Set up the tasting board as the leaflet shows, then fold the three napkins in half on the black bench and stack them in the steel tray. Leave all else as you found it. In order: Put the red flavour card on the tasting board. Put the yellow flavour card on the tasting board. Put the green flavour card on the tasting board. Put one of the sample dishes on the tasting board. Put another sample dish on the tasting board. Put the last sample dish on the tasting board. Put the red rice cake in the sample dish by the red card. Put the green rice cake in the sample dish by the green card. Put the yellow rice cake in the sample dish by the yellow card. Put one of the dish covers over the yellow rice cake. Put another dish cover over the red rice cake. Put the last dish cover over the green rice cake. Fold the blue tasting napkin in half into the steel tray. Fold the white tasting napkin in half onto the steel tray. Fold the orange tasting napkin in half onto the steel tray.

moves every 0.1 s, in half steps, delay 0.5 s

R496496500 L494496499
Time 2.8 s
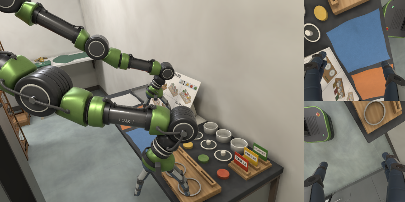C525 R495629363500600500600500500126t500425646i512574647m488574647e431543367 L491636503500600500400500500126t500575645i512426647m488426647e432540491

hold
L496496502498502498500
L500494504496506496500
L505494507493512491500
L511492509489518487500
L515490514486524482500
L518486518484530480500
R494498499 L518482522483536476500
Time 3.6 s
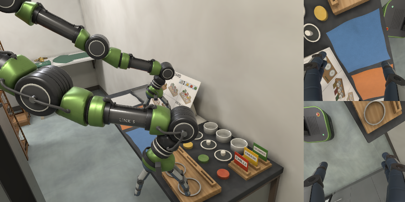C525 R495628363500600500600500500126t500425646i512574647m488574647e431542367 L491636503500600499400500501126t500575645i512426647m488426647e432541492

L517476526481542474500
L511472529481548472500
L504464535483554470500
L494456538485558468500
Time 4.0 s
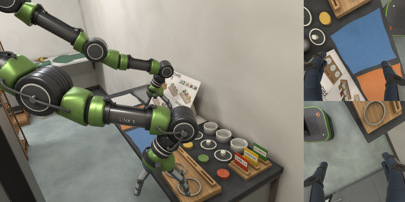C525 R495628363500600500600500500126t500425646i512574647m488574647e431542367 L494636505508599492401508512126t500575645i512426647m488426647e428545493

L481448542489564469500
L467440545493568469500
L453434547499570470500
L438430549505574472500
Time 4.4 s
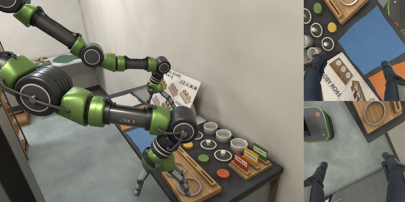C525 R495629363500600500600500500126t500425646i512574647m488574647e431542367 L497632509518596479409524533126t500575645i512426647m488426647e421551495

L424426550511574475500
L410424550514576479500
L396422551520574484500
L386420552523572489500
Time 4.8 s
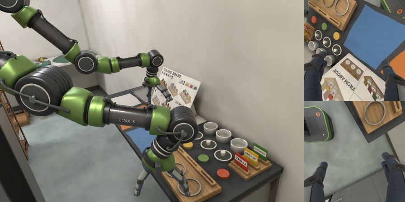C525 R495629363500600500600500500126t500425646i512574647m488574647e431542367 L494624515524591467430540559126t500575645i512426647m488426647e410559497

L380420551529568491500
L376420549531564495500
L374420544534560500500
L375422540534556504500
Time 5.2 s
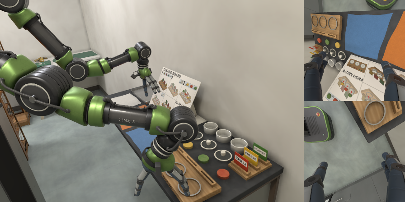C525 R495629363500600500600500500126t500425646i512574647m488574647e431542367 L482612523522591464464542583126t500575645i512426647m488426647e397567496

L377426537534550506500
L384430533533544508500
L394434528531538508500
L405440524527532509500
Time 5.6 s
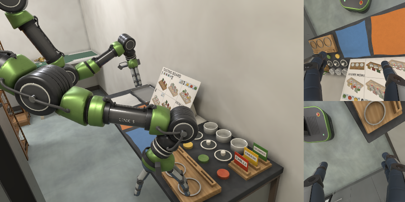C525 R495628363500600500600500500126t500425646i512574647m488574647e431542367 L464600531514595472497529596126t500575645i512426647m488426647e384572493

L417448519523526509500
L432458515519520508500
L449468510515516506500
L465478506511510505500
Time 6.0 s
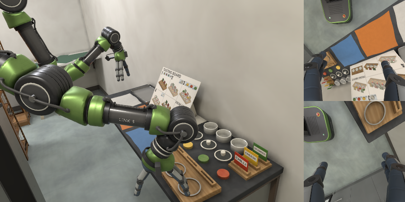C525 R495628363500600500600500500126t500425646i512574647m488574647e431542367 L446590537506599486520512597126t500575645i512426647m488426647e373574489

hold
hold
L496496500
hold
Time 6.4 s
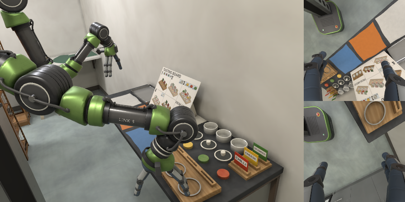C525 R495628363500600500600500500126t500425646i512574647m488574647e431542367 L435583540501600497532502595126t500575645i512426647m488426647e368575486

hold
hold
hold
L494498497
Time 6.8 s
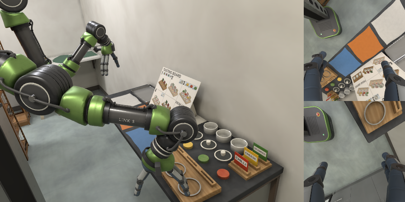C525 R495628363500600500600500500126t500425646i512574647m488574647e431542367 L432581540500600500534500594126t500575645i512426647m488426647e367575486

hold
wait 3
L498498500
B503497503
B508491508
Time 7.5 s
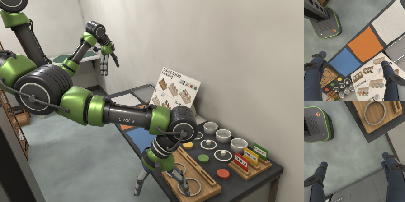C525 R495628363500600500600500500126t500425646i512574647m488574647e431542367 L432581540500600500534500594126t500575645i512426647m488426647e367575485

B515483514
B522476520
B528469526
B534464531
B538459535
B543455539
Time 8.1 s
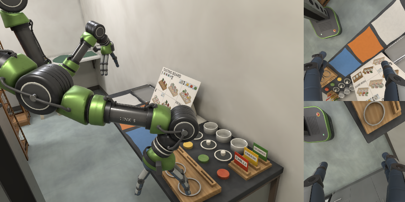C525 R497628364500600500600500501126t500425646i512574647m488574647e436541365 L432581540500600500533500594126t500575645i512426647m488426647e369575483

B546452542
B549449545
B549448546
B550447546
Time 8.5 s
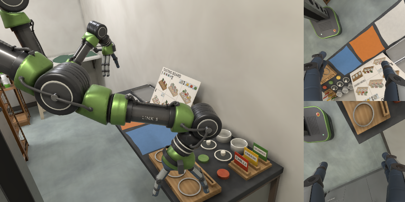C525 R511628363500600500600500508126t500425646i512574647m488574647e449541361 L435581534500600500527500596126t500575645i512426647m488426647e375575475

B550448545
B549449544
B546452542
B542456539
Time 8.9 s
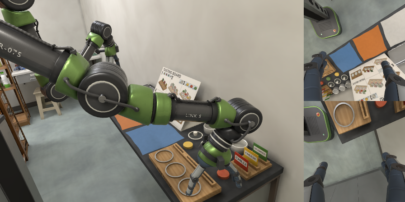C525 R540628365500600500598500521126t500425646i512574647m488574647e482541354 L441581524500600500513500599126t500575645i512426647m488426647e391575455

B537460535
B532465531
B527471526
B521477520
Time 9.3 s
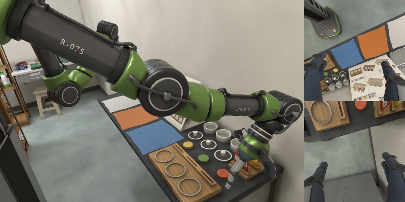C525 R564629369500600500595500532126t500425646i512574647m488574647e503542353 L448581516500600500502500600126t500575645i512426647m488426647e404575444

B515484514
B508491507
hold
hold
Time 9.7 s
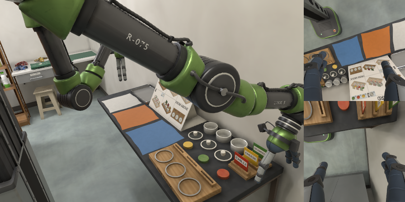C525 R587629377500600500590500543126t500425646i512574647m488574647e530542353 L455581510499600500491500600126t500575645i512426647m488426647e420575432

hold
hold
hold
hold
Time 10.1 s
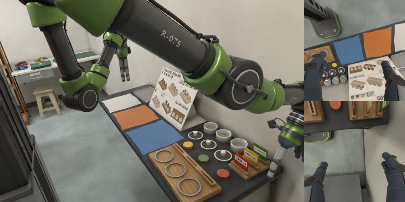C525 R595629380500600500589500546126t500425646i512574647m488574647e536542354 L457581508499600500487500599126t500575645i512426647m488426647e424575429

hold
hold
hold
R494496498
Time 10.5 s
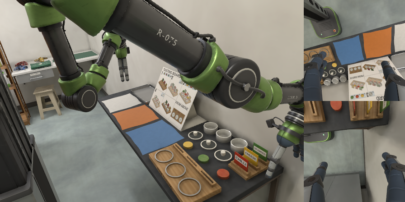C525 R593628380500600500589500546126t500425646i512574647m488574647e536542354 L456581508500600500487500599126t500575645i512426647m488426647e424575430

hold
hold
hold
R499498502503496499500t500504500i500496500m500496500
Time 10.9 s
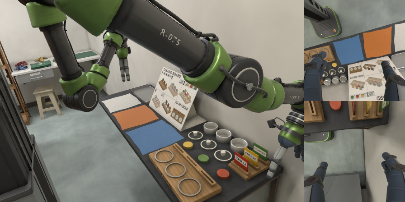C525 R594629380500600500589500546126t500425646i512574647m488574647e536542354 L457581508500600500487500599126t500575645i512426647m488426647e424575430

R498496506506494499500t500512500i500488500m500488500
R497494515508488498500
R497492522512482496500t500511499i500489499m500489499
R498488532516476494500t500511499i500490499m500490499
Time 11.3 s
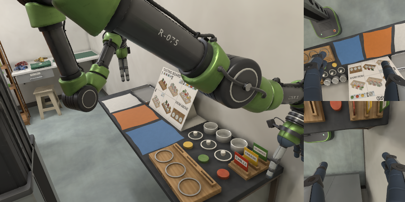C525 R594628380500600500589500546126t500425646i512574647m488574647e536542354 L457581508500600500487500599126t500575645i512426647m488426647e424575430

R498486539521470494500t500511500i500489500m500489500
R499486545523466494500t500512500i500488500m500488500
R501484549524464492500t500513500i500487500m500487500
R498484549524462492500t500512500i500488500m500488500
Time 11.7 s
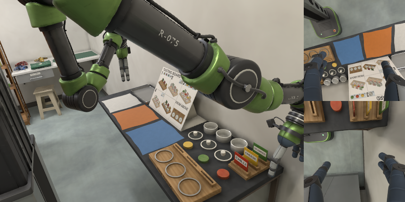C525 R594628381500600502587499549109t500436646i512562647m488562647e535543354 L457581508500600500487500599126t500575645i512426647m488426647e424575430

R497484551524460492500t500512500i500488500m500488500
R496482550524458492500t500512500i500488500m500488500
R494480549524458492500t500512500i500488500m500488500
R492478548522458493500t500512500i500488500m500488500
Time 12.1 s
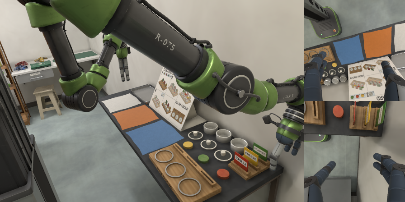C525 R594626388502599513578490561083t500449645i512549647m488549647e532546354 L457581508500600500487500599126t500575645i512426647m488426647e424575430

R491478547522458493500t500503500i500498500m500498500
R491478547522458493500t500511497i500492498m500492498
R489478545520458492500t500501500i500499500m500499500
R487478542520456492500t500510498i500492499m500492499
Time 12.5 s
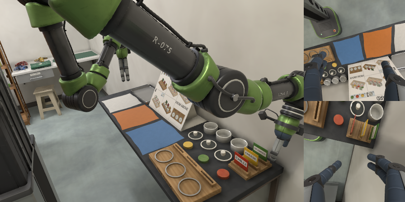C525 R594624396502597526563479574054t500464646i512535647m488535647e529548355 L457581508500600500487500599126t500575645i512426647m488426647e424575430

R486476539518456491500t500499501i500499501m500499501
R484478535517456489500t500505499i500496499m500496499
R482476534517456489500t500497502i500501501m500501501
R481476535516456491500t500498501
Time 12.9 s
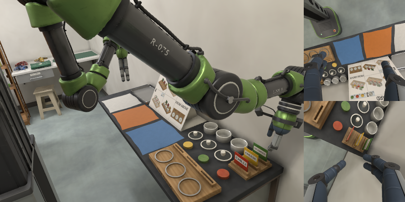C525 R593621404498593537545468583035t500474644i512527646m488527646e527549356 L457581508500600500487500599126t500575645i512426647m488426647e424575430

R482474534516456491500i500501501m500501501
R482476531514456490500
R479476527512454489500
R479476524512454489500
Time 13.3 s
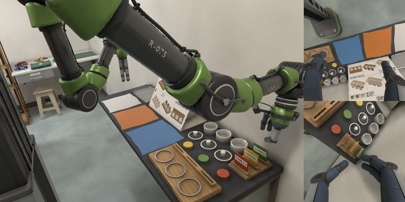C525 R591618410493589544523458588028t500478644i512523646m488523646e524551357 L457581508500600500487500599126t500575645i512426647m488426647e424575430

R477476523511454488500
R478476522511454488500
R478476522511454488500
R478476519508454488500
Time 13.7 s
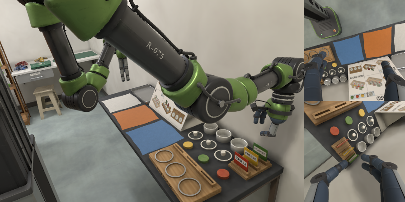C525 R588614416486586549500451587032t500475646i512524647m488524647e522552357 L457581508500600500487500599126t500575645i512426647m488426647e424575430

R479478517508454488500
R478478514506454487500
R479478510506454487500
R479478510506456484500
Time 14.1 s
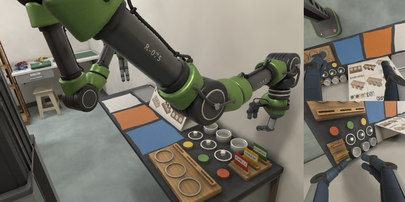C525 R585611420479584549476447581032t500475646i512524647m488524647e520554358 L457581508500600500487500599126t500575645i512426647m488426647e424575430

R479478510506456484500
R480478508504456483500
R481478507503454485500
R482478505501454484500
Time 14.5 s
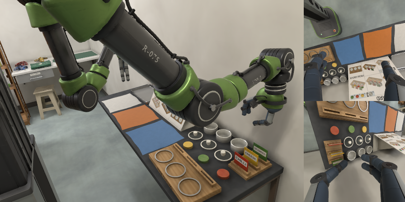C525 R582607423473584547454446571032t500475646i512524647m488524647e518555358 L457581508500600500487500599126t500575645i512426647m488426647e424575430

R483478503501454484500
R484478502499456483500
R486478500499456483500
R486478500499456483500
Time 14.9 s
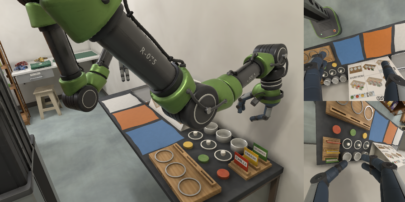C525 R579604424469585542435449556032t500475646i512524647m488524647e515556358 L457581508500600500487500599126t500575645i512426647m488426647e424575430

R486480500498456482500
R488478499499456480500
R489478498497456479500
R493476496496458478500
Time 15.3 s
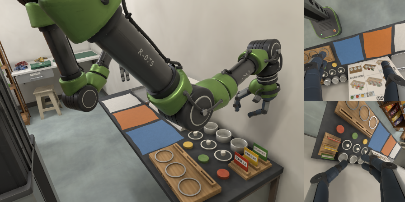C525 R576601425467588534419455538032t500475646i512524647m488524647e513558359 L457581508500600500487500599126t500575645i512426647m488426647e424575430

R494476494494458479500
R494476494493458478500
R493476496493458478500
R496474495494458477500
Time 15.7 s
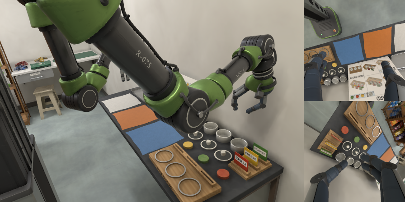C525 R575598425469591526409464518032t500475646i512524647m488524647e511559359 L457581508500600500487500599126t500575645i512426647m488426647e424575430

R498474496494458477500
R499472494492460476500
R501472496491460474500
R502472494491462474500
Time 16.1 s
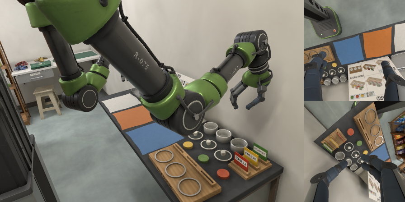C525 R574595424475595517403475498032t500475646i512524647m488524647e508560359 L457581508500600500487500599126t500575645i512426647m488426647e424575430

R502472494491466477500
R502476494493470481500
R502480494494476484500
R501486496496482488500
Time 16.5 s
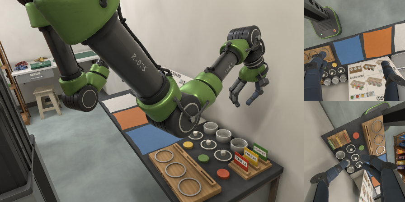C525 R574592424483598509403485480032t500475646i512524647m488524647e507561358 L457581508500600500487500599126t500575645i512426647m488426647e424575430

R501490496497486491500
hold
hold
hold
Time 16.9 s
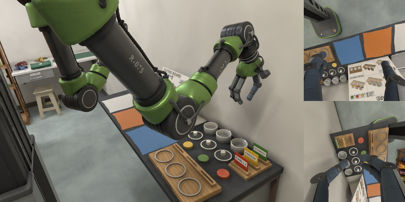C525 R575587423495600502408496461032t500475646i512524647m488524647e504562358 L457581508500600500487500599126t500575645i512426647m488426647e424575430

hold
hold
hold
R498498496
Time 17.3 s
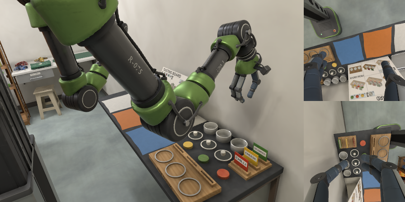C525 R575586423500600500411500454032t500475646i512524647m488524647e503563358 L457581508500600500487500599126t500575645i512426647m488426647e424575430

R496496495
hold
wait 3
R499502497 L499500497
R499510497e502510501 L499508497e502510501
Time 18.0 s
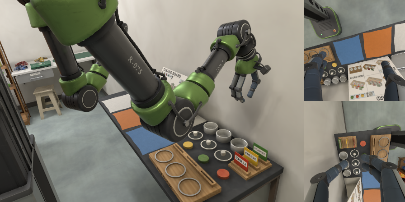C525 R575586423500600500411500454032t500475646i512524647m488524647e503563358 L457581508500600500487500599126t500575645i512426647m488426647e424575430

R499522497e502522501 L498522496e502524501
R498538496e502538501 L498538496e502540501
R499550497e502550501 L498550496e500550500
R499564497e498556499 L498564499e498556496
R499566497e498558499 L498566499e498558496
R499564497e498558499 L498564499e499558497
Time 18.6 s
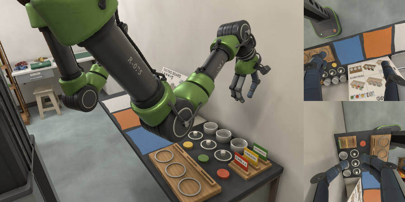C525 R575587423500600500411500454032t500475646i512524647m488524647e503564357 L457582508500600500487500599126t500575645i512426647m488426647e424576430

R498560496e500558500 L499560497e500558500
R499558497e502558501 L499558497e500558500
R499556497e502558501 L499556497e502558501
R499556497e502558501 L499556497e502558501
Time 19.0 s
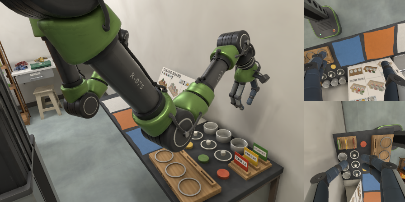C525 R575596423500600500411500454032t500475646i512524647m488524647e503572357 L457591508500600500487500599126t500575645i512426647m488426647e424584429

R499558497e502558501 L499556497e502558501
R499556497e502558501 L499554497e501558503
R498556499e502558501 L498556496e501558503
R498556499e502558501 L498556496e501560503
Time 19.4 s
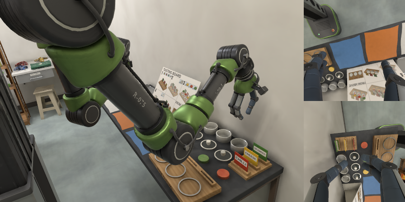C525 R575605423500600500411500454032t500475646i512524647m488524647e503581357 L457600508500600500487500599126t500575645i512426647m488426647e423593429

R497558498e502560501 L497558498e502560501
R498558496e502560501 L498558499e502560501
R499558497e502558501 L498558499e501560503
R499556497e502558501 L499556497e502560504
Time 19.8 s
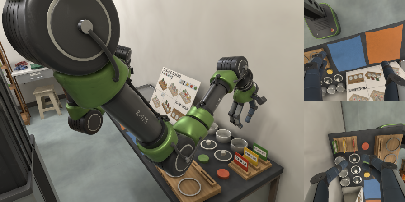C525 R575613423500600500411500454032t500475646i512524647m488524647e503588357 L457608508500600500487500599126t500575645i512426647m488426647e423600429

R499556497e503558502 L499556497e502560504
R499550497e503558502 L499550497e503560507
R499540497e504552505 L499540497e506554509
R498526499e505536503 L499526497e504538508
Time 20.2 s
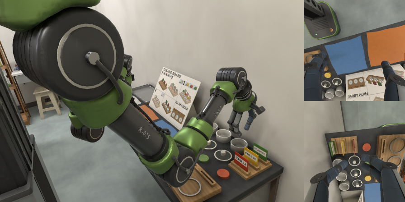C525 R575623423500600500411500454032t500475646i512524647m488524647e503599357 L456618508500600500487500599126t500575645i512426647m488426647e423611429

hold
hold
hold
hold
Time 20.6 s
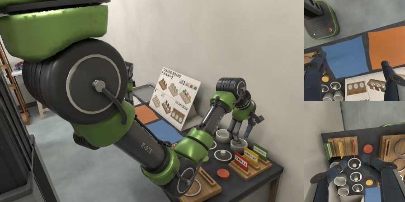C525 R575631423500600500411500454032t500475646i512524647m488524647e503608357 L457627508500600500487500599126t500575645i512426647m488426647e424620429

R501512496t500504500i500495500m500495500
R502524494t500505500
R503542492t500505500i500495500m500495500
R504556491t500505499i500496499m500496499
R506564492t500501500i500499500m500499500
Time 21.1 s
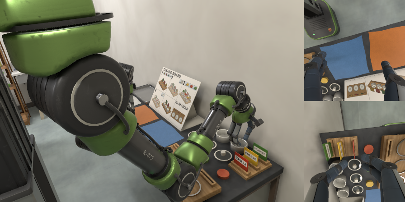C525 R575633423500600500411500454032t500475646i512524647m488524647e503610358 L457628508500600500487500599126t500575645i512426647m488426647e424623430

R503566492i500499500m500499500
R502562494
R501556496
R501550496
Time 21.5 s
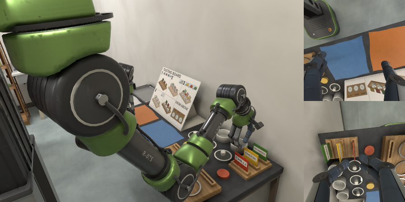C525 R575638422500600500411500454021t500481645i512519647m488519647e502611356 L457628508500600500487500599126t500575645i512426647m488426647e424623430

R499548497
R499542497
R499534497
R499522497
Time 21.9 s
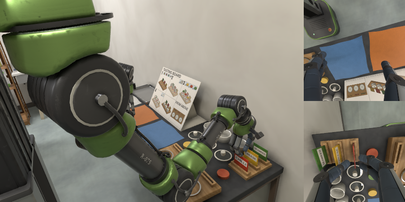C525 R576648421500600500411500454020t500481645i512518647m488518647e501613354 L457628508500600500487500599126t500575645i512426647m488426647e424623430

hold
hold
hold
hold
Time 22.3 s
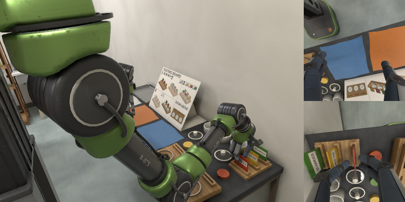C525 R576654421500600500411500454020t500481645i512518647m488518647e500613353 L457628508500600500487500599126t500575645i512426647m488426647e424623430

Rt500504500i500496500m500496500
Rt500505500i500495500m500495500
Rt500505500i500495500m500495500
Rt500505500i500495500m500495500
Rt500505500i500495500m500495500
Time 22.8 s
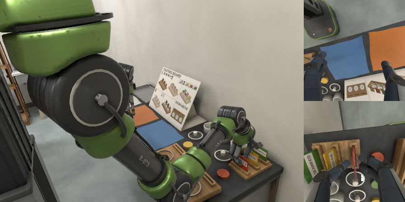C525 R576656421500600500411500454020t500481645i512518647m488518647e500614353 L457628508500600500487500599126t500575645i512426647m488426647e424623430

Rt500505500i500495500m500495500
Rt500505500i500495500m500495500
Rt500505500i500495500m500495500
Rt500502499i500498499m500498499
Rt500506496i500495497m500495497
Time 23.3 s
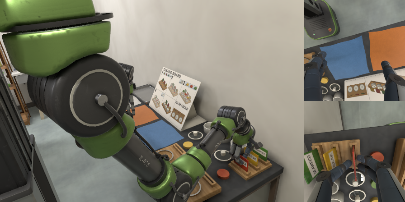C525 R576656421500600500411500454008t500487645i512512647m488512647e500614353 L457628508500600500487500599126t500575645i512426647m488426647e424623430

Rt500511494i500492496m500492496
Rt500512494i500491496m500491496
hold
Ri500491496
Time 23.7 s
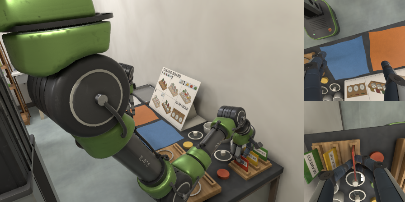C525 R576656421500600500411500454000t500491646i512508647m488508647e500614353 L457628508500600500487500599126t500575645i512426647m488426647e424623430

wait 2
R498490499
R498478499
R498466499
R499460497
R499454497
R498450499
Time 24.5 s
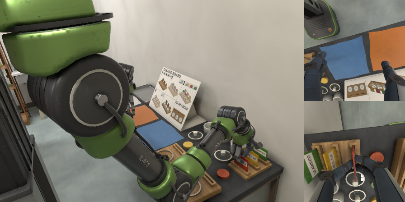C525 R576656421500600500411500454000t500492644i512508646m488507646e500614353 L457628508500600500487500599126t500575645i512426647m488426647e424623430

R486444500
R469442503
R441454509500502500500
R415470515
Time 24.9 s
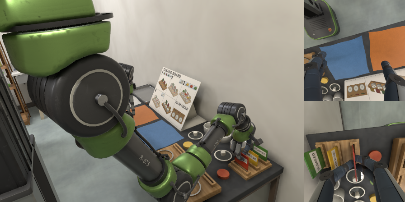C525 R576651421500600500411500454000t500492644i512508646m488507646e500613354 L457628508500600500487500599126t500575645i512426647m488426647e424623430

R396484519
R385492522500502500500
R380498521
R380498521500504500500
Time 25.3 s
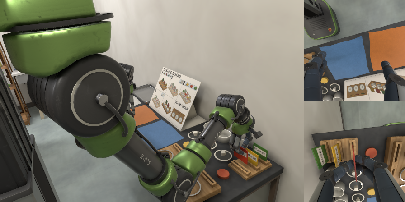C525 R573643422500600500411500454000t500492644i512508646m488507646e500613354 L457628508500600500487500599126t500575645i512426647m488426647e424623430

R380500521
R383500520
R388500519
R400504517499502502500
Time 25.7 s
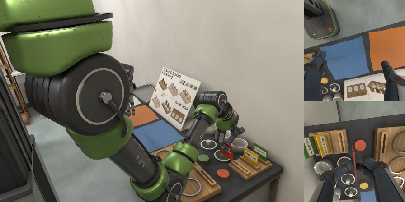C525 R556641425501600500411501455000t500492644i512508646m488507646e492616353 L456628508500600500487500599126t500575645i512426647m488426647e424623430

R419514513
R438524509
R461530505
R477528502502500501500
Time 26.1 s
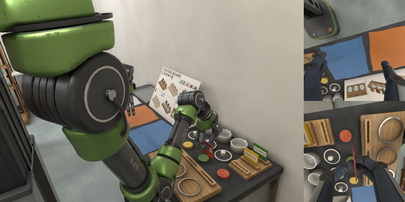C525 R541641428501600500410501456000t500492644i512508646m488507646e486618351 L457628508500600500487500599126t500575645i512426647m488426647e424623430

hold
R497510498
hold
hold
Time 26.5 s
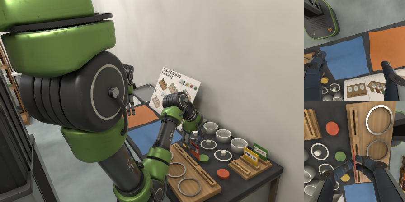C525 R528644431500600500410500457000t500492644i512508646m488507646e481619349 L457628508500600500487500599126t500575645i512426647m488426647e424623430

hold
hold
R499502497499500502500
R501506496497500505500
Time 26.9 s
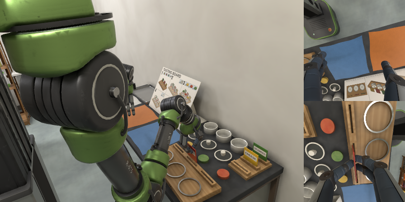C525 R527646431500600500410500457000t500492644i512508646m488507646e480619348 L457628508500600500487500599126t500575645i512426647m488426647e424623430

R501510496497500508500
R502510497496500509500
R502512497497500508500t500510496m500491496
R502510497497500508500
R499512497
R499512497
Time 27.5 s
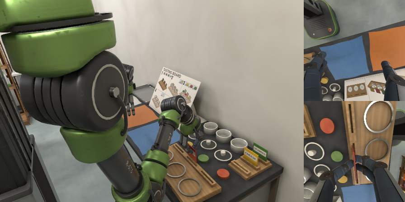C525 R527647431499600499410498457000t500492644i512508646m488507646e480619349 L457628508500600500487500599126t500575645i512426647m488426647e424623430

hold
hold
hold
hold
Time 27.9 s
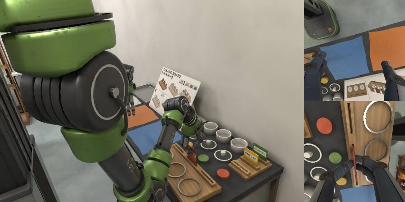C525 R527649431494600497410494457000t500492645i512508646m488507646e481619349 L457628508500600500487500599126t500575645i512426647m488426647e424623430

R499504497
R499510497
R499516497
R499518497
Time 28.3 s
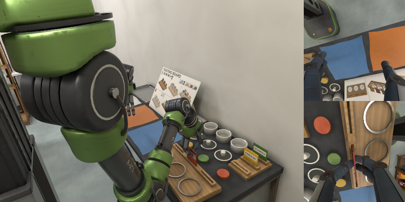C525 R527650431493600497410493457000t500492645i512508646m488507646e481619349 L457628508500600500487500599126t500575645i512426647m488426647e424623430

R498518496
R498516496
R498512496
hold
hold
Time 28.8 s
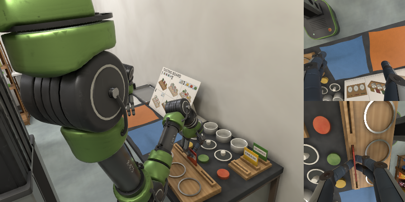C525 R527652431493600497410493457000t500492645i512508646m488507646e481619349 L457628508500600500487500599126t500575645i512426647m488426647e424623430

hold
Rt500505498i500495498m500495498
Rt500499500i500499500m500499500
Rt500498500i500501500m500501500
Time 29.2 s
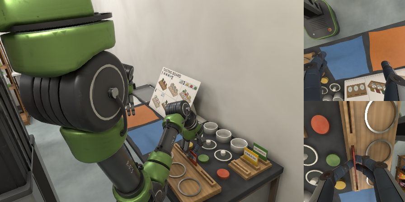C525 R527653431494600498410493457000t500493644i512507646m488507646e481619348 L456628508500600500487500599126t500575645i512426647m488426647e424623430

Rt500497500i500503500m500503500
Rt500497500i500504500m500504500
Rt500492500i500509500m500509500
hold
Rt500494500
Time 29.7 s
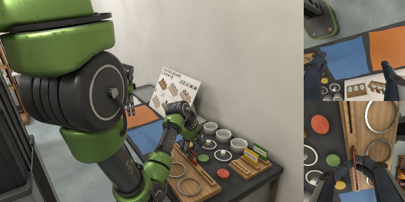C525 R527654431493600497410493457000t500491645i512508646m488508646e481619348 L457628508500600500487500599126t500575645i512426647m488426647e424623430

Rt500497501
hold
hold
hold
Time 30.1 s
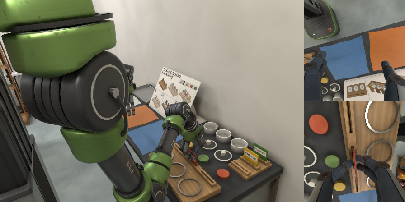C525 R527655431493600497410493457011t500486645i512514646m488514646e481619348 L457628508500600500487500599126t500575645i512426647m488426647e424623430

hold
hold
hold
hold
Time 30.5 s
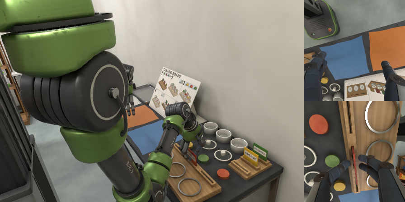C525 R527655431493600497410493457019t500481646i512518646m488518646e481619348 L457628508500600500487500599126t500575645i512426647m488426647e424623430

R498490499
R498478499
R498460499
R499444497
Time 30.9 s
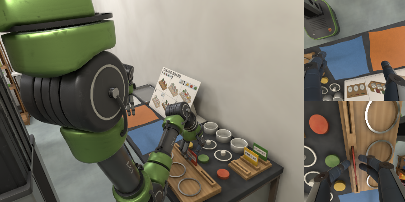C525 R527655431493600497410493457019t500481646i512518646m488518646e481619348 L457628508500600500487500599126t500575645i512426647m488426647e424623430

R502428497
R509420497
R533428498501498498500
R558444496
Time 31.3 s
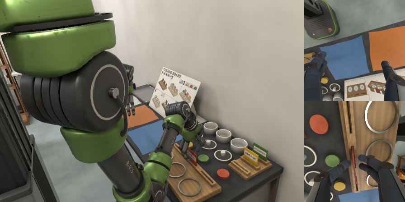C525 R527653431493600497410493457019t500481646i512518646m488518646e481619349 L457628508500600500487500599126t500575645i512426647m488426647e424623430

R588466494499498497500
R607482492501498496500
R616494491
R621498492502498497500
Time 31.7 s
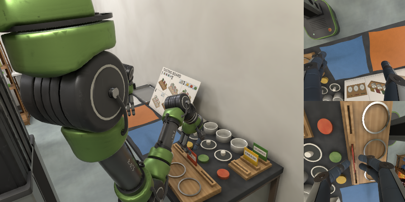C525 R528643431493600497410493457019t500481646i512518646m488518646e483618352 L457628508500600500487500599126t500575645i512426647m488426647e424623430

R622500490503498495500
R622500490
R622500490502498494500
R624500491
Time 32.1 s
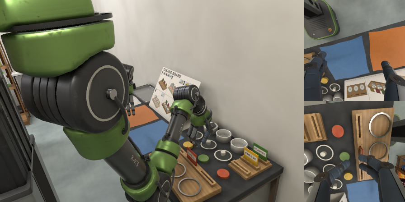C525 R540638430495600497410494456019t500481646i512518646m488518646e489616356 L457628508500600500487500599126t500575645i512426647m488426647e424623430

R621500492502498494500
R616502491503498495500
R602508491
R587516493503500495500
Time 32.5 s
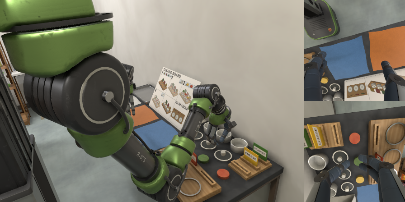C525 R559638429496600498411496455019t500481646i512518646m488518646e497612359 L457628508500600500487500599126t500575645i512426647m488426647e424623430

R562530493
R542542494
R522552496
R509556497
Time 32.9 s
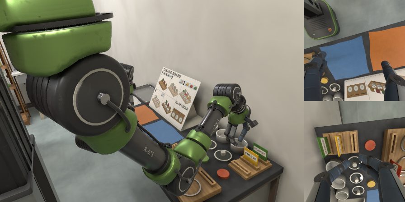C525 R578638429499600499411498454019t500481646i512518646m488518646e507607361 L457628508500600500487500599126t500575645i512426647m488426647e424623430

R502558497
R499556497
R499548497
R499538497
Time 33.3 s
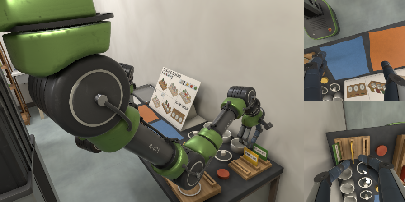C525 R588643428500600500411500454019t500481646i512518646m488518646e510605362 L457628508500600500487500599126t500575645i512426647m488426647e424623430

hold
hold
hold
hold
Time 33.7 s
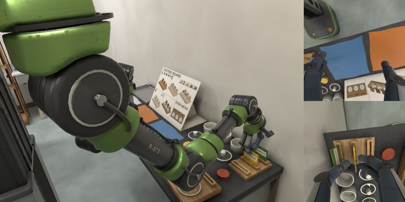C525 R588652428500600500411500454019t500481646i512518646m488518646e510606361 L457628508500600500487500599126t500575645i512426647m488426647e424623430

R498500499
hold
hold
hold
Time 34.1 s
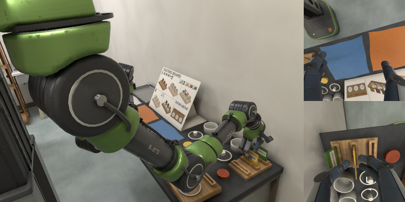C525 R589656428500600500411500454019t500481646i512518646m488518646e509606361 L457628508500600500487500599126t500575645i512426647m488426647e424623430

hold
Rt500505500i500497501m500497501
Rt500506500i500496501m500496501
Ri500496500m500496500
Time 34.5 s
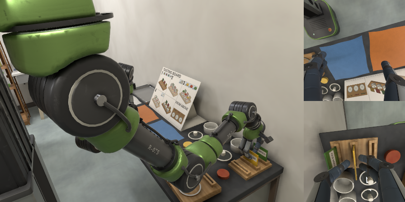C525 R588656428500600500411500454019t500481646i512518646m488518646e509606361 L457628508500600500487500599126t500575645i512426647m488426647e424623430

Rt500506500i500494500m500494500
Rt500506500i500494500m500494500
Rt500506500
Rt500505500i500494500m500494500
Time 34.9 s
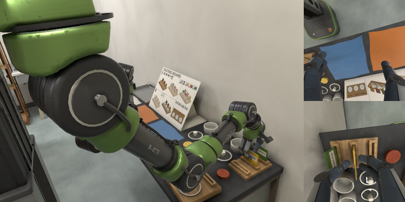C525 R588656428500600500411500454016t500483646i512517647m488517647e509606361 L457628508500600500487500599126t500575645i512426647m488426647e424623430

Rt500502500i500494500m500494500
Rt500505498i500496498m500496498
Rt500510495i500493496m500493496
Rt500515492i500491495m500491495
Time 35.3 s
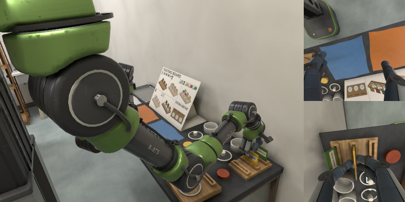C525 R588656428500600500411500454003t500490646i512511647m488511647e509606361 L457628508500600500487500599126t500575645i512426647m488426647e424623430

Rt500513493
Rt500513494i500490496m500490496
hold
hold
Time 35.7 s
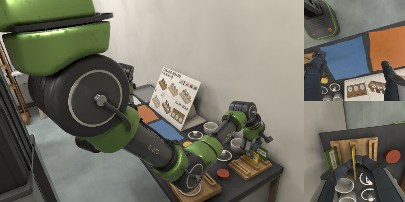C525 R588656428500600500411500454000t500491647i512508648m488508648e509606361 L457628508500600500487500599126t500575645i512426647m488426647e424623430

hold
hold
hold
R499488497
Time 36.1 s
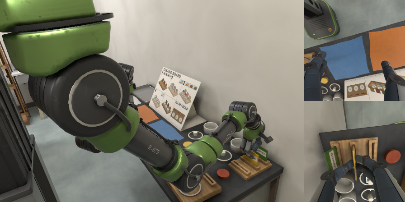C525 R588656428500600500411500454000t500493645i512508647m488508647e509606361 L457628508500600500487500599126t500575645i512426647m488426647e424623430

R499478497
R499466497
R499460497
R497450498
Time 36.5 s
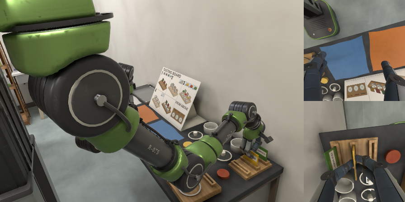C525 R588656428500600500411500454000t500493645i512508647m488508647e509606361 L457628508500600500487500599126t500575645i512426647m488426647e424623430

R492446494
R474444488
R451450479499500502500
R426466467
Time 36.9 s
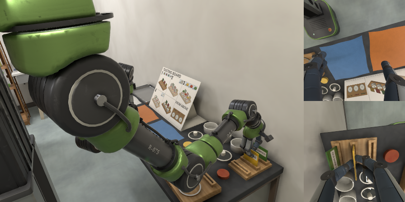C525 R588653428500600500411500454000t500493645i512508647m488508647e510606361 L457628508500600500487500599126t500575645i512426647m488426647e424623430

R407480459498500503500
R397492453498502503500
R391496451
R388498452499502504500
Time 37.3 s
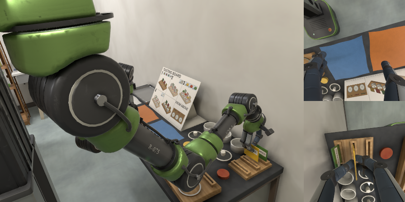C525 R587645427501600500411500454000t500493645i512508647m488508647e508607360 L457628508500600500487500599126t500575645i512426647m488426647e424623430

R388500452498502506500
R388500452
R391500451
R396500454498502503500
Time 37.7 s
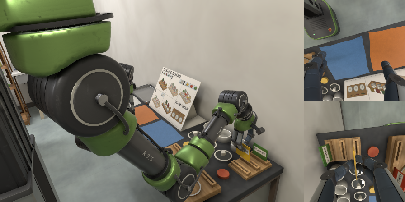C525 R573642422500600499411499455000t500493645i512508647m488508647e499613354 L457628508500600500487500599126t500575645i512426647m488426647e424623430

R404500457498502503500
R419508463
R438518471
R460524481
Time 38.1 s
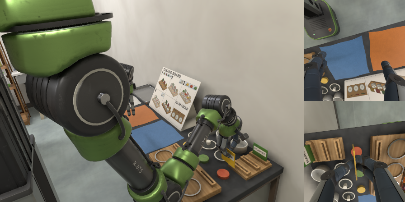C525 R559642415498600499411498455000t500493645i512508647m488508647e491618348 L457628508500600500487500599126t500575645i512426647m488426647e424623430

R476526489501500503500
hold
hold
hold
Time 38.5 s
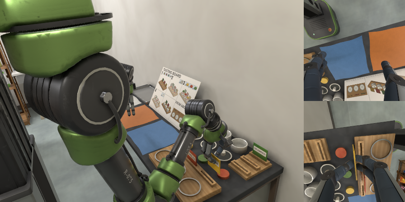C525 R544642409497600498410496456000t500493645i512508647m488508647e482621339 L457628508500600500487500599126t500575645i512426647m488426647e424623430

hold
R499500497
hold
Ri500489495m500489495
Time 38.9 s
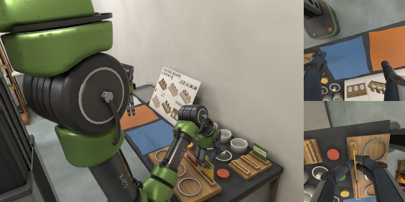C525 R538646407495600498410495456000t500493645i512508647m488508647e478622335 L457628508500600500487500599126t500575645i512426647m488426647e424623430

R500504500
R499510502497500501500
R498516503
R498518503
R499520502
R500520500
R499518497
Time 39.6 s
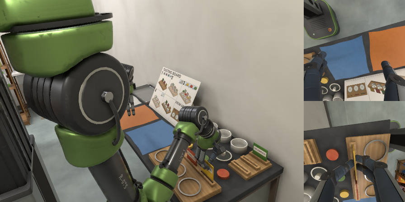C525 R538647407495600498410495456000t500493645i512508647m488508647e478622335 L457628508500600500487500599126t500575645i512426647m488426647e424623430

R499518497
R499518497
R499516497
R499512497
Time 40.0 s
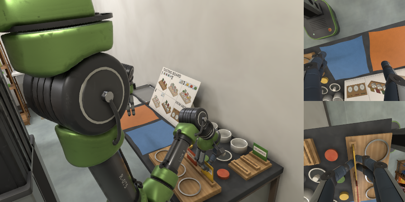C525 R538650407495600497410494456000t500493645i512508647m488508647e478622335 L457628508500600500487500599126t500575645i512426647m488426647e424623430

hold
hold
hold
Rt500509496i500492497m500492497
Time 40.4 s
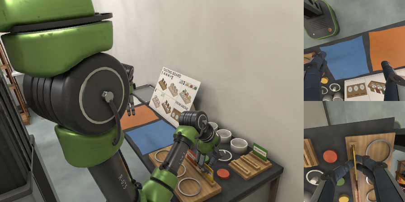C525 R538653407495600497410494456000t500493645i512508647m488508647e478622334 L457628508500600500487500599126t500575645i512426647m488426647e424623430

Rt500503499i500497499m500497499
Rt500499500i500501500m500501500
Rt500498500i500502500m500502500
Rt500497500i500503500m500503500
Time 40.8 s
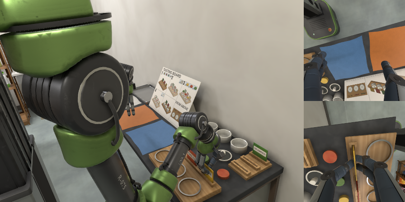C525 R538653408495600497410494456000t500494645i512508646m488508646e478622334 L456628508500600500487500599126t500575645i512426647m488426647e424623430

Rt500496500i500504500m500504500
Rt500492500i500506500m500506500
Ri500504500m500504500
R498498499
hold
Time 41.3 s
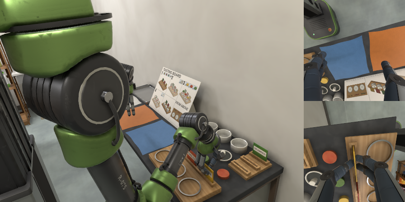C525 R538654407495600497410494456001t500491645i512510647m488510647e477622334 L457628508500600500487500599126t500575645i512426647m488426647e424623430

hold
hold
R499490497
R499478497
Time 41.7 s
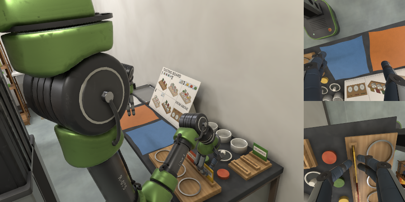C525 R538654407495600497410494456014t500484645i512515647m488515647e477622334 L457628508500600500487500599126t500575645i512426647m488426647e424623430

R499460497
R500444500
R506430502
R516424506
R539438514501500498500
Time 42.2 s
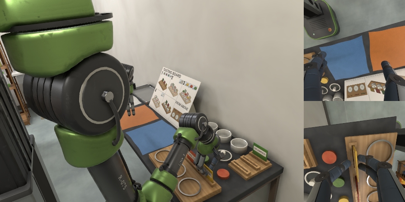C525 R538653407495600497410494456015t500483645i512515647m488515647e477622334 L457628508500600500487500599126t500575645i512426647m488426647e424623430

R563456525
R582478533502498497500
R593490538503498495500
R597498538
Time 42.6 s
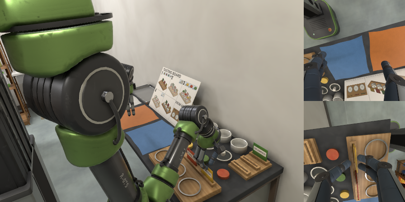C525 R539644408495600497410494456015t500483645i512515647m488515647e480622337 L457628508500600500487500599126t500575645i512426647m488426647e424623430

R597500538503500495500
R597500538503500495500
R597500538503500495500
R597500538504498493500
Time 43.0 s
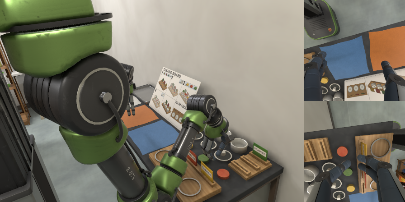C525 R548639412496600498410495456015t500483645i512515647m488515647e485620343 L457628508500600500487500599126t500575645i512426647m488426647e424623430

R599500539
R597500538504498493500
R597500538
R597500538503500495500
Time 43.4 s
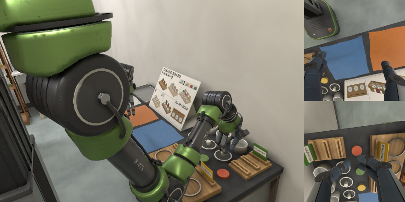C525 R565639419498600499410498456015t500483645i512515647m488515647e496615352 L457628508500600500487500599126t500575645i512426647m488426647e424623430

R595500537503500495500
R588504534504500493500
R577510529
R559518523
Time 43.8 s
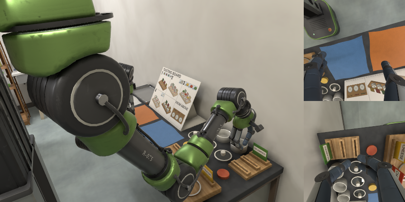C525 R578639424500600500411500455015t500483645i512515647m488515647e503611357 L457628508500600500487500599126t500575645i512426647m488426647e424623430

R542526516502498497500
R528534509
R517538504
R509540501501500498500
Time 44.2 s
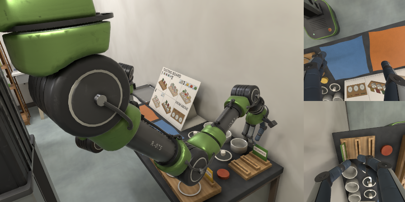C525 R593640430502600502411503455015t500483645i512515647m488515647e512603363 L457628508500600500487500599126t500575645i512426647m488426647e424623430

R504542501
R500544500
R498544499
R498538499
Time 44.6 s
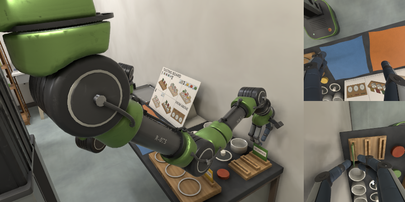C525 R600645433504600502411504454015t500483645i512515647m488515647e518598366 L457628508500600500487500599126t500575645i512426647m488426647e424623430

R499532497
R499520497
hold
hold
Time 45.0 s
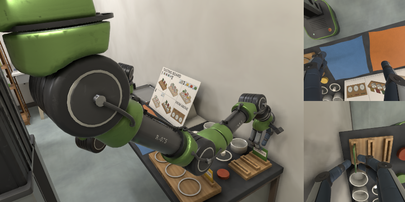C525 R601652434504600503411505454015t500483645i512515647m488515647e518598366 L457628508500600500487500599126t500575645i512426647m488426647e424623430

hold
hold
Rt500504500i500496500m500495500
Rt500505500i500495500
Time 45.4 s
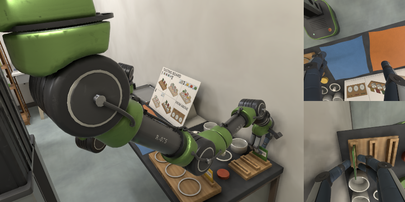C525 R601656434504600503411505454015t500483645i512515647m488515647e518598366 L457628508500600500487500599126t500575645i512426647m488426647e424623430

Ri500495500m500495500
Rt500505500i500495500m500494500
Rt500505500i500495500m500495500
Rt500505500i500495500m500494500
Rt500501500i500497500m500499500
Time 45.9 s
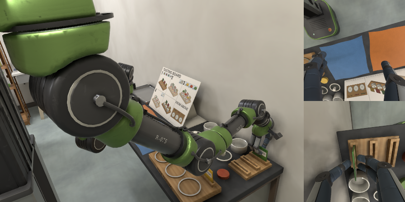C525 R601656434504600503411505454010t500486645i512513647m488513647e518598366 L457628508500600500487500599126t500575645i512426647m488426647e424623430

Rt500505498i500496498m500495498
Rt500509495i500493496m500492496
Rt500513493i500491495m500490495
hold
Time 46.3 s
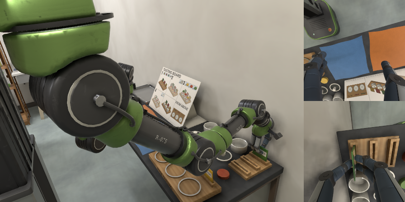C525 R601656434504600503411505454000t500490646i512508647m488508648e518598366 L457628508500600500487500599126t500575645i512426647m488426647e424623430

Ri500491496m500489495
hold
R499496497
R499488497
R499476497
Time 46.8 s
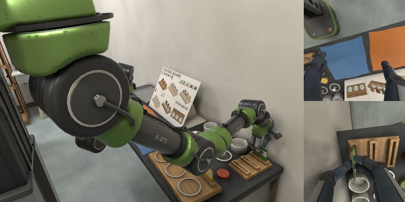C525 R601656434504600503411505454000t500492645i512507646m488507647e518598366 L457628508500600500487500599126t500575645i512426647m488426647e424623430

R499464497
R498456499
R498446499
R493438500
R471438504
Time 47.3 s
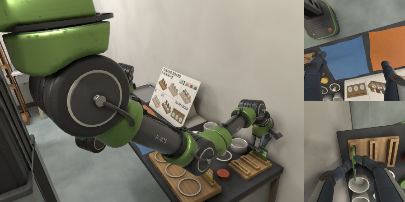C525 R601656434504600503411505454000t500492645i512507646m488507647e518598366 L457628508500600500487500599126t500575645i512426647m488426647e424623430

R445444511499500502500
R416462518498502503500
R395478524
R380492528497502505500
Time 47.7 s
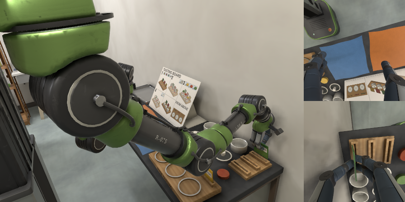C525 R601649434504600503411505454000t500492644i512507646m488507647e518598366 L457628508500600500487500599126t500575645i512426647m488426647e424623430

R375496529
R375498529497500505500
R373500528
R373500528498502506500
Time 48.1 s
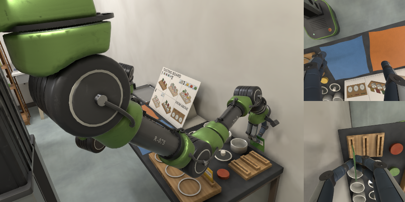C525 R592641436504600502411504455000t500492644i512507646m488507647e513601367 L457628508500600500487500599126t500575645i512426647m488426647e424623430

R373500528
R375500529498502506500
R376498528
R375498529497500505500
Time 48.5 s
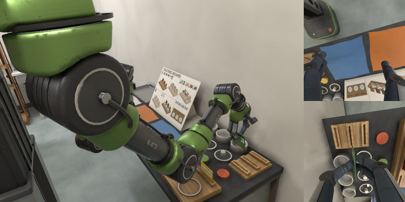C525 R574641441502600501411502455000t500492644i512507646m488507647e503606366 L457628508500600500487500599126t500575645i512426647m488426647e424623430

R375498529
R373500528497502505500
R376500528
R381500527499502504500
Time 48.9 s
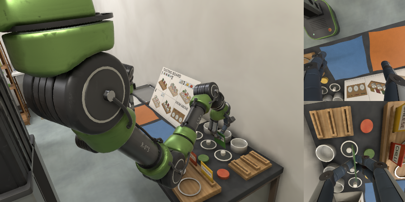C525 R555641445500600500410500456000t500492644i512507646m488507647e495609366 L457628508500600500487500599126t500575645i512426647m488426647e424623430

R391502523499502504500
R410512519
R433524513498500503500
R458530508t500510496i500490496m500488495
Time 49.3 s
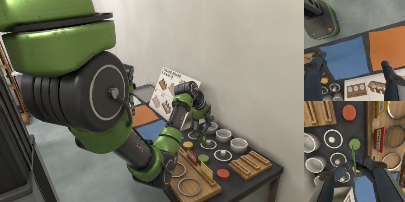C525 R536641450498600499410497456000t500492644i512507646m488507647e488611367 L457628508500600500487500599126t500575645i512426647m488426647e424623430

R479530503
R491522499
hold
hold
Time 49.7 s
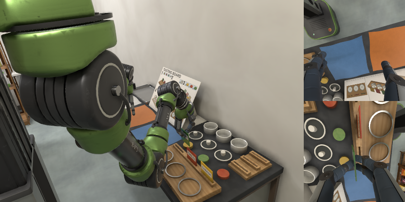C525 R520642454496600498410496457000t500492644i512507646m488507647e482611368 L456628508500600500487500599126t500575645i512426647m488426647e424623430

hold
hold
R498504496501500503500
R498508496501498503500
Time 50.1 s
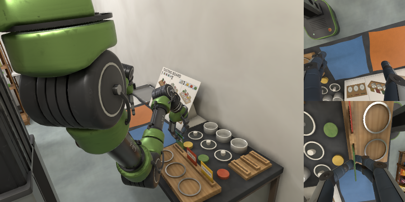C525 R516646455495600497410495457000t500492645i512507646m488506647e481612368 L457628508500600500487500599126t500575645i512426647m488426647e424623430

R498514496501496506500
R498516496
R498518496
R498518496
R499518497
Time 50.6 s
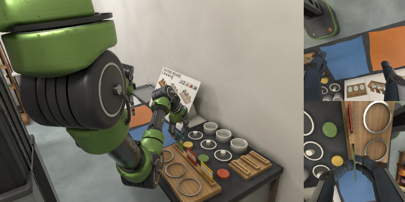C525 R516647455495600497410494457000t500492645i512507646m488506647e481612367 L457628508500600500487500599126t500575645i512426647m488426647e424623430

R499518497
R499518497
R499518497
hold
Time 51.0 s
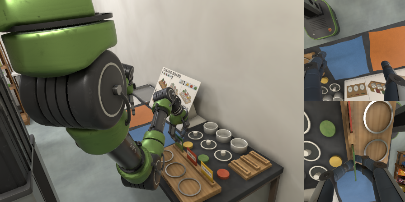C525 R515650455493600497411492455000t500492645i512507646m488506647e481612367 L457628508500600500487500599126t500575645i512426647m488426647e424623430

hold
R499508497499500502500
hold
hold
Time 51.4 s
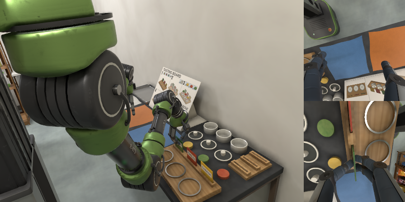C525 R515653455493600498411492455000t500492645i512507646m488506647e481612366 L457628508500600500487500599126t500575645i512426647m488426647e424623430

hold
R498506496
hold
Rt500508497i500493497m500491496
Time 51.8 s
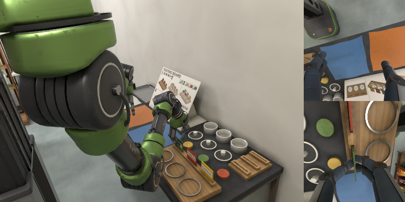C525 R515653455493600498411492455000t500492645i512507646m488506647e482612366 L456628508500600500487500599126t500575645i512426647m488426647e424623430

Rt500503499i500497499m500497499
Rt500499500i500501500m500501500
Rt500498500i500502500m500502500
Rt500497500i500503500m500503500
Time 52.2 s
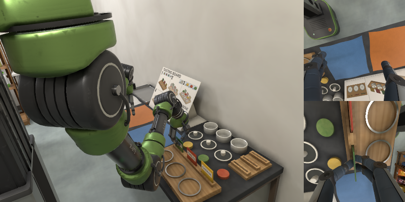C525 R515653455492600497411492455000t500492645i512507646m488506647e482612366 L456628508500600500487500599126t500575645i512426647m488426647e424623430

Rt500496500i500504500m500504500
Rt500490500i500509500m500510500
Rt500493501
Rm500506500
hold
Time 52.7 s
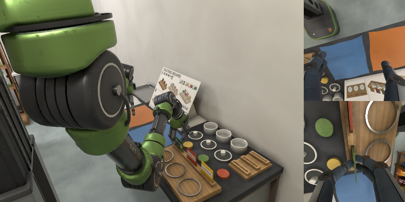C525 R515654455492600497411492455002t500490645i512509647m488509647e482612366 L457628508500600500487500599126t500575645i512426647m488426647e424623430

Rt500499500
hold
hold
hold
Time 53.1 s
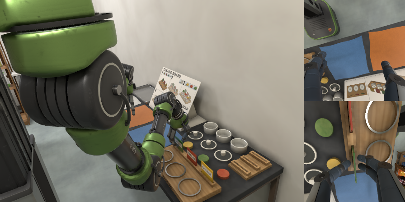C525 R515654455492600497411492455017t500482645i512517647m488517647e481612366 L457628508500600500487500599126t500575645i512426647m488426647e424623430

hold
hold
R499490497
R499478497
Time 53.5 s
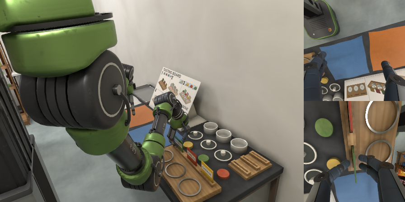C525 R515654455492600497411492455020t500481646i512518647m488518647e481612366 L457628508500600500487500599126t500575645i512426647m488426647e424623430

R499458497
R499442497
R502426501
R507420504500502500500t500496500i500504500m500504500
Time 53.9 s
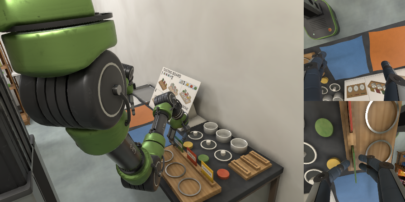C525 R515654455492600497411492455020t500481646i512518647m488518647e481612366 L457628508500600500487500599126t500575645i512426647m488426647e424623430

R518430509499512497500t500488500i500512500m500513500
R529448514499524497500t500480500i500520500m500521500
R542468523501534496500t500475500i500525500m500526500
R552482530501542496500t500475500i500525500m500525500
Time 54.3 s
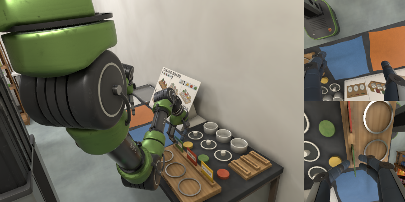C525 R515647455492600497411492455020t500481646i512518647m488518647e482612367 L457628508500600500487500599126t500575645i512426647m488426647e424623430

R556490535501544496500
R559492537499546494500m500509499
R562494537500546493500
R562494537500548493500
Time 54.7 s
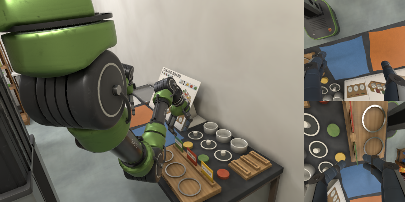C525 R518638456493600498408493461048t500467646i512531647m488532647e483609371 L457628508500600500487500599126t500575645i512426647m488426647e424623430

R562494537502548494500m500501500
R559494537501546496500
R559494534501544496500
R554496531501540496500
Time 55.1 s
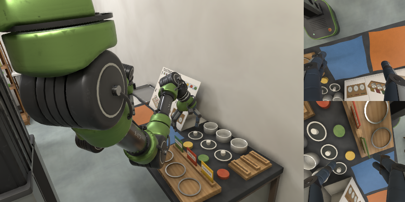C525 R528637463495600499401495486089t500446646i512552647m488552647e488602381 L457628508500600500487500599126t500575645i512426647m488426647e424623430

R545496526501534496500
R536496522501528496500
R524496514501520496500
R516496508499514497500
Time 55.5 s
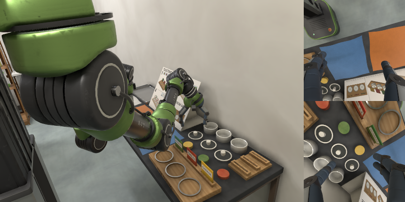C525 R537636469497600500401498511090t500446646i512552647m488553647e493592390 L457628508500600500487500599126t500575645i512426647m488426647e424623430

hold
hold
hold
hold
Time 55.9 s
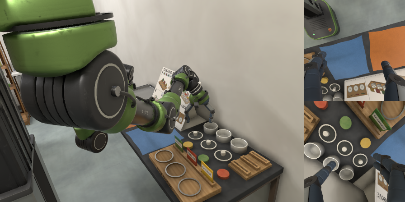C525 R544636473500600500404500527090t500446646i512552647m488553647e497582396 L457628508500600500487500599126t500575645i512426647m488426647e424623430

hold
R501498496
hold
R502498494 B500501500
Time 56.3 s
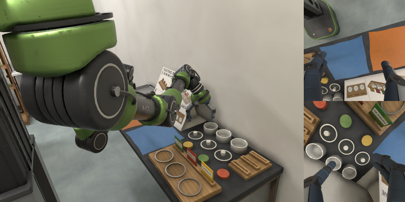C525 R545636474500600500405500531090t500446646i512552647m488553647e498580398 L457628508500600500487500599126t500575645i512426647m488426647e424623430

R503498492 B500502500
R503498492 B500503500
R502498489 B500504500
R503498488 B500505500
R504498486 B500505500
R506498484 B500506500
R507498483 L499498497 B500506500
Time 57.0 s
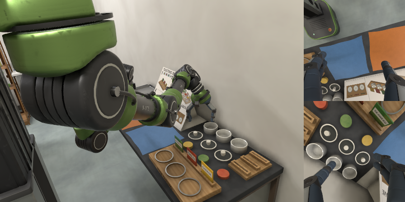C525 R545636474500600500405500531090t500446646i512552647m488553647e498580398 L456628509500600500487500599126t500575645i512426647m488426647e424623430

R506498480 B500507500
R506498480 B500507500
R508498477 B500509500
R508498477 B500509500
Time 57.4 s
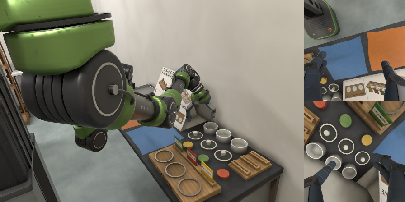C525 R545636474500600500405500531090t500446646i512552647m488553647e497582399 L455628511500600500487500599126t500575645i512426647m488426647e423623432

R509498475 B500510500
R511498473 B500510500
R513500470 B500511500
R513498470 B501511501
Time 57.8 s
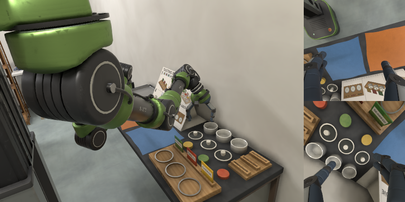C525 R545636474500600500405500530090t500446646i512552647m488553647e496585399 L454628513500600500487500599126t500575645i512426647m488426647e421623435

R513498470 B501512501
R514498468 B500512500
R515500467 B500513500
R515498464 B500514500
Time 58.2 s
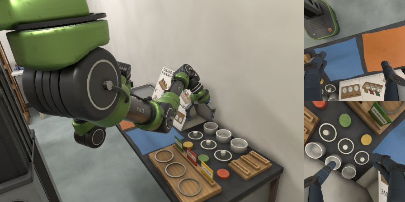C525 R545636474500600500405500531090t500446646i512552647m488553647e494588400 L452628517500600500487500599126t500575645i512426647m488426647e419623439

R516498462 B500514500
R516498462 B500514500
R516498462 B500515500
R517500461 B500516500
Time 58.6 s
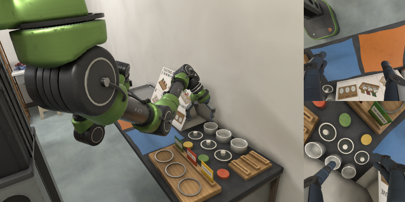C525 R545636475500600500405500530090t500446646i512552647m488553647e492591402 L450628522500600500487500599126t500575645i512426647m488426647e417623443

R518498462 B500516500
R518498459 B501516501
R519498457 B501516500
R519498457 B500517500
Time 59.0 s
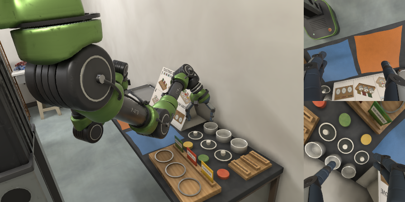C525 R544636475500600500405500530090t500446646i512552647m488553647e490594404 L447628527500600500487500599126t500575645i512426647m488426647e414623449

R520500456 B500517500
R517498456 B500518501
R517498456 B500518500
R520498456 B500518500
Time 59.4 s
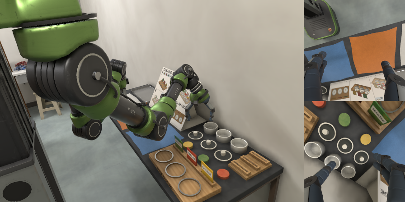C525 R544636476500600500405500530090t500446646i512552647m488553647e488598406 L444628533500600500487500599126t500575645i512426647m488426647e411623455

R521498454 B500518500
R522498452 B500518501
R522500452 B500518500
R521498454 B501518500
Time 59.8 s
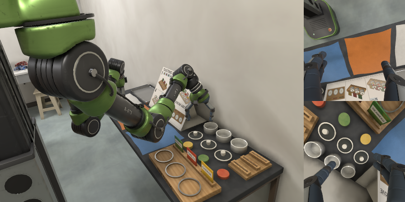C525 R544636476500600500405500530090t500446646i512552647m488553647e485601408 L440628540500600500487500599126t500575645i512426647m488426647e408623461

R521500454 B501518500
R521500454 B500519500
R522498452 B500519500
R520498453 B500519500
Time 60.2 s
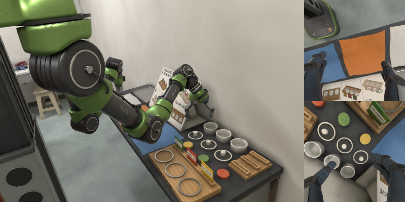C525 R544636476500600500405500530090t500446646i512552647m488553647e482603411 L437628546500600500487500599126t500575645i512426647m488426647e405623468

R520498453 B500518501
R521498454 B500518501
R522498452 B501518500
R522500452 B501518500
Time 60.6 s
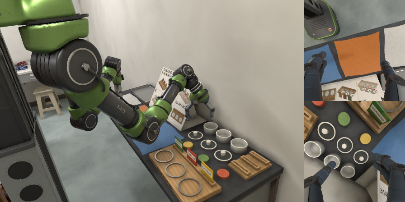C525 R544636476500600500405500530090t500446646i512552647m488553647e479605414 L434628553500600500487500599126t500575645i512426647m488426647e401623475

R521500454 B500518500
R521498454 B500518500
R519498455 B500518500
R519498455 B500518500
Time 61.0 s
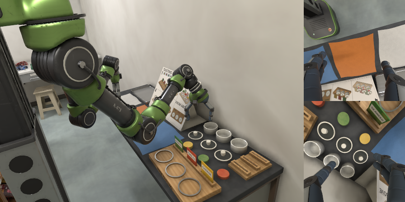C525 R544636476500600500405500530090t500446646i512552647m488553647e476607417 L430628560500600500487500599126t500575645i512426647m488426647e398623481

R520500456 B500517500
R519498457 B500517500
R519498457 B500516501
R519498457 B500516501
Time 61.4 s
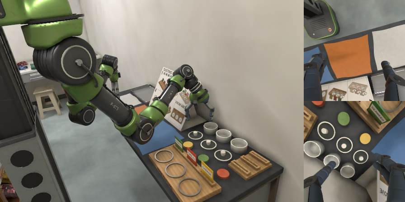C525 R544636476500600500405500530090t500446646i512552647m488553647e474609420 L427628567500600500487500599126t500575645i512426647m488426647e394623488

R518498459 B501516500
R518500459 B501516500
R519500462 B500515500
R517500464 B500514500
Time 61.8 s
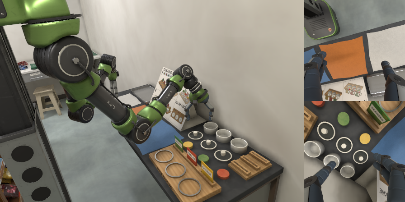C525 R544636477500600500405500530090t500446646i512552647m488553647e471610423 L423628573500600500487500599126t500575645i512426647m488426647e391623494

R516498462 B500514500
R515498464 B500514500
R516498465 B500513500
R514498468 B500513500
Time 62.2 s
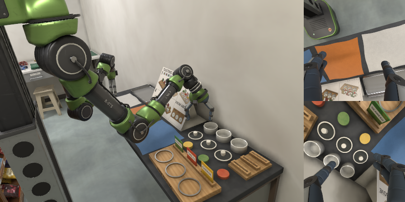C525 R544636477500600500405500530090t500446646i512552647m488553647e468611426 L420628579500600500487500599126t500575645i512426647m488426647e388623500

R514498468 B500512501
R514498468 B500512500
R512498472 B500511500
R512500472 B500510500
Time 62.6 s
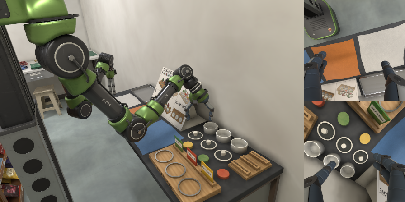C525 R544636477500600500405500530090t500446646i512552647m488553647e466612429 L418628584500600500487500599126t500575645i512426647m488426647e386623505

R511500473 B500509500
R510500475 B501509500
R510500475 B500509500
R509498480 B500508500
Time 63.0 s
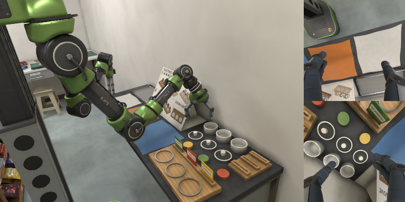C525 R544636477500600500405500530090t500446646i512552647m488553647e464612432 L415628588500600500487500599126t500575645i512426647m488426647e383623510

R508498481 B500507500
R505498482 B500507500
R507500483 B500506500
R506500485 B500505500
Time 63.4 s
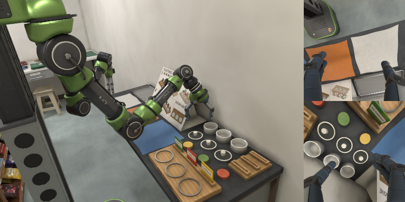C525 R544636477500600500405500530090t500446646i512552647m488553647e463613434 L414628592500600500486500599126t500575645i512426647m488426647e382623513

R505498486 B500504500
R503498488 B500504500
R502498489
R501498491 B500502501
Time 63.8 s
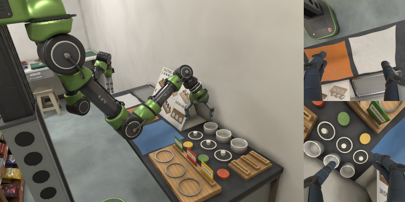C525 R544636477500600500405500530090t500446646i512552647m488553647e462613435 L412628594500600500487500599126t500575645i512426647m488426647e381623515

hold
hold
R499498497
hold
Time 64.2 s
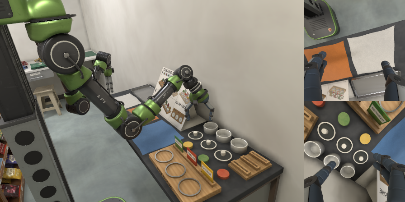C525 R544636476500600500405500530090t500446646i512552647m488553647e461613436 L412628595500600500487500599126t500575645i512426647m488426647e380623517

hold
hold
hold
R504502505
R511506512
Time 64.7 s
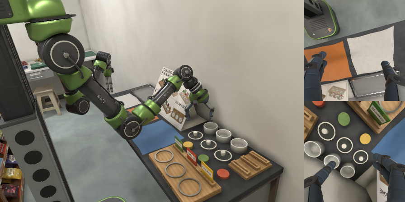C525 R544636476500600500405500530090t500446646i512552647m488553647e461613436 L411628596500600500486500599126t500575645i512426647m488426647e379623517

R521510526
R530516537500498500500
R541520550
R550526561
R558530571501498498500
R564534577
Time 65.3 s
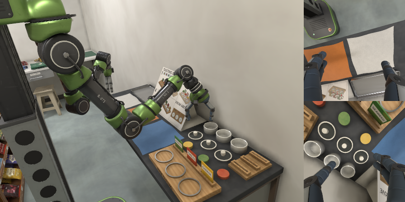C525 R545636477500600500405500530090t500446646i512552647m488553647e463612437 L411628596500600500486500599126t500575645i512426647m488426647e379623517

R560538575503496499500
R553540565
R539544549
R530548535
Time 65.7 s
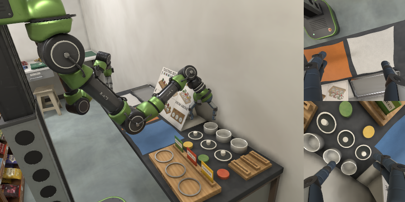C525 R551640485500600499404500529090t500446646i512552647m488553647e468607442 L411628596500600500486500599126t500575645i512426647m488426647e379623517

R517552521
R511554512
R504558505
R502558501
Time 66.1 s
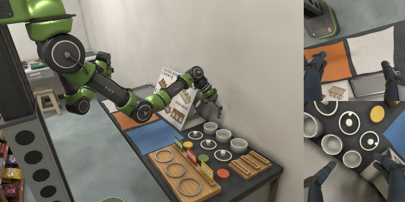C525 R561646496499600500404499527090t500446646i512552647m488553647e476599450 L411628596500600500486500599126t500575645i512426647m488426647e379623517

R498556499
R499554497
R499546497
R499536497
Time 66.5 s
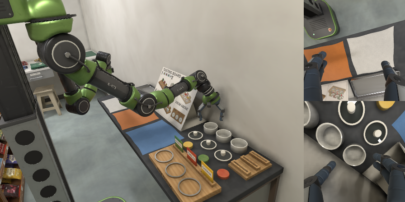C525 R564654500499600500404500527090t500446646i512552647m488553647e479596452 L411628596500600500486500599126t500575645i512426647m488426647e379623517

hold
R497510498
hold
hold
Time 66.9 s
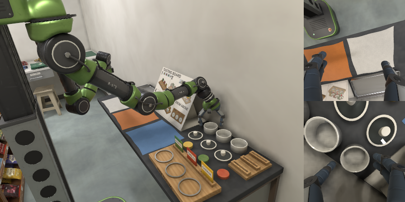C525 R564663500500600500404500527090t500446646i512552647m488553647e479595452 L411628596500600500486500599126t500575645i512426647m488426647e379623517

hold
Rt500503500i500496500m500496500
Rt500511500i500489500m500488500
Ri500489500
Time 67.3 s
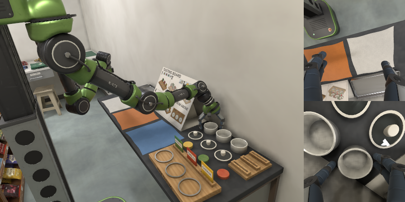C525 R564666500500600500404500527090t500446646i512552647m488553647e480595453 L411628596500600500486500599126t500575645i512426647m488426647e379623517

Rt500511500i500488500m500488500
Rt500499500i500500499m500501500
Rt500502500i500499500m500499500
Rt500506500i500497500m500497500
Rt500509499i500494500m500494500
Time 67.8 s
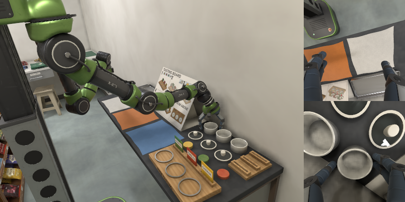C525 R564667500500600500404500527078t500452646i512546647m488547647e479595453 L411628596500600500486500599126t500575645i512426647m488426647e379623517

Rt500507499
Rt500509499i500491499m500492499
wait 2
Rt500509499
hold
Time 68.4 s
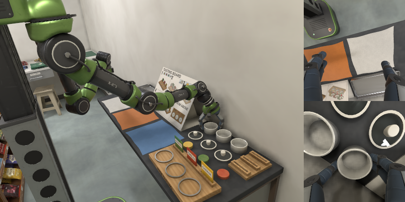C525 R564667500500600500404500527069t500456646i512543647m488543647e479595453 L411628596500600500486500599126t500575645i512426647m488426647e379623517

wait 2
R499486497
R499474497
R499454497
R498436499
R498416499
R498400499
R495390497
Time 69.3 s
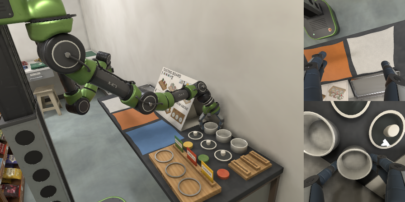C525 R564666500500600500404500527069t500456645i512543646m488542647e479595452 L411628596500600500486500599126t500575645i512426647m488426647e379623517

R490388490
R469400474
R447418457
R425448437
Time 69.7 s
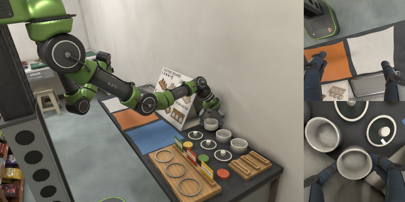C525 R564657500500600500404500527069t500456645i512543646m488542647e478596452 L411628596500600500486500599126t500575645i512426647m488426647e379623517

R411470425
R401488418
R398496416
R396498415
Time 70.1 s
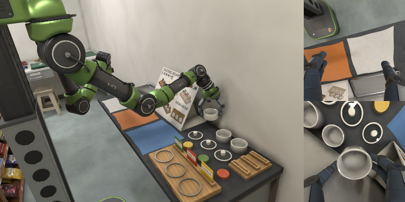C525 R562641499500600501404500527069t500456645i512543646m488542647e476599450 L411628596500600500486500599126t500575645i512426647m488426647e379623517

R397500413
R397500413
R397500413
R397500413
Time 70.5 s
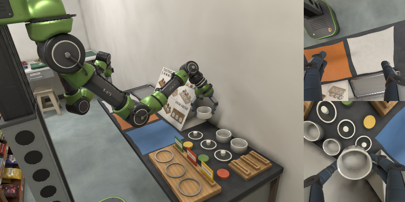C525 R549636488500600501404500527069t500456645i512543646m488542647e465609441 L411628596500600500486500599126t500575645i512426647m488426647e379623517

R398500416
R398500416
R398500416
R398500416
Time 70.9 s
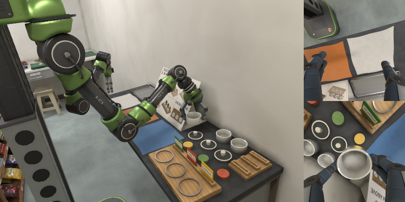C525 R534636475500600501404500527069t500456645i512543646m488542647e452617431 L411628596500600500486500599126t500575645i512426647m488426647e379623517

R401500418
R409506424
R421516434
R440532449
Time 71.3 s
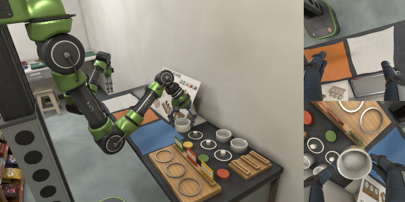C525 R518636463500600501404500527069t500456645i512543646m488542647e438622421 L411628596500600500486500599126t500575645i512426647m488426647e379623517

R459548467
R476560481
R490566490
R496568495
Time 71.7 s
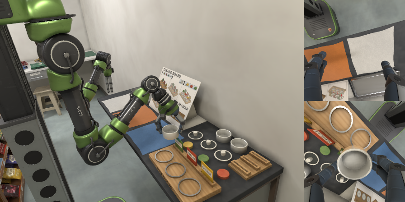C525 R504636451500600501404500527069t500456645i512543646m488542647e424623410 L411628596500600500486500599126t500575645i512426647m488426647e379623517

R498564496498500499500
R497556498
R497542498
R498526499
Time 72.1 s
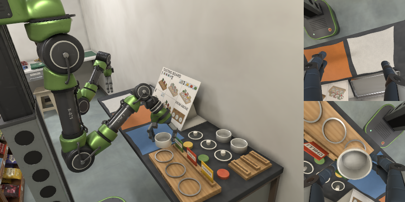C525 R497643446500600500404500527069t500456645i512543646m488542647e416622404 L411628596500600500486500599126t500575645i512426647m488426647e379623517

hold
hold
hold
hold
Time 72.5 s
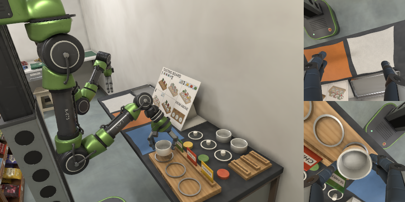C525 R497653445500600500404500527069t500456645i512543646m488542647e413622402 L411628596500600500486500599126t500575645i512426647m488426647e379623517

hold
hold
hold
R499498502
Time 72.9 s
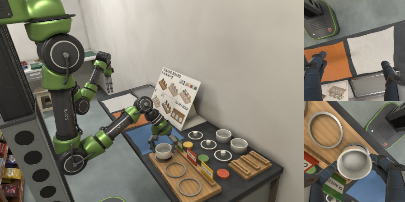C525 R497656445500600499404500527069t500456645i512543646m488542647e412622401 L411628596500600500486500599126t500575645i512426647m488426647e379623517

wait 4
R500504500
R499510502
R499516502
R499520502
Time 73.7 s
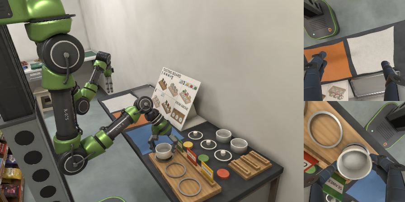C525 R497656446500600499404500527069t500456645i512543646m488542647e412622401 L411628596500600500486500599126t500575645i512426647m488426647e379623517

R498520499
R498518499
R498512499
hold
hold
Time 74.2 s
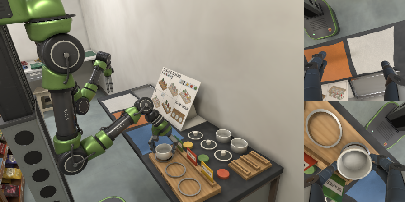C525 R497658446500600499404500527069t500456645i512543646m488542647e412622401 L411628596500600500486500599126t500575645i512426647m488426647e379623517

R498502499
hold
hold
Rt500505500i500496500m500496500
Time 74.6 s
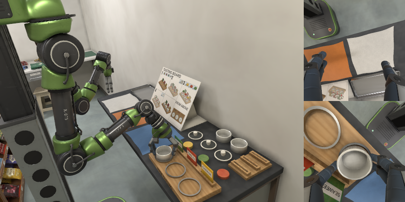C525 R497660446500600500404500527069t500456645i512542646m488542646e412622401 L411628596500600500486500599126t500575645i512426647m488426647e379623517

Rt500501500i500500501m500500501
Rt500498500i500502500m500502500
Rt500497500i500503500m500503500
R498502499t500496500i500504500m500504500
Rt500493500i500507500m500508500
Rt500493500i500508500m500508500
hold
Ri500503500
hold
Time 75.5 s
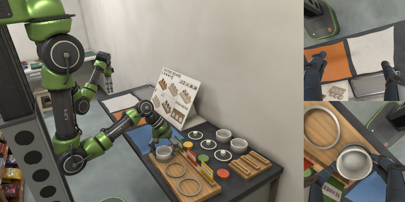C525 R497660446500600499404500527075t500453645i512545647m488545647e412622401 L411628596500600500486500599126t500575645i512426647m488426647e379623517

hold
hold
R499488497
R499476497
R498456499
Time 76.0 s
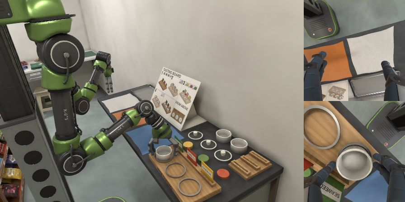C525 R497660446500600499404500527089t500446645i512553647m488552647e412622401 L411628596500600500486500599126t500575645i512426647m488426647e379623517

R498440499
R500424500
R504414501
R523418509
R544428518
R572452530
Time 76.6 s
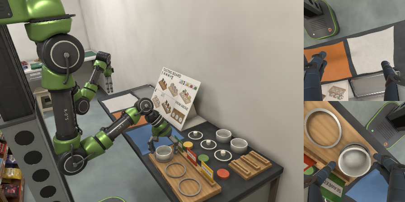C525 R497655446500600500404500527089t500446645i512553647m488552647e413622402 L411628596500600500486500599126t500575645i512426647m488426647e379623517

R595474538
R611490544500502500500
R617498548
R619500549
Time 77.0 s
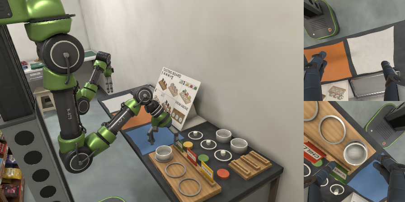C525 R499644447500600500404501527089t500446645i512553647m488552647e416622404 L411628596500600500486500599126t500575645i512426647m488426647e379623517

R619500549501502498500
R619500549
R617502548
R619502549501502498500
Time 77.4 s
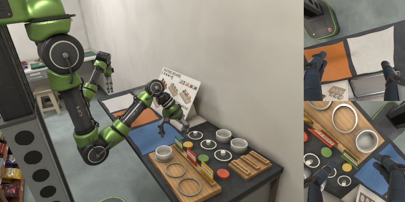C525 R515640454500600499404500528089t500446645i512553647m488552647e434623416 L411628596500600500486500599126t500575645i512426647m488426647e379623517

R617502548
R619500549
R619500549501502498500
R617500548
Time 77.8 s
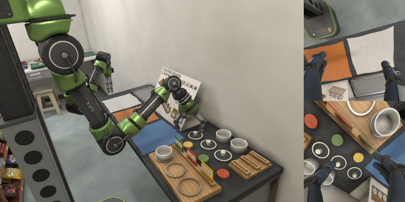C525 R533641461500600500404500528089t500446645i512553647m488552647e449619425 L411628596500600500486500599126t500575645i512426647m488426647e379623517

R615502547
R608508544501502498500
R594516540
R573530531
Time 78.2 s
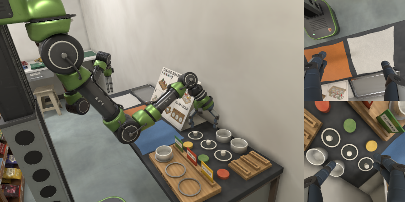C525 R552641469500600500404500529089t500446645i512553647m488552647e464613433 L411628596500600500486500599126t500575645i512426647m488426647e379623517

R550544522
R530556513
R514564505
R504568501
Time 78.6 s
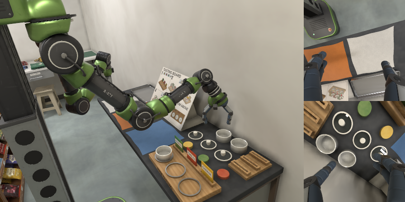C525 R569643476499600500405499530089t500446645i512553647m488552647e478602440 L411628596500600500486500599126t500575645i512426647m488426647e379623517

R500570500
R498568499
R498564499
R498552499
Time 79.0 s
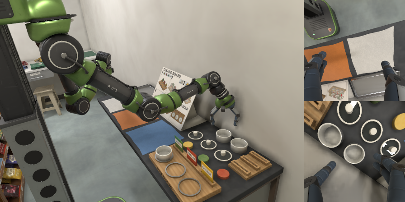C525 R576650480500600500405500530089t500446645i512553647m488552647e483597443 L411628596500600500486500599126t500575645i512426647m488426647e379623517

R498540499
hold
hold
R498502499
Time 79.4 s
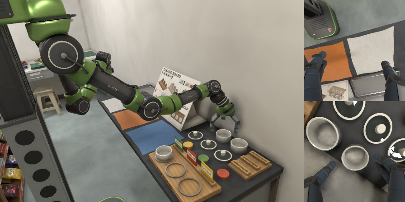C525 R576661480500600500405500530089t500446645i512553647m488552647e484597443 L411628596500600500486500599126t500575645i512426647m488426647e379623517

hold
hold
Rt500505500i500496500m500496500
Rt500513500i500488500m500488500
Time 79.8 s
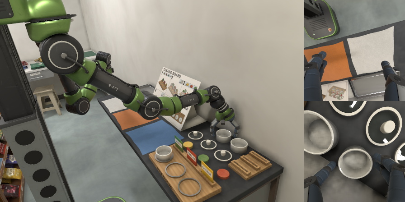C525 R576666480500600500405500530089t500446645i512553647m488552647e484596443 L411628596500600500486500599126t500575645i512426647m488426647e379623517

Rt500513500
Rt500513500i500488500m500488500
Rt500501500i500501500m500500499
Rt500504500i500499500m500498500
Rt500507500i500496500m500495500
Rt500508500i500494500
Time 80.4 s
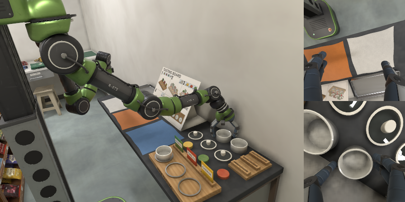C525 R576666480500600500405500530075t500454645i512546647m488546647e484596443 L411628596500600500486500599126t500575645i512426647m488426647e379623517

Rt500509499i500492499m500491499
Rt500509499i500491499
hold
Ri500493500m500492500
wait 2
R498488499
R498476499
R498458499
R498440499
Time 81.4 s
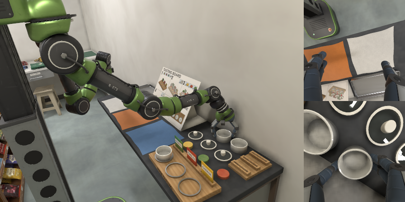C525 R576666480500600500405500530069t500457645i512544647m488544646e484596443 L411628596500600500486500599126t500575645i512426647m488426647e379623517

R498422496
R498408496
R496398495
R493394493
R477400480
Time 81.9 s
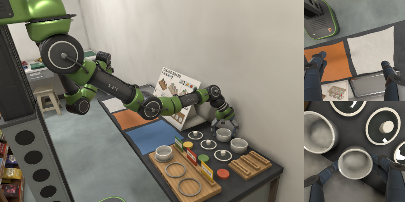C525 R576663480500600500405500530069t500457645i512544647m488544647e483597443 L411628596500600500486500599126t500575645i512426647m488426647e379623517

R459414465
R437440447
R421462432
R410482422
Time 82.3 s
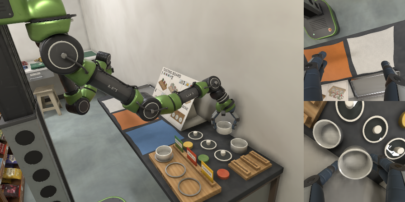C525 R576649479500600500405500530069t500457645i512544647m488544647e483598443 L411628596500600500486500599126t500575645i512426647m488426647e379623517

R405492419
R403498419
R403500419
R404500418
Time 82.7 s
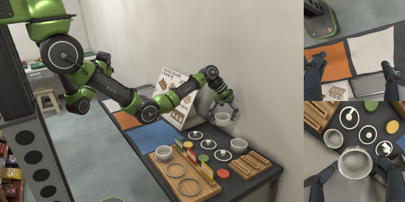C525 R570637474501600500405500530069t500457645i512544647m488544647e477603439 L411628596500600500486500599126t500575645i512426647m488426647e379623517

R404498418
R404498418
R404498418
R404500418
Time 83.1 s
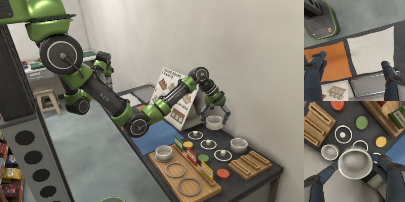C525 R556636462501600500405500530069t500457645i512544647m488544647e465613431 L411628596500600500486500599126t500575645i512426647m488426647e379623517

R403500419
R401500418
R403498419
R405498419
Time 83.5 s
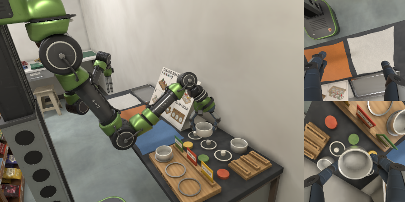C525 R541636450501600500405500530069t500457645i512544647m488544647e452619423 L411628596500600500486500599126t500575645i512426647m488426647e379623517

R409500424
R419510430
R432522444
R452538460
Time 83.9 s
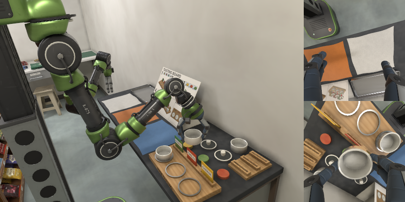C525 R527636438501600500405500530069t500457645i512544647m488544647e437623415 L411628596500600500486500599126t500575645i512426647m488426647e379623517

R469552474
R483560486
R490566493
R495564497
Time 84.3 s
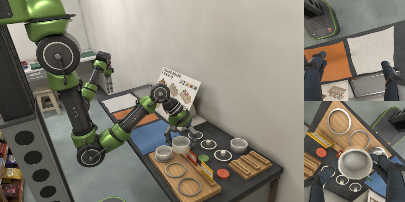C525 R514637426500600500405500530069t500457645i512544647m488544647e423623410 L411628596500600500486500599126t500575645i512426647m488426647e379623517

R497562498
R498550499
R498538499
R498524499
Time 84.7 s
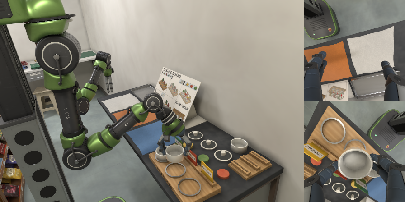C525 R509644422500600500405500530069t500457645i512544647m488544647e414622409 L411628596500600500486500599126t500575645i512426647m488426647e379623517

hold
hold
hold
hold
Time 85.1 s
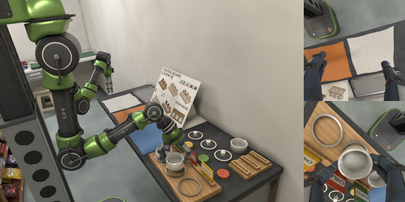C525 R509654422500600500405500530069t500457645i512544647m488544647e411622408 L411628596500600500486500599126t500575645i512426647m488426647e379623517

R499504497
R498508496
R498514496
R497516498
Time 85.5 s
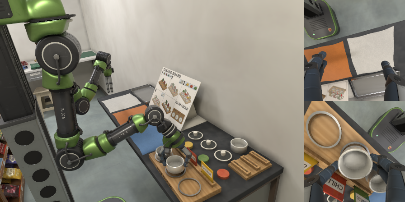C525 R509656422500600500405500530069t500457645i512544647m488544647e411622408 L411628596500600500486500599126t500575645i512426647m488426647e379623517

R498518499
R498516499
R498512499
hold
hold
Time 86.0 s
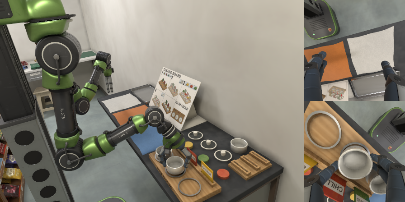C525 R509657422500600500405500530069t500457645i512544647m488544647e410622408 L411628596500600500486500599126t500575645i512426647m488426647e379623517

hold
Rt500505500i500496500m500496500
Rt500500501i500500501m500500501
Rt500498500i500502500m500502500
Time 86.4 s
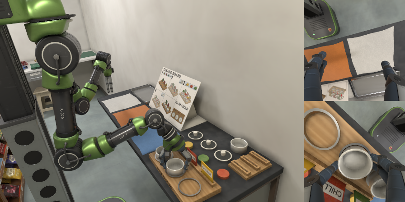C525 R508659422500600500405500530069t500457645i512544647m488544647e410622407 L411628596500600500486500599126t500575645i512426647m488426647e379623517

Rt500497500i500503500m500503500
Rt500496500i500504500m500504500
Rt500491500i500507500m500507500
hold
Rt500494500
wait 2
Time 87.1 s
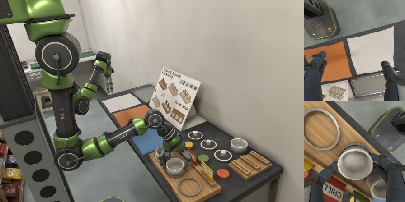C525 R508660422500600500405500530074t500455645i512546647m488546647e409622407 L411628596500600500486500599126t500575645i512426647m488426647e379623517

hold
hold
R498488499
R498476499
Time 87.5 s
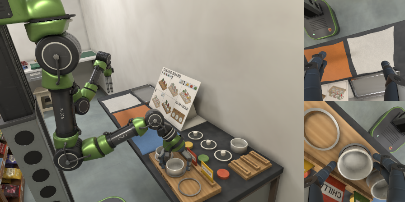C525 R508660422500600500405500530089t500446646i512552647m488552647e409622407 L411628596500600500486500599126t500575645i512426647m488426647e379623517

R498456499
R498440499
R501424498
R506414502
R525418510
R547432520
R577456533502502501500
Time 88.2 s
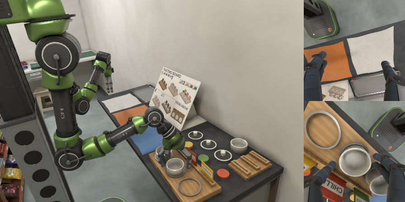C525 R508655422500600500405500530089t500446646i512552647m488552647e410622408 L411628596500600500486500599126t500575645i512426647m488426647e379623517

R597476542
R610492548
R615498552500502500500
R617500553
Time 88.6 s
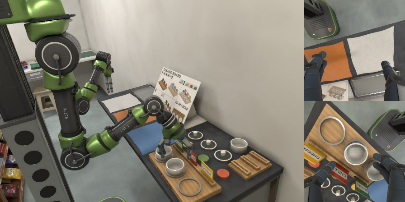C525 R511643423500600500405500530089t500446646i512552647m488552647e418623409 L411628596500600500486500599126t500575645i512426647m488426647e379623517

R617500553
R617502553501502498500
R617502553501504498500
R618502554
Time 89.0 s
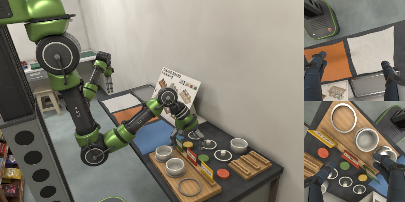C525 R527640430499600501405499531089t500446646i512552647m488552647e436623414 L411628596500600500486500599126t500575645i512426647m488426647e379623517

R619500552
R618500551
R618500551499502497500
R617502553
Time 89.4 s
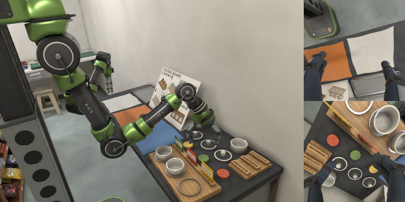C525 R545641438499600500405499532089t500446646i512552647m488552647e453619420 L411628596500600500486500599126t500575645i512426647m488426647e379623517

R615502552501502498500
R605508548501502498500
R594514543
R572530532
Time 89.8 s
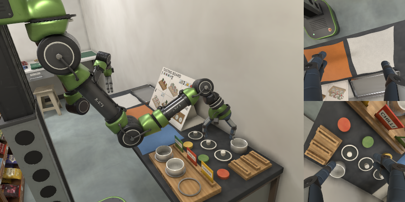C525 R563642446499600500406499534089t500446646i512552647m488552647e469612426 L411628596500600500486500599126t500575645i512426647m488426647e379623517

R552542523501502498500
R528556512
R513564506
R503568502
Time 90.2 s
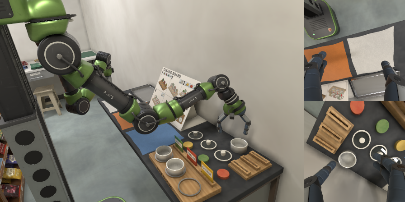C525 R580643454499600500406499535089t500446646i512552647m488552647e484601432 L411628596500600500486500599126t500575645i512426647m488426647e379623517

R500570500
R498568499
R498564499
R498552499
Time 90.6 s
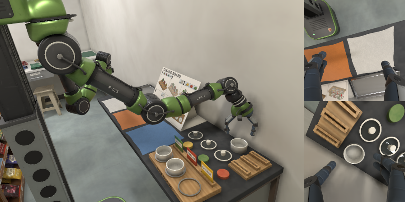C525 R587650457499600501406499535089t500446646i512552647m488552647e489595434 L411628596500600500486500599126t500575645i512426647m488426647e379623517

R498540499
hold
hold
hold
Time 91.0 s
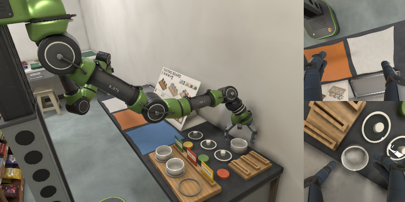C525 R587661457500600501406499535089t500446646i512552647m488552647e490594434 L411628596500600500486500599126t500575645i512426647m488426647e379623517

R497500498
hold
hold
Rt500504500i500497500m500497500
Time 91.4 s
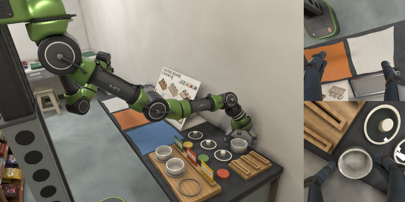C525 R588666457500600501407499535089t500446646i512552647m488552647e491594435 L411628596500600500486500599126t500575645i512426647m488426647e379623517

Rt500511500i500489500m500489500
Rt500511500m500489500
Rt500511500i500489500m500489500
Rt500499500i500501500m500501500
Rt500502500i500500499m500499500
Rt500506499i500497499m500496499
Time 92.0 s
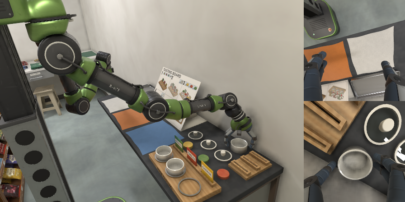C525 R587666457500600501406500535086t500448646i512551647m488551647e491594434 L411628596500600500486500599126t500575645i512426647m488426647e379623517

Rt500508499i500495499m500494499
Rt500510499i500492500m500492499
Ri500492500m500491500
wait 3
R498488499
R498476499
R498456499
R497440501
R497420501
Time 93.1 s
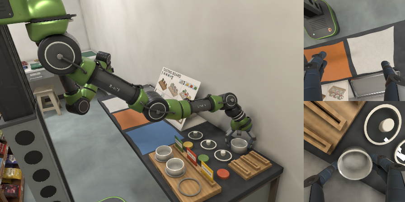C525 R587667457500600501406500535069t500457645i512543647m488543647e491594434 L411628596500600500486500599126t500575645i512426647m488426647e379623517

R497406501
R497396498
R492392494
R475400480
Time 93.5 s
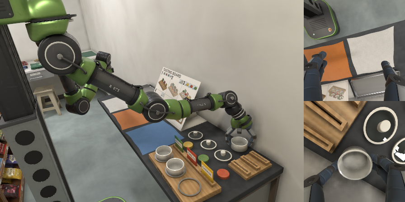C525 R587662457500600501407500536069t500457645i512543647m488543647e490595434 L411628596500600500486500599126t500575645i512426647m488426647e379623517

R457414464500502500500
R436440444
R419464430500504500500
R409482421499504502500
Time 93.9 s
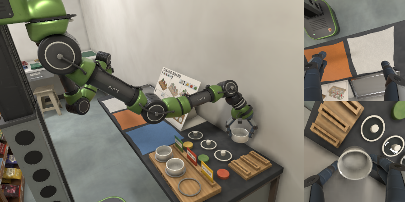C525 R587647457500600501407500535069t500457645i512543647m488543647e489596434 L411628596500600500486500599126t500575645i512426647m488426647e379623517

R404492418499504502500
R402496416499504502500
R402498416499504502500
R402500416499504502500
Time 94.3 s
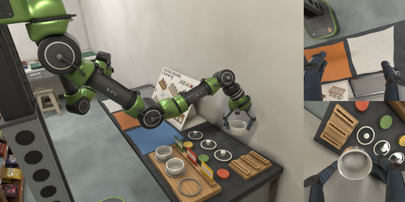C525 R580636451501600501407500536069t500457645i512543647m488543647e483602430 L411628596500600500486500599126t500575645i512426647m488426647e379623517

R404500418499504502500
R404498418500504500500
R404498418500504500500
R402498416500504500500
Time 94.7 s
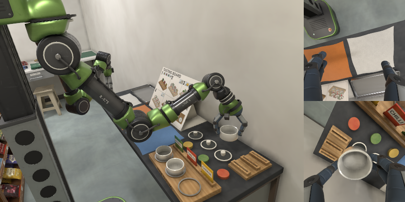C525 R565636438500600501408500538069t500457645i512543647m488543647e471611424 L411628596500600500486500599126t500575645i512426647m488426647e379623517

R402498416499504502500
R402498416497504501500
R404498418497504501500
R405500419499504502500
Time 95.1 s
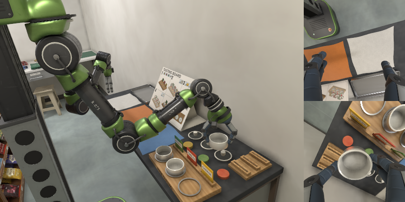C525 R553636427500600500408500540069t500457645i512543647m488543647e461616419 L411628596500600500486500599126t500575645i512426647m488426647e379623517

R408500423500504500500
R417510429500504500500
R431520441
R449536458
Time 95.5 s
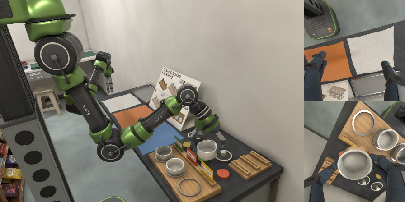C525 R536636413501600500409501542069t500457645i512543647m488543647e445621413 L411628596500600500486500599126t500575645i512426647m488426647e379623517

R468550473499502502500
R481560485
R490566493
R495566497
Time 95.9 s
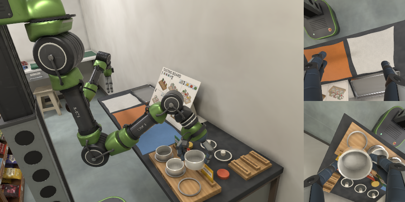C525 R524637402501600500410501544069t500457645i512543647m488543647e432623411 L411628596500600500486500599126t500575645i512426647m488426647e379623517

R497562498
R498552499
R498538499
R498524499
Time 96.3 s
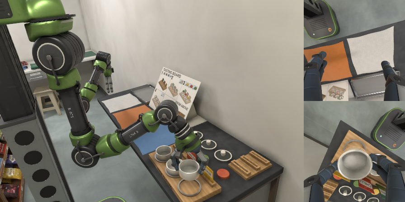C525 R520645399500600500411500545069t500457645i512543647m488543647e425623412 L411628596500600500486500599126t500575645i512426647m488426647e379623517

R498512499
hold
hold
hold
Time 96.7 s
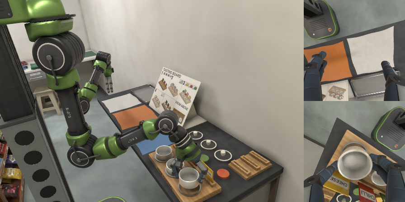C525 R519653398500600500411500545069t500457645i512543647m488543647e422623412 L411628596500600500486500599126t500575645i512426647m488426647e379623517

R498504496
R496510495
R496516495
R498518496
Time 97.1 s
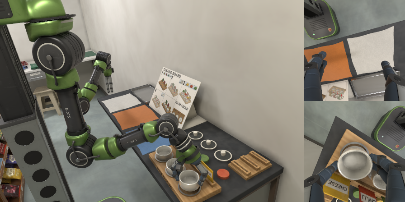C525 R519656398500600500411500545069t500457645i512543647m488543647e421623412 L411628596500600500486500599126t500575645i512426647m488426647e379623517

R499518497
R498516499
R498512499
hold
hold
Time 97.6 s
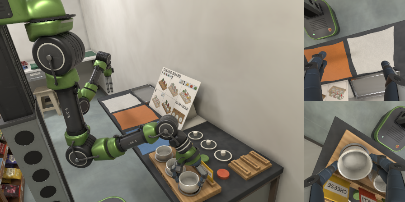C525 R519658398500600500411500545069t500457645i512543647m488543647e420623412 L411628596500600500486500599126t500575645i512426647m488426647e379623517

hold
Rt500507500i500494500m500494500
Rt500502500i500498500m500498500
Rt500499500i500501500m500501500
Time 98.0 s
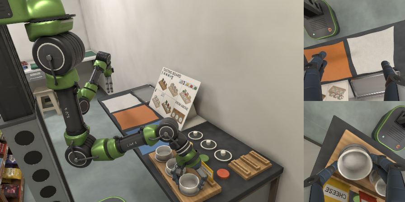C525 R519660398500600500411500545069t500457645i512542647m488543647e420623412 L411628596500600500486500599126t500575645i512426647m488426647e379623517

Rt500498500i500502500m500502500
Rt500497500i500504500m500503500
Rt500496500i500505500m500504500
Rt500493500i500507500m500507500
Ri500505500m500505500
Rm500503500
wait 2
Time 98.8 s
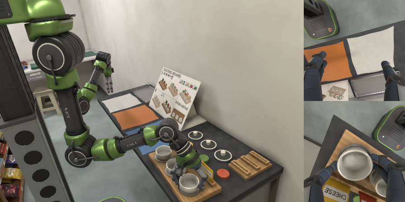C525 R519660398500600500411500545076t500454645i512546647m488546647e420623412 L411628596500600500486500599126t500575645i512426647m488426647e379623517

hold
R498490499
R498478499
R498458499
R500442500
R498426499
R502416501t500504500i500496500m500496500
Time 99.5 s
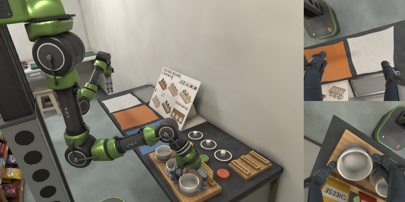C525 R519660398500600500411500545086t500448645i512551647m488551647e419623412 L411628596500600500486500599126t500575645i512426647m488426647e379623517

R511416505500504500500t500511500i500489500m500489500
R524424511500510500500t500504500i500497500m500498500
R545446523499522502500t500502500i500498500m500498500
R564466534498532503500t500501500i500499500m500499500
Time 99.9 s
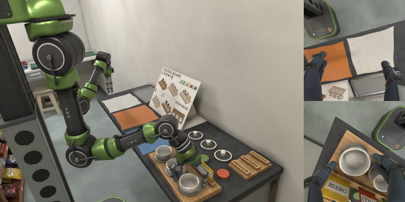C525 R519654398500600500411500545086t500448645i512551647m488551647e422623412 L411628596500600500486500599126t500575645i512426647m488426647e379623517

R582486544497540505500t500505500i500496500m500496500
R593496549497544505500t500503500i500497500m500497500
R598502552495546504500t500501500i500499500m500499500
R599504550495548504500t500504500i500496500m500496500
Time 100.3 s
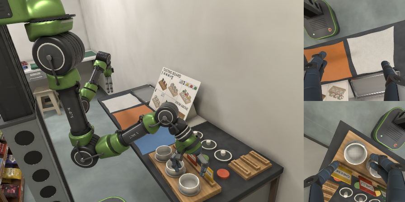C525 R521642399500600499412501547073t500455645i512545647m488545647e429623411 L411628596500600500486500599126t500575645i512426647m488426647e379623517

R596504551495548504500t500502500i500497500m500497500
R593504549495546504500t500503500
R580508542495542504500t500499500
R566516535496536502500
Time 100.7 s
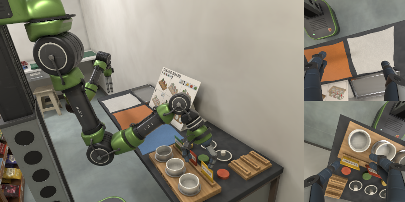C525 R534640405497600498423499564068t500457645i512543647m488543647e446621413 L411628596500600500486500599126t500575645i512426647m488426647e379623517

R548526525499526502500t500499500
R535536516500516500500
R522544510500508500500
R511550505
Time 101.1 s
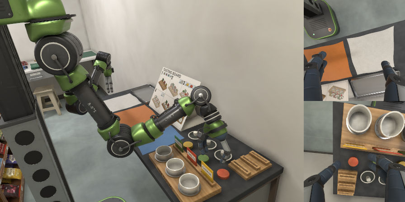C525 R548641413494600496441499581063t500460645i512540647m488540647e464615417 L411628596500600500486500599126t500575645i512426647m488426647e379623517

R505552503
R502554501
R500556500
R498556499
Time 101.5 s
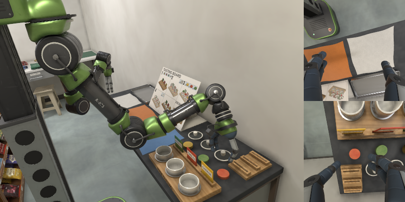C525 R556645417492600496453500588064t500459645i512540647m488540647e470612420 L411628596500600500486500599126t500575645i512426647m488426647e379623517

R498556499
R498556499
R498556499
R498554499
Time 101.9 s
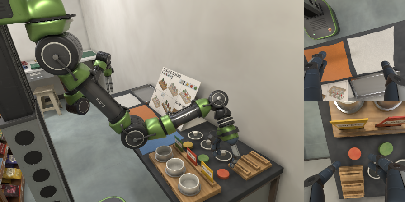C525 R558653418492600496454500589064t500459645i512540647m488540647e470612420 L411628596500600500486500599126t500575645i512426647m488426647e379623517

R497546501
R497534501
R497522501
R498510499
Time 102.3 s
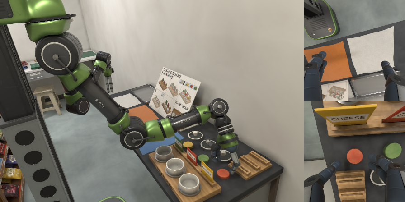C525 R558662418492600496454500589064t500459645i512540647m488540647e469613419 L411628596500600500486500599126t500575645i512426647m488426647e379623517

hold
hold
R498502499t500504500i500496500m500496500
R498504499t500512500i500488500m500488500
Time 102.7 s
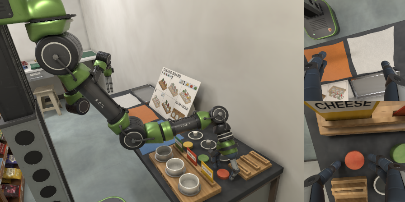C525 R558668418492600496454500589064t500459645i512540647m488540647e469613419 L411628596500600500486500599126t500575645i512426647m488426647e379623517

Rt500512500i500488500
Rt500510500i500490500m500488500
Rm500488500
Rt500502499i500498499m500498499
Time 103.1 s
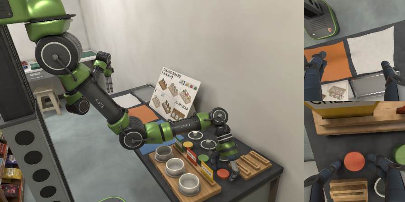C525 R558669418492600496454500589064t500459645i512540647m488540647e469613419 L411628596500600500486500599126t500575645i512426647m488426647e379623517

R499504494t500503499i500496499m500497499
hold
Rt500505499i500495499m500495500
Rt500504499
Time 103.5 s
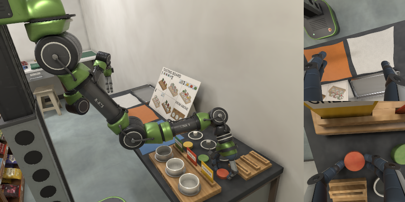C525 R558669418492600497454499589046t500470646i512530647m488536647e469613419 L411628596500600500486500599126t500575645i512426647m488426647e379623517

hold
hold
R498492496t500503500i500495499
R498480496
R499462497
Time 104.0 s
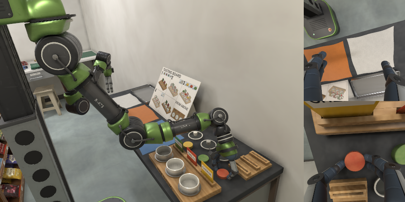C525 R558670418492600497454499589045t500471645i512530647m488537646e469613419 L411628596500600500486500599126t500575645i512426647m488426647e379623517

R498444499
R499424502t500504499i500494499m500498499
R497410501
R497400501
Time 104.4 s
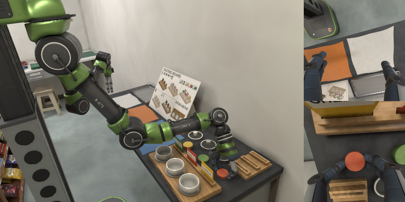C525 R558669418492600497454499589043t500472645i512530647m488534647e469613419 L411628596500600500486500599126t500575645i512426647m488426647e379623517

R494396501
R482400502500496500500
R462408503500494500500
R433432505499486502500
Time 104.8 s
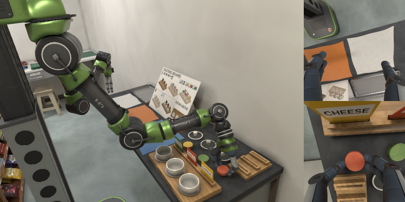C525 R558661418493600496454500589041t500472645i512529646m488531646e469613419 L411628596500600500486500599126t500575645i512426647m488426647e379623517

R405458508499482502500
R387480510499478502500
R380492510499476502500
R378496509500476500500
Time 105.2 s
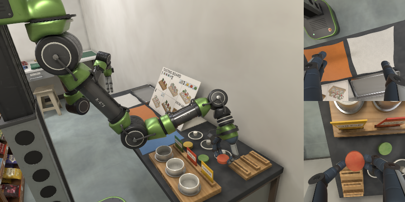C525 R557646418493600496453500588039t500473645i512529646m488530646e470612420 L411628596500600500486500599126t500575645i512426647m488426647e379623517

R378498509499474502500
R378500509499476502500
R381500508499476502500
R391504508500478500500
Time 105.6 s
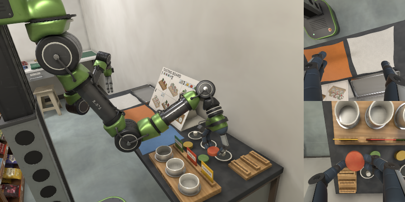C525 R543639419493600495446501584039t500473645i512528646m488530646e457618419 L411628596500600500486500599126t500575645i512426647m488426647e379623517

R406508506500480500500
R427520504502484501500
R447532503
R468542500
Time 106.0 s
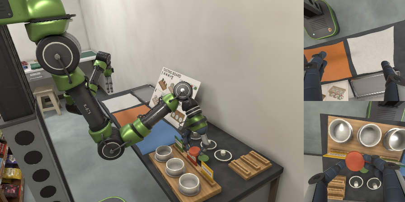C525 R525639421494600493435501576039t500473645i512528646m488530646e440622416 L411628596500600500486500599126t500575645i512426647m488426647e379623517

R483550500
R493552500
R496552499
R497544498
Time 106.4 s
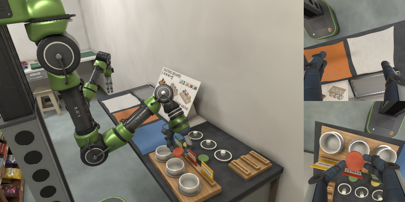C525 R511641422495600493427501569039t500473645i512528646m488530646e427623412 L411628596500600500486500599126t500575645i512426647m488426647e379623517

R498534499
R498522499
hold
hold
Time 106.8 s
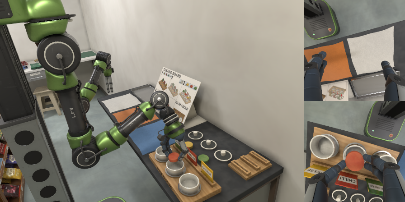C525 R508648422494600493427500568039t500473645i512528646m488530646e422623410 L411628596500600500486500599126t500575645i512426647m488426647e379623517

hold
hold
Rt500501500i500497500
Rt500499500i500500501
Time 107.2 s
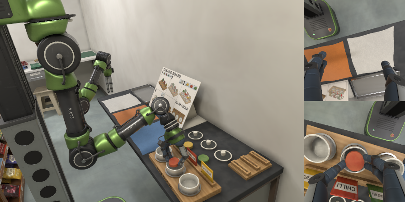C525 R508653422494600493427500568039t500473645i512528646m488530646e421623410 L411628596500600500486500599126t500575645i512426647m488426647e379623517

Rt500498500i500502500m500502500
Rt500497500i500503500m500503500
Rt500496500i500504499m500505500
Rt500491500i500508499m500510500
Rt500491500i500507500m500512501
Rm500512501
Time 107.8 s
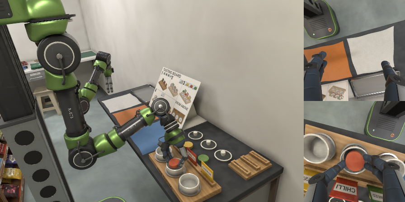C525 R508654422494600493427500568040t500472645i512529647m488530646e421623409 L411628596500600500486500599126t500575645i512426647m488426647e379623517

Rm500506501
Rm500498500
Rm500495500
Rm500495500
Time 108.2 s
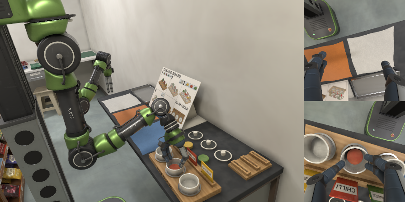C525 R508654422494600493427500568052t500466645i512534646m488535645e421623409 L411628596500600500486500599126t500575645i512426647m488426647e379623517

hold
hold
R498488499
R498476499
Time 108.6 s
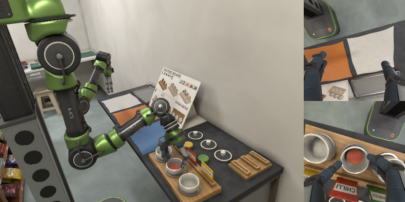C525 R508654422494600493427500568061t500461645i512537647m488542646e421623409 L411628596500600500486500599126t500575645i512426647m488426647e379623517

R498456499
R502442501
R514432507500504500500
R531432519500508500500
R557448534500516500500
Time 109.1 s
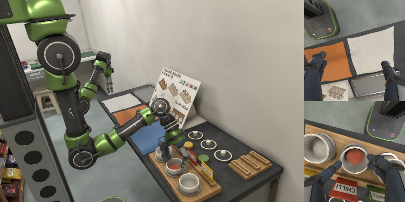C525 R508653422494600493427500568060t500461645i512537647m488539646e421623410 L411628596500600500486500599126t500575645i512426647m488426647e379623517

R581468548501524498500
R599486558501530498500
R605494562502532497500
R605496562502532497500
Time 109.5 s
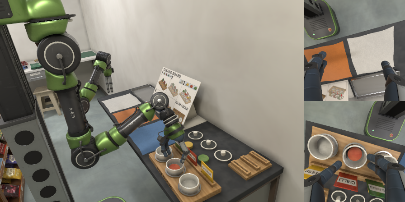C525 R508646422494600493427501568060t500461645i512537647m488539647e424623411 L411628596500600500486500599126t500575645i512426647m488426647e379623517

R599498560502530497500
R589504554502528497500
R573512545501524498500
R554526532501516498500
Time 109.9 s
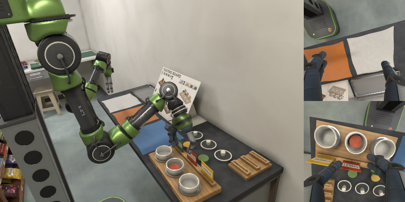C525 R521640430494600494436501577060t500461645i512537647m488539647e443621418 L411628596500600500486500599126t500575645i512426647m488426647e379623517

R534538521
R518548510501504498500
R507552505
R502556501
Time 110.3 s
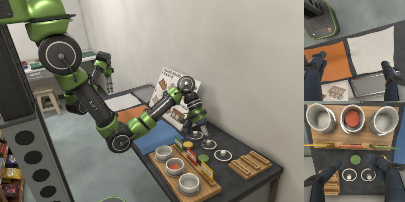C525 R536640439494600496449501586060t500461645i512537647m488539647e458617425 L411628596500600500486500599126t500575645i512426647m488426647e379623517

R498556499
R498558499
R498556499
R499556497
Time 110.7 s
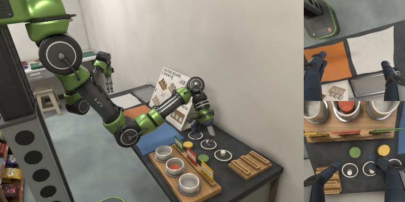C525 R542646443494600496454501589060t500461645i512537647m488539647e461615427 L411628596500600500486500599126t500575645i512426647m488426647e379623517

R498556499
R498556499
R498554499
R498548499
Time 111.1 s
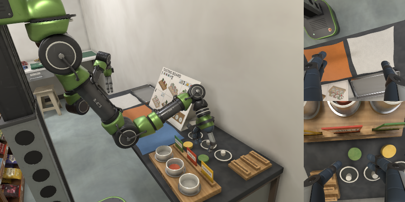C525 R542655443495600497454501589060t500461645i512537647m488539647e459616426 L411628596500600500486500599126t500575645i512426647m488426647e379623517

R498538499
hold
hold
hold
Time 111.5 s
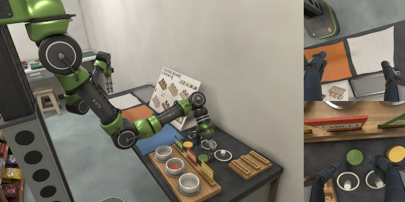C525 R542662443495600497454501589060t500461645i512537647m488539647e458616426 L411628596500600500486500599126t500575645i512426647m488426647e379623517

hold
hold
Rt500508501i500492500m500492500
Rt500512501i500488500m500488500
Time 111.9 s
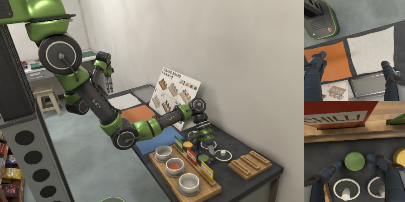C525 R542669443495600497454500589060t500461645i512537647m488539647e458617425 L411628596500600500486500599126t500575645i512426647m488426647e379623517

Rt500512500i500488500m500488500
Rt500502500i500498500m500498500
Rt500503499i500497499m500499500
hold
R499500497t500506499i500495499m500496499
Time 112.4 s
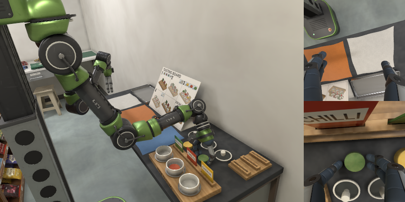C525 R542669443495600497454500589048t500467646i512532647m488533647e458617425 L411628596500600500486500599126t500575645i512426647m488426647e379623517

Rt500505499
hold
Ri500495499
hold
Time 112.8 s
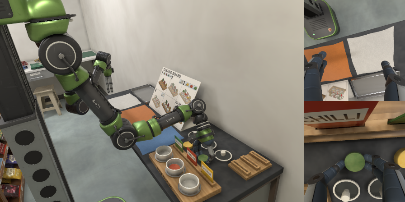C525 R542669443495600497454500589042t500470646i512530647m488530647e458617425 L411628596500600500486500599126t500575645i512426647m488426647e379623517

hold
R498488499
R498476499
R498456499
R498438499
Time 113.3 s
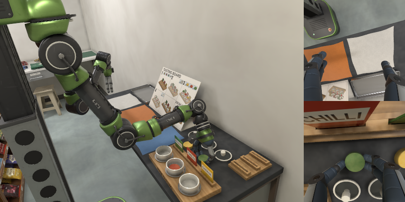C525 R542670443495600497454500589040t500471645i512529647m488529646e458617425 L411628596500600500486500599126t500575645i512426647m488426647e379623517

R498420499
R498406499
R497396501
R493392500
R473400501500492500500
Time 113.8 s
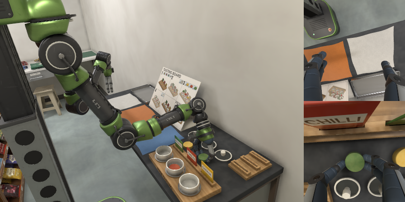C525 R542666443495600497454501589039t500472645i512528646m488528646e458617425 L411628596500600500486500599126t500575645i512426647m488426647e379623517

R450414502500486500500
R419440505500476500500
R395464506502468501500
R379484507501462503500
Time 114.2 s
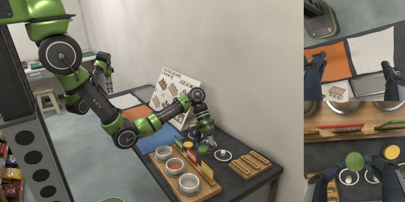C525 R542652443495600497454501589039t500472645i512528646m488528646e460616426 L411628596500600500486500599126t500575645i512426647m488426647e379623517

R372494507501460503500
R372498507499460502500
R375500507500462500500
R385502506500464500500
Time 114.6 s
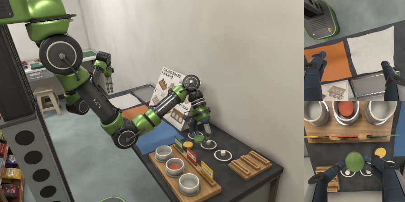C525 R535639443496600497447501585039t500472645i512528646m488528646e454618425 L411628596500600500486500599126t500575645i512426647m488426647e379623517

R397506505502466501500
R417516504501474503500
R440528503501482503500t500502500
R463542501
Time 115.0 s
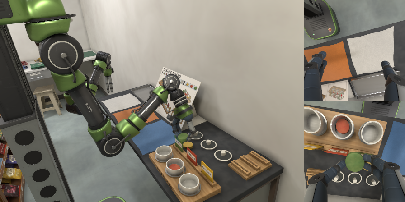C525 R516638445496600496431500572039t500472645i512528646m488528646e438622419 L411628596500600500486500599126t500575645i512426647m488426647e379623517

R480550501
R491554499t500503499
R496554499
R497548498
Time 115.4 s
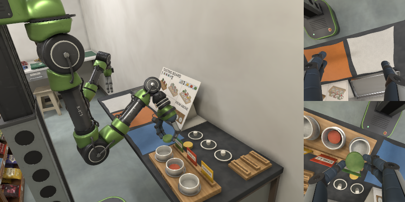C525 R500640446497600495420500560038t500472645i512528646m488528646e426623412 L411628596500600500486500599126t500575645i512426647m488426647e379623517

R497538498
R498524499
R498512499
Rt500503500m500498500
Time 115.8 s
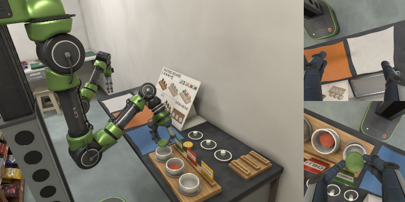C525 R497647446496600495418500557038t500472645i512527646m488528646e422623408 L411628596500600500486500599126t500575645i512426647m488426647e379623517

Rt500504500i500496500
hold
Rt500503500i500497500
Rt500502499m500499500
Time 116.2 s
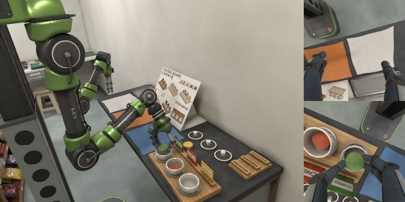C525 R497653446496600495418500557038t500472645i512527646m488528646e421623407 L411628596500600500486500599126t500575645i512426647m488426647e379623517

Rt500501500i500499500
Rt500499500i500501500m500501500
Rt500498500i500502500m500502500
Rt500496500i500504500m500504500
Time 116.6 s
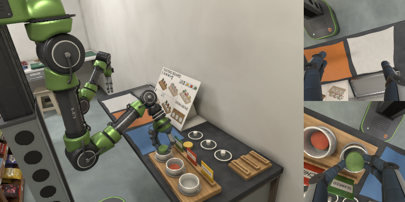C525 R497653446496600495418500557038t500473646i512527647m488528646e421623407 L411628596500600500486500599126t500575645i512426647m488426647e379623517

Rt500495500i500505500m500505500
Rt500491500i500509500m500508500
Rm500507500
hold
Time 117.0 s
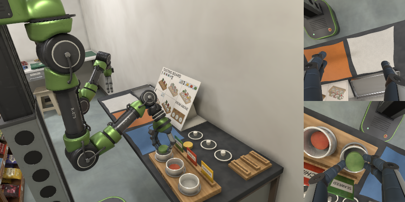C525 R497653446496600495418500557039t500472646i512528647m488528646e421623407 L411628596500600500486500599126t500575645i512426647m488426647e379623517

hold
hold
Rt500499500
hold
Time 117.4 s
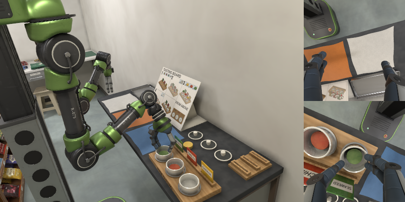C525 R497653446496600495418500557052t500465646i512535647m488534647e421623407 L411628596500600500486500599126t500575645i512426647m488426647e379623517

hold
R499488497
R499476497
R499456497
R502442501
R513434509500506500500
R529436522500512500500
R554452542500524500500
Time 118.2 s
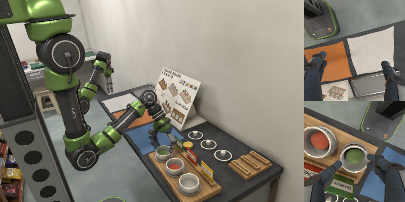C525 R497653446496600495418500557060t500461646i512538647m488538646e421623407 L411628596500600500486500599126t500575645i512426647m488426647e379623517

R574472558500534500500
R591486569500540500500
R595496570501540498500
R572498551499530497500
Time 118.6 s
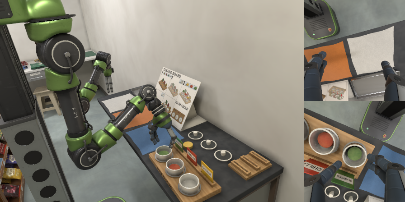C525 R498644447496600495419500558060t500461646i512538647m488538646e426623411 L411628596500600500486500599126t500575645i512426647m488426647e379623517

R543498529
R517498511501508498500
R503498502
hold
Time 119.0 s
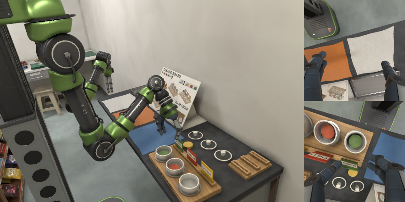C525 R509640455495600496430500571060t500461646i512538647m488538646e441621423 L411628596500600500486500599126t500575645i512426647m488426647e379623517

hold
hold
R507500505
R515500513500498500500
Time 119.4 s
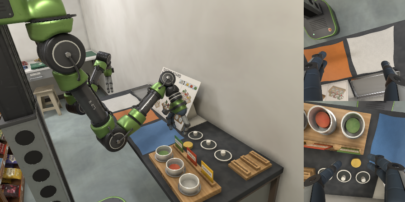C525 R516640461496600496437500578060t500461646i512538647m488538646e446620427 L411628596500600500486500599126t500575645i512426647m488426647e379623517

R530502523500496500500
R541504533500494500500
R549510538500494500500
R552516540500494500500
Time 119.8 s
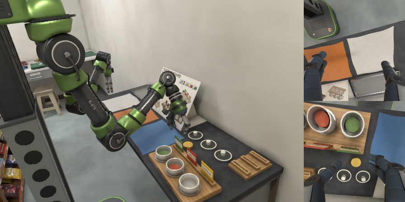C525 R517640461496600497438500578060t500461646i512538647m488538646e446620427 L411628596500600500486500599126t500575645i512426647m488426647e379623517

R544526535
R532538524
R517546514500500500500
R507552505
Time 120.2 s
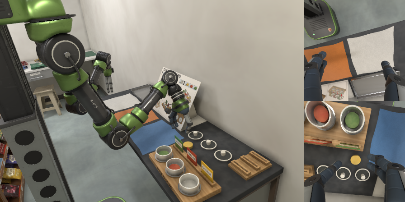C525 R521640464496600496436500577060t500461646i512538647m488538646e451618431 L411628596500600500486500599126t500575645i512426647m488426647e379623517

R502554501
R498554499501502498500
R498554499
R499556497
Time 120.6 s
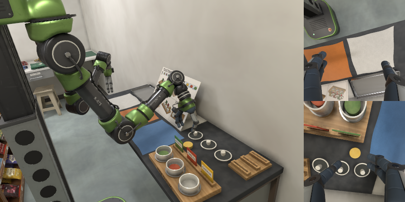C525 R528645470495600496434500576060t500461646i512538647m488538646e455616434 L411628596500600500486500599126t500575645i512426647m488426647e379623517

R499556497500502500500
R499556497
R498554499500502500500
R498552499
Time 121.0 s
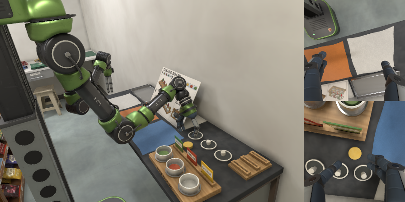C525 R528653470495600496435500576060t500461646i512538647m488538646e453617433 L411628596500600500486500599126t500575645i512426647m488426647e379623517

R498544499500502500500
R498534499
R498522499
hold
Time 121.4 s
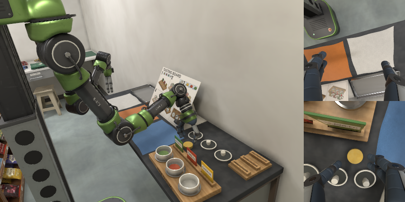C525 R529662470495600496436500577060t500461646i512538647m488538646e453617432 L411628596500600500486500599126t500575645i512426647m488426647e379623517

hold
R499500497
hold
hold
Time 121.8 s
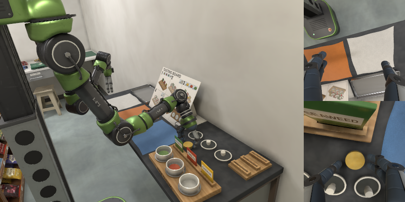C525 R528669470495600496436500577060t500461646i512538647m488538646e452617432 L411628596500600500486500599126t500575645i512426647m488426647e379623517

hold
Rt500504500i500495500m500496500
Rt500512500i500488500m500488500
Rt500503499i500497499m500498500
Rt500503499i500497499m500497500
Rt500503499i500497499m500497499
Rm500496500
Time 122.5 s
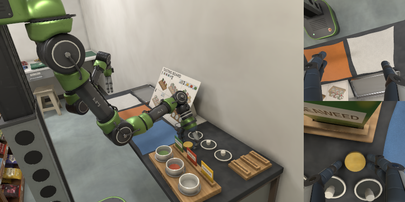C525 R529669470495600496436500577060t500461646i512538647m488538646e452617432 L411628596500600500486500599126t500575645i512426647m488426647e379623517

Ri500497500
hold
Ri500498500
Rm500498500
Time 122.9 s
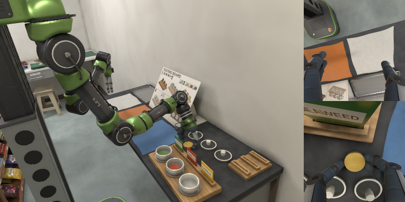C525 R529669470495600496436500577048t500467645i512532646m488533647e452617432 L411628596500600500486500599126t500575645i512426647m488426647e379623517

Rt500502500
hold
hold
Rt500502500i500498500
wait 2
R498488499
R498476499
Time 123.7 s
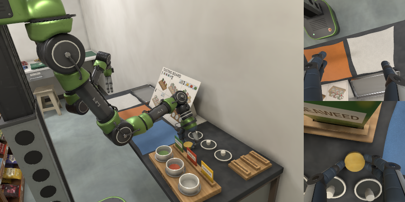C525 R529669470495600496436500577042t500470645i512529647m488529647e452617432 L411628596500600500486500599126t500575645i512426647m488426647e379623517

R498454499501498498500
R498436499501492498500
R498418499500488500500
R499404497500482500500t500502500i500498500m500498500
R499394494500480500500
R497392486500478500500
R494404459500480500500t500503499i500497499
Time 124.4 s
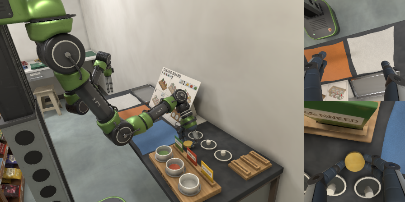C525 R529666470496600496436500577041t500470645i512529647m488529647e452617432 L411628596500600500486500599126t500575645i512426647m488426647e379623517

R490424430500484500500m500498499
R485452401500488500500
R483476382500492500500
R482490374500494500500
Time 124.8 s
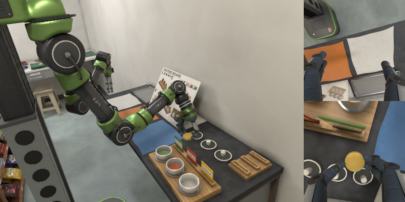C525 R529651470496600496429500571041t500471645i512529647m488528647e453617433 L411628596500600500486500599126t500575645i512426647m488426647e379623517

R481498371499494502500
R482500369499494502500
R482500369499494502500
R482500369500494500500
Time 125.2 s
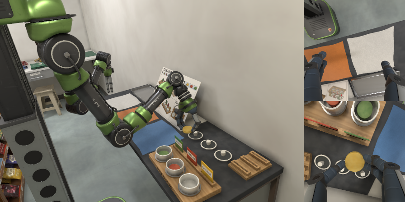C525 R527640460497600496424500565040t500471645i512528646m488528646e450619427 L411628596500600500486500599126t500575645i512426647m488426647e379623517

R480500370
R480500370498496499500
R481498371498496499500
R483500375498494499500
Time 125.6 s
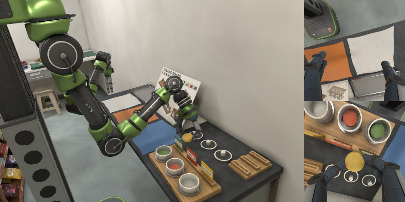C525 R525640441496600496422500562039t500471645i512528646m488528646e442622419 L411628596500600500486500599126t500575645i512426647m488426647e379623517

R483502382
R485510401498496499500
R486520421
R490534447498498499500
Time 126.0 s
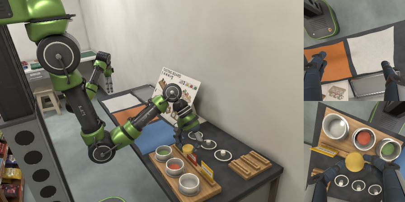C525 R522640421496600496420499560039t500471645i512528646m488528646e435623414 L411628596500600500486500599126t500575645i512426647m488426647e379623517

R493544468500498500500
R496552485
R497554493
R499548497
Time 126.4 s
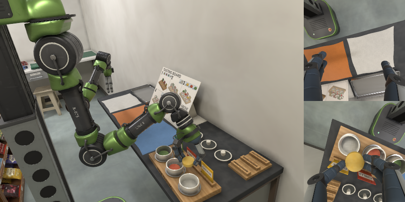C525 R520641404496600496418500558039t500471645i512528646m488528646e430623412 L411628596500600500486500599126t500575645i512426647m488426647e379623517

R498540499
R498524499
hold
hold
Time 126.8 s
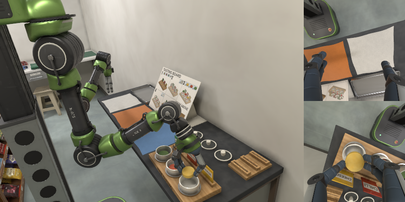C525 R519647399496600495418500557039t500471645i512528646m488528646e426623411 L411628596500600500486500599126t500575645i512426647m488426647e379623517

hold
hold
Rt500501500i500499500m500499500
Rt500499500i500500501m500500501
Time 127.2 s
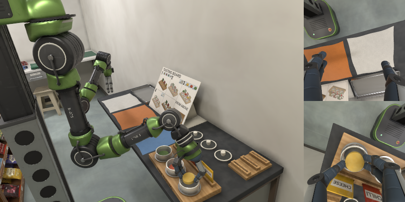C525 R519653398496600495418500557039t500472645i512528646m488528646e424623411 L411628596500600500486500599126t500575645i512426647m488426647e379623517

Rt500498500i500502500m500502500
Rt500497500i500503500m500503500
Rt500496500i500504499m500504499
Rt500494500i500507500m500507500
Rt500494500m500506500
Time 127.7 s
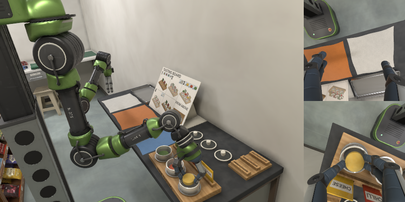C525 R519653399496600495418500557040t500471645i512528646m488528646e424623411 L411628596500600500486500599126t500575645i512426647m488426647e379623517

hold
hold
Rt500498501
Ri500501500m500501500
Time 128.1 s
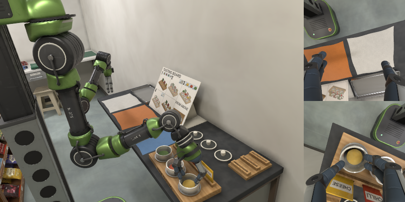C525 R519653399496600495418500557048t500467645i512532646m488532646e424623411 L411628596500600500486500599126t500575645i512426647m488426647e379623517

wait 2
R498488499
R498476499
R498456499
R502442501t500504500i500496500m500496500
R513432513t500511500i500489500m500490500
R527432528501498498500t500504499i500497500m500497500
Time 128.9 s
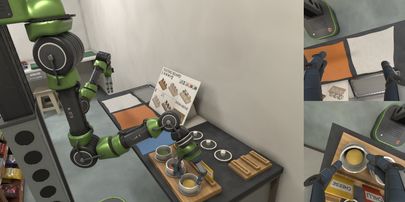C525 R519653399496600495418500557058t500462646i512537646m488536646e424623411 L411628596500600500486500599126t500575645i512426647m488426647e379623517

R548450550501496498500t500502500i500498500m500498500
R568470568501494498500t500501500i500499500m500500501
R580486581503494499500t500505500i500496500m500496500
R586494587503494499500t500503500i500497500m500497500
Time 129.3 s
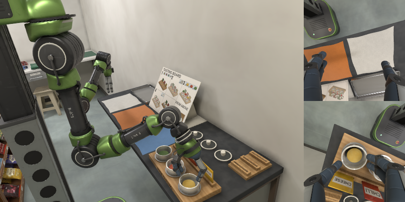C525 R519647399497600495418500557055t500463646i512535646m488535646e427623411 L411628596500600500486500599126t500575645i512426647m488426647e379623517

R589496590504494498500t500502500
R588498591504492498500t500505499i500496499m500495499
R588498591504492498500t500501500i500499500m500499500
R588498591504492498500t500504499i500496499m500497499
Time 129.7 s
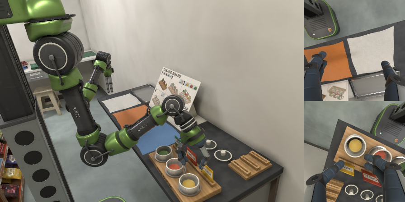C525 R527640406497600496417500556046t500468646i512531647m488531647e438622413 L411628596500600500486500599126t500575645i512426647m488426647e379623517

R588498591504492498500t500501500i500499500m500499500
R589498590503494495500t500500501
R584498586503494495500t500499501m500500501
R577500579503494495500
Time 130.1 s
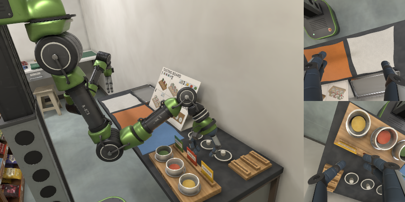C525 R541640420498600497415500553037t500473645i512527646m488527646e451620417 L411628596500600500486500599126t500575645i512426647m488426647e379623517

R564510566
R548522550503496499500
R532536531
R518544520501498498500
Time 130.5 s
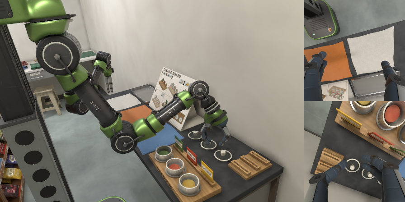C525 R554640434499600498413500549035t500474645i512526646m488526646e464615422 L411628596500600500486500599126t500575645i512426647m488426647e379623517

R509552508
R502554504
R498556499
R498556499
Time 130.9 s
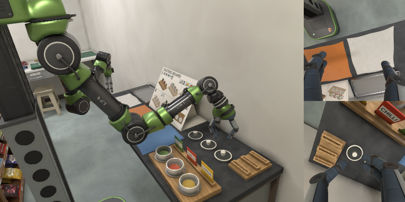C525 R564642444500600499412500547035t500473646i512526646m488526647e471611426 L411628596500600500486500599126t500575645i512426647m488426647e379623517

R498558499
R498556499
R498556499
R498554499
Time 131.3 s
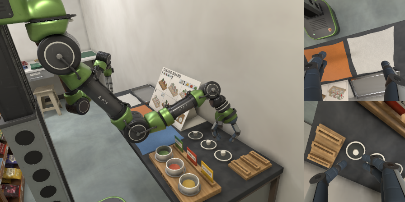C525 R566649446500600499412500547035t500473646i512526646m488526647e470611426 L411628596500600500486500599126t500575645i512426647m488426647e379623517

R498546499
R497536498
R498522499
hold
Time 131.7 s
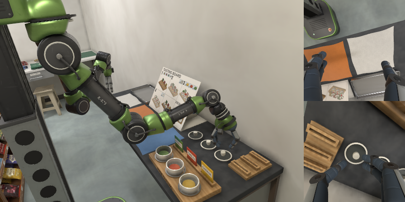C525 R566658446500600500412500547035t500473646i512526646m488526647e469612426 L411628596500600500486500599126t500575645i512426647m488426647e379623517

hold
R498500499
hold
hold
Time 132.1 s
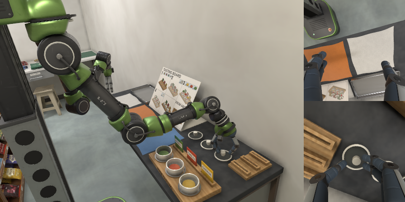C525 R566666446500600500411500547035t500473646i512526646m488526647e468612426 L411628596500600500486500599126t500575645i512426647m488426647e379623517

Rt500506500i500496501m500494500
hold
Rt500506500m500494500
Rt500506500i500494500m500494500
Rt500506500i500494500m500494500
Rt500506500i500494500m500494500
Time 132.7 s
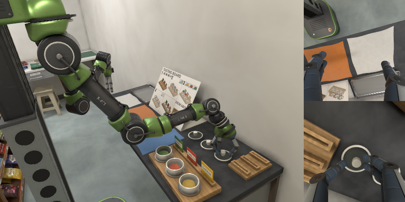C525 R566667446500600500411501547035t500473646i512526646m488526647e468612426 L411628596500600500486500599126t500575645i512426647m488426647e379623517

Rt500506500i500494500m500494500
Rt500501500i500494500m500494500
Rt500503499i500497499m500497499
Rt500507497i500495498m500495498
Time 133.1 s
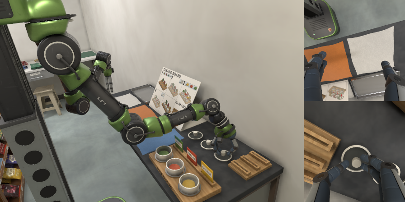C525 R566667446500600500411501547021t500481646i512520647m488519647e468612426 L411628596500600500486500599126t500575645i512426647m488426647e379623517

Rt500511495i500494496m500494496
Ri500494497m500494497
Rt500510496i500492497m500493497
hold
hold
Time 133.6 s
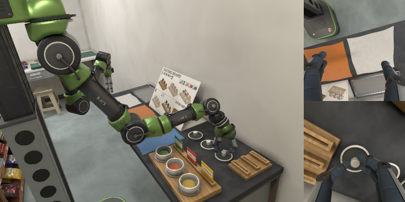C525 R566666446500600500411501547014t500484646i512516647m488514647e468612426 L411628596500600500486500599126t500575645i512426647m488426647e379623517

hold
R498488499
R498476499
R498456499
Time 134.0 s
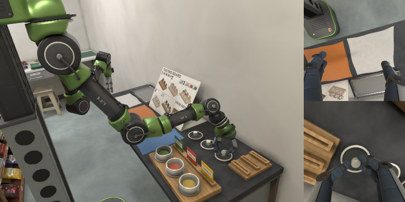C525 R566667446500600500411501547012t500486645i512516647m488515647e468612426 L411628596500600500486500599126t500575645i512426647m488426647e379623517

R498438499
R498418499
R498404499
R496394495
R489392488
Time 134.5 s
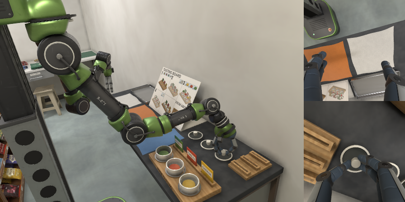C525 R566666446500600500412501547012t500486645i512516647m488515647e468612426 L411628596500600500486500599126t500575645i512426647m488426647e379623517

R471406471
R452424450
R431452431502502501500
R418474418
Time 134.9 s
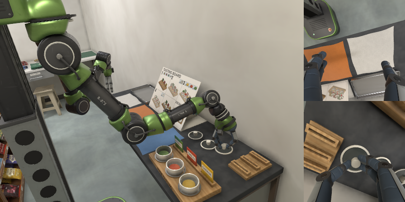C525 R566653446501600500412501547012t500486645i512516647m488515647e470611426 L411628596500600500486500599126t500575645i512426647m488426647e379623517

R411488410501504503500
R408496408
R409498406499504502500
R408500408
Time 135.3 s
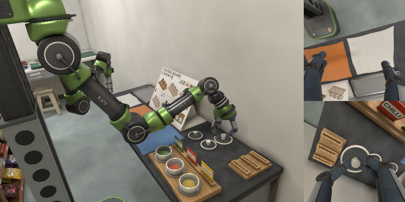C525 R562639441501600500412501547012t500486645i512516647m488515647e467613424 L411628596500600500486500599126t500575645i512426647m488426647e379623517

R408498408
R408498408500502500500
R409498409500504500500
R413500411
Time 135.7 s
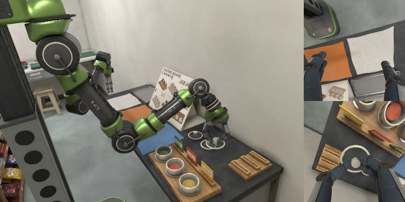C525 R549637428500600500412500548012t500486645i512516647m488515647e456618418 L411628596500600500486500599126t500575645i512426647m488426647e379623517

R421506420
R431512431499502502500
R447524447
R463534462
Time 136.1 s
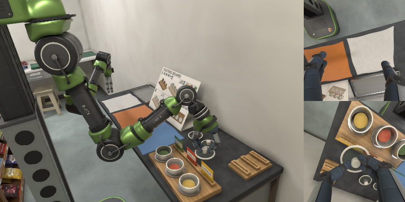C525 R535637414500600500413500549012t500486645i512516647m488515647e442622413 L411628596500600500486500599126t500575645i512426647m488426647e379623517

R477544477
R486550488
R492546494
R497538498
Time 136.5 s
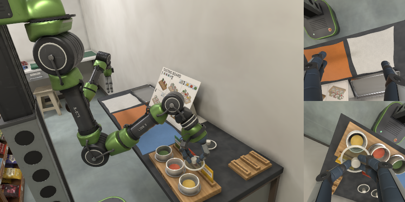C525 R524638402500600500414500550012t500486645i512516647m488515647e431623411 L411628596500600500486500599126t500575645i512426647m488426647e379623517

R498524499
R498512499
hold
hold
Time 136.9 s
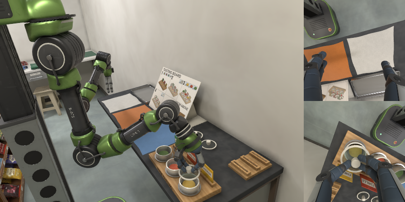C525 R520645398500600500414500551012t500486645i512516647m488515647e426623412 L411628596500600500486500599126t500575645i512426647m488426647e379623517

hold
R498504499
R498510496
R498514496
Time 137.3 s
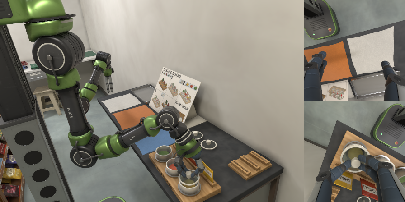C525 R520649398500600500414500551012t500486645i512516647m488515647e424623412 L411628596500600500486500599126t500575645i512426647m488426647e379623517

R498516496
R498516499
R498514499
R498510499
R498506499
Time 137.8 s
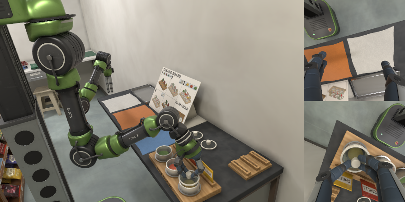C525 R520650398500600500414500551012t500486645i512516647m488515647e424623412 L411628596500600500486500599126t500575645i512426647m488426647e379623517

hold
hold
Rt500506498i500493498m500494498
Rt500502499i500498499m500498499
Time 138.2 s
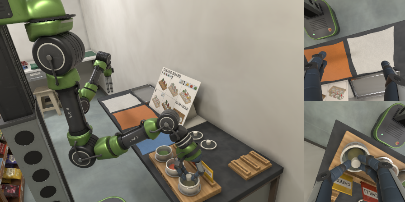C525 R520652398500600500414500551012t500486645i512516647m488515647e423623412 L411628596500600500486500599126t500575645i512426647m488426647e379623517

Rt500499500i500501500m500501500
Rt500498500i500502500m500502500
Rt500497500i500504500m500504500
Rt500496500i500505500m500505500
Rt500490500i500510500m500510500
Ri500506500
hold
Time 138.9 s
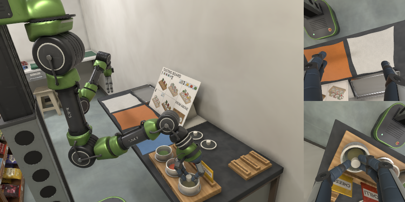C525 R520653398500600500414500551016t500484645i512518647m488516647e423623412 L411628596500600500486500599126t500575645i512426647m488426647e379623517

Rt500497500
hold
hold
R498488499
R498476499
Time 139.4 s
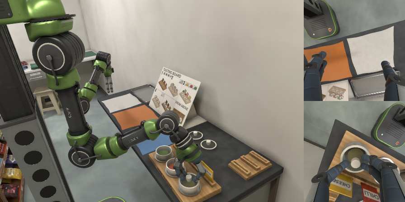C525 R520653398500600500414500551033t500475645i512526647m488525647e423623412 L411628596500600500486500599126t500575645i512426647m488426647e379623517

R498456499
R501442503
R509436518
R521438541500498500500
R533454569500496500500
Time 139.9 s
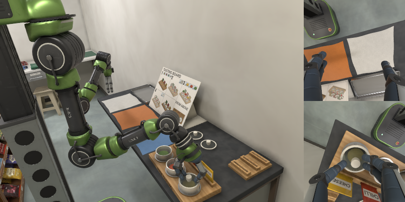C525 R520652398500600500414500551036t500473645i512526647m488526647e423623412 L411628596500600500486500599126t500575645i512426647m488426647e379623517

R543472593500494500500
R551488607500494500500
R553494614502494501500
R555498615501494498500
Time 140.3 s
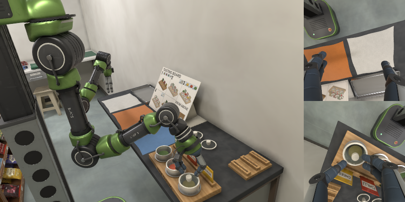C525 R521644399500600500414500551036t500473645i512526647m488526647e426623412 L411628596500600500486500599126t500575645i512426647m488426647e379623517

R555498615501494498500
R554498616501494498500
R554498616501494498500
R554498616503492499500
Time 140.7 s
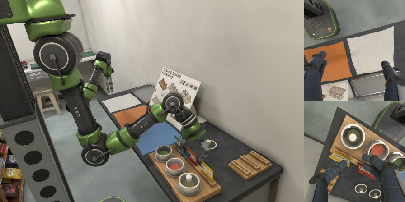C525 R528640415500600500412500548036t500473645i512526647m488526647e437623413 L411628596500600500486500599126t500575645i512426647m488426647e379623517

R555498615
R555498615502492501500
R555498615500494500500
R551498610501494498500
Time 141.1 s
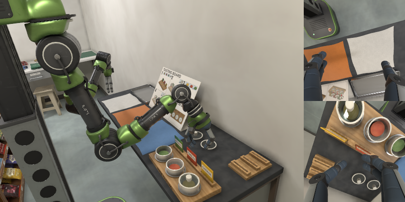C525 R537640432500600500411500545036t500473645i512526647m488526647e447621418 L411628596500600500486500599126t500575645i512426647m488426647e379623517

R547500602501494498500
R539508585
R531520565501496498500
R520534542
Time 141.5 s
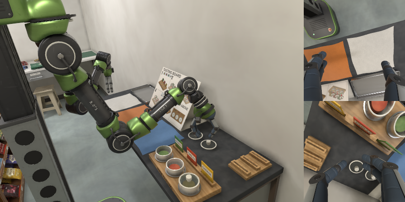C525 R546640450500600500409500542036t500473645i512526647m488526647e457617425 L411628596500600500486500599126t500575645i512426647m488426647e379623517

R510546524
R505552511
R501556503
R500556500
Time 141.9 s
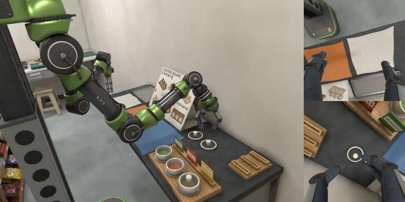C525 R552641464500600500408500540036t500473645i512526647m488526647e464613432 L411628596500600500486500599126t500575645i512426647m488426647e379623517

R498558499
R498558499
R498558499
R498556499
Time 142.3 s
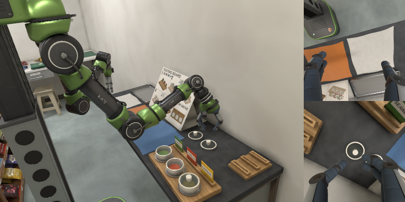C525 R554647468500600500408500539036t500473645i512526647m488526647e465612433 L411628596500600500486500599126t500575645i512426647m488426647e379623517

R498554499
R498546499
R498536499
R498522499
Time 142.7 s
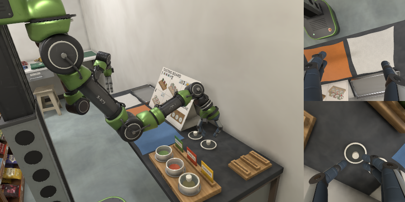C525 R554657468500600500408500539036t500473645i512526647m488526647e463613432 L411628596500600500486500599126t500575645i512426647m488426647e379623517

hold
hold
hold
hold
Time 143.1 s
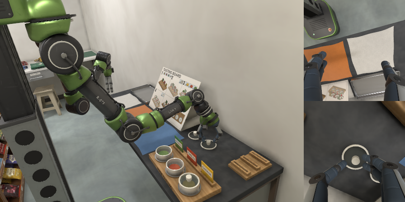C525 R554665468500600500408500539036t500473645i512526647m488526647e462614432 L411628596500600500486500599126t500575645i512426647m488426647e379623517

Rt500504500i500495500m500496500
Rt500505500m500495500
Ri500495500m500495500
Rt500505500i500495500m500495500
Rt500505500i500495500m500495500
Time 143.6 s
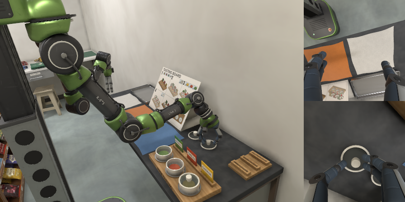C525 R554666468501600500408500539036t500473645i512526647m488526647e462614432 L411628596500600500486500599126t500575645i512426647m488426647e379623517

Ri500495500m500495500
Rt500505500i500495500m500495500
Rt500505500i500495500m500495500
Ri500494500m500495500
Rt500501500i500499500m500499500
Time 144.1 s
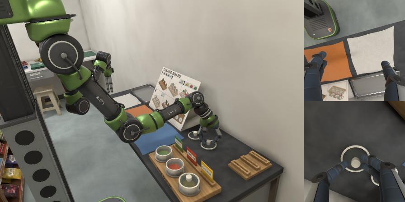C525 R554666468501600500408500539024t500479645i512520647m488521647e462614432 L411628596500600500486500599126t500575645i512426647m488426647e379623517

Rt500504498i500497498m500497498
Rt500507497i500494497m500495498
Rt500509496i500493497m500494497
Rm500494498
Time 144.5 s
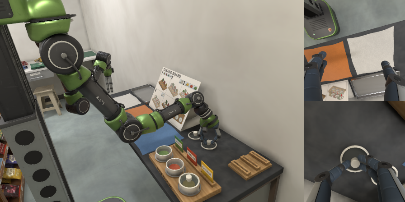C525 R554666468501600500408500539014t500483646i512515648m488515647e462614432 L411628596500600500486500599126t500575645i512426647m488426647e379623517

Ri500493498
Rm500494498
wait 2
R499488497
R499476497
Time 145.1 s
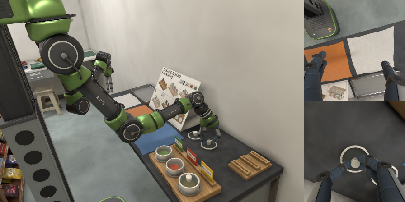C525 R554666468501600500408500539013t500485645i512515647m488515646e462614432 L411628596500600500486500599126t500575645i512426647m488426647e379623517

R498458499
R498440499
R498422499
R498406499
R498396496
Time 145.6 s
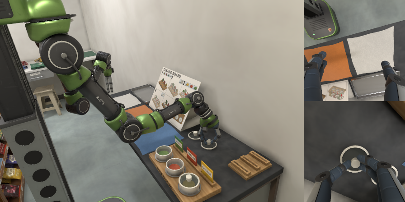C525 R554665468500600500408500539012t500485645i512515647m488515646e462614432 L411628596500600500486500599126t500575645i512426647m488426647e379623517

R491394492
R475406473
R454422454
R432450432
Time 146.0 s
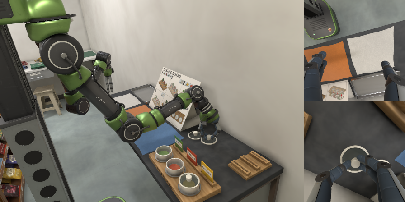C525 R554655468501600500408500539012t500485645i512515647m488515646e463613432 L411628596500600500486500599126t500575645i512426647m488426647e379623517

R420470419499500502500
R413488412
R411494410
R411498410499498502500t500507498i500492497
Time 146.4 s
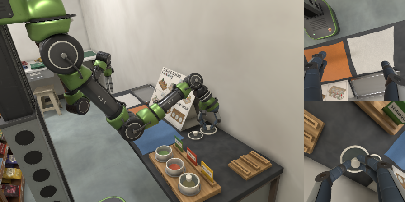C525 R552641465501600501408501539012t500485645i512515647m488515646e463613432 L411628596500600500486500599126t500575645i512426647m488426647e379623517

R409498409
R409500409
R409498409
R411498410
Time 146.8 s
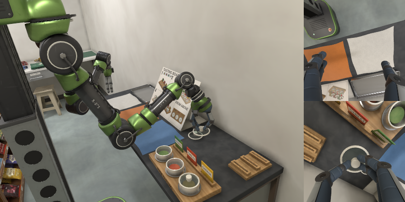C525 R541637454501600500408500539012t500485645i512515647m488515646e456617427 L411628596500600500486500599126t500575645i512426647m488426647e379623517

R414500413
R423504421
R432512432
R447522450
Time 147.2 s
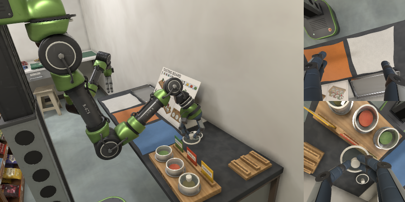C525 R526637439500600500408500538013t500485645i512514647m488515646e439622417 L411628596500600500486500599126t500575645i512426647m488426647e379623517

R463534462
R477544477499500502500
R487548487
R495544494
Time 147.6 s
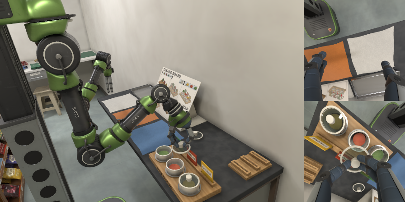C525 R514638427500600500408500538013t500485645i512514647m488515646e425623411 L411628596500600500486500599126t500575645i512426647m488426647e379623517

R497536498
R498524499
hold
hold
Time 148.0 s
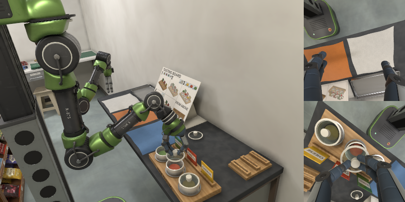C525 R509642422500600500408500538013t500485645i512514647m488515646e418623409 L411628596500600500486500599126t500575645i512426647m488426647e379623517

hold
hold
R496504499
R494508501
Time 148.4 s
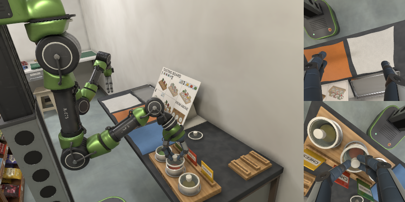C525 R509648422499600500408500538013t500485645i512514647m488515646e415622409 L411628596500600500486500599126t500575645i512426647m488426647e379623517

R494514501
R496516499
R498516499
R498516499
hold
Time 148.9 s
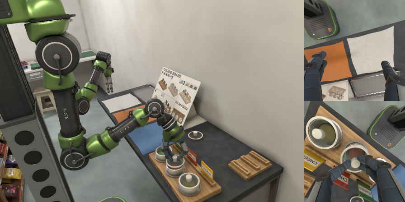C525 R509649422499600500408500538013t500485645i512514647m488515646e414622408 L411628596500600500486500599126t500575645i512426647m488426647e379623517

hold
R498502499
hold
hold
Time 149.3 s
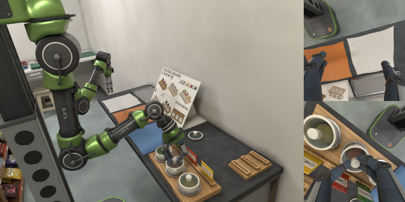C525 R508651422499600500408500538013t500485645i512514647m488515646e413622408 L411628596500600500486500599126t500575645i512426647m488426647e379623517

hold
R498502499
R498506499
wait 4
Rt500504499i500496499m500497499
Rt500499500i500499500m500499500
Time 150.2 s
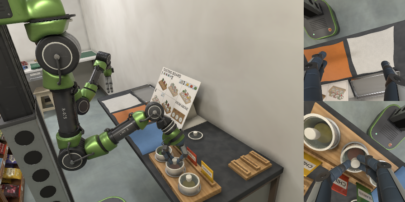C525 R508652422500600500408500538012t500485645i512514646m488515646e413622408 L411628596500600500486500599126t500575645i512426647m488426647e379623517

Rt500498500i500502500m500502500
Rt500497500i500503500m500503500
Rt500497500i500504500m500504500
Rt500492500i500509500m500509500
Rt500489500i500511500m500509500
Rt500488500i500511500
Rt500491500i500509500
Ri500506500
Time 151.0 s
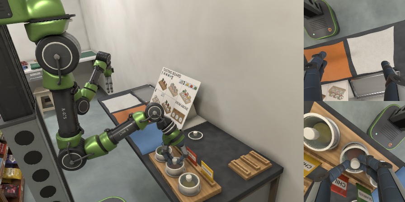C525 R508653422499600500408500538018t500482645i512517646m488517646e412622408 L411628596500600500486500599126t500575645i512426647m488426647e379623517

Ri500503500
Rt500504500i500496500m500497500
Rt500509499i500492499m500495499
Rt500510498i500491499m500494499
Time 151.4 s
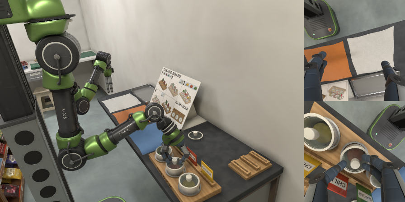C525 R508653422499600500408500538039t500471645i512528646m488526646e412622408 L411628596500600500486500599126t500575645i512426647m488426647e379623517

Rt500508498i500493499m500495499
Rt500497501i500502501m500504501
hold
R498494499
R498484499
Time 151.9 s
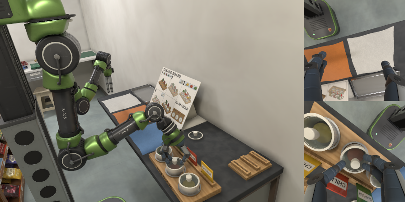C525 R508653422499600500408500538033t500474645i512525646m488523646e412622408 L411628596500600500486500599126t500575645i512426647m488426647e379623517

R498468499
R498448499
R504436508
R512432525500498500500
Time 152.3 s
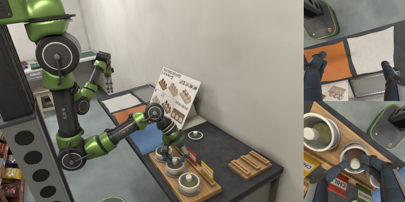C525 R508653422499600500408500538033t500474645i512524646m488524646e412622408 L411628596500600500486500599126t500575645i512426647m488426647e379623517

R525442549
R538462576500496500500
R547480595500494500500
R551492607500494500500
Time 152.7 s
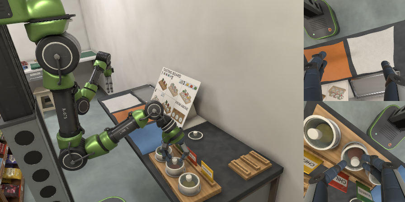C525 R508648422500600500408500538035t500473645i512525647m488526647e415622408 L411628596500600500486500599126t500575645i512426647m488426647e379623517

R552496613501494498500
R553498614501494498500
R555498615501492498500
R555498615
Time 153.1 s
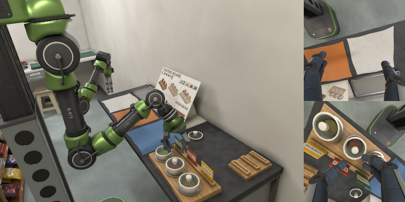C525 R512640430500600499407500537036t500473645i512526647m488526647e425623411 L411628596500600500486500599126t500575645i512426647m488426647e379623517

R555498615503492499500
R555498615
R555498615503494499500
R555496615501494498500
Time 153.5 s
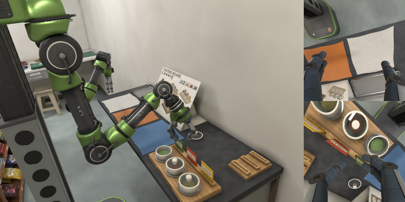C525 R520640447500600499406500534036t500473645i512526647m488526647e437622418 L411628596500600500486500599126t500575645i512426647m488426647e379623517

R551498610501492498500
R549498601
R542506587501494498500
R535516570
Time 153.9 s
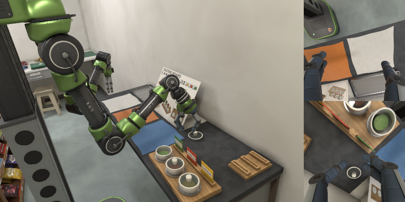C525 R528640462500600500405500531036t500473645i512526647m488526647e446620425 L411628596500600500486500599126t500575645i512426647m488426647e379623517

R524530550
R514540529
R507550514
R501552506
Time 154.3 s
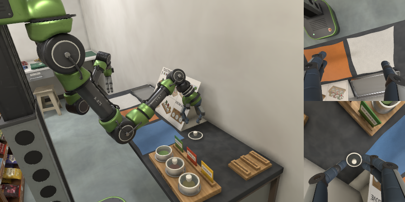C525 R537640481500600500404500527036t500473645i512526647m488526647e458614437 L411628596500600500486500599126t500575645i512426647m488426647e379623517

R499556502
R498556499500498500500
R499558497
R499556497
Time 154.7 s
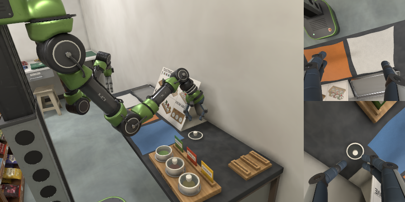C525 R541644489500600500403500526036t500473645i512526647m488526647e460612440 L411628596500600500486500599126t500575645i512426647m488426647e379623517

R499556497
R498556499
R498550499
R498542499
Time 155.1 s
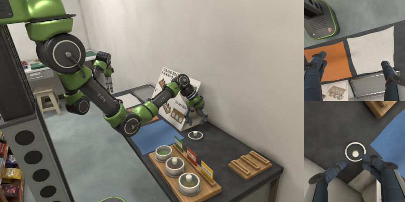C525 R542653490500600500403501526036t500473645i512526647m488526647e459613439 L411628596500600500486500599126t500575645i512426647m488426647e379623517

R498528499
R499516497
hold
hold
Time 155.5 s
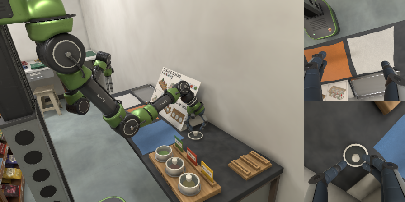C525 R542662490500600499403500525036t500473645i512526647m488526647e459613439 L411628596500600500486500599126t500575645i512426647m488426647e379623517

hold
hold
Rt500504500i500495500m500495500
R498498499
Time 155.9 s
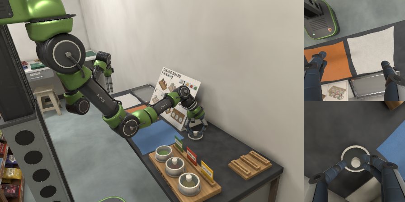C525 R542666490500600500403500525036t500473645i512526647m488526647e458613439 L411628596500600500486500599126t500575645i512426647m488426647e379623517

Rt500504500i500495500m500495500
Rt500504500i500495500m500495500
Rt500504500i500495500m500495500
Rt500504500i500495500m500495500
Rt500504500i500495500m500495500
Rt500504500i500495500m500495500
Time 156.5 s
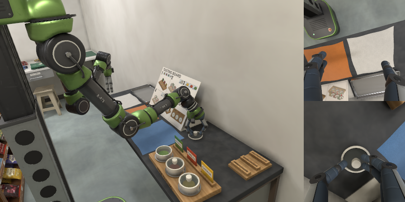C525 R542667490500600500403500525029t500476645i512522647m488522647e458613439 L411628596500600500486500599126t500575645i512426647m488426647e379623517

Rt500504500i500495500m500495500
Rt500499500i500495500m500498500
Rt500502499i500498499m500498499
Rt500506498i500496498m500496498
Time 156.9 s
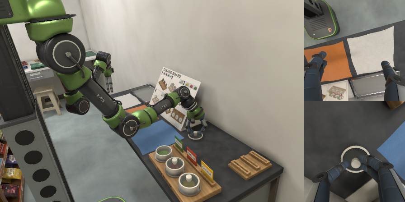C525 R542667490500600500403501525019t500480645i512517647m488517647e458613439 L411628596500600500486500599126t500575645i512426647m488426647e379623517

Rt500510496i500495497m500494497
Rt500509497
Ri500494498m500494498
hold
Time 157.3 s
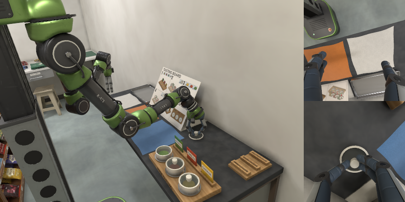C525 R542666490500600500403500525015t500481645i512513647m488514647e458613439 L411628596500600500486500599126t500575645i512426647m488426647e379623517

hold
hold
R499488497
R499476497
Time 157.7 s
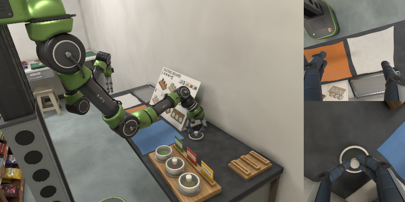C525 R542667490500600500403500525013t500484645i512513646m488514646e458613439 L411628596500600500486500599126t500575645i512426647m488426647e379623517

R499458497
R498442499
R498422499
R498408499
R496398495
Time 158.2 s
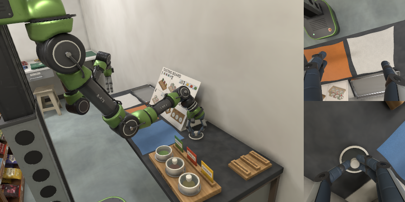C525 R542666490500600500403500525013t500484645i512513647m488514646e458613439 L411628596500600500486500599126t500575645i512426647m488426647e379623517

R492396490
R475406473
R457420456502498501500
R435446436502496501500
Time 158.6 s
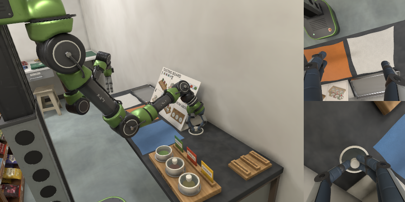C525 R542655490501600500403501525013t500484645i512513647m488514646e459613439 L411628596500600500486500599126t500575645i512426647m488426647e379623517

R422470423500494500500
R413486414499492502500
R410494412499492502500
R411498410499492502500
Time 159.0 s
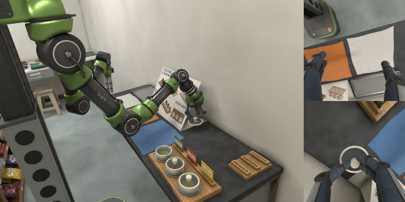C525 R540642488501600500403501525013t500484645i512513647m488514646e460612440 L411628596500600500486500599126t500575645i512426647m488426647e379623517

R411500410
R411500410499494502500
R408500411499494502500
R410498412499492502500
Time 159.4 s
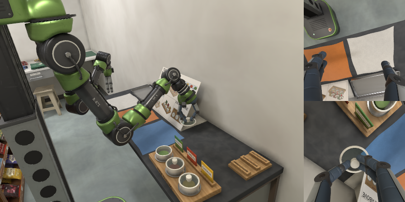C525 R527637475501600500402500522013t500484645i512513647m488514646e449619430 L411628596500600500486500599126t500575645i512426647m488426647e379623517

R414500417
R424504424500494500500
R435512436500494500500
R451526452
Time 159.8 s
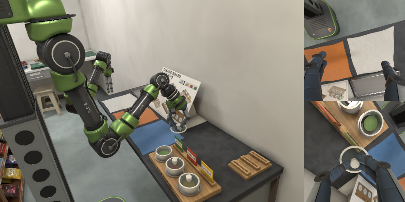C525 R514637462500600500402500518013t500484645i512513647m488514646e436622419 L411628596500600500486500599126t500575645i512426647m488426647e379623517

R465536466
R479546478
R488548489
R495544494
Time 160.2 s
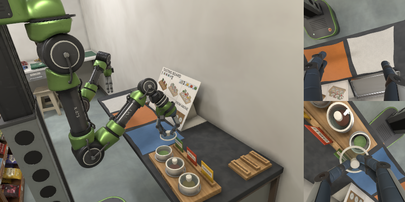C525 R501638450500600500401500515013t500484645i512513647m488514646e422623409 L411628596500600500486500599126t500575645i512426647m488426647e379623517

R497536498
R497522498
hold
R498504499t500507498i500493497m500493498
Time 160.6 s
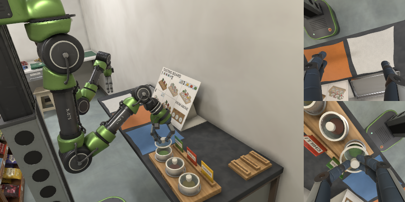C525 R497644446500600500401500514013t500484645i512513647m488514646e414622403 L411628596500600500486500599126t500575645i512426647m488426647e379623517

hold
hold
hold
R499504497
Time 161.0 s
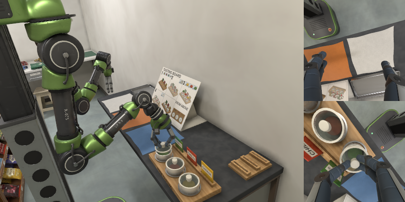C525 R497648446500600500401500514013t500484645i512513647m488514646e413622402 L411628596500600500486500599126t500575645i512426647m488426647e379623517

R499510497
R499514497
R499516497
R499518497
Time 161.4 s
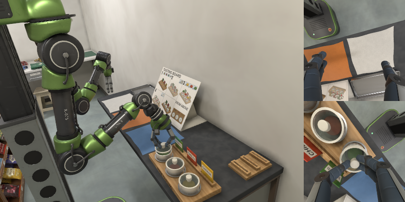C525 R497649446500600500401500514013t500483645i512513646m488513647e413622402 L411628596500600500486500599126t500575645i512426647m488426647e379623517

R499516497
R498512499
hold
hold
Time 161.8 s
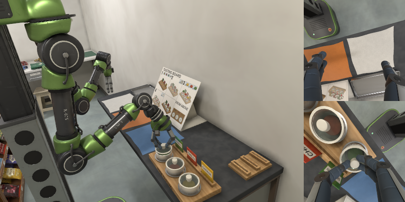C525 R497651446500600500401500514013t500483645i512513646m488513647e412622402 L411628596500600500486500599126t500575645i512426647m488426647e379623517

hold
Rt500506498i500495498m500495498
Rt500502499i500498499m500498499
Rt500499500i500501500m500501500
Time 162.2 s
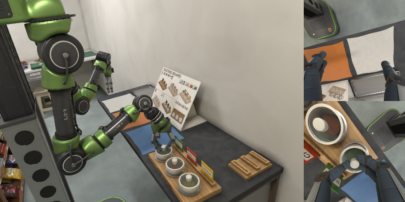C525 R497652446500600500401500514012t500483645i512512646m488513646e411621401 L411628596500600500486500599126t500575645i512426647m488426647e379623517

Rt500498500i500502500m500502500
Rt500497500i500503500m500504500
Rt500496500i500505500m500505500
Rt500488500i500514500m500513500
Rt500491500i500512500
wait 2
Rm500501500
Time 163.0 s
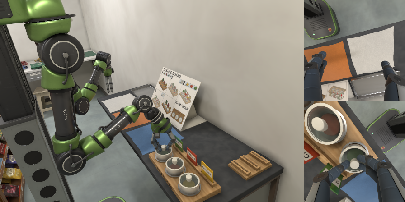C525 R497653446500600500401500514019t500480645i512516646m488517646e411622401 L411628596500600500486500599126t500575645i512426647m488426647e379623517

hold
hold
R499488497
R499476497
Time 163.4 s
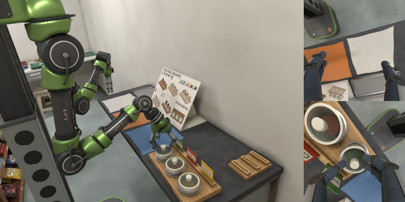C525 R497653446500600500401500514040t500471645i512528646m488528646e411621401 L411628596500600500486500599126t500575645i512426647m488426647e379623517

R499458497
R498442499
R495430507500496500500
R492426519502492501500
R487438533500482500500
R484456545500474500500
R482472551500470500500
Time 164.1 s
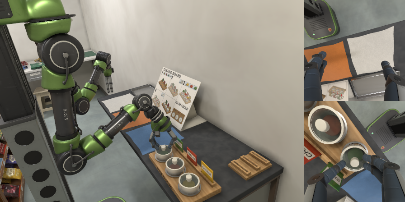C525 R497649446500600500401500514040t500471645i512528646m488528646e413622402 L411628596500600500486500599126t500575645i512426647m488426647e379623517

R482482548500470500500
R485488540502476501500
R490492529502482501500
R493496517
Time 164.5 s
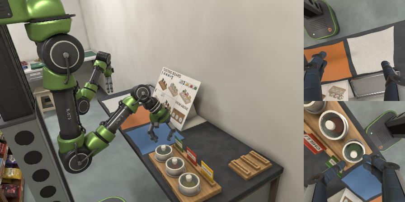C525 R496639449500600500400500509040t500471645i512528646m488528646e417623405 L411628596500600500486500599126t500575645i512426647m488426647e379623517

hold
hold
hold
hold
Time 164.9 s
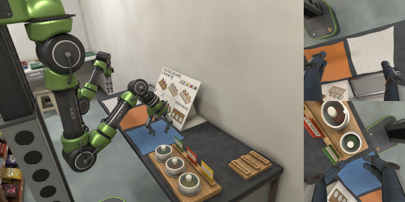C525 R494636456500600500400500494040t500471645i512528646m488528646e420623406 L411628596500600500486500599126t500575645i512426647m488426647e379623517

hold
hold
hold
hold
hold
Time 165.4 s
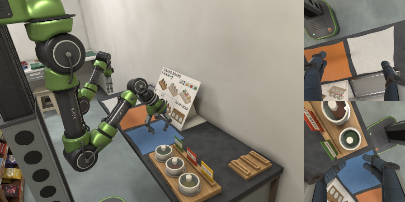C525 R493636458500600501400500491040t500471645i512528646m488528646e420623406 L411628596500600500486500599126t500575645i512426647m488426647e379623517

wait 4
R499498502500498500500 L507502493500504500500t500491500i500509500m500509500
R498500506 L518504488500508500500t500488500i500512500m500512500
R499500512500494500500 L535510480500516500500t500489500i500511500m500511500
R499502516500492500500 L551512474500522500500t500489499i500511499m500511499
R500502522500490500500 L570518465500530500500t500489500i500511500m500511500
R499502526500488500500 L584524455500538500500t500489500i500511500m500511500
R497502532500486500500 L595528446500542500500t500488500i500512500m500512500
R497504537500484500500 L600530438501544498500t500489500i500512500m500512500
R498504542501482498500 L602532432500546500500t500489500i500512500m500512500
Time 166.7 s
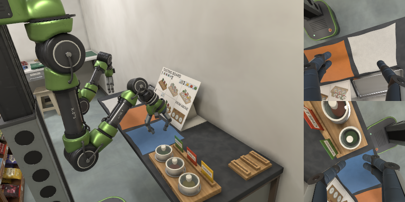C525 R493636459499600500401500489040t500471645i512528646m488528646e420623406 L414629594499600500491500600108t500563646i512438647m488438647e379623517

R498504545501482498500 L601532426501546498500t500488500i500512500m500512500
R498506549501480498500 L596534420500546500500t500488500i500512500m500512500
R498506552500478500500 L592534415500544500500t500488500i500512500m500512500
R500512550500476500500 L586534409498544499500t500496499i500503499m500503499
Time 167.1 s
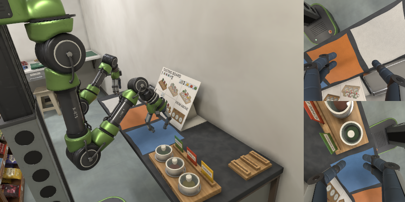C525 R493636463499600500401499483040t500471645i512528646m488528646e422623407 L427633588499600500510500599081t500550646i512452647m488452647e379623514

R499518548500474500500 L581534405499544497500t500488497i500509498m500509498
R502530540500478500500 L576534399499544497500t500497500i500502500m500502500
R502540533500482500500 L571534396499544497500t500490498i500508499m500508499
R503548521500488500500 L566534392498544499500t500502501i500499501m500499501
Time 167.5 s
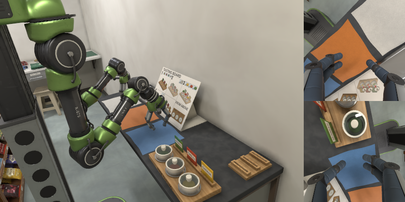C525 R493638471500600500404500472040t500471645i512528646m488528646e425623410 L444639575498600501536500593050t500534646i512467647m488467647e378623512

R503550514501492498500 L562534392498544499500i500499501m500499501
R503550507501494498500 L555534387498544499500
R503546502501494498500 L547534385498542499500
R502540501 L539532386498540499500
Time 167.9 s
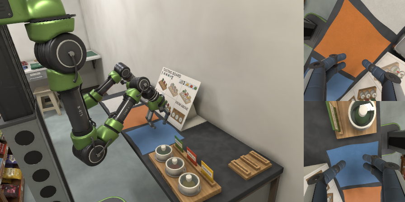C525 R494641478500600499408500460040t500471645i512528646m488528646e427623412 L457644561499600501557499582037t500527645i512473646m488473646e377623510

R503534499500496500500 L533532392498538499500
R500528500 L525528403497534498500
R500524500500498500500 L519522419497528498500
R500518500500498500500 L513516439498522499500
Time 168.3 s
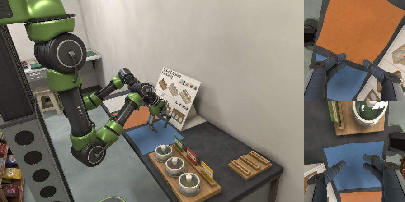C525 R494649480500600499410500457040t500471645i512528646m488528646e426623411 L466650544499600501574500567039t500528645i512472647m488472647e375623509

R500514500 L508512457498516499500
L504506473
hold
hold
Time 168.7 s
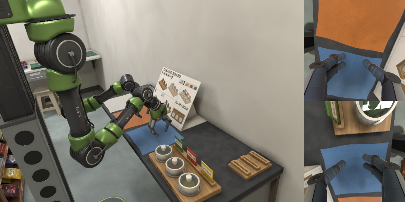C525 R495654480500600499411500455040t500471645i512528646m488528646e425623410 L471654529500600501585500552040t500529645i512472647m488472647e374623509

hold
hold
hold
hold
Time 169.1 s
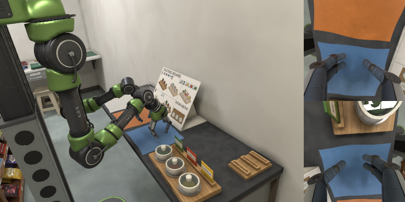C525 R495656480500600499411500454040t500471645i512528646m488528646e425623410 L472656523500600500589500546040t500529645i512472647m488472647e373623509

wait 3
R498508499 L497510501
R498520499 L497522501
R498536499502498501500 L497538501499500502500
R497548501501498503500 L498548499
R497552501 L498552499499500502500
R497550501 L498552499499500502500
R498542499 L498542499
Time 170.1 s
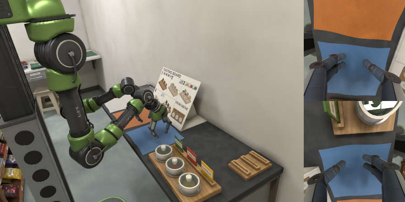C525 R495656480500600499411500454040t500471645i512528646m488528646e424623409 L472656523500600500589500546040t500529645i512472647m488472647e373623509

R498532499 L498532499
R498524499 L498524499
R498518499 L498518499
R498512499 L498512499
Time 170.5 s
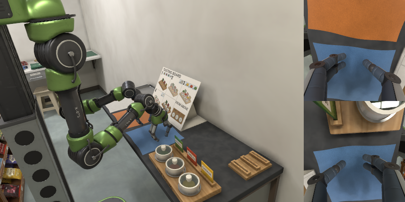C525 R495663480499600499411499454040t500471645i512528646m488528646e424623409 L472663523499600499589501546040t500529645i512472647m488472647e372623509

hold
hold
hold
Rt500500501
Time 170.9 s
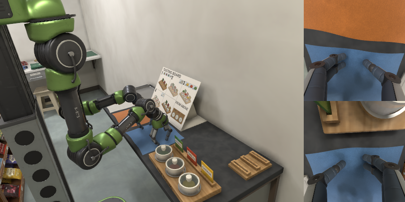C525 R495669480499600499411499454040t500471645i512528646m488528646e423623408 L472669523499600499589502546040t500529645i512472647m488472647e371623509

Rt500503501i500498500m500497500 Lt500498501i500502500m500502500
Rt500505499i500496499m500495499 Lt500496499i500504499m500504499
Rt500512497i500490498m500490498 Lt500491498i500508498m500508498
Rt500516495i500488497m500488497 Lt500487496i500511497m500510497
Rt500499501i500502501m500502501 Lt500491498i500508499m500507499
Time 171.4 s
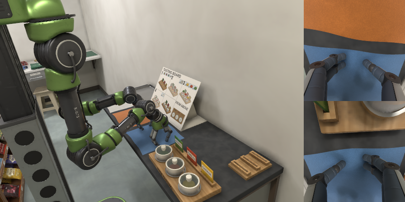C525 R495670480499600500411499454040t500471645i512528646m488528646e423623408 L472670523499600499589502546040t500529645i512472647m488472647e371623509

Rt500496502i500503502m500502502 L498500499t500491498i500508499m500508499
Rt500493503m500505502 Lt500496500m500505500
Rt500500501i500500501m500500501 Lt500496499i500505499m500505499
Rt500506499i500495499m500495499 Lt500498500i500503500m500503500
Rt500511496i500491497m500490497 Lt500501501i500501501m500500501
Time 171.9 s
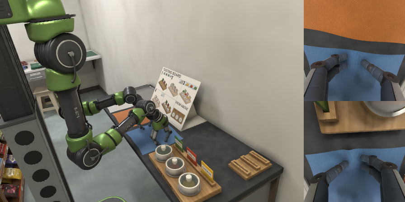C525 R495670480499600499411499454018t500483642i512518644m488518644e423623408 L472670523499600499589502546022t500519643i512480645m488480645e371623509

Lt500503502i500499501m500498501
Rt500511496i500491497m500491497 Lt500502502m500499501
Rt500506499i500494499m500495499 Li500499501
Rt500494504i500503503m500503503 Lt500497500i500502500m500503500
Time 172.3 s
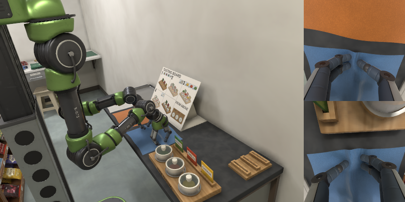C525 R495670480499600500411499454026t500479645i512522646m488522647e423623408 L472670523499600499589501546010t500513642i512486644m488486644e371623509

Rt500493504i500504503m500504503 Lt500492497i500506498m500506498
Rt500500501i500499501m500498501 Li500506498m500506498
Rt500497502i500502501m500502501 Lt500495498i500505499m500504499
Rt500499500i500500501m500500501 Lt500494498i500506499m500505499
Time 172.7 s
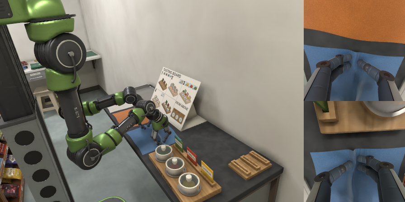C525 R495670480499600499411499454004t500491641i512512643m488511643e423623408 L472670523499600499589501546012t500515644i512486645m488486645e371623509

Rt500505499i500496499m500496499 Lm500505499
Rt500511496i500491497m500491497
Lt500496499
Rt500511495i500490496m500490496 Lt500491496i500509497m500508497
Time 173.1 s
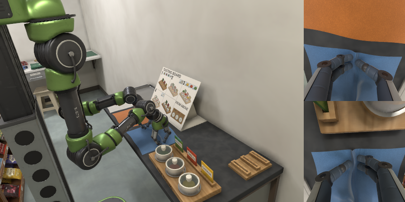C525 R495670480499600499411499454008t500488644i512513645m488512646e423623408 L472670523499600499589502546002t500509642i512490644m488491644e371623509

Rt500508497i500493498 Lt500490496
Rt500513493i500488495m500488495 Lt500486493i500513495m500512495
Rt500515492i500488495m500487494 Lt500485492i500514494m500513494
Ri500487494 Lt500484492m500514494
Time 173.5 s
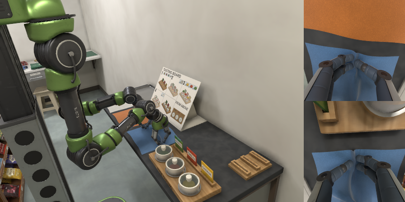C525 R495670480499600499411499454000t500493642i512509644m488508645e423623408 L472670523499600499589502546000t500508642i512491645m488492644e371623509

Rm500487494
Rt500515492 Li500514494
hold
hold
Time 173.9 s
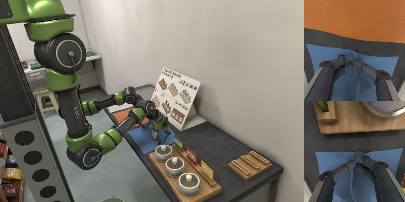C525 R495670480499600500411499454000t500495642i512506644m488506644e423623408 L472670523499600499589502546000t500507642i512491645m488492644e371623509

R498492499 L499494502
R498486499 L499488502
R498480499 L499482502
R498476499 L498476499
R498472499 L498472499
R498468499 L500466500
R501458498 L502458501
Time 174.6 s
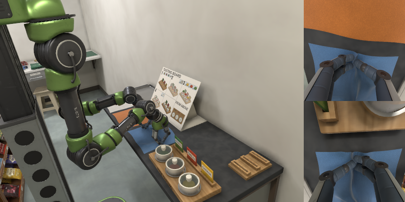C525 R495670480499600499411499454000t500495642i512506644m488505644e423623408 L472670523499600499589502546000t500507642i512492645m488491645e371623509

R503450499 L503450502
R504444501 L503444502m500515493
R503440502 L503442502
R503440502 L503440502503500499500
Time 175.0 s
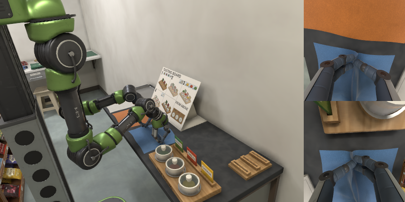C525 R495666480499600500411499454000t500495642i512506644m488505644e423623408 L472666523499600499589501546000t500507642i512493645m488491645e372623509

R503440499 L503440502
R503440499501502498500 L503440502
R503440499 L503440502
R503440502 L503440502
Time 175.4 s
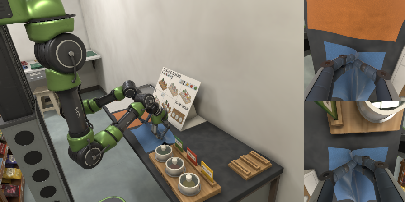C525 R495659480499600500411499454000t500495642i512506644m488505644e425623410 L473659523499600499589501546000t500507642i512493645m488491645e374623509

R503444502 L505442503
R502452501 L503452502
R500464500 L502464501
R501478498 L500478500
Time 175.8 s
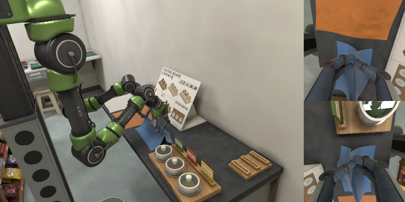C525 R496650481499600500411499454000t500495642i512506644m488505644e427623412 L473650524499600500589501546000t500507642i512493645m488491645e377623509

hold
R498494499
R498496499
hold
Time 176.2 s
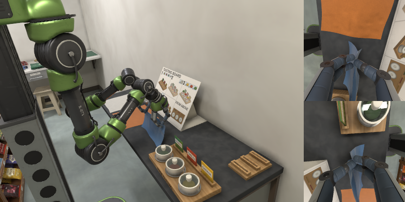C525 R496642481500600500411500454000t500495642i512506644m488505644e429623415 L474642524499600500589501546000t500507642i512493645m488491645e382623510

hold
hold
hold
hold
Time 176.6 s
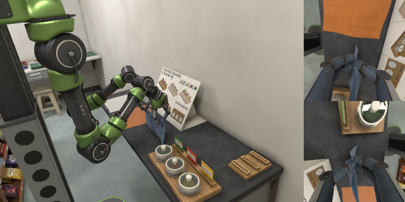C525 R497640481500600500411500454000t500495642i512506644m488505644e430623416 L474640524499600500589501546000t500507642i512493645m488491645e382623510

hold
hold
hold
hold
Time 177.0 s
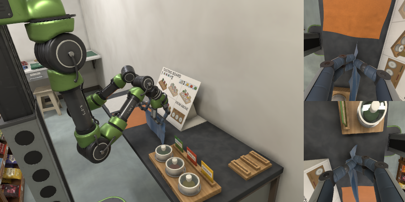C525 R497640481500600500411500454000t500495642i512506644m488505644e430623416 L474640524499600500589501546000t500507642i512493645m488491645e382623510

hold
hold
hold
hold
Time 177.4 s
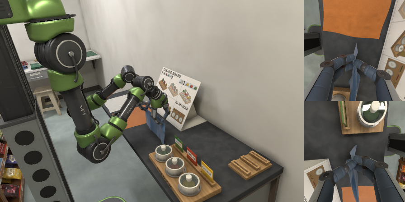C525 R497640481500600500411500454000t500495642i512506644m488505644e430623416 L474640524499600500589501546000t500507642i512493645m488491645e382623510

hold
hold
hold
R508496503 L507496505
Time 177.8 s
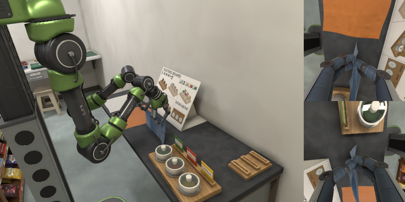C525 R497640481500600500411500454000t500495642i512506644m488505644e430623416 L474640524499600500589501546000t500507642i512493645m488491645e382623510

R518492510 L518492510
R534488518 L534486518499500497500
R546484524 L546482524
R556480528 L556480528
R556482528 L557478529
R540492520501500496500 L540490520502500497500
R517504507502500494500 L516502508502500494500
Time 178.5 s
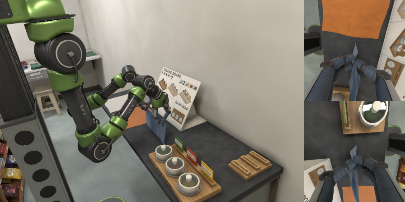C525 R499639482500600500411500454000t500495642i512506644m488505644e432623418 L477639525499600500589501546000t500507642i512493645m488491645e385623510

R493516495503500492500 L491516496503500492500
R473522486503500492500 L473524486503500492500
R465526484506500492500 L465528484505500493500
R462530481505500493500 L462528481505500493500
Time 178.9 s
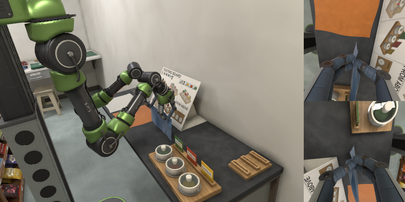C525 R507637487499600500411500454000t500495642i512506644m488505644e438622424 L485637530500600500589500546000t500507642i512493645m488491645e394621512

R463530480505500493500 L462530481505500493500
R463532480503500492500 L463530480503500492500
R463530480503500492500 L462532481503500492500
R463530480503500492500 L462532481503500492500
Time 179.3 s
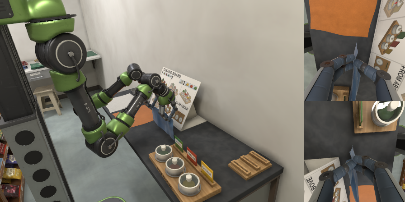C525 R505640486503600502411504454000t500495642i512506644m488505644e435622420 L483640529504600502589496546000t500507642i512493645m488491645e388622511

R463532480503500495500 L462532481
R462532481503500495500 L464532482505500493500
R462532481503500495500 L464532482505500493500
R463532480505500493500 L463532480
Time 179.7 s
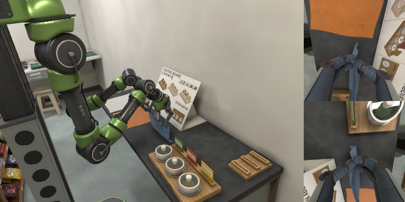C525 R500644483507600504411508454000t500495642i512506644m488505644e428623413 L478644526507600503589492546000t500507642i512493645m488491645e378623510

R463532480505500493500 L462532481503500492500
R463532480503500492500 L463532480
R463532480503500492500 L462532481503500492500
R462532481503500492500 L462532481505500493500
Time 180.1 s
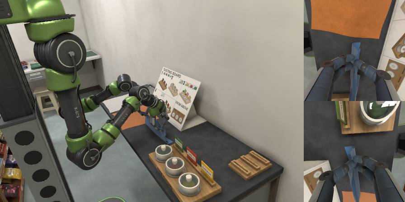C525 R495649480510599505412511455000t500495642i512506644m488505644e422623406 L473649523511599505588488545000t500507642i512493645m488491645e369623509

R463534480 L462532481505500493500
R462532481503500495500 L462532481505500493500
R465534481505500493500 L465534481502500494500
R464532482505500493500 L464534482502500494500
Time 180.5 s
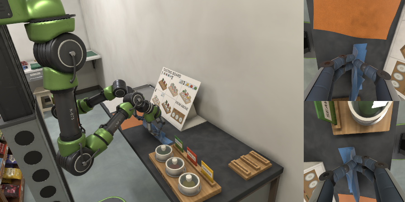C525 R489654477514599507412516455000t500495642i512506644m488505644e416622398 L467654520514599507588484545000t500507642i512493645m488491645e360622509

R465534481505500493500 L464534482502500494500
R463532480503500492500 L464532482505500493500
R463534480 L463532480505500493500
R465532481502500494500 L465532481505500493500
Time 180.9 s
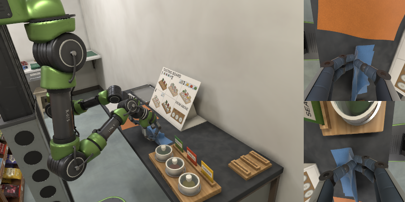C525 R485659475517598508413519455000t500495642i512506644m488505644e413620392 L462659518517598509587481545000t500507642i512493645m488491645e353621510

R470526484503500495500 L470528484
R476522486 L476522489501500496500
L483514493
R492508494
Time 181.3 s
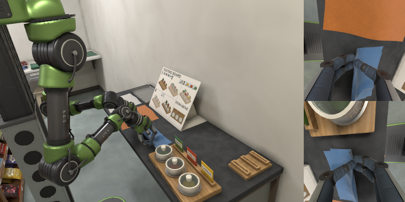C525 R479665472521597510413523456000t500495642i512506644m488505644e411617383 L457664515521597511586477545000t500507642i512493645m488491645e344618514

L497502498
hold
hold
hold
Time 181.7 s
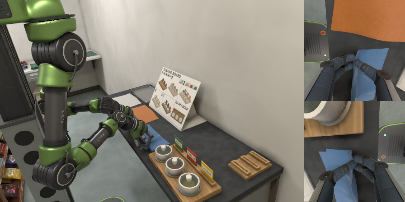C525 R475668470523597512414526456000t500495642i512506644m488505644e410615377 L453668513523597512586474544000t500507642i512493645m488491645e340616517

hold
R500490500 L500490500
R502478501498500503500 L502478501499500504500
R503462502495500507500 L503460502497500508500
R505448503495500511500 L505446503495500511500
R507436505494498513500 L507438505494500513500
R508432503494498513500 L507432505494502513500
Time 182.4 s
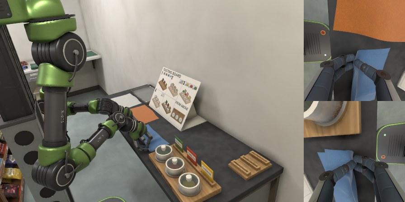C525 R474668470523597512414526456000t500495642i512506644m488505644e410615377 L452668513523597511586474545000t500507642i512493645m488491645e340616517

R507430505494498513500 L507430505494502513500
R508430503494500513500 L506428502494502513500
R507428505493500514500 L506430502493500514500
R508428503491500513500 L508428503493500514500
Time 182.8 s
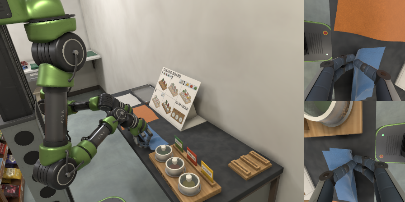C525 R475662470518598510413521455000t500495642i512506644m488505644e410616380 L453662513519598510587479545000t500507642i512493645m488491645e342617515

R507428505491500513500 L507428505494500515500
R507430505491500513500 L507430505494500515500
R513436506493500514500 L511436505494500515500
R518446510493500514500 L518446510493500514500
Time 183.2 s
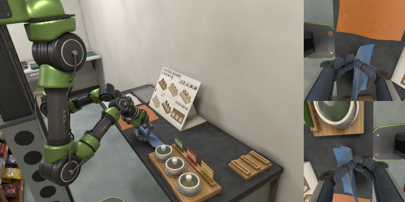C525 R476651470512599507412514454000t500495642i512506644m488505644e412619386 L454651514512599506588486545000t500507642i512493645m488491645e348619513

R525470512494500513500 L525470512494500513500
R530494516 L530494516
R532516517497500505500 L532516517498500506500
R532526517498500503500 L532528517498500503500
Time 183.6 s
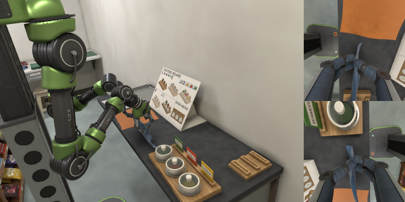C525 R477641471505600502411505454000t500495642i512506644m488505644e416621396 L455641514505600503589495546000t500507642i512493645m488491645e358622511

R532532517498500503500 L530532516498500503500
R530534516 L532532517498500503500
R532534517498500503500 L532534517
R533534515 L532534517498500503500
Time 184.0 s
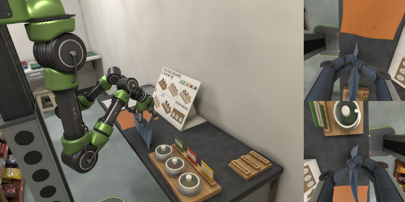C525 R481638473499600499411499454000t500495642i512506644m488505644e421623404 L459638516499600500589501546000t500507642i512493645m488491645e368623509

R533534515498500503500 L532534517
R532532517 L531534519498500503500
R532534517499500504500 L532532517
R532532517 L532532517498500503500
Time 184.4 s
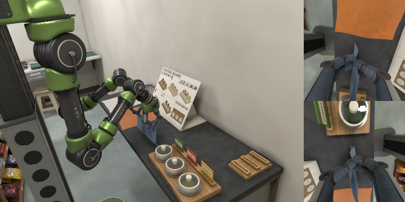C525 R486643476497600498411497454000t500495642i512506644m488505644e423623408 L464643519497600499589503546000t500507642i512493645m488491645e372623509

R533532515499500504500 L532534517
R532534517 L532534517499500504500
R533534515498500503500 L532534517
R532534517 L532532517498500503500
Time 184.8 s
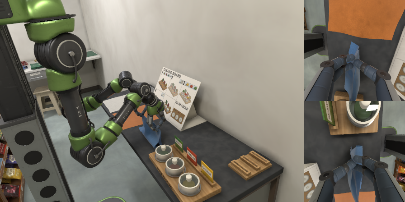C525 R491648479495600497411494454000t500495642i512506644m488505644e426623411 L469648522495600498589506545000t500507642i512493645m488491645e376623509

R532532517498500503500 L532532517
R532532517 L532534517498500503500
R532534517498500503500 L532534517
R533534515 L532534517499500504500
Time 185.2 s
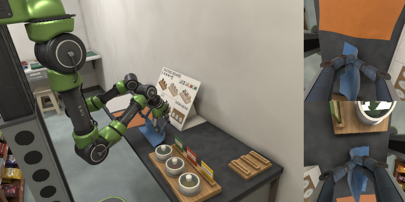C525 R497654481493600497412492454000t500495642i512506644m488505644e429623415 L474654524493600497589508545000t500507642i512493645m488491645e381623510

R533534515498500503500 L532532517
R532532517 L534532518498500503500
R532532517498500503500 L532532517
R532532517 L532532517499500502500
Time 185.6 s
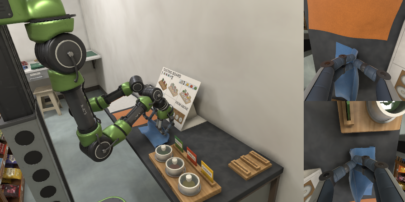C525 R501658484491600495412490454000t500495642i512506644m488505644e432623417 L479658527491600496589510545000t500507642i512493645m488491645e384623510

R527528514 L527528514499500502500
R520522509499500502500 L521520512
R513512506 L513512506
hold
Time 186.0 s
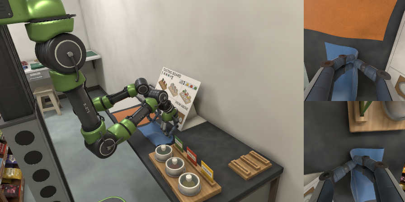C525 R507664487489599494412488454000t500495642i512506644m488505644e437622422 L485664530489599495588512545000t500507642i512493645m488491645e391622512

hold
hold
hold
R495500497t500513493i500489495m500489495
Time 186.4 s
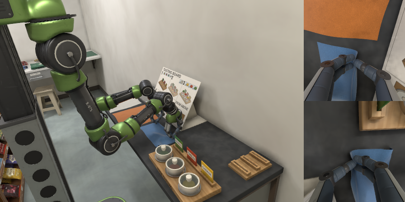C525 R511668489488599493412486454000t500495642i512506644m488505644e440621425 L489668532488599494588513545000t500507642i512493645m488491645e395621513

R493500495t500504499i500497499m500497499
R490500493t500491503i500508502m500509502
R487500494t500489503i500509502m500510502
R487500494t500483503i500515502m500515502
R487500494t500492502i500506501m500507501
R487500494t500491501i500509501m500509501
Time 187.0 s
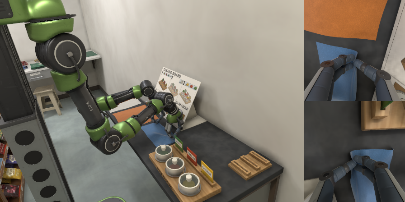C525 R511668489488599493412486454000t500495642i512506644m488505644e440621425 L489668532488599494588513545000t500507642i512493645m488491645e395621513

R489498495t500496500i500504500m500504500
R489498495t500492500i500509500m500508500
R490498493t500497500i500503500m500503500
R488500492t500492500i500509500m500509500
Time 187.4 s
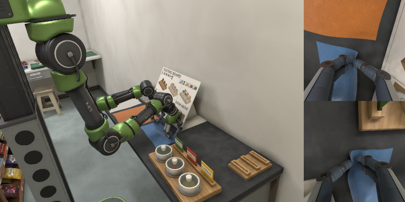C525 R509669488488599493412486454017t500482645i512517646m488517646e439622424 L489668532488599494588513545000t500507642i512493645m488491645e395621513

R488500492
hold
Rt500496500
hold
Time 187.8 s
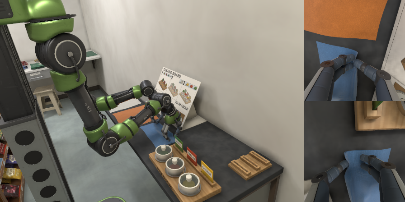C525 R508669487488599493412486454032t500475646i512524646m488524647e438622423 L489668532488599494588513545000t500507642i512493645m488491645e395621513

hold
Rt500498500
hold
R498500499501500498500t500499500m500499500
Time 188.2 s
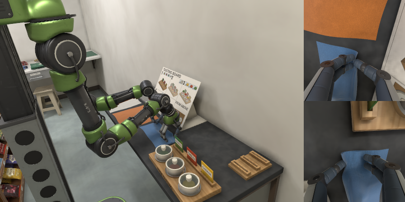C525 R507669486488599493412486454044t500470645i512530647m488530647e437622422 L489668532488599494588513545000t500507642i512493645m488491645e395621513

R500500500505502493500t500503500i500497500m500497500
R500500500508502488500t500508499i500494499m500493499
R502502501508502484500t500514496i500489497m500489497
R500502500508500484500t500519494i500485496m500485496
R500504500507500486500t500497501i500501501m500502501
R500502500508500488500m500506502
R498502499t500488504
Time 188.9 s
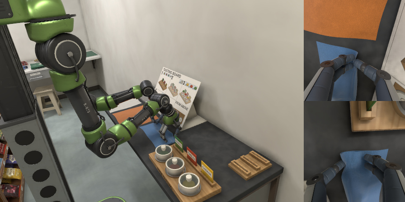C525 R506669486490599494412488454043t500470645i512530647m488530647e435622421 L489668532488599494588513545000t500507642i512493645m488491645e395621513

Rt500497502i500501501m500501501
R500500500i500500501
R502500501t500506499i500497499m500496499
R505500503t500513496i500490498m500490497
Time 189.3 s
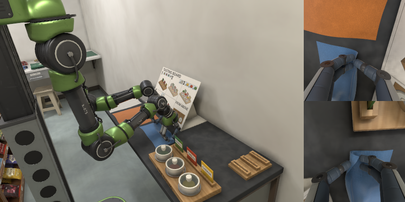C525 R507669487497600499411497454023t500481643i512521645m488521645e432623418 L489668532488599494588513545000t500507642i512493645m488491645e395621513

R507500505t500520492i500484495m500484495
R507500505t500521491i500482494m500483494
R505498503t500516494i500486496m500486496
R505498503t500508498i500491498
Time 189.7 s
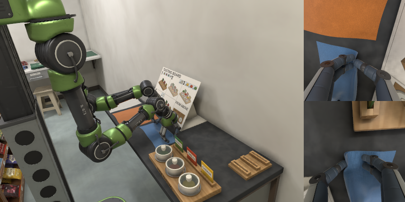C525 R507669487500600501411500454034t500474646i512525647m488525647e432623417 L489668532488599494588513545000t500507642i512493645m488491645e395621513

Rt500504501i500495500m500495500
R503500502t500501501i500496500m500497500
Rt500499502i500498500m500499501
Rt500497503i500500501m500500501
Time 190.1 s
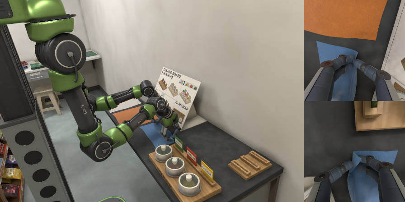C525 R508670487500600501411500454000t500494638i512510642m488510642e432623418 L489669532488599494588513545000t500507642i512493645m488491645e395621513

Rt500496503i500501501m500501501
Rt500496502m500501501
Ri500502501m500502501
Rt500497501i500502501
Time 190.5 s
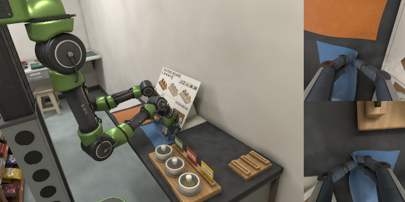C525 R509670488500600501411500454000t500494640i512509644m488509643e433623418 L489668532488599494588513545000t500507642i512493645m488491645e395621513

Rm500502501
Rt500498501i500502501
Rt500498501
R498498499497500501500m500501501
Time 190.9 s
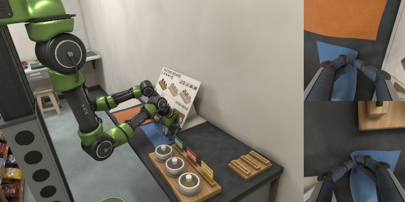C525 R509670488500600501411500454003t500490643i512510645m488510645e433623418 L489668532488599494588513545000t500507642i512493645m488491645e395621513

R498494499494500508500t500498501i500503501m500502501
R498492499490500515500t500496501i500505501m500504501
R497490498490500518500t500490501i500510501m500510501
R493494495492500516500t500495500i500505500m500505500
R490496493493500510500t500489500i500511500m500511500
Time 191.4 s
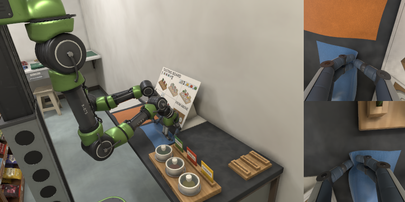C525 R509670488500600500411500454007t500487645i512511646m488512646e433623419 L489668532488599494588513545000t500507642i512493645m488491645e395621513

R487498491
R486498493
R489498495500500500500
R492500497505500493500
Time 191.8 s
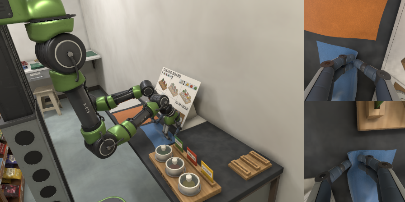C525 R509669488492600496411491455022t500480646i512518647m488519647e437622422 L489669532488599494588513545000t500507642i512493645m488491645e395621513

R495504497506500487500
R495506497510500482500
R495508497510500482500
R497506498
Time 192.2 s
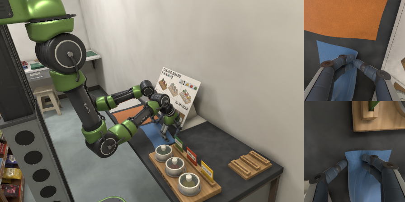C525 R507669486490599494412488455036t500472646i512526647m488526647e436622422 L489668532488599494588513545000t500507642i512493645m488491645e395621513

Rt500503500i500497500m500498500
R502504501t500504499m500497499
R505504503t500509498i500494499m500493499
R507504505t500503500i500497500m500497500
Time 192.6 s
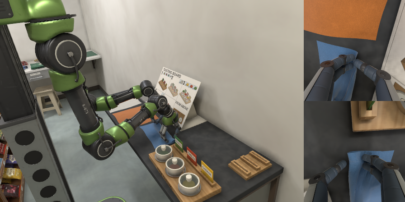C525 R507669486497600498411496455037t500472646i512527647m488526647e433623418 L489668532488599494588513545000t500507642i512493645m488491645e395621513

R508504503t500503500i500497500m500498500
R508504503t500510497i500490498m500492498
R508504503t500520492i500483495m500484495
Rt500520491i500482494m500483494
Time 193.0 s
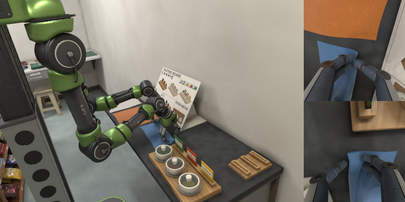C525 R507670486499600499411499454031t500476645i512525646m488524646e432623417 L489668532488599494588513545000t500507642i512493645m488491645e395621513

R503502502t500512495i500488497m500489497
Rt500502501i500496500m500497500
Rt500497503i500499502m500500502
Rt500496504i500501502m500502502
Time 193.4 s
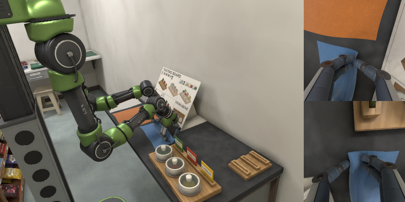C525 R508670487499600499411499455012t500487642i512517644m488516644e433623418 L489668532488599494588513545000t500507642i512493645m488491645e395621513

Rt500496503
Rt500497502i500502501
Rt500497502i500502502m500502502
Ri500503502m500503502
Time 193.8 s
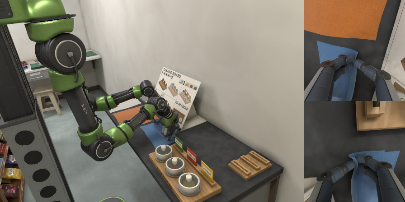C525 R509670487500600499411499455000t500494640i512511643m488509643e433623418 L489668532488599494588513545000t500507642i512493645m488491645e395621513

R498496499t500488503i500512503m500512503
R498494499501500498500t500472503i500528503m500528503
R497490498t500465502i500533503m500534503
R497488498t500470500i500536500m500537499
R497486498t500478498i500530497m500531497
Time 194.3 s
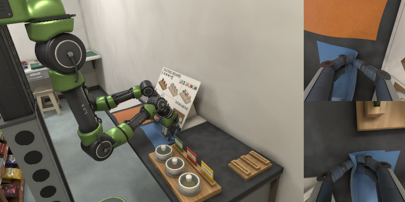C525 R509670487500600500411500454005t500489644i512511645m488510645e433623418 L489668532488599494588513545000t500507642i512493645m488491645e395621513

R497484498t500489498i500519497m500518497
R496488499501498498500i500505499m500504499
R494492498i500497501m500497501
R493496500502500497500i500495501
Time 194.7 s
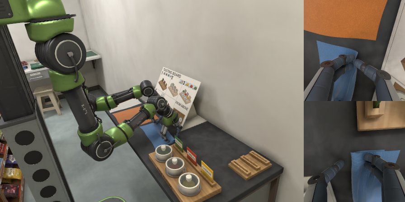C525 R509669487500600500411500455067t500457647i512541648m488541648e433623418 L489669532488599494588513545000t500507642i512493645m488491645e395621513

R493496500502500497500
R493498500m500498500
R494498498501500496500
R492500497501500496500
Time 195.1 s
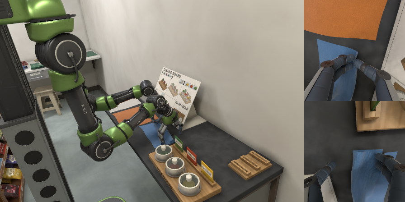C525 R508667487501600500411501454093t500446645i512557646m488556646e432623418 L489668532488599494588513545000t500507642i512493645m488491645e395621513

R492500497
R491500499502500497500
R491498499502500497500
R491498499502500497500
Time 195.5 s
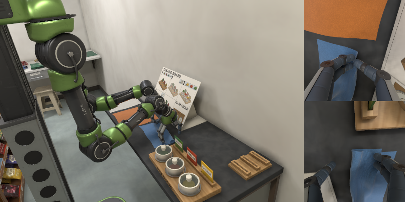C525 R507667487502600501411503454090t500446645i512553647m488553647e431623417 L489668532488599494588513545000t500507642i512493645m488491645e395621513

R491498499502500497500
R493498500502500497500
R494500498502500497500
R494500498
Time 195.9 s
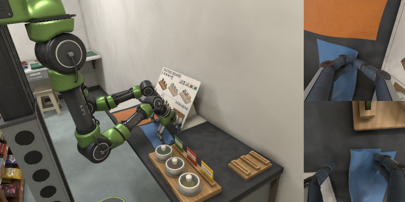C525 R507667487504600502411504454090t500446645i512553647m488553647e430623416 L489668532488599494588513545000t500507642i512493645m488491645e395621513

hold
hold
hold
hold
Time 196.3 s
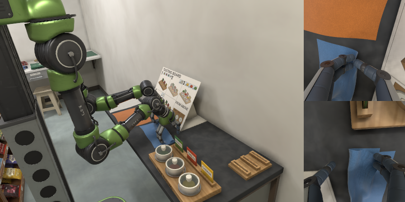C525 R506667487506600503411507454090t500446645i512553647m488553647e429623414 L489668532488599494588513545000t500507642i512493645m488491645e395621513

R498502499
R498506499
R498508499
R500510500
R502508501
R503506502
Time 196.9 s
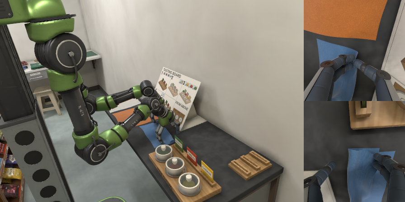C525 R505667487506600503411507454090t500446645i512553647m488553647e428623414 L489668532488599494588513545000t500507642i512493645m488491645e395621513

R505504503
R507502505
R507502505
R508502506i500498500 Lt500486492i500513494m500513494
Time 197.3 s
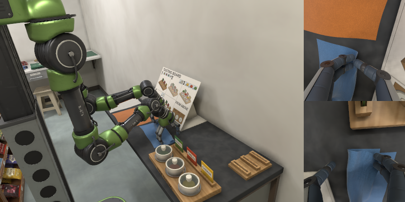C525 R505668487506600503411507454090t500446645i512554647m488553647e428623414 L489668532488599494588513545000t500507642i512493645m488491645e395621513

R509502504
R509502504m500497500
R509502504
R509502504i500497501m500496501
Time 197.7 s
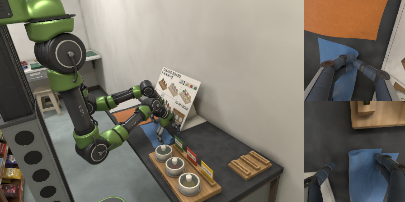C525 R506669488506600503411507454091t500446645i512554646m488554646e429623415 L489668532488599494588513545000t500505641i512493644m488494644e395621513

R509500504
R509500504m500496501
R509502504i500496501
R509502504
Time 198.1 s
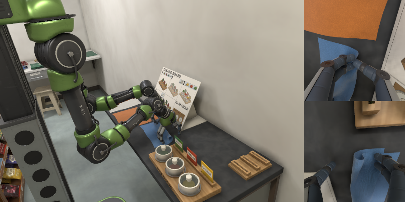C525 R507669488506600503411506454092t500446645i512554646m488555646e430623416 L489668532488599494588513545000t500505641i512493644m488495644e395621513

R509502504
R509502504
Ri500496500
hold
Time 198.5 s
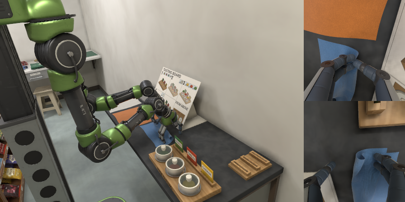C525 R509669489506600503411506454091t500446645i512554647m488554647e431623417 L489668532488599494588513545000t500505641i512493644m488495644e395621513

Rm500497500
hold
hold
hold
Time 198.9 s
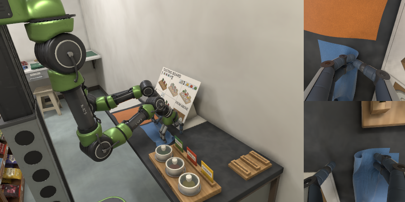C525 R510669490506600503411506454090t500446645i512554647m488553647e432623418 L489668532488599494588513545000t500505641i512493644m488495644e395621513

Ri500498500
R500502500
R503502499
R507502500m500499501
R509500497i500499501
R511502498
R509502497
R509502497i500499500
R509502497
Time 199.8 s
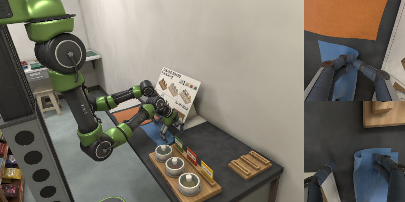C525 R511669490506600503411507454089t500446645i512552646m488552646e433623418 L489668532488599494588513545000t500505641i512493644m488495644e395621513

R509502497
R511502498
R509502497m500497500
hold
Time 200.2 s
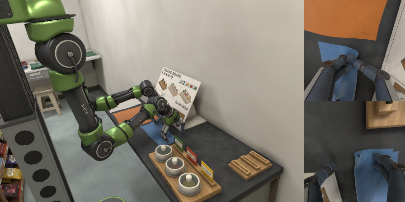C525 R512669490506600503411507454090t500446645i512553647m488553647e433623419 L489668532488599494588513545000t500505641i512493644m488495644e395621513

hold
hold
hold
R499496497
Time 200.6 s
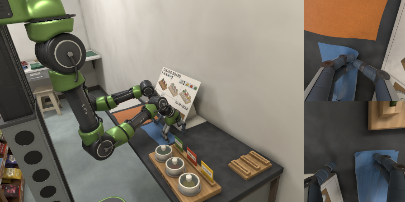C525 R514669490506600503411506454090t500446645i512553647m488554647e434623419 L489668532488599494588513545000t500505641i512493644m488495644e395621513

R499492497t500505500i500495500m500495500
R499490497t500513500i500488500m500488500
R498488499t500513500i500488500m500488500
R497492501500500500500t500513500i500488500m500488500
R496494499499500502500t500512500i500488500m500488500
R496498499t500512500i500488500m500488500
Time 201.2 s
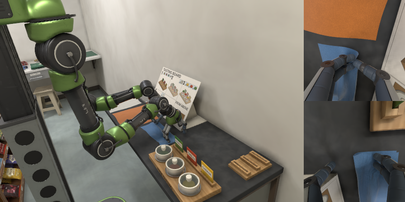C525 R515668489506600503411507454088t500446645i512552647m488551647e434623419 L489668532488599494588513545000t500505641i512493644m488495644e395621513

R496498499499500502500t500511500i500488500m500489500
R496500499499500502500t500506499i500495499m500495499
R496500499499500502500t500502500i500497500m500497500
R496500499498500503500t500505499i500496499m500496499
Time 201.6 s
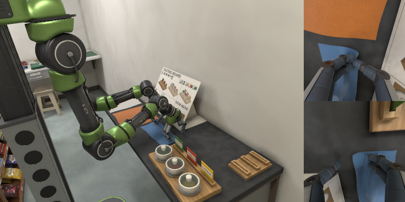C525 R514667489506600503411507454058t500462645i512538647m488537647e434623419 L489668532488599494588513545000t500505641i512493644m488495644e395621513

Rt500512497i500490498m500490498
R496500499498500503500t500502500i500498500m500498500
Rt500497501i500501501m500501501
hold
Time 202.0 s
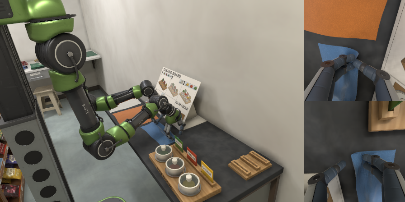C525 R514667489505600502411506454039t500472645i512528646m488528646e434623420 L489668532488599494588513545000t500505641i512493644m488495644e395621513

R496500499499500502500
R496500499498500503500
R496500499
R496502499
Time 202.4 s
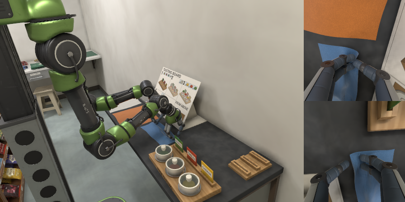C525 R514667489503600501411504454030t500476644i512524646m488524646e435622420 L489668532488599494588513545000t500505641i512493644m488495644e395621513

R494502498499500502500
R494502498499500502500
R494504498499500504500
R494506498
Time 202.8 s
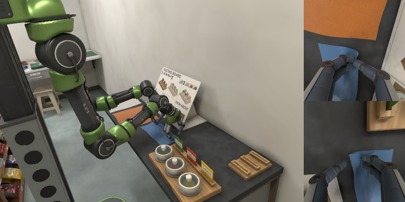C525 R513668489502600500411502454035t500473645i512525647m488525647e435622421 L489668532488599494588513545000t500505641i512493644m488495644e395621513

hold
R497504498499500502500
hold
R498500499
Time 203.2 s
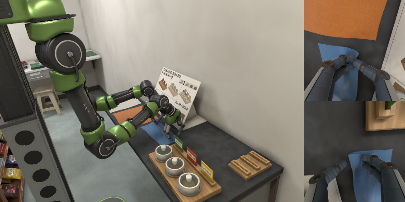C525 R513668489501600500411501454035t500473645i512525647m488525647e435622421 L489668532488599494588513545000t500505641i512493644m488495644e395621513

hold
hold
R497500501
R496502499t500503500i500498500m500498500
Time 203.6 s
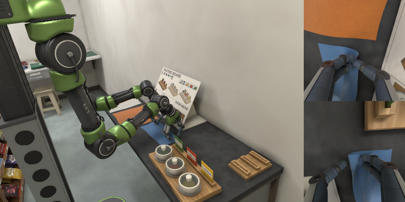C525 R512669489499600499411499454035t500473645i512525647m488525647e436622421 L489668532488599494588513545000t500505641i512493644m488495644e395621513

Rt500503499i500497499m500496499
R495502497t500502500i500497500m500496500
R495502497t500502500i500499500m500499500
Rt500507499i500494499m500495499
R495502497t500517494i500487496m500487496
R494502498t500523490i500481493m500481493
Rt500520491i500483494m500483494
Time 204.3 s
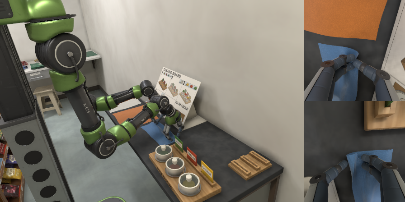C525 R512669489499600499411499454030t500475645i512523646m488523646e435622421 L489668532488599494588513545000t500505641i512493644m488495644e395621513

R494500498t500512495i500488496m500488496
Rt500507498i500492498m500492498
Rt500508498i500492498m500492498
Rt500509497i500491497m500491497
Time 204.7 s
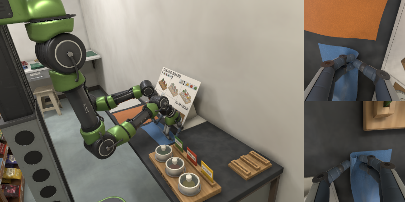C525 R511670489499600499411499454005t500490640i512513643m488512643e435622420 L489668532488599494588513545000t500505641i512493644m488495644e395621513

Rt500510496i500490496m500490496
Ri500489496
Rt500511495m500489496
hold
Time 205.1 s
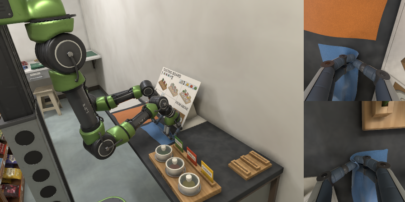C525 R511670489499600499411499454000t500495639i512508643m488507643e435622420 L489668532488599494588513545000t500505641i512493644m488495644e395621513

hold
Rt500512494i500488495m500489495
hold
Rm500488495
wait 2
Rt500513494
hold
R497498498 L497494501
R497490498 L496486499502500497500
R497480498501500498500 L496476499503500492500
R497470498i500487494 L495468497505500489500
R497462498m500487494 L495458497505500489500
R495454497501500498500 L493450495504500491500
R492446497502500497500t500513493 L491440496503500492500
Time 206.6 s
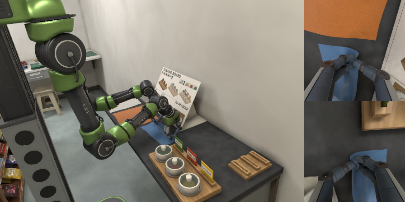C525 R511669488499600499411499454000t500495641i512507644m488506644e435622420 L489668532488599494588513545000t500505641i512493644m488495644e395621513

R492438497 L491432496505500493500
R491432496502500497500 L491424496505500493500
R492426494502500497500 L489422495506500492500
R489424495 L489420495504500491500
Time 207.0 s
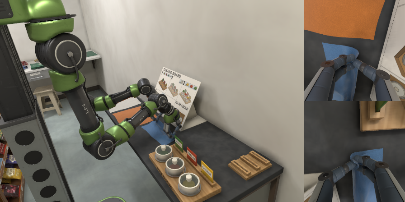C525 R510664488500600500411500454000t500495641i512507644m488506644e434623420 L488662531494600497589507545000t500505641i512493644m488495644e392622512

R489424495501500496500 L489420495504500491500
R489426495 L489422495503500492500
R492432494501500496500 L491426496505500493500
R493442495 L492436497503500495500
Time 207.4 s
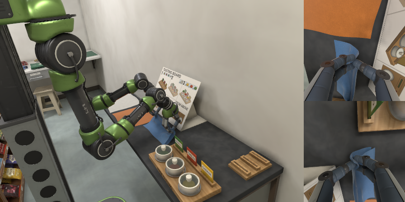C525 R509655488502600501411502454000t500495641i512507644m488506644e434623420 L487652531498600499589503546000t500505641i512493644m488495644e391622512

R493454495501500498500 L493450495
R495468497 L495466497502500497500
hold
hold
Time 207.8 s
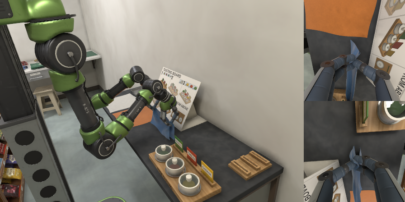C525 R508644487504600502411504454000t500495641i512507644m488506644e435622421 L486640530502600501589497546000t500505641i512493644m488495644e392622511

hold
hold
hold
hold
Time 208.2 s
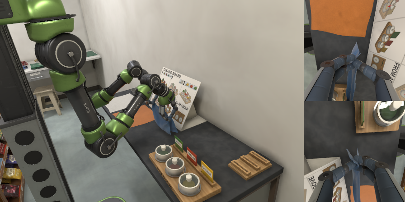C525 R507638487505600502411505454000t500495641i512507644m488506644e436622421 L486634530504600502589495545000t500505641i512493644m488495644e393621511

hold
hold
hold
hold
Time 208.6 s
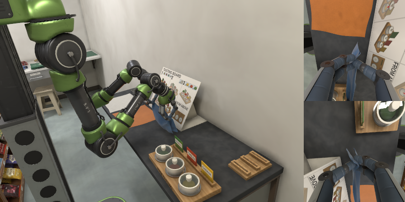C525 R507638487505600502411505454000t500495641i512507644m488506644e436622422 L486633530504600503589495545000t500505641i512493644m488495644e393621511

hold
hold
hold
hold
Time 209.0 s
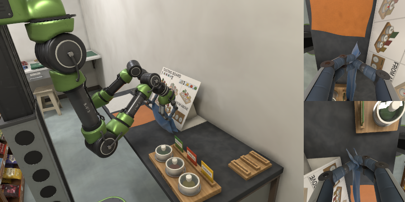C525 R507638487505600502411505454000t500495641i512507644m488506644e436622422 L485633530504600503589495545000t500505641i512493644m488495644e393621511

B500502500
B500507500
B500515500
B500524499
B501532499
B501540499
B501547499
B501553499
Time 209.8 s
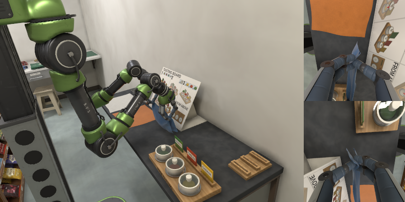C525 R507638488504600503411505454000t500495641i512507644m488506644e435622424 L485633531504600503589495545000t500505641i512493644m488495644e392621514

B501558499
B501562498
B501567498
B501570498
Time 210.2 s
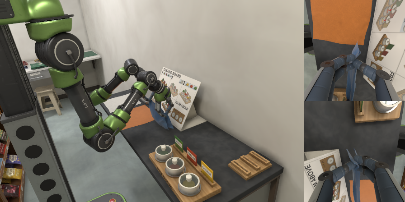C525 R501638500504600502411505454000t500495641i512507644m488506644e428622438 L479633544504600503589495545000t500505641i512493644m488495644e385621528

B501573499
B501574498
B502574498
B502573498
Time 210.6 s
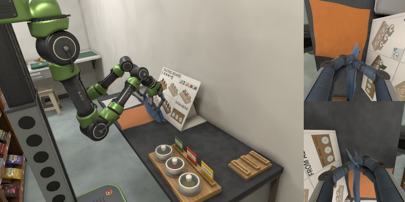C525 R490638521505600502411505455000t500495641i512507644m488506644e416622461 L468633565504600503589495545000t500505641i512493644m488495644e374621551

B501572499
B501569498
B501566498
B501561499
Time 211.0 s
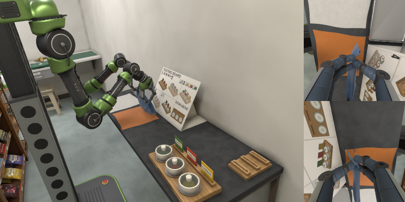C525 R476638548505600502411505455000t500495641i512507644m488506644e403622488 L455633592504600502589495544000t500505641i512493644m488495644e361621578

B501557499
B501550499
B501544499
B500537499
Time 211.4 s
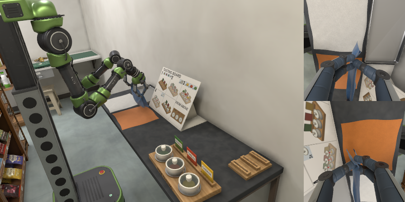C525 R465638571505600502410505456000t500495641i512507644m488506644e393622507 L444634615504600502590495544000t500505641i512493644m488495644e351621598

B500530499
B500521499
B501513500
hold
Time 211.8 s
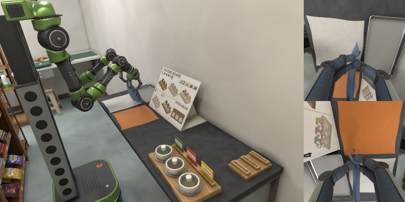C525 R454638595505600502410505456000t500495641i512507644m488506644e380622533 L433634639505600502590495544000t500505641i512493644m488495644e339621623

hold
hold
hold
hold
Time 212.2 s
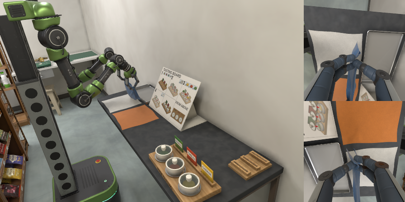C525 R449637605505600502410505456000t500495641i512507644m488506644e376622541 L428633649505600502590495543000t500505641i512493644m488495644e335621632

hold
hold
hold
hold
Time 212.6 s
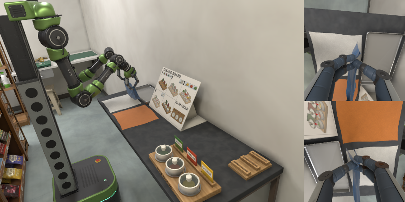C525 R449638604504600502410505456000t500495641i512507644m488506644e376622541 L428633648504600502590495543000t500505641i512493644m488495644e335621632

R507498504501500498500 L507498504501500498500
R517498511502500497500 L515498510502500497500
R532498521503500495500 L530498520503498495500
R544500528503498492500 L544500528504498491500
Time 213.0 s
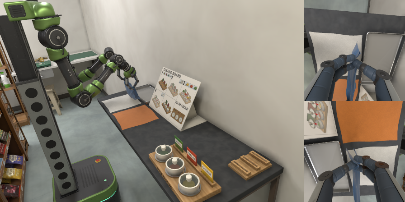C525 R449638605505600502410505456000t500495641i512507644m488506644e376622542 L428633649505600502590495543000t500505641i512493644m488495644e335621632

R555500536505498489500 L554500535505498489500
R562498540506498487500 L560498539506498487500
R564498541506498487500 L562498540506498487500
R565496542508498488500 L564498541506498487500
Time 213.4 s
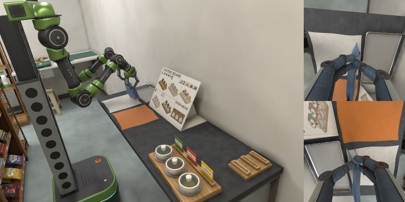C525 R450637605505600503410506456000t500495641i512507644m488506644e377622542 L429633649505600503590494543000t500505641i512493644m488495644e335621632

R564498541508498488500 L564498541506498487500
R565498542508498488500 L564498541506498487500
R567498541506498487500 L564498541506498487500
R567498541506498487500 L564498541506498487500
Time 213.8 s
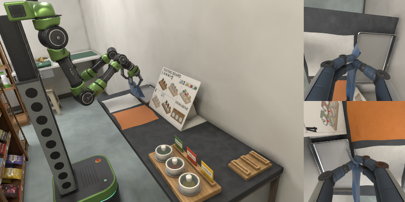C525 R459638611510599505411511456000t500495641i512507644m488506644e382621547 L438634655510599505589488544000t500505641i512493644m488495644e341620634

R567500541506498487500 L562500540508498488500
R563502539506498487500 L561502537508498488500
R558504535505498489500 L555504533507500490500
R551504531505500492500 L548504529504500491500
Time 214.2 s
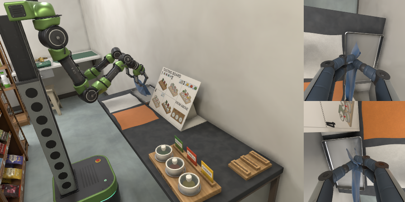C525 R469638618516598509412518455000t500495641i512507644m488506644e387619551 L448634661516598508588482545000t500505641i512493644m488495644e347618636

R545504527504500493500 L541504524503500492500
R541504524504500493500 L540504523503500492500
R541506522504500493500 L538506522
R539508521 L539508521503500495500
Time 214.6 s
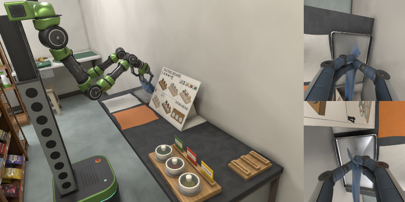C525 R480638624522597511414525455000t500495641i512507644m488506644e392616555 L458634668522597512586475545000t500505641i512493644m488495644e352616637

R539510521503500495500 L539508521503500495500
R539510521503500495500 L539510521503500495500
R541510522503500495500 L539508521503500495500
R539510521502500494500 L537508519503500495500
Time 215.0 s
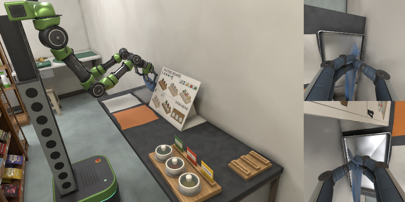C525 R487639629525596513415529455000t500495641i512507644m488506644e396614558 L465635672526596513585471544000t500505641i512493644m488495644e356614639

R534508517 L533508519
R526506515502500497500 L526506515502500497500
R518502509 L515504510
hold
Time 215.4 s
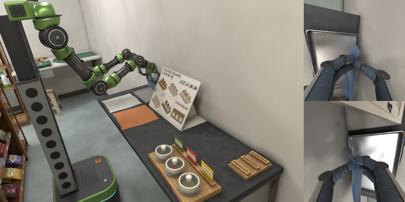C525 R494640632528595515416532456000t500495641i512507644m488506644e400612561 L471636675528595515584469544000t500505641i512493644m488495644e360612640

R505500503501500498500t500513493 Lt500486493i500514494
L505498503
Lm500513494
Rt500513493i500486494 Lt500486492i500515493
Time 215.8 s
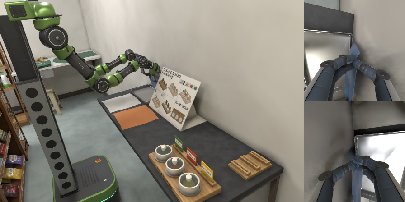C525 R499642635530594516417534456000t500495641i512507644m488506644e403610563 L476638678529594516584467544000t500505641i512493644m488495644e363611641

Lm500514494
Lt500485492
Rt500514493m500486494
Rm500486493 Li500516493
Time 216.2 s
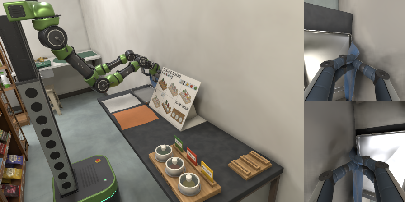C525 R499642635531594517417535457000t500496641i512507644m488507645e403610563 L477638678530594516583465543000t500504642i512493645m488494644e363610641

Ri500485493 Lt500485491m500515493
Rt500514492m500485493
hold
hold
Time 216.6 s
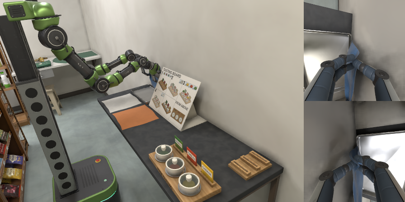C525 R499642635531593517417536457000t500496641i512507645m488507645e403610563 L477638678531594517583465543000t500504642i512493645m488494645e363610641

L502500501
R497506498 L497506498
R490510493 L490510493
R482516491 L480518490
R475518486 L472520484t500484491
R471516486499500502500 L466520483i500516492
R469518485 L464522482
R471522486498500503500 L466524483499500502500
R474524485497500505500 L469528485497500505500
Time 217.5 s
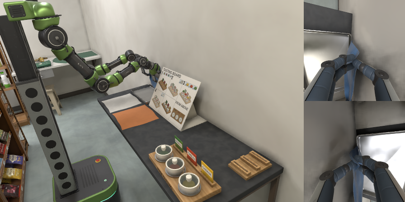C525 R499643635531593517417536457000t500496642i512508645m488507645e402610563 L477638678531594517583465543000t500504642i512493645m488495645e363611641

R475528486 L472530484496500507500
R475528486497500505500 L472532484496500507500
R475528486497500505500 L472532484496500507500
R474526485496500507500 L470532483496500507500
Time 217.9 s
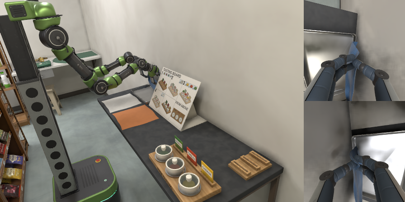C525 R495646633530594516417534456000t500496642i512508645m488507645e399613560 L472642676530594516583466543000t500504642i512493645m488495645e357614640

R474526485 L469532485497500508500
R475526486497500505500 L472532484497500508500
R475528486498500506500 L473530487497500508500
R475528486497500508500 L472532484496500507500
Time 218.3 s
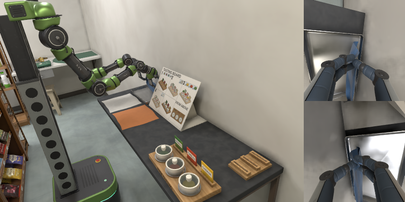C525 R492650631528595515416531456000t500496642i512508645m488507645e396614558 L468647673527595514584469544000t500504642i512493645m488495645e354615639

R475528486 L471532486496500507500
R475526486496500507500 L472532484496500507500
R474526488497500505500 L471530486496500507500
R474526488497500505500 L471532486496500507500
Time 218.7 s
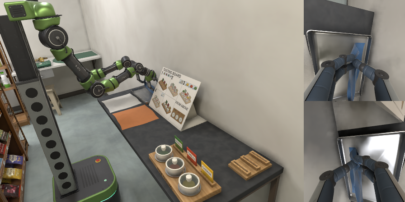C525 R488654629525596513415528455000t500496642i512508645m488507645e394615557 L463652671523596513585473545000t500504642i512493645m488495645e351616638

R475528486497500505500 L471532486496500507500
R475528486497500505500 L472532484497500508500
R475526486496500507500 L472532484497500508500
R475526486 L472532484497500508500
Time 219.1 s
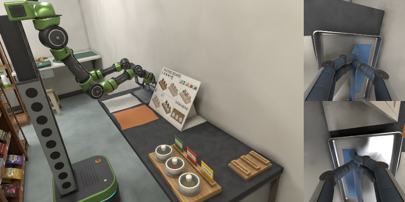C525 R484659627522597511414524455000t500496642i512508645m488507645e392616555 L459657669520597510586477545000t500504642i512493645m488495645e349618637

R479524489498500506500 L474528488496500507500
R482520491 L480522490497500505500
R487512494500500504500 L485512493
R492506497499500502500
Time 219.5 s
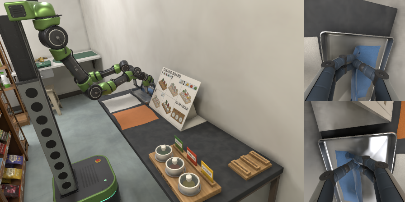C525 R481663625519598510414521455000t500496642i512508645m488507645e390617554 L455662667516598508587482545000t500504642i512493645m488495645e346618636

hold
L498500499
R498498499
hold
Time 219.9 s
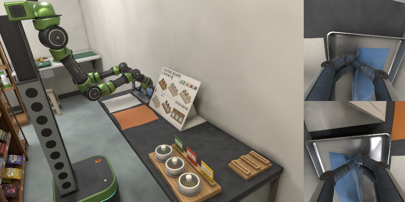C525 R478667624516598509413518454000t500496642i512508645m488507645e389618552 L452667665513599507588486546000t500504642i512493645m488495645e344619636

hold
R493498496t500507496i500491496m500491496 L497498501t500491495i500510495m500508496
R488498492t500494502i500503500m500504500 Lt500504501i500498499m500496500
Rt500484503i500511501m500512501 Lt500514503i500490501m500488502
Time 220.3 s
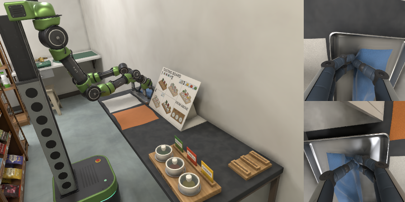C525 R477668624516598508413518454000t500496642i512508645m488507645e389618552 L451667664512599506588486546000t500504642i512493645m488495645e344619636

Rt500483504i500513501m500514501 Lt500516503i500488501m500487501
Ri500511502 Lt500513503m500489502
Rt500495501i500505501m500505501 Lt500505501i500495501m500495501
Lm500499500
hold
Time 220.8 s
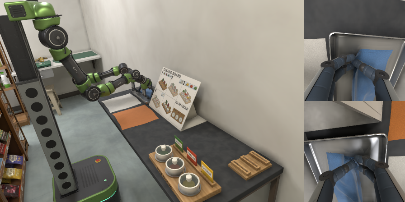C525 R476667623516598508413518454002t500491643i512510645m488510645e388618552 L451667665512599506588486546000t500508643i512491645m488491645e344619636

Li500501500
Li500501500
hold
hold
R496490500 L498490499
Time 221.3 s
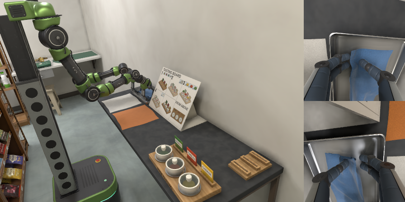C525 R476667623516598508413518454024t500479645i512520647m488520647e388618552 L451667665512599506588486546021t500520646i512482647m488482646e344619636

R494480498 L498482499
R492470497 L497474498
R492464497 L495470497
R491462496 L495468497
R491460496t500496500i500504500m500504500 L493466496t500504500i500495500m500495500
R487462494t500492500i500508500m500508500 L493466496t500509500i500490500m500490500
R484460492499500502500m500507500 L489464495499500502500t500509500
R472460484497500505500 L484462492498500503500
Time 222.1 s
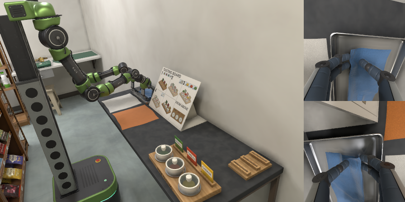C525 R475665623516598508413518454024t500479645i512520647m488520647e387619551 L451665665513599507588486546021t500520646i512482647m488482646e344619636

R463458481496500509500 L477456488497500508500
R453456474494500513500 L470452483496500509500
R445456471493500515500 L465450480495500511500
R443456470493500515500 L464450482493500510500
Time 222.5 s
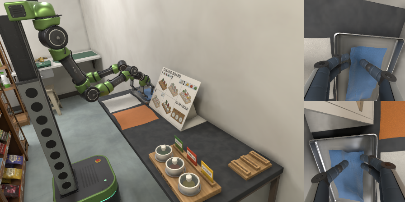C525 R474659622516598508413518454033t500474645i512524647m488525647e387619551 L450660664513599507588486546032t500525646i512476647m488477646e343619636

R446460472492500512500 L466456483493500510500
R458466477493500510500 L473464487
R468474484495500508500 L480472490497500505500
R479484489 L488482492
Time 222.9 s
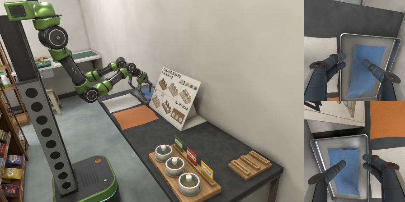C525 R468653619511599506412513454039t500471645i512528647m488528647e385620549 L447654662509599505588490546040t500529646i512472647m488472646e343619635

L493490496
hold
hold
hold
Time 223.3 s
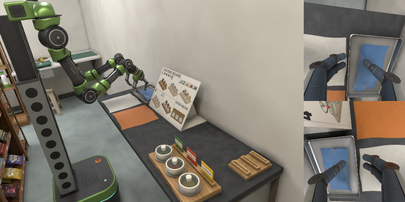C525 R461647615505600503412506454039t500471645i512528647m488528647e383620548 L442647660505600502588495546040t500529646i512472647m488472646e343619635

R491502496t500496500i500504500m500504500 L489502495501500503500t500504500i500496500m500496500
R483504494t500490500i500510500m500510500 L479504491t500510500i500490500m500490500
R467510488499500502500 L464508486
R453512484 L448512481499500502500
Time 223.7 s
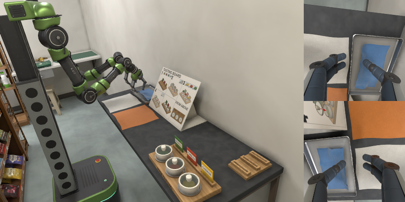C525 R459646614503600502411503454039t500471645i512528647m488528647e383620548 L441646659504600502589496546040t500529646i512472647m488472646e343619635

R436518478 L428518475
R420524472498500503500 L413524469498500503500
R408528469 L400526464497500505500
R402530467498500506500 L392528461
R405534467 L392530461498500506500
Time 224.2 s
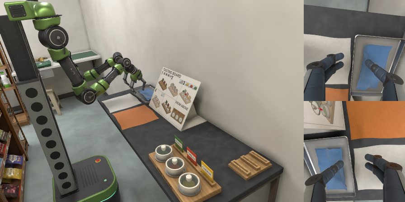C525 R456647613503600501411503454056t500463645i512536647m488536647e381621546 L438647658502600502589497546056t500537646i512464647m488464646e340620634

R413536469498500506500 L396532461
R430540476 L414536468500500504500
R448544481498500503500 L431542474498500503500
R467550488 L453550484
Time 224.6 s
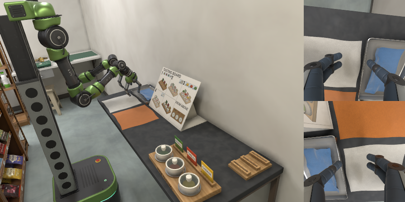C525 R445651609501600501411502454059t500461645i512537647m488537647e372623538 L425650654501600501589499546059t500539646i512463647m488463646e326623632

R479554491 L470554490
R488554497 L484556495
R494548498 L491552496
R497538498 L495542497
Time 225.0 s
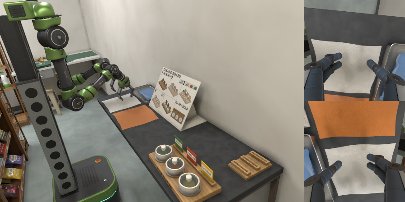C525 R432656605499600500411499454059t500461645i512537647m488537647e365623530 L410655648499600500589501546059t500539646i512463647m488463646e311623630

R498528499 L497532498
R498522499 L498524499
R498516499 L497520501
R498512499
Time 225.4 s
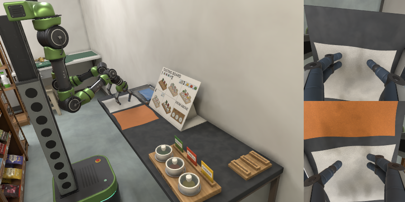C525 R429664604498600499411498454059t500461645i512537647m488537647e363623528 L406664647498600499589502546059t500539646i512463647m488463646e306623629

hold
hold
hold
Rt500502500i500498500m500498500 Lt500498500i500502500m500502500
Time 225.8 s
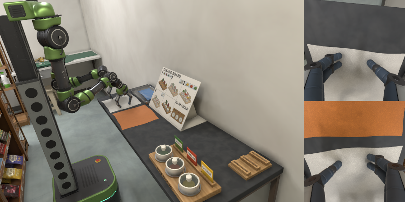C525 R428669604498600499411498454059t500461645i512537647m488537647e363623527 L405669646498600499589502546059t500539646i512463647m488463646e305623629

Rt500506499i500495499m500495499 Lt500494500i500505500m500504500
Rt500509499i500493499m500493499 L498504499t500491499i500507499m500507500
Li500507499
Rt500512499i500492499m500492499 Lt500489498i500509499m500508499
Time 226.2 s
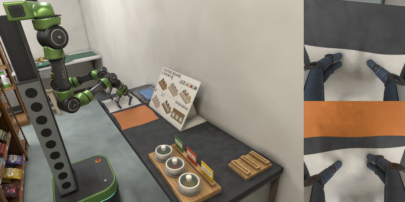C525 R428670604499600500411499454059t500462645i512537647m488537647e363623527 L405670646499600499589501546059t500539645i512463647m488463646e305622629

Rt500508499 Lt500492499i500506499m500505499
Rt500504500i500495500m500496500 Lt500496500i500504500
Ri500497500m500498500 Lm500503500
Ri500498501m500500501
Rt500498501i500500501m500502501 Lt500503501i500500501m500499501
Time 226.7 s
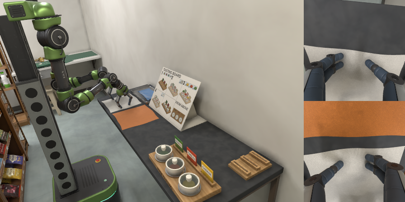C525 R428670604499600500411499454048t500468644i512533646m488532646e363623527 L405670646499600499589502546048t500533645i512468646m488468646e305622629

Rt500495501i500503501m500504501 Lt500505501i500497501m500496501
R498504499t500495501m500505500 Lt500506501
Rt500494501i500504500m500505500 Lt500507501i500496500m500496500
Rt500494501i500505500m500505500 Lt500507501i500495500m500496500
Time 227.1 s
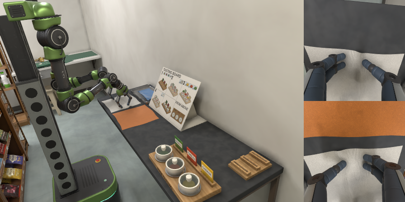C525 R428670604498600499411498454039t500472644i512528646m488527646e363623527 L405670646498600499589502546039t500527644i512471646m488472646e305622629

Rt500493502i500505501m500504501
Rt500493502i500505501 Lt500507501
R501504498t500500501i500500501m500500501 Lt500500501i500501500m500502500
Rt500504499i500496499m500496499 Lt500495500i500505500m500505500
Rt500506499i500494499m500494499 L502504501t500490498i500509499m500508499
L500504500t500489497i500509498m500509498
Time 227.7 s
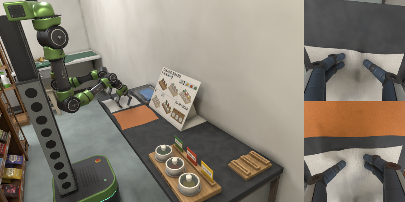C525 R428670604499600499411499454044t500470644i512531646m488532646e363623527 L405670646498600499589502546045t500530645i512469646m488468646e305622629

Lt500491498i500506499m500506499
Rt500507499i500494500m500495500 Lt500496500i500506500
Ri500495500 Lt500501502i500504501m500500501
Rt500510498i500492499m500494499 L500502500t500501501i500505500m500500501
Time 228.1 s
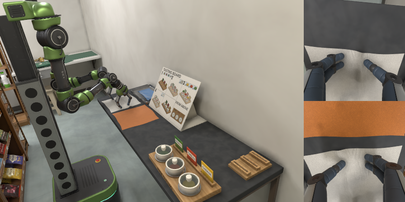C525 R428670604499600500411499454044t500471645i512531646m488532646e363623527 L405670646499600499589501546043t500530645i512470646m488470646e305622629

Rt500508498i500492499m500494499 Lt500501501i500504500
R500504500t500504499i500494499m500496499
Rt500500501i500495500m500499500 Lt500502501i500503500
Rt500498502i500496500
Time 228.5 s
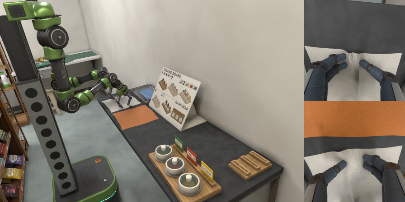C525 R429670604499600500411499454036t500474644i512528646m488527646e363623527 L405670646498600499589502546029t500521643i512473645m488477645e305623629

Rt500497502i500497500m500502501 Lm500499500
Li500502500
Rt500497501i500497500
Lt500503501
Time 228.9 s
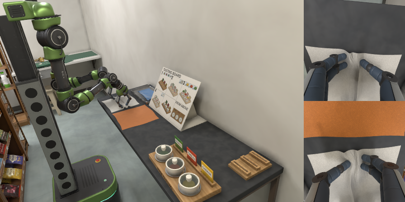C525 R428670604498600499411498454024t500482644i512525646m488521645e363623527 L405670646498600499589502546030t500521644i512474646m488476646e305623629

R500504500500500500500 L497504498499500502500t500500501i500504500m500501500
R495504497498500503500t500495501i500498500 L492504495498500503500t500499500m500502500
R492504495497500505500t500498501i500501500 L485504493498498506500t500495499i500507499m500505499
R490504493497500508500t500501500i500498500m500498500 L480504490497498508500t500489497i500511498m500509498
R487504491t500508498i500494499m500494499 L477504488t500481493i500515496m500514496
R485504490498500503500t500516495i500488497m500488497 L477502488498500503500t500481492i500515495m500515495
R483504489500500500500t500516495i500489497m500489497 L480498490t500484493i500513495m500513496
R485500493t500518492i500485495m500485495 L484496492501500498500t500493498i500508498m500508498
R491498496t500513494i500487496m500487496 L485498493501500498500t500493498i500508498
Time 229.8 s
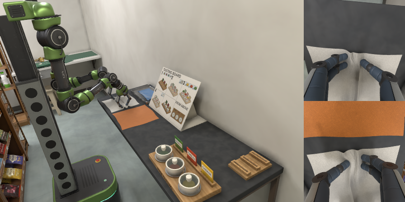C525 R428670603497600498411497454026t500480644i512524646m488522646e363623527 L404670646497600499588503547026t500521644i512478646m488479646e305622629

R493498496501500498500t500510496m500490497 L487498494
R495498497t500508497i500493498m500491497 L492498495501500498500t500493498
Rt500506499i500496500m500492498 Lt500494499i500507498m500506499
R497498498501500498500t500503500i500497500m500494498 Lt500496499i500506498m500505499
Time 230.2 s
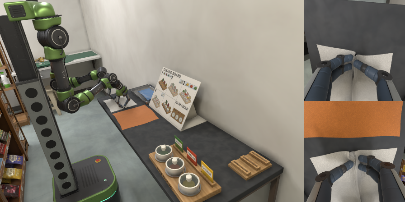C525 R426670602495600498411495454002t500494640i512514644m488512644e362623526 L401670644495600498588506547000t500506639i512489643m488490643e303622629

Rt500502501i500498500m500495499 Lt500497499i500505498m500504499
Rt500505498i500495498m500492497 Lt500491497i500509497m500509497
Li500510497
Rt500505498i500495498m500492497 L497500501t500491496
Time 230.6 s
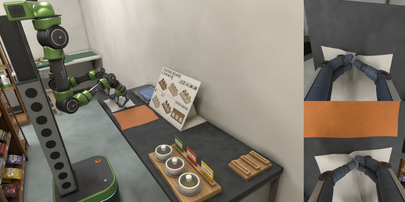C525 R425670602496600498411496454000t500497639i512510643m488510644e361623525 L400670643496600498588505547000t500506640i512490644m488490643e301622629

Rt500511495i500490496m500487495 Lt500486493i500515494m500513495
Rt500513493i500488495m500485494 Lt500485492i500516493m500514494
Lt500484492m500515494
Rt500514492i500488495m500484493
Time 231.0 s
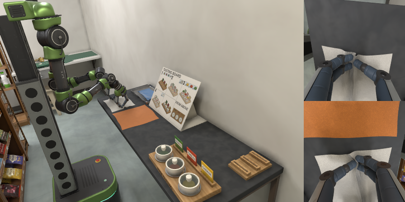C525 R425670602497600499411497454000t500497641i512510644m488511645e361623524 L399670643496600499588504547000t500506642i512489645m488490645e301622629

hold
Ri500488495 Lt500484491i500516493m500515493
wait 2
R499492497501500498500 L498492499502500497500
R499484497500500496500 L498484499502502494500
R498476496502500494500 L497476498503502492500
R498470496502500494500i500488495 L496470500503502492500
R493462496 L494462498
R493452496 L494454498
R490444493 L492444497
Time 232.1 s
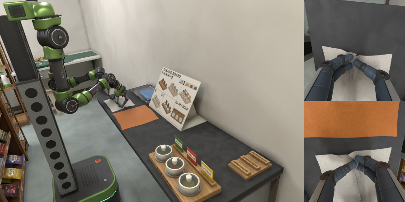C525 R425669602497600499411497454000t500497641i512509644m488510645e361623524 L399669643497600499588503547000t500506642i512490645m488491645e300622629

R490438493 L491438496
R488434492 L492434495
R487432491 L492432495
R487430491 L492432495
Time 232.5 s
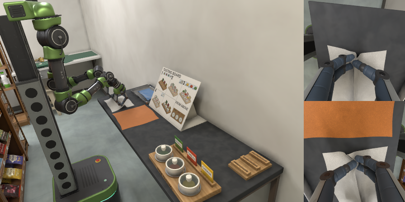C525 R424664601500600500411500454000t500497641i512509644m488510645e360623523 L399664643500600500589500546000t500504641i512492645m488492645e298621629

R487430491 L491432496
R487430494 L492434497
R490436493 L497438501
R502456501499500502500 L508462505499500502500
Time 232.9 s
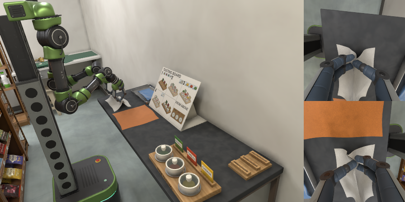C525 R423656601500600500411500454000t500497641i512509644m488510645e361623523 L398656643500600500589500546000t500504641i512492645m488492645e298621629

R515482507498500503500 L520486510497500505500
R527506513497500505500 L527510513
R531522515496500507500 L532524516497500508500
R532528516 L531528518
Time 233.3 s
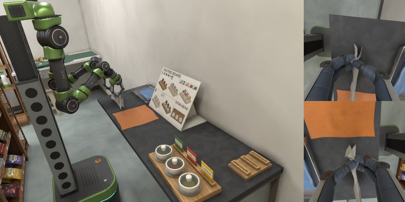C525 R421645600500600500411500454000t500497641i512509644m488510645e362623525 L397645642500600500589500546000t500504641i512492645m488492645e301622630

R532530516497500505500 L531530518497500505500
R532530516 L531530518498500503500
R532530516500500504500 L531530518
R532532516 L532530516499500502500
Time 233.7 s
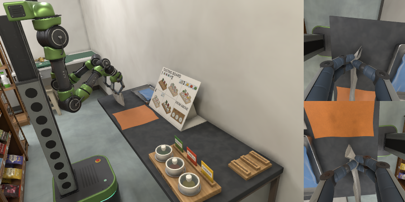C525 R423643601498600499411498454000t500497641i512509644m488510645e364623528 L400644644499600499589502546000t500504641i512492645m488492645e306623630

R532532516 L532530516
R532532516499500502500 L532528516
R532530516 L531528518499500502500
R532530516 L531530518
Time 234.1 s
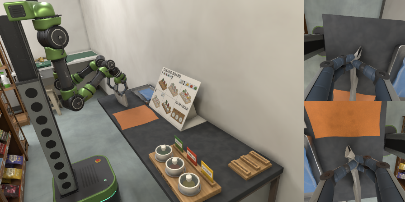C525 R429648604495600497412494454000t500497641i512509644m488510645e367623533 L405649647495600497588505546000t500504641i512492645m488492645e312623630

R532530516499500502500 L533530519
R533532515 L532530516
R535530516 L532528516499500502500
R532532516499500502500 L532528516
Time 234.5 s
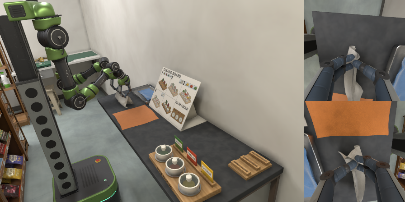C525 R434653607494600497412493454000t500497641i512509644m488510645e370623536 L410654649494600497588507546000t500504641i512492645m488492645e317623630

R532532516 L531530518
R532532516 L531530518
R532532516499500502500 L531530518499500502500
R532530516 L531528518
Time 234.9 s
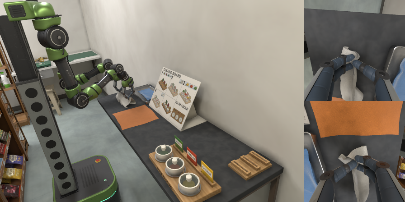C525 R439658609493600496412492454000t500497641i512509644m488510645e373623540 L416659652493600496588508546000t500504641i512492645m488492645e321623631

R531530515 L531528518
R527524513 L526524515
R521520509500500500500 L520518510500500500500
R513512506 L511510505
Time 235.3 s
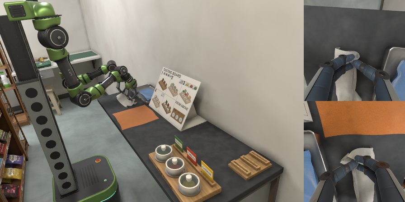C525 R444663612492600495412491454000t500497641i512509644m488510645e376622542 L420663654493600496588509546000t500504641i512492645m488492645e325623632

hold
L502502501
hold
hold
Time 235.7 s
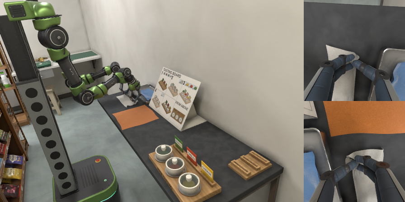C525 R449668614491599495412490454000t500497641i512509644m488510645e380621546 L425668657492600495588510546000t500504641i512492645m488492645e331622633

hold
R498490496501500498500 L497488498501500498500
R496478495503500495500 L495478497502500497500
R494468494504500493500 L495468497506500494500
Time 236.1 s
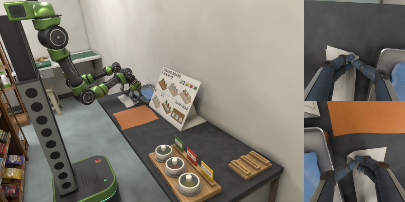C525 R450668615491599495412490454000t500497641i512509644m488510645e380621547 L426668657492600495588510546000t500504641i512492645m488492645e332622634

R494460494505500492500 L495460497507498493500
R494450494505500492500 L495450497505498492500
R495440492505500492500 L495440497505498492500
R495430492504500491500 L496430495504500491500
R497424493505500489500 L496424495507500490500
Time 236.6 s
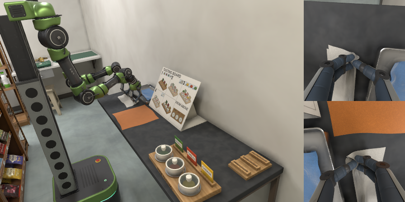C525 R449666614493600496412492454000t500497641i512509644m488510645e379621546 L426666657493600496588508546000t500504641i512492645m488492645e331622633

R497420493505500489500 L496420495507500490500
R497418493507500490500 L498420496507500490500
R499418494507500490500 L502420497507500490500
R507420497505500489500 L507422500505500489500
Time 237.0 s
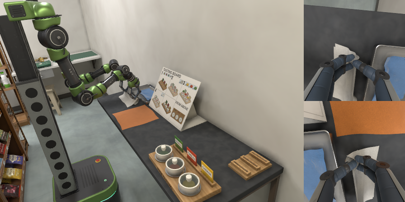C525 R449660614497600499412496453000t500497641i512509644m488510645e378622544 L426659657497600499588503547000t500504641i512492645m488492645e329622633

R523430505506500487500 L524434506506500487500
R539444513507500485500 L540448516507500485500
R554464520507500485500 L556468524509500487500
R565482525507500485500 L565482528509500487500
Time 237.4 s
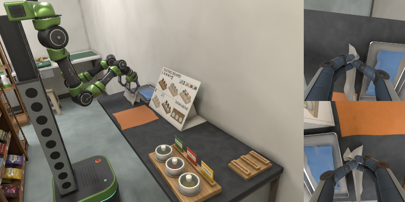C525 R449646613503600502412504454000t500497641i512509644m488510645e377622544 L426646656503600502588496547000t500504641i512492645m488492645e329622633

R570492529506500487500 L569492530508500488500
R571498530506500487500 L570496531506500487500
R571498530508500488500 L570498531506500487500
R571500530509500487500 L572500532507500485500
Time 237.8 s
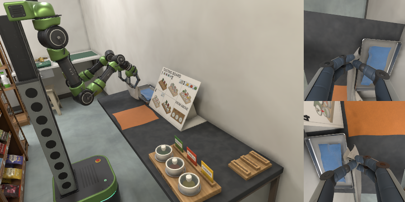C525 R454637615510599505412511454000t500497641i512509644m488510645e380621546 L431637658510599505588489547000t500504641i512492645m488492645e333622633

R573500531509500487500 L572500532507500485500
R571502530507500485500 L570502531507500485500
R567502529506500487500 L567504529506500487500
R562504526505500489500 L561506528507500490500
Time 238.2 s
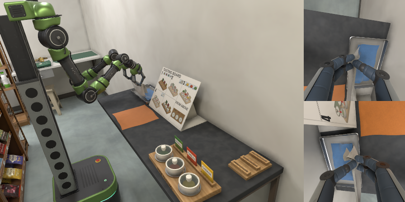C525 R464636619516598508413518454000t500497641i512509644m488510645e385620550 L442637662516598509587482546000t500504641i512492645m488492645e340620635

R556506524505500492500 L555506526505500492500
R548508522504500493500 L549506524504500493500
R544508521504500493500 L542508523
R542510520 L541510522503500495500
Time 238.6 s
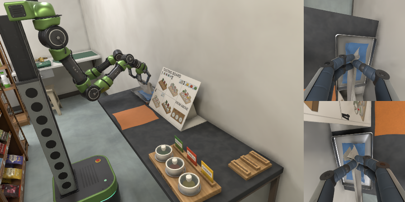C525 R476637624522597512414525455000t500497641i512509644m488510645e389618554 L453637667523597512585474545000t500504641i512492645m488492645e346618636

R541510522503500495500 L540510523
R541512522 L538512522503500495500
R539512521502500497500 L540510523
R540510519502500497500 L539512521500500496500
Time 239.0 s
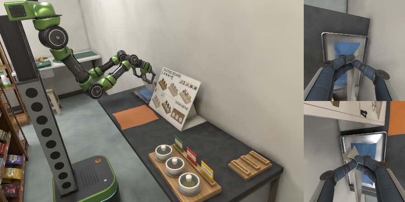C525 R484638628526596514416530455000t500497641i512509644m488510645e393616556 L461638671526596514584471545000t500504641i512492645m488492645e351617638

R534510517502500497500 L535510520500500496500
R529508514502500497500 L528508516
L517504511502500497500
R509500504 L508500505
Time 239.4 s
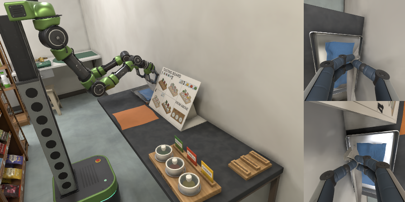C525 R490640631528595515416532456000t500497641i512509644m488510645e397614559 L467640674528595515584468544000t500504641i512492645m488492645e355615639

hold
hold
hold
hold
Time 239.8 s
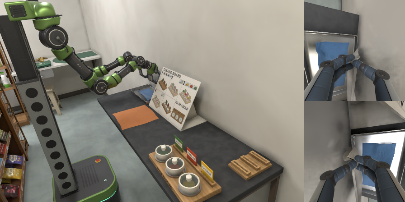C525 R495641634529594516417533456000t500497641i512509644m488510645e400612561 L472641677529594516583467544000t500504641i512492645m488492645e358613640

R493506496 L492506497
R487512491 L487512494
R480518487499500497500 L480518490
R477522485 L477520488
R474524485 L474524488
R474528485500500500500 L473526487499502502500
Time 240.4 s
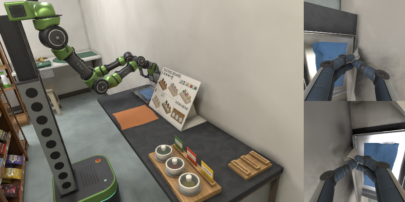C525 R496641634530594516417534456000t500497641i512509644m488510645e400611562 L473642677530594516583466544000t500504641i512492645m488492645e359613640

R475528486499500502500 L474528488
R475528486 L474528488498500503500
R475528486498500503500 L476528489498500503500
R475528486498500503500 L476528489498500503500
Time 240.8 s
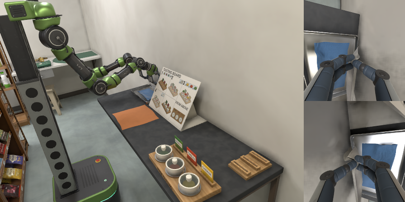C525 R494643633530594516417534456000t500497641i512509644m488510645e398613560 L471644676530594516583466544000t500504641i512492645m488492645e357614640

R475530486498500503500 L476528489498500503500
R475530486498500503500 L475528486498500503500
R477528488498500503500 L477528488500500504500
R475528486498500503500 L477528488500500504500
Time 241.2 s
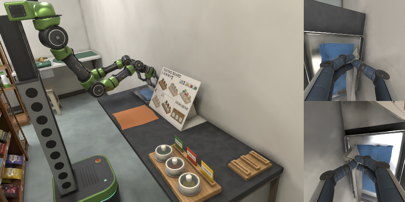C525 R490648631530594515417534456000t500497641i512509644m488510645e394615557 L467649674529594515584467544000t500504641i512492645m488492645e352616638

R475530486497500505500 L476528489498500506500
R475530486 L474530488
R477530488498500503500 L474528488497500505500
R477530485498500503500 L474528488
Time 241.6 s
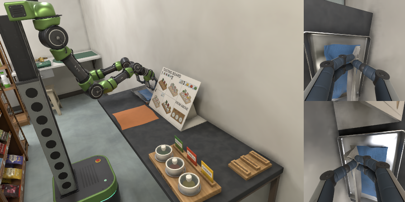C525 R486653629528595514416532456000t500497641i512509644m488510645e392617555 L464653672528595514584469544000t500504641i512492645m488492645e349617638

R477528485500500504500 L477528488498500503500
R477528485500500504500 L475530486498500503500
R477528488500500504500 L476530489498500503500
R477530488498500503500 L476528489498500503500
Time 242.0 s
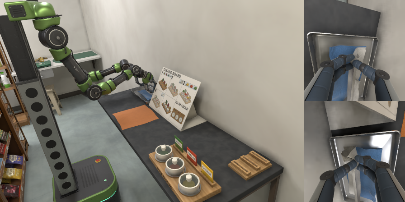C525 R483658627526596513416529455000t500497641i512509644m488510645e389618553 L460658671525596513585471544000t500504641i512492645m488492645e347618637

R479526489498500503500 L478526490498500503500
R483522489498500503500 L482522491500500504500
R488514492 L487514494
R492508495
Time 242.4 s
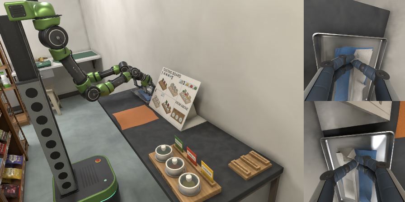C525 R479662625524596513415527455000t500497641i512509644m488510645e387619551 L457662669524596512585473545000t500504641i512492645m488492645e344619636

hold
hold
hold
hold
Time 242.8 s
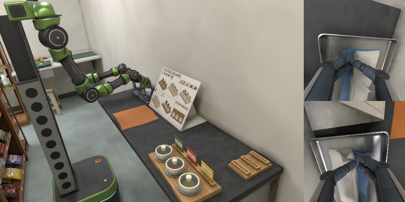C525 R476666624522597512415525455000t500497641i512509644m488510645e386619550 L454666667522597511586475545000t500504641i512492645m488492645e342620635

R497500493 L493500500
R495498490499502502500 L488498500497500501500
R494498487496502507500 L487498501497500505500
R496496488492502512500t500514493m500485493 L489498502493500510500t500486493
R499496490491500513500t500507497i500493497m500491496 L493498503493500515500t500493496i500507496m500508496
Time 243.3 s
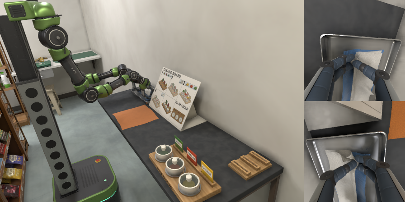C525 R476667624522597512414525455000t500497641i512509644m488510645e385619550 L454667667521597511586476545000t500504641i512492645m488492645e342620635

R500496493492500516500t500493502i500503500m500502499 L496496502492500516500t500506502i500496500m500497500
R502498494492500512500t500483504i500510502m500509501 Lt500516504i500489502m500489502
Rt500481504i500512502m500510501 Lt500518505i500487502m500488502
Rm500509502 L498498499498500503500
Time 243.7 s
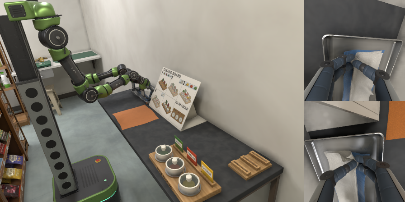C525 R475667623520598510414522455000t500497641i512509644m488510645e386619550 L452666667520598510586478545000t500504641i512492645m488492645e342620636

Rt500494501i500504501 Lt500505501i500495501
Rm500502500 L498498499m500499500
R497498501
hold
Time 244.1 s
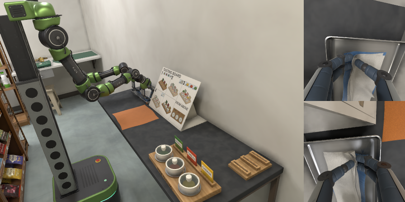C525 R475667622513599506412514454014t500484644i512516646m488516646e388618552 L452666667513599507588485546015t500516645i512485646m488484646e345619637

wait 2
R495490497501500503500 L495490497499500502500
R492482497500500504500 L493482496498500503500
R489476495498500506500 L490476493498500506500
R489472495497500508500 L490472493498500506500
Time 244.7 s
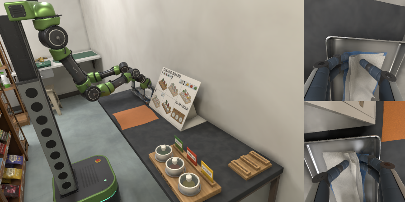C525 R475666622513599506412514454025t500479645i512520647m488520646e388618552 L452666667512599506588486546025t500521646i512479647m488480647e345619637

R487472494497500508500 L488472492497500508500
R485470493497500508500t500495500i500505500m500504500 L487472491497500508500t500504500i500496500m500496500
R482468491497500508500t500487500i500513500m500513500 L483470489496500507500t500512500i500488500m500487500
R475466486496500507500t500483500i500517500m500517500 L478468486497500505500t500517500i500483500m500482500
R466460483 L470462480497500505500t500514500
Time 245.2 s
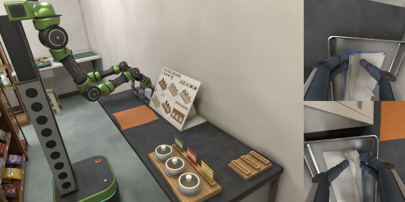C525 R474664621510599505412512454025t500479645i512520647m488520646e389618552 L451664667510599505588488546025t500521646i512479647m488480647e346619637

R455456478497500505500 L463458476498500506500
R449452476497500505500 L456452472497500508500
R445452474497500508500 L454450468
R447452475497500508500i500501500 L456452469496500507500
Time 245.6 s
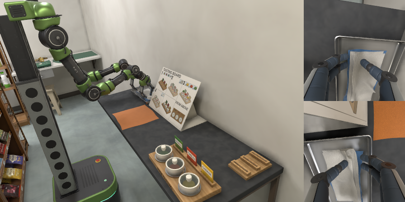C525 R472660620506600504412507454039t500471645i512527647m488527646e389618552 L449660665507600504588492546038t500528646i512473647m488473647e346618637

R450458475496500507500 L459456471
R459464478497500505500 L468462477497500505500
R469474485 L473472483
R482484491 L483482489
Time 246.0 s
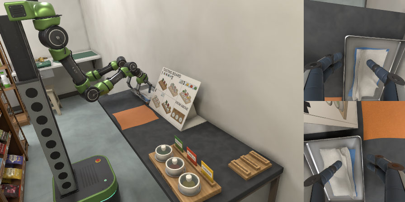C525 R465653617504600502411505454059t500461645i512537647m488537646e386619550 L444654662504600502588496546059t500539646i512463647m488462647e343619636

R489492495
hold
hold
hold
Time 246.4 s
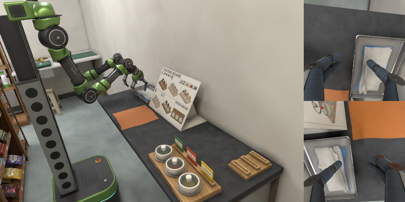C525 R458647614501600501411501454059t500461645i512538647m488538646e383620548 L438647658501600501589498546060t500539646i512462647m488462647e341620635

B500497500
B500488500
B500476500
B500463501
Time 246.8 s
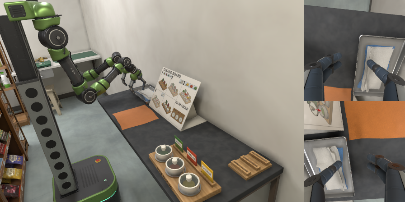C525 R457646613500600500411500454059t500461645i512538647m488538646e383620548 L437646657500600500589499546060t500539646i512462647m488462647e341620634

B500452501
B500442501
B500437500
B500434500
B500434501
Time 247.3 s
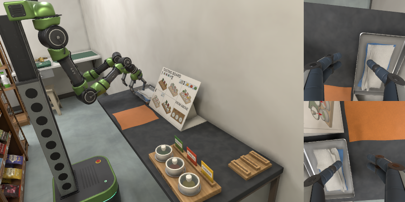C525 R459646608500600500411500454059t500461645i512538647m488538646e387620540 L439646652501600500589499547060t500539646i512462647m488462647e345620627

B501436501
B501441501
B500448500
B500458500
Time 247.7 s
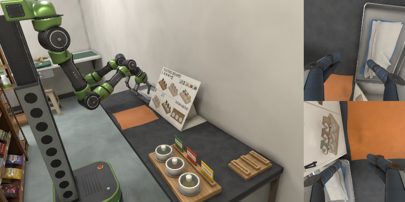C525 R470646586500600501411500454059t500461645i512538647m488538646e398620518 L450646630500600501588499547060t500539646i512462647m488462647e356620604

B500470500
B500483500
hold
hold
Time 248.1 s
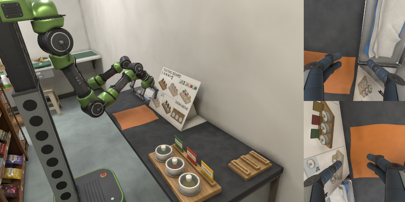C525 R482646563500600501411500453059t500461645i512538647m488538646e409620496 L462646607500600501588499547060t500539646i512462647m488462647e367620582

hold
hold
hold
hold
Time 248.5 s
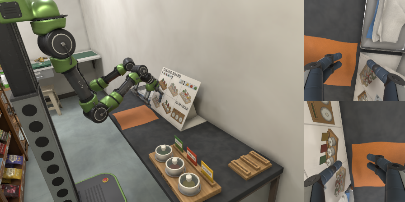C525 R487646553500600501411500453059t500461645i512538647m488538646e413620488 L467646596500600501588499547060t500539646i512462647m488462647e371620574

hold
hold
hold
R491502496t500503500i500497500m500497500 L491502496t500497500i500503500m500503500
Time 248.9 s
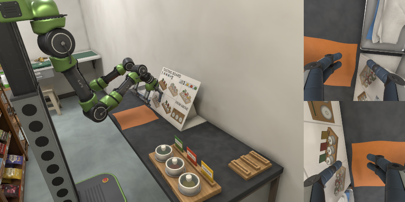C525 R487646554500600500411500453059t500461645i512538647m488538646e413620488 L466646598500600500588499547060t500539646i512462647m488462647e371620575

R480506490t500511500i500489500m500489500 L480506490t500489500i500511500m500511500
R466512483t500506500i500495500m500496500 L466512483t500494499i500505499m500505499
R452518478t500502500m500498500 L450518477t500498500i500502500m500502500
R436526470499500502500t500504500i500495500m500495500 L434526469499500502500t500496500i500505500m500505500
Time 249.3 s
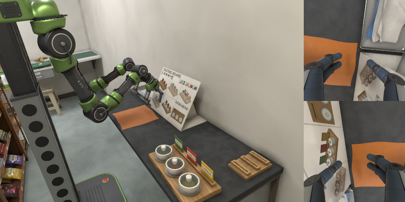C525 R487646553500600501411500454059t500461645i512538647m488538646e413620488 L466646597500600501588499547060t500539646i512462647m488462647e371620574

R421532463t500509498i500493499m500493499 L421532463t500490498i500508499m500507499
R412538459t500503500i500497500m500497500 L412538459498502503500t500497500i500503500m500503500
R409542457499500502500t500505499i500496499m500496499 L408540459t500495499i500504499m500504499
R418544461t500511497i500490498m500491498 L417544462t500502501i500500501m500500501
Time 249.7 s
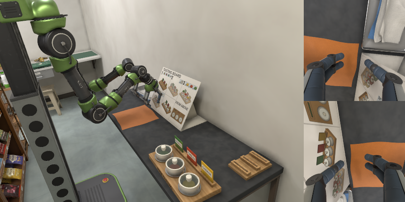C525 R484647552500600500411500453046t500468645i512531647m488531646e410621485 L464647596500600501588499547046t500532645i512469646m488469646e366621574

R431546467499500502500t500502500i500498500m500498500 L430548468
R452552475t500496501i500502501m500502501 L450552477499500502500m500500501
R468556484t500493502 L467554485
R482556491 L480554490
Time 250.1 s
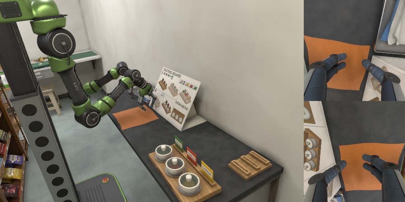C525 R473652547500600500411500454037t500473645i512527646m488527646e401623476 L452652591500600500588501547036t500526645i512474646m488473646e353623571

R491550496 L490552493
R495542497 L493544496
R497532498 L497532498
R498524499 L497524501
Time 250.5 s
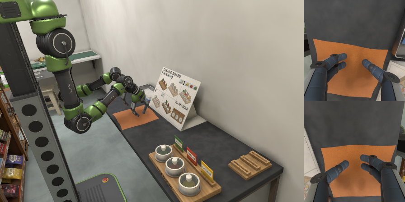C525 R462659542499600500412499453032t500475645i512524646m488525646e394623468 L442659586499600500589501546037t500527645i512474647m488473647e343623570

R498518499 L500518500
hold
R498506499 L498506499
hold
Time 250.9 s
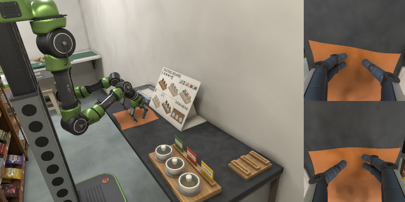C525 R461667541499600499412499453036t500473645i512526647m488527646e392623467 L440667585498600499589502546037t500527645i512474647m488474647e340623570

hold
R497504498 L497504498i500501499m500501499
R494504498t500504499i500496499m500497499 L495504497t500496499i500504499m500504499
R492504497t500511497i500491498m500492498 L492504497t500490498i500509498m500508498
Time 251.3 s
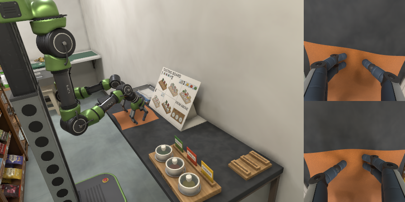C525 R461670541499600500411499453036t500473645i512526647m488527646e392623466 L440670585498600499589502546037t500527645i512474647m488474647e340623570

R491504496t500518494i500485496m500486496 L489504495t500484495i500513497m500512497
R489504495t500522492i500481494m500483495 L487504494t500477491i500517494m500517494
R491502496t500517494i500482495m500485496 L489502495t500480492i500515495m500516495
R492500495i500489497m500490498 L493500496t500489496i500511497m500511497
R493498496t500486508i500510505m500509505 L493498496t500514508i500490505m500490505
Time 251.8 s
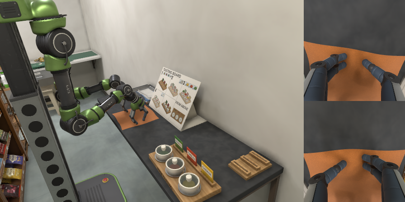C525 R461670541499600500411499454035t500473645i512525646m488525646e392623466 L440670585499600500589501546034t500527645i512476646m488476646e340623570

Rt500484508 L495498497
Rt500485506
Rt500492503i500508502m500507502 Lt500508502i500493502m500494502
Rt500493502i500506502m500505501 Lt500506502i500495502m500496502
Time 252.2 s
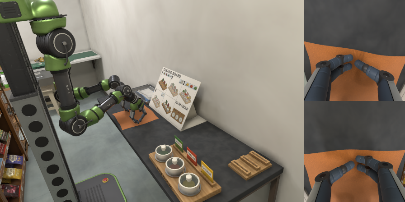C525 R460670541499600499411499453000t500496637i512507641m488508641e391623465 L439670584498600499589502546000t500504637i512493641m488493641e338623570

R500500500t500494502m500505501 L500500500t500506502i500495502
R500500500t500493502i500505501m500504501 Lt500506502
Ri500505501m500503501 Li500495501m500497501
Rt500494502m500501501 Lt500506502
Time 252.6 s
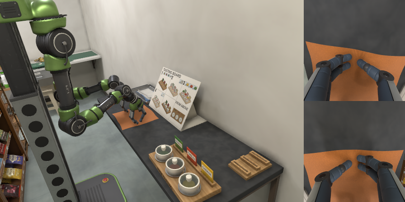C525 R459670540499600500412499453015t500484644i512516645m488516646e391623465 L438670584498600499589502546016t500516644i512484646m488483646e338623570

Rt500494502i500503501 Lt500506501
Ri500501501 Lm500497500
R500498500m500499500 L500496500t500506501
R503494499t500490501i500504500m500504499 L503492499t500510501i500494500m500494500
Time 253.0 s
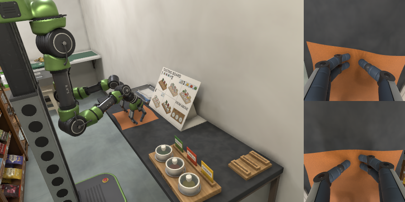C525 R459670540499600500411499453021t500481645i512519646m488520647e391623465 L438670584498600499589502546020t500519645i512482647m488482647e338623570

R504492501t500482500i500512500m500510499 L504490501t500518501i500486500m500488500
R504492501t500482500i500510500 L504492501t500515500i500491500m500491500
R503494502t500493499i500505499 L503494502t500504499i500496499
R502496501499500502500t500503499 L502496501t500497499
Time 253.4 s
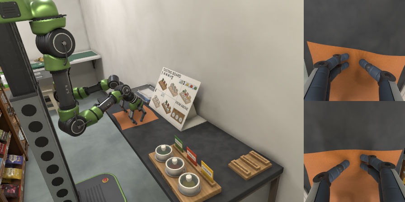C525 R459669540499600500411499453024t500479646i512522647m488520647e391623465 L438670584498600499589502546024t500521645i512479647m488480647e338623570

R503498502t500506499m500501500 L503498502499500502500i500501500
Rt500505500 Lt500497500
R505498503 L505500503m500501500
R503498502499500502500
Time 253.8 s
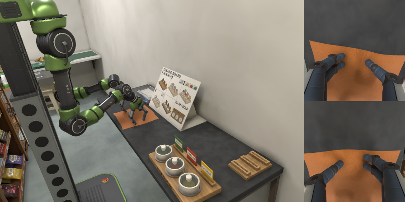C525 R460669540499600499411499453051t500462646i512531647m488529646e391623465 L439669584498600499589502546050t500536646i512469647m488470647e339623570

R503500502 L503498502
L503500502499498502500
R503504499 L502504501
R501508498 L501508498
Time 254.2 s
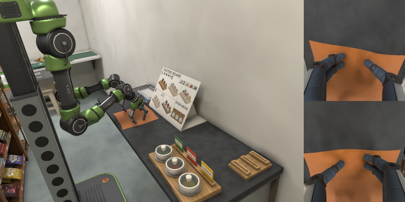C525 R460669541498600499412498453045t500468645i512530646m488530646e392623466 L439668584498600499589503546045t500532645i512470647m488469647e340623570

R501510498 L499512497500500500500
R498512499 L498512499
hold
hold
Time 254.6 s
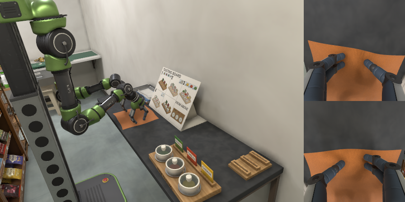C525 R461669541497600499412497453044t500469646i512530646m488530646e393623467 L440669585497600498588504547045t500531646i512470647m488470647e341623570

hold
Lm500501499
Rt500504500i500497500m500497500 Lt500496499i500504499m500504499
Rt500501500i500498500m500498500 Lt500493499i500506499m500506499
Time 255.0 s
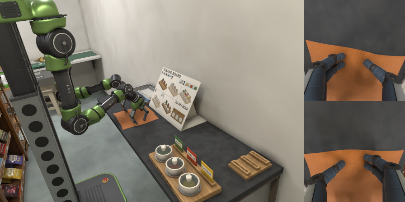C525 R461670541498600499412498453044t500469645i512530646m488530646e393623467 L440670585498600498588503547044t500531645i512470647m488470647e341623570

Rt500504500i500497500m500497500 Lt500490498i500508498m500507499
R497508498t500503500i500497500m500497500 L497506498t500489497i500508498m500508498
Lt500486497i500509498m500509498
Rt500509498i500494499m500494499 Lt500503502i500497501m500496501
Rt500501500i500499500m500499500 L497504498i500494502m500494502
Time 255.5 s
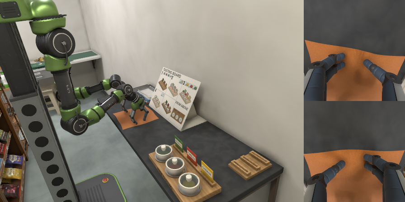C525 R461670541498600499412498453042t500470645i512529646m488529646e393623467 L440670585498600499588502547042t500530645i512471647m488472646e341623570

Rt500506499i500496499m500496499 Lt500511504i500493503
Rt500509498i500495499m500495499 Lt500512503i500494502m500495501
Rt500509498 Lt500512503i500494502m500495501
Rt500500501i500504501m500504501 Lt500513503
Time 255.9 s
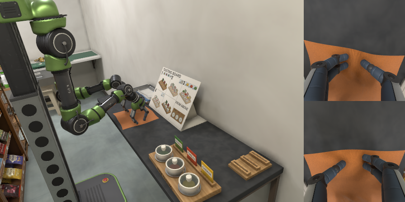C525 R462670541498600499412498453038t500471645i512526646m488526646e393623467 L441670585498600499588503547025t500521643i512479645m488480645e341623570

Rt500497502 Lt500513503i500494501m500499500
R500500500500500500500t500496502 L500500500500500500500t500513503i500494501
Rt500496503 Lt500513503m500501500
Rt500496502 Lt500513503
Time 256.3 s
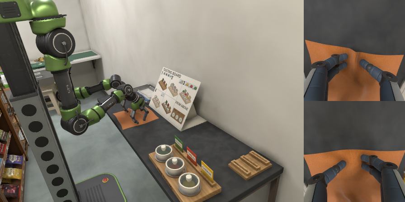C525 R462670541498600499412498453030t500474644i512521645m488521645e393623467 L440670585497600498588503547029t500522644i512476646m488475646e341623570

Rt500495502 Li500502499
Lt500508501i500503499
Rt500493501 Li500504499
Lt500506500i500502500
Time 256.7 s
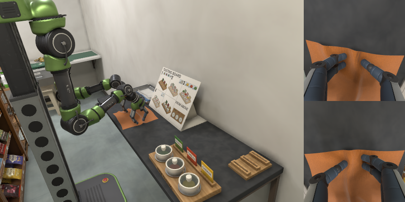C525 R461670541498600499412498453033t500475645i512525646m488525646e393623467 L440670585498600499588503547037t500526646i512472647m488473646e341623570

Rt500493501 Lt500504500
Rt500493501
Rt500494501i500499500m500499500 Lt500502500
R500506500t500494502 L500506500t500502500
R500508500t500498501i500499500m500499500 L500508500t500496500i500502500m500502500
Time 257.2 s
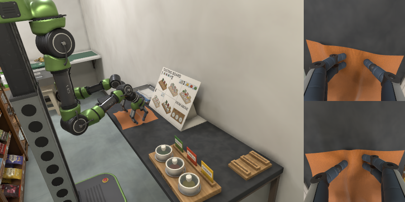C525 R461670541498600499412498453034t500474645i512526646m488526646e393623467 L440669585498600499588503547041t500531646i512474647m488474647e341623570

Rt500504499i500497499m500497499 L500510500t500495498i500503499m500503499
Rt500501500i500500501m500500501 Lt500489497i500508498m500508498
Rt500505499i500497500m500497500 Lt500483495i500512497m500512497
Rt500509498i500494499m500494499
Rt500510497i500492498m500492498
Rt500508498 Lt500497500i500504500m500503500
Rt500503500m500497500 Lt500502502i500502501m500500501
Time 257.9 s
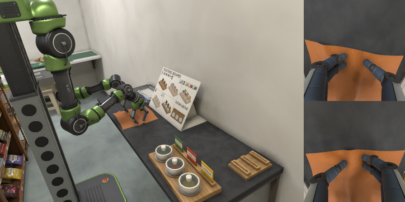C525 R462670541499600499412499453032t500475645i512524646m488524646e393623467 L441670585498600499588502547037t500529645i512475646m488476646e341623570

Rt500499501i500496500 Lt500504503i500500502m500498502
Rm500501501 Lt500504502m500497501
Rt500498502i500498501 Lt500506502i500497501m500495501
Rt500497502m500502501 Lt500508502i500495501m500493501
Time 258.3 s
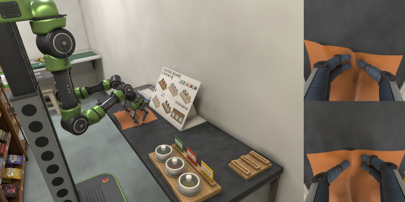C525 R461670541498600499412498453020t500483643i512522645m488519645e393623467 L440670585497600499588503547011t500513641i512484644m488486644e341623570

R500506500 Lt500508502i500494501
Lt500509503i500493502m500495502
L497506501t500506503i500496502m500498502
Lt500502502i500500501m500500501
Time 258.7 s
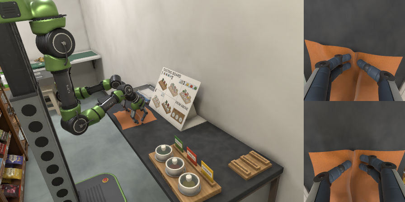C525 R461670541498600499412498453018t500484643i512521645m488517645e393623467 L440670585497600499588503547014t500515643i512484645m488485645e341623570

Rt500497501 Lt500498500i500504499m500503499
Rt500496501 Lt500493498i500508498m500507498
R500508500 Lt500492498m500508498
Rt500495502 Lt500493498m500505499
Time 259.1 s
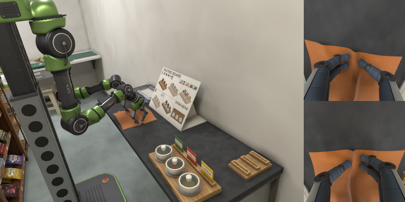C525 R461670541498600499412498453018t500484644i512521646m488518646e393623467 L441670585498600499588503547020t500518644i512481646m488481646e341623570

Rt500494502i500497501m500501501
Lt500499500i500501500
Rt500493503 Lt500501501i500499501m500498501
Rt500493503i500497501 Lt500503502i500498501
Rt500493502i500496500 L498506499t500503502m500497501
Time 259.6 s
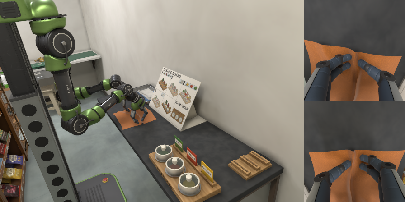C525 R461670541498600499412498453019t500484644i512521646m488518646e393623467 L441670585498600499588502547010t500514643i512487645m488487645e341623570

Rt500492502m500501500 Lt500503502i500497501m500497501
R498510499499500502500t500492502 L498506499498500503500t500503502
R497510498498500506500t500492502 L496506499497500505500t500504502i500497501m500497501
R493510496t500491502 L494506498496500507500t500505502i500496501m500497501
R490510493497500508500t500495502i500496500m500498500 L492508497496500509500t500505502i500497501m500498501
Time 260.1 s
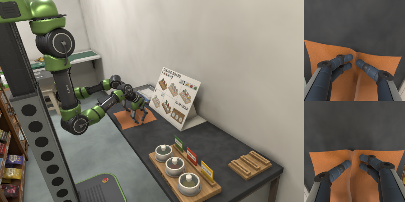C525 R461670541498600499412498453020t500482645i512520647m488519647e393623467 L440670585498600499588502547008t500513643i512488645m488487645e341623570

R484510492t500501500i500497499m500497499 L489508495t500506502
R482510491498500503500t500506498i500496498m500495498 L489508495499500504500t500504503i500500501m500500501
R480512490499500502500t500514496i500492497m500491497 L487508494500500500500t500500501i500501500m500502500
R479512489500500500500t500500501i500499500m500496500 L486510493t500503501i500500501m500501500
R481508490t500498501i500502501m500502501 L486510493500500500500t500500501i500501499m500502499
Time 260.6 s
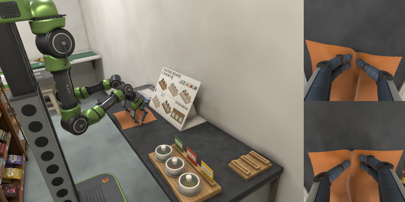C525 R461670541497600498412496454021t500481645i512517647m488519647e393623467 L440670585496600497588504547013t500514644i512485646m488484646e342623570

R482508491500500500500t500504499i500498500m500498500 L486510493500500500500t500493498i500506498m500506498
R487510491t500515494i500489496m500490496 Lt500501501i500505500m500505500
R490510493t500525489i500483493m500483493 Lt500501500
Rt500495502i500501502m500500502 Lt500501500i500500501m500499501
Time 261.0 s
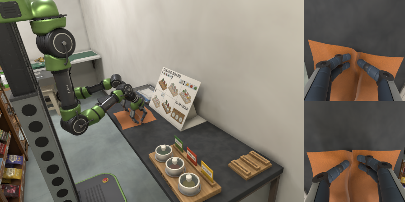C525 R459670540496600498412496454011t500484644i512512645m488513645e392623466 L440670584495600497588505547015t500516645i512484646m488484647e341623570

Rt500498502i500501502m500501502 Lt500491497i500505498m500505498
Rt500506498i500494498m500495498 Lt500501501i500501500m500501500
Rt500515493i500489495m500489495 Lt500492497i500507497m500507497
Rt500513494i500490496m500490496 Lt500485494i500512495m500512495
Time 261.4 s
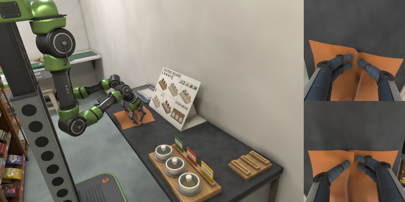C525 R458670540497600499411497454009t500484644i512510645m488511645e391623464 L439670584497600498588504547012t500517645i512488645m488488646e340623570

Rt500510496i500491497m500493497 Lt500479490i500516492m500516492
Rt500508497i500492497m500494498 Lt500483492i500512494m500512494
Rt500509497 Lm500511495
Rt500514493i500488494m500489495 Li500512495
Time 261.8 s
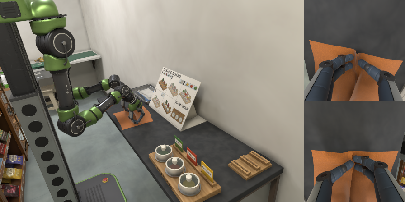C525 R457670539497600499411497454000t500491642i512505644m488505644e390623464 L439670584497600498588504547009t500516644i512490646m488491646e339623570

Rt500515492i500487494
Rm500488494
Lt500484492m500511495
hold
hold
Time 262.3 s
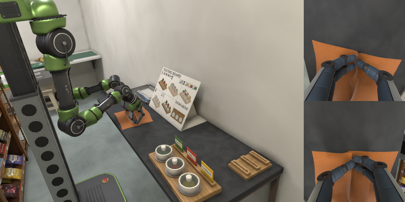C525 R457670539497600499411496454000t500493642i512504644m488504644e391623464 L438670583496600498588504547000t500512642i512496644m488497643e339623570

R498498499501500498500
R500490500t500514493m500489495
R502486501501500496500t500506497i500496498m500497498
R502486501501500496500t500490502i500513502m500513502
R503488502t500478504i500520503m500520503
R506492502t500476504i500524503m500525503
R506496502501500498500t500484503i500518502m500517502
Ri500510500
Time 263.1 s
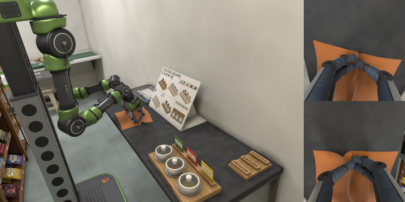C525 R457669539498600499411497454000t500493641i512503644m488504644e390623464 L438670583496600498588504547000t500511642i512496644m488497643e339623570

R500500500i500504500
Rm500501500
hold
hold
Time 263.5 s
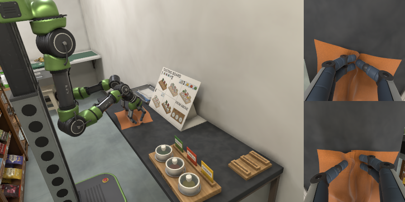C525 R458668540499600499411499454037t500471645i512525647m488526647e391623464 L438670583496600498588504547000t500511642i512496644m488497643e339623570

Rt500493500i500508500m500508500
R496498499499500502500t500486500i500514500m500514500
R494498498
R494498498498500503500
R495498497
R495498497499500504500
R495498497
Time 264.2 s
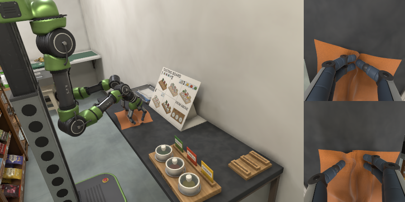C525 R459668540499600499411499454048t500467646i512532647m488532647e391623464 L438670583496600498588504547000t500511642i512496644m488497643e339623570

R494498498498498503500
R494498498498498503500
R494498498
R495498497498500503500
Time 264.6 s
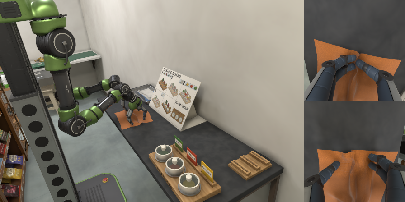C525 R458668539498600498411497454069t500456646i512542647m488542647e391623465 L438670583496600498588504547000t500511642i512496644m488497643e339623570

R495498497
R495498497498500503500
R494498498
R494500498
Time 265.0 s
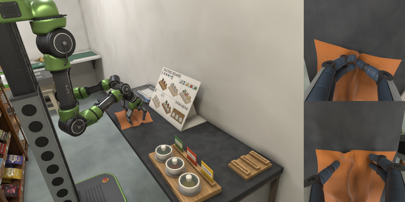C525 R457668539496600498412495453069t500456646i512542647m488542647e391623465 L438670583496600498588504547000t500511642i512496644m488497643e339623570

R496502499499500502500
R497506498
R498508499
R498508499
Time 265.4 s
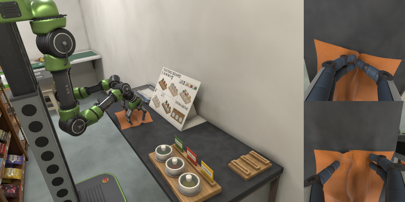C525 R457668539494600497412494453069t500456646i512542647m488542647e391623465 L438670583496600498588504547000t500511642i512496644m488497643e339623570

R500506500
R503504502
R507504504
R510504507t500499500
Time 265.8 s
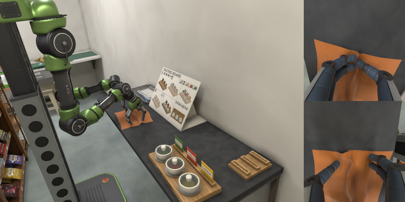C525 R456668539493600496412492453069t500456646i512542647m488542647e391623465 L438670583496600498588504547000t500511642i512496644m488497643e339623570

R512504508
R513504509t500496500
R515502510t500494500
R515502510t500493500
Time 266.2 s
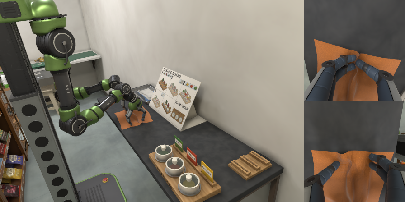C525 R457669539494600496412493453068t500457646i512542647m488542647e392623466 L438670583496600498588504547000t500512642i512496644m488497643e339623570

R515502510t500492500
R513502509t500492500
R513502509
R515502510t500493500
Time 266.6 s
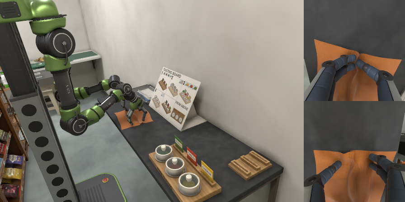C525 R458669540494600496412493453065t500461645i512542647m488542647e393623467 L438670583496600498588504547000t500512642i512496644m488497643e339623570

R515502510t500493500
R515502510
R513502509t500495500
R513502509
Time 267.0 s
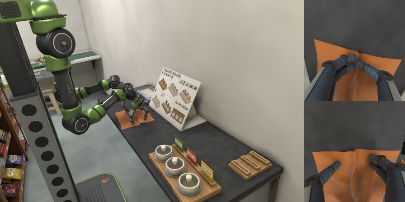C525 R460669541494600496412493453068t500457645i512542647m488542647e394623469 L438670583496600498588504547000t500512642i512496644m488497643e339623570

R513502509
hold
Rt500496501
Rt500497501
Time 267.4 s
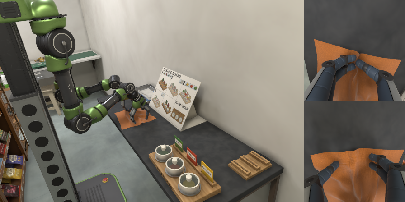C525 R462669543494600496412493453070t500455645i512542647m488542647e396623471 L438670583496600498588504547000t500512642i512496644m488497643e339623570

hold
hold
R500498500t500497500
R498494499t500502500i500496500m500496500
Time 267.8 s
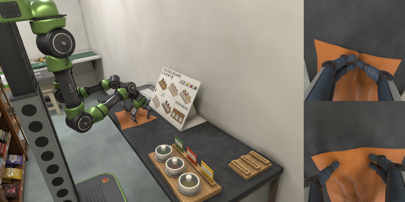C525 R464669544494600496412493453071t500454645i512542647m488542647e397623472 L438670583496600498588504547000t500511642i512496644m488497643e339623570

R497490498t500511500i500488500m500488500
R493488496
R490490493501500498500t500511500i500494500m500494500
R487494491i500495500m500495500
R487496491502500497500t500501500i500499500m500499500
R485498490502500497500t500505499i500495499m500494499
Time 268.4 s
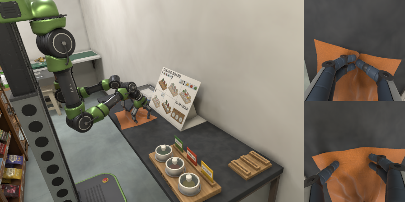C525 R464668544494600496412493453065t500457646i512539647m488539647e397623473 L438670583496600498588504547000t500511642i512496644m488497643e339623570

R485498490502500497500t500501500i500499500m500499500
R485500490502500497500t500506499i500496499m500496499
R485500490502500497500t500501500i500500501m500501500
R487500491502500497500
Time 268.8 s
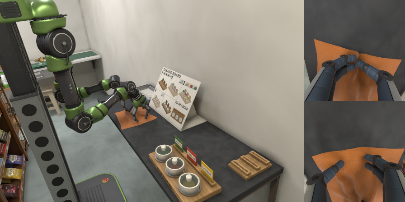C525 R463667543494600497412493453046t500467646i512531647m488531647e396623471 L438670583496600498588504547000t500511642i512496644m488497643e339623570

R487500491502500497500i500501500m500501500
R487500491502500497500t500499500
R489504495
R492506497
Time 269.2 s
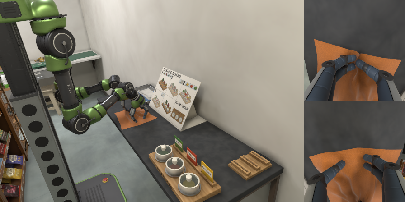C525 R461667542496600498412495453040t500471645i512528646m488528646e394623469 L438670583496600498588504547000t500511642i512496644m488497643e339623570

R496510499
R498512499
R498512499
R498510499
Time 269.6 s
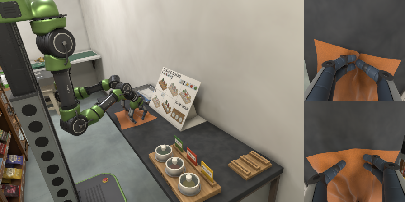C525 R459667540498600499412497453041t500470645i512529646m488529646e392623466 L438670583496600498588504547000t500512642i512496644m488497643e339623570

hold
hold
hold
Rt500501500i500499500m500499500
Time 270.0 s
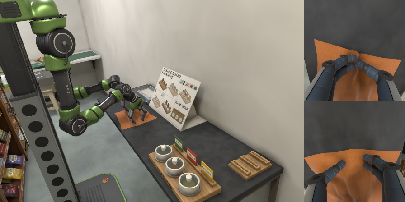C525 R459669540498600499412498453042t500470645i512529646m488529646e391623465 L438670583496600498588504547000t500511642i512496644m488497643e339623570

Rt500507499i500495499m500495499
Rt500513497i500490498m500490498
R497504498t500516495i500488497m500488497
Rt500518494i500486497m500486497
R498500499t500495503i500504502m500503502
Rt500497503i500502502m500502502
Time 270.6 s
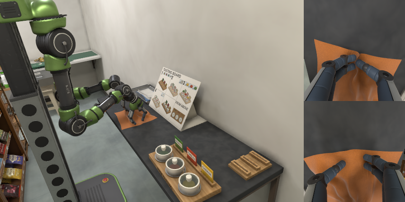C525 R459670541498600500412498453040t500471645i512528646m488528646e391623465 L438670583496600498588504547000t500511642i512496644m488497643e339623570

Rt500488505i500508503m500508503
Rt500491503i500507502m500506502
Rt500489502m500507501
Rt500490502i500506501
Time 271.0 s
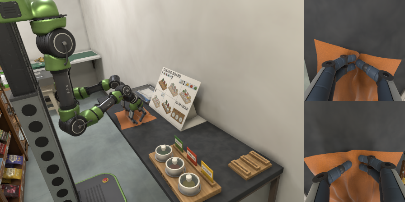C525 R459670540498600499412498453011t500487641i512516644m488516644e391623465 L438670583496600498588504547000t500511642i512496644m488497643e339623570

Rt500490502i500505501
Rt500500501i500499500m500498500
Rt500506499i500494499m500493499
Rt500511497i500490497m500489497
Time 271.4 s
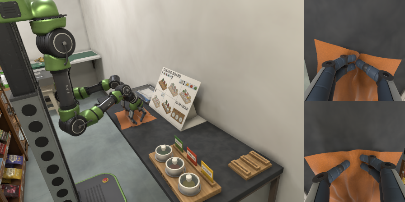C525 R459670540498600499412498453024t500480644i512522646m488522647e391623465 L438670583496600498588504547000t500512642i512496644m488497643e339623570

Rt500513496i500489497m500489497
Rt500509497i500493498m500493498
Rt500502500i500498500m500498500
Ri500500501m500500501
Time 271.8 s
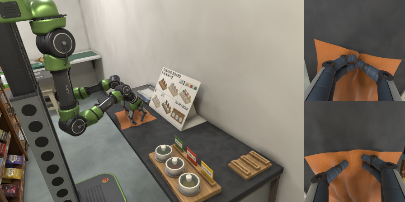C525 R459670540498600499412498453028t500478645i512523647m488524647e391623465 L438670583496600498588504547000t500511642i512496644m488497643e339623570

Rt500497502i500501501m500501501
Rt500501500i500499500m500498500
Rt500504499i500497499m500496499
Rt500509497i500493498m500492498
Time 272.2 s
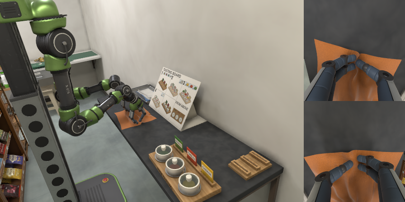C525 R459670540498600499412498453010t500488643i512514645m488514645e391623465 L438670583496600498588504547000t500511642i512496644m488497643e339623570

Rt500512495i500490497m500490497
Rt500514493i500488496m500488495
Rt500512494i500489496m500489495
Ri500491497m500490497
Rt500509496i500491497m500491497
hold
Rt500510496i500491496m500491496
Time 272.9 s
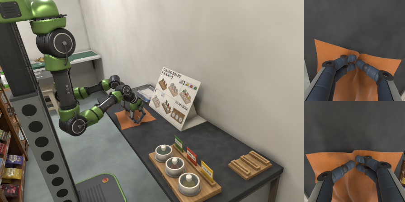C525 R459670540498600499412498453000t500496640i512507643m488508643e391623465 L438670583496600498588504547000t500511642i512496644m488497643e339623570

Ri500490496m500490496
Rt500510495
Rt500511494
Ri500489495m500489495
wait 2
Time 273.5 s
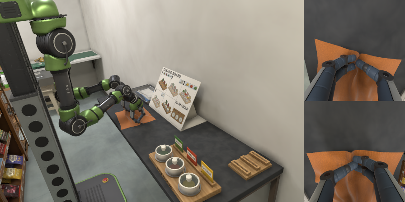C525 R459670540498600499412498453000t500500640i512504643m488504643e391623465 L438670583496600498588504547000t500511642i512496644m488497643e339623570

R498494499
R498488499i500489495
R498482499
R498482499t500511494
R498484499t500499500i500501499m500501499
Rt500476506i500517503m500517503
R498494499501500498500t500462506i500532504m500532504
Rt500465505m500530503
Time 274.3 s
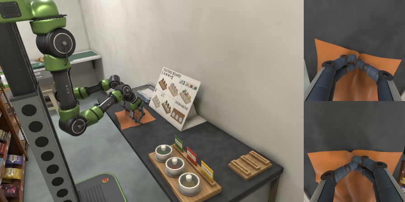C525 R459669540498600499412498453000t500500640i512504643m488503644e391623465 L438670583496600498588504547000t500511642i512496644m488497643e339623570

Rt500471501i500526501m500525501
Rt500486499m500515499
R497498501501500498500t500493499i500509499
Rt500499500
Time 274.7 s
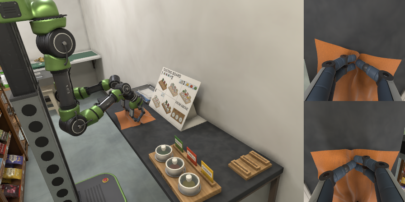C525 R459667540498600499412498453017t500482645i512517646m488516646e391623465 L438670583496600498588504547000t500511642i512496644m488497643e339623570

hold
hold
R498500499499500497500
hold
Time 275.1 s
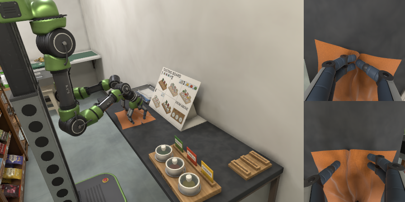C525 R459667540499600500412499453068t500456645i512541647m488541647e391623465 L438670583496600498588504547000t500511642i512496644m488497643e339623570

hold
R498498499501500498500
hold
hold
R498498499501500498500
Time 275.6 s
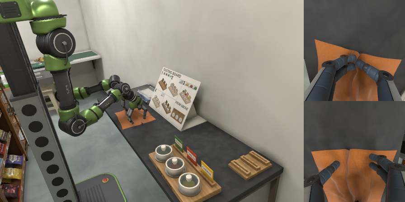C525 R459667540500600500412500453070t500456646i512543647m488543646e391623465 L438670583496600498588504547000t500511642i512496644m488497643e339623570

hold
hold
R498498499501500498500
hold
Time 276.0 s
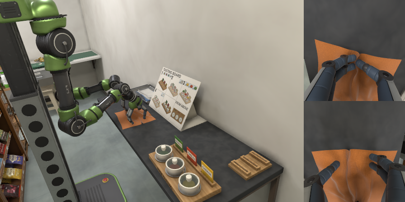C525 R459667540500600500412500453070t500456646i512543647m488543646e391623464 L438670583496600498588504547000t500511642i512496644m488497643e339623570

hold
R498498499501500498500
hold
hold
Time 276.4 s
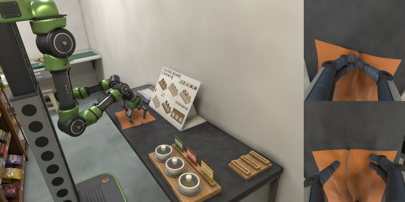C525 R459667540501600501412501453070t500456646i512543647m488543646e390623464 L438670583496600498588504547000t500511642i512496644m488497643e339623570

R498500499501500498500
hold
hold
R496498499501500498500
hold
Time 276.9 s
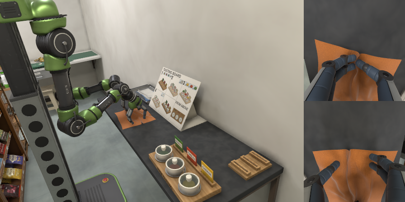C525 R459667540502600501412502453070t500456646i512543647m488543646e390623463 L438670583496600498588504547000t500511642i512496644m488497643e339623570

hold
R498500499501500498500
R498500499
hold
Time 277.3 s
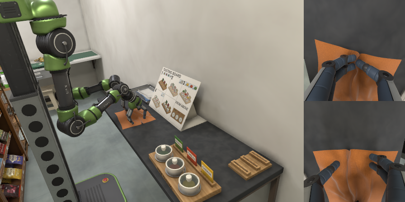C525 R459667540502600501412503453070t500456646i512543647m488543646e390623463 L438670583496600498588504547000t500511642i512496644m488497643e339623570

R498498499501500498500
hold
hold
hold
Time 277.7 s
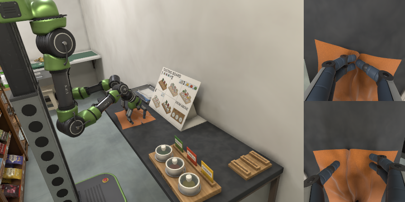C525 R458667540503600502412503453070t500456646i512543647m488543646e390623463 L438670583496600498588504547000t500511642i512496644m488497643e339623570

R498500499501500498500
R498502499
R498504499
R498508499
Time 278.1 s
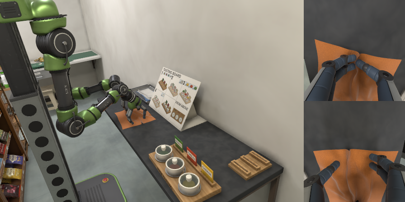C525 R459667540504600502412504453070t500456646i512543647m488543646e389622462 L438670583496600498588504547000t500511642i512496644m488497643e339623570

R498510499
R498512499
R500510500
R503506502
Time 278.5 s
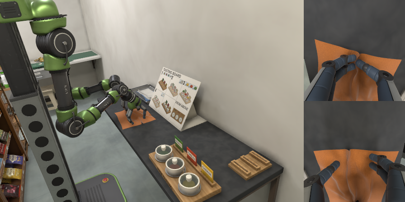C525 R459667540504600503412505453070t500456646i512543647m488543646e389622462 L438670583496600498588504547000t500511642i512496644m488497643e339623570

R507502504
R510500507
R510500507
R510500507
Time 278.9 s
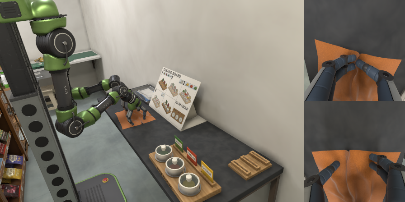C525 R458669540504600503412505453070t500456646i512543647m488543646e389622462 L438670583496600498588504547000t500511642i512496644m488497643e339623570

R511500505i500498500
R513500506
R513500506i500497500
R512500508
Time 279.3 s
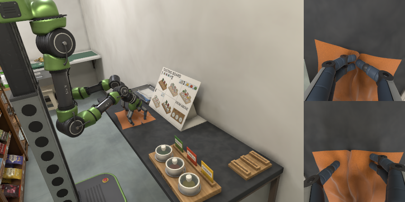C525 R460669541504600503412505453070t500456646i512544646m488543646e389623462 L438670583496600498588504547000t500511642i512496644m488497643e339623570

R512500508i500496500
R510500507
hold
Ri500496501
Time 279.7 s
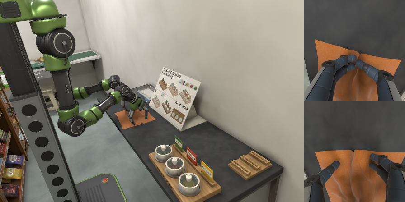C525 R462669542504600503412505453071t500456646i512545646m488543646e391623465 L438670583496600498588504547000t500511642i512496644m488497643e339623570

R502500501
hold
hold
Ri500495500
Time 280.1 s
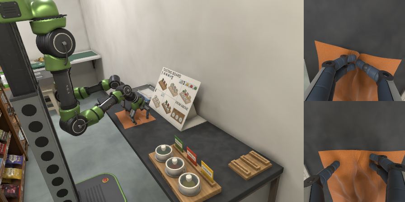C525 R463669543504600503412505453070t500456646i512544646m488543646e392623466 L438670583496600498588504547000t500511642i512496644m488497643e339623570

R500500500
R500496500500500500500
R499490502499500502500t500504500i500494500m500496500
R497488501497500505500t500512500i500489500m500488500
R496488499496500507500i500488500m500488500
R492492497495500508500t500512500i500488500m500488500
R489496495495500508500t500511500i500489500m500488500
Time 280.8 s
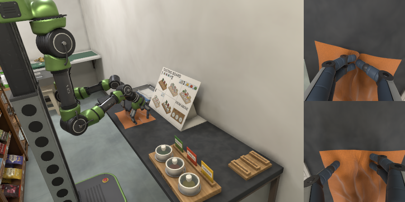C525 R464669543504600502412505453070t500456646i512544647m488543646e392623467 L438670583496600498588504547000t500511642i512496644m488497643e339623570

R487498494t500507498i500495498m500495499
R488498492t500503500i500497500m500498500
R488498492499500502500t500505499i500496499m500497499
R488498492t500512497i500491498m500491498
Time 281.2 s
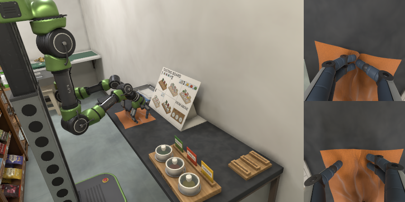C525 R464668543502600501412502453049t500466646i512532647m488533647e394623468 L438670583496600498588504547000t500511642i512496644m488497643e339623570

Rt500502500i500499500m500499500
R492500497t500507498i500494499m500495499
R496504499t500494502i500503502m500502502
R496508499m500501501
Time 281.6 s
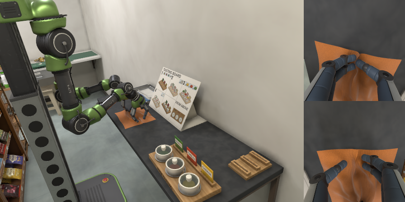C525 R462667542498600499412498453034t500474645i512525646m488526646e394623468 L438670583496600498588504547000t500511642i512496644m488497643e339623570

R497512498i500504501
R497512498i500502500
R498510499
hold
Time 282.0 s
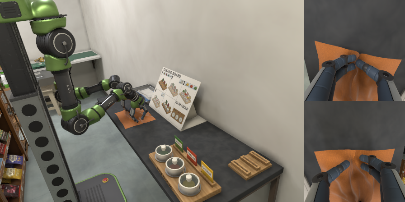C525 R461667542498600499412498453022t500481644i512520646m488521645e393623467 L438670583496600498588504547000t500511642i512496644m488497643e339623570

hold
hold
hold
hold
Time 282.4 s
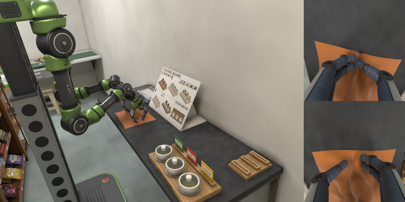C525 R460669542498600499412498453029t500476645i512523647m488523646e393623467 L438670583496600498588504547000t500511642i512496644m488497643e339623570

R497496501
R496492502
R495490508
R494492513
R494498513
R496506509
R498508506
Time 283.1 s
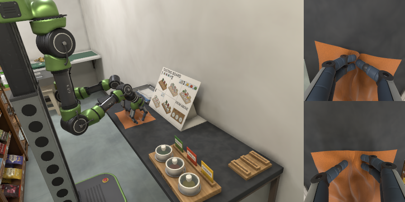C525 R460669542498600499412498453030t500476645i512523647m488523646e393623467 L438670583496600498588504547000t500511642i512496644m488497643e339623570

R498506503
R499504502t500504499i500497499m500498499
Rt500503500i500497500m500497500
R500502500t500506498i500495499m500496499
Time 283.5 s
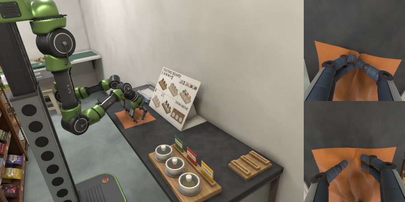C525 R460669543498600499412498453030t500476645i512523647m488523646e394623468 L438670583496600498588504547000t500511642i512496644m488497643e339623570

R502500501t500513495i500490497m500490497
R502502501t500522491i500483494m500483494
Rt500520491i500484494m500484494
R502502501t500514494i500488496m500487496
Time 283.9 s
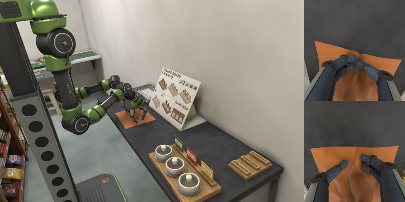C525 R460669544498600499412498453029t500476645i512523646m488522646e394623468 L438670583496600498588504547000t500511642i512496644m488497643e339623570

Rt500507498i500492498m500492498
Rt500507498i500492498m500491498
R503502499
Rt500509496i500490496m500489496
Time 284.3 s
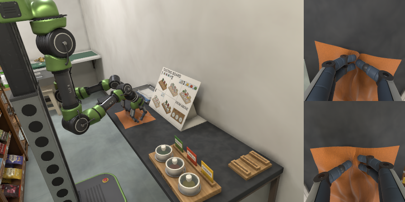C525 R460670544498600499412498453000t500493639i512510643m488510643e394623468 L438670583496600498588504547000t500511642i512496644m488497643e339623570

R503504499t500510496i500489496m500488496
hold
Ri500489495m500488495
Rt500511495i500488495m500487495
Ri500487494
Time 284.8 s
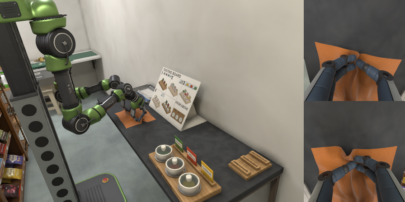C525 R460670545498600499412498453000t500496639i512508644m488509644e394623469 L438670583496600498588504547000t500512642i512496644m488497643e339623570

hold
Rt500512494m500486494
hold
hold
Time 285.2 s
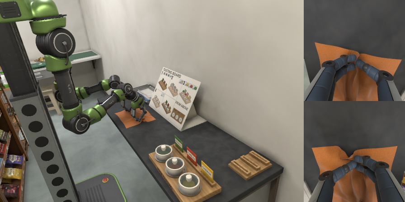C525 R461670545498600499412498453000t500496640i512508644m488508644e394623469 L438670583496600498588504547000t500512642i512496644m488497643e339623570

hold
R499498497 L496498499500500500500
R498492496 L496492499501500498500
R498486496 L496486499
R498480496501500498500i500486494m500487494 L498478499502500497500
R497476498t500512494 L498476499502500497500
R497476498502500497500m500489495 L498476499502500497500
R497476498i500489495 L500478500502500497500
R497476498m500489495 L500476500502500497500
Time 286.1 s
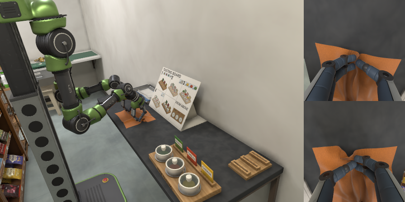C525 R461669545498600499412498453000t500497640i512507644m488506644e394623469 L438670583497600498588504547000t500511642i512496644m488497643e339623570

R498476499501500498500t500511494 L500478500502500497500
R498478499m500489495 L498480499502500497500
L498484499
R498490499
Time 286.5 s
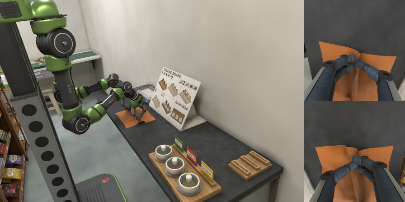C525 R461666544499600500412499453000t500499640i512504643m488504643e394623468 L438667583498600499588502547000t500511642i512496644m488497643e338623570

Ri500488494m500488494
hold
hold
hold
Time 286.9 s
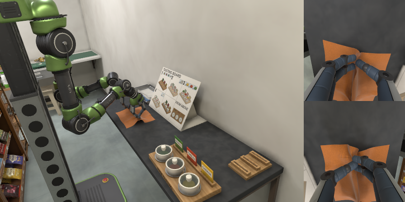C525 R460663544500600500412500453000t500499640i512503644m488504644e394623468 L438664584500600500589500547000t500511642i512496644m488497643e338623570

R497492498t500512494 L498494499
R494486498 L498486499
R492478497 L498478499
R492474497 L497474498
R492472497 L497474498
R493472496 L497474498
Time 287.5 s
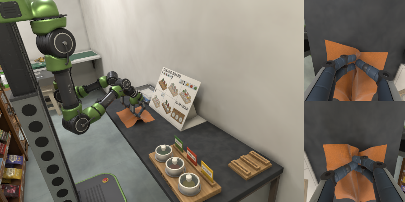C525 R460662544500600500412500453000t500499640i512503644m488503644e394623468 L438663584500600500589500547000t500511642i512496644m488497643e338623570

R492472497 L497474498
R492472497m500488494 L497472498
R492472497500502500500 L497472498
R493472496 L497472498
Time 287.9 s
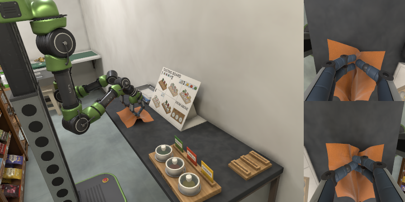C525 R460659544500600500412500453000t500500640i512503644m488503644e394623468 L438660583500600500588500547000t500511642i512496644m488497643e338623570

R493474496 L497474498
R495476497 L497478498
L497484498
hold
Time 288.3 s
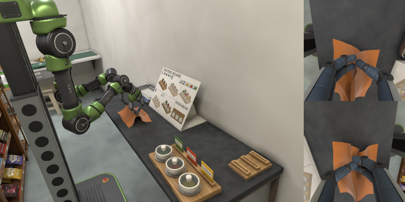C525 R459655544500600500412500453000t500500640i512503644m488503644e394623469 L438656583500600500589499547000t500511642i512496644m488497643e339623570

hold
hold
hold
R492490497 L493492496
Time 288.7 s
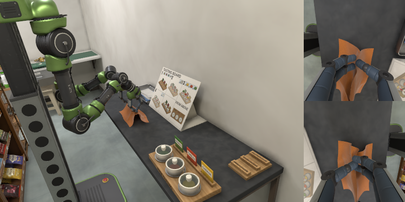C525 R458651543500600500411500454000t500500640i512503644m488503644e395623469 L438652583500600500589500547000t500511642i512496644m488497643e340623570

R486482493 L487484494
R479472489 L480474490
R474464485 L475466486
R472460484 L472462484
R472458484 L469460485
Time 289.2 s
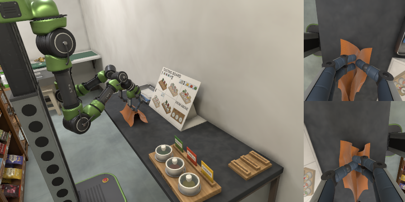C525 R458650543500600500411500454000t500500640i512503644m488503644e395623469 L437651583500600500589500547000t500511642i512496644m488497643e340623570

R472460484498498499500 L469460485
R472460484 L469460485499498502500
R469458485 L470460483
R471460486500500500500 L472462484
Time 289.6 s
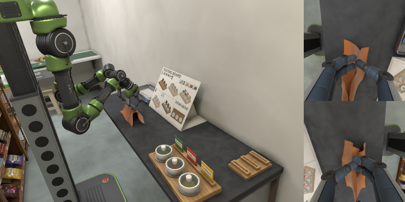C525 R455646542500600500411500454000t500500640i512503644m488503644e394623468 L435648582501600500589499547000t500511642i512496644m488497643e338623570

R477466487 L477466487
R488476492499500502500 L484474492499500502500
R503492499498500503500 L498492499499500504500
R514508507 L513508506
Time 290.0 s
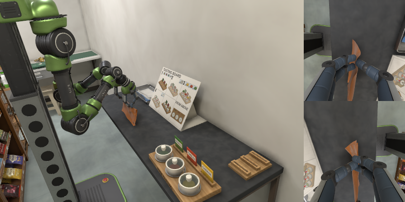C525 R451640540500600500412500453000t500500640i512503644m488503644e393623467 L431642579500600500588500547000t500511642i512496644m488497643e337623570

R524520511497500505500 L523520513498500503500
R527526513 L526526515498500503500
R528528516498500503500 L526528515498500503500
R528528516498500503500 L526528515498500503500
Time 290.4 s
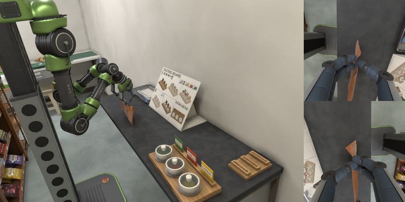C525 R448635538500600500412500453000t500500640i512503644m488503644e393623467 L427637578500600500588500547000t500511642i512496644m488497643e337623570

R528530516 L528528516498500503500
R529530514499500504500 L529528514
R531530515 L528530516
R531530515 L531530515499500502500
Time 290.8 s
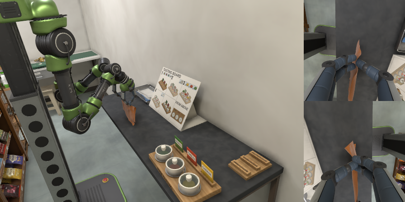C525 R452638540498600498412497453000t500500640i512503644m488503644e395623470 L431640579497600499588503547000t500511642i512496644m488497643e340623570

R531530515 L531530515
R530530517500500500500 L529530514
R531532515499500502500 L528530516499500502500
R531532515 L530530517
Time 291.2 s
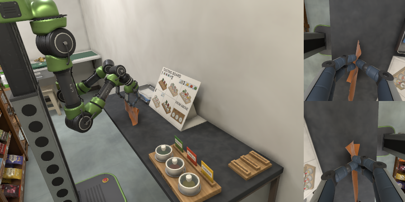C525 R455642542496600497412495453000t500500640i512503644m488503644e397623472 L434644581495600498588505547000t500511642i512496644m488497643e343623570

R531532515 L530530517
R530530517 L531530515
R531532515499500502500 L531530515499500502500
R531530515 L528530516
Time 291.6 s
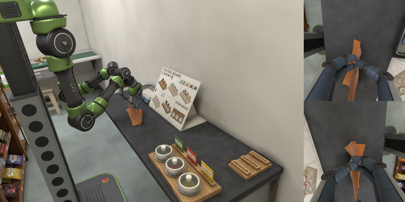C525 R461648545495600497412494453000t500500640i512503644m488503644e399623475 L440649584494600497588506547000t500511642i512496644m488497643e348623570

R531530515 L528530516
R528532516 L530530517
R530532517500500500500 L531530515499500502500
R531532515499500502500 L530530517
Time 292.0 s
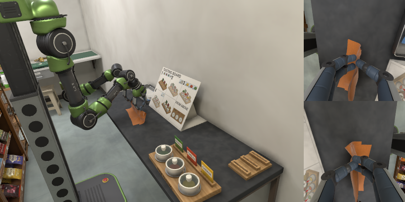C525 R466653547494600496412493453000t500500640i512503644m488503644e402623478 L445654587494600496588507547000t500511642i512496644m488497643e351623571

R531530515 L531530515
R531530515 L528532516
R531530515 L529530514500500500500
R529530514500500500500 L528530516
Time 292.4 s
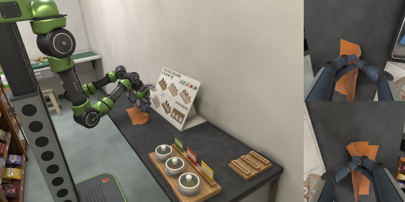C525 R471658550493600496412492453000t500500640i512503644m488503644e405622481 L449659589493600496588509547000t500511642i512496644m488497643e355623572

R525526514 L525526514499500502500
R520520510 L520520510
R513514506 L513512506
R508506503500500500500
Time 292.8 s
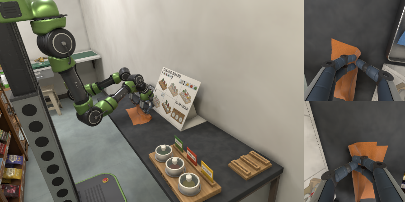C525 R475662552492600495412491453000t500500640i512503644m488503644e408622484 L454664592492600495588510547000t500511642i512496644m488497643e360622572

hold
hold
hold
hold
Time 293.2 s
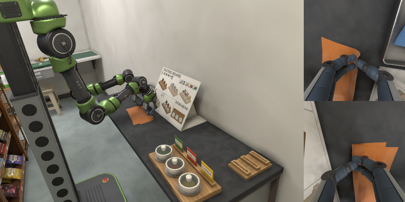C525 R479667554492600495412490453000t500500640i512503644m488503644e410621486 L458668594491599495588511547000t500511642i512496644m488497643e363622573

hold
Rt500504497i500495497m500495497
Rt500490503i500507501m500507501
Rt500480505i500516503m500516503
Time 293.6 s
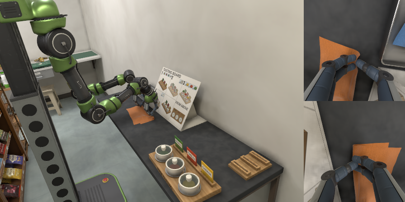C525 R480667555492600495412490453000t500500640i512503644m488503644e411621487 L459668594491599495588511547000t500511642i512496644m488497643e364622573

Rt500480505i500516503m500516503
Rm500512502
hold
Ri500502500
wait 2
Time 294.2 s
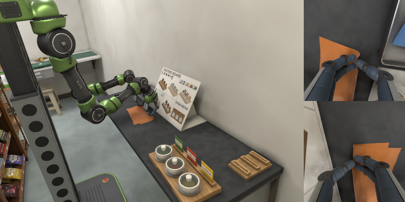C525 R480667555492600495412490453013t500485644i512515646m488515646e411621487 L458668594491599495588511547000t500511642i512496644m488497643e364622573

R494496498501500498500t500492500i500508500m500508500
R492494497502500497500t500483500i500517500m500517500
R491492496503500495500t500479500i500522500m500521500
R492490495504502493500t500484500
R492490495504502493500
R492490495504500493500
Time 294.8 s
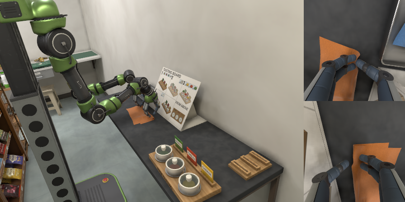C525 R480667555492600495412490453025t500479645i512520647m488520647e411621487 L458668594491599495588511547000t500511642i512496644m488497643e364622573

R487494494504500493500
R484496495504500493500
R481498492m500501500
R481500492503500495500
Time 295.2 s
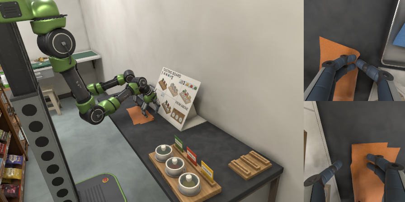C525 R479666554494600497412493454065t500458646i512541647m488540647e408622485 L458668594491599495588511547000t500511642i512496644m488497643e364622573

R481500492503500495500
R481500492503500495500
R479500491503500495500
R479500491502500494500
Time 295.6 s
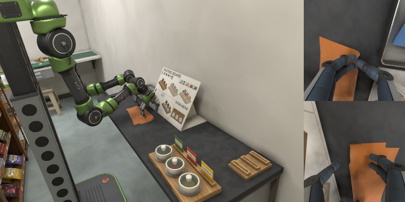C525 R478665554497600499411497454069t500456645i512543647m488542647e406622482 L458668594491599495588511547000t500511642i512496644m488497643e364622573

R479500491502500494500
R481500492502500494500
R481500492503500495500
R484500492503500495500
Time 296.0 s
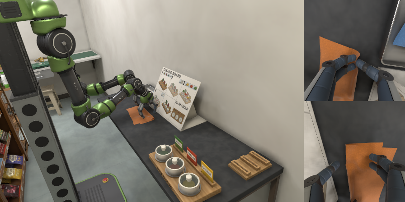C525 R475666552500600500411500454069t500456645i512543647m488543647e403623479 L458668594491599495588511547000t500511642i512496644m488497643e364622573

R487500494
hold
hold
hold
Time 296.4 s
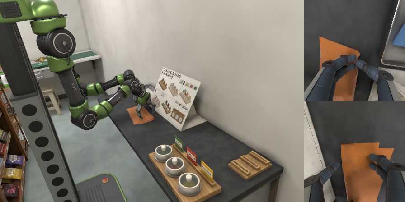C525 R472666551503600501411503454069t500456645i512543647m488543647e401623477 L458668594491599495588511547000t500511642i512496644m488497643e364622573

hold
R498504499
R497508498
R497512498
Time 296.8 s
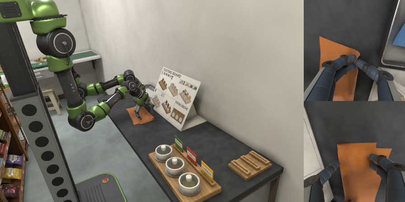C525 R471666551505600503412506454069t500456645i512543647m488543647e399623474 L458668594491599495588511547000t500511642i512496644m488497643e364622573

R498514499
R498514499
R501514498
R504510498
R507506500
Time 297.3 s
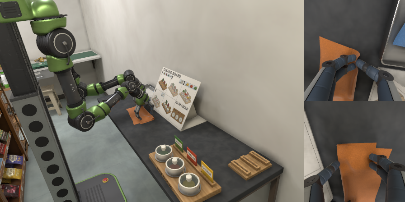C525 R470667551505600503412506454069t500456645i512543647m488543647e398623474 L458668594491599495588511547000t500511642i512496644m488497643e364622573

R510502499
R513502499i500499500
R514502500i500498500m500499500
R514502500
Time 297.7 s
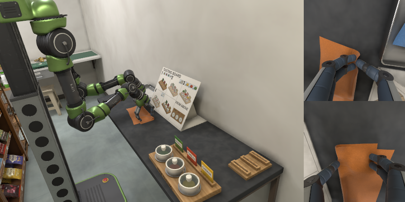C525 R471669551505600503412506454070t500456645i512543647m488543647e398623474 L458668594491599495588511547000t500511642i512496644m488497643e364622573

R514502500i500497500m500498500
R514502500
R514502500
R514502500
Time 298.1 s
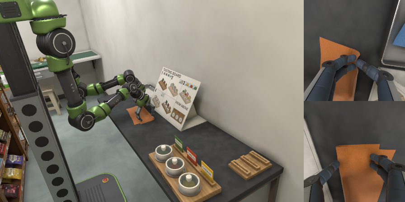C525 R472669551504600503411505454071t500456645i512545646m488544647e399623475 L458668594491599495588511547000t500511642i512496644m488497643e364622573

R514502500i500497501m500497500
R513502499
R513502499
R513502499m500499500
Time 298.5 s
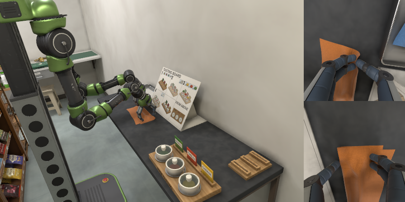C525 R474669551504600502411505454071t500456645i512544646m488544647e400623476 L458668594491599495588511547000t500511642i512496644m488497643e364622573

R514502500i500495500m500501500
R514502500
R513502502
R513502502i500495500
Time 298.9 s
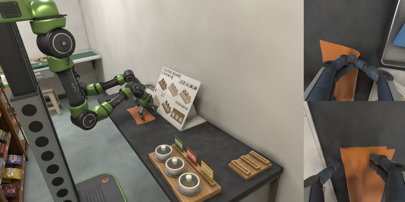C525 R476669551504600502411505454070t500456645i512545647m488542647e401623477 L458668594491599495588511547000t500511642i512496644m488497643e364622573

R513502502
R513502499
R510502499
Ri500496501
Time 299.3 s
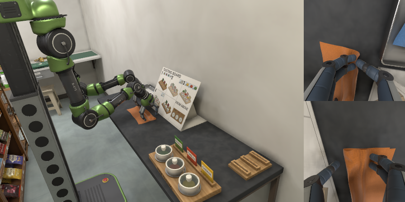C525 R479669551504600502411505454070t500456645i512544646m488542646e403623478 L458668594491599495588511547000t500511642i512496644m488497643e364622573

hold
hold
hold
Ri500496500
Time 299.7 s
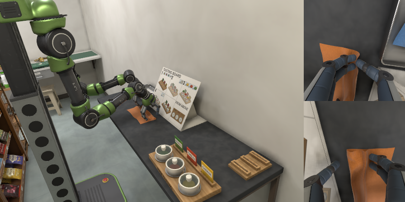C525 R480669551504600502411505454069t500456645i512542646m488543646e404623479 L458668594491599495588511547000t500511642i512496644m488497643e364622573

R498500499
R498496499
R497492501t500508500i500491500m500491500
Rt500512500i500488500m500488500
R497492501t500512500i500488500m500488500
Rt500505500i500495500m500495500
Rt500505500i500496500m500495500
Rm500498500
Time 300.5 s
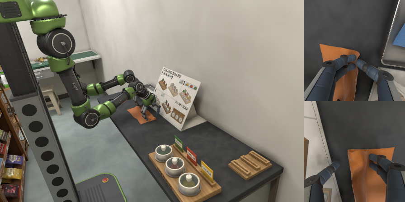C525 R481669552504600502411505454069t500456645i512541647m488543646e404623479 L458668594491599495588511547000t500511642i512496644m488497643e364622573

Rt500508498i500494499m500494499
R500500500499500502500t500502500i500498500m500498500
Ri500501500
Rt500498501i500502500
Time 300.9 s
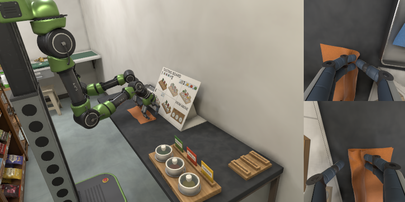C525 R481668552505600503412506454046t500467646i512530647m488531647e404623479 L458668594491599495588511547000t500511642i512496644m488497643e364622573

R499498502
hold
hold
R500500500499500502500
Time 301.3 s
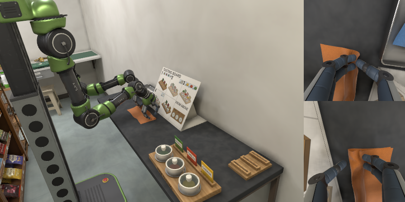C525 R481668552505600502412505454037t500473645i512526646m488527646e404623480 L458668594491599495588511547000t500511642i512496644m488497643e364622573

hold
hold
hold
hold
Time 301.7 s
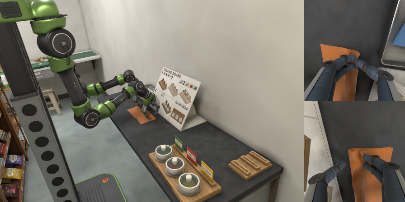C525 R481668552504600502412505454040t500471646i512528646m488528647e404623480 L458668594491599495588511547000t500511642i512496644m488497643e364622573

hold
R499498502499500502500
hold
hold
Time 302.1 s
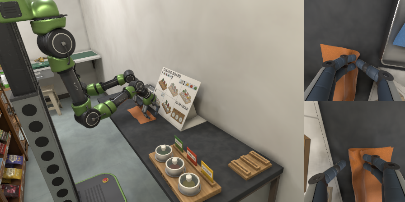C525 R481668552503600502411504454040t500471646i512528646m488528647e405622480 L458668594491599495588511547000t500511642i512496644m488497643e364622573

hold
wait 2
R500500500
R500500500501500503500
hold
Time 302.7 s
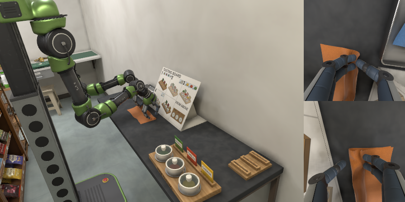C525 R481668552502600501411503454040t500471646i512528646m488528647e405622481 L458668594491599495588511547000t500511642i512496644m488497643e364622573

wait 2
R500498500
hold
R500500500499500502500
hold
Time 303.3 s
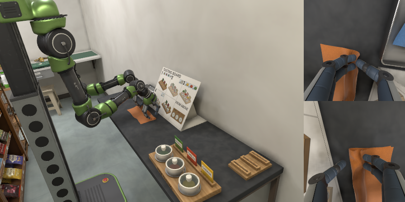C525 R481668553501600501411502454040t500471646i512528646m488528647e406622481 L458668594491599495588511547000t500511642i512496644m488497643e364622573

hold
hold
R500498500
hold
R499498502499500502500
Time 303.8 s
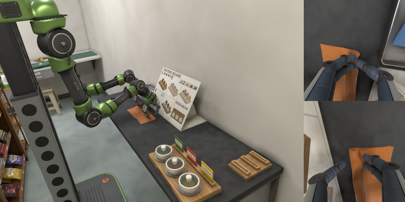C525 R481668553501600501411501454040t500471646i512528646m488528647e406622482 L458668594491599495588511547000t500511642i512496644m488497643e364622573

hold
hold
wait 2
R497492498499500497500t500505500i500495500m500495500
R495486497502500494500
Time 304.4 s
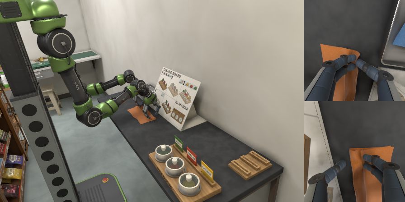C525 R481668553500600501411500454040t500471646i512528646m488528647e407622482 L458668594491599495588511547000t500511642i512496644m488497643e364622573

R495480497503500492500t500505500m500495500
R495478497503500492500i500499500m500499500
R500480500503500492500t500507498i500496499m500495499
R503486502504500493500t500502500i500499500m500499500
R508490505t500499500i500499500
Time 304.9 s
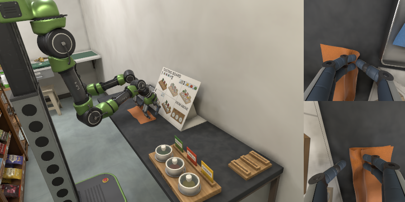C525 R481668553500600500411500454036t500473646i512526646m488526647e406622482 L458668594491599495588511547000t500511642i512496644m488497643e364622573

R511494505503500495500
R513498506
R513502506501500496500
R513506506502500497500
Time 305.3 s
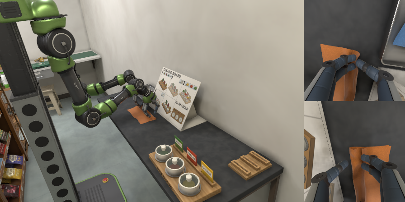C525 R481665553504600502412504454026t500479645i512523646m488522646e405622481 L458668594491599495588511547000t500511642i512496644m488497643e364622573

R509510504
R505514503501500498500
R502516501
R500516500
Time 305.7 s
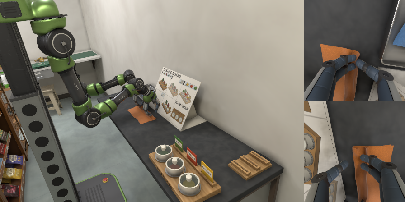C525 R483664554506600503412507454028t500477645i512522646m488522646e405622481 L458668594491599495588511547000t500511642i512496644m488497643e364622573

R498516499
R498516499
R500514500
R502508501
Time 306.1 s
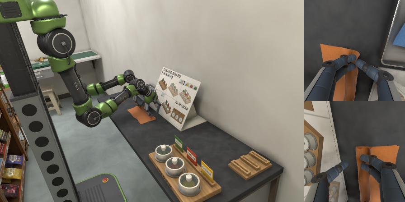C525 R484666554507600504412508454028t500477645i512522646m488522646e406622482 L458668594491599495588511547000t500511642i512496644m488497643e364622573

R505504503
R508502503
R511502505
R511502505i500498500
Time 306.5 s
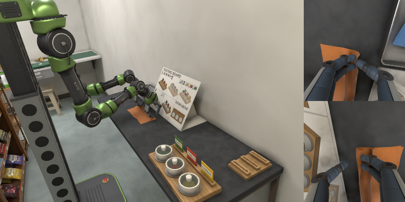C525 R485669554508600504412508454028t500477645i512522646m488522646e406622482 L458668594491599495588511547000t500511642i512496644m488497643e364622573

R511502505m500498500
R511502505i500497500
R509502504i500497500
R507502504m500498500
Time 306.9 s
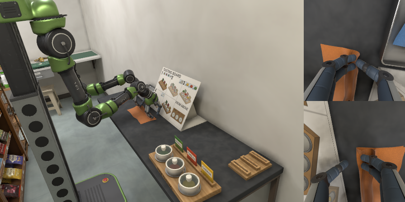C525 R485669555508600504412508454029t500477645i512524646m488523647e407622482 L458668594491599495588511547000t500511642i512496644m488497643e364622573

Ri500496500
hold
Ri500495500m500498500
hold
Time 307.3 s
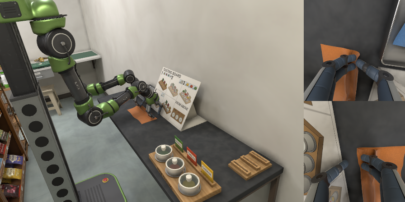C525 R487669556507600504412508454029t500477645i512524647m488523647e408622484 L458668594491599495588511547000t500511642i512496644m488497643e364622573

Ri500495500m500498500
Rt500496500i500499500m500503500
R498496499500500500500t500489500i500508500m500511500
R497488498499500502500t500489500i500510499m500513499
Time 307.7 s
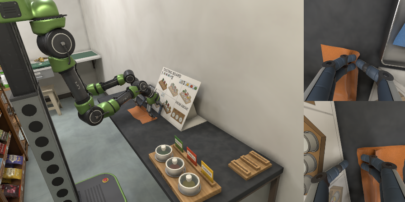C525 R488669556507600503412508454029t500477645i512523647m488522647e408622484 L458668594491599495588511547000t500511642i512496644m488497643e364622573

R497480498498500503500t500488500i500511499m500513499
R495474497497500505500t500490501i500507500m500506500
R492474497498500506500t500492500i500502500m500501500
R489476495498500506500t500494500m500498500
R487482494498500506500t500499500
R486488493497500505500t500503500m500498500
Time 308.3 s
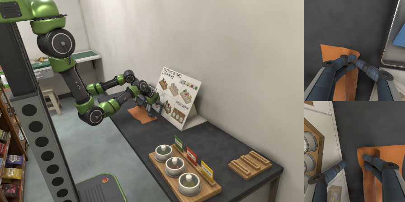C525 R487668556507600503412507454046t500469645i512531646m488533646e408622484 L459668594491599495588511547000t500511642i512496644m488497643e364622573

R484492492497500505500t500504500
R482496491497500505500
R482498491t500502500
R482500491498500503500
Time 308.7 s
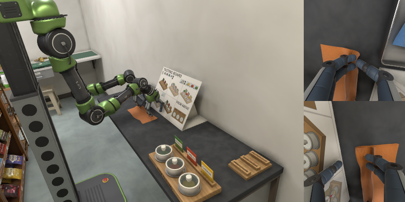C525 R486664556504600502412504454055t500461645i512533647m488534646e409621485 L459668594491599495588511547000t500511642i512496644m488497643e364622573

R484502492498500503500
R484506492498500503500
R487510494
R491516496
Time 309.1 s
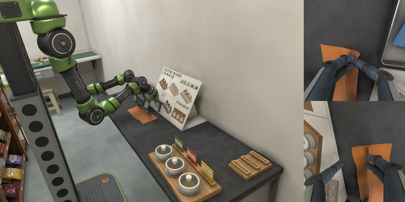C525 R484664554501600500411501454051t500465645i512533647m488533646e409622484 L458668594491599495588511547000t500511642i512496644m488497643e364622573

R494518498
R497520498
R498520499
R498518499
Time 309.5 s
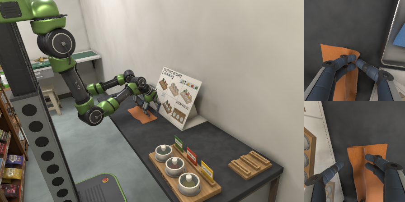C525 R482665553499600499411499454050t500466645i512533647m488533646e408622483 L458668594491599495588511547000t500511642i512496644m488497643e364622573

R498512499
R498506499
hold
hold
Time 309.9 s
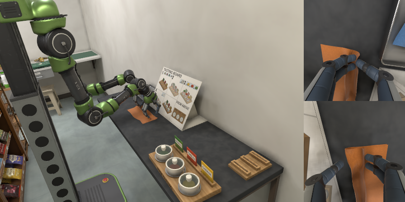C525 R481668553499600499411499454050t500466645i512533647m488533646e407622483 L458668594491599495588511547000t500511642i512496644m488497643e364622573

hold
R500500500498500503500
R500498500498500506500
R502498501t500504500i500497500m500497500
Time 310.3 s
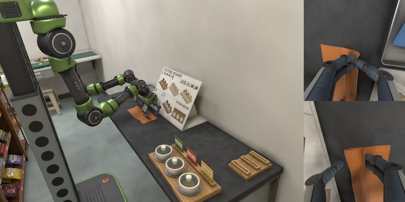C525 R481669553499600499411499454050t500466645i512533647m488533646e407622483 L458668594491599495588511547000t500511642i512496644m488497643e364622573

R502498501t500503500
R503498502t500504500i500496500m500497500
R503498502t500511498i500491499m500491499
R503500502t500501500i500499500m500499500
R503500502t500507499i500494499m500494499
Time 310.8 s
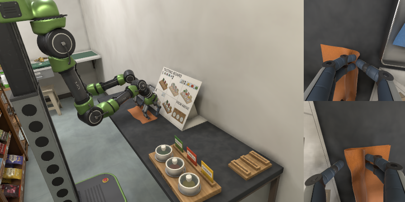C525 R481669553497600498411496454049t500466645i512533647m488533646e408622484 L458668594491599495588511547000t500511642i512496644m488497643e364622573

R503500502t500500501i500498500m500498500
R504498501t500504500i500497500m500497500
R504498501t500501501m500499501
Rt500503499i500498500m500498500
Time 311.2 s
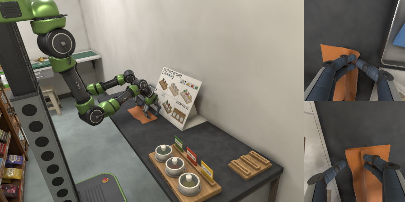C525 R482669553496600498412496454035t500474644i512527646m488527646e409622484 L458668594491599495588511547000t500511642i512496644m488497643e364622573

R503500502t500510497i500492498m500492498
Rt500503500i500496500m500496500
R503500502i500497501m500497501
Rt500500501i500499501m500499501
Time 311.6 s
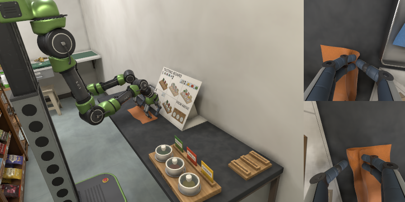C525 R483669554496600498412496454031t500476645i512525646m488525646e409621485 L458668594491599495588511547000t500511642i512496644m488497643e364622573

R502498501t500507498i500494499m500494499
Rt500501500i500499500m500499500
Rt500504499i500495499m500496499
R500498500t500498501i500500501m500500501
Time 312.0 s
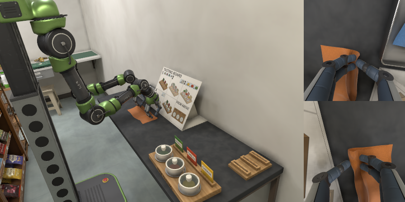C525 R483670554496600498412496454022t500481644i512520646m488520646e410621485 L458668594491599495588511547000t500511642i512496644m488497643e364622573

R500498500t500503499i500496499m500496499
Rt500499501i500499500m500499500
Rt500504499i500496499m500497499
Rt500497502i500502501m500502501
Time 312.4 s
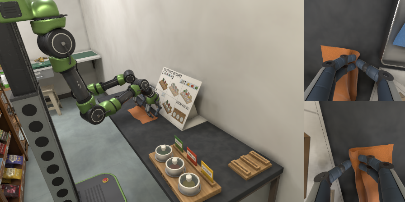C525 R484669554496600498412496454016t500484644i512517646m488517646e410621486 L458668594491599495588511547000t500511642i512496644m488497643e364622573

Ri500502501
hold
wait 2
R498500499499500497500
R497502498501500496500
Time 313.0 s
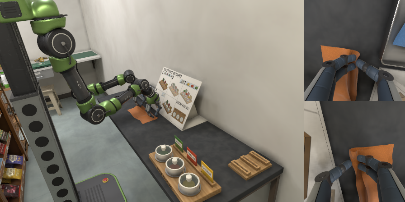C525 R484669555496600498412496454012t500485644i512514646m488515646e410621486 L458668594491599495588511547000t500511642i512496644m488497643e364622573

hold
R497502498502500497500
R497504498
hold
Ri500502501
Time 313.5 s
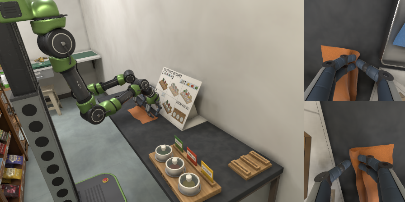C525 R484669554497600498411497454017t500482646i512516646m488517647e410621486 L458668594491599495588511547000t500511642i512496644m488497643e364622573

Rt500501500i500501501
Rt500504499i500498500m500498500
R497504498t500508497i500496498m500495498
Rt500513495i500491497m500490497
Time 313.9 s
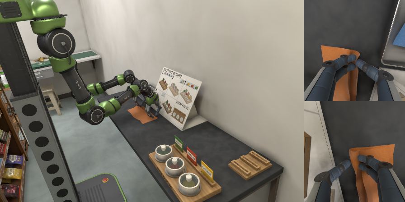C525 R484670554499600499411498454017t500482646i512516646m488517646e409621485 L458668594491599495588511547000t500511642i512496644m488497643e364622573

R497504498t500515494i500488496m500488496
Rt500497501i500503501m500502501
Rt500498502i500501501m500501501
Rt500503499i500498500m500497499
Rt500512495i500492498m500491497
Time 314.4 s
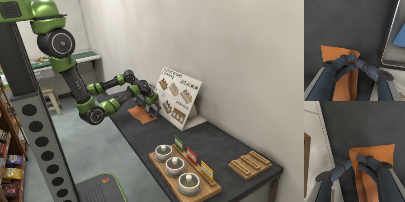C525 R484670554499600499411498454006t500489643i512513645m488512645e409621485 L458668594491599495588511547000t500511642i512496644m488497643e364622573

Rt500516491i500488495m500487494
Rt500515492i500489495m500487494
Ri500489495m500488494
Rm500488495
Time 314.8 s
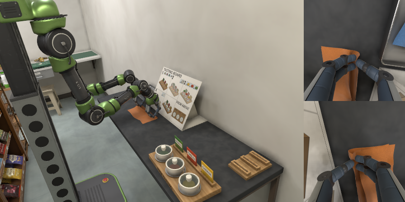C525 R484670554499600499411498454001t500492643i512509644m488510645e409622485 L459668594491599495588511547000t500511642i512496644m488497643e364622573

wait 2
R497494498 L497494501
R495486497 L496486499501500498500
R492478495 L496480499502500497500
R491472496t500512494m500488495 L495474497
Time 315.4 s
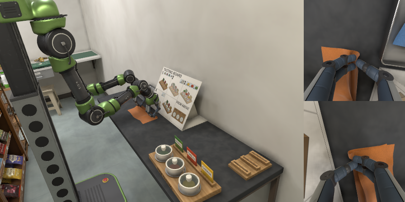C525 R484670554499600499411498454000t500499640i512505643m488506644e409622485 L458668594491599495588511547000t500511642i512496644m488497643e364622573

R491468496 L495472497503502495500
R491466496i500490496 L495470497
R491466496m500489495 L495472497503500495500
R492468495t500492506i500504504m500503503 L495472497502500497500
R492470495t500494506i500502504m500501503 L495476497502500497500m500511495
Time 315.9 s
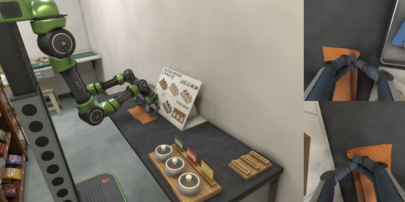C525 R483668554499600499411498454000t500499640i512504643m488505643e409622484 L458666594492600495588510547000t500511642i512496644m488497643e363622573

R493474496t500496504i500500502m500500502 L495478497
Rt500501500i500498499m500497499
R496490499t500512493i500489495m500489495
Rt500520488i500483492m500483491
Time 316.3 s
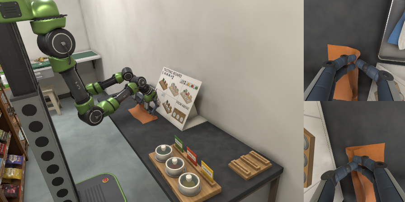C525 R482663553499600499411498454000t500499641i512505644m488504644e408622484 L458662594494600497588507547000t500511642i512496644m488497643e362622573

Rt500514492i500488494m500488494
R500500500t500509496i500493497m500492497
R502500504t500501499i500501499m500500499
R507502512t500486502i500513501m500513501
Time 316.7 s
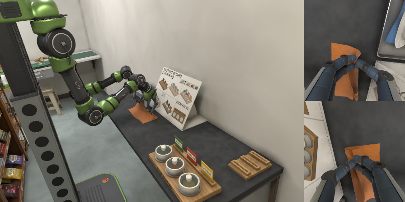C525 R481660553499600499411498454000t500496644i512505646m488504646e408622484 L457659593495600497588506546000t500511642i512496644m488497643e361622573

R509504515t500479502i500521502m500517501
R511504519499500502500t500481502
R511504519t500485501i500513501m500515501
R510504521i500506500
R510504521t500496500m500506500
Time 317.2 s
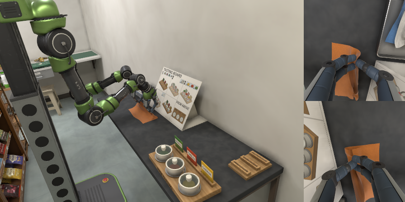C525 R481660553499600499411498454000t500497643i512504645m488504646e408622484 L457659593495600497588506546000t500511642i512496644m488497643e361622573

R510506521t500499500
R510508518
R509510515502500501500
R505514510
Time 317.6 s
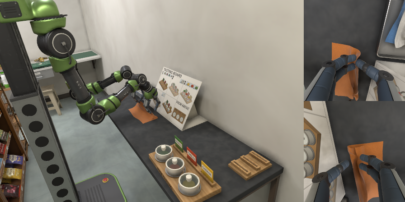C525 R483661556498600498411497454029t500476645i512524647m488521647e411621487 L457659593495600497588506546000t500511642i512496644m488497643e361622573

R501518506
R497518501
R494516498500500500500
R492514497
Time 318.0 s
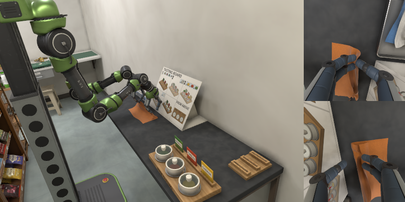C525 R485662559498600498411497454035t500474645i512525647m488525647e413620489 L457659593495600497588506546000t500511642i512496644m488497643e361622573

R492512495
R490512493
R488510492
R487510494
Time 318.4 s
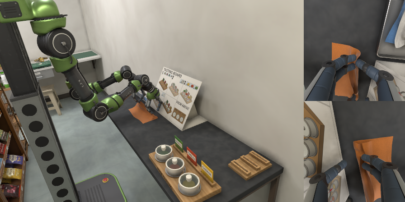C525 R485664560497600499411497454035t500474645i512525647m488525647e413620490 L457659593495600497588506546000t500511642i512496644m488497643e361622573

R487510494
R487510494
R487510494
R490510493
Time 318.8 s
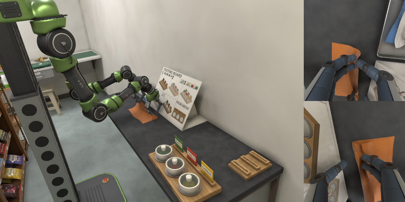C525 R484667560497600499411497454035t500474645i512525647m488525647e412620489 L457659593495600497588506546000t500511642i512496644m488497643e361622573

R492508495
R493506496
hold
hold
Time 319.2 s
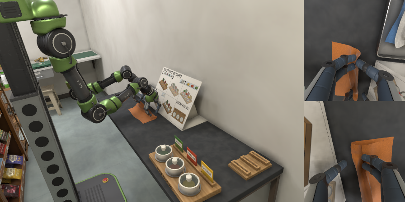C525 R482668559497600499411497454035t500474645i512525647m488525647e411621487 L457659593495600497588506546000t500511642i512496644m488497643e361622573

hold
R495500497t500502500i500498500m500498500
R493500496t500507499i500495499m500495499
R492502495t500514496i500489497m500489497
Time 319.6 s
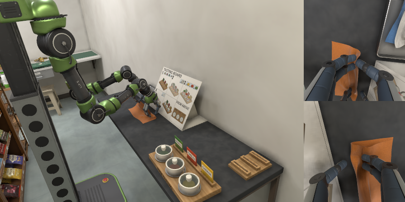C525 R481669558497600499411497454034t500473645i512525647m488525647e410621487 L457659593495600497588506546000t500511642i512496644m488497643e361622573

R491500496t500516494i500487496m500488496
R491500496t500519492i500484495m500484495
R491498496t500517493i500485495m500485495
R492498495i500488496
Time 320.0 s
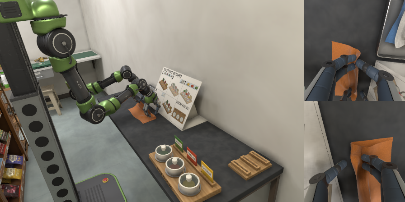C525 R481670558497600499411497454032t500475645i512523647m488524647e409621486 L457659593495600497588506546000t500511642i512496644m488497643e361622573

R492498495t500510497i500487496m500492498
R492500495t500509497m500491498
R492500495i500489496
Ri500489496m500490497
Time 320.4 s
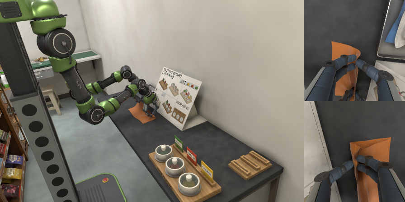C525 R480670558497600499411497454000t500493639i512512644m488508642e409621486 L457659593495600497588506546000t500511642i512496644m488497643e361622573

Rt500508497i500490497m500492497
Rt500507498i500492497m500493497
Rt500509497i500490496m500491496
Rt500511495i500487494m500489495
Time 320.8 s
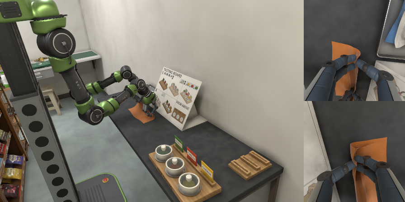C525 R479670557497600499411497454000t500495640i512508644m488508643e408622485 L457659593495600497588506546000t500511642i512496644m488497643e361622573

Rt500512494m500488495
R498500499t500512494i500486494
hold
Rm500487494
Rt500512494
hold
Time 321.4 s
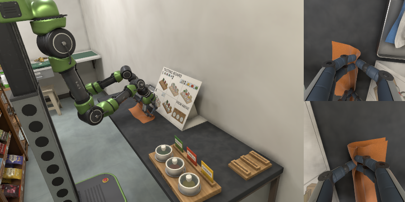C525 R478669557497600499411497454000t500495640i512508644m488507644e408622485 L457659593495600497588506546000t500511642i512496644m488497643e361622573

hold
R497490498 L497496498501500498500
R495480497 L494492498
R493470496 L494488498502500497500
R492464495i500487494 L494484498
R492462495 L495478497502500497500
R493460496 L495470497501500496500
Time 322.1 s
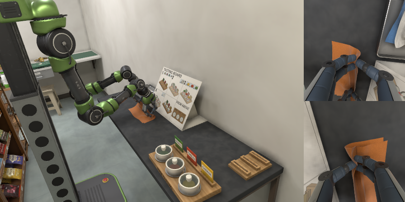C525 R478669557497600499411497454000t500496640i512507645m488507644e408622484 L457659593495600498588506546000t500511642i512496644m488497643e361622573

R493452496499498497500 L495460497502500494500
R493444496 L495454497
R493436496501498496500 L493448496503500495500
R493432496503500495500 L493448496
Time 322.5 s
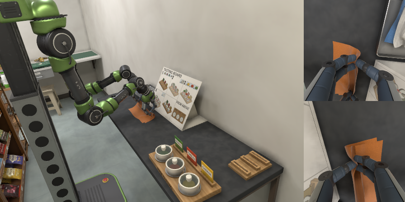C525 R477665556497600499411497454000t500496640i512507645m488507644e407622484 L457657593496600498588504546000t500511642i512496644m488497643e360622572

R493430496503500495500 L493446496503500495500
R492430495503500495500 L492446497
R492428495503500495500 L494446498503500495500
R493428496503500495500 L494448498
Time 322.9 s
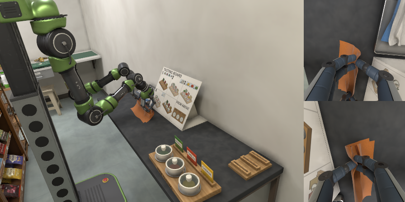C525 R476657556498600499412498453000t500496640i512507645m488507644e407622484 L456651593499600499589501547000t500511642i512496644m488497643e360622572

R493430496502500494500 L495450497503500495500
R493434496 L495452497
R493446496501500496500 L495460497502500497500
R495458497 L495470497
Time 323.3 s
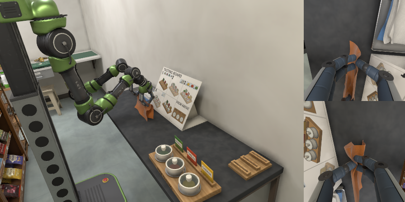C525 R476648555501600500412501453000t500496640i512507645m488507644e407622484 L455644593501600501589499547000t500511642i512496644m488497643e360622572

R497474498501500498500 L497482498501500498500
hold
hold
hold
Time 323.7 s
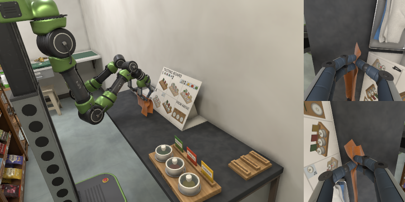C525 R475636555504600502412504453000t500496640i512507645m488507644e408621486 L455636592504600502588496546000t500511642i512496644m488497643e362622572

hold
hold
hold
hold
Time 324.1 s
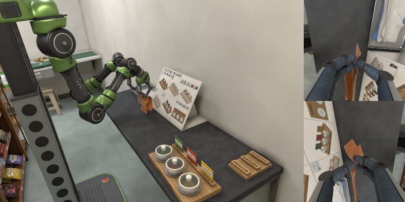C525 R475633555505600502412505453000t500496640i512507645m488507644e409621487 L455634592504600502588495546000t500511642i512496644m488497643e363622572

hold
hold
hold
hold
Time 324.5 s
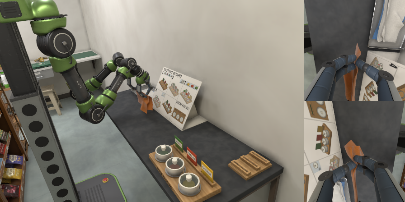C525 R475633555505600502412505453000t500496640i512507645m488507644e409621487 L455633592504600502588495546000t500511642i512496644m488497643e363622572

hold
hold
hold
hold
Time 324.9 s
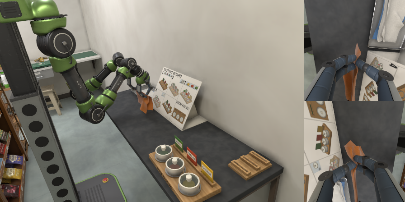C525 R475633555505600502412505453000t500496640i512507645m488507644e409621487 L455633592504600502588495546000t500511642i512496644m488497643e363622572

hold
hold
B500505500
B500515500
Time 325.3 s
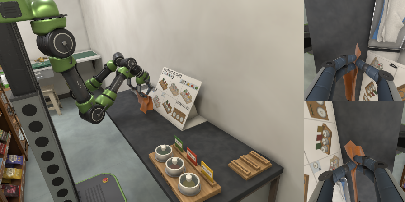C525 R475633555505600502412505453000t500496640i512507645m488507644e409621487 L455634592504600502588495546000t500511642i512496644m488497643e363622572

B500528500
B500540500
B499551500
R494498506 B499559500
B499564500
B500566500
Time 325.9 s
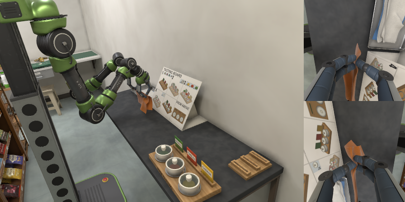C525 R474633557504600503412505453000t500496640i512507645m488507644e406621492 L454633594504600503588495546000t500511642i512496644m488497643e360622577

B500565500
B500561500
B499555500
B499547500
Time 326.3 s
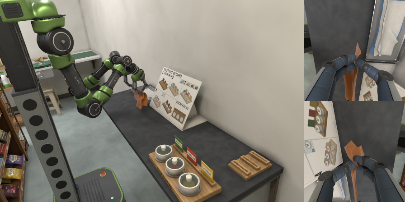C525 R463633577505600502412505453000t500496640i512507645m488507644e396621513 L443634615504600502588495546000t500511642i512496644m488497643e349622598

B500537500
B500525500
L502498494 B500512500
hold
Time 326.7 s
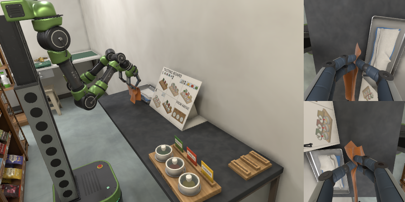C525 R451633601505600502412505453000t500496640i512507645m488507644e384621535 L431634639504600502588495546000t500511642i512496644m488497643e338622621

hold
hold
hold
hold
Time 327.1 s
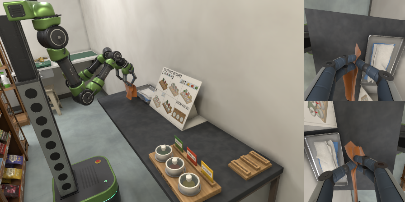C525 R444633614505600502412505453000t500496640i512507645m488507644e379621545 L424634651505600502588495546000t500511642i512496644m488497643e333622631

hold
hold
hold
hold
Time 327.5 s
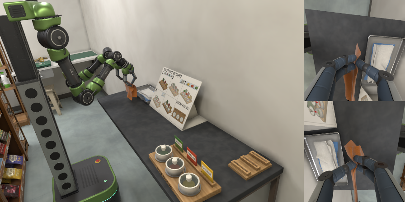C525 R445633612504600502412505453000t500496640i512507645m488507644e379621545 L425633650504600503588495546000t500511642i512496644m488497643e333622631

hold
hold
R507500504 L507498504
R518500509 L518500509
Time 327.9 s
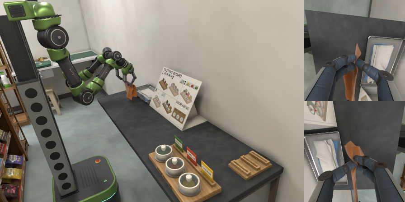C525 R444633613505600502412505453000t500496640i512507645m488507644e379621545 L425633651504600502588495546000t500511642i512496644m488497643e333622631

R535500516 L535500516
R548500522 L548502522
R556502527499500502500 L558500528
R561500531 L561500531499500502500
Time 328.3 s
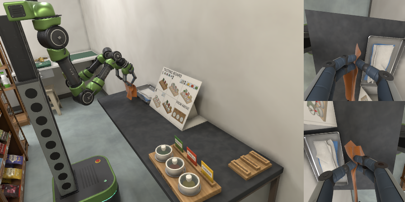C525 R445633613505600502412505453000t500496640i512507645m488507644e379621545 L425633651504600502588495546000t500511642i512496644m488497643e333622631

R561500531 L561500531
R562502529 L562502529
R559506527502500501500 L558506528
R553510525 L553510525500498500500
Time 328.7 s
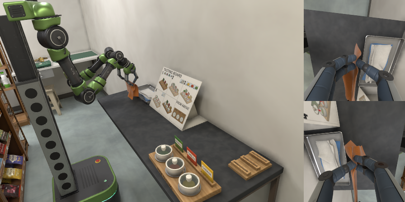C525 R450634615504600502412505453000t500496640i512507645m488507644e383620549 L430634653504600502588495546000t500511642i512496644m488497643e339621632

R540518519 L540518519
R527526513499500502500 L527524513
R516530508 L516530508500500500500
R509534504 L507534504499500502500
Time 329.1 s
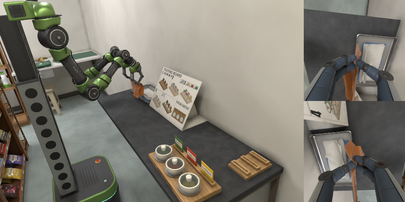C525 R460634620503600501412504453000t500496640i512507645m488507644e390617555 L440634658503600502589497546000t500511642i512496644m488497643e348618635

R507534504 L505534503
R508534503499500502500 L507534504
R513530506 L513530506
R516524508 L518524509499500502500
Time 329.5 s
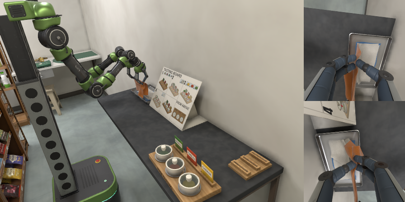C525 R466637623502600501412503453000t500496640i512507645m488507644e393615557 L446637661503600502588497547000t500511642i512496644m488497643e351616636

R520520510 L521520511
R521516511 L523516513
R523516513 L523516513
R523516513499500502500 L521514511
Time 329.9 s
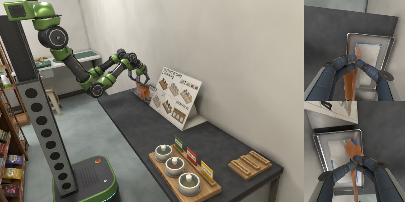C525 R467643624502600501412502453000t500496640i512507645m488507644e394615557 L447642662502600501588498547000t500511642i512496644m488497643e351616636

R521516511 L520514510500500500500
R520512510 L518512509
R513508506 L513508506
L508504503500500500500
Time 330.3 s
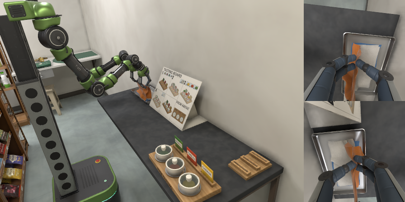C525 R471646626501600500412501453000t500496640i512507645m488507644e396614559 L451646664501600500588499547000t500511642i512496644m488497643e354615637

hold
hold
hold
R505500503 L505502503
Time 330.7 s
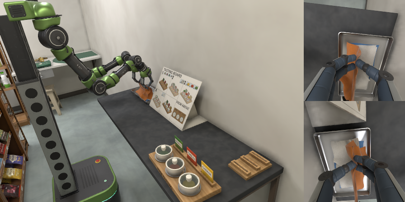C525 R474649628500600500412500453000t500496640i512507645m488507644e398612561 L454648665500600500588499547000t500511642i512496644m488497643e357614638

R513504506 L512504508
R520506510 L520506510
R524506511 L521508511
R524508511 L523508513
R524508511 L523508513
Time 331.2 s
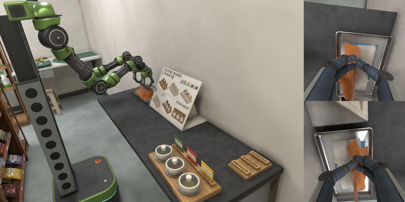C525 R475649628500600500412500453000t500496640i512507645m488507644e398612561 L455649666500600500588500547000t500511642i512496644m488497643e357614638

R523508513 L523508513
R523508513502502501500 L523508513500500500500
R523510513 L523512513
R524510511 L521514511
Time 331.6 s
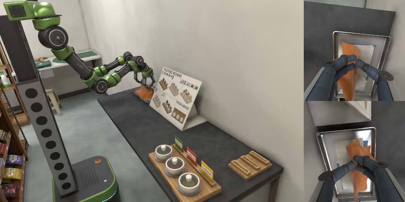C525 R478650630500600500412500453000t500496640i512507645m488507644e401610563 L458650667500600500588500547000t500511642i512496644m488497643e360612639

R521514509 L521514511
R518514509 L518516509
R516516508 L515516510
R514518507 L516516508
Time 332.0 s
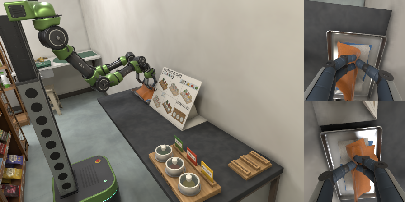C525 R482652632500600500412500453000t500496640i512507645m488507644e404608565 L462652669500600500588500547000t500511642i512496644m488497643e363610640

R514518507 L513518509
R514518507 L514518507
R514518507 L514518507
R513520506 L513520506
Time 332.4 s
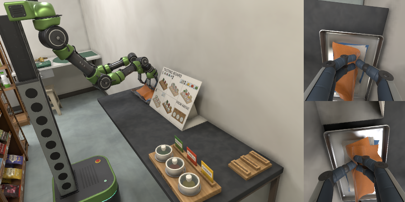C525 R485654633499600500411500454000t500496640i512507645m488507644e406606567 L465654671500600500588500547000t500511642i512496644m488497643e366608641

R511520505 L510520507
R508520505 L507520504
R505520503 L505520503
R503520502 L503518502
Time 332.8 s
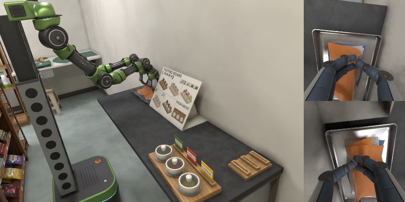C525 R488657635499600500411500454000t500496640i512507645m488507644e408604568 L467657672500600500588500547000t500511642i512496644m488497643e368607642

R502518501 L502518501
R500518500 L502516501
L500512500
R498506499
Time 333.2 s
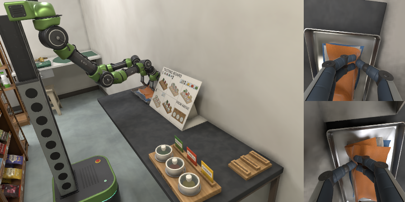C525 R490660636499600500411500454000t500496640i512507645m488507644e410603569 L469660674500600500588500547000t500511642i512496644m488497643e370606643

L498502499
hold
hold
hold
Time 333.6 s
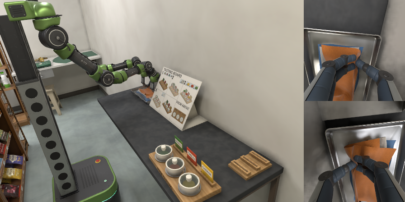C525 R490663636499600500411500454000t500496640i512507645m488507644e410603570 L470664674500600500588500547000t500511642i512496644m488497643e370605643

hold
R495498497 L497498498
R492500495 L495500497
R488500492 L493500496
R485500490498498499500 L493500496
R485500490 L493498496
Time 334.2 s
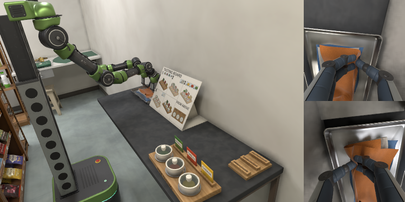C525 R490664636499600500411500454000t500496640i512507645m488507644e410603570 L470664674500600500588500547000t500511642i512496644m488497643e370605643

R485500490 L493498496
R487500491
R487500491 L493500496
hold
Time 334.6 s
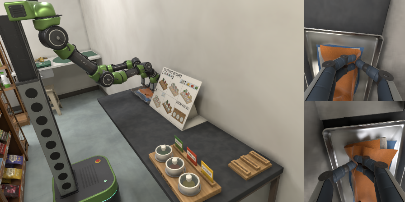C525 R489664636500600500411500454000t500496640i512507645m488507644e410603569 L470665674500600500588500547000t500511642i512496644m488497643e370606643

hold
R497498498
hold
hold
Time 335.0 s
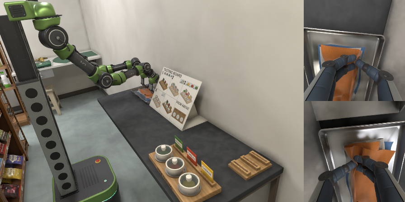C525 R487664634500600500412500453000t500496640i512507645m488507644e407605567 L469664673500600500588500547000t500511642i512496644m488497643e369606643

hold
R498498499501500498500t500510496i500489495m500490496
Rt500499500i500500498m500500499
Rt500485504i500512501m500512502
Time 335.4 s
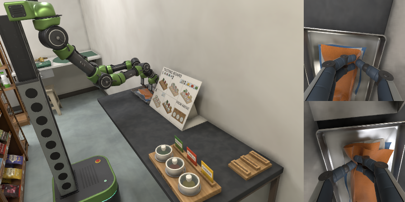C525 R486665634500600500412500453000t500496640i512507645m488507644e407606567 L468665673500600500588500547000t500511642i512496644m488497643e369606642

Rt500480505i500516502m500516502
Rt500481505i500516503m500516503
Rt500490502i500509501m500509501
Rt500497500i500503500m500503500
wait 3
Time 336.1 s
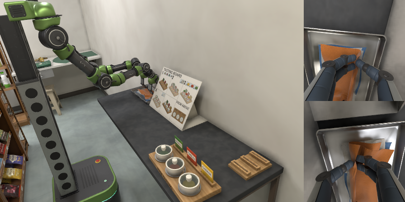C525 R486665634501600500412500453019t500481644i512518646m488518646e406606567 L468665673500600500588500547000t500511642i512496644m488497643e369606642

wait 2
R497496498
R498492496502500497500
R496490495504500493500
R496488495505500492500
R493486496507500490500
R495484497505500489500
R495484497505500489500
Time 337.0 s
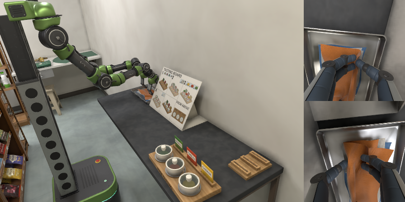C525 R486664634501600500412501453030t500476645i512523646m488523646e406606567 L468665673500600500588500547000t500511642i512496644m488497643e369606642

R496486495505500489500
R496484495507500490500
R496484495507500490500
R496484495507500490500
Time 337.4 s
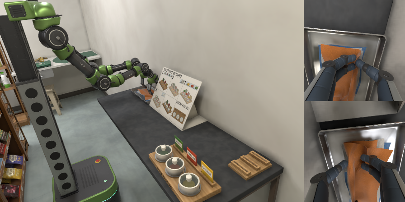C525 R486663633505600503412506453030t500476645i512523646m488523646e403609564 L468665673500600500588500547000t500511642i512496644m488497643e369606642

R495484497505500489500
R495486497505500489500
R495488497505500489500
R495488497
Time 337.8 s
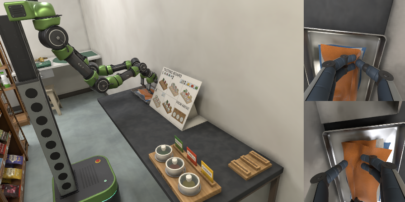C525 R486661633510599506412512453030t500476645i512523646m488523646e401611562 L468665673500600500588500547000t500511642i512496644m488497643e369606642

R496494495503500495500
hold
R498498499
hold
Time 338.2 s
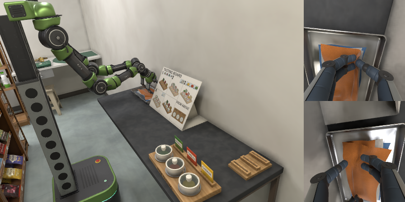C525 R486659633516598509413518454030t500476645i512523646m488523646e398613560 L468665673500600500588500547000t500511642i512496644m488497643e369606642

hold
hold
R499506497
R498514496
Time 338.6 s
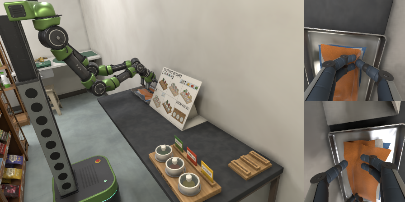C525 R485658632519598510414521454030t500476645i512523646m488523646e397614559 L468665673500600500588500547000t500511642i512496644m488497643e369606642

R497522493
R495526492
R497526491499500502500
R497528491
R497526491
R497524493
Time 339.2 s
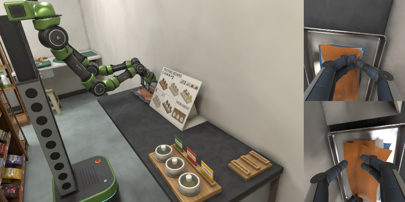C525 R485659632519598510414521454030t500476645i512523646m488523646e397614559 L468665673500600500588500547000t500511642i512496644m488497643e369606642

R502516497
R506508499
R507504500
R510500499
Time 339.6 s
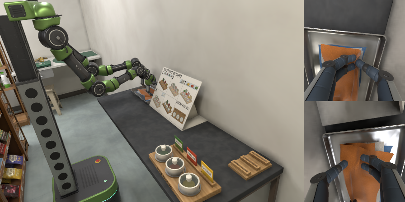C525 R485664631518598510414521454030t500476645i512523646m488523646e396614558 L468665673500600500588500547000t500511642i512496644m488497643e369606642

R510500499
R512498500
R511498502
R511498502
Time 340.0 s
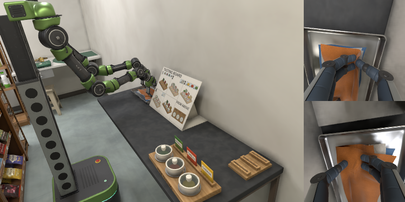C525 R486666630518598510414520454030t500476645i512523646m488523646e397614558 L468665673500600500588500547000t500511642i512496644m488497643e369606642

R511498502
R512500500
R510500499
R510500499
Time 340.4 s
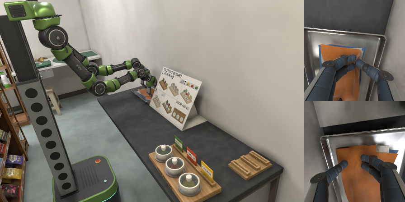C525 R487666631518598510414520454030t500476645i512523646m488523646e398613559 L468665673500600500588500547000t500511642i512496644m488497643e369606642

hold
hold
hold
hold
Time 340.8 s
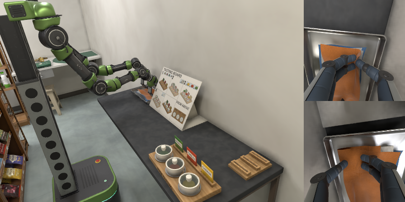C525 R489666631518598510414520454030t500476645i512523646m488523646e399612560 L468665673500600500588500547000t500511642i512496644m488497643e369606642

R496498502
R496498507500502500500
R493498510
R492498512
R491498511
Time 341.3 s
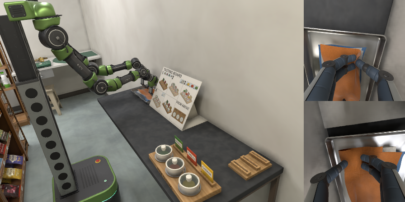C525 R490666631518598510414521454030t500476645i512523646m488523646e400612560 L468665673500600500588500547000t500511642i512496644m488497643e369606642

R491494511
R491488506
R493478503
R493472500
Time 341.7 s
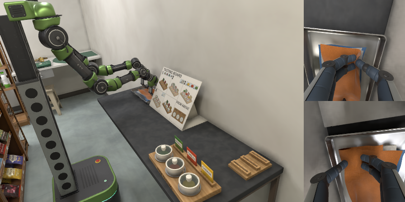C525 R490666632518598510413520454030t500476645i512523646m488523646e400612561 L468665673500600500588500547000t500511642i512496644m488497643e369606642

R494470498t500495500i500505500m500505500
R493472496497500501500t500487500i500513500m500514500
R493476493496500502500t500479500i500521500m500521500
R492480490493500503500t500475500i500526500m500526500
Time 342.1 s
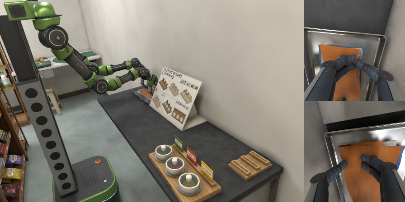C525 R489665634518598510413520455030t500476645i512523646m488523646e400611561 L468665673500600500588500547000t500511642i512496644m488497643e369606642

R492486490492500505500t500481500
R490488489491500506500
R492490487491500506500
R492492487490502508500
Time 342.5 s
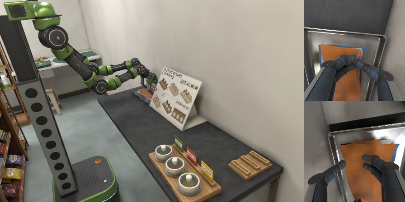C525 R488661633518598509413520454052t500465645i512533647m488534647e399612561 L468665673500600500588500547000t500511642i512496644m488497643e369606642

R492492487490502508500
R492492487490502508500
R490492486490500508500
R490492486491500506500
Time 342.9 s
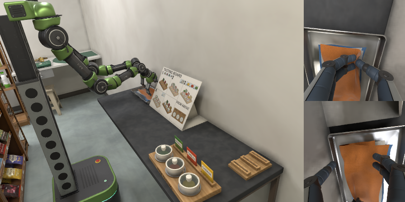C525 R487659632515599505413516454089t500446645i512552647m488552647e400611562 L468665673500600500588500547000t500511642i512496644m488497643e369606642

R490494486491500506500
R492494487490500508500
R490496489488500507500
R490496489488502507500
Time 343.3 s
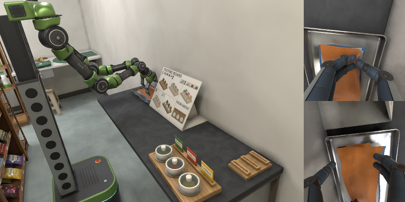C525 R486658630511599499412510454089t500446645i512553647m488553646e401611563 L468665673500600500588500547000t500511642i512496644m488497643e369606642

R489498488488502507500
R490496486490502508500
R490498486490502508500
R490498486488502507500
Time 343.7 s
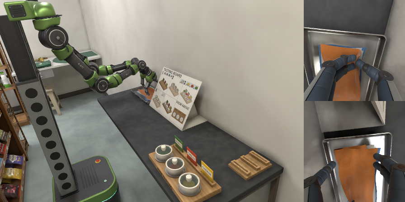C525 R485658628508600495412505453090t500446645i512553647m488553646e401610563 L468665673500600500588500547000t500511642i512496644m488497643e369606642

R489500488488502507500
R489500488488502507500
R489500488488502507500
R489500488488502507500
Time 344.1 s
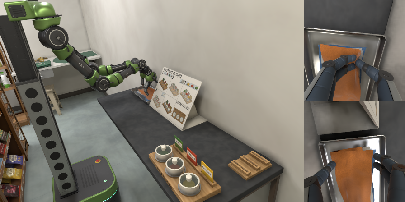C525 R483658626503599489411498454090t500446645i512553647m488553646e403609565 L468665673500600500588500547000t500511642i512496644m488497643e369606642

R489498488490502508500
R489500488490502508500
R492498487490502508500
R492500487488502507500
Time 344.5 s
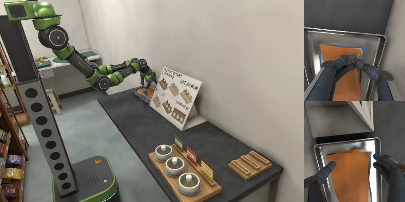C525 R482658624500599483411493455090t500446645i512553647m488553646e403608566 L468665673500600500588500547000t500511642i512496644m488497643e369606642

R492500487488502507500
R489500488488502507500
R489500488488502507500
R489498488488502507500
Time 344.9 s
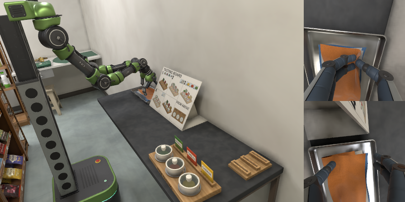C525 R480658622496597477411486457090t500446645i512553647m488553646e405607567 L468665673500600500588500547000t500511642i512496644m488497643e369606642

R489500488488502507500
R489500488491502506500
R490500489491502506500
hold
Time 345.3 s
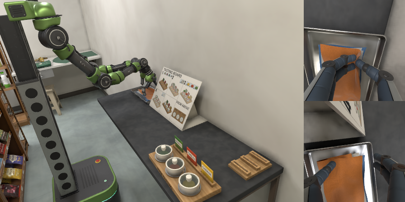C525 R479658620492595471411480459090t500446645i512553647m488553646e406606568 L468665673500600500588500547000t500511642i512496644m488497643e369606642

hold
hold
hold
R501502496
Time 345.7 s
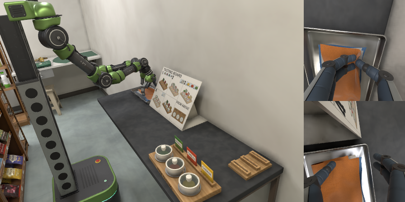C525 R477658619488593467411475461090t500446645i512553647m488553646e406605569 L468665673500600500588500547000t500511642i512496644m488497643e369606642

R503508492
R505512489
R505514489
R504514491501498498500
R503514492
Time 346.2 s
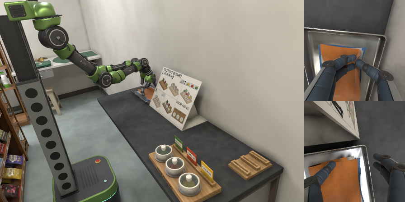C525 R477658618487593465412473462090t500446645i512553647m488553646e407604570 L468665673500600500588500547000t500511642i512496644m488497643e369606642

R501514496
R499512497500500500500
R498512499
R497510501
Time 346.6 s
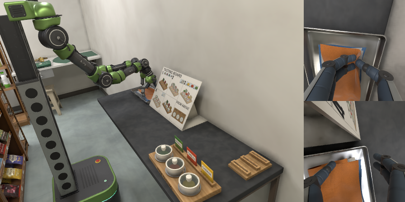C525 R478660617487593465412473462090t500446645i512553647m488553646e407605569 L468665673500600500588500547000t500511642i512496644m488497643e369606642

R497508505
R496506507
R494506506
R495506504
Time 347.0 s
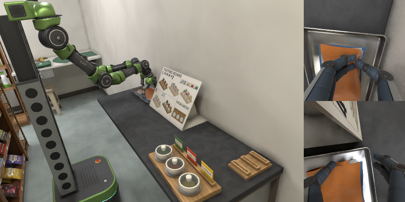C525 R478662616488593465412474461090t500446645i512553647m488553646e407605569 L468665673500600500588500547000t500511642i512496644m488497643e369606642

R494506501
R494506501
hold
hold
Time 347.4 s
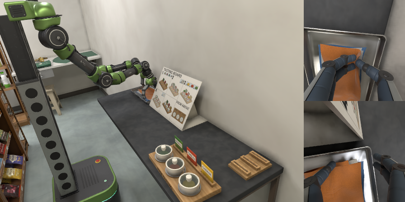C525 R478664617487593465412474461090t500446645i512553647m488553646e407604569 L468665673500600500588500547000t500511642i512496644m488497643e369606642

hold
R495502497
R491502496
R489502495
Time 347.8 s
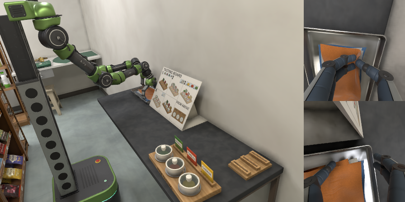C525 R478665617488593465412474461089t500446645i512553647m488553646e407605570 L468665673500600500588500547000t500511642i512496644m488497643e369606642

R487500494
R486500493
R486500493
R486500493
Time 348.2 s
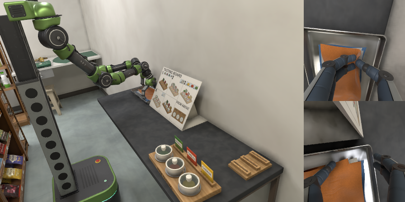C525 R477665617488593465411474461090t500446645i512553647m488553646e406605569 L468665673500600500588500547000t500511642i512496644m488497643e369606642

R488500492
R488500492
R488500492
Rt500501501
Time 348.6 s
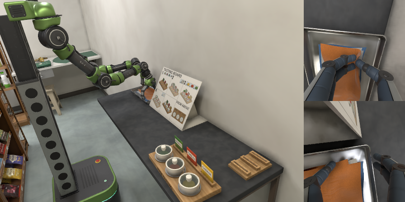C525 R476665617488593465411474461090t500446645i512553647m488553646e405606568 L468665673500600500588500547000t500511642i512496644m488497643e369606642

hold
hold
R497500498
Rt500501500
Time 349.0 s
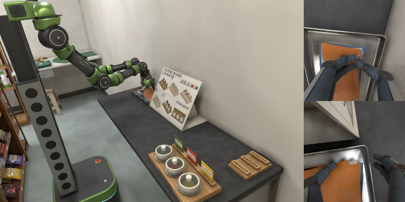C525 R474665616488593465412474461090t500446645i512553647m488553646e404607567 L468665673500600500588500547000t500511642i512496644m488497643e369606642

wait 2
R499496497
R499490497
R501484496
R502480494
R502476494
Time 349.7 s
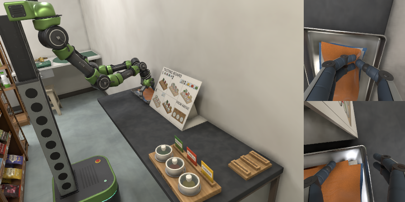C525 R474665616488593465412474461090t500446646i512553647m488553646e403608567 L468665673500600500588500547000t500511642i512496644m488497643e369606642

R502476494
R498474496
R494476498
R486482507
R478488515
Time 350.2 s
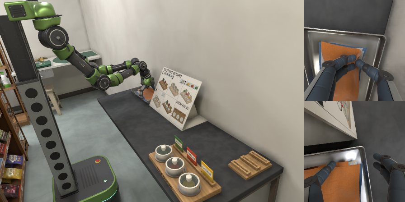C525 R474663615488593465412474461089t500446646i512553647m488553646e403608567 L469665673500600500588500547000t500511642i512496644m488497643e369606642

R471492522
R467496524
R467500524
R471504522
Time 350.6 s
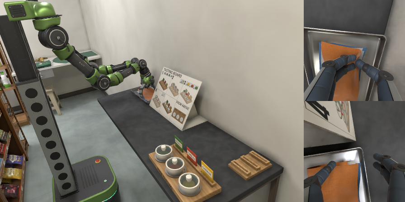C525 R473659615488593465412474461089t500446646i512553647m488553646e403608567 L468665673500600500588500547000t500511642i512496644m488497643e369606642

R477510516
R486516510
R491520506
R496522502
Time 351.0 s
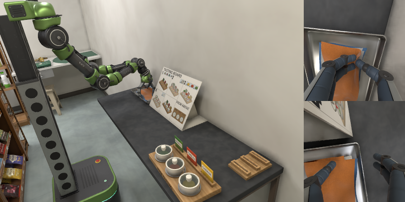C525 R469659619488593465412474461089t500446646i512553647m488553646e401608568 L468665673500600500588500547000t500511642i512496644m488497643e369606642

R500518500
R506514499
R510508499
R513504502
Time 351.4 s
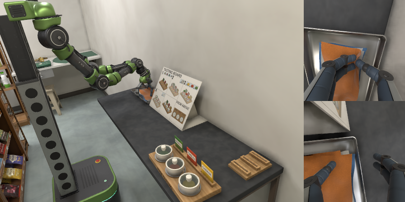C525 R467661621488593465412473461089t500446646i512553647m488553646e400608569 L468665673500600500588500547000t500511642i512496644m488497643e369606642

R513502502
R513498502
R513498502
R513498502
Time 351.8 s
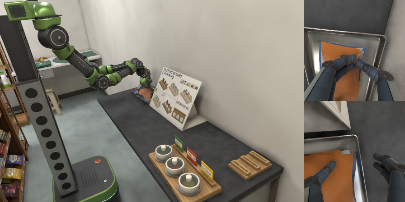C525 R467663621487593465412473461089t500446646i512553647m488553646e401608569 L468665673500600500588500547000t500511642i512496644m488497643e369606642

R513500502
R515498503
R513498502
R513498502
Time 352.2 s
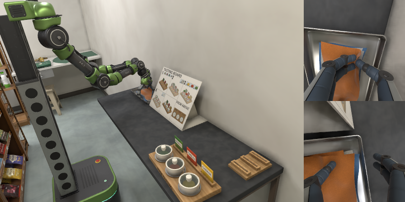C525 R470664621487593465412473461089t500446646i512553647m488553646e403606570 L468665673500600500588500547000t500511642i512496644m488497643e369606642

hold
hold
hold
hold
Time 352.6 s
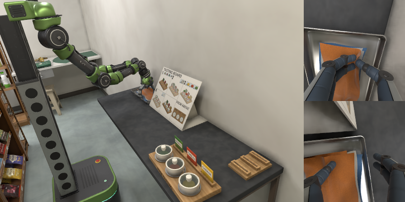C525 R472664622487593465412474461089t500446646i512553647m488553646e404605571 L468665673500600500588500547000t500511642i512496644m488497643e369606642

hold
Lt500490496i500504497m500504498
Lt500503501i500491501m500491501
Lt500511503i500482503m500481503
Lt500514504i500481503m500480503
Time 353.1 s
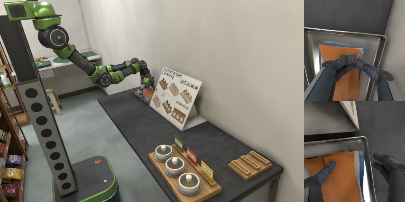C525 R473664622487593465412474461089t500446646i512553647m488553646e405604572 L468665673500600500588500547000t500511642i512496644m488497643e369606642

Lt500511503i500487502m500486502
Lt500505501m500494501
hold
hold
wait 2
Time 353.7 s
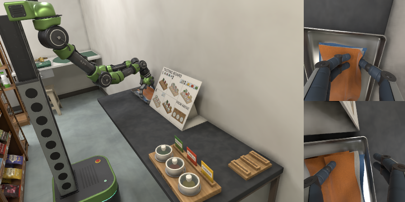C525 R473664622488593465412474461089t500446646i512553647m488553646e405604572 L468665673500600500588500547028t500523646i512479646m488478646e369606642

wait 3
R502496501 L498490499
R506494502 L497482498502502497500
R508488503 L497472498503502495500
R506482502 L494470498504500493500
R504476501502500501500 L492466497504500493500
R503472499 L489466495
R501470498 L485466490503500495500
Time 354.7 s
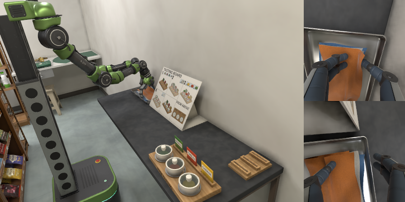C525 R474664622487593465412474461089t500446646i512553647m488553646e405604572 L468664673500600500588500547031t500524646i512477647m488477647e369607642

R500470500 L482468488
R498472499 L479472489
R498474499 L480476490501500498500
R498480499 L486484493
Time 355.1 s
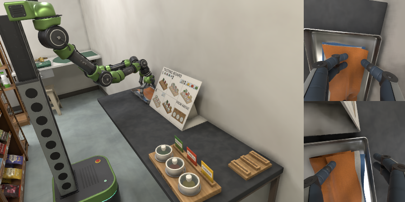C525 R475661623487593465412473461089t500446646i512553647m488553646e406603572 L468660673503600502588496547031t500524646i512477647m488477647e367608642

hold
L497494498
hold
hold
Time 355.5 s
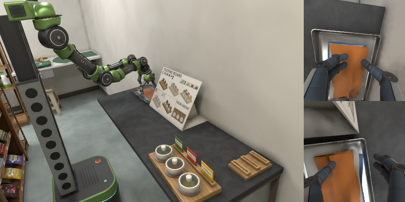C525 R475657623487593466412473461089t500446646i512553647m488553646e407603572 L465655671505600503588494547031t500524646i512477647m488477647e363610640

R495492497502500497500 L491490496499500497500
R488484492505498496500 L482482495
R479472489512498493500 L469472489501500496500
R472462484515496491500 L458462487503500495500
R467456481518496490500 L452454483504500493500
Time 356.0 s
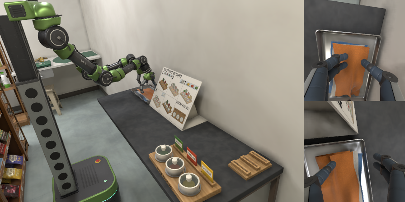C525 R475655623487593466412473461089t500446646i512553647m488553646e407603572 L464654671505600503588494546031t500524646i512477647m488477647e362611640

R465454477519496489500t500495500i500505500m500504500 L444450483504500493500t500504500i500496500m500496500
R464454474519496489500t500487500i500513500m500513500 L442448483503500492500t500512500i500487500m500488500
R465456470519496489500t500479499i500519500m500520500 L437450483503498492500t500520500i500480500m500480500
R463454461520496487500t500483499i500515500m500516500 L429454485504498491500t500525500i500474500m500475500
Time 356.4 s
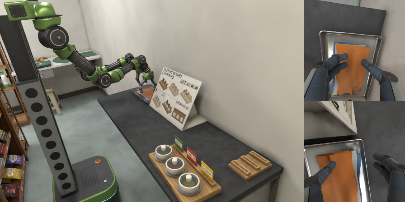C525 R473652622490595470411478459089t500446646i512553647m488553646e403606569 L461651670508600504588492546031t500524646i512477647m488477647e359613639

R460454452519498486500i500509500m500509500 L421456486505500489500t500528500i500472500m500472500
R456452440518498483500i500504500m500503500 L412458488507500490500t500525500i500476500m500471499
R453454433518498480500 L408458487507500490500t500524499i500480500m500480500
R453454429519498479500 L405460488507500490500m500488500
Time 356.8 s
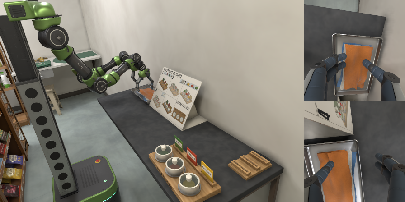C525 R468646619497598480411488455113t500434646i512564647m488564647e397612562 L453643667512599506588487546051t500534646i512467647m488467647e351617637

R453456429520498480500 L404460490507500490500i500490499m500492499
R454454427520498480500 L404462490506500487500t500503500
R453456426519498482500 L404462490506500487500
R453454426518498480500 L404462490506500487500
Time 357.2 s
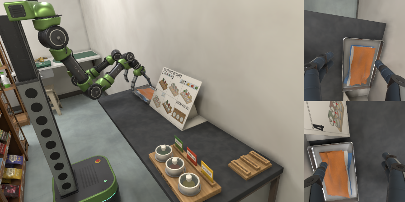C525 R462639611505599490411500453126t500425645i512574647m488574647e388618552 L441637666517598509587481546114t500566646i512436647m488434647e339621634

R453456426518498480500 L404462490507500490500i500499500m500499500
R453456429518498480500 L407462489507500490500
R456458433518500480500 L409464489507500490500
R463464440516500482500 L420466491505500492500
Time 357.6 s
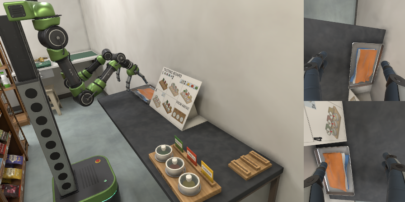C525 R456632601516599501413515453126t500425645i512575647m488574647e377622540 L426631664524596512585474545126t500575645i512427646m488427646e324623631

R468470450514500485500 L431472493505500492500
R475478462509498489500 L448478495
R483484475507498493500 L463486498
R488490485 L478490497501500498500
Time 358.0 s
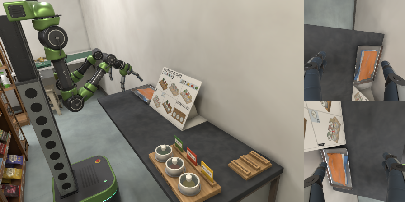C525 R449625590526596510415528454126t500425645i512575647m488574647e364623528 L412625663529594515583467544126t500575646i512426646m488426646e310623627

hold
hold
hold
L498500499
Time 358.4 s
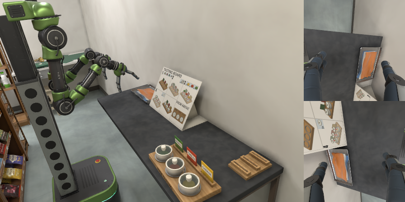C525 R445621583532593517418536456126t500425645i512575647m488574647e355622521 L403621662533593517582463544126t500575646i512426646m488426646e300622624

hold
hold
hold
hold
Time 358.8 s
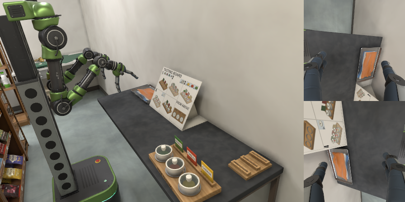C525 R444621583533593518418538456126t500425645i512575647m488574647e354622520 L402621662533593517582463543126t500575646i512426646m488426646e299621623

hold
hold
hold
hold
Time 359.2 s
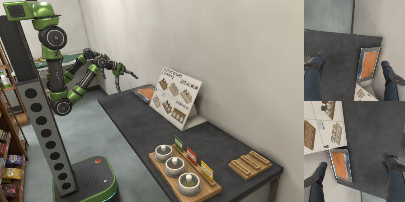C525 R444621583533593518418537456126t500425645i512575647m488574647e354622520 L402621662533593517582463543126t500575646i512426646m488426646e299621623

hold
hold
hold
hold
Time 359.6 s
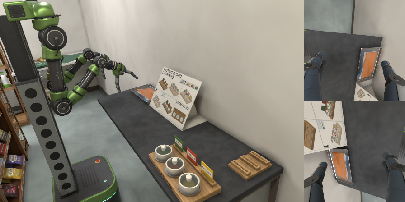C525 R444621583533593518418537456126t500425645i512575647m488574647e354622520 L402621662533593517582463543126t500575646i512426646m488426646e299621623

done
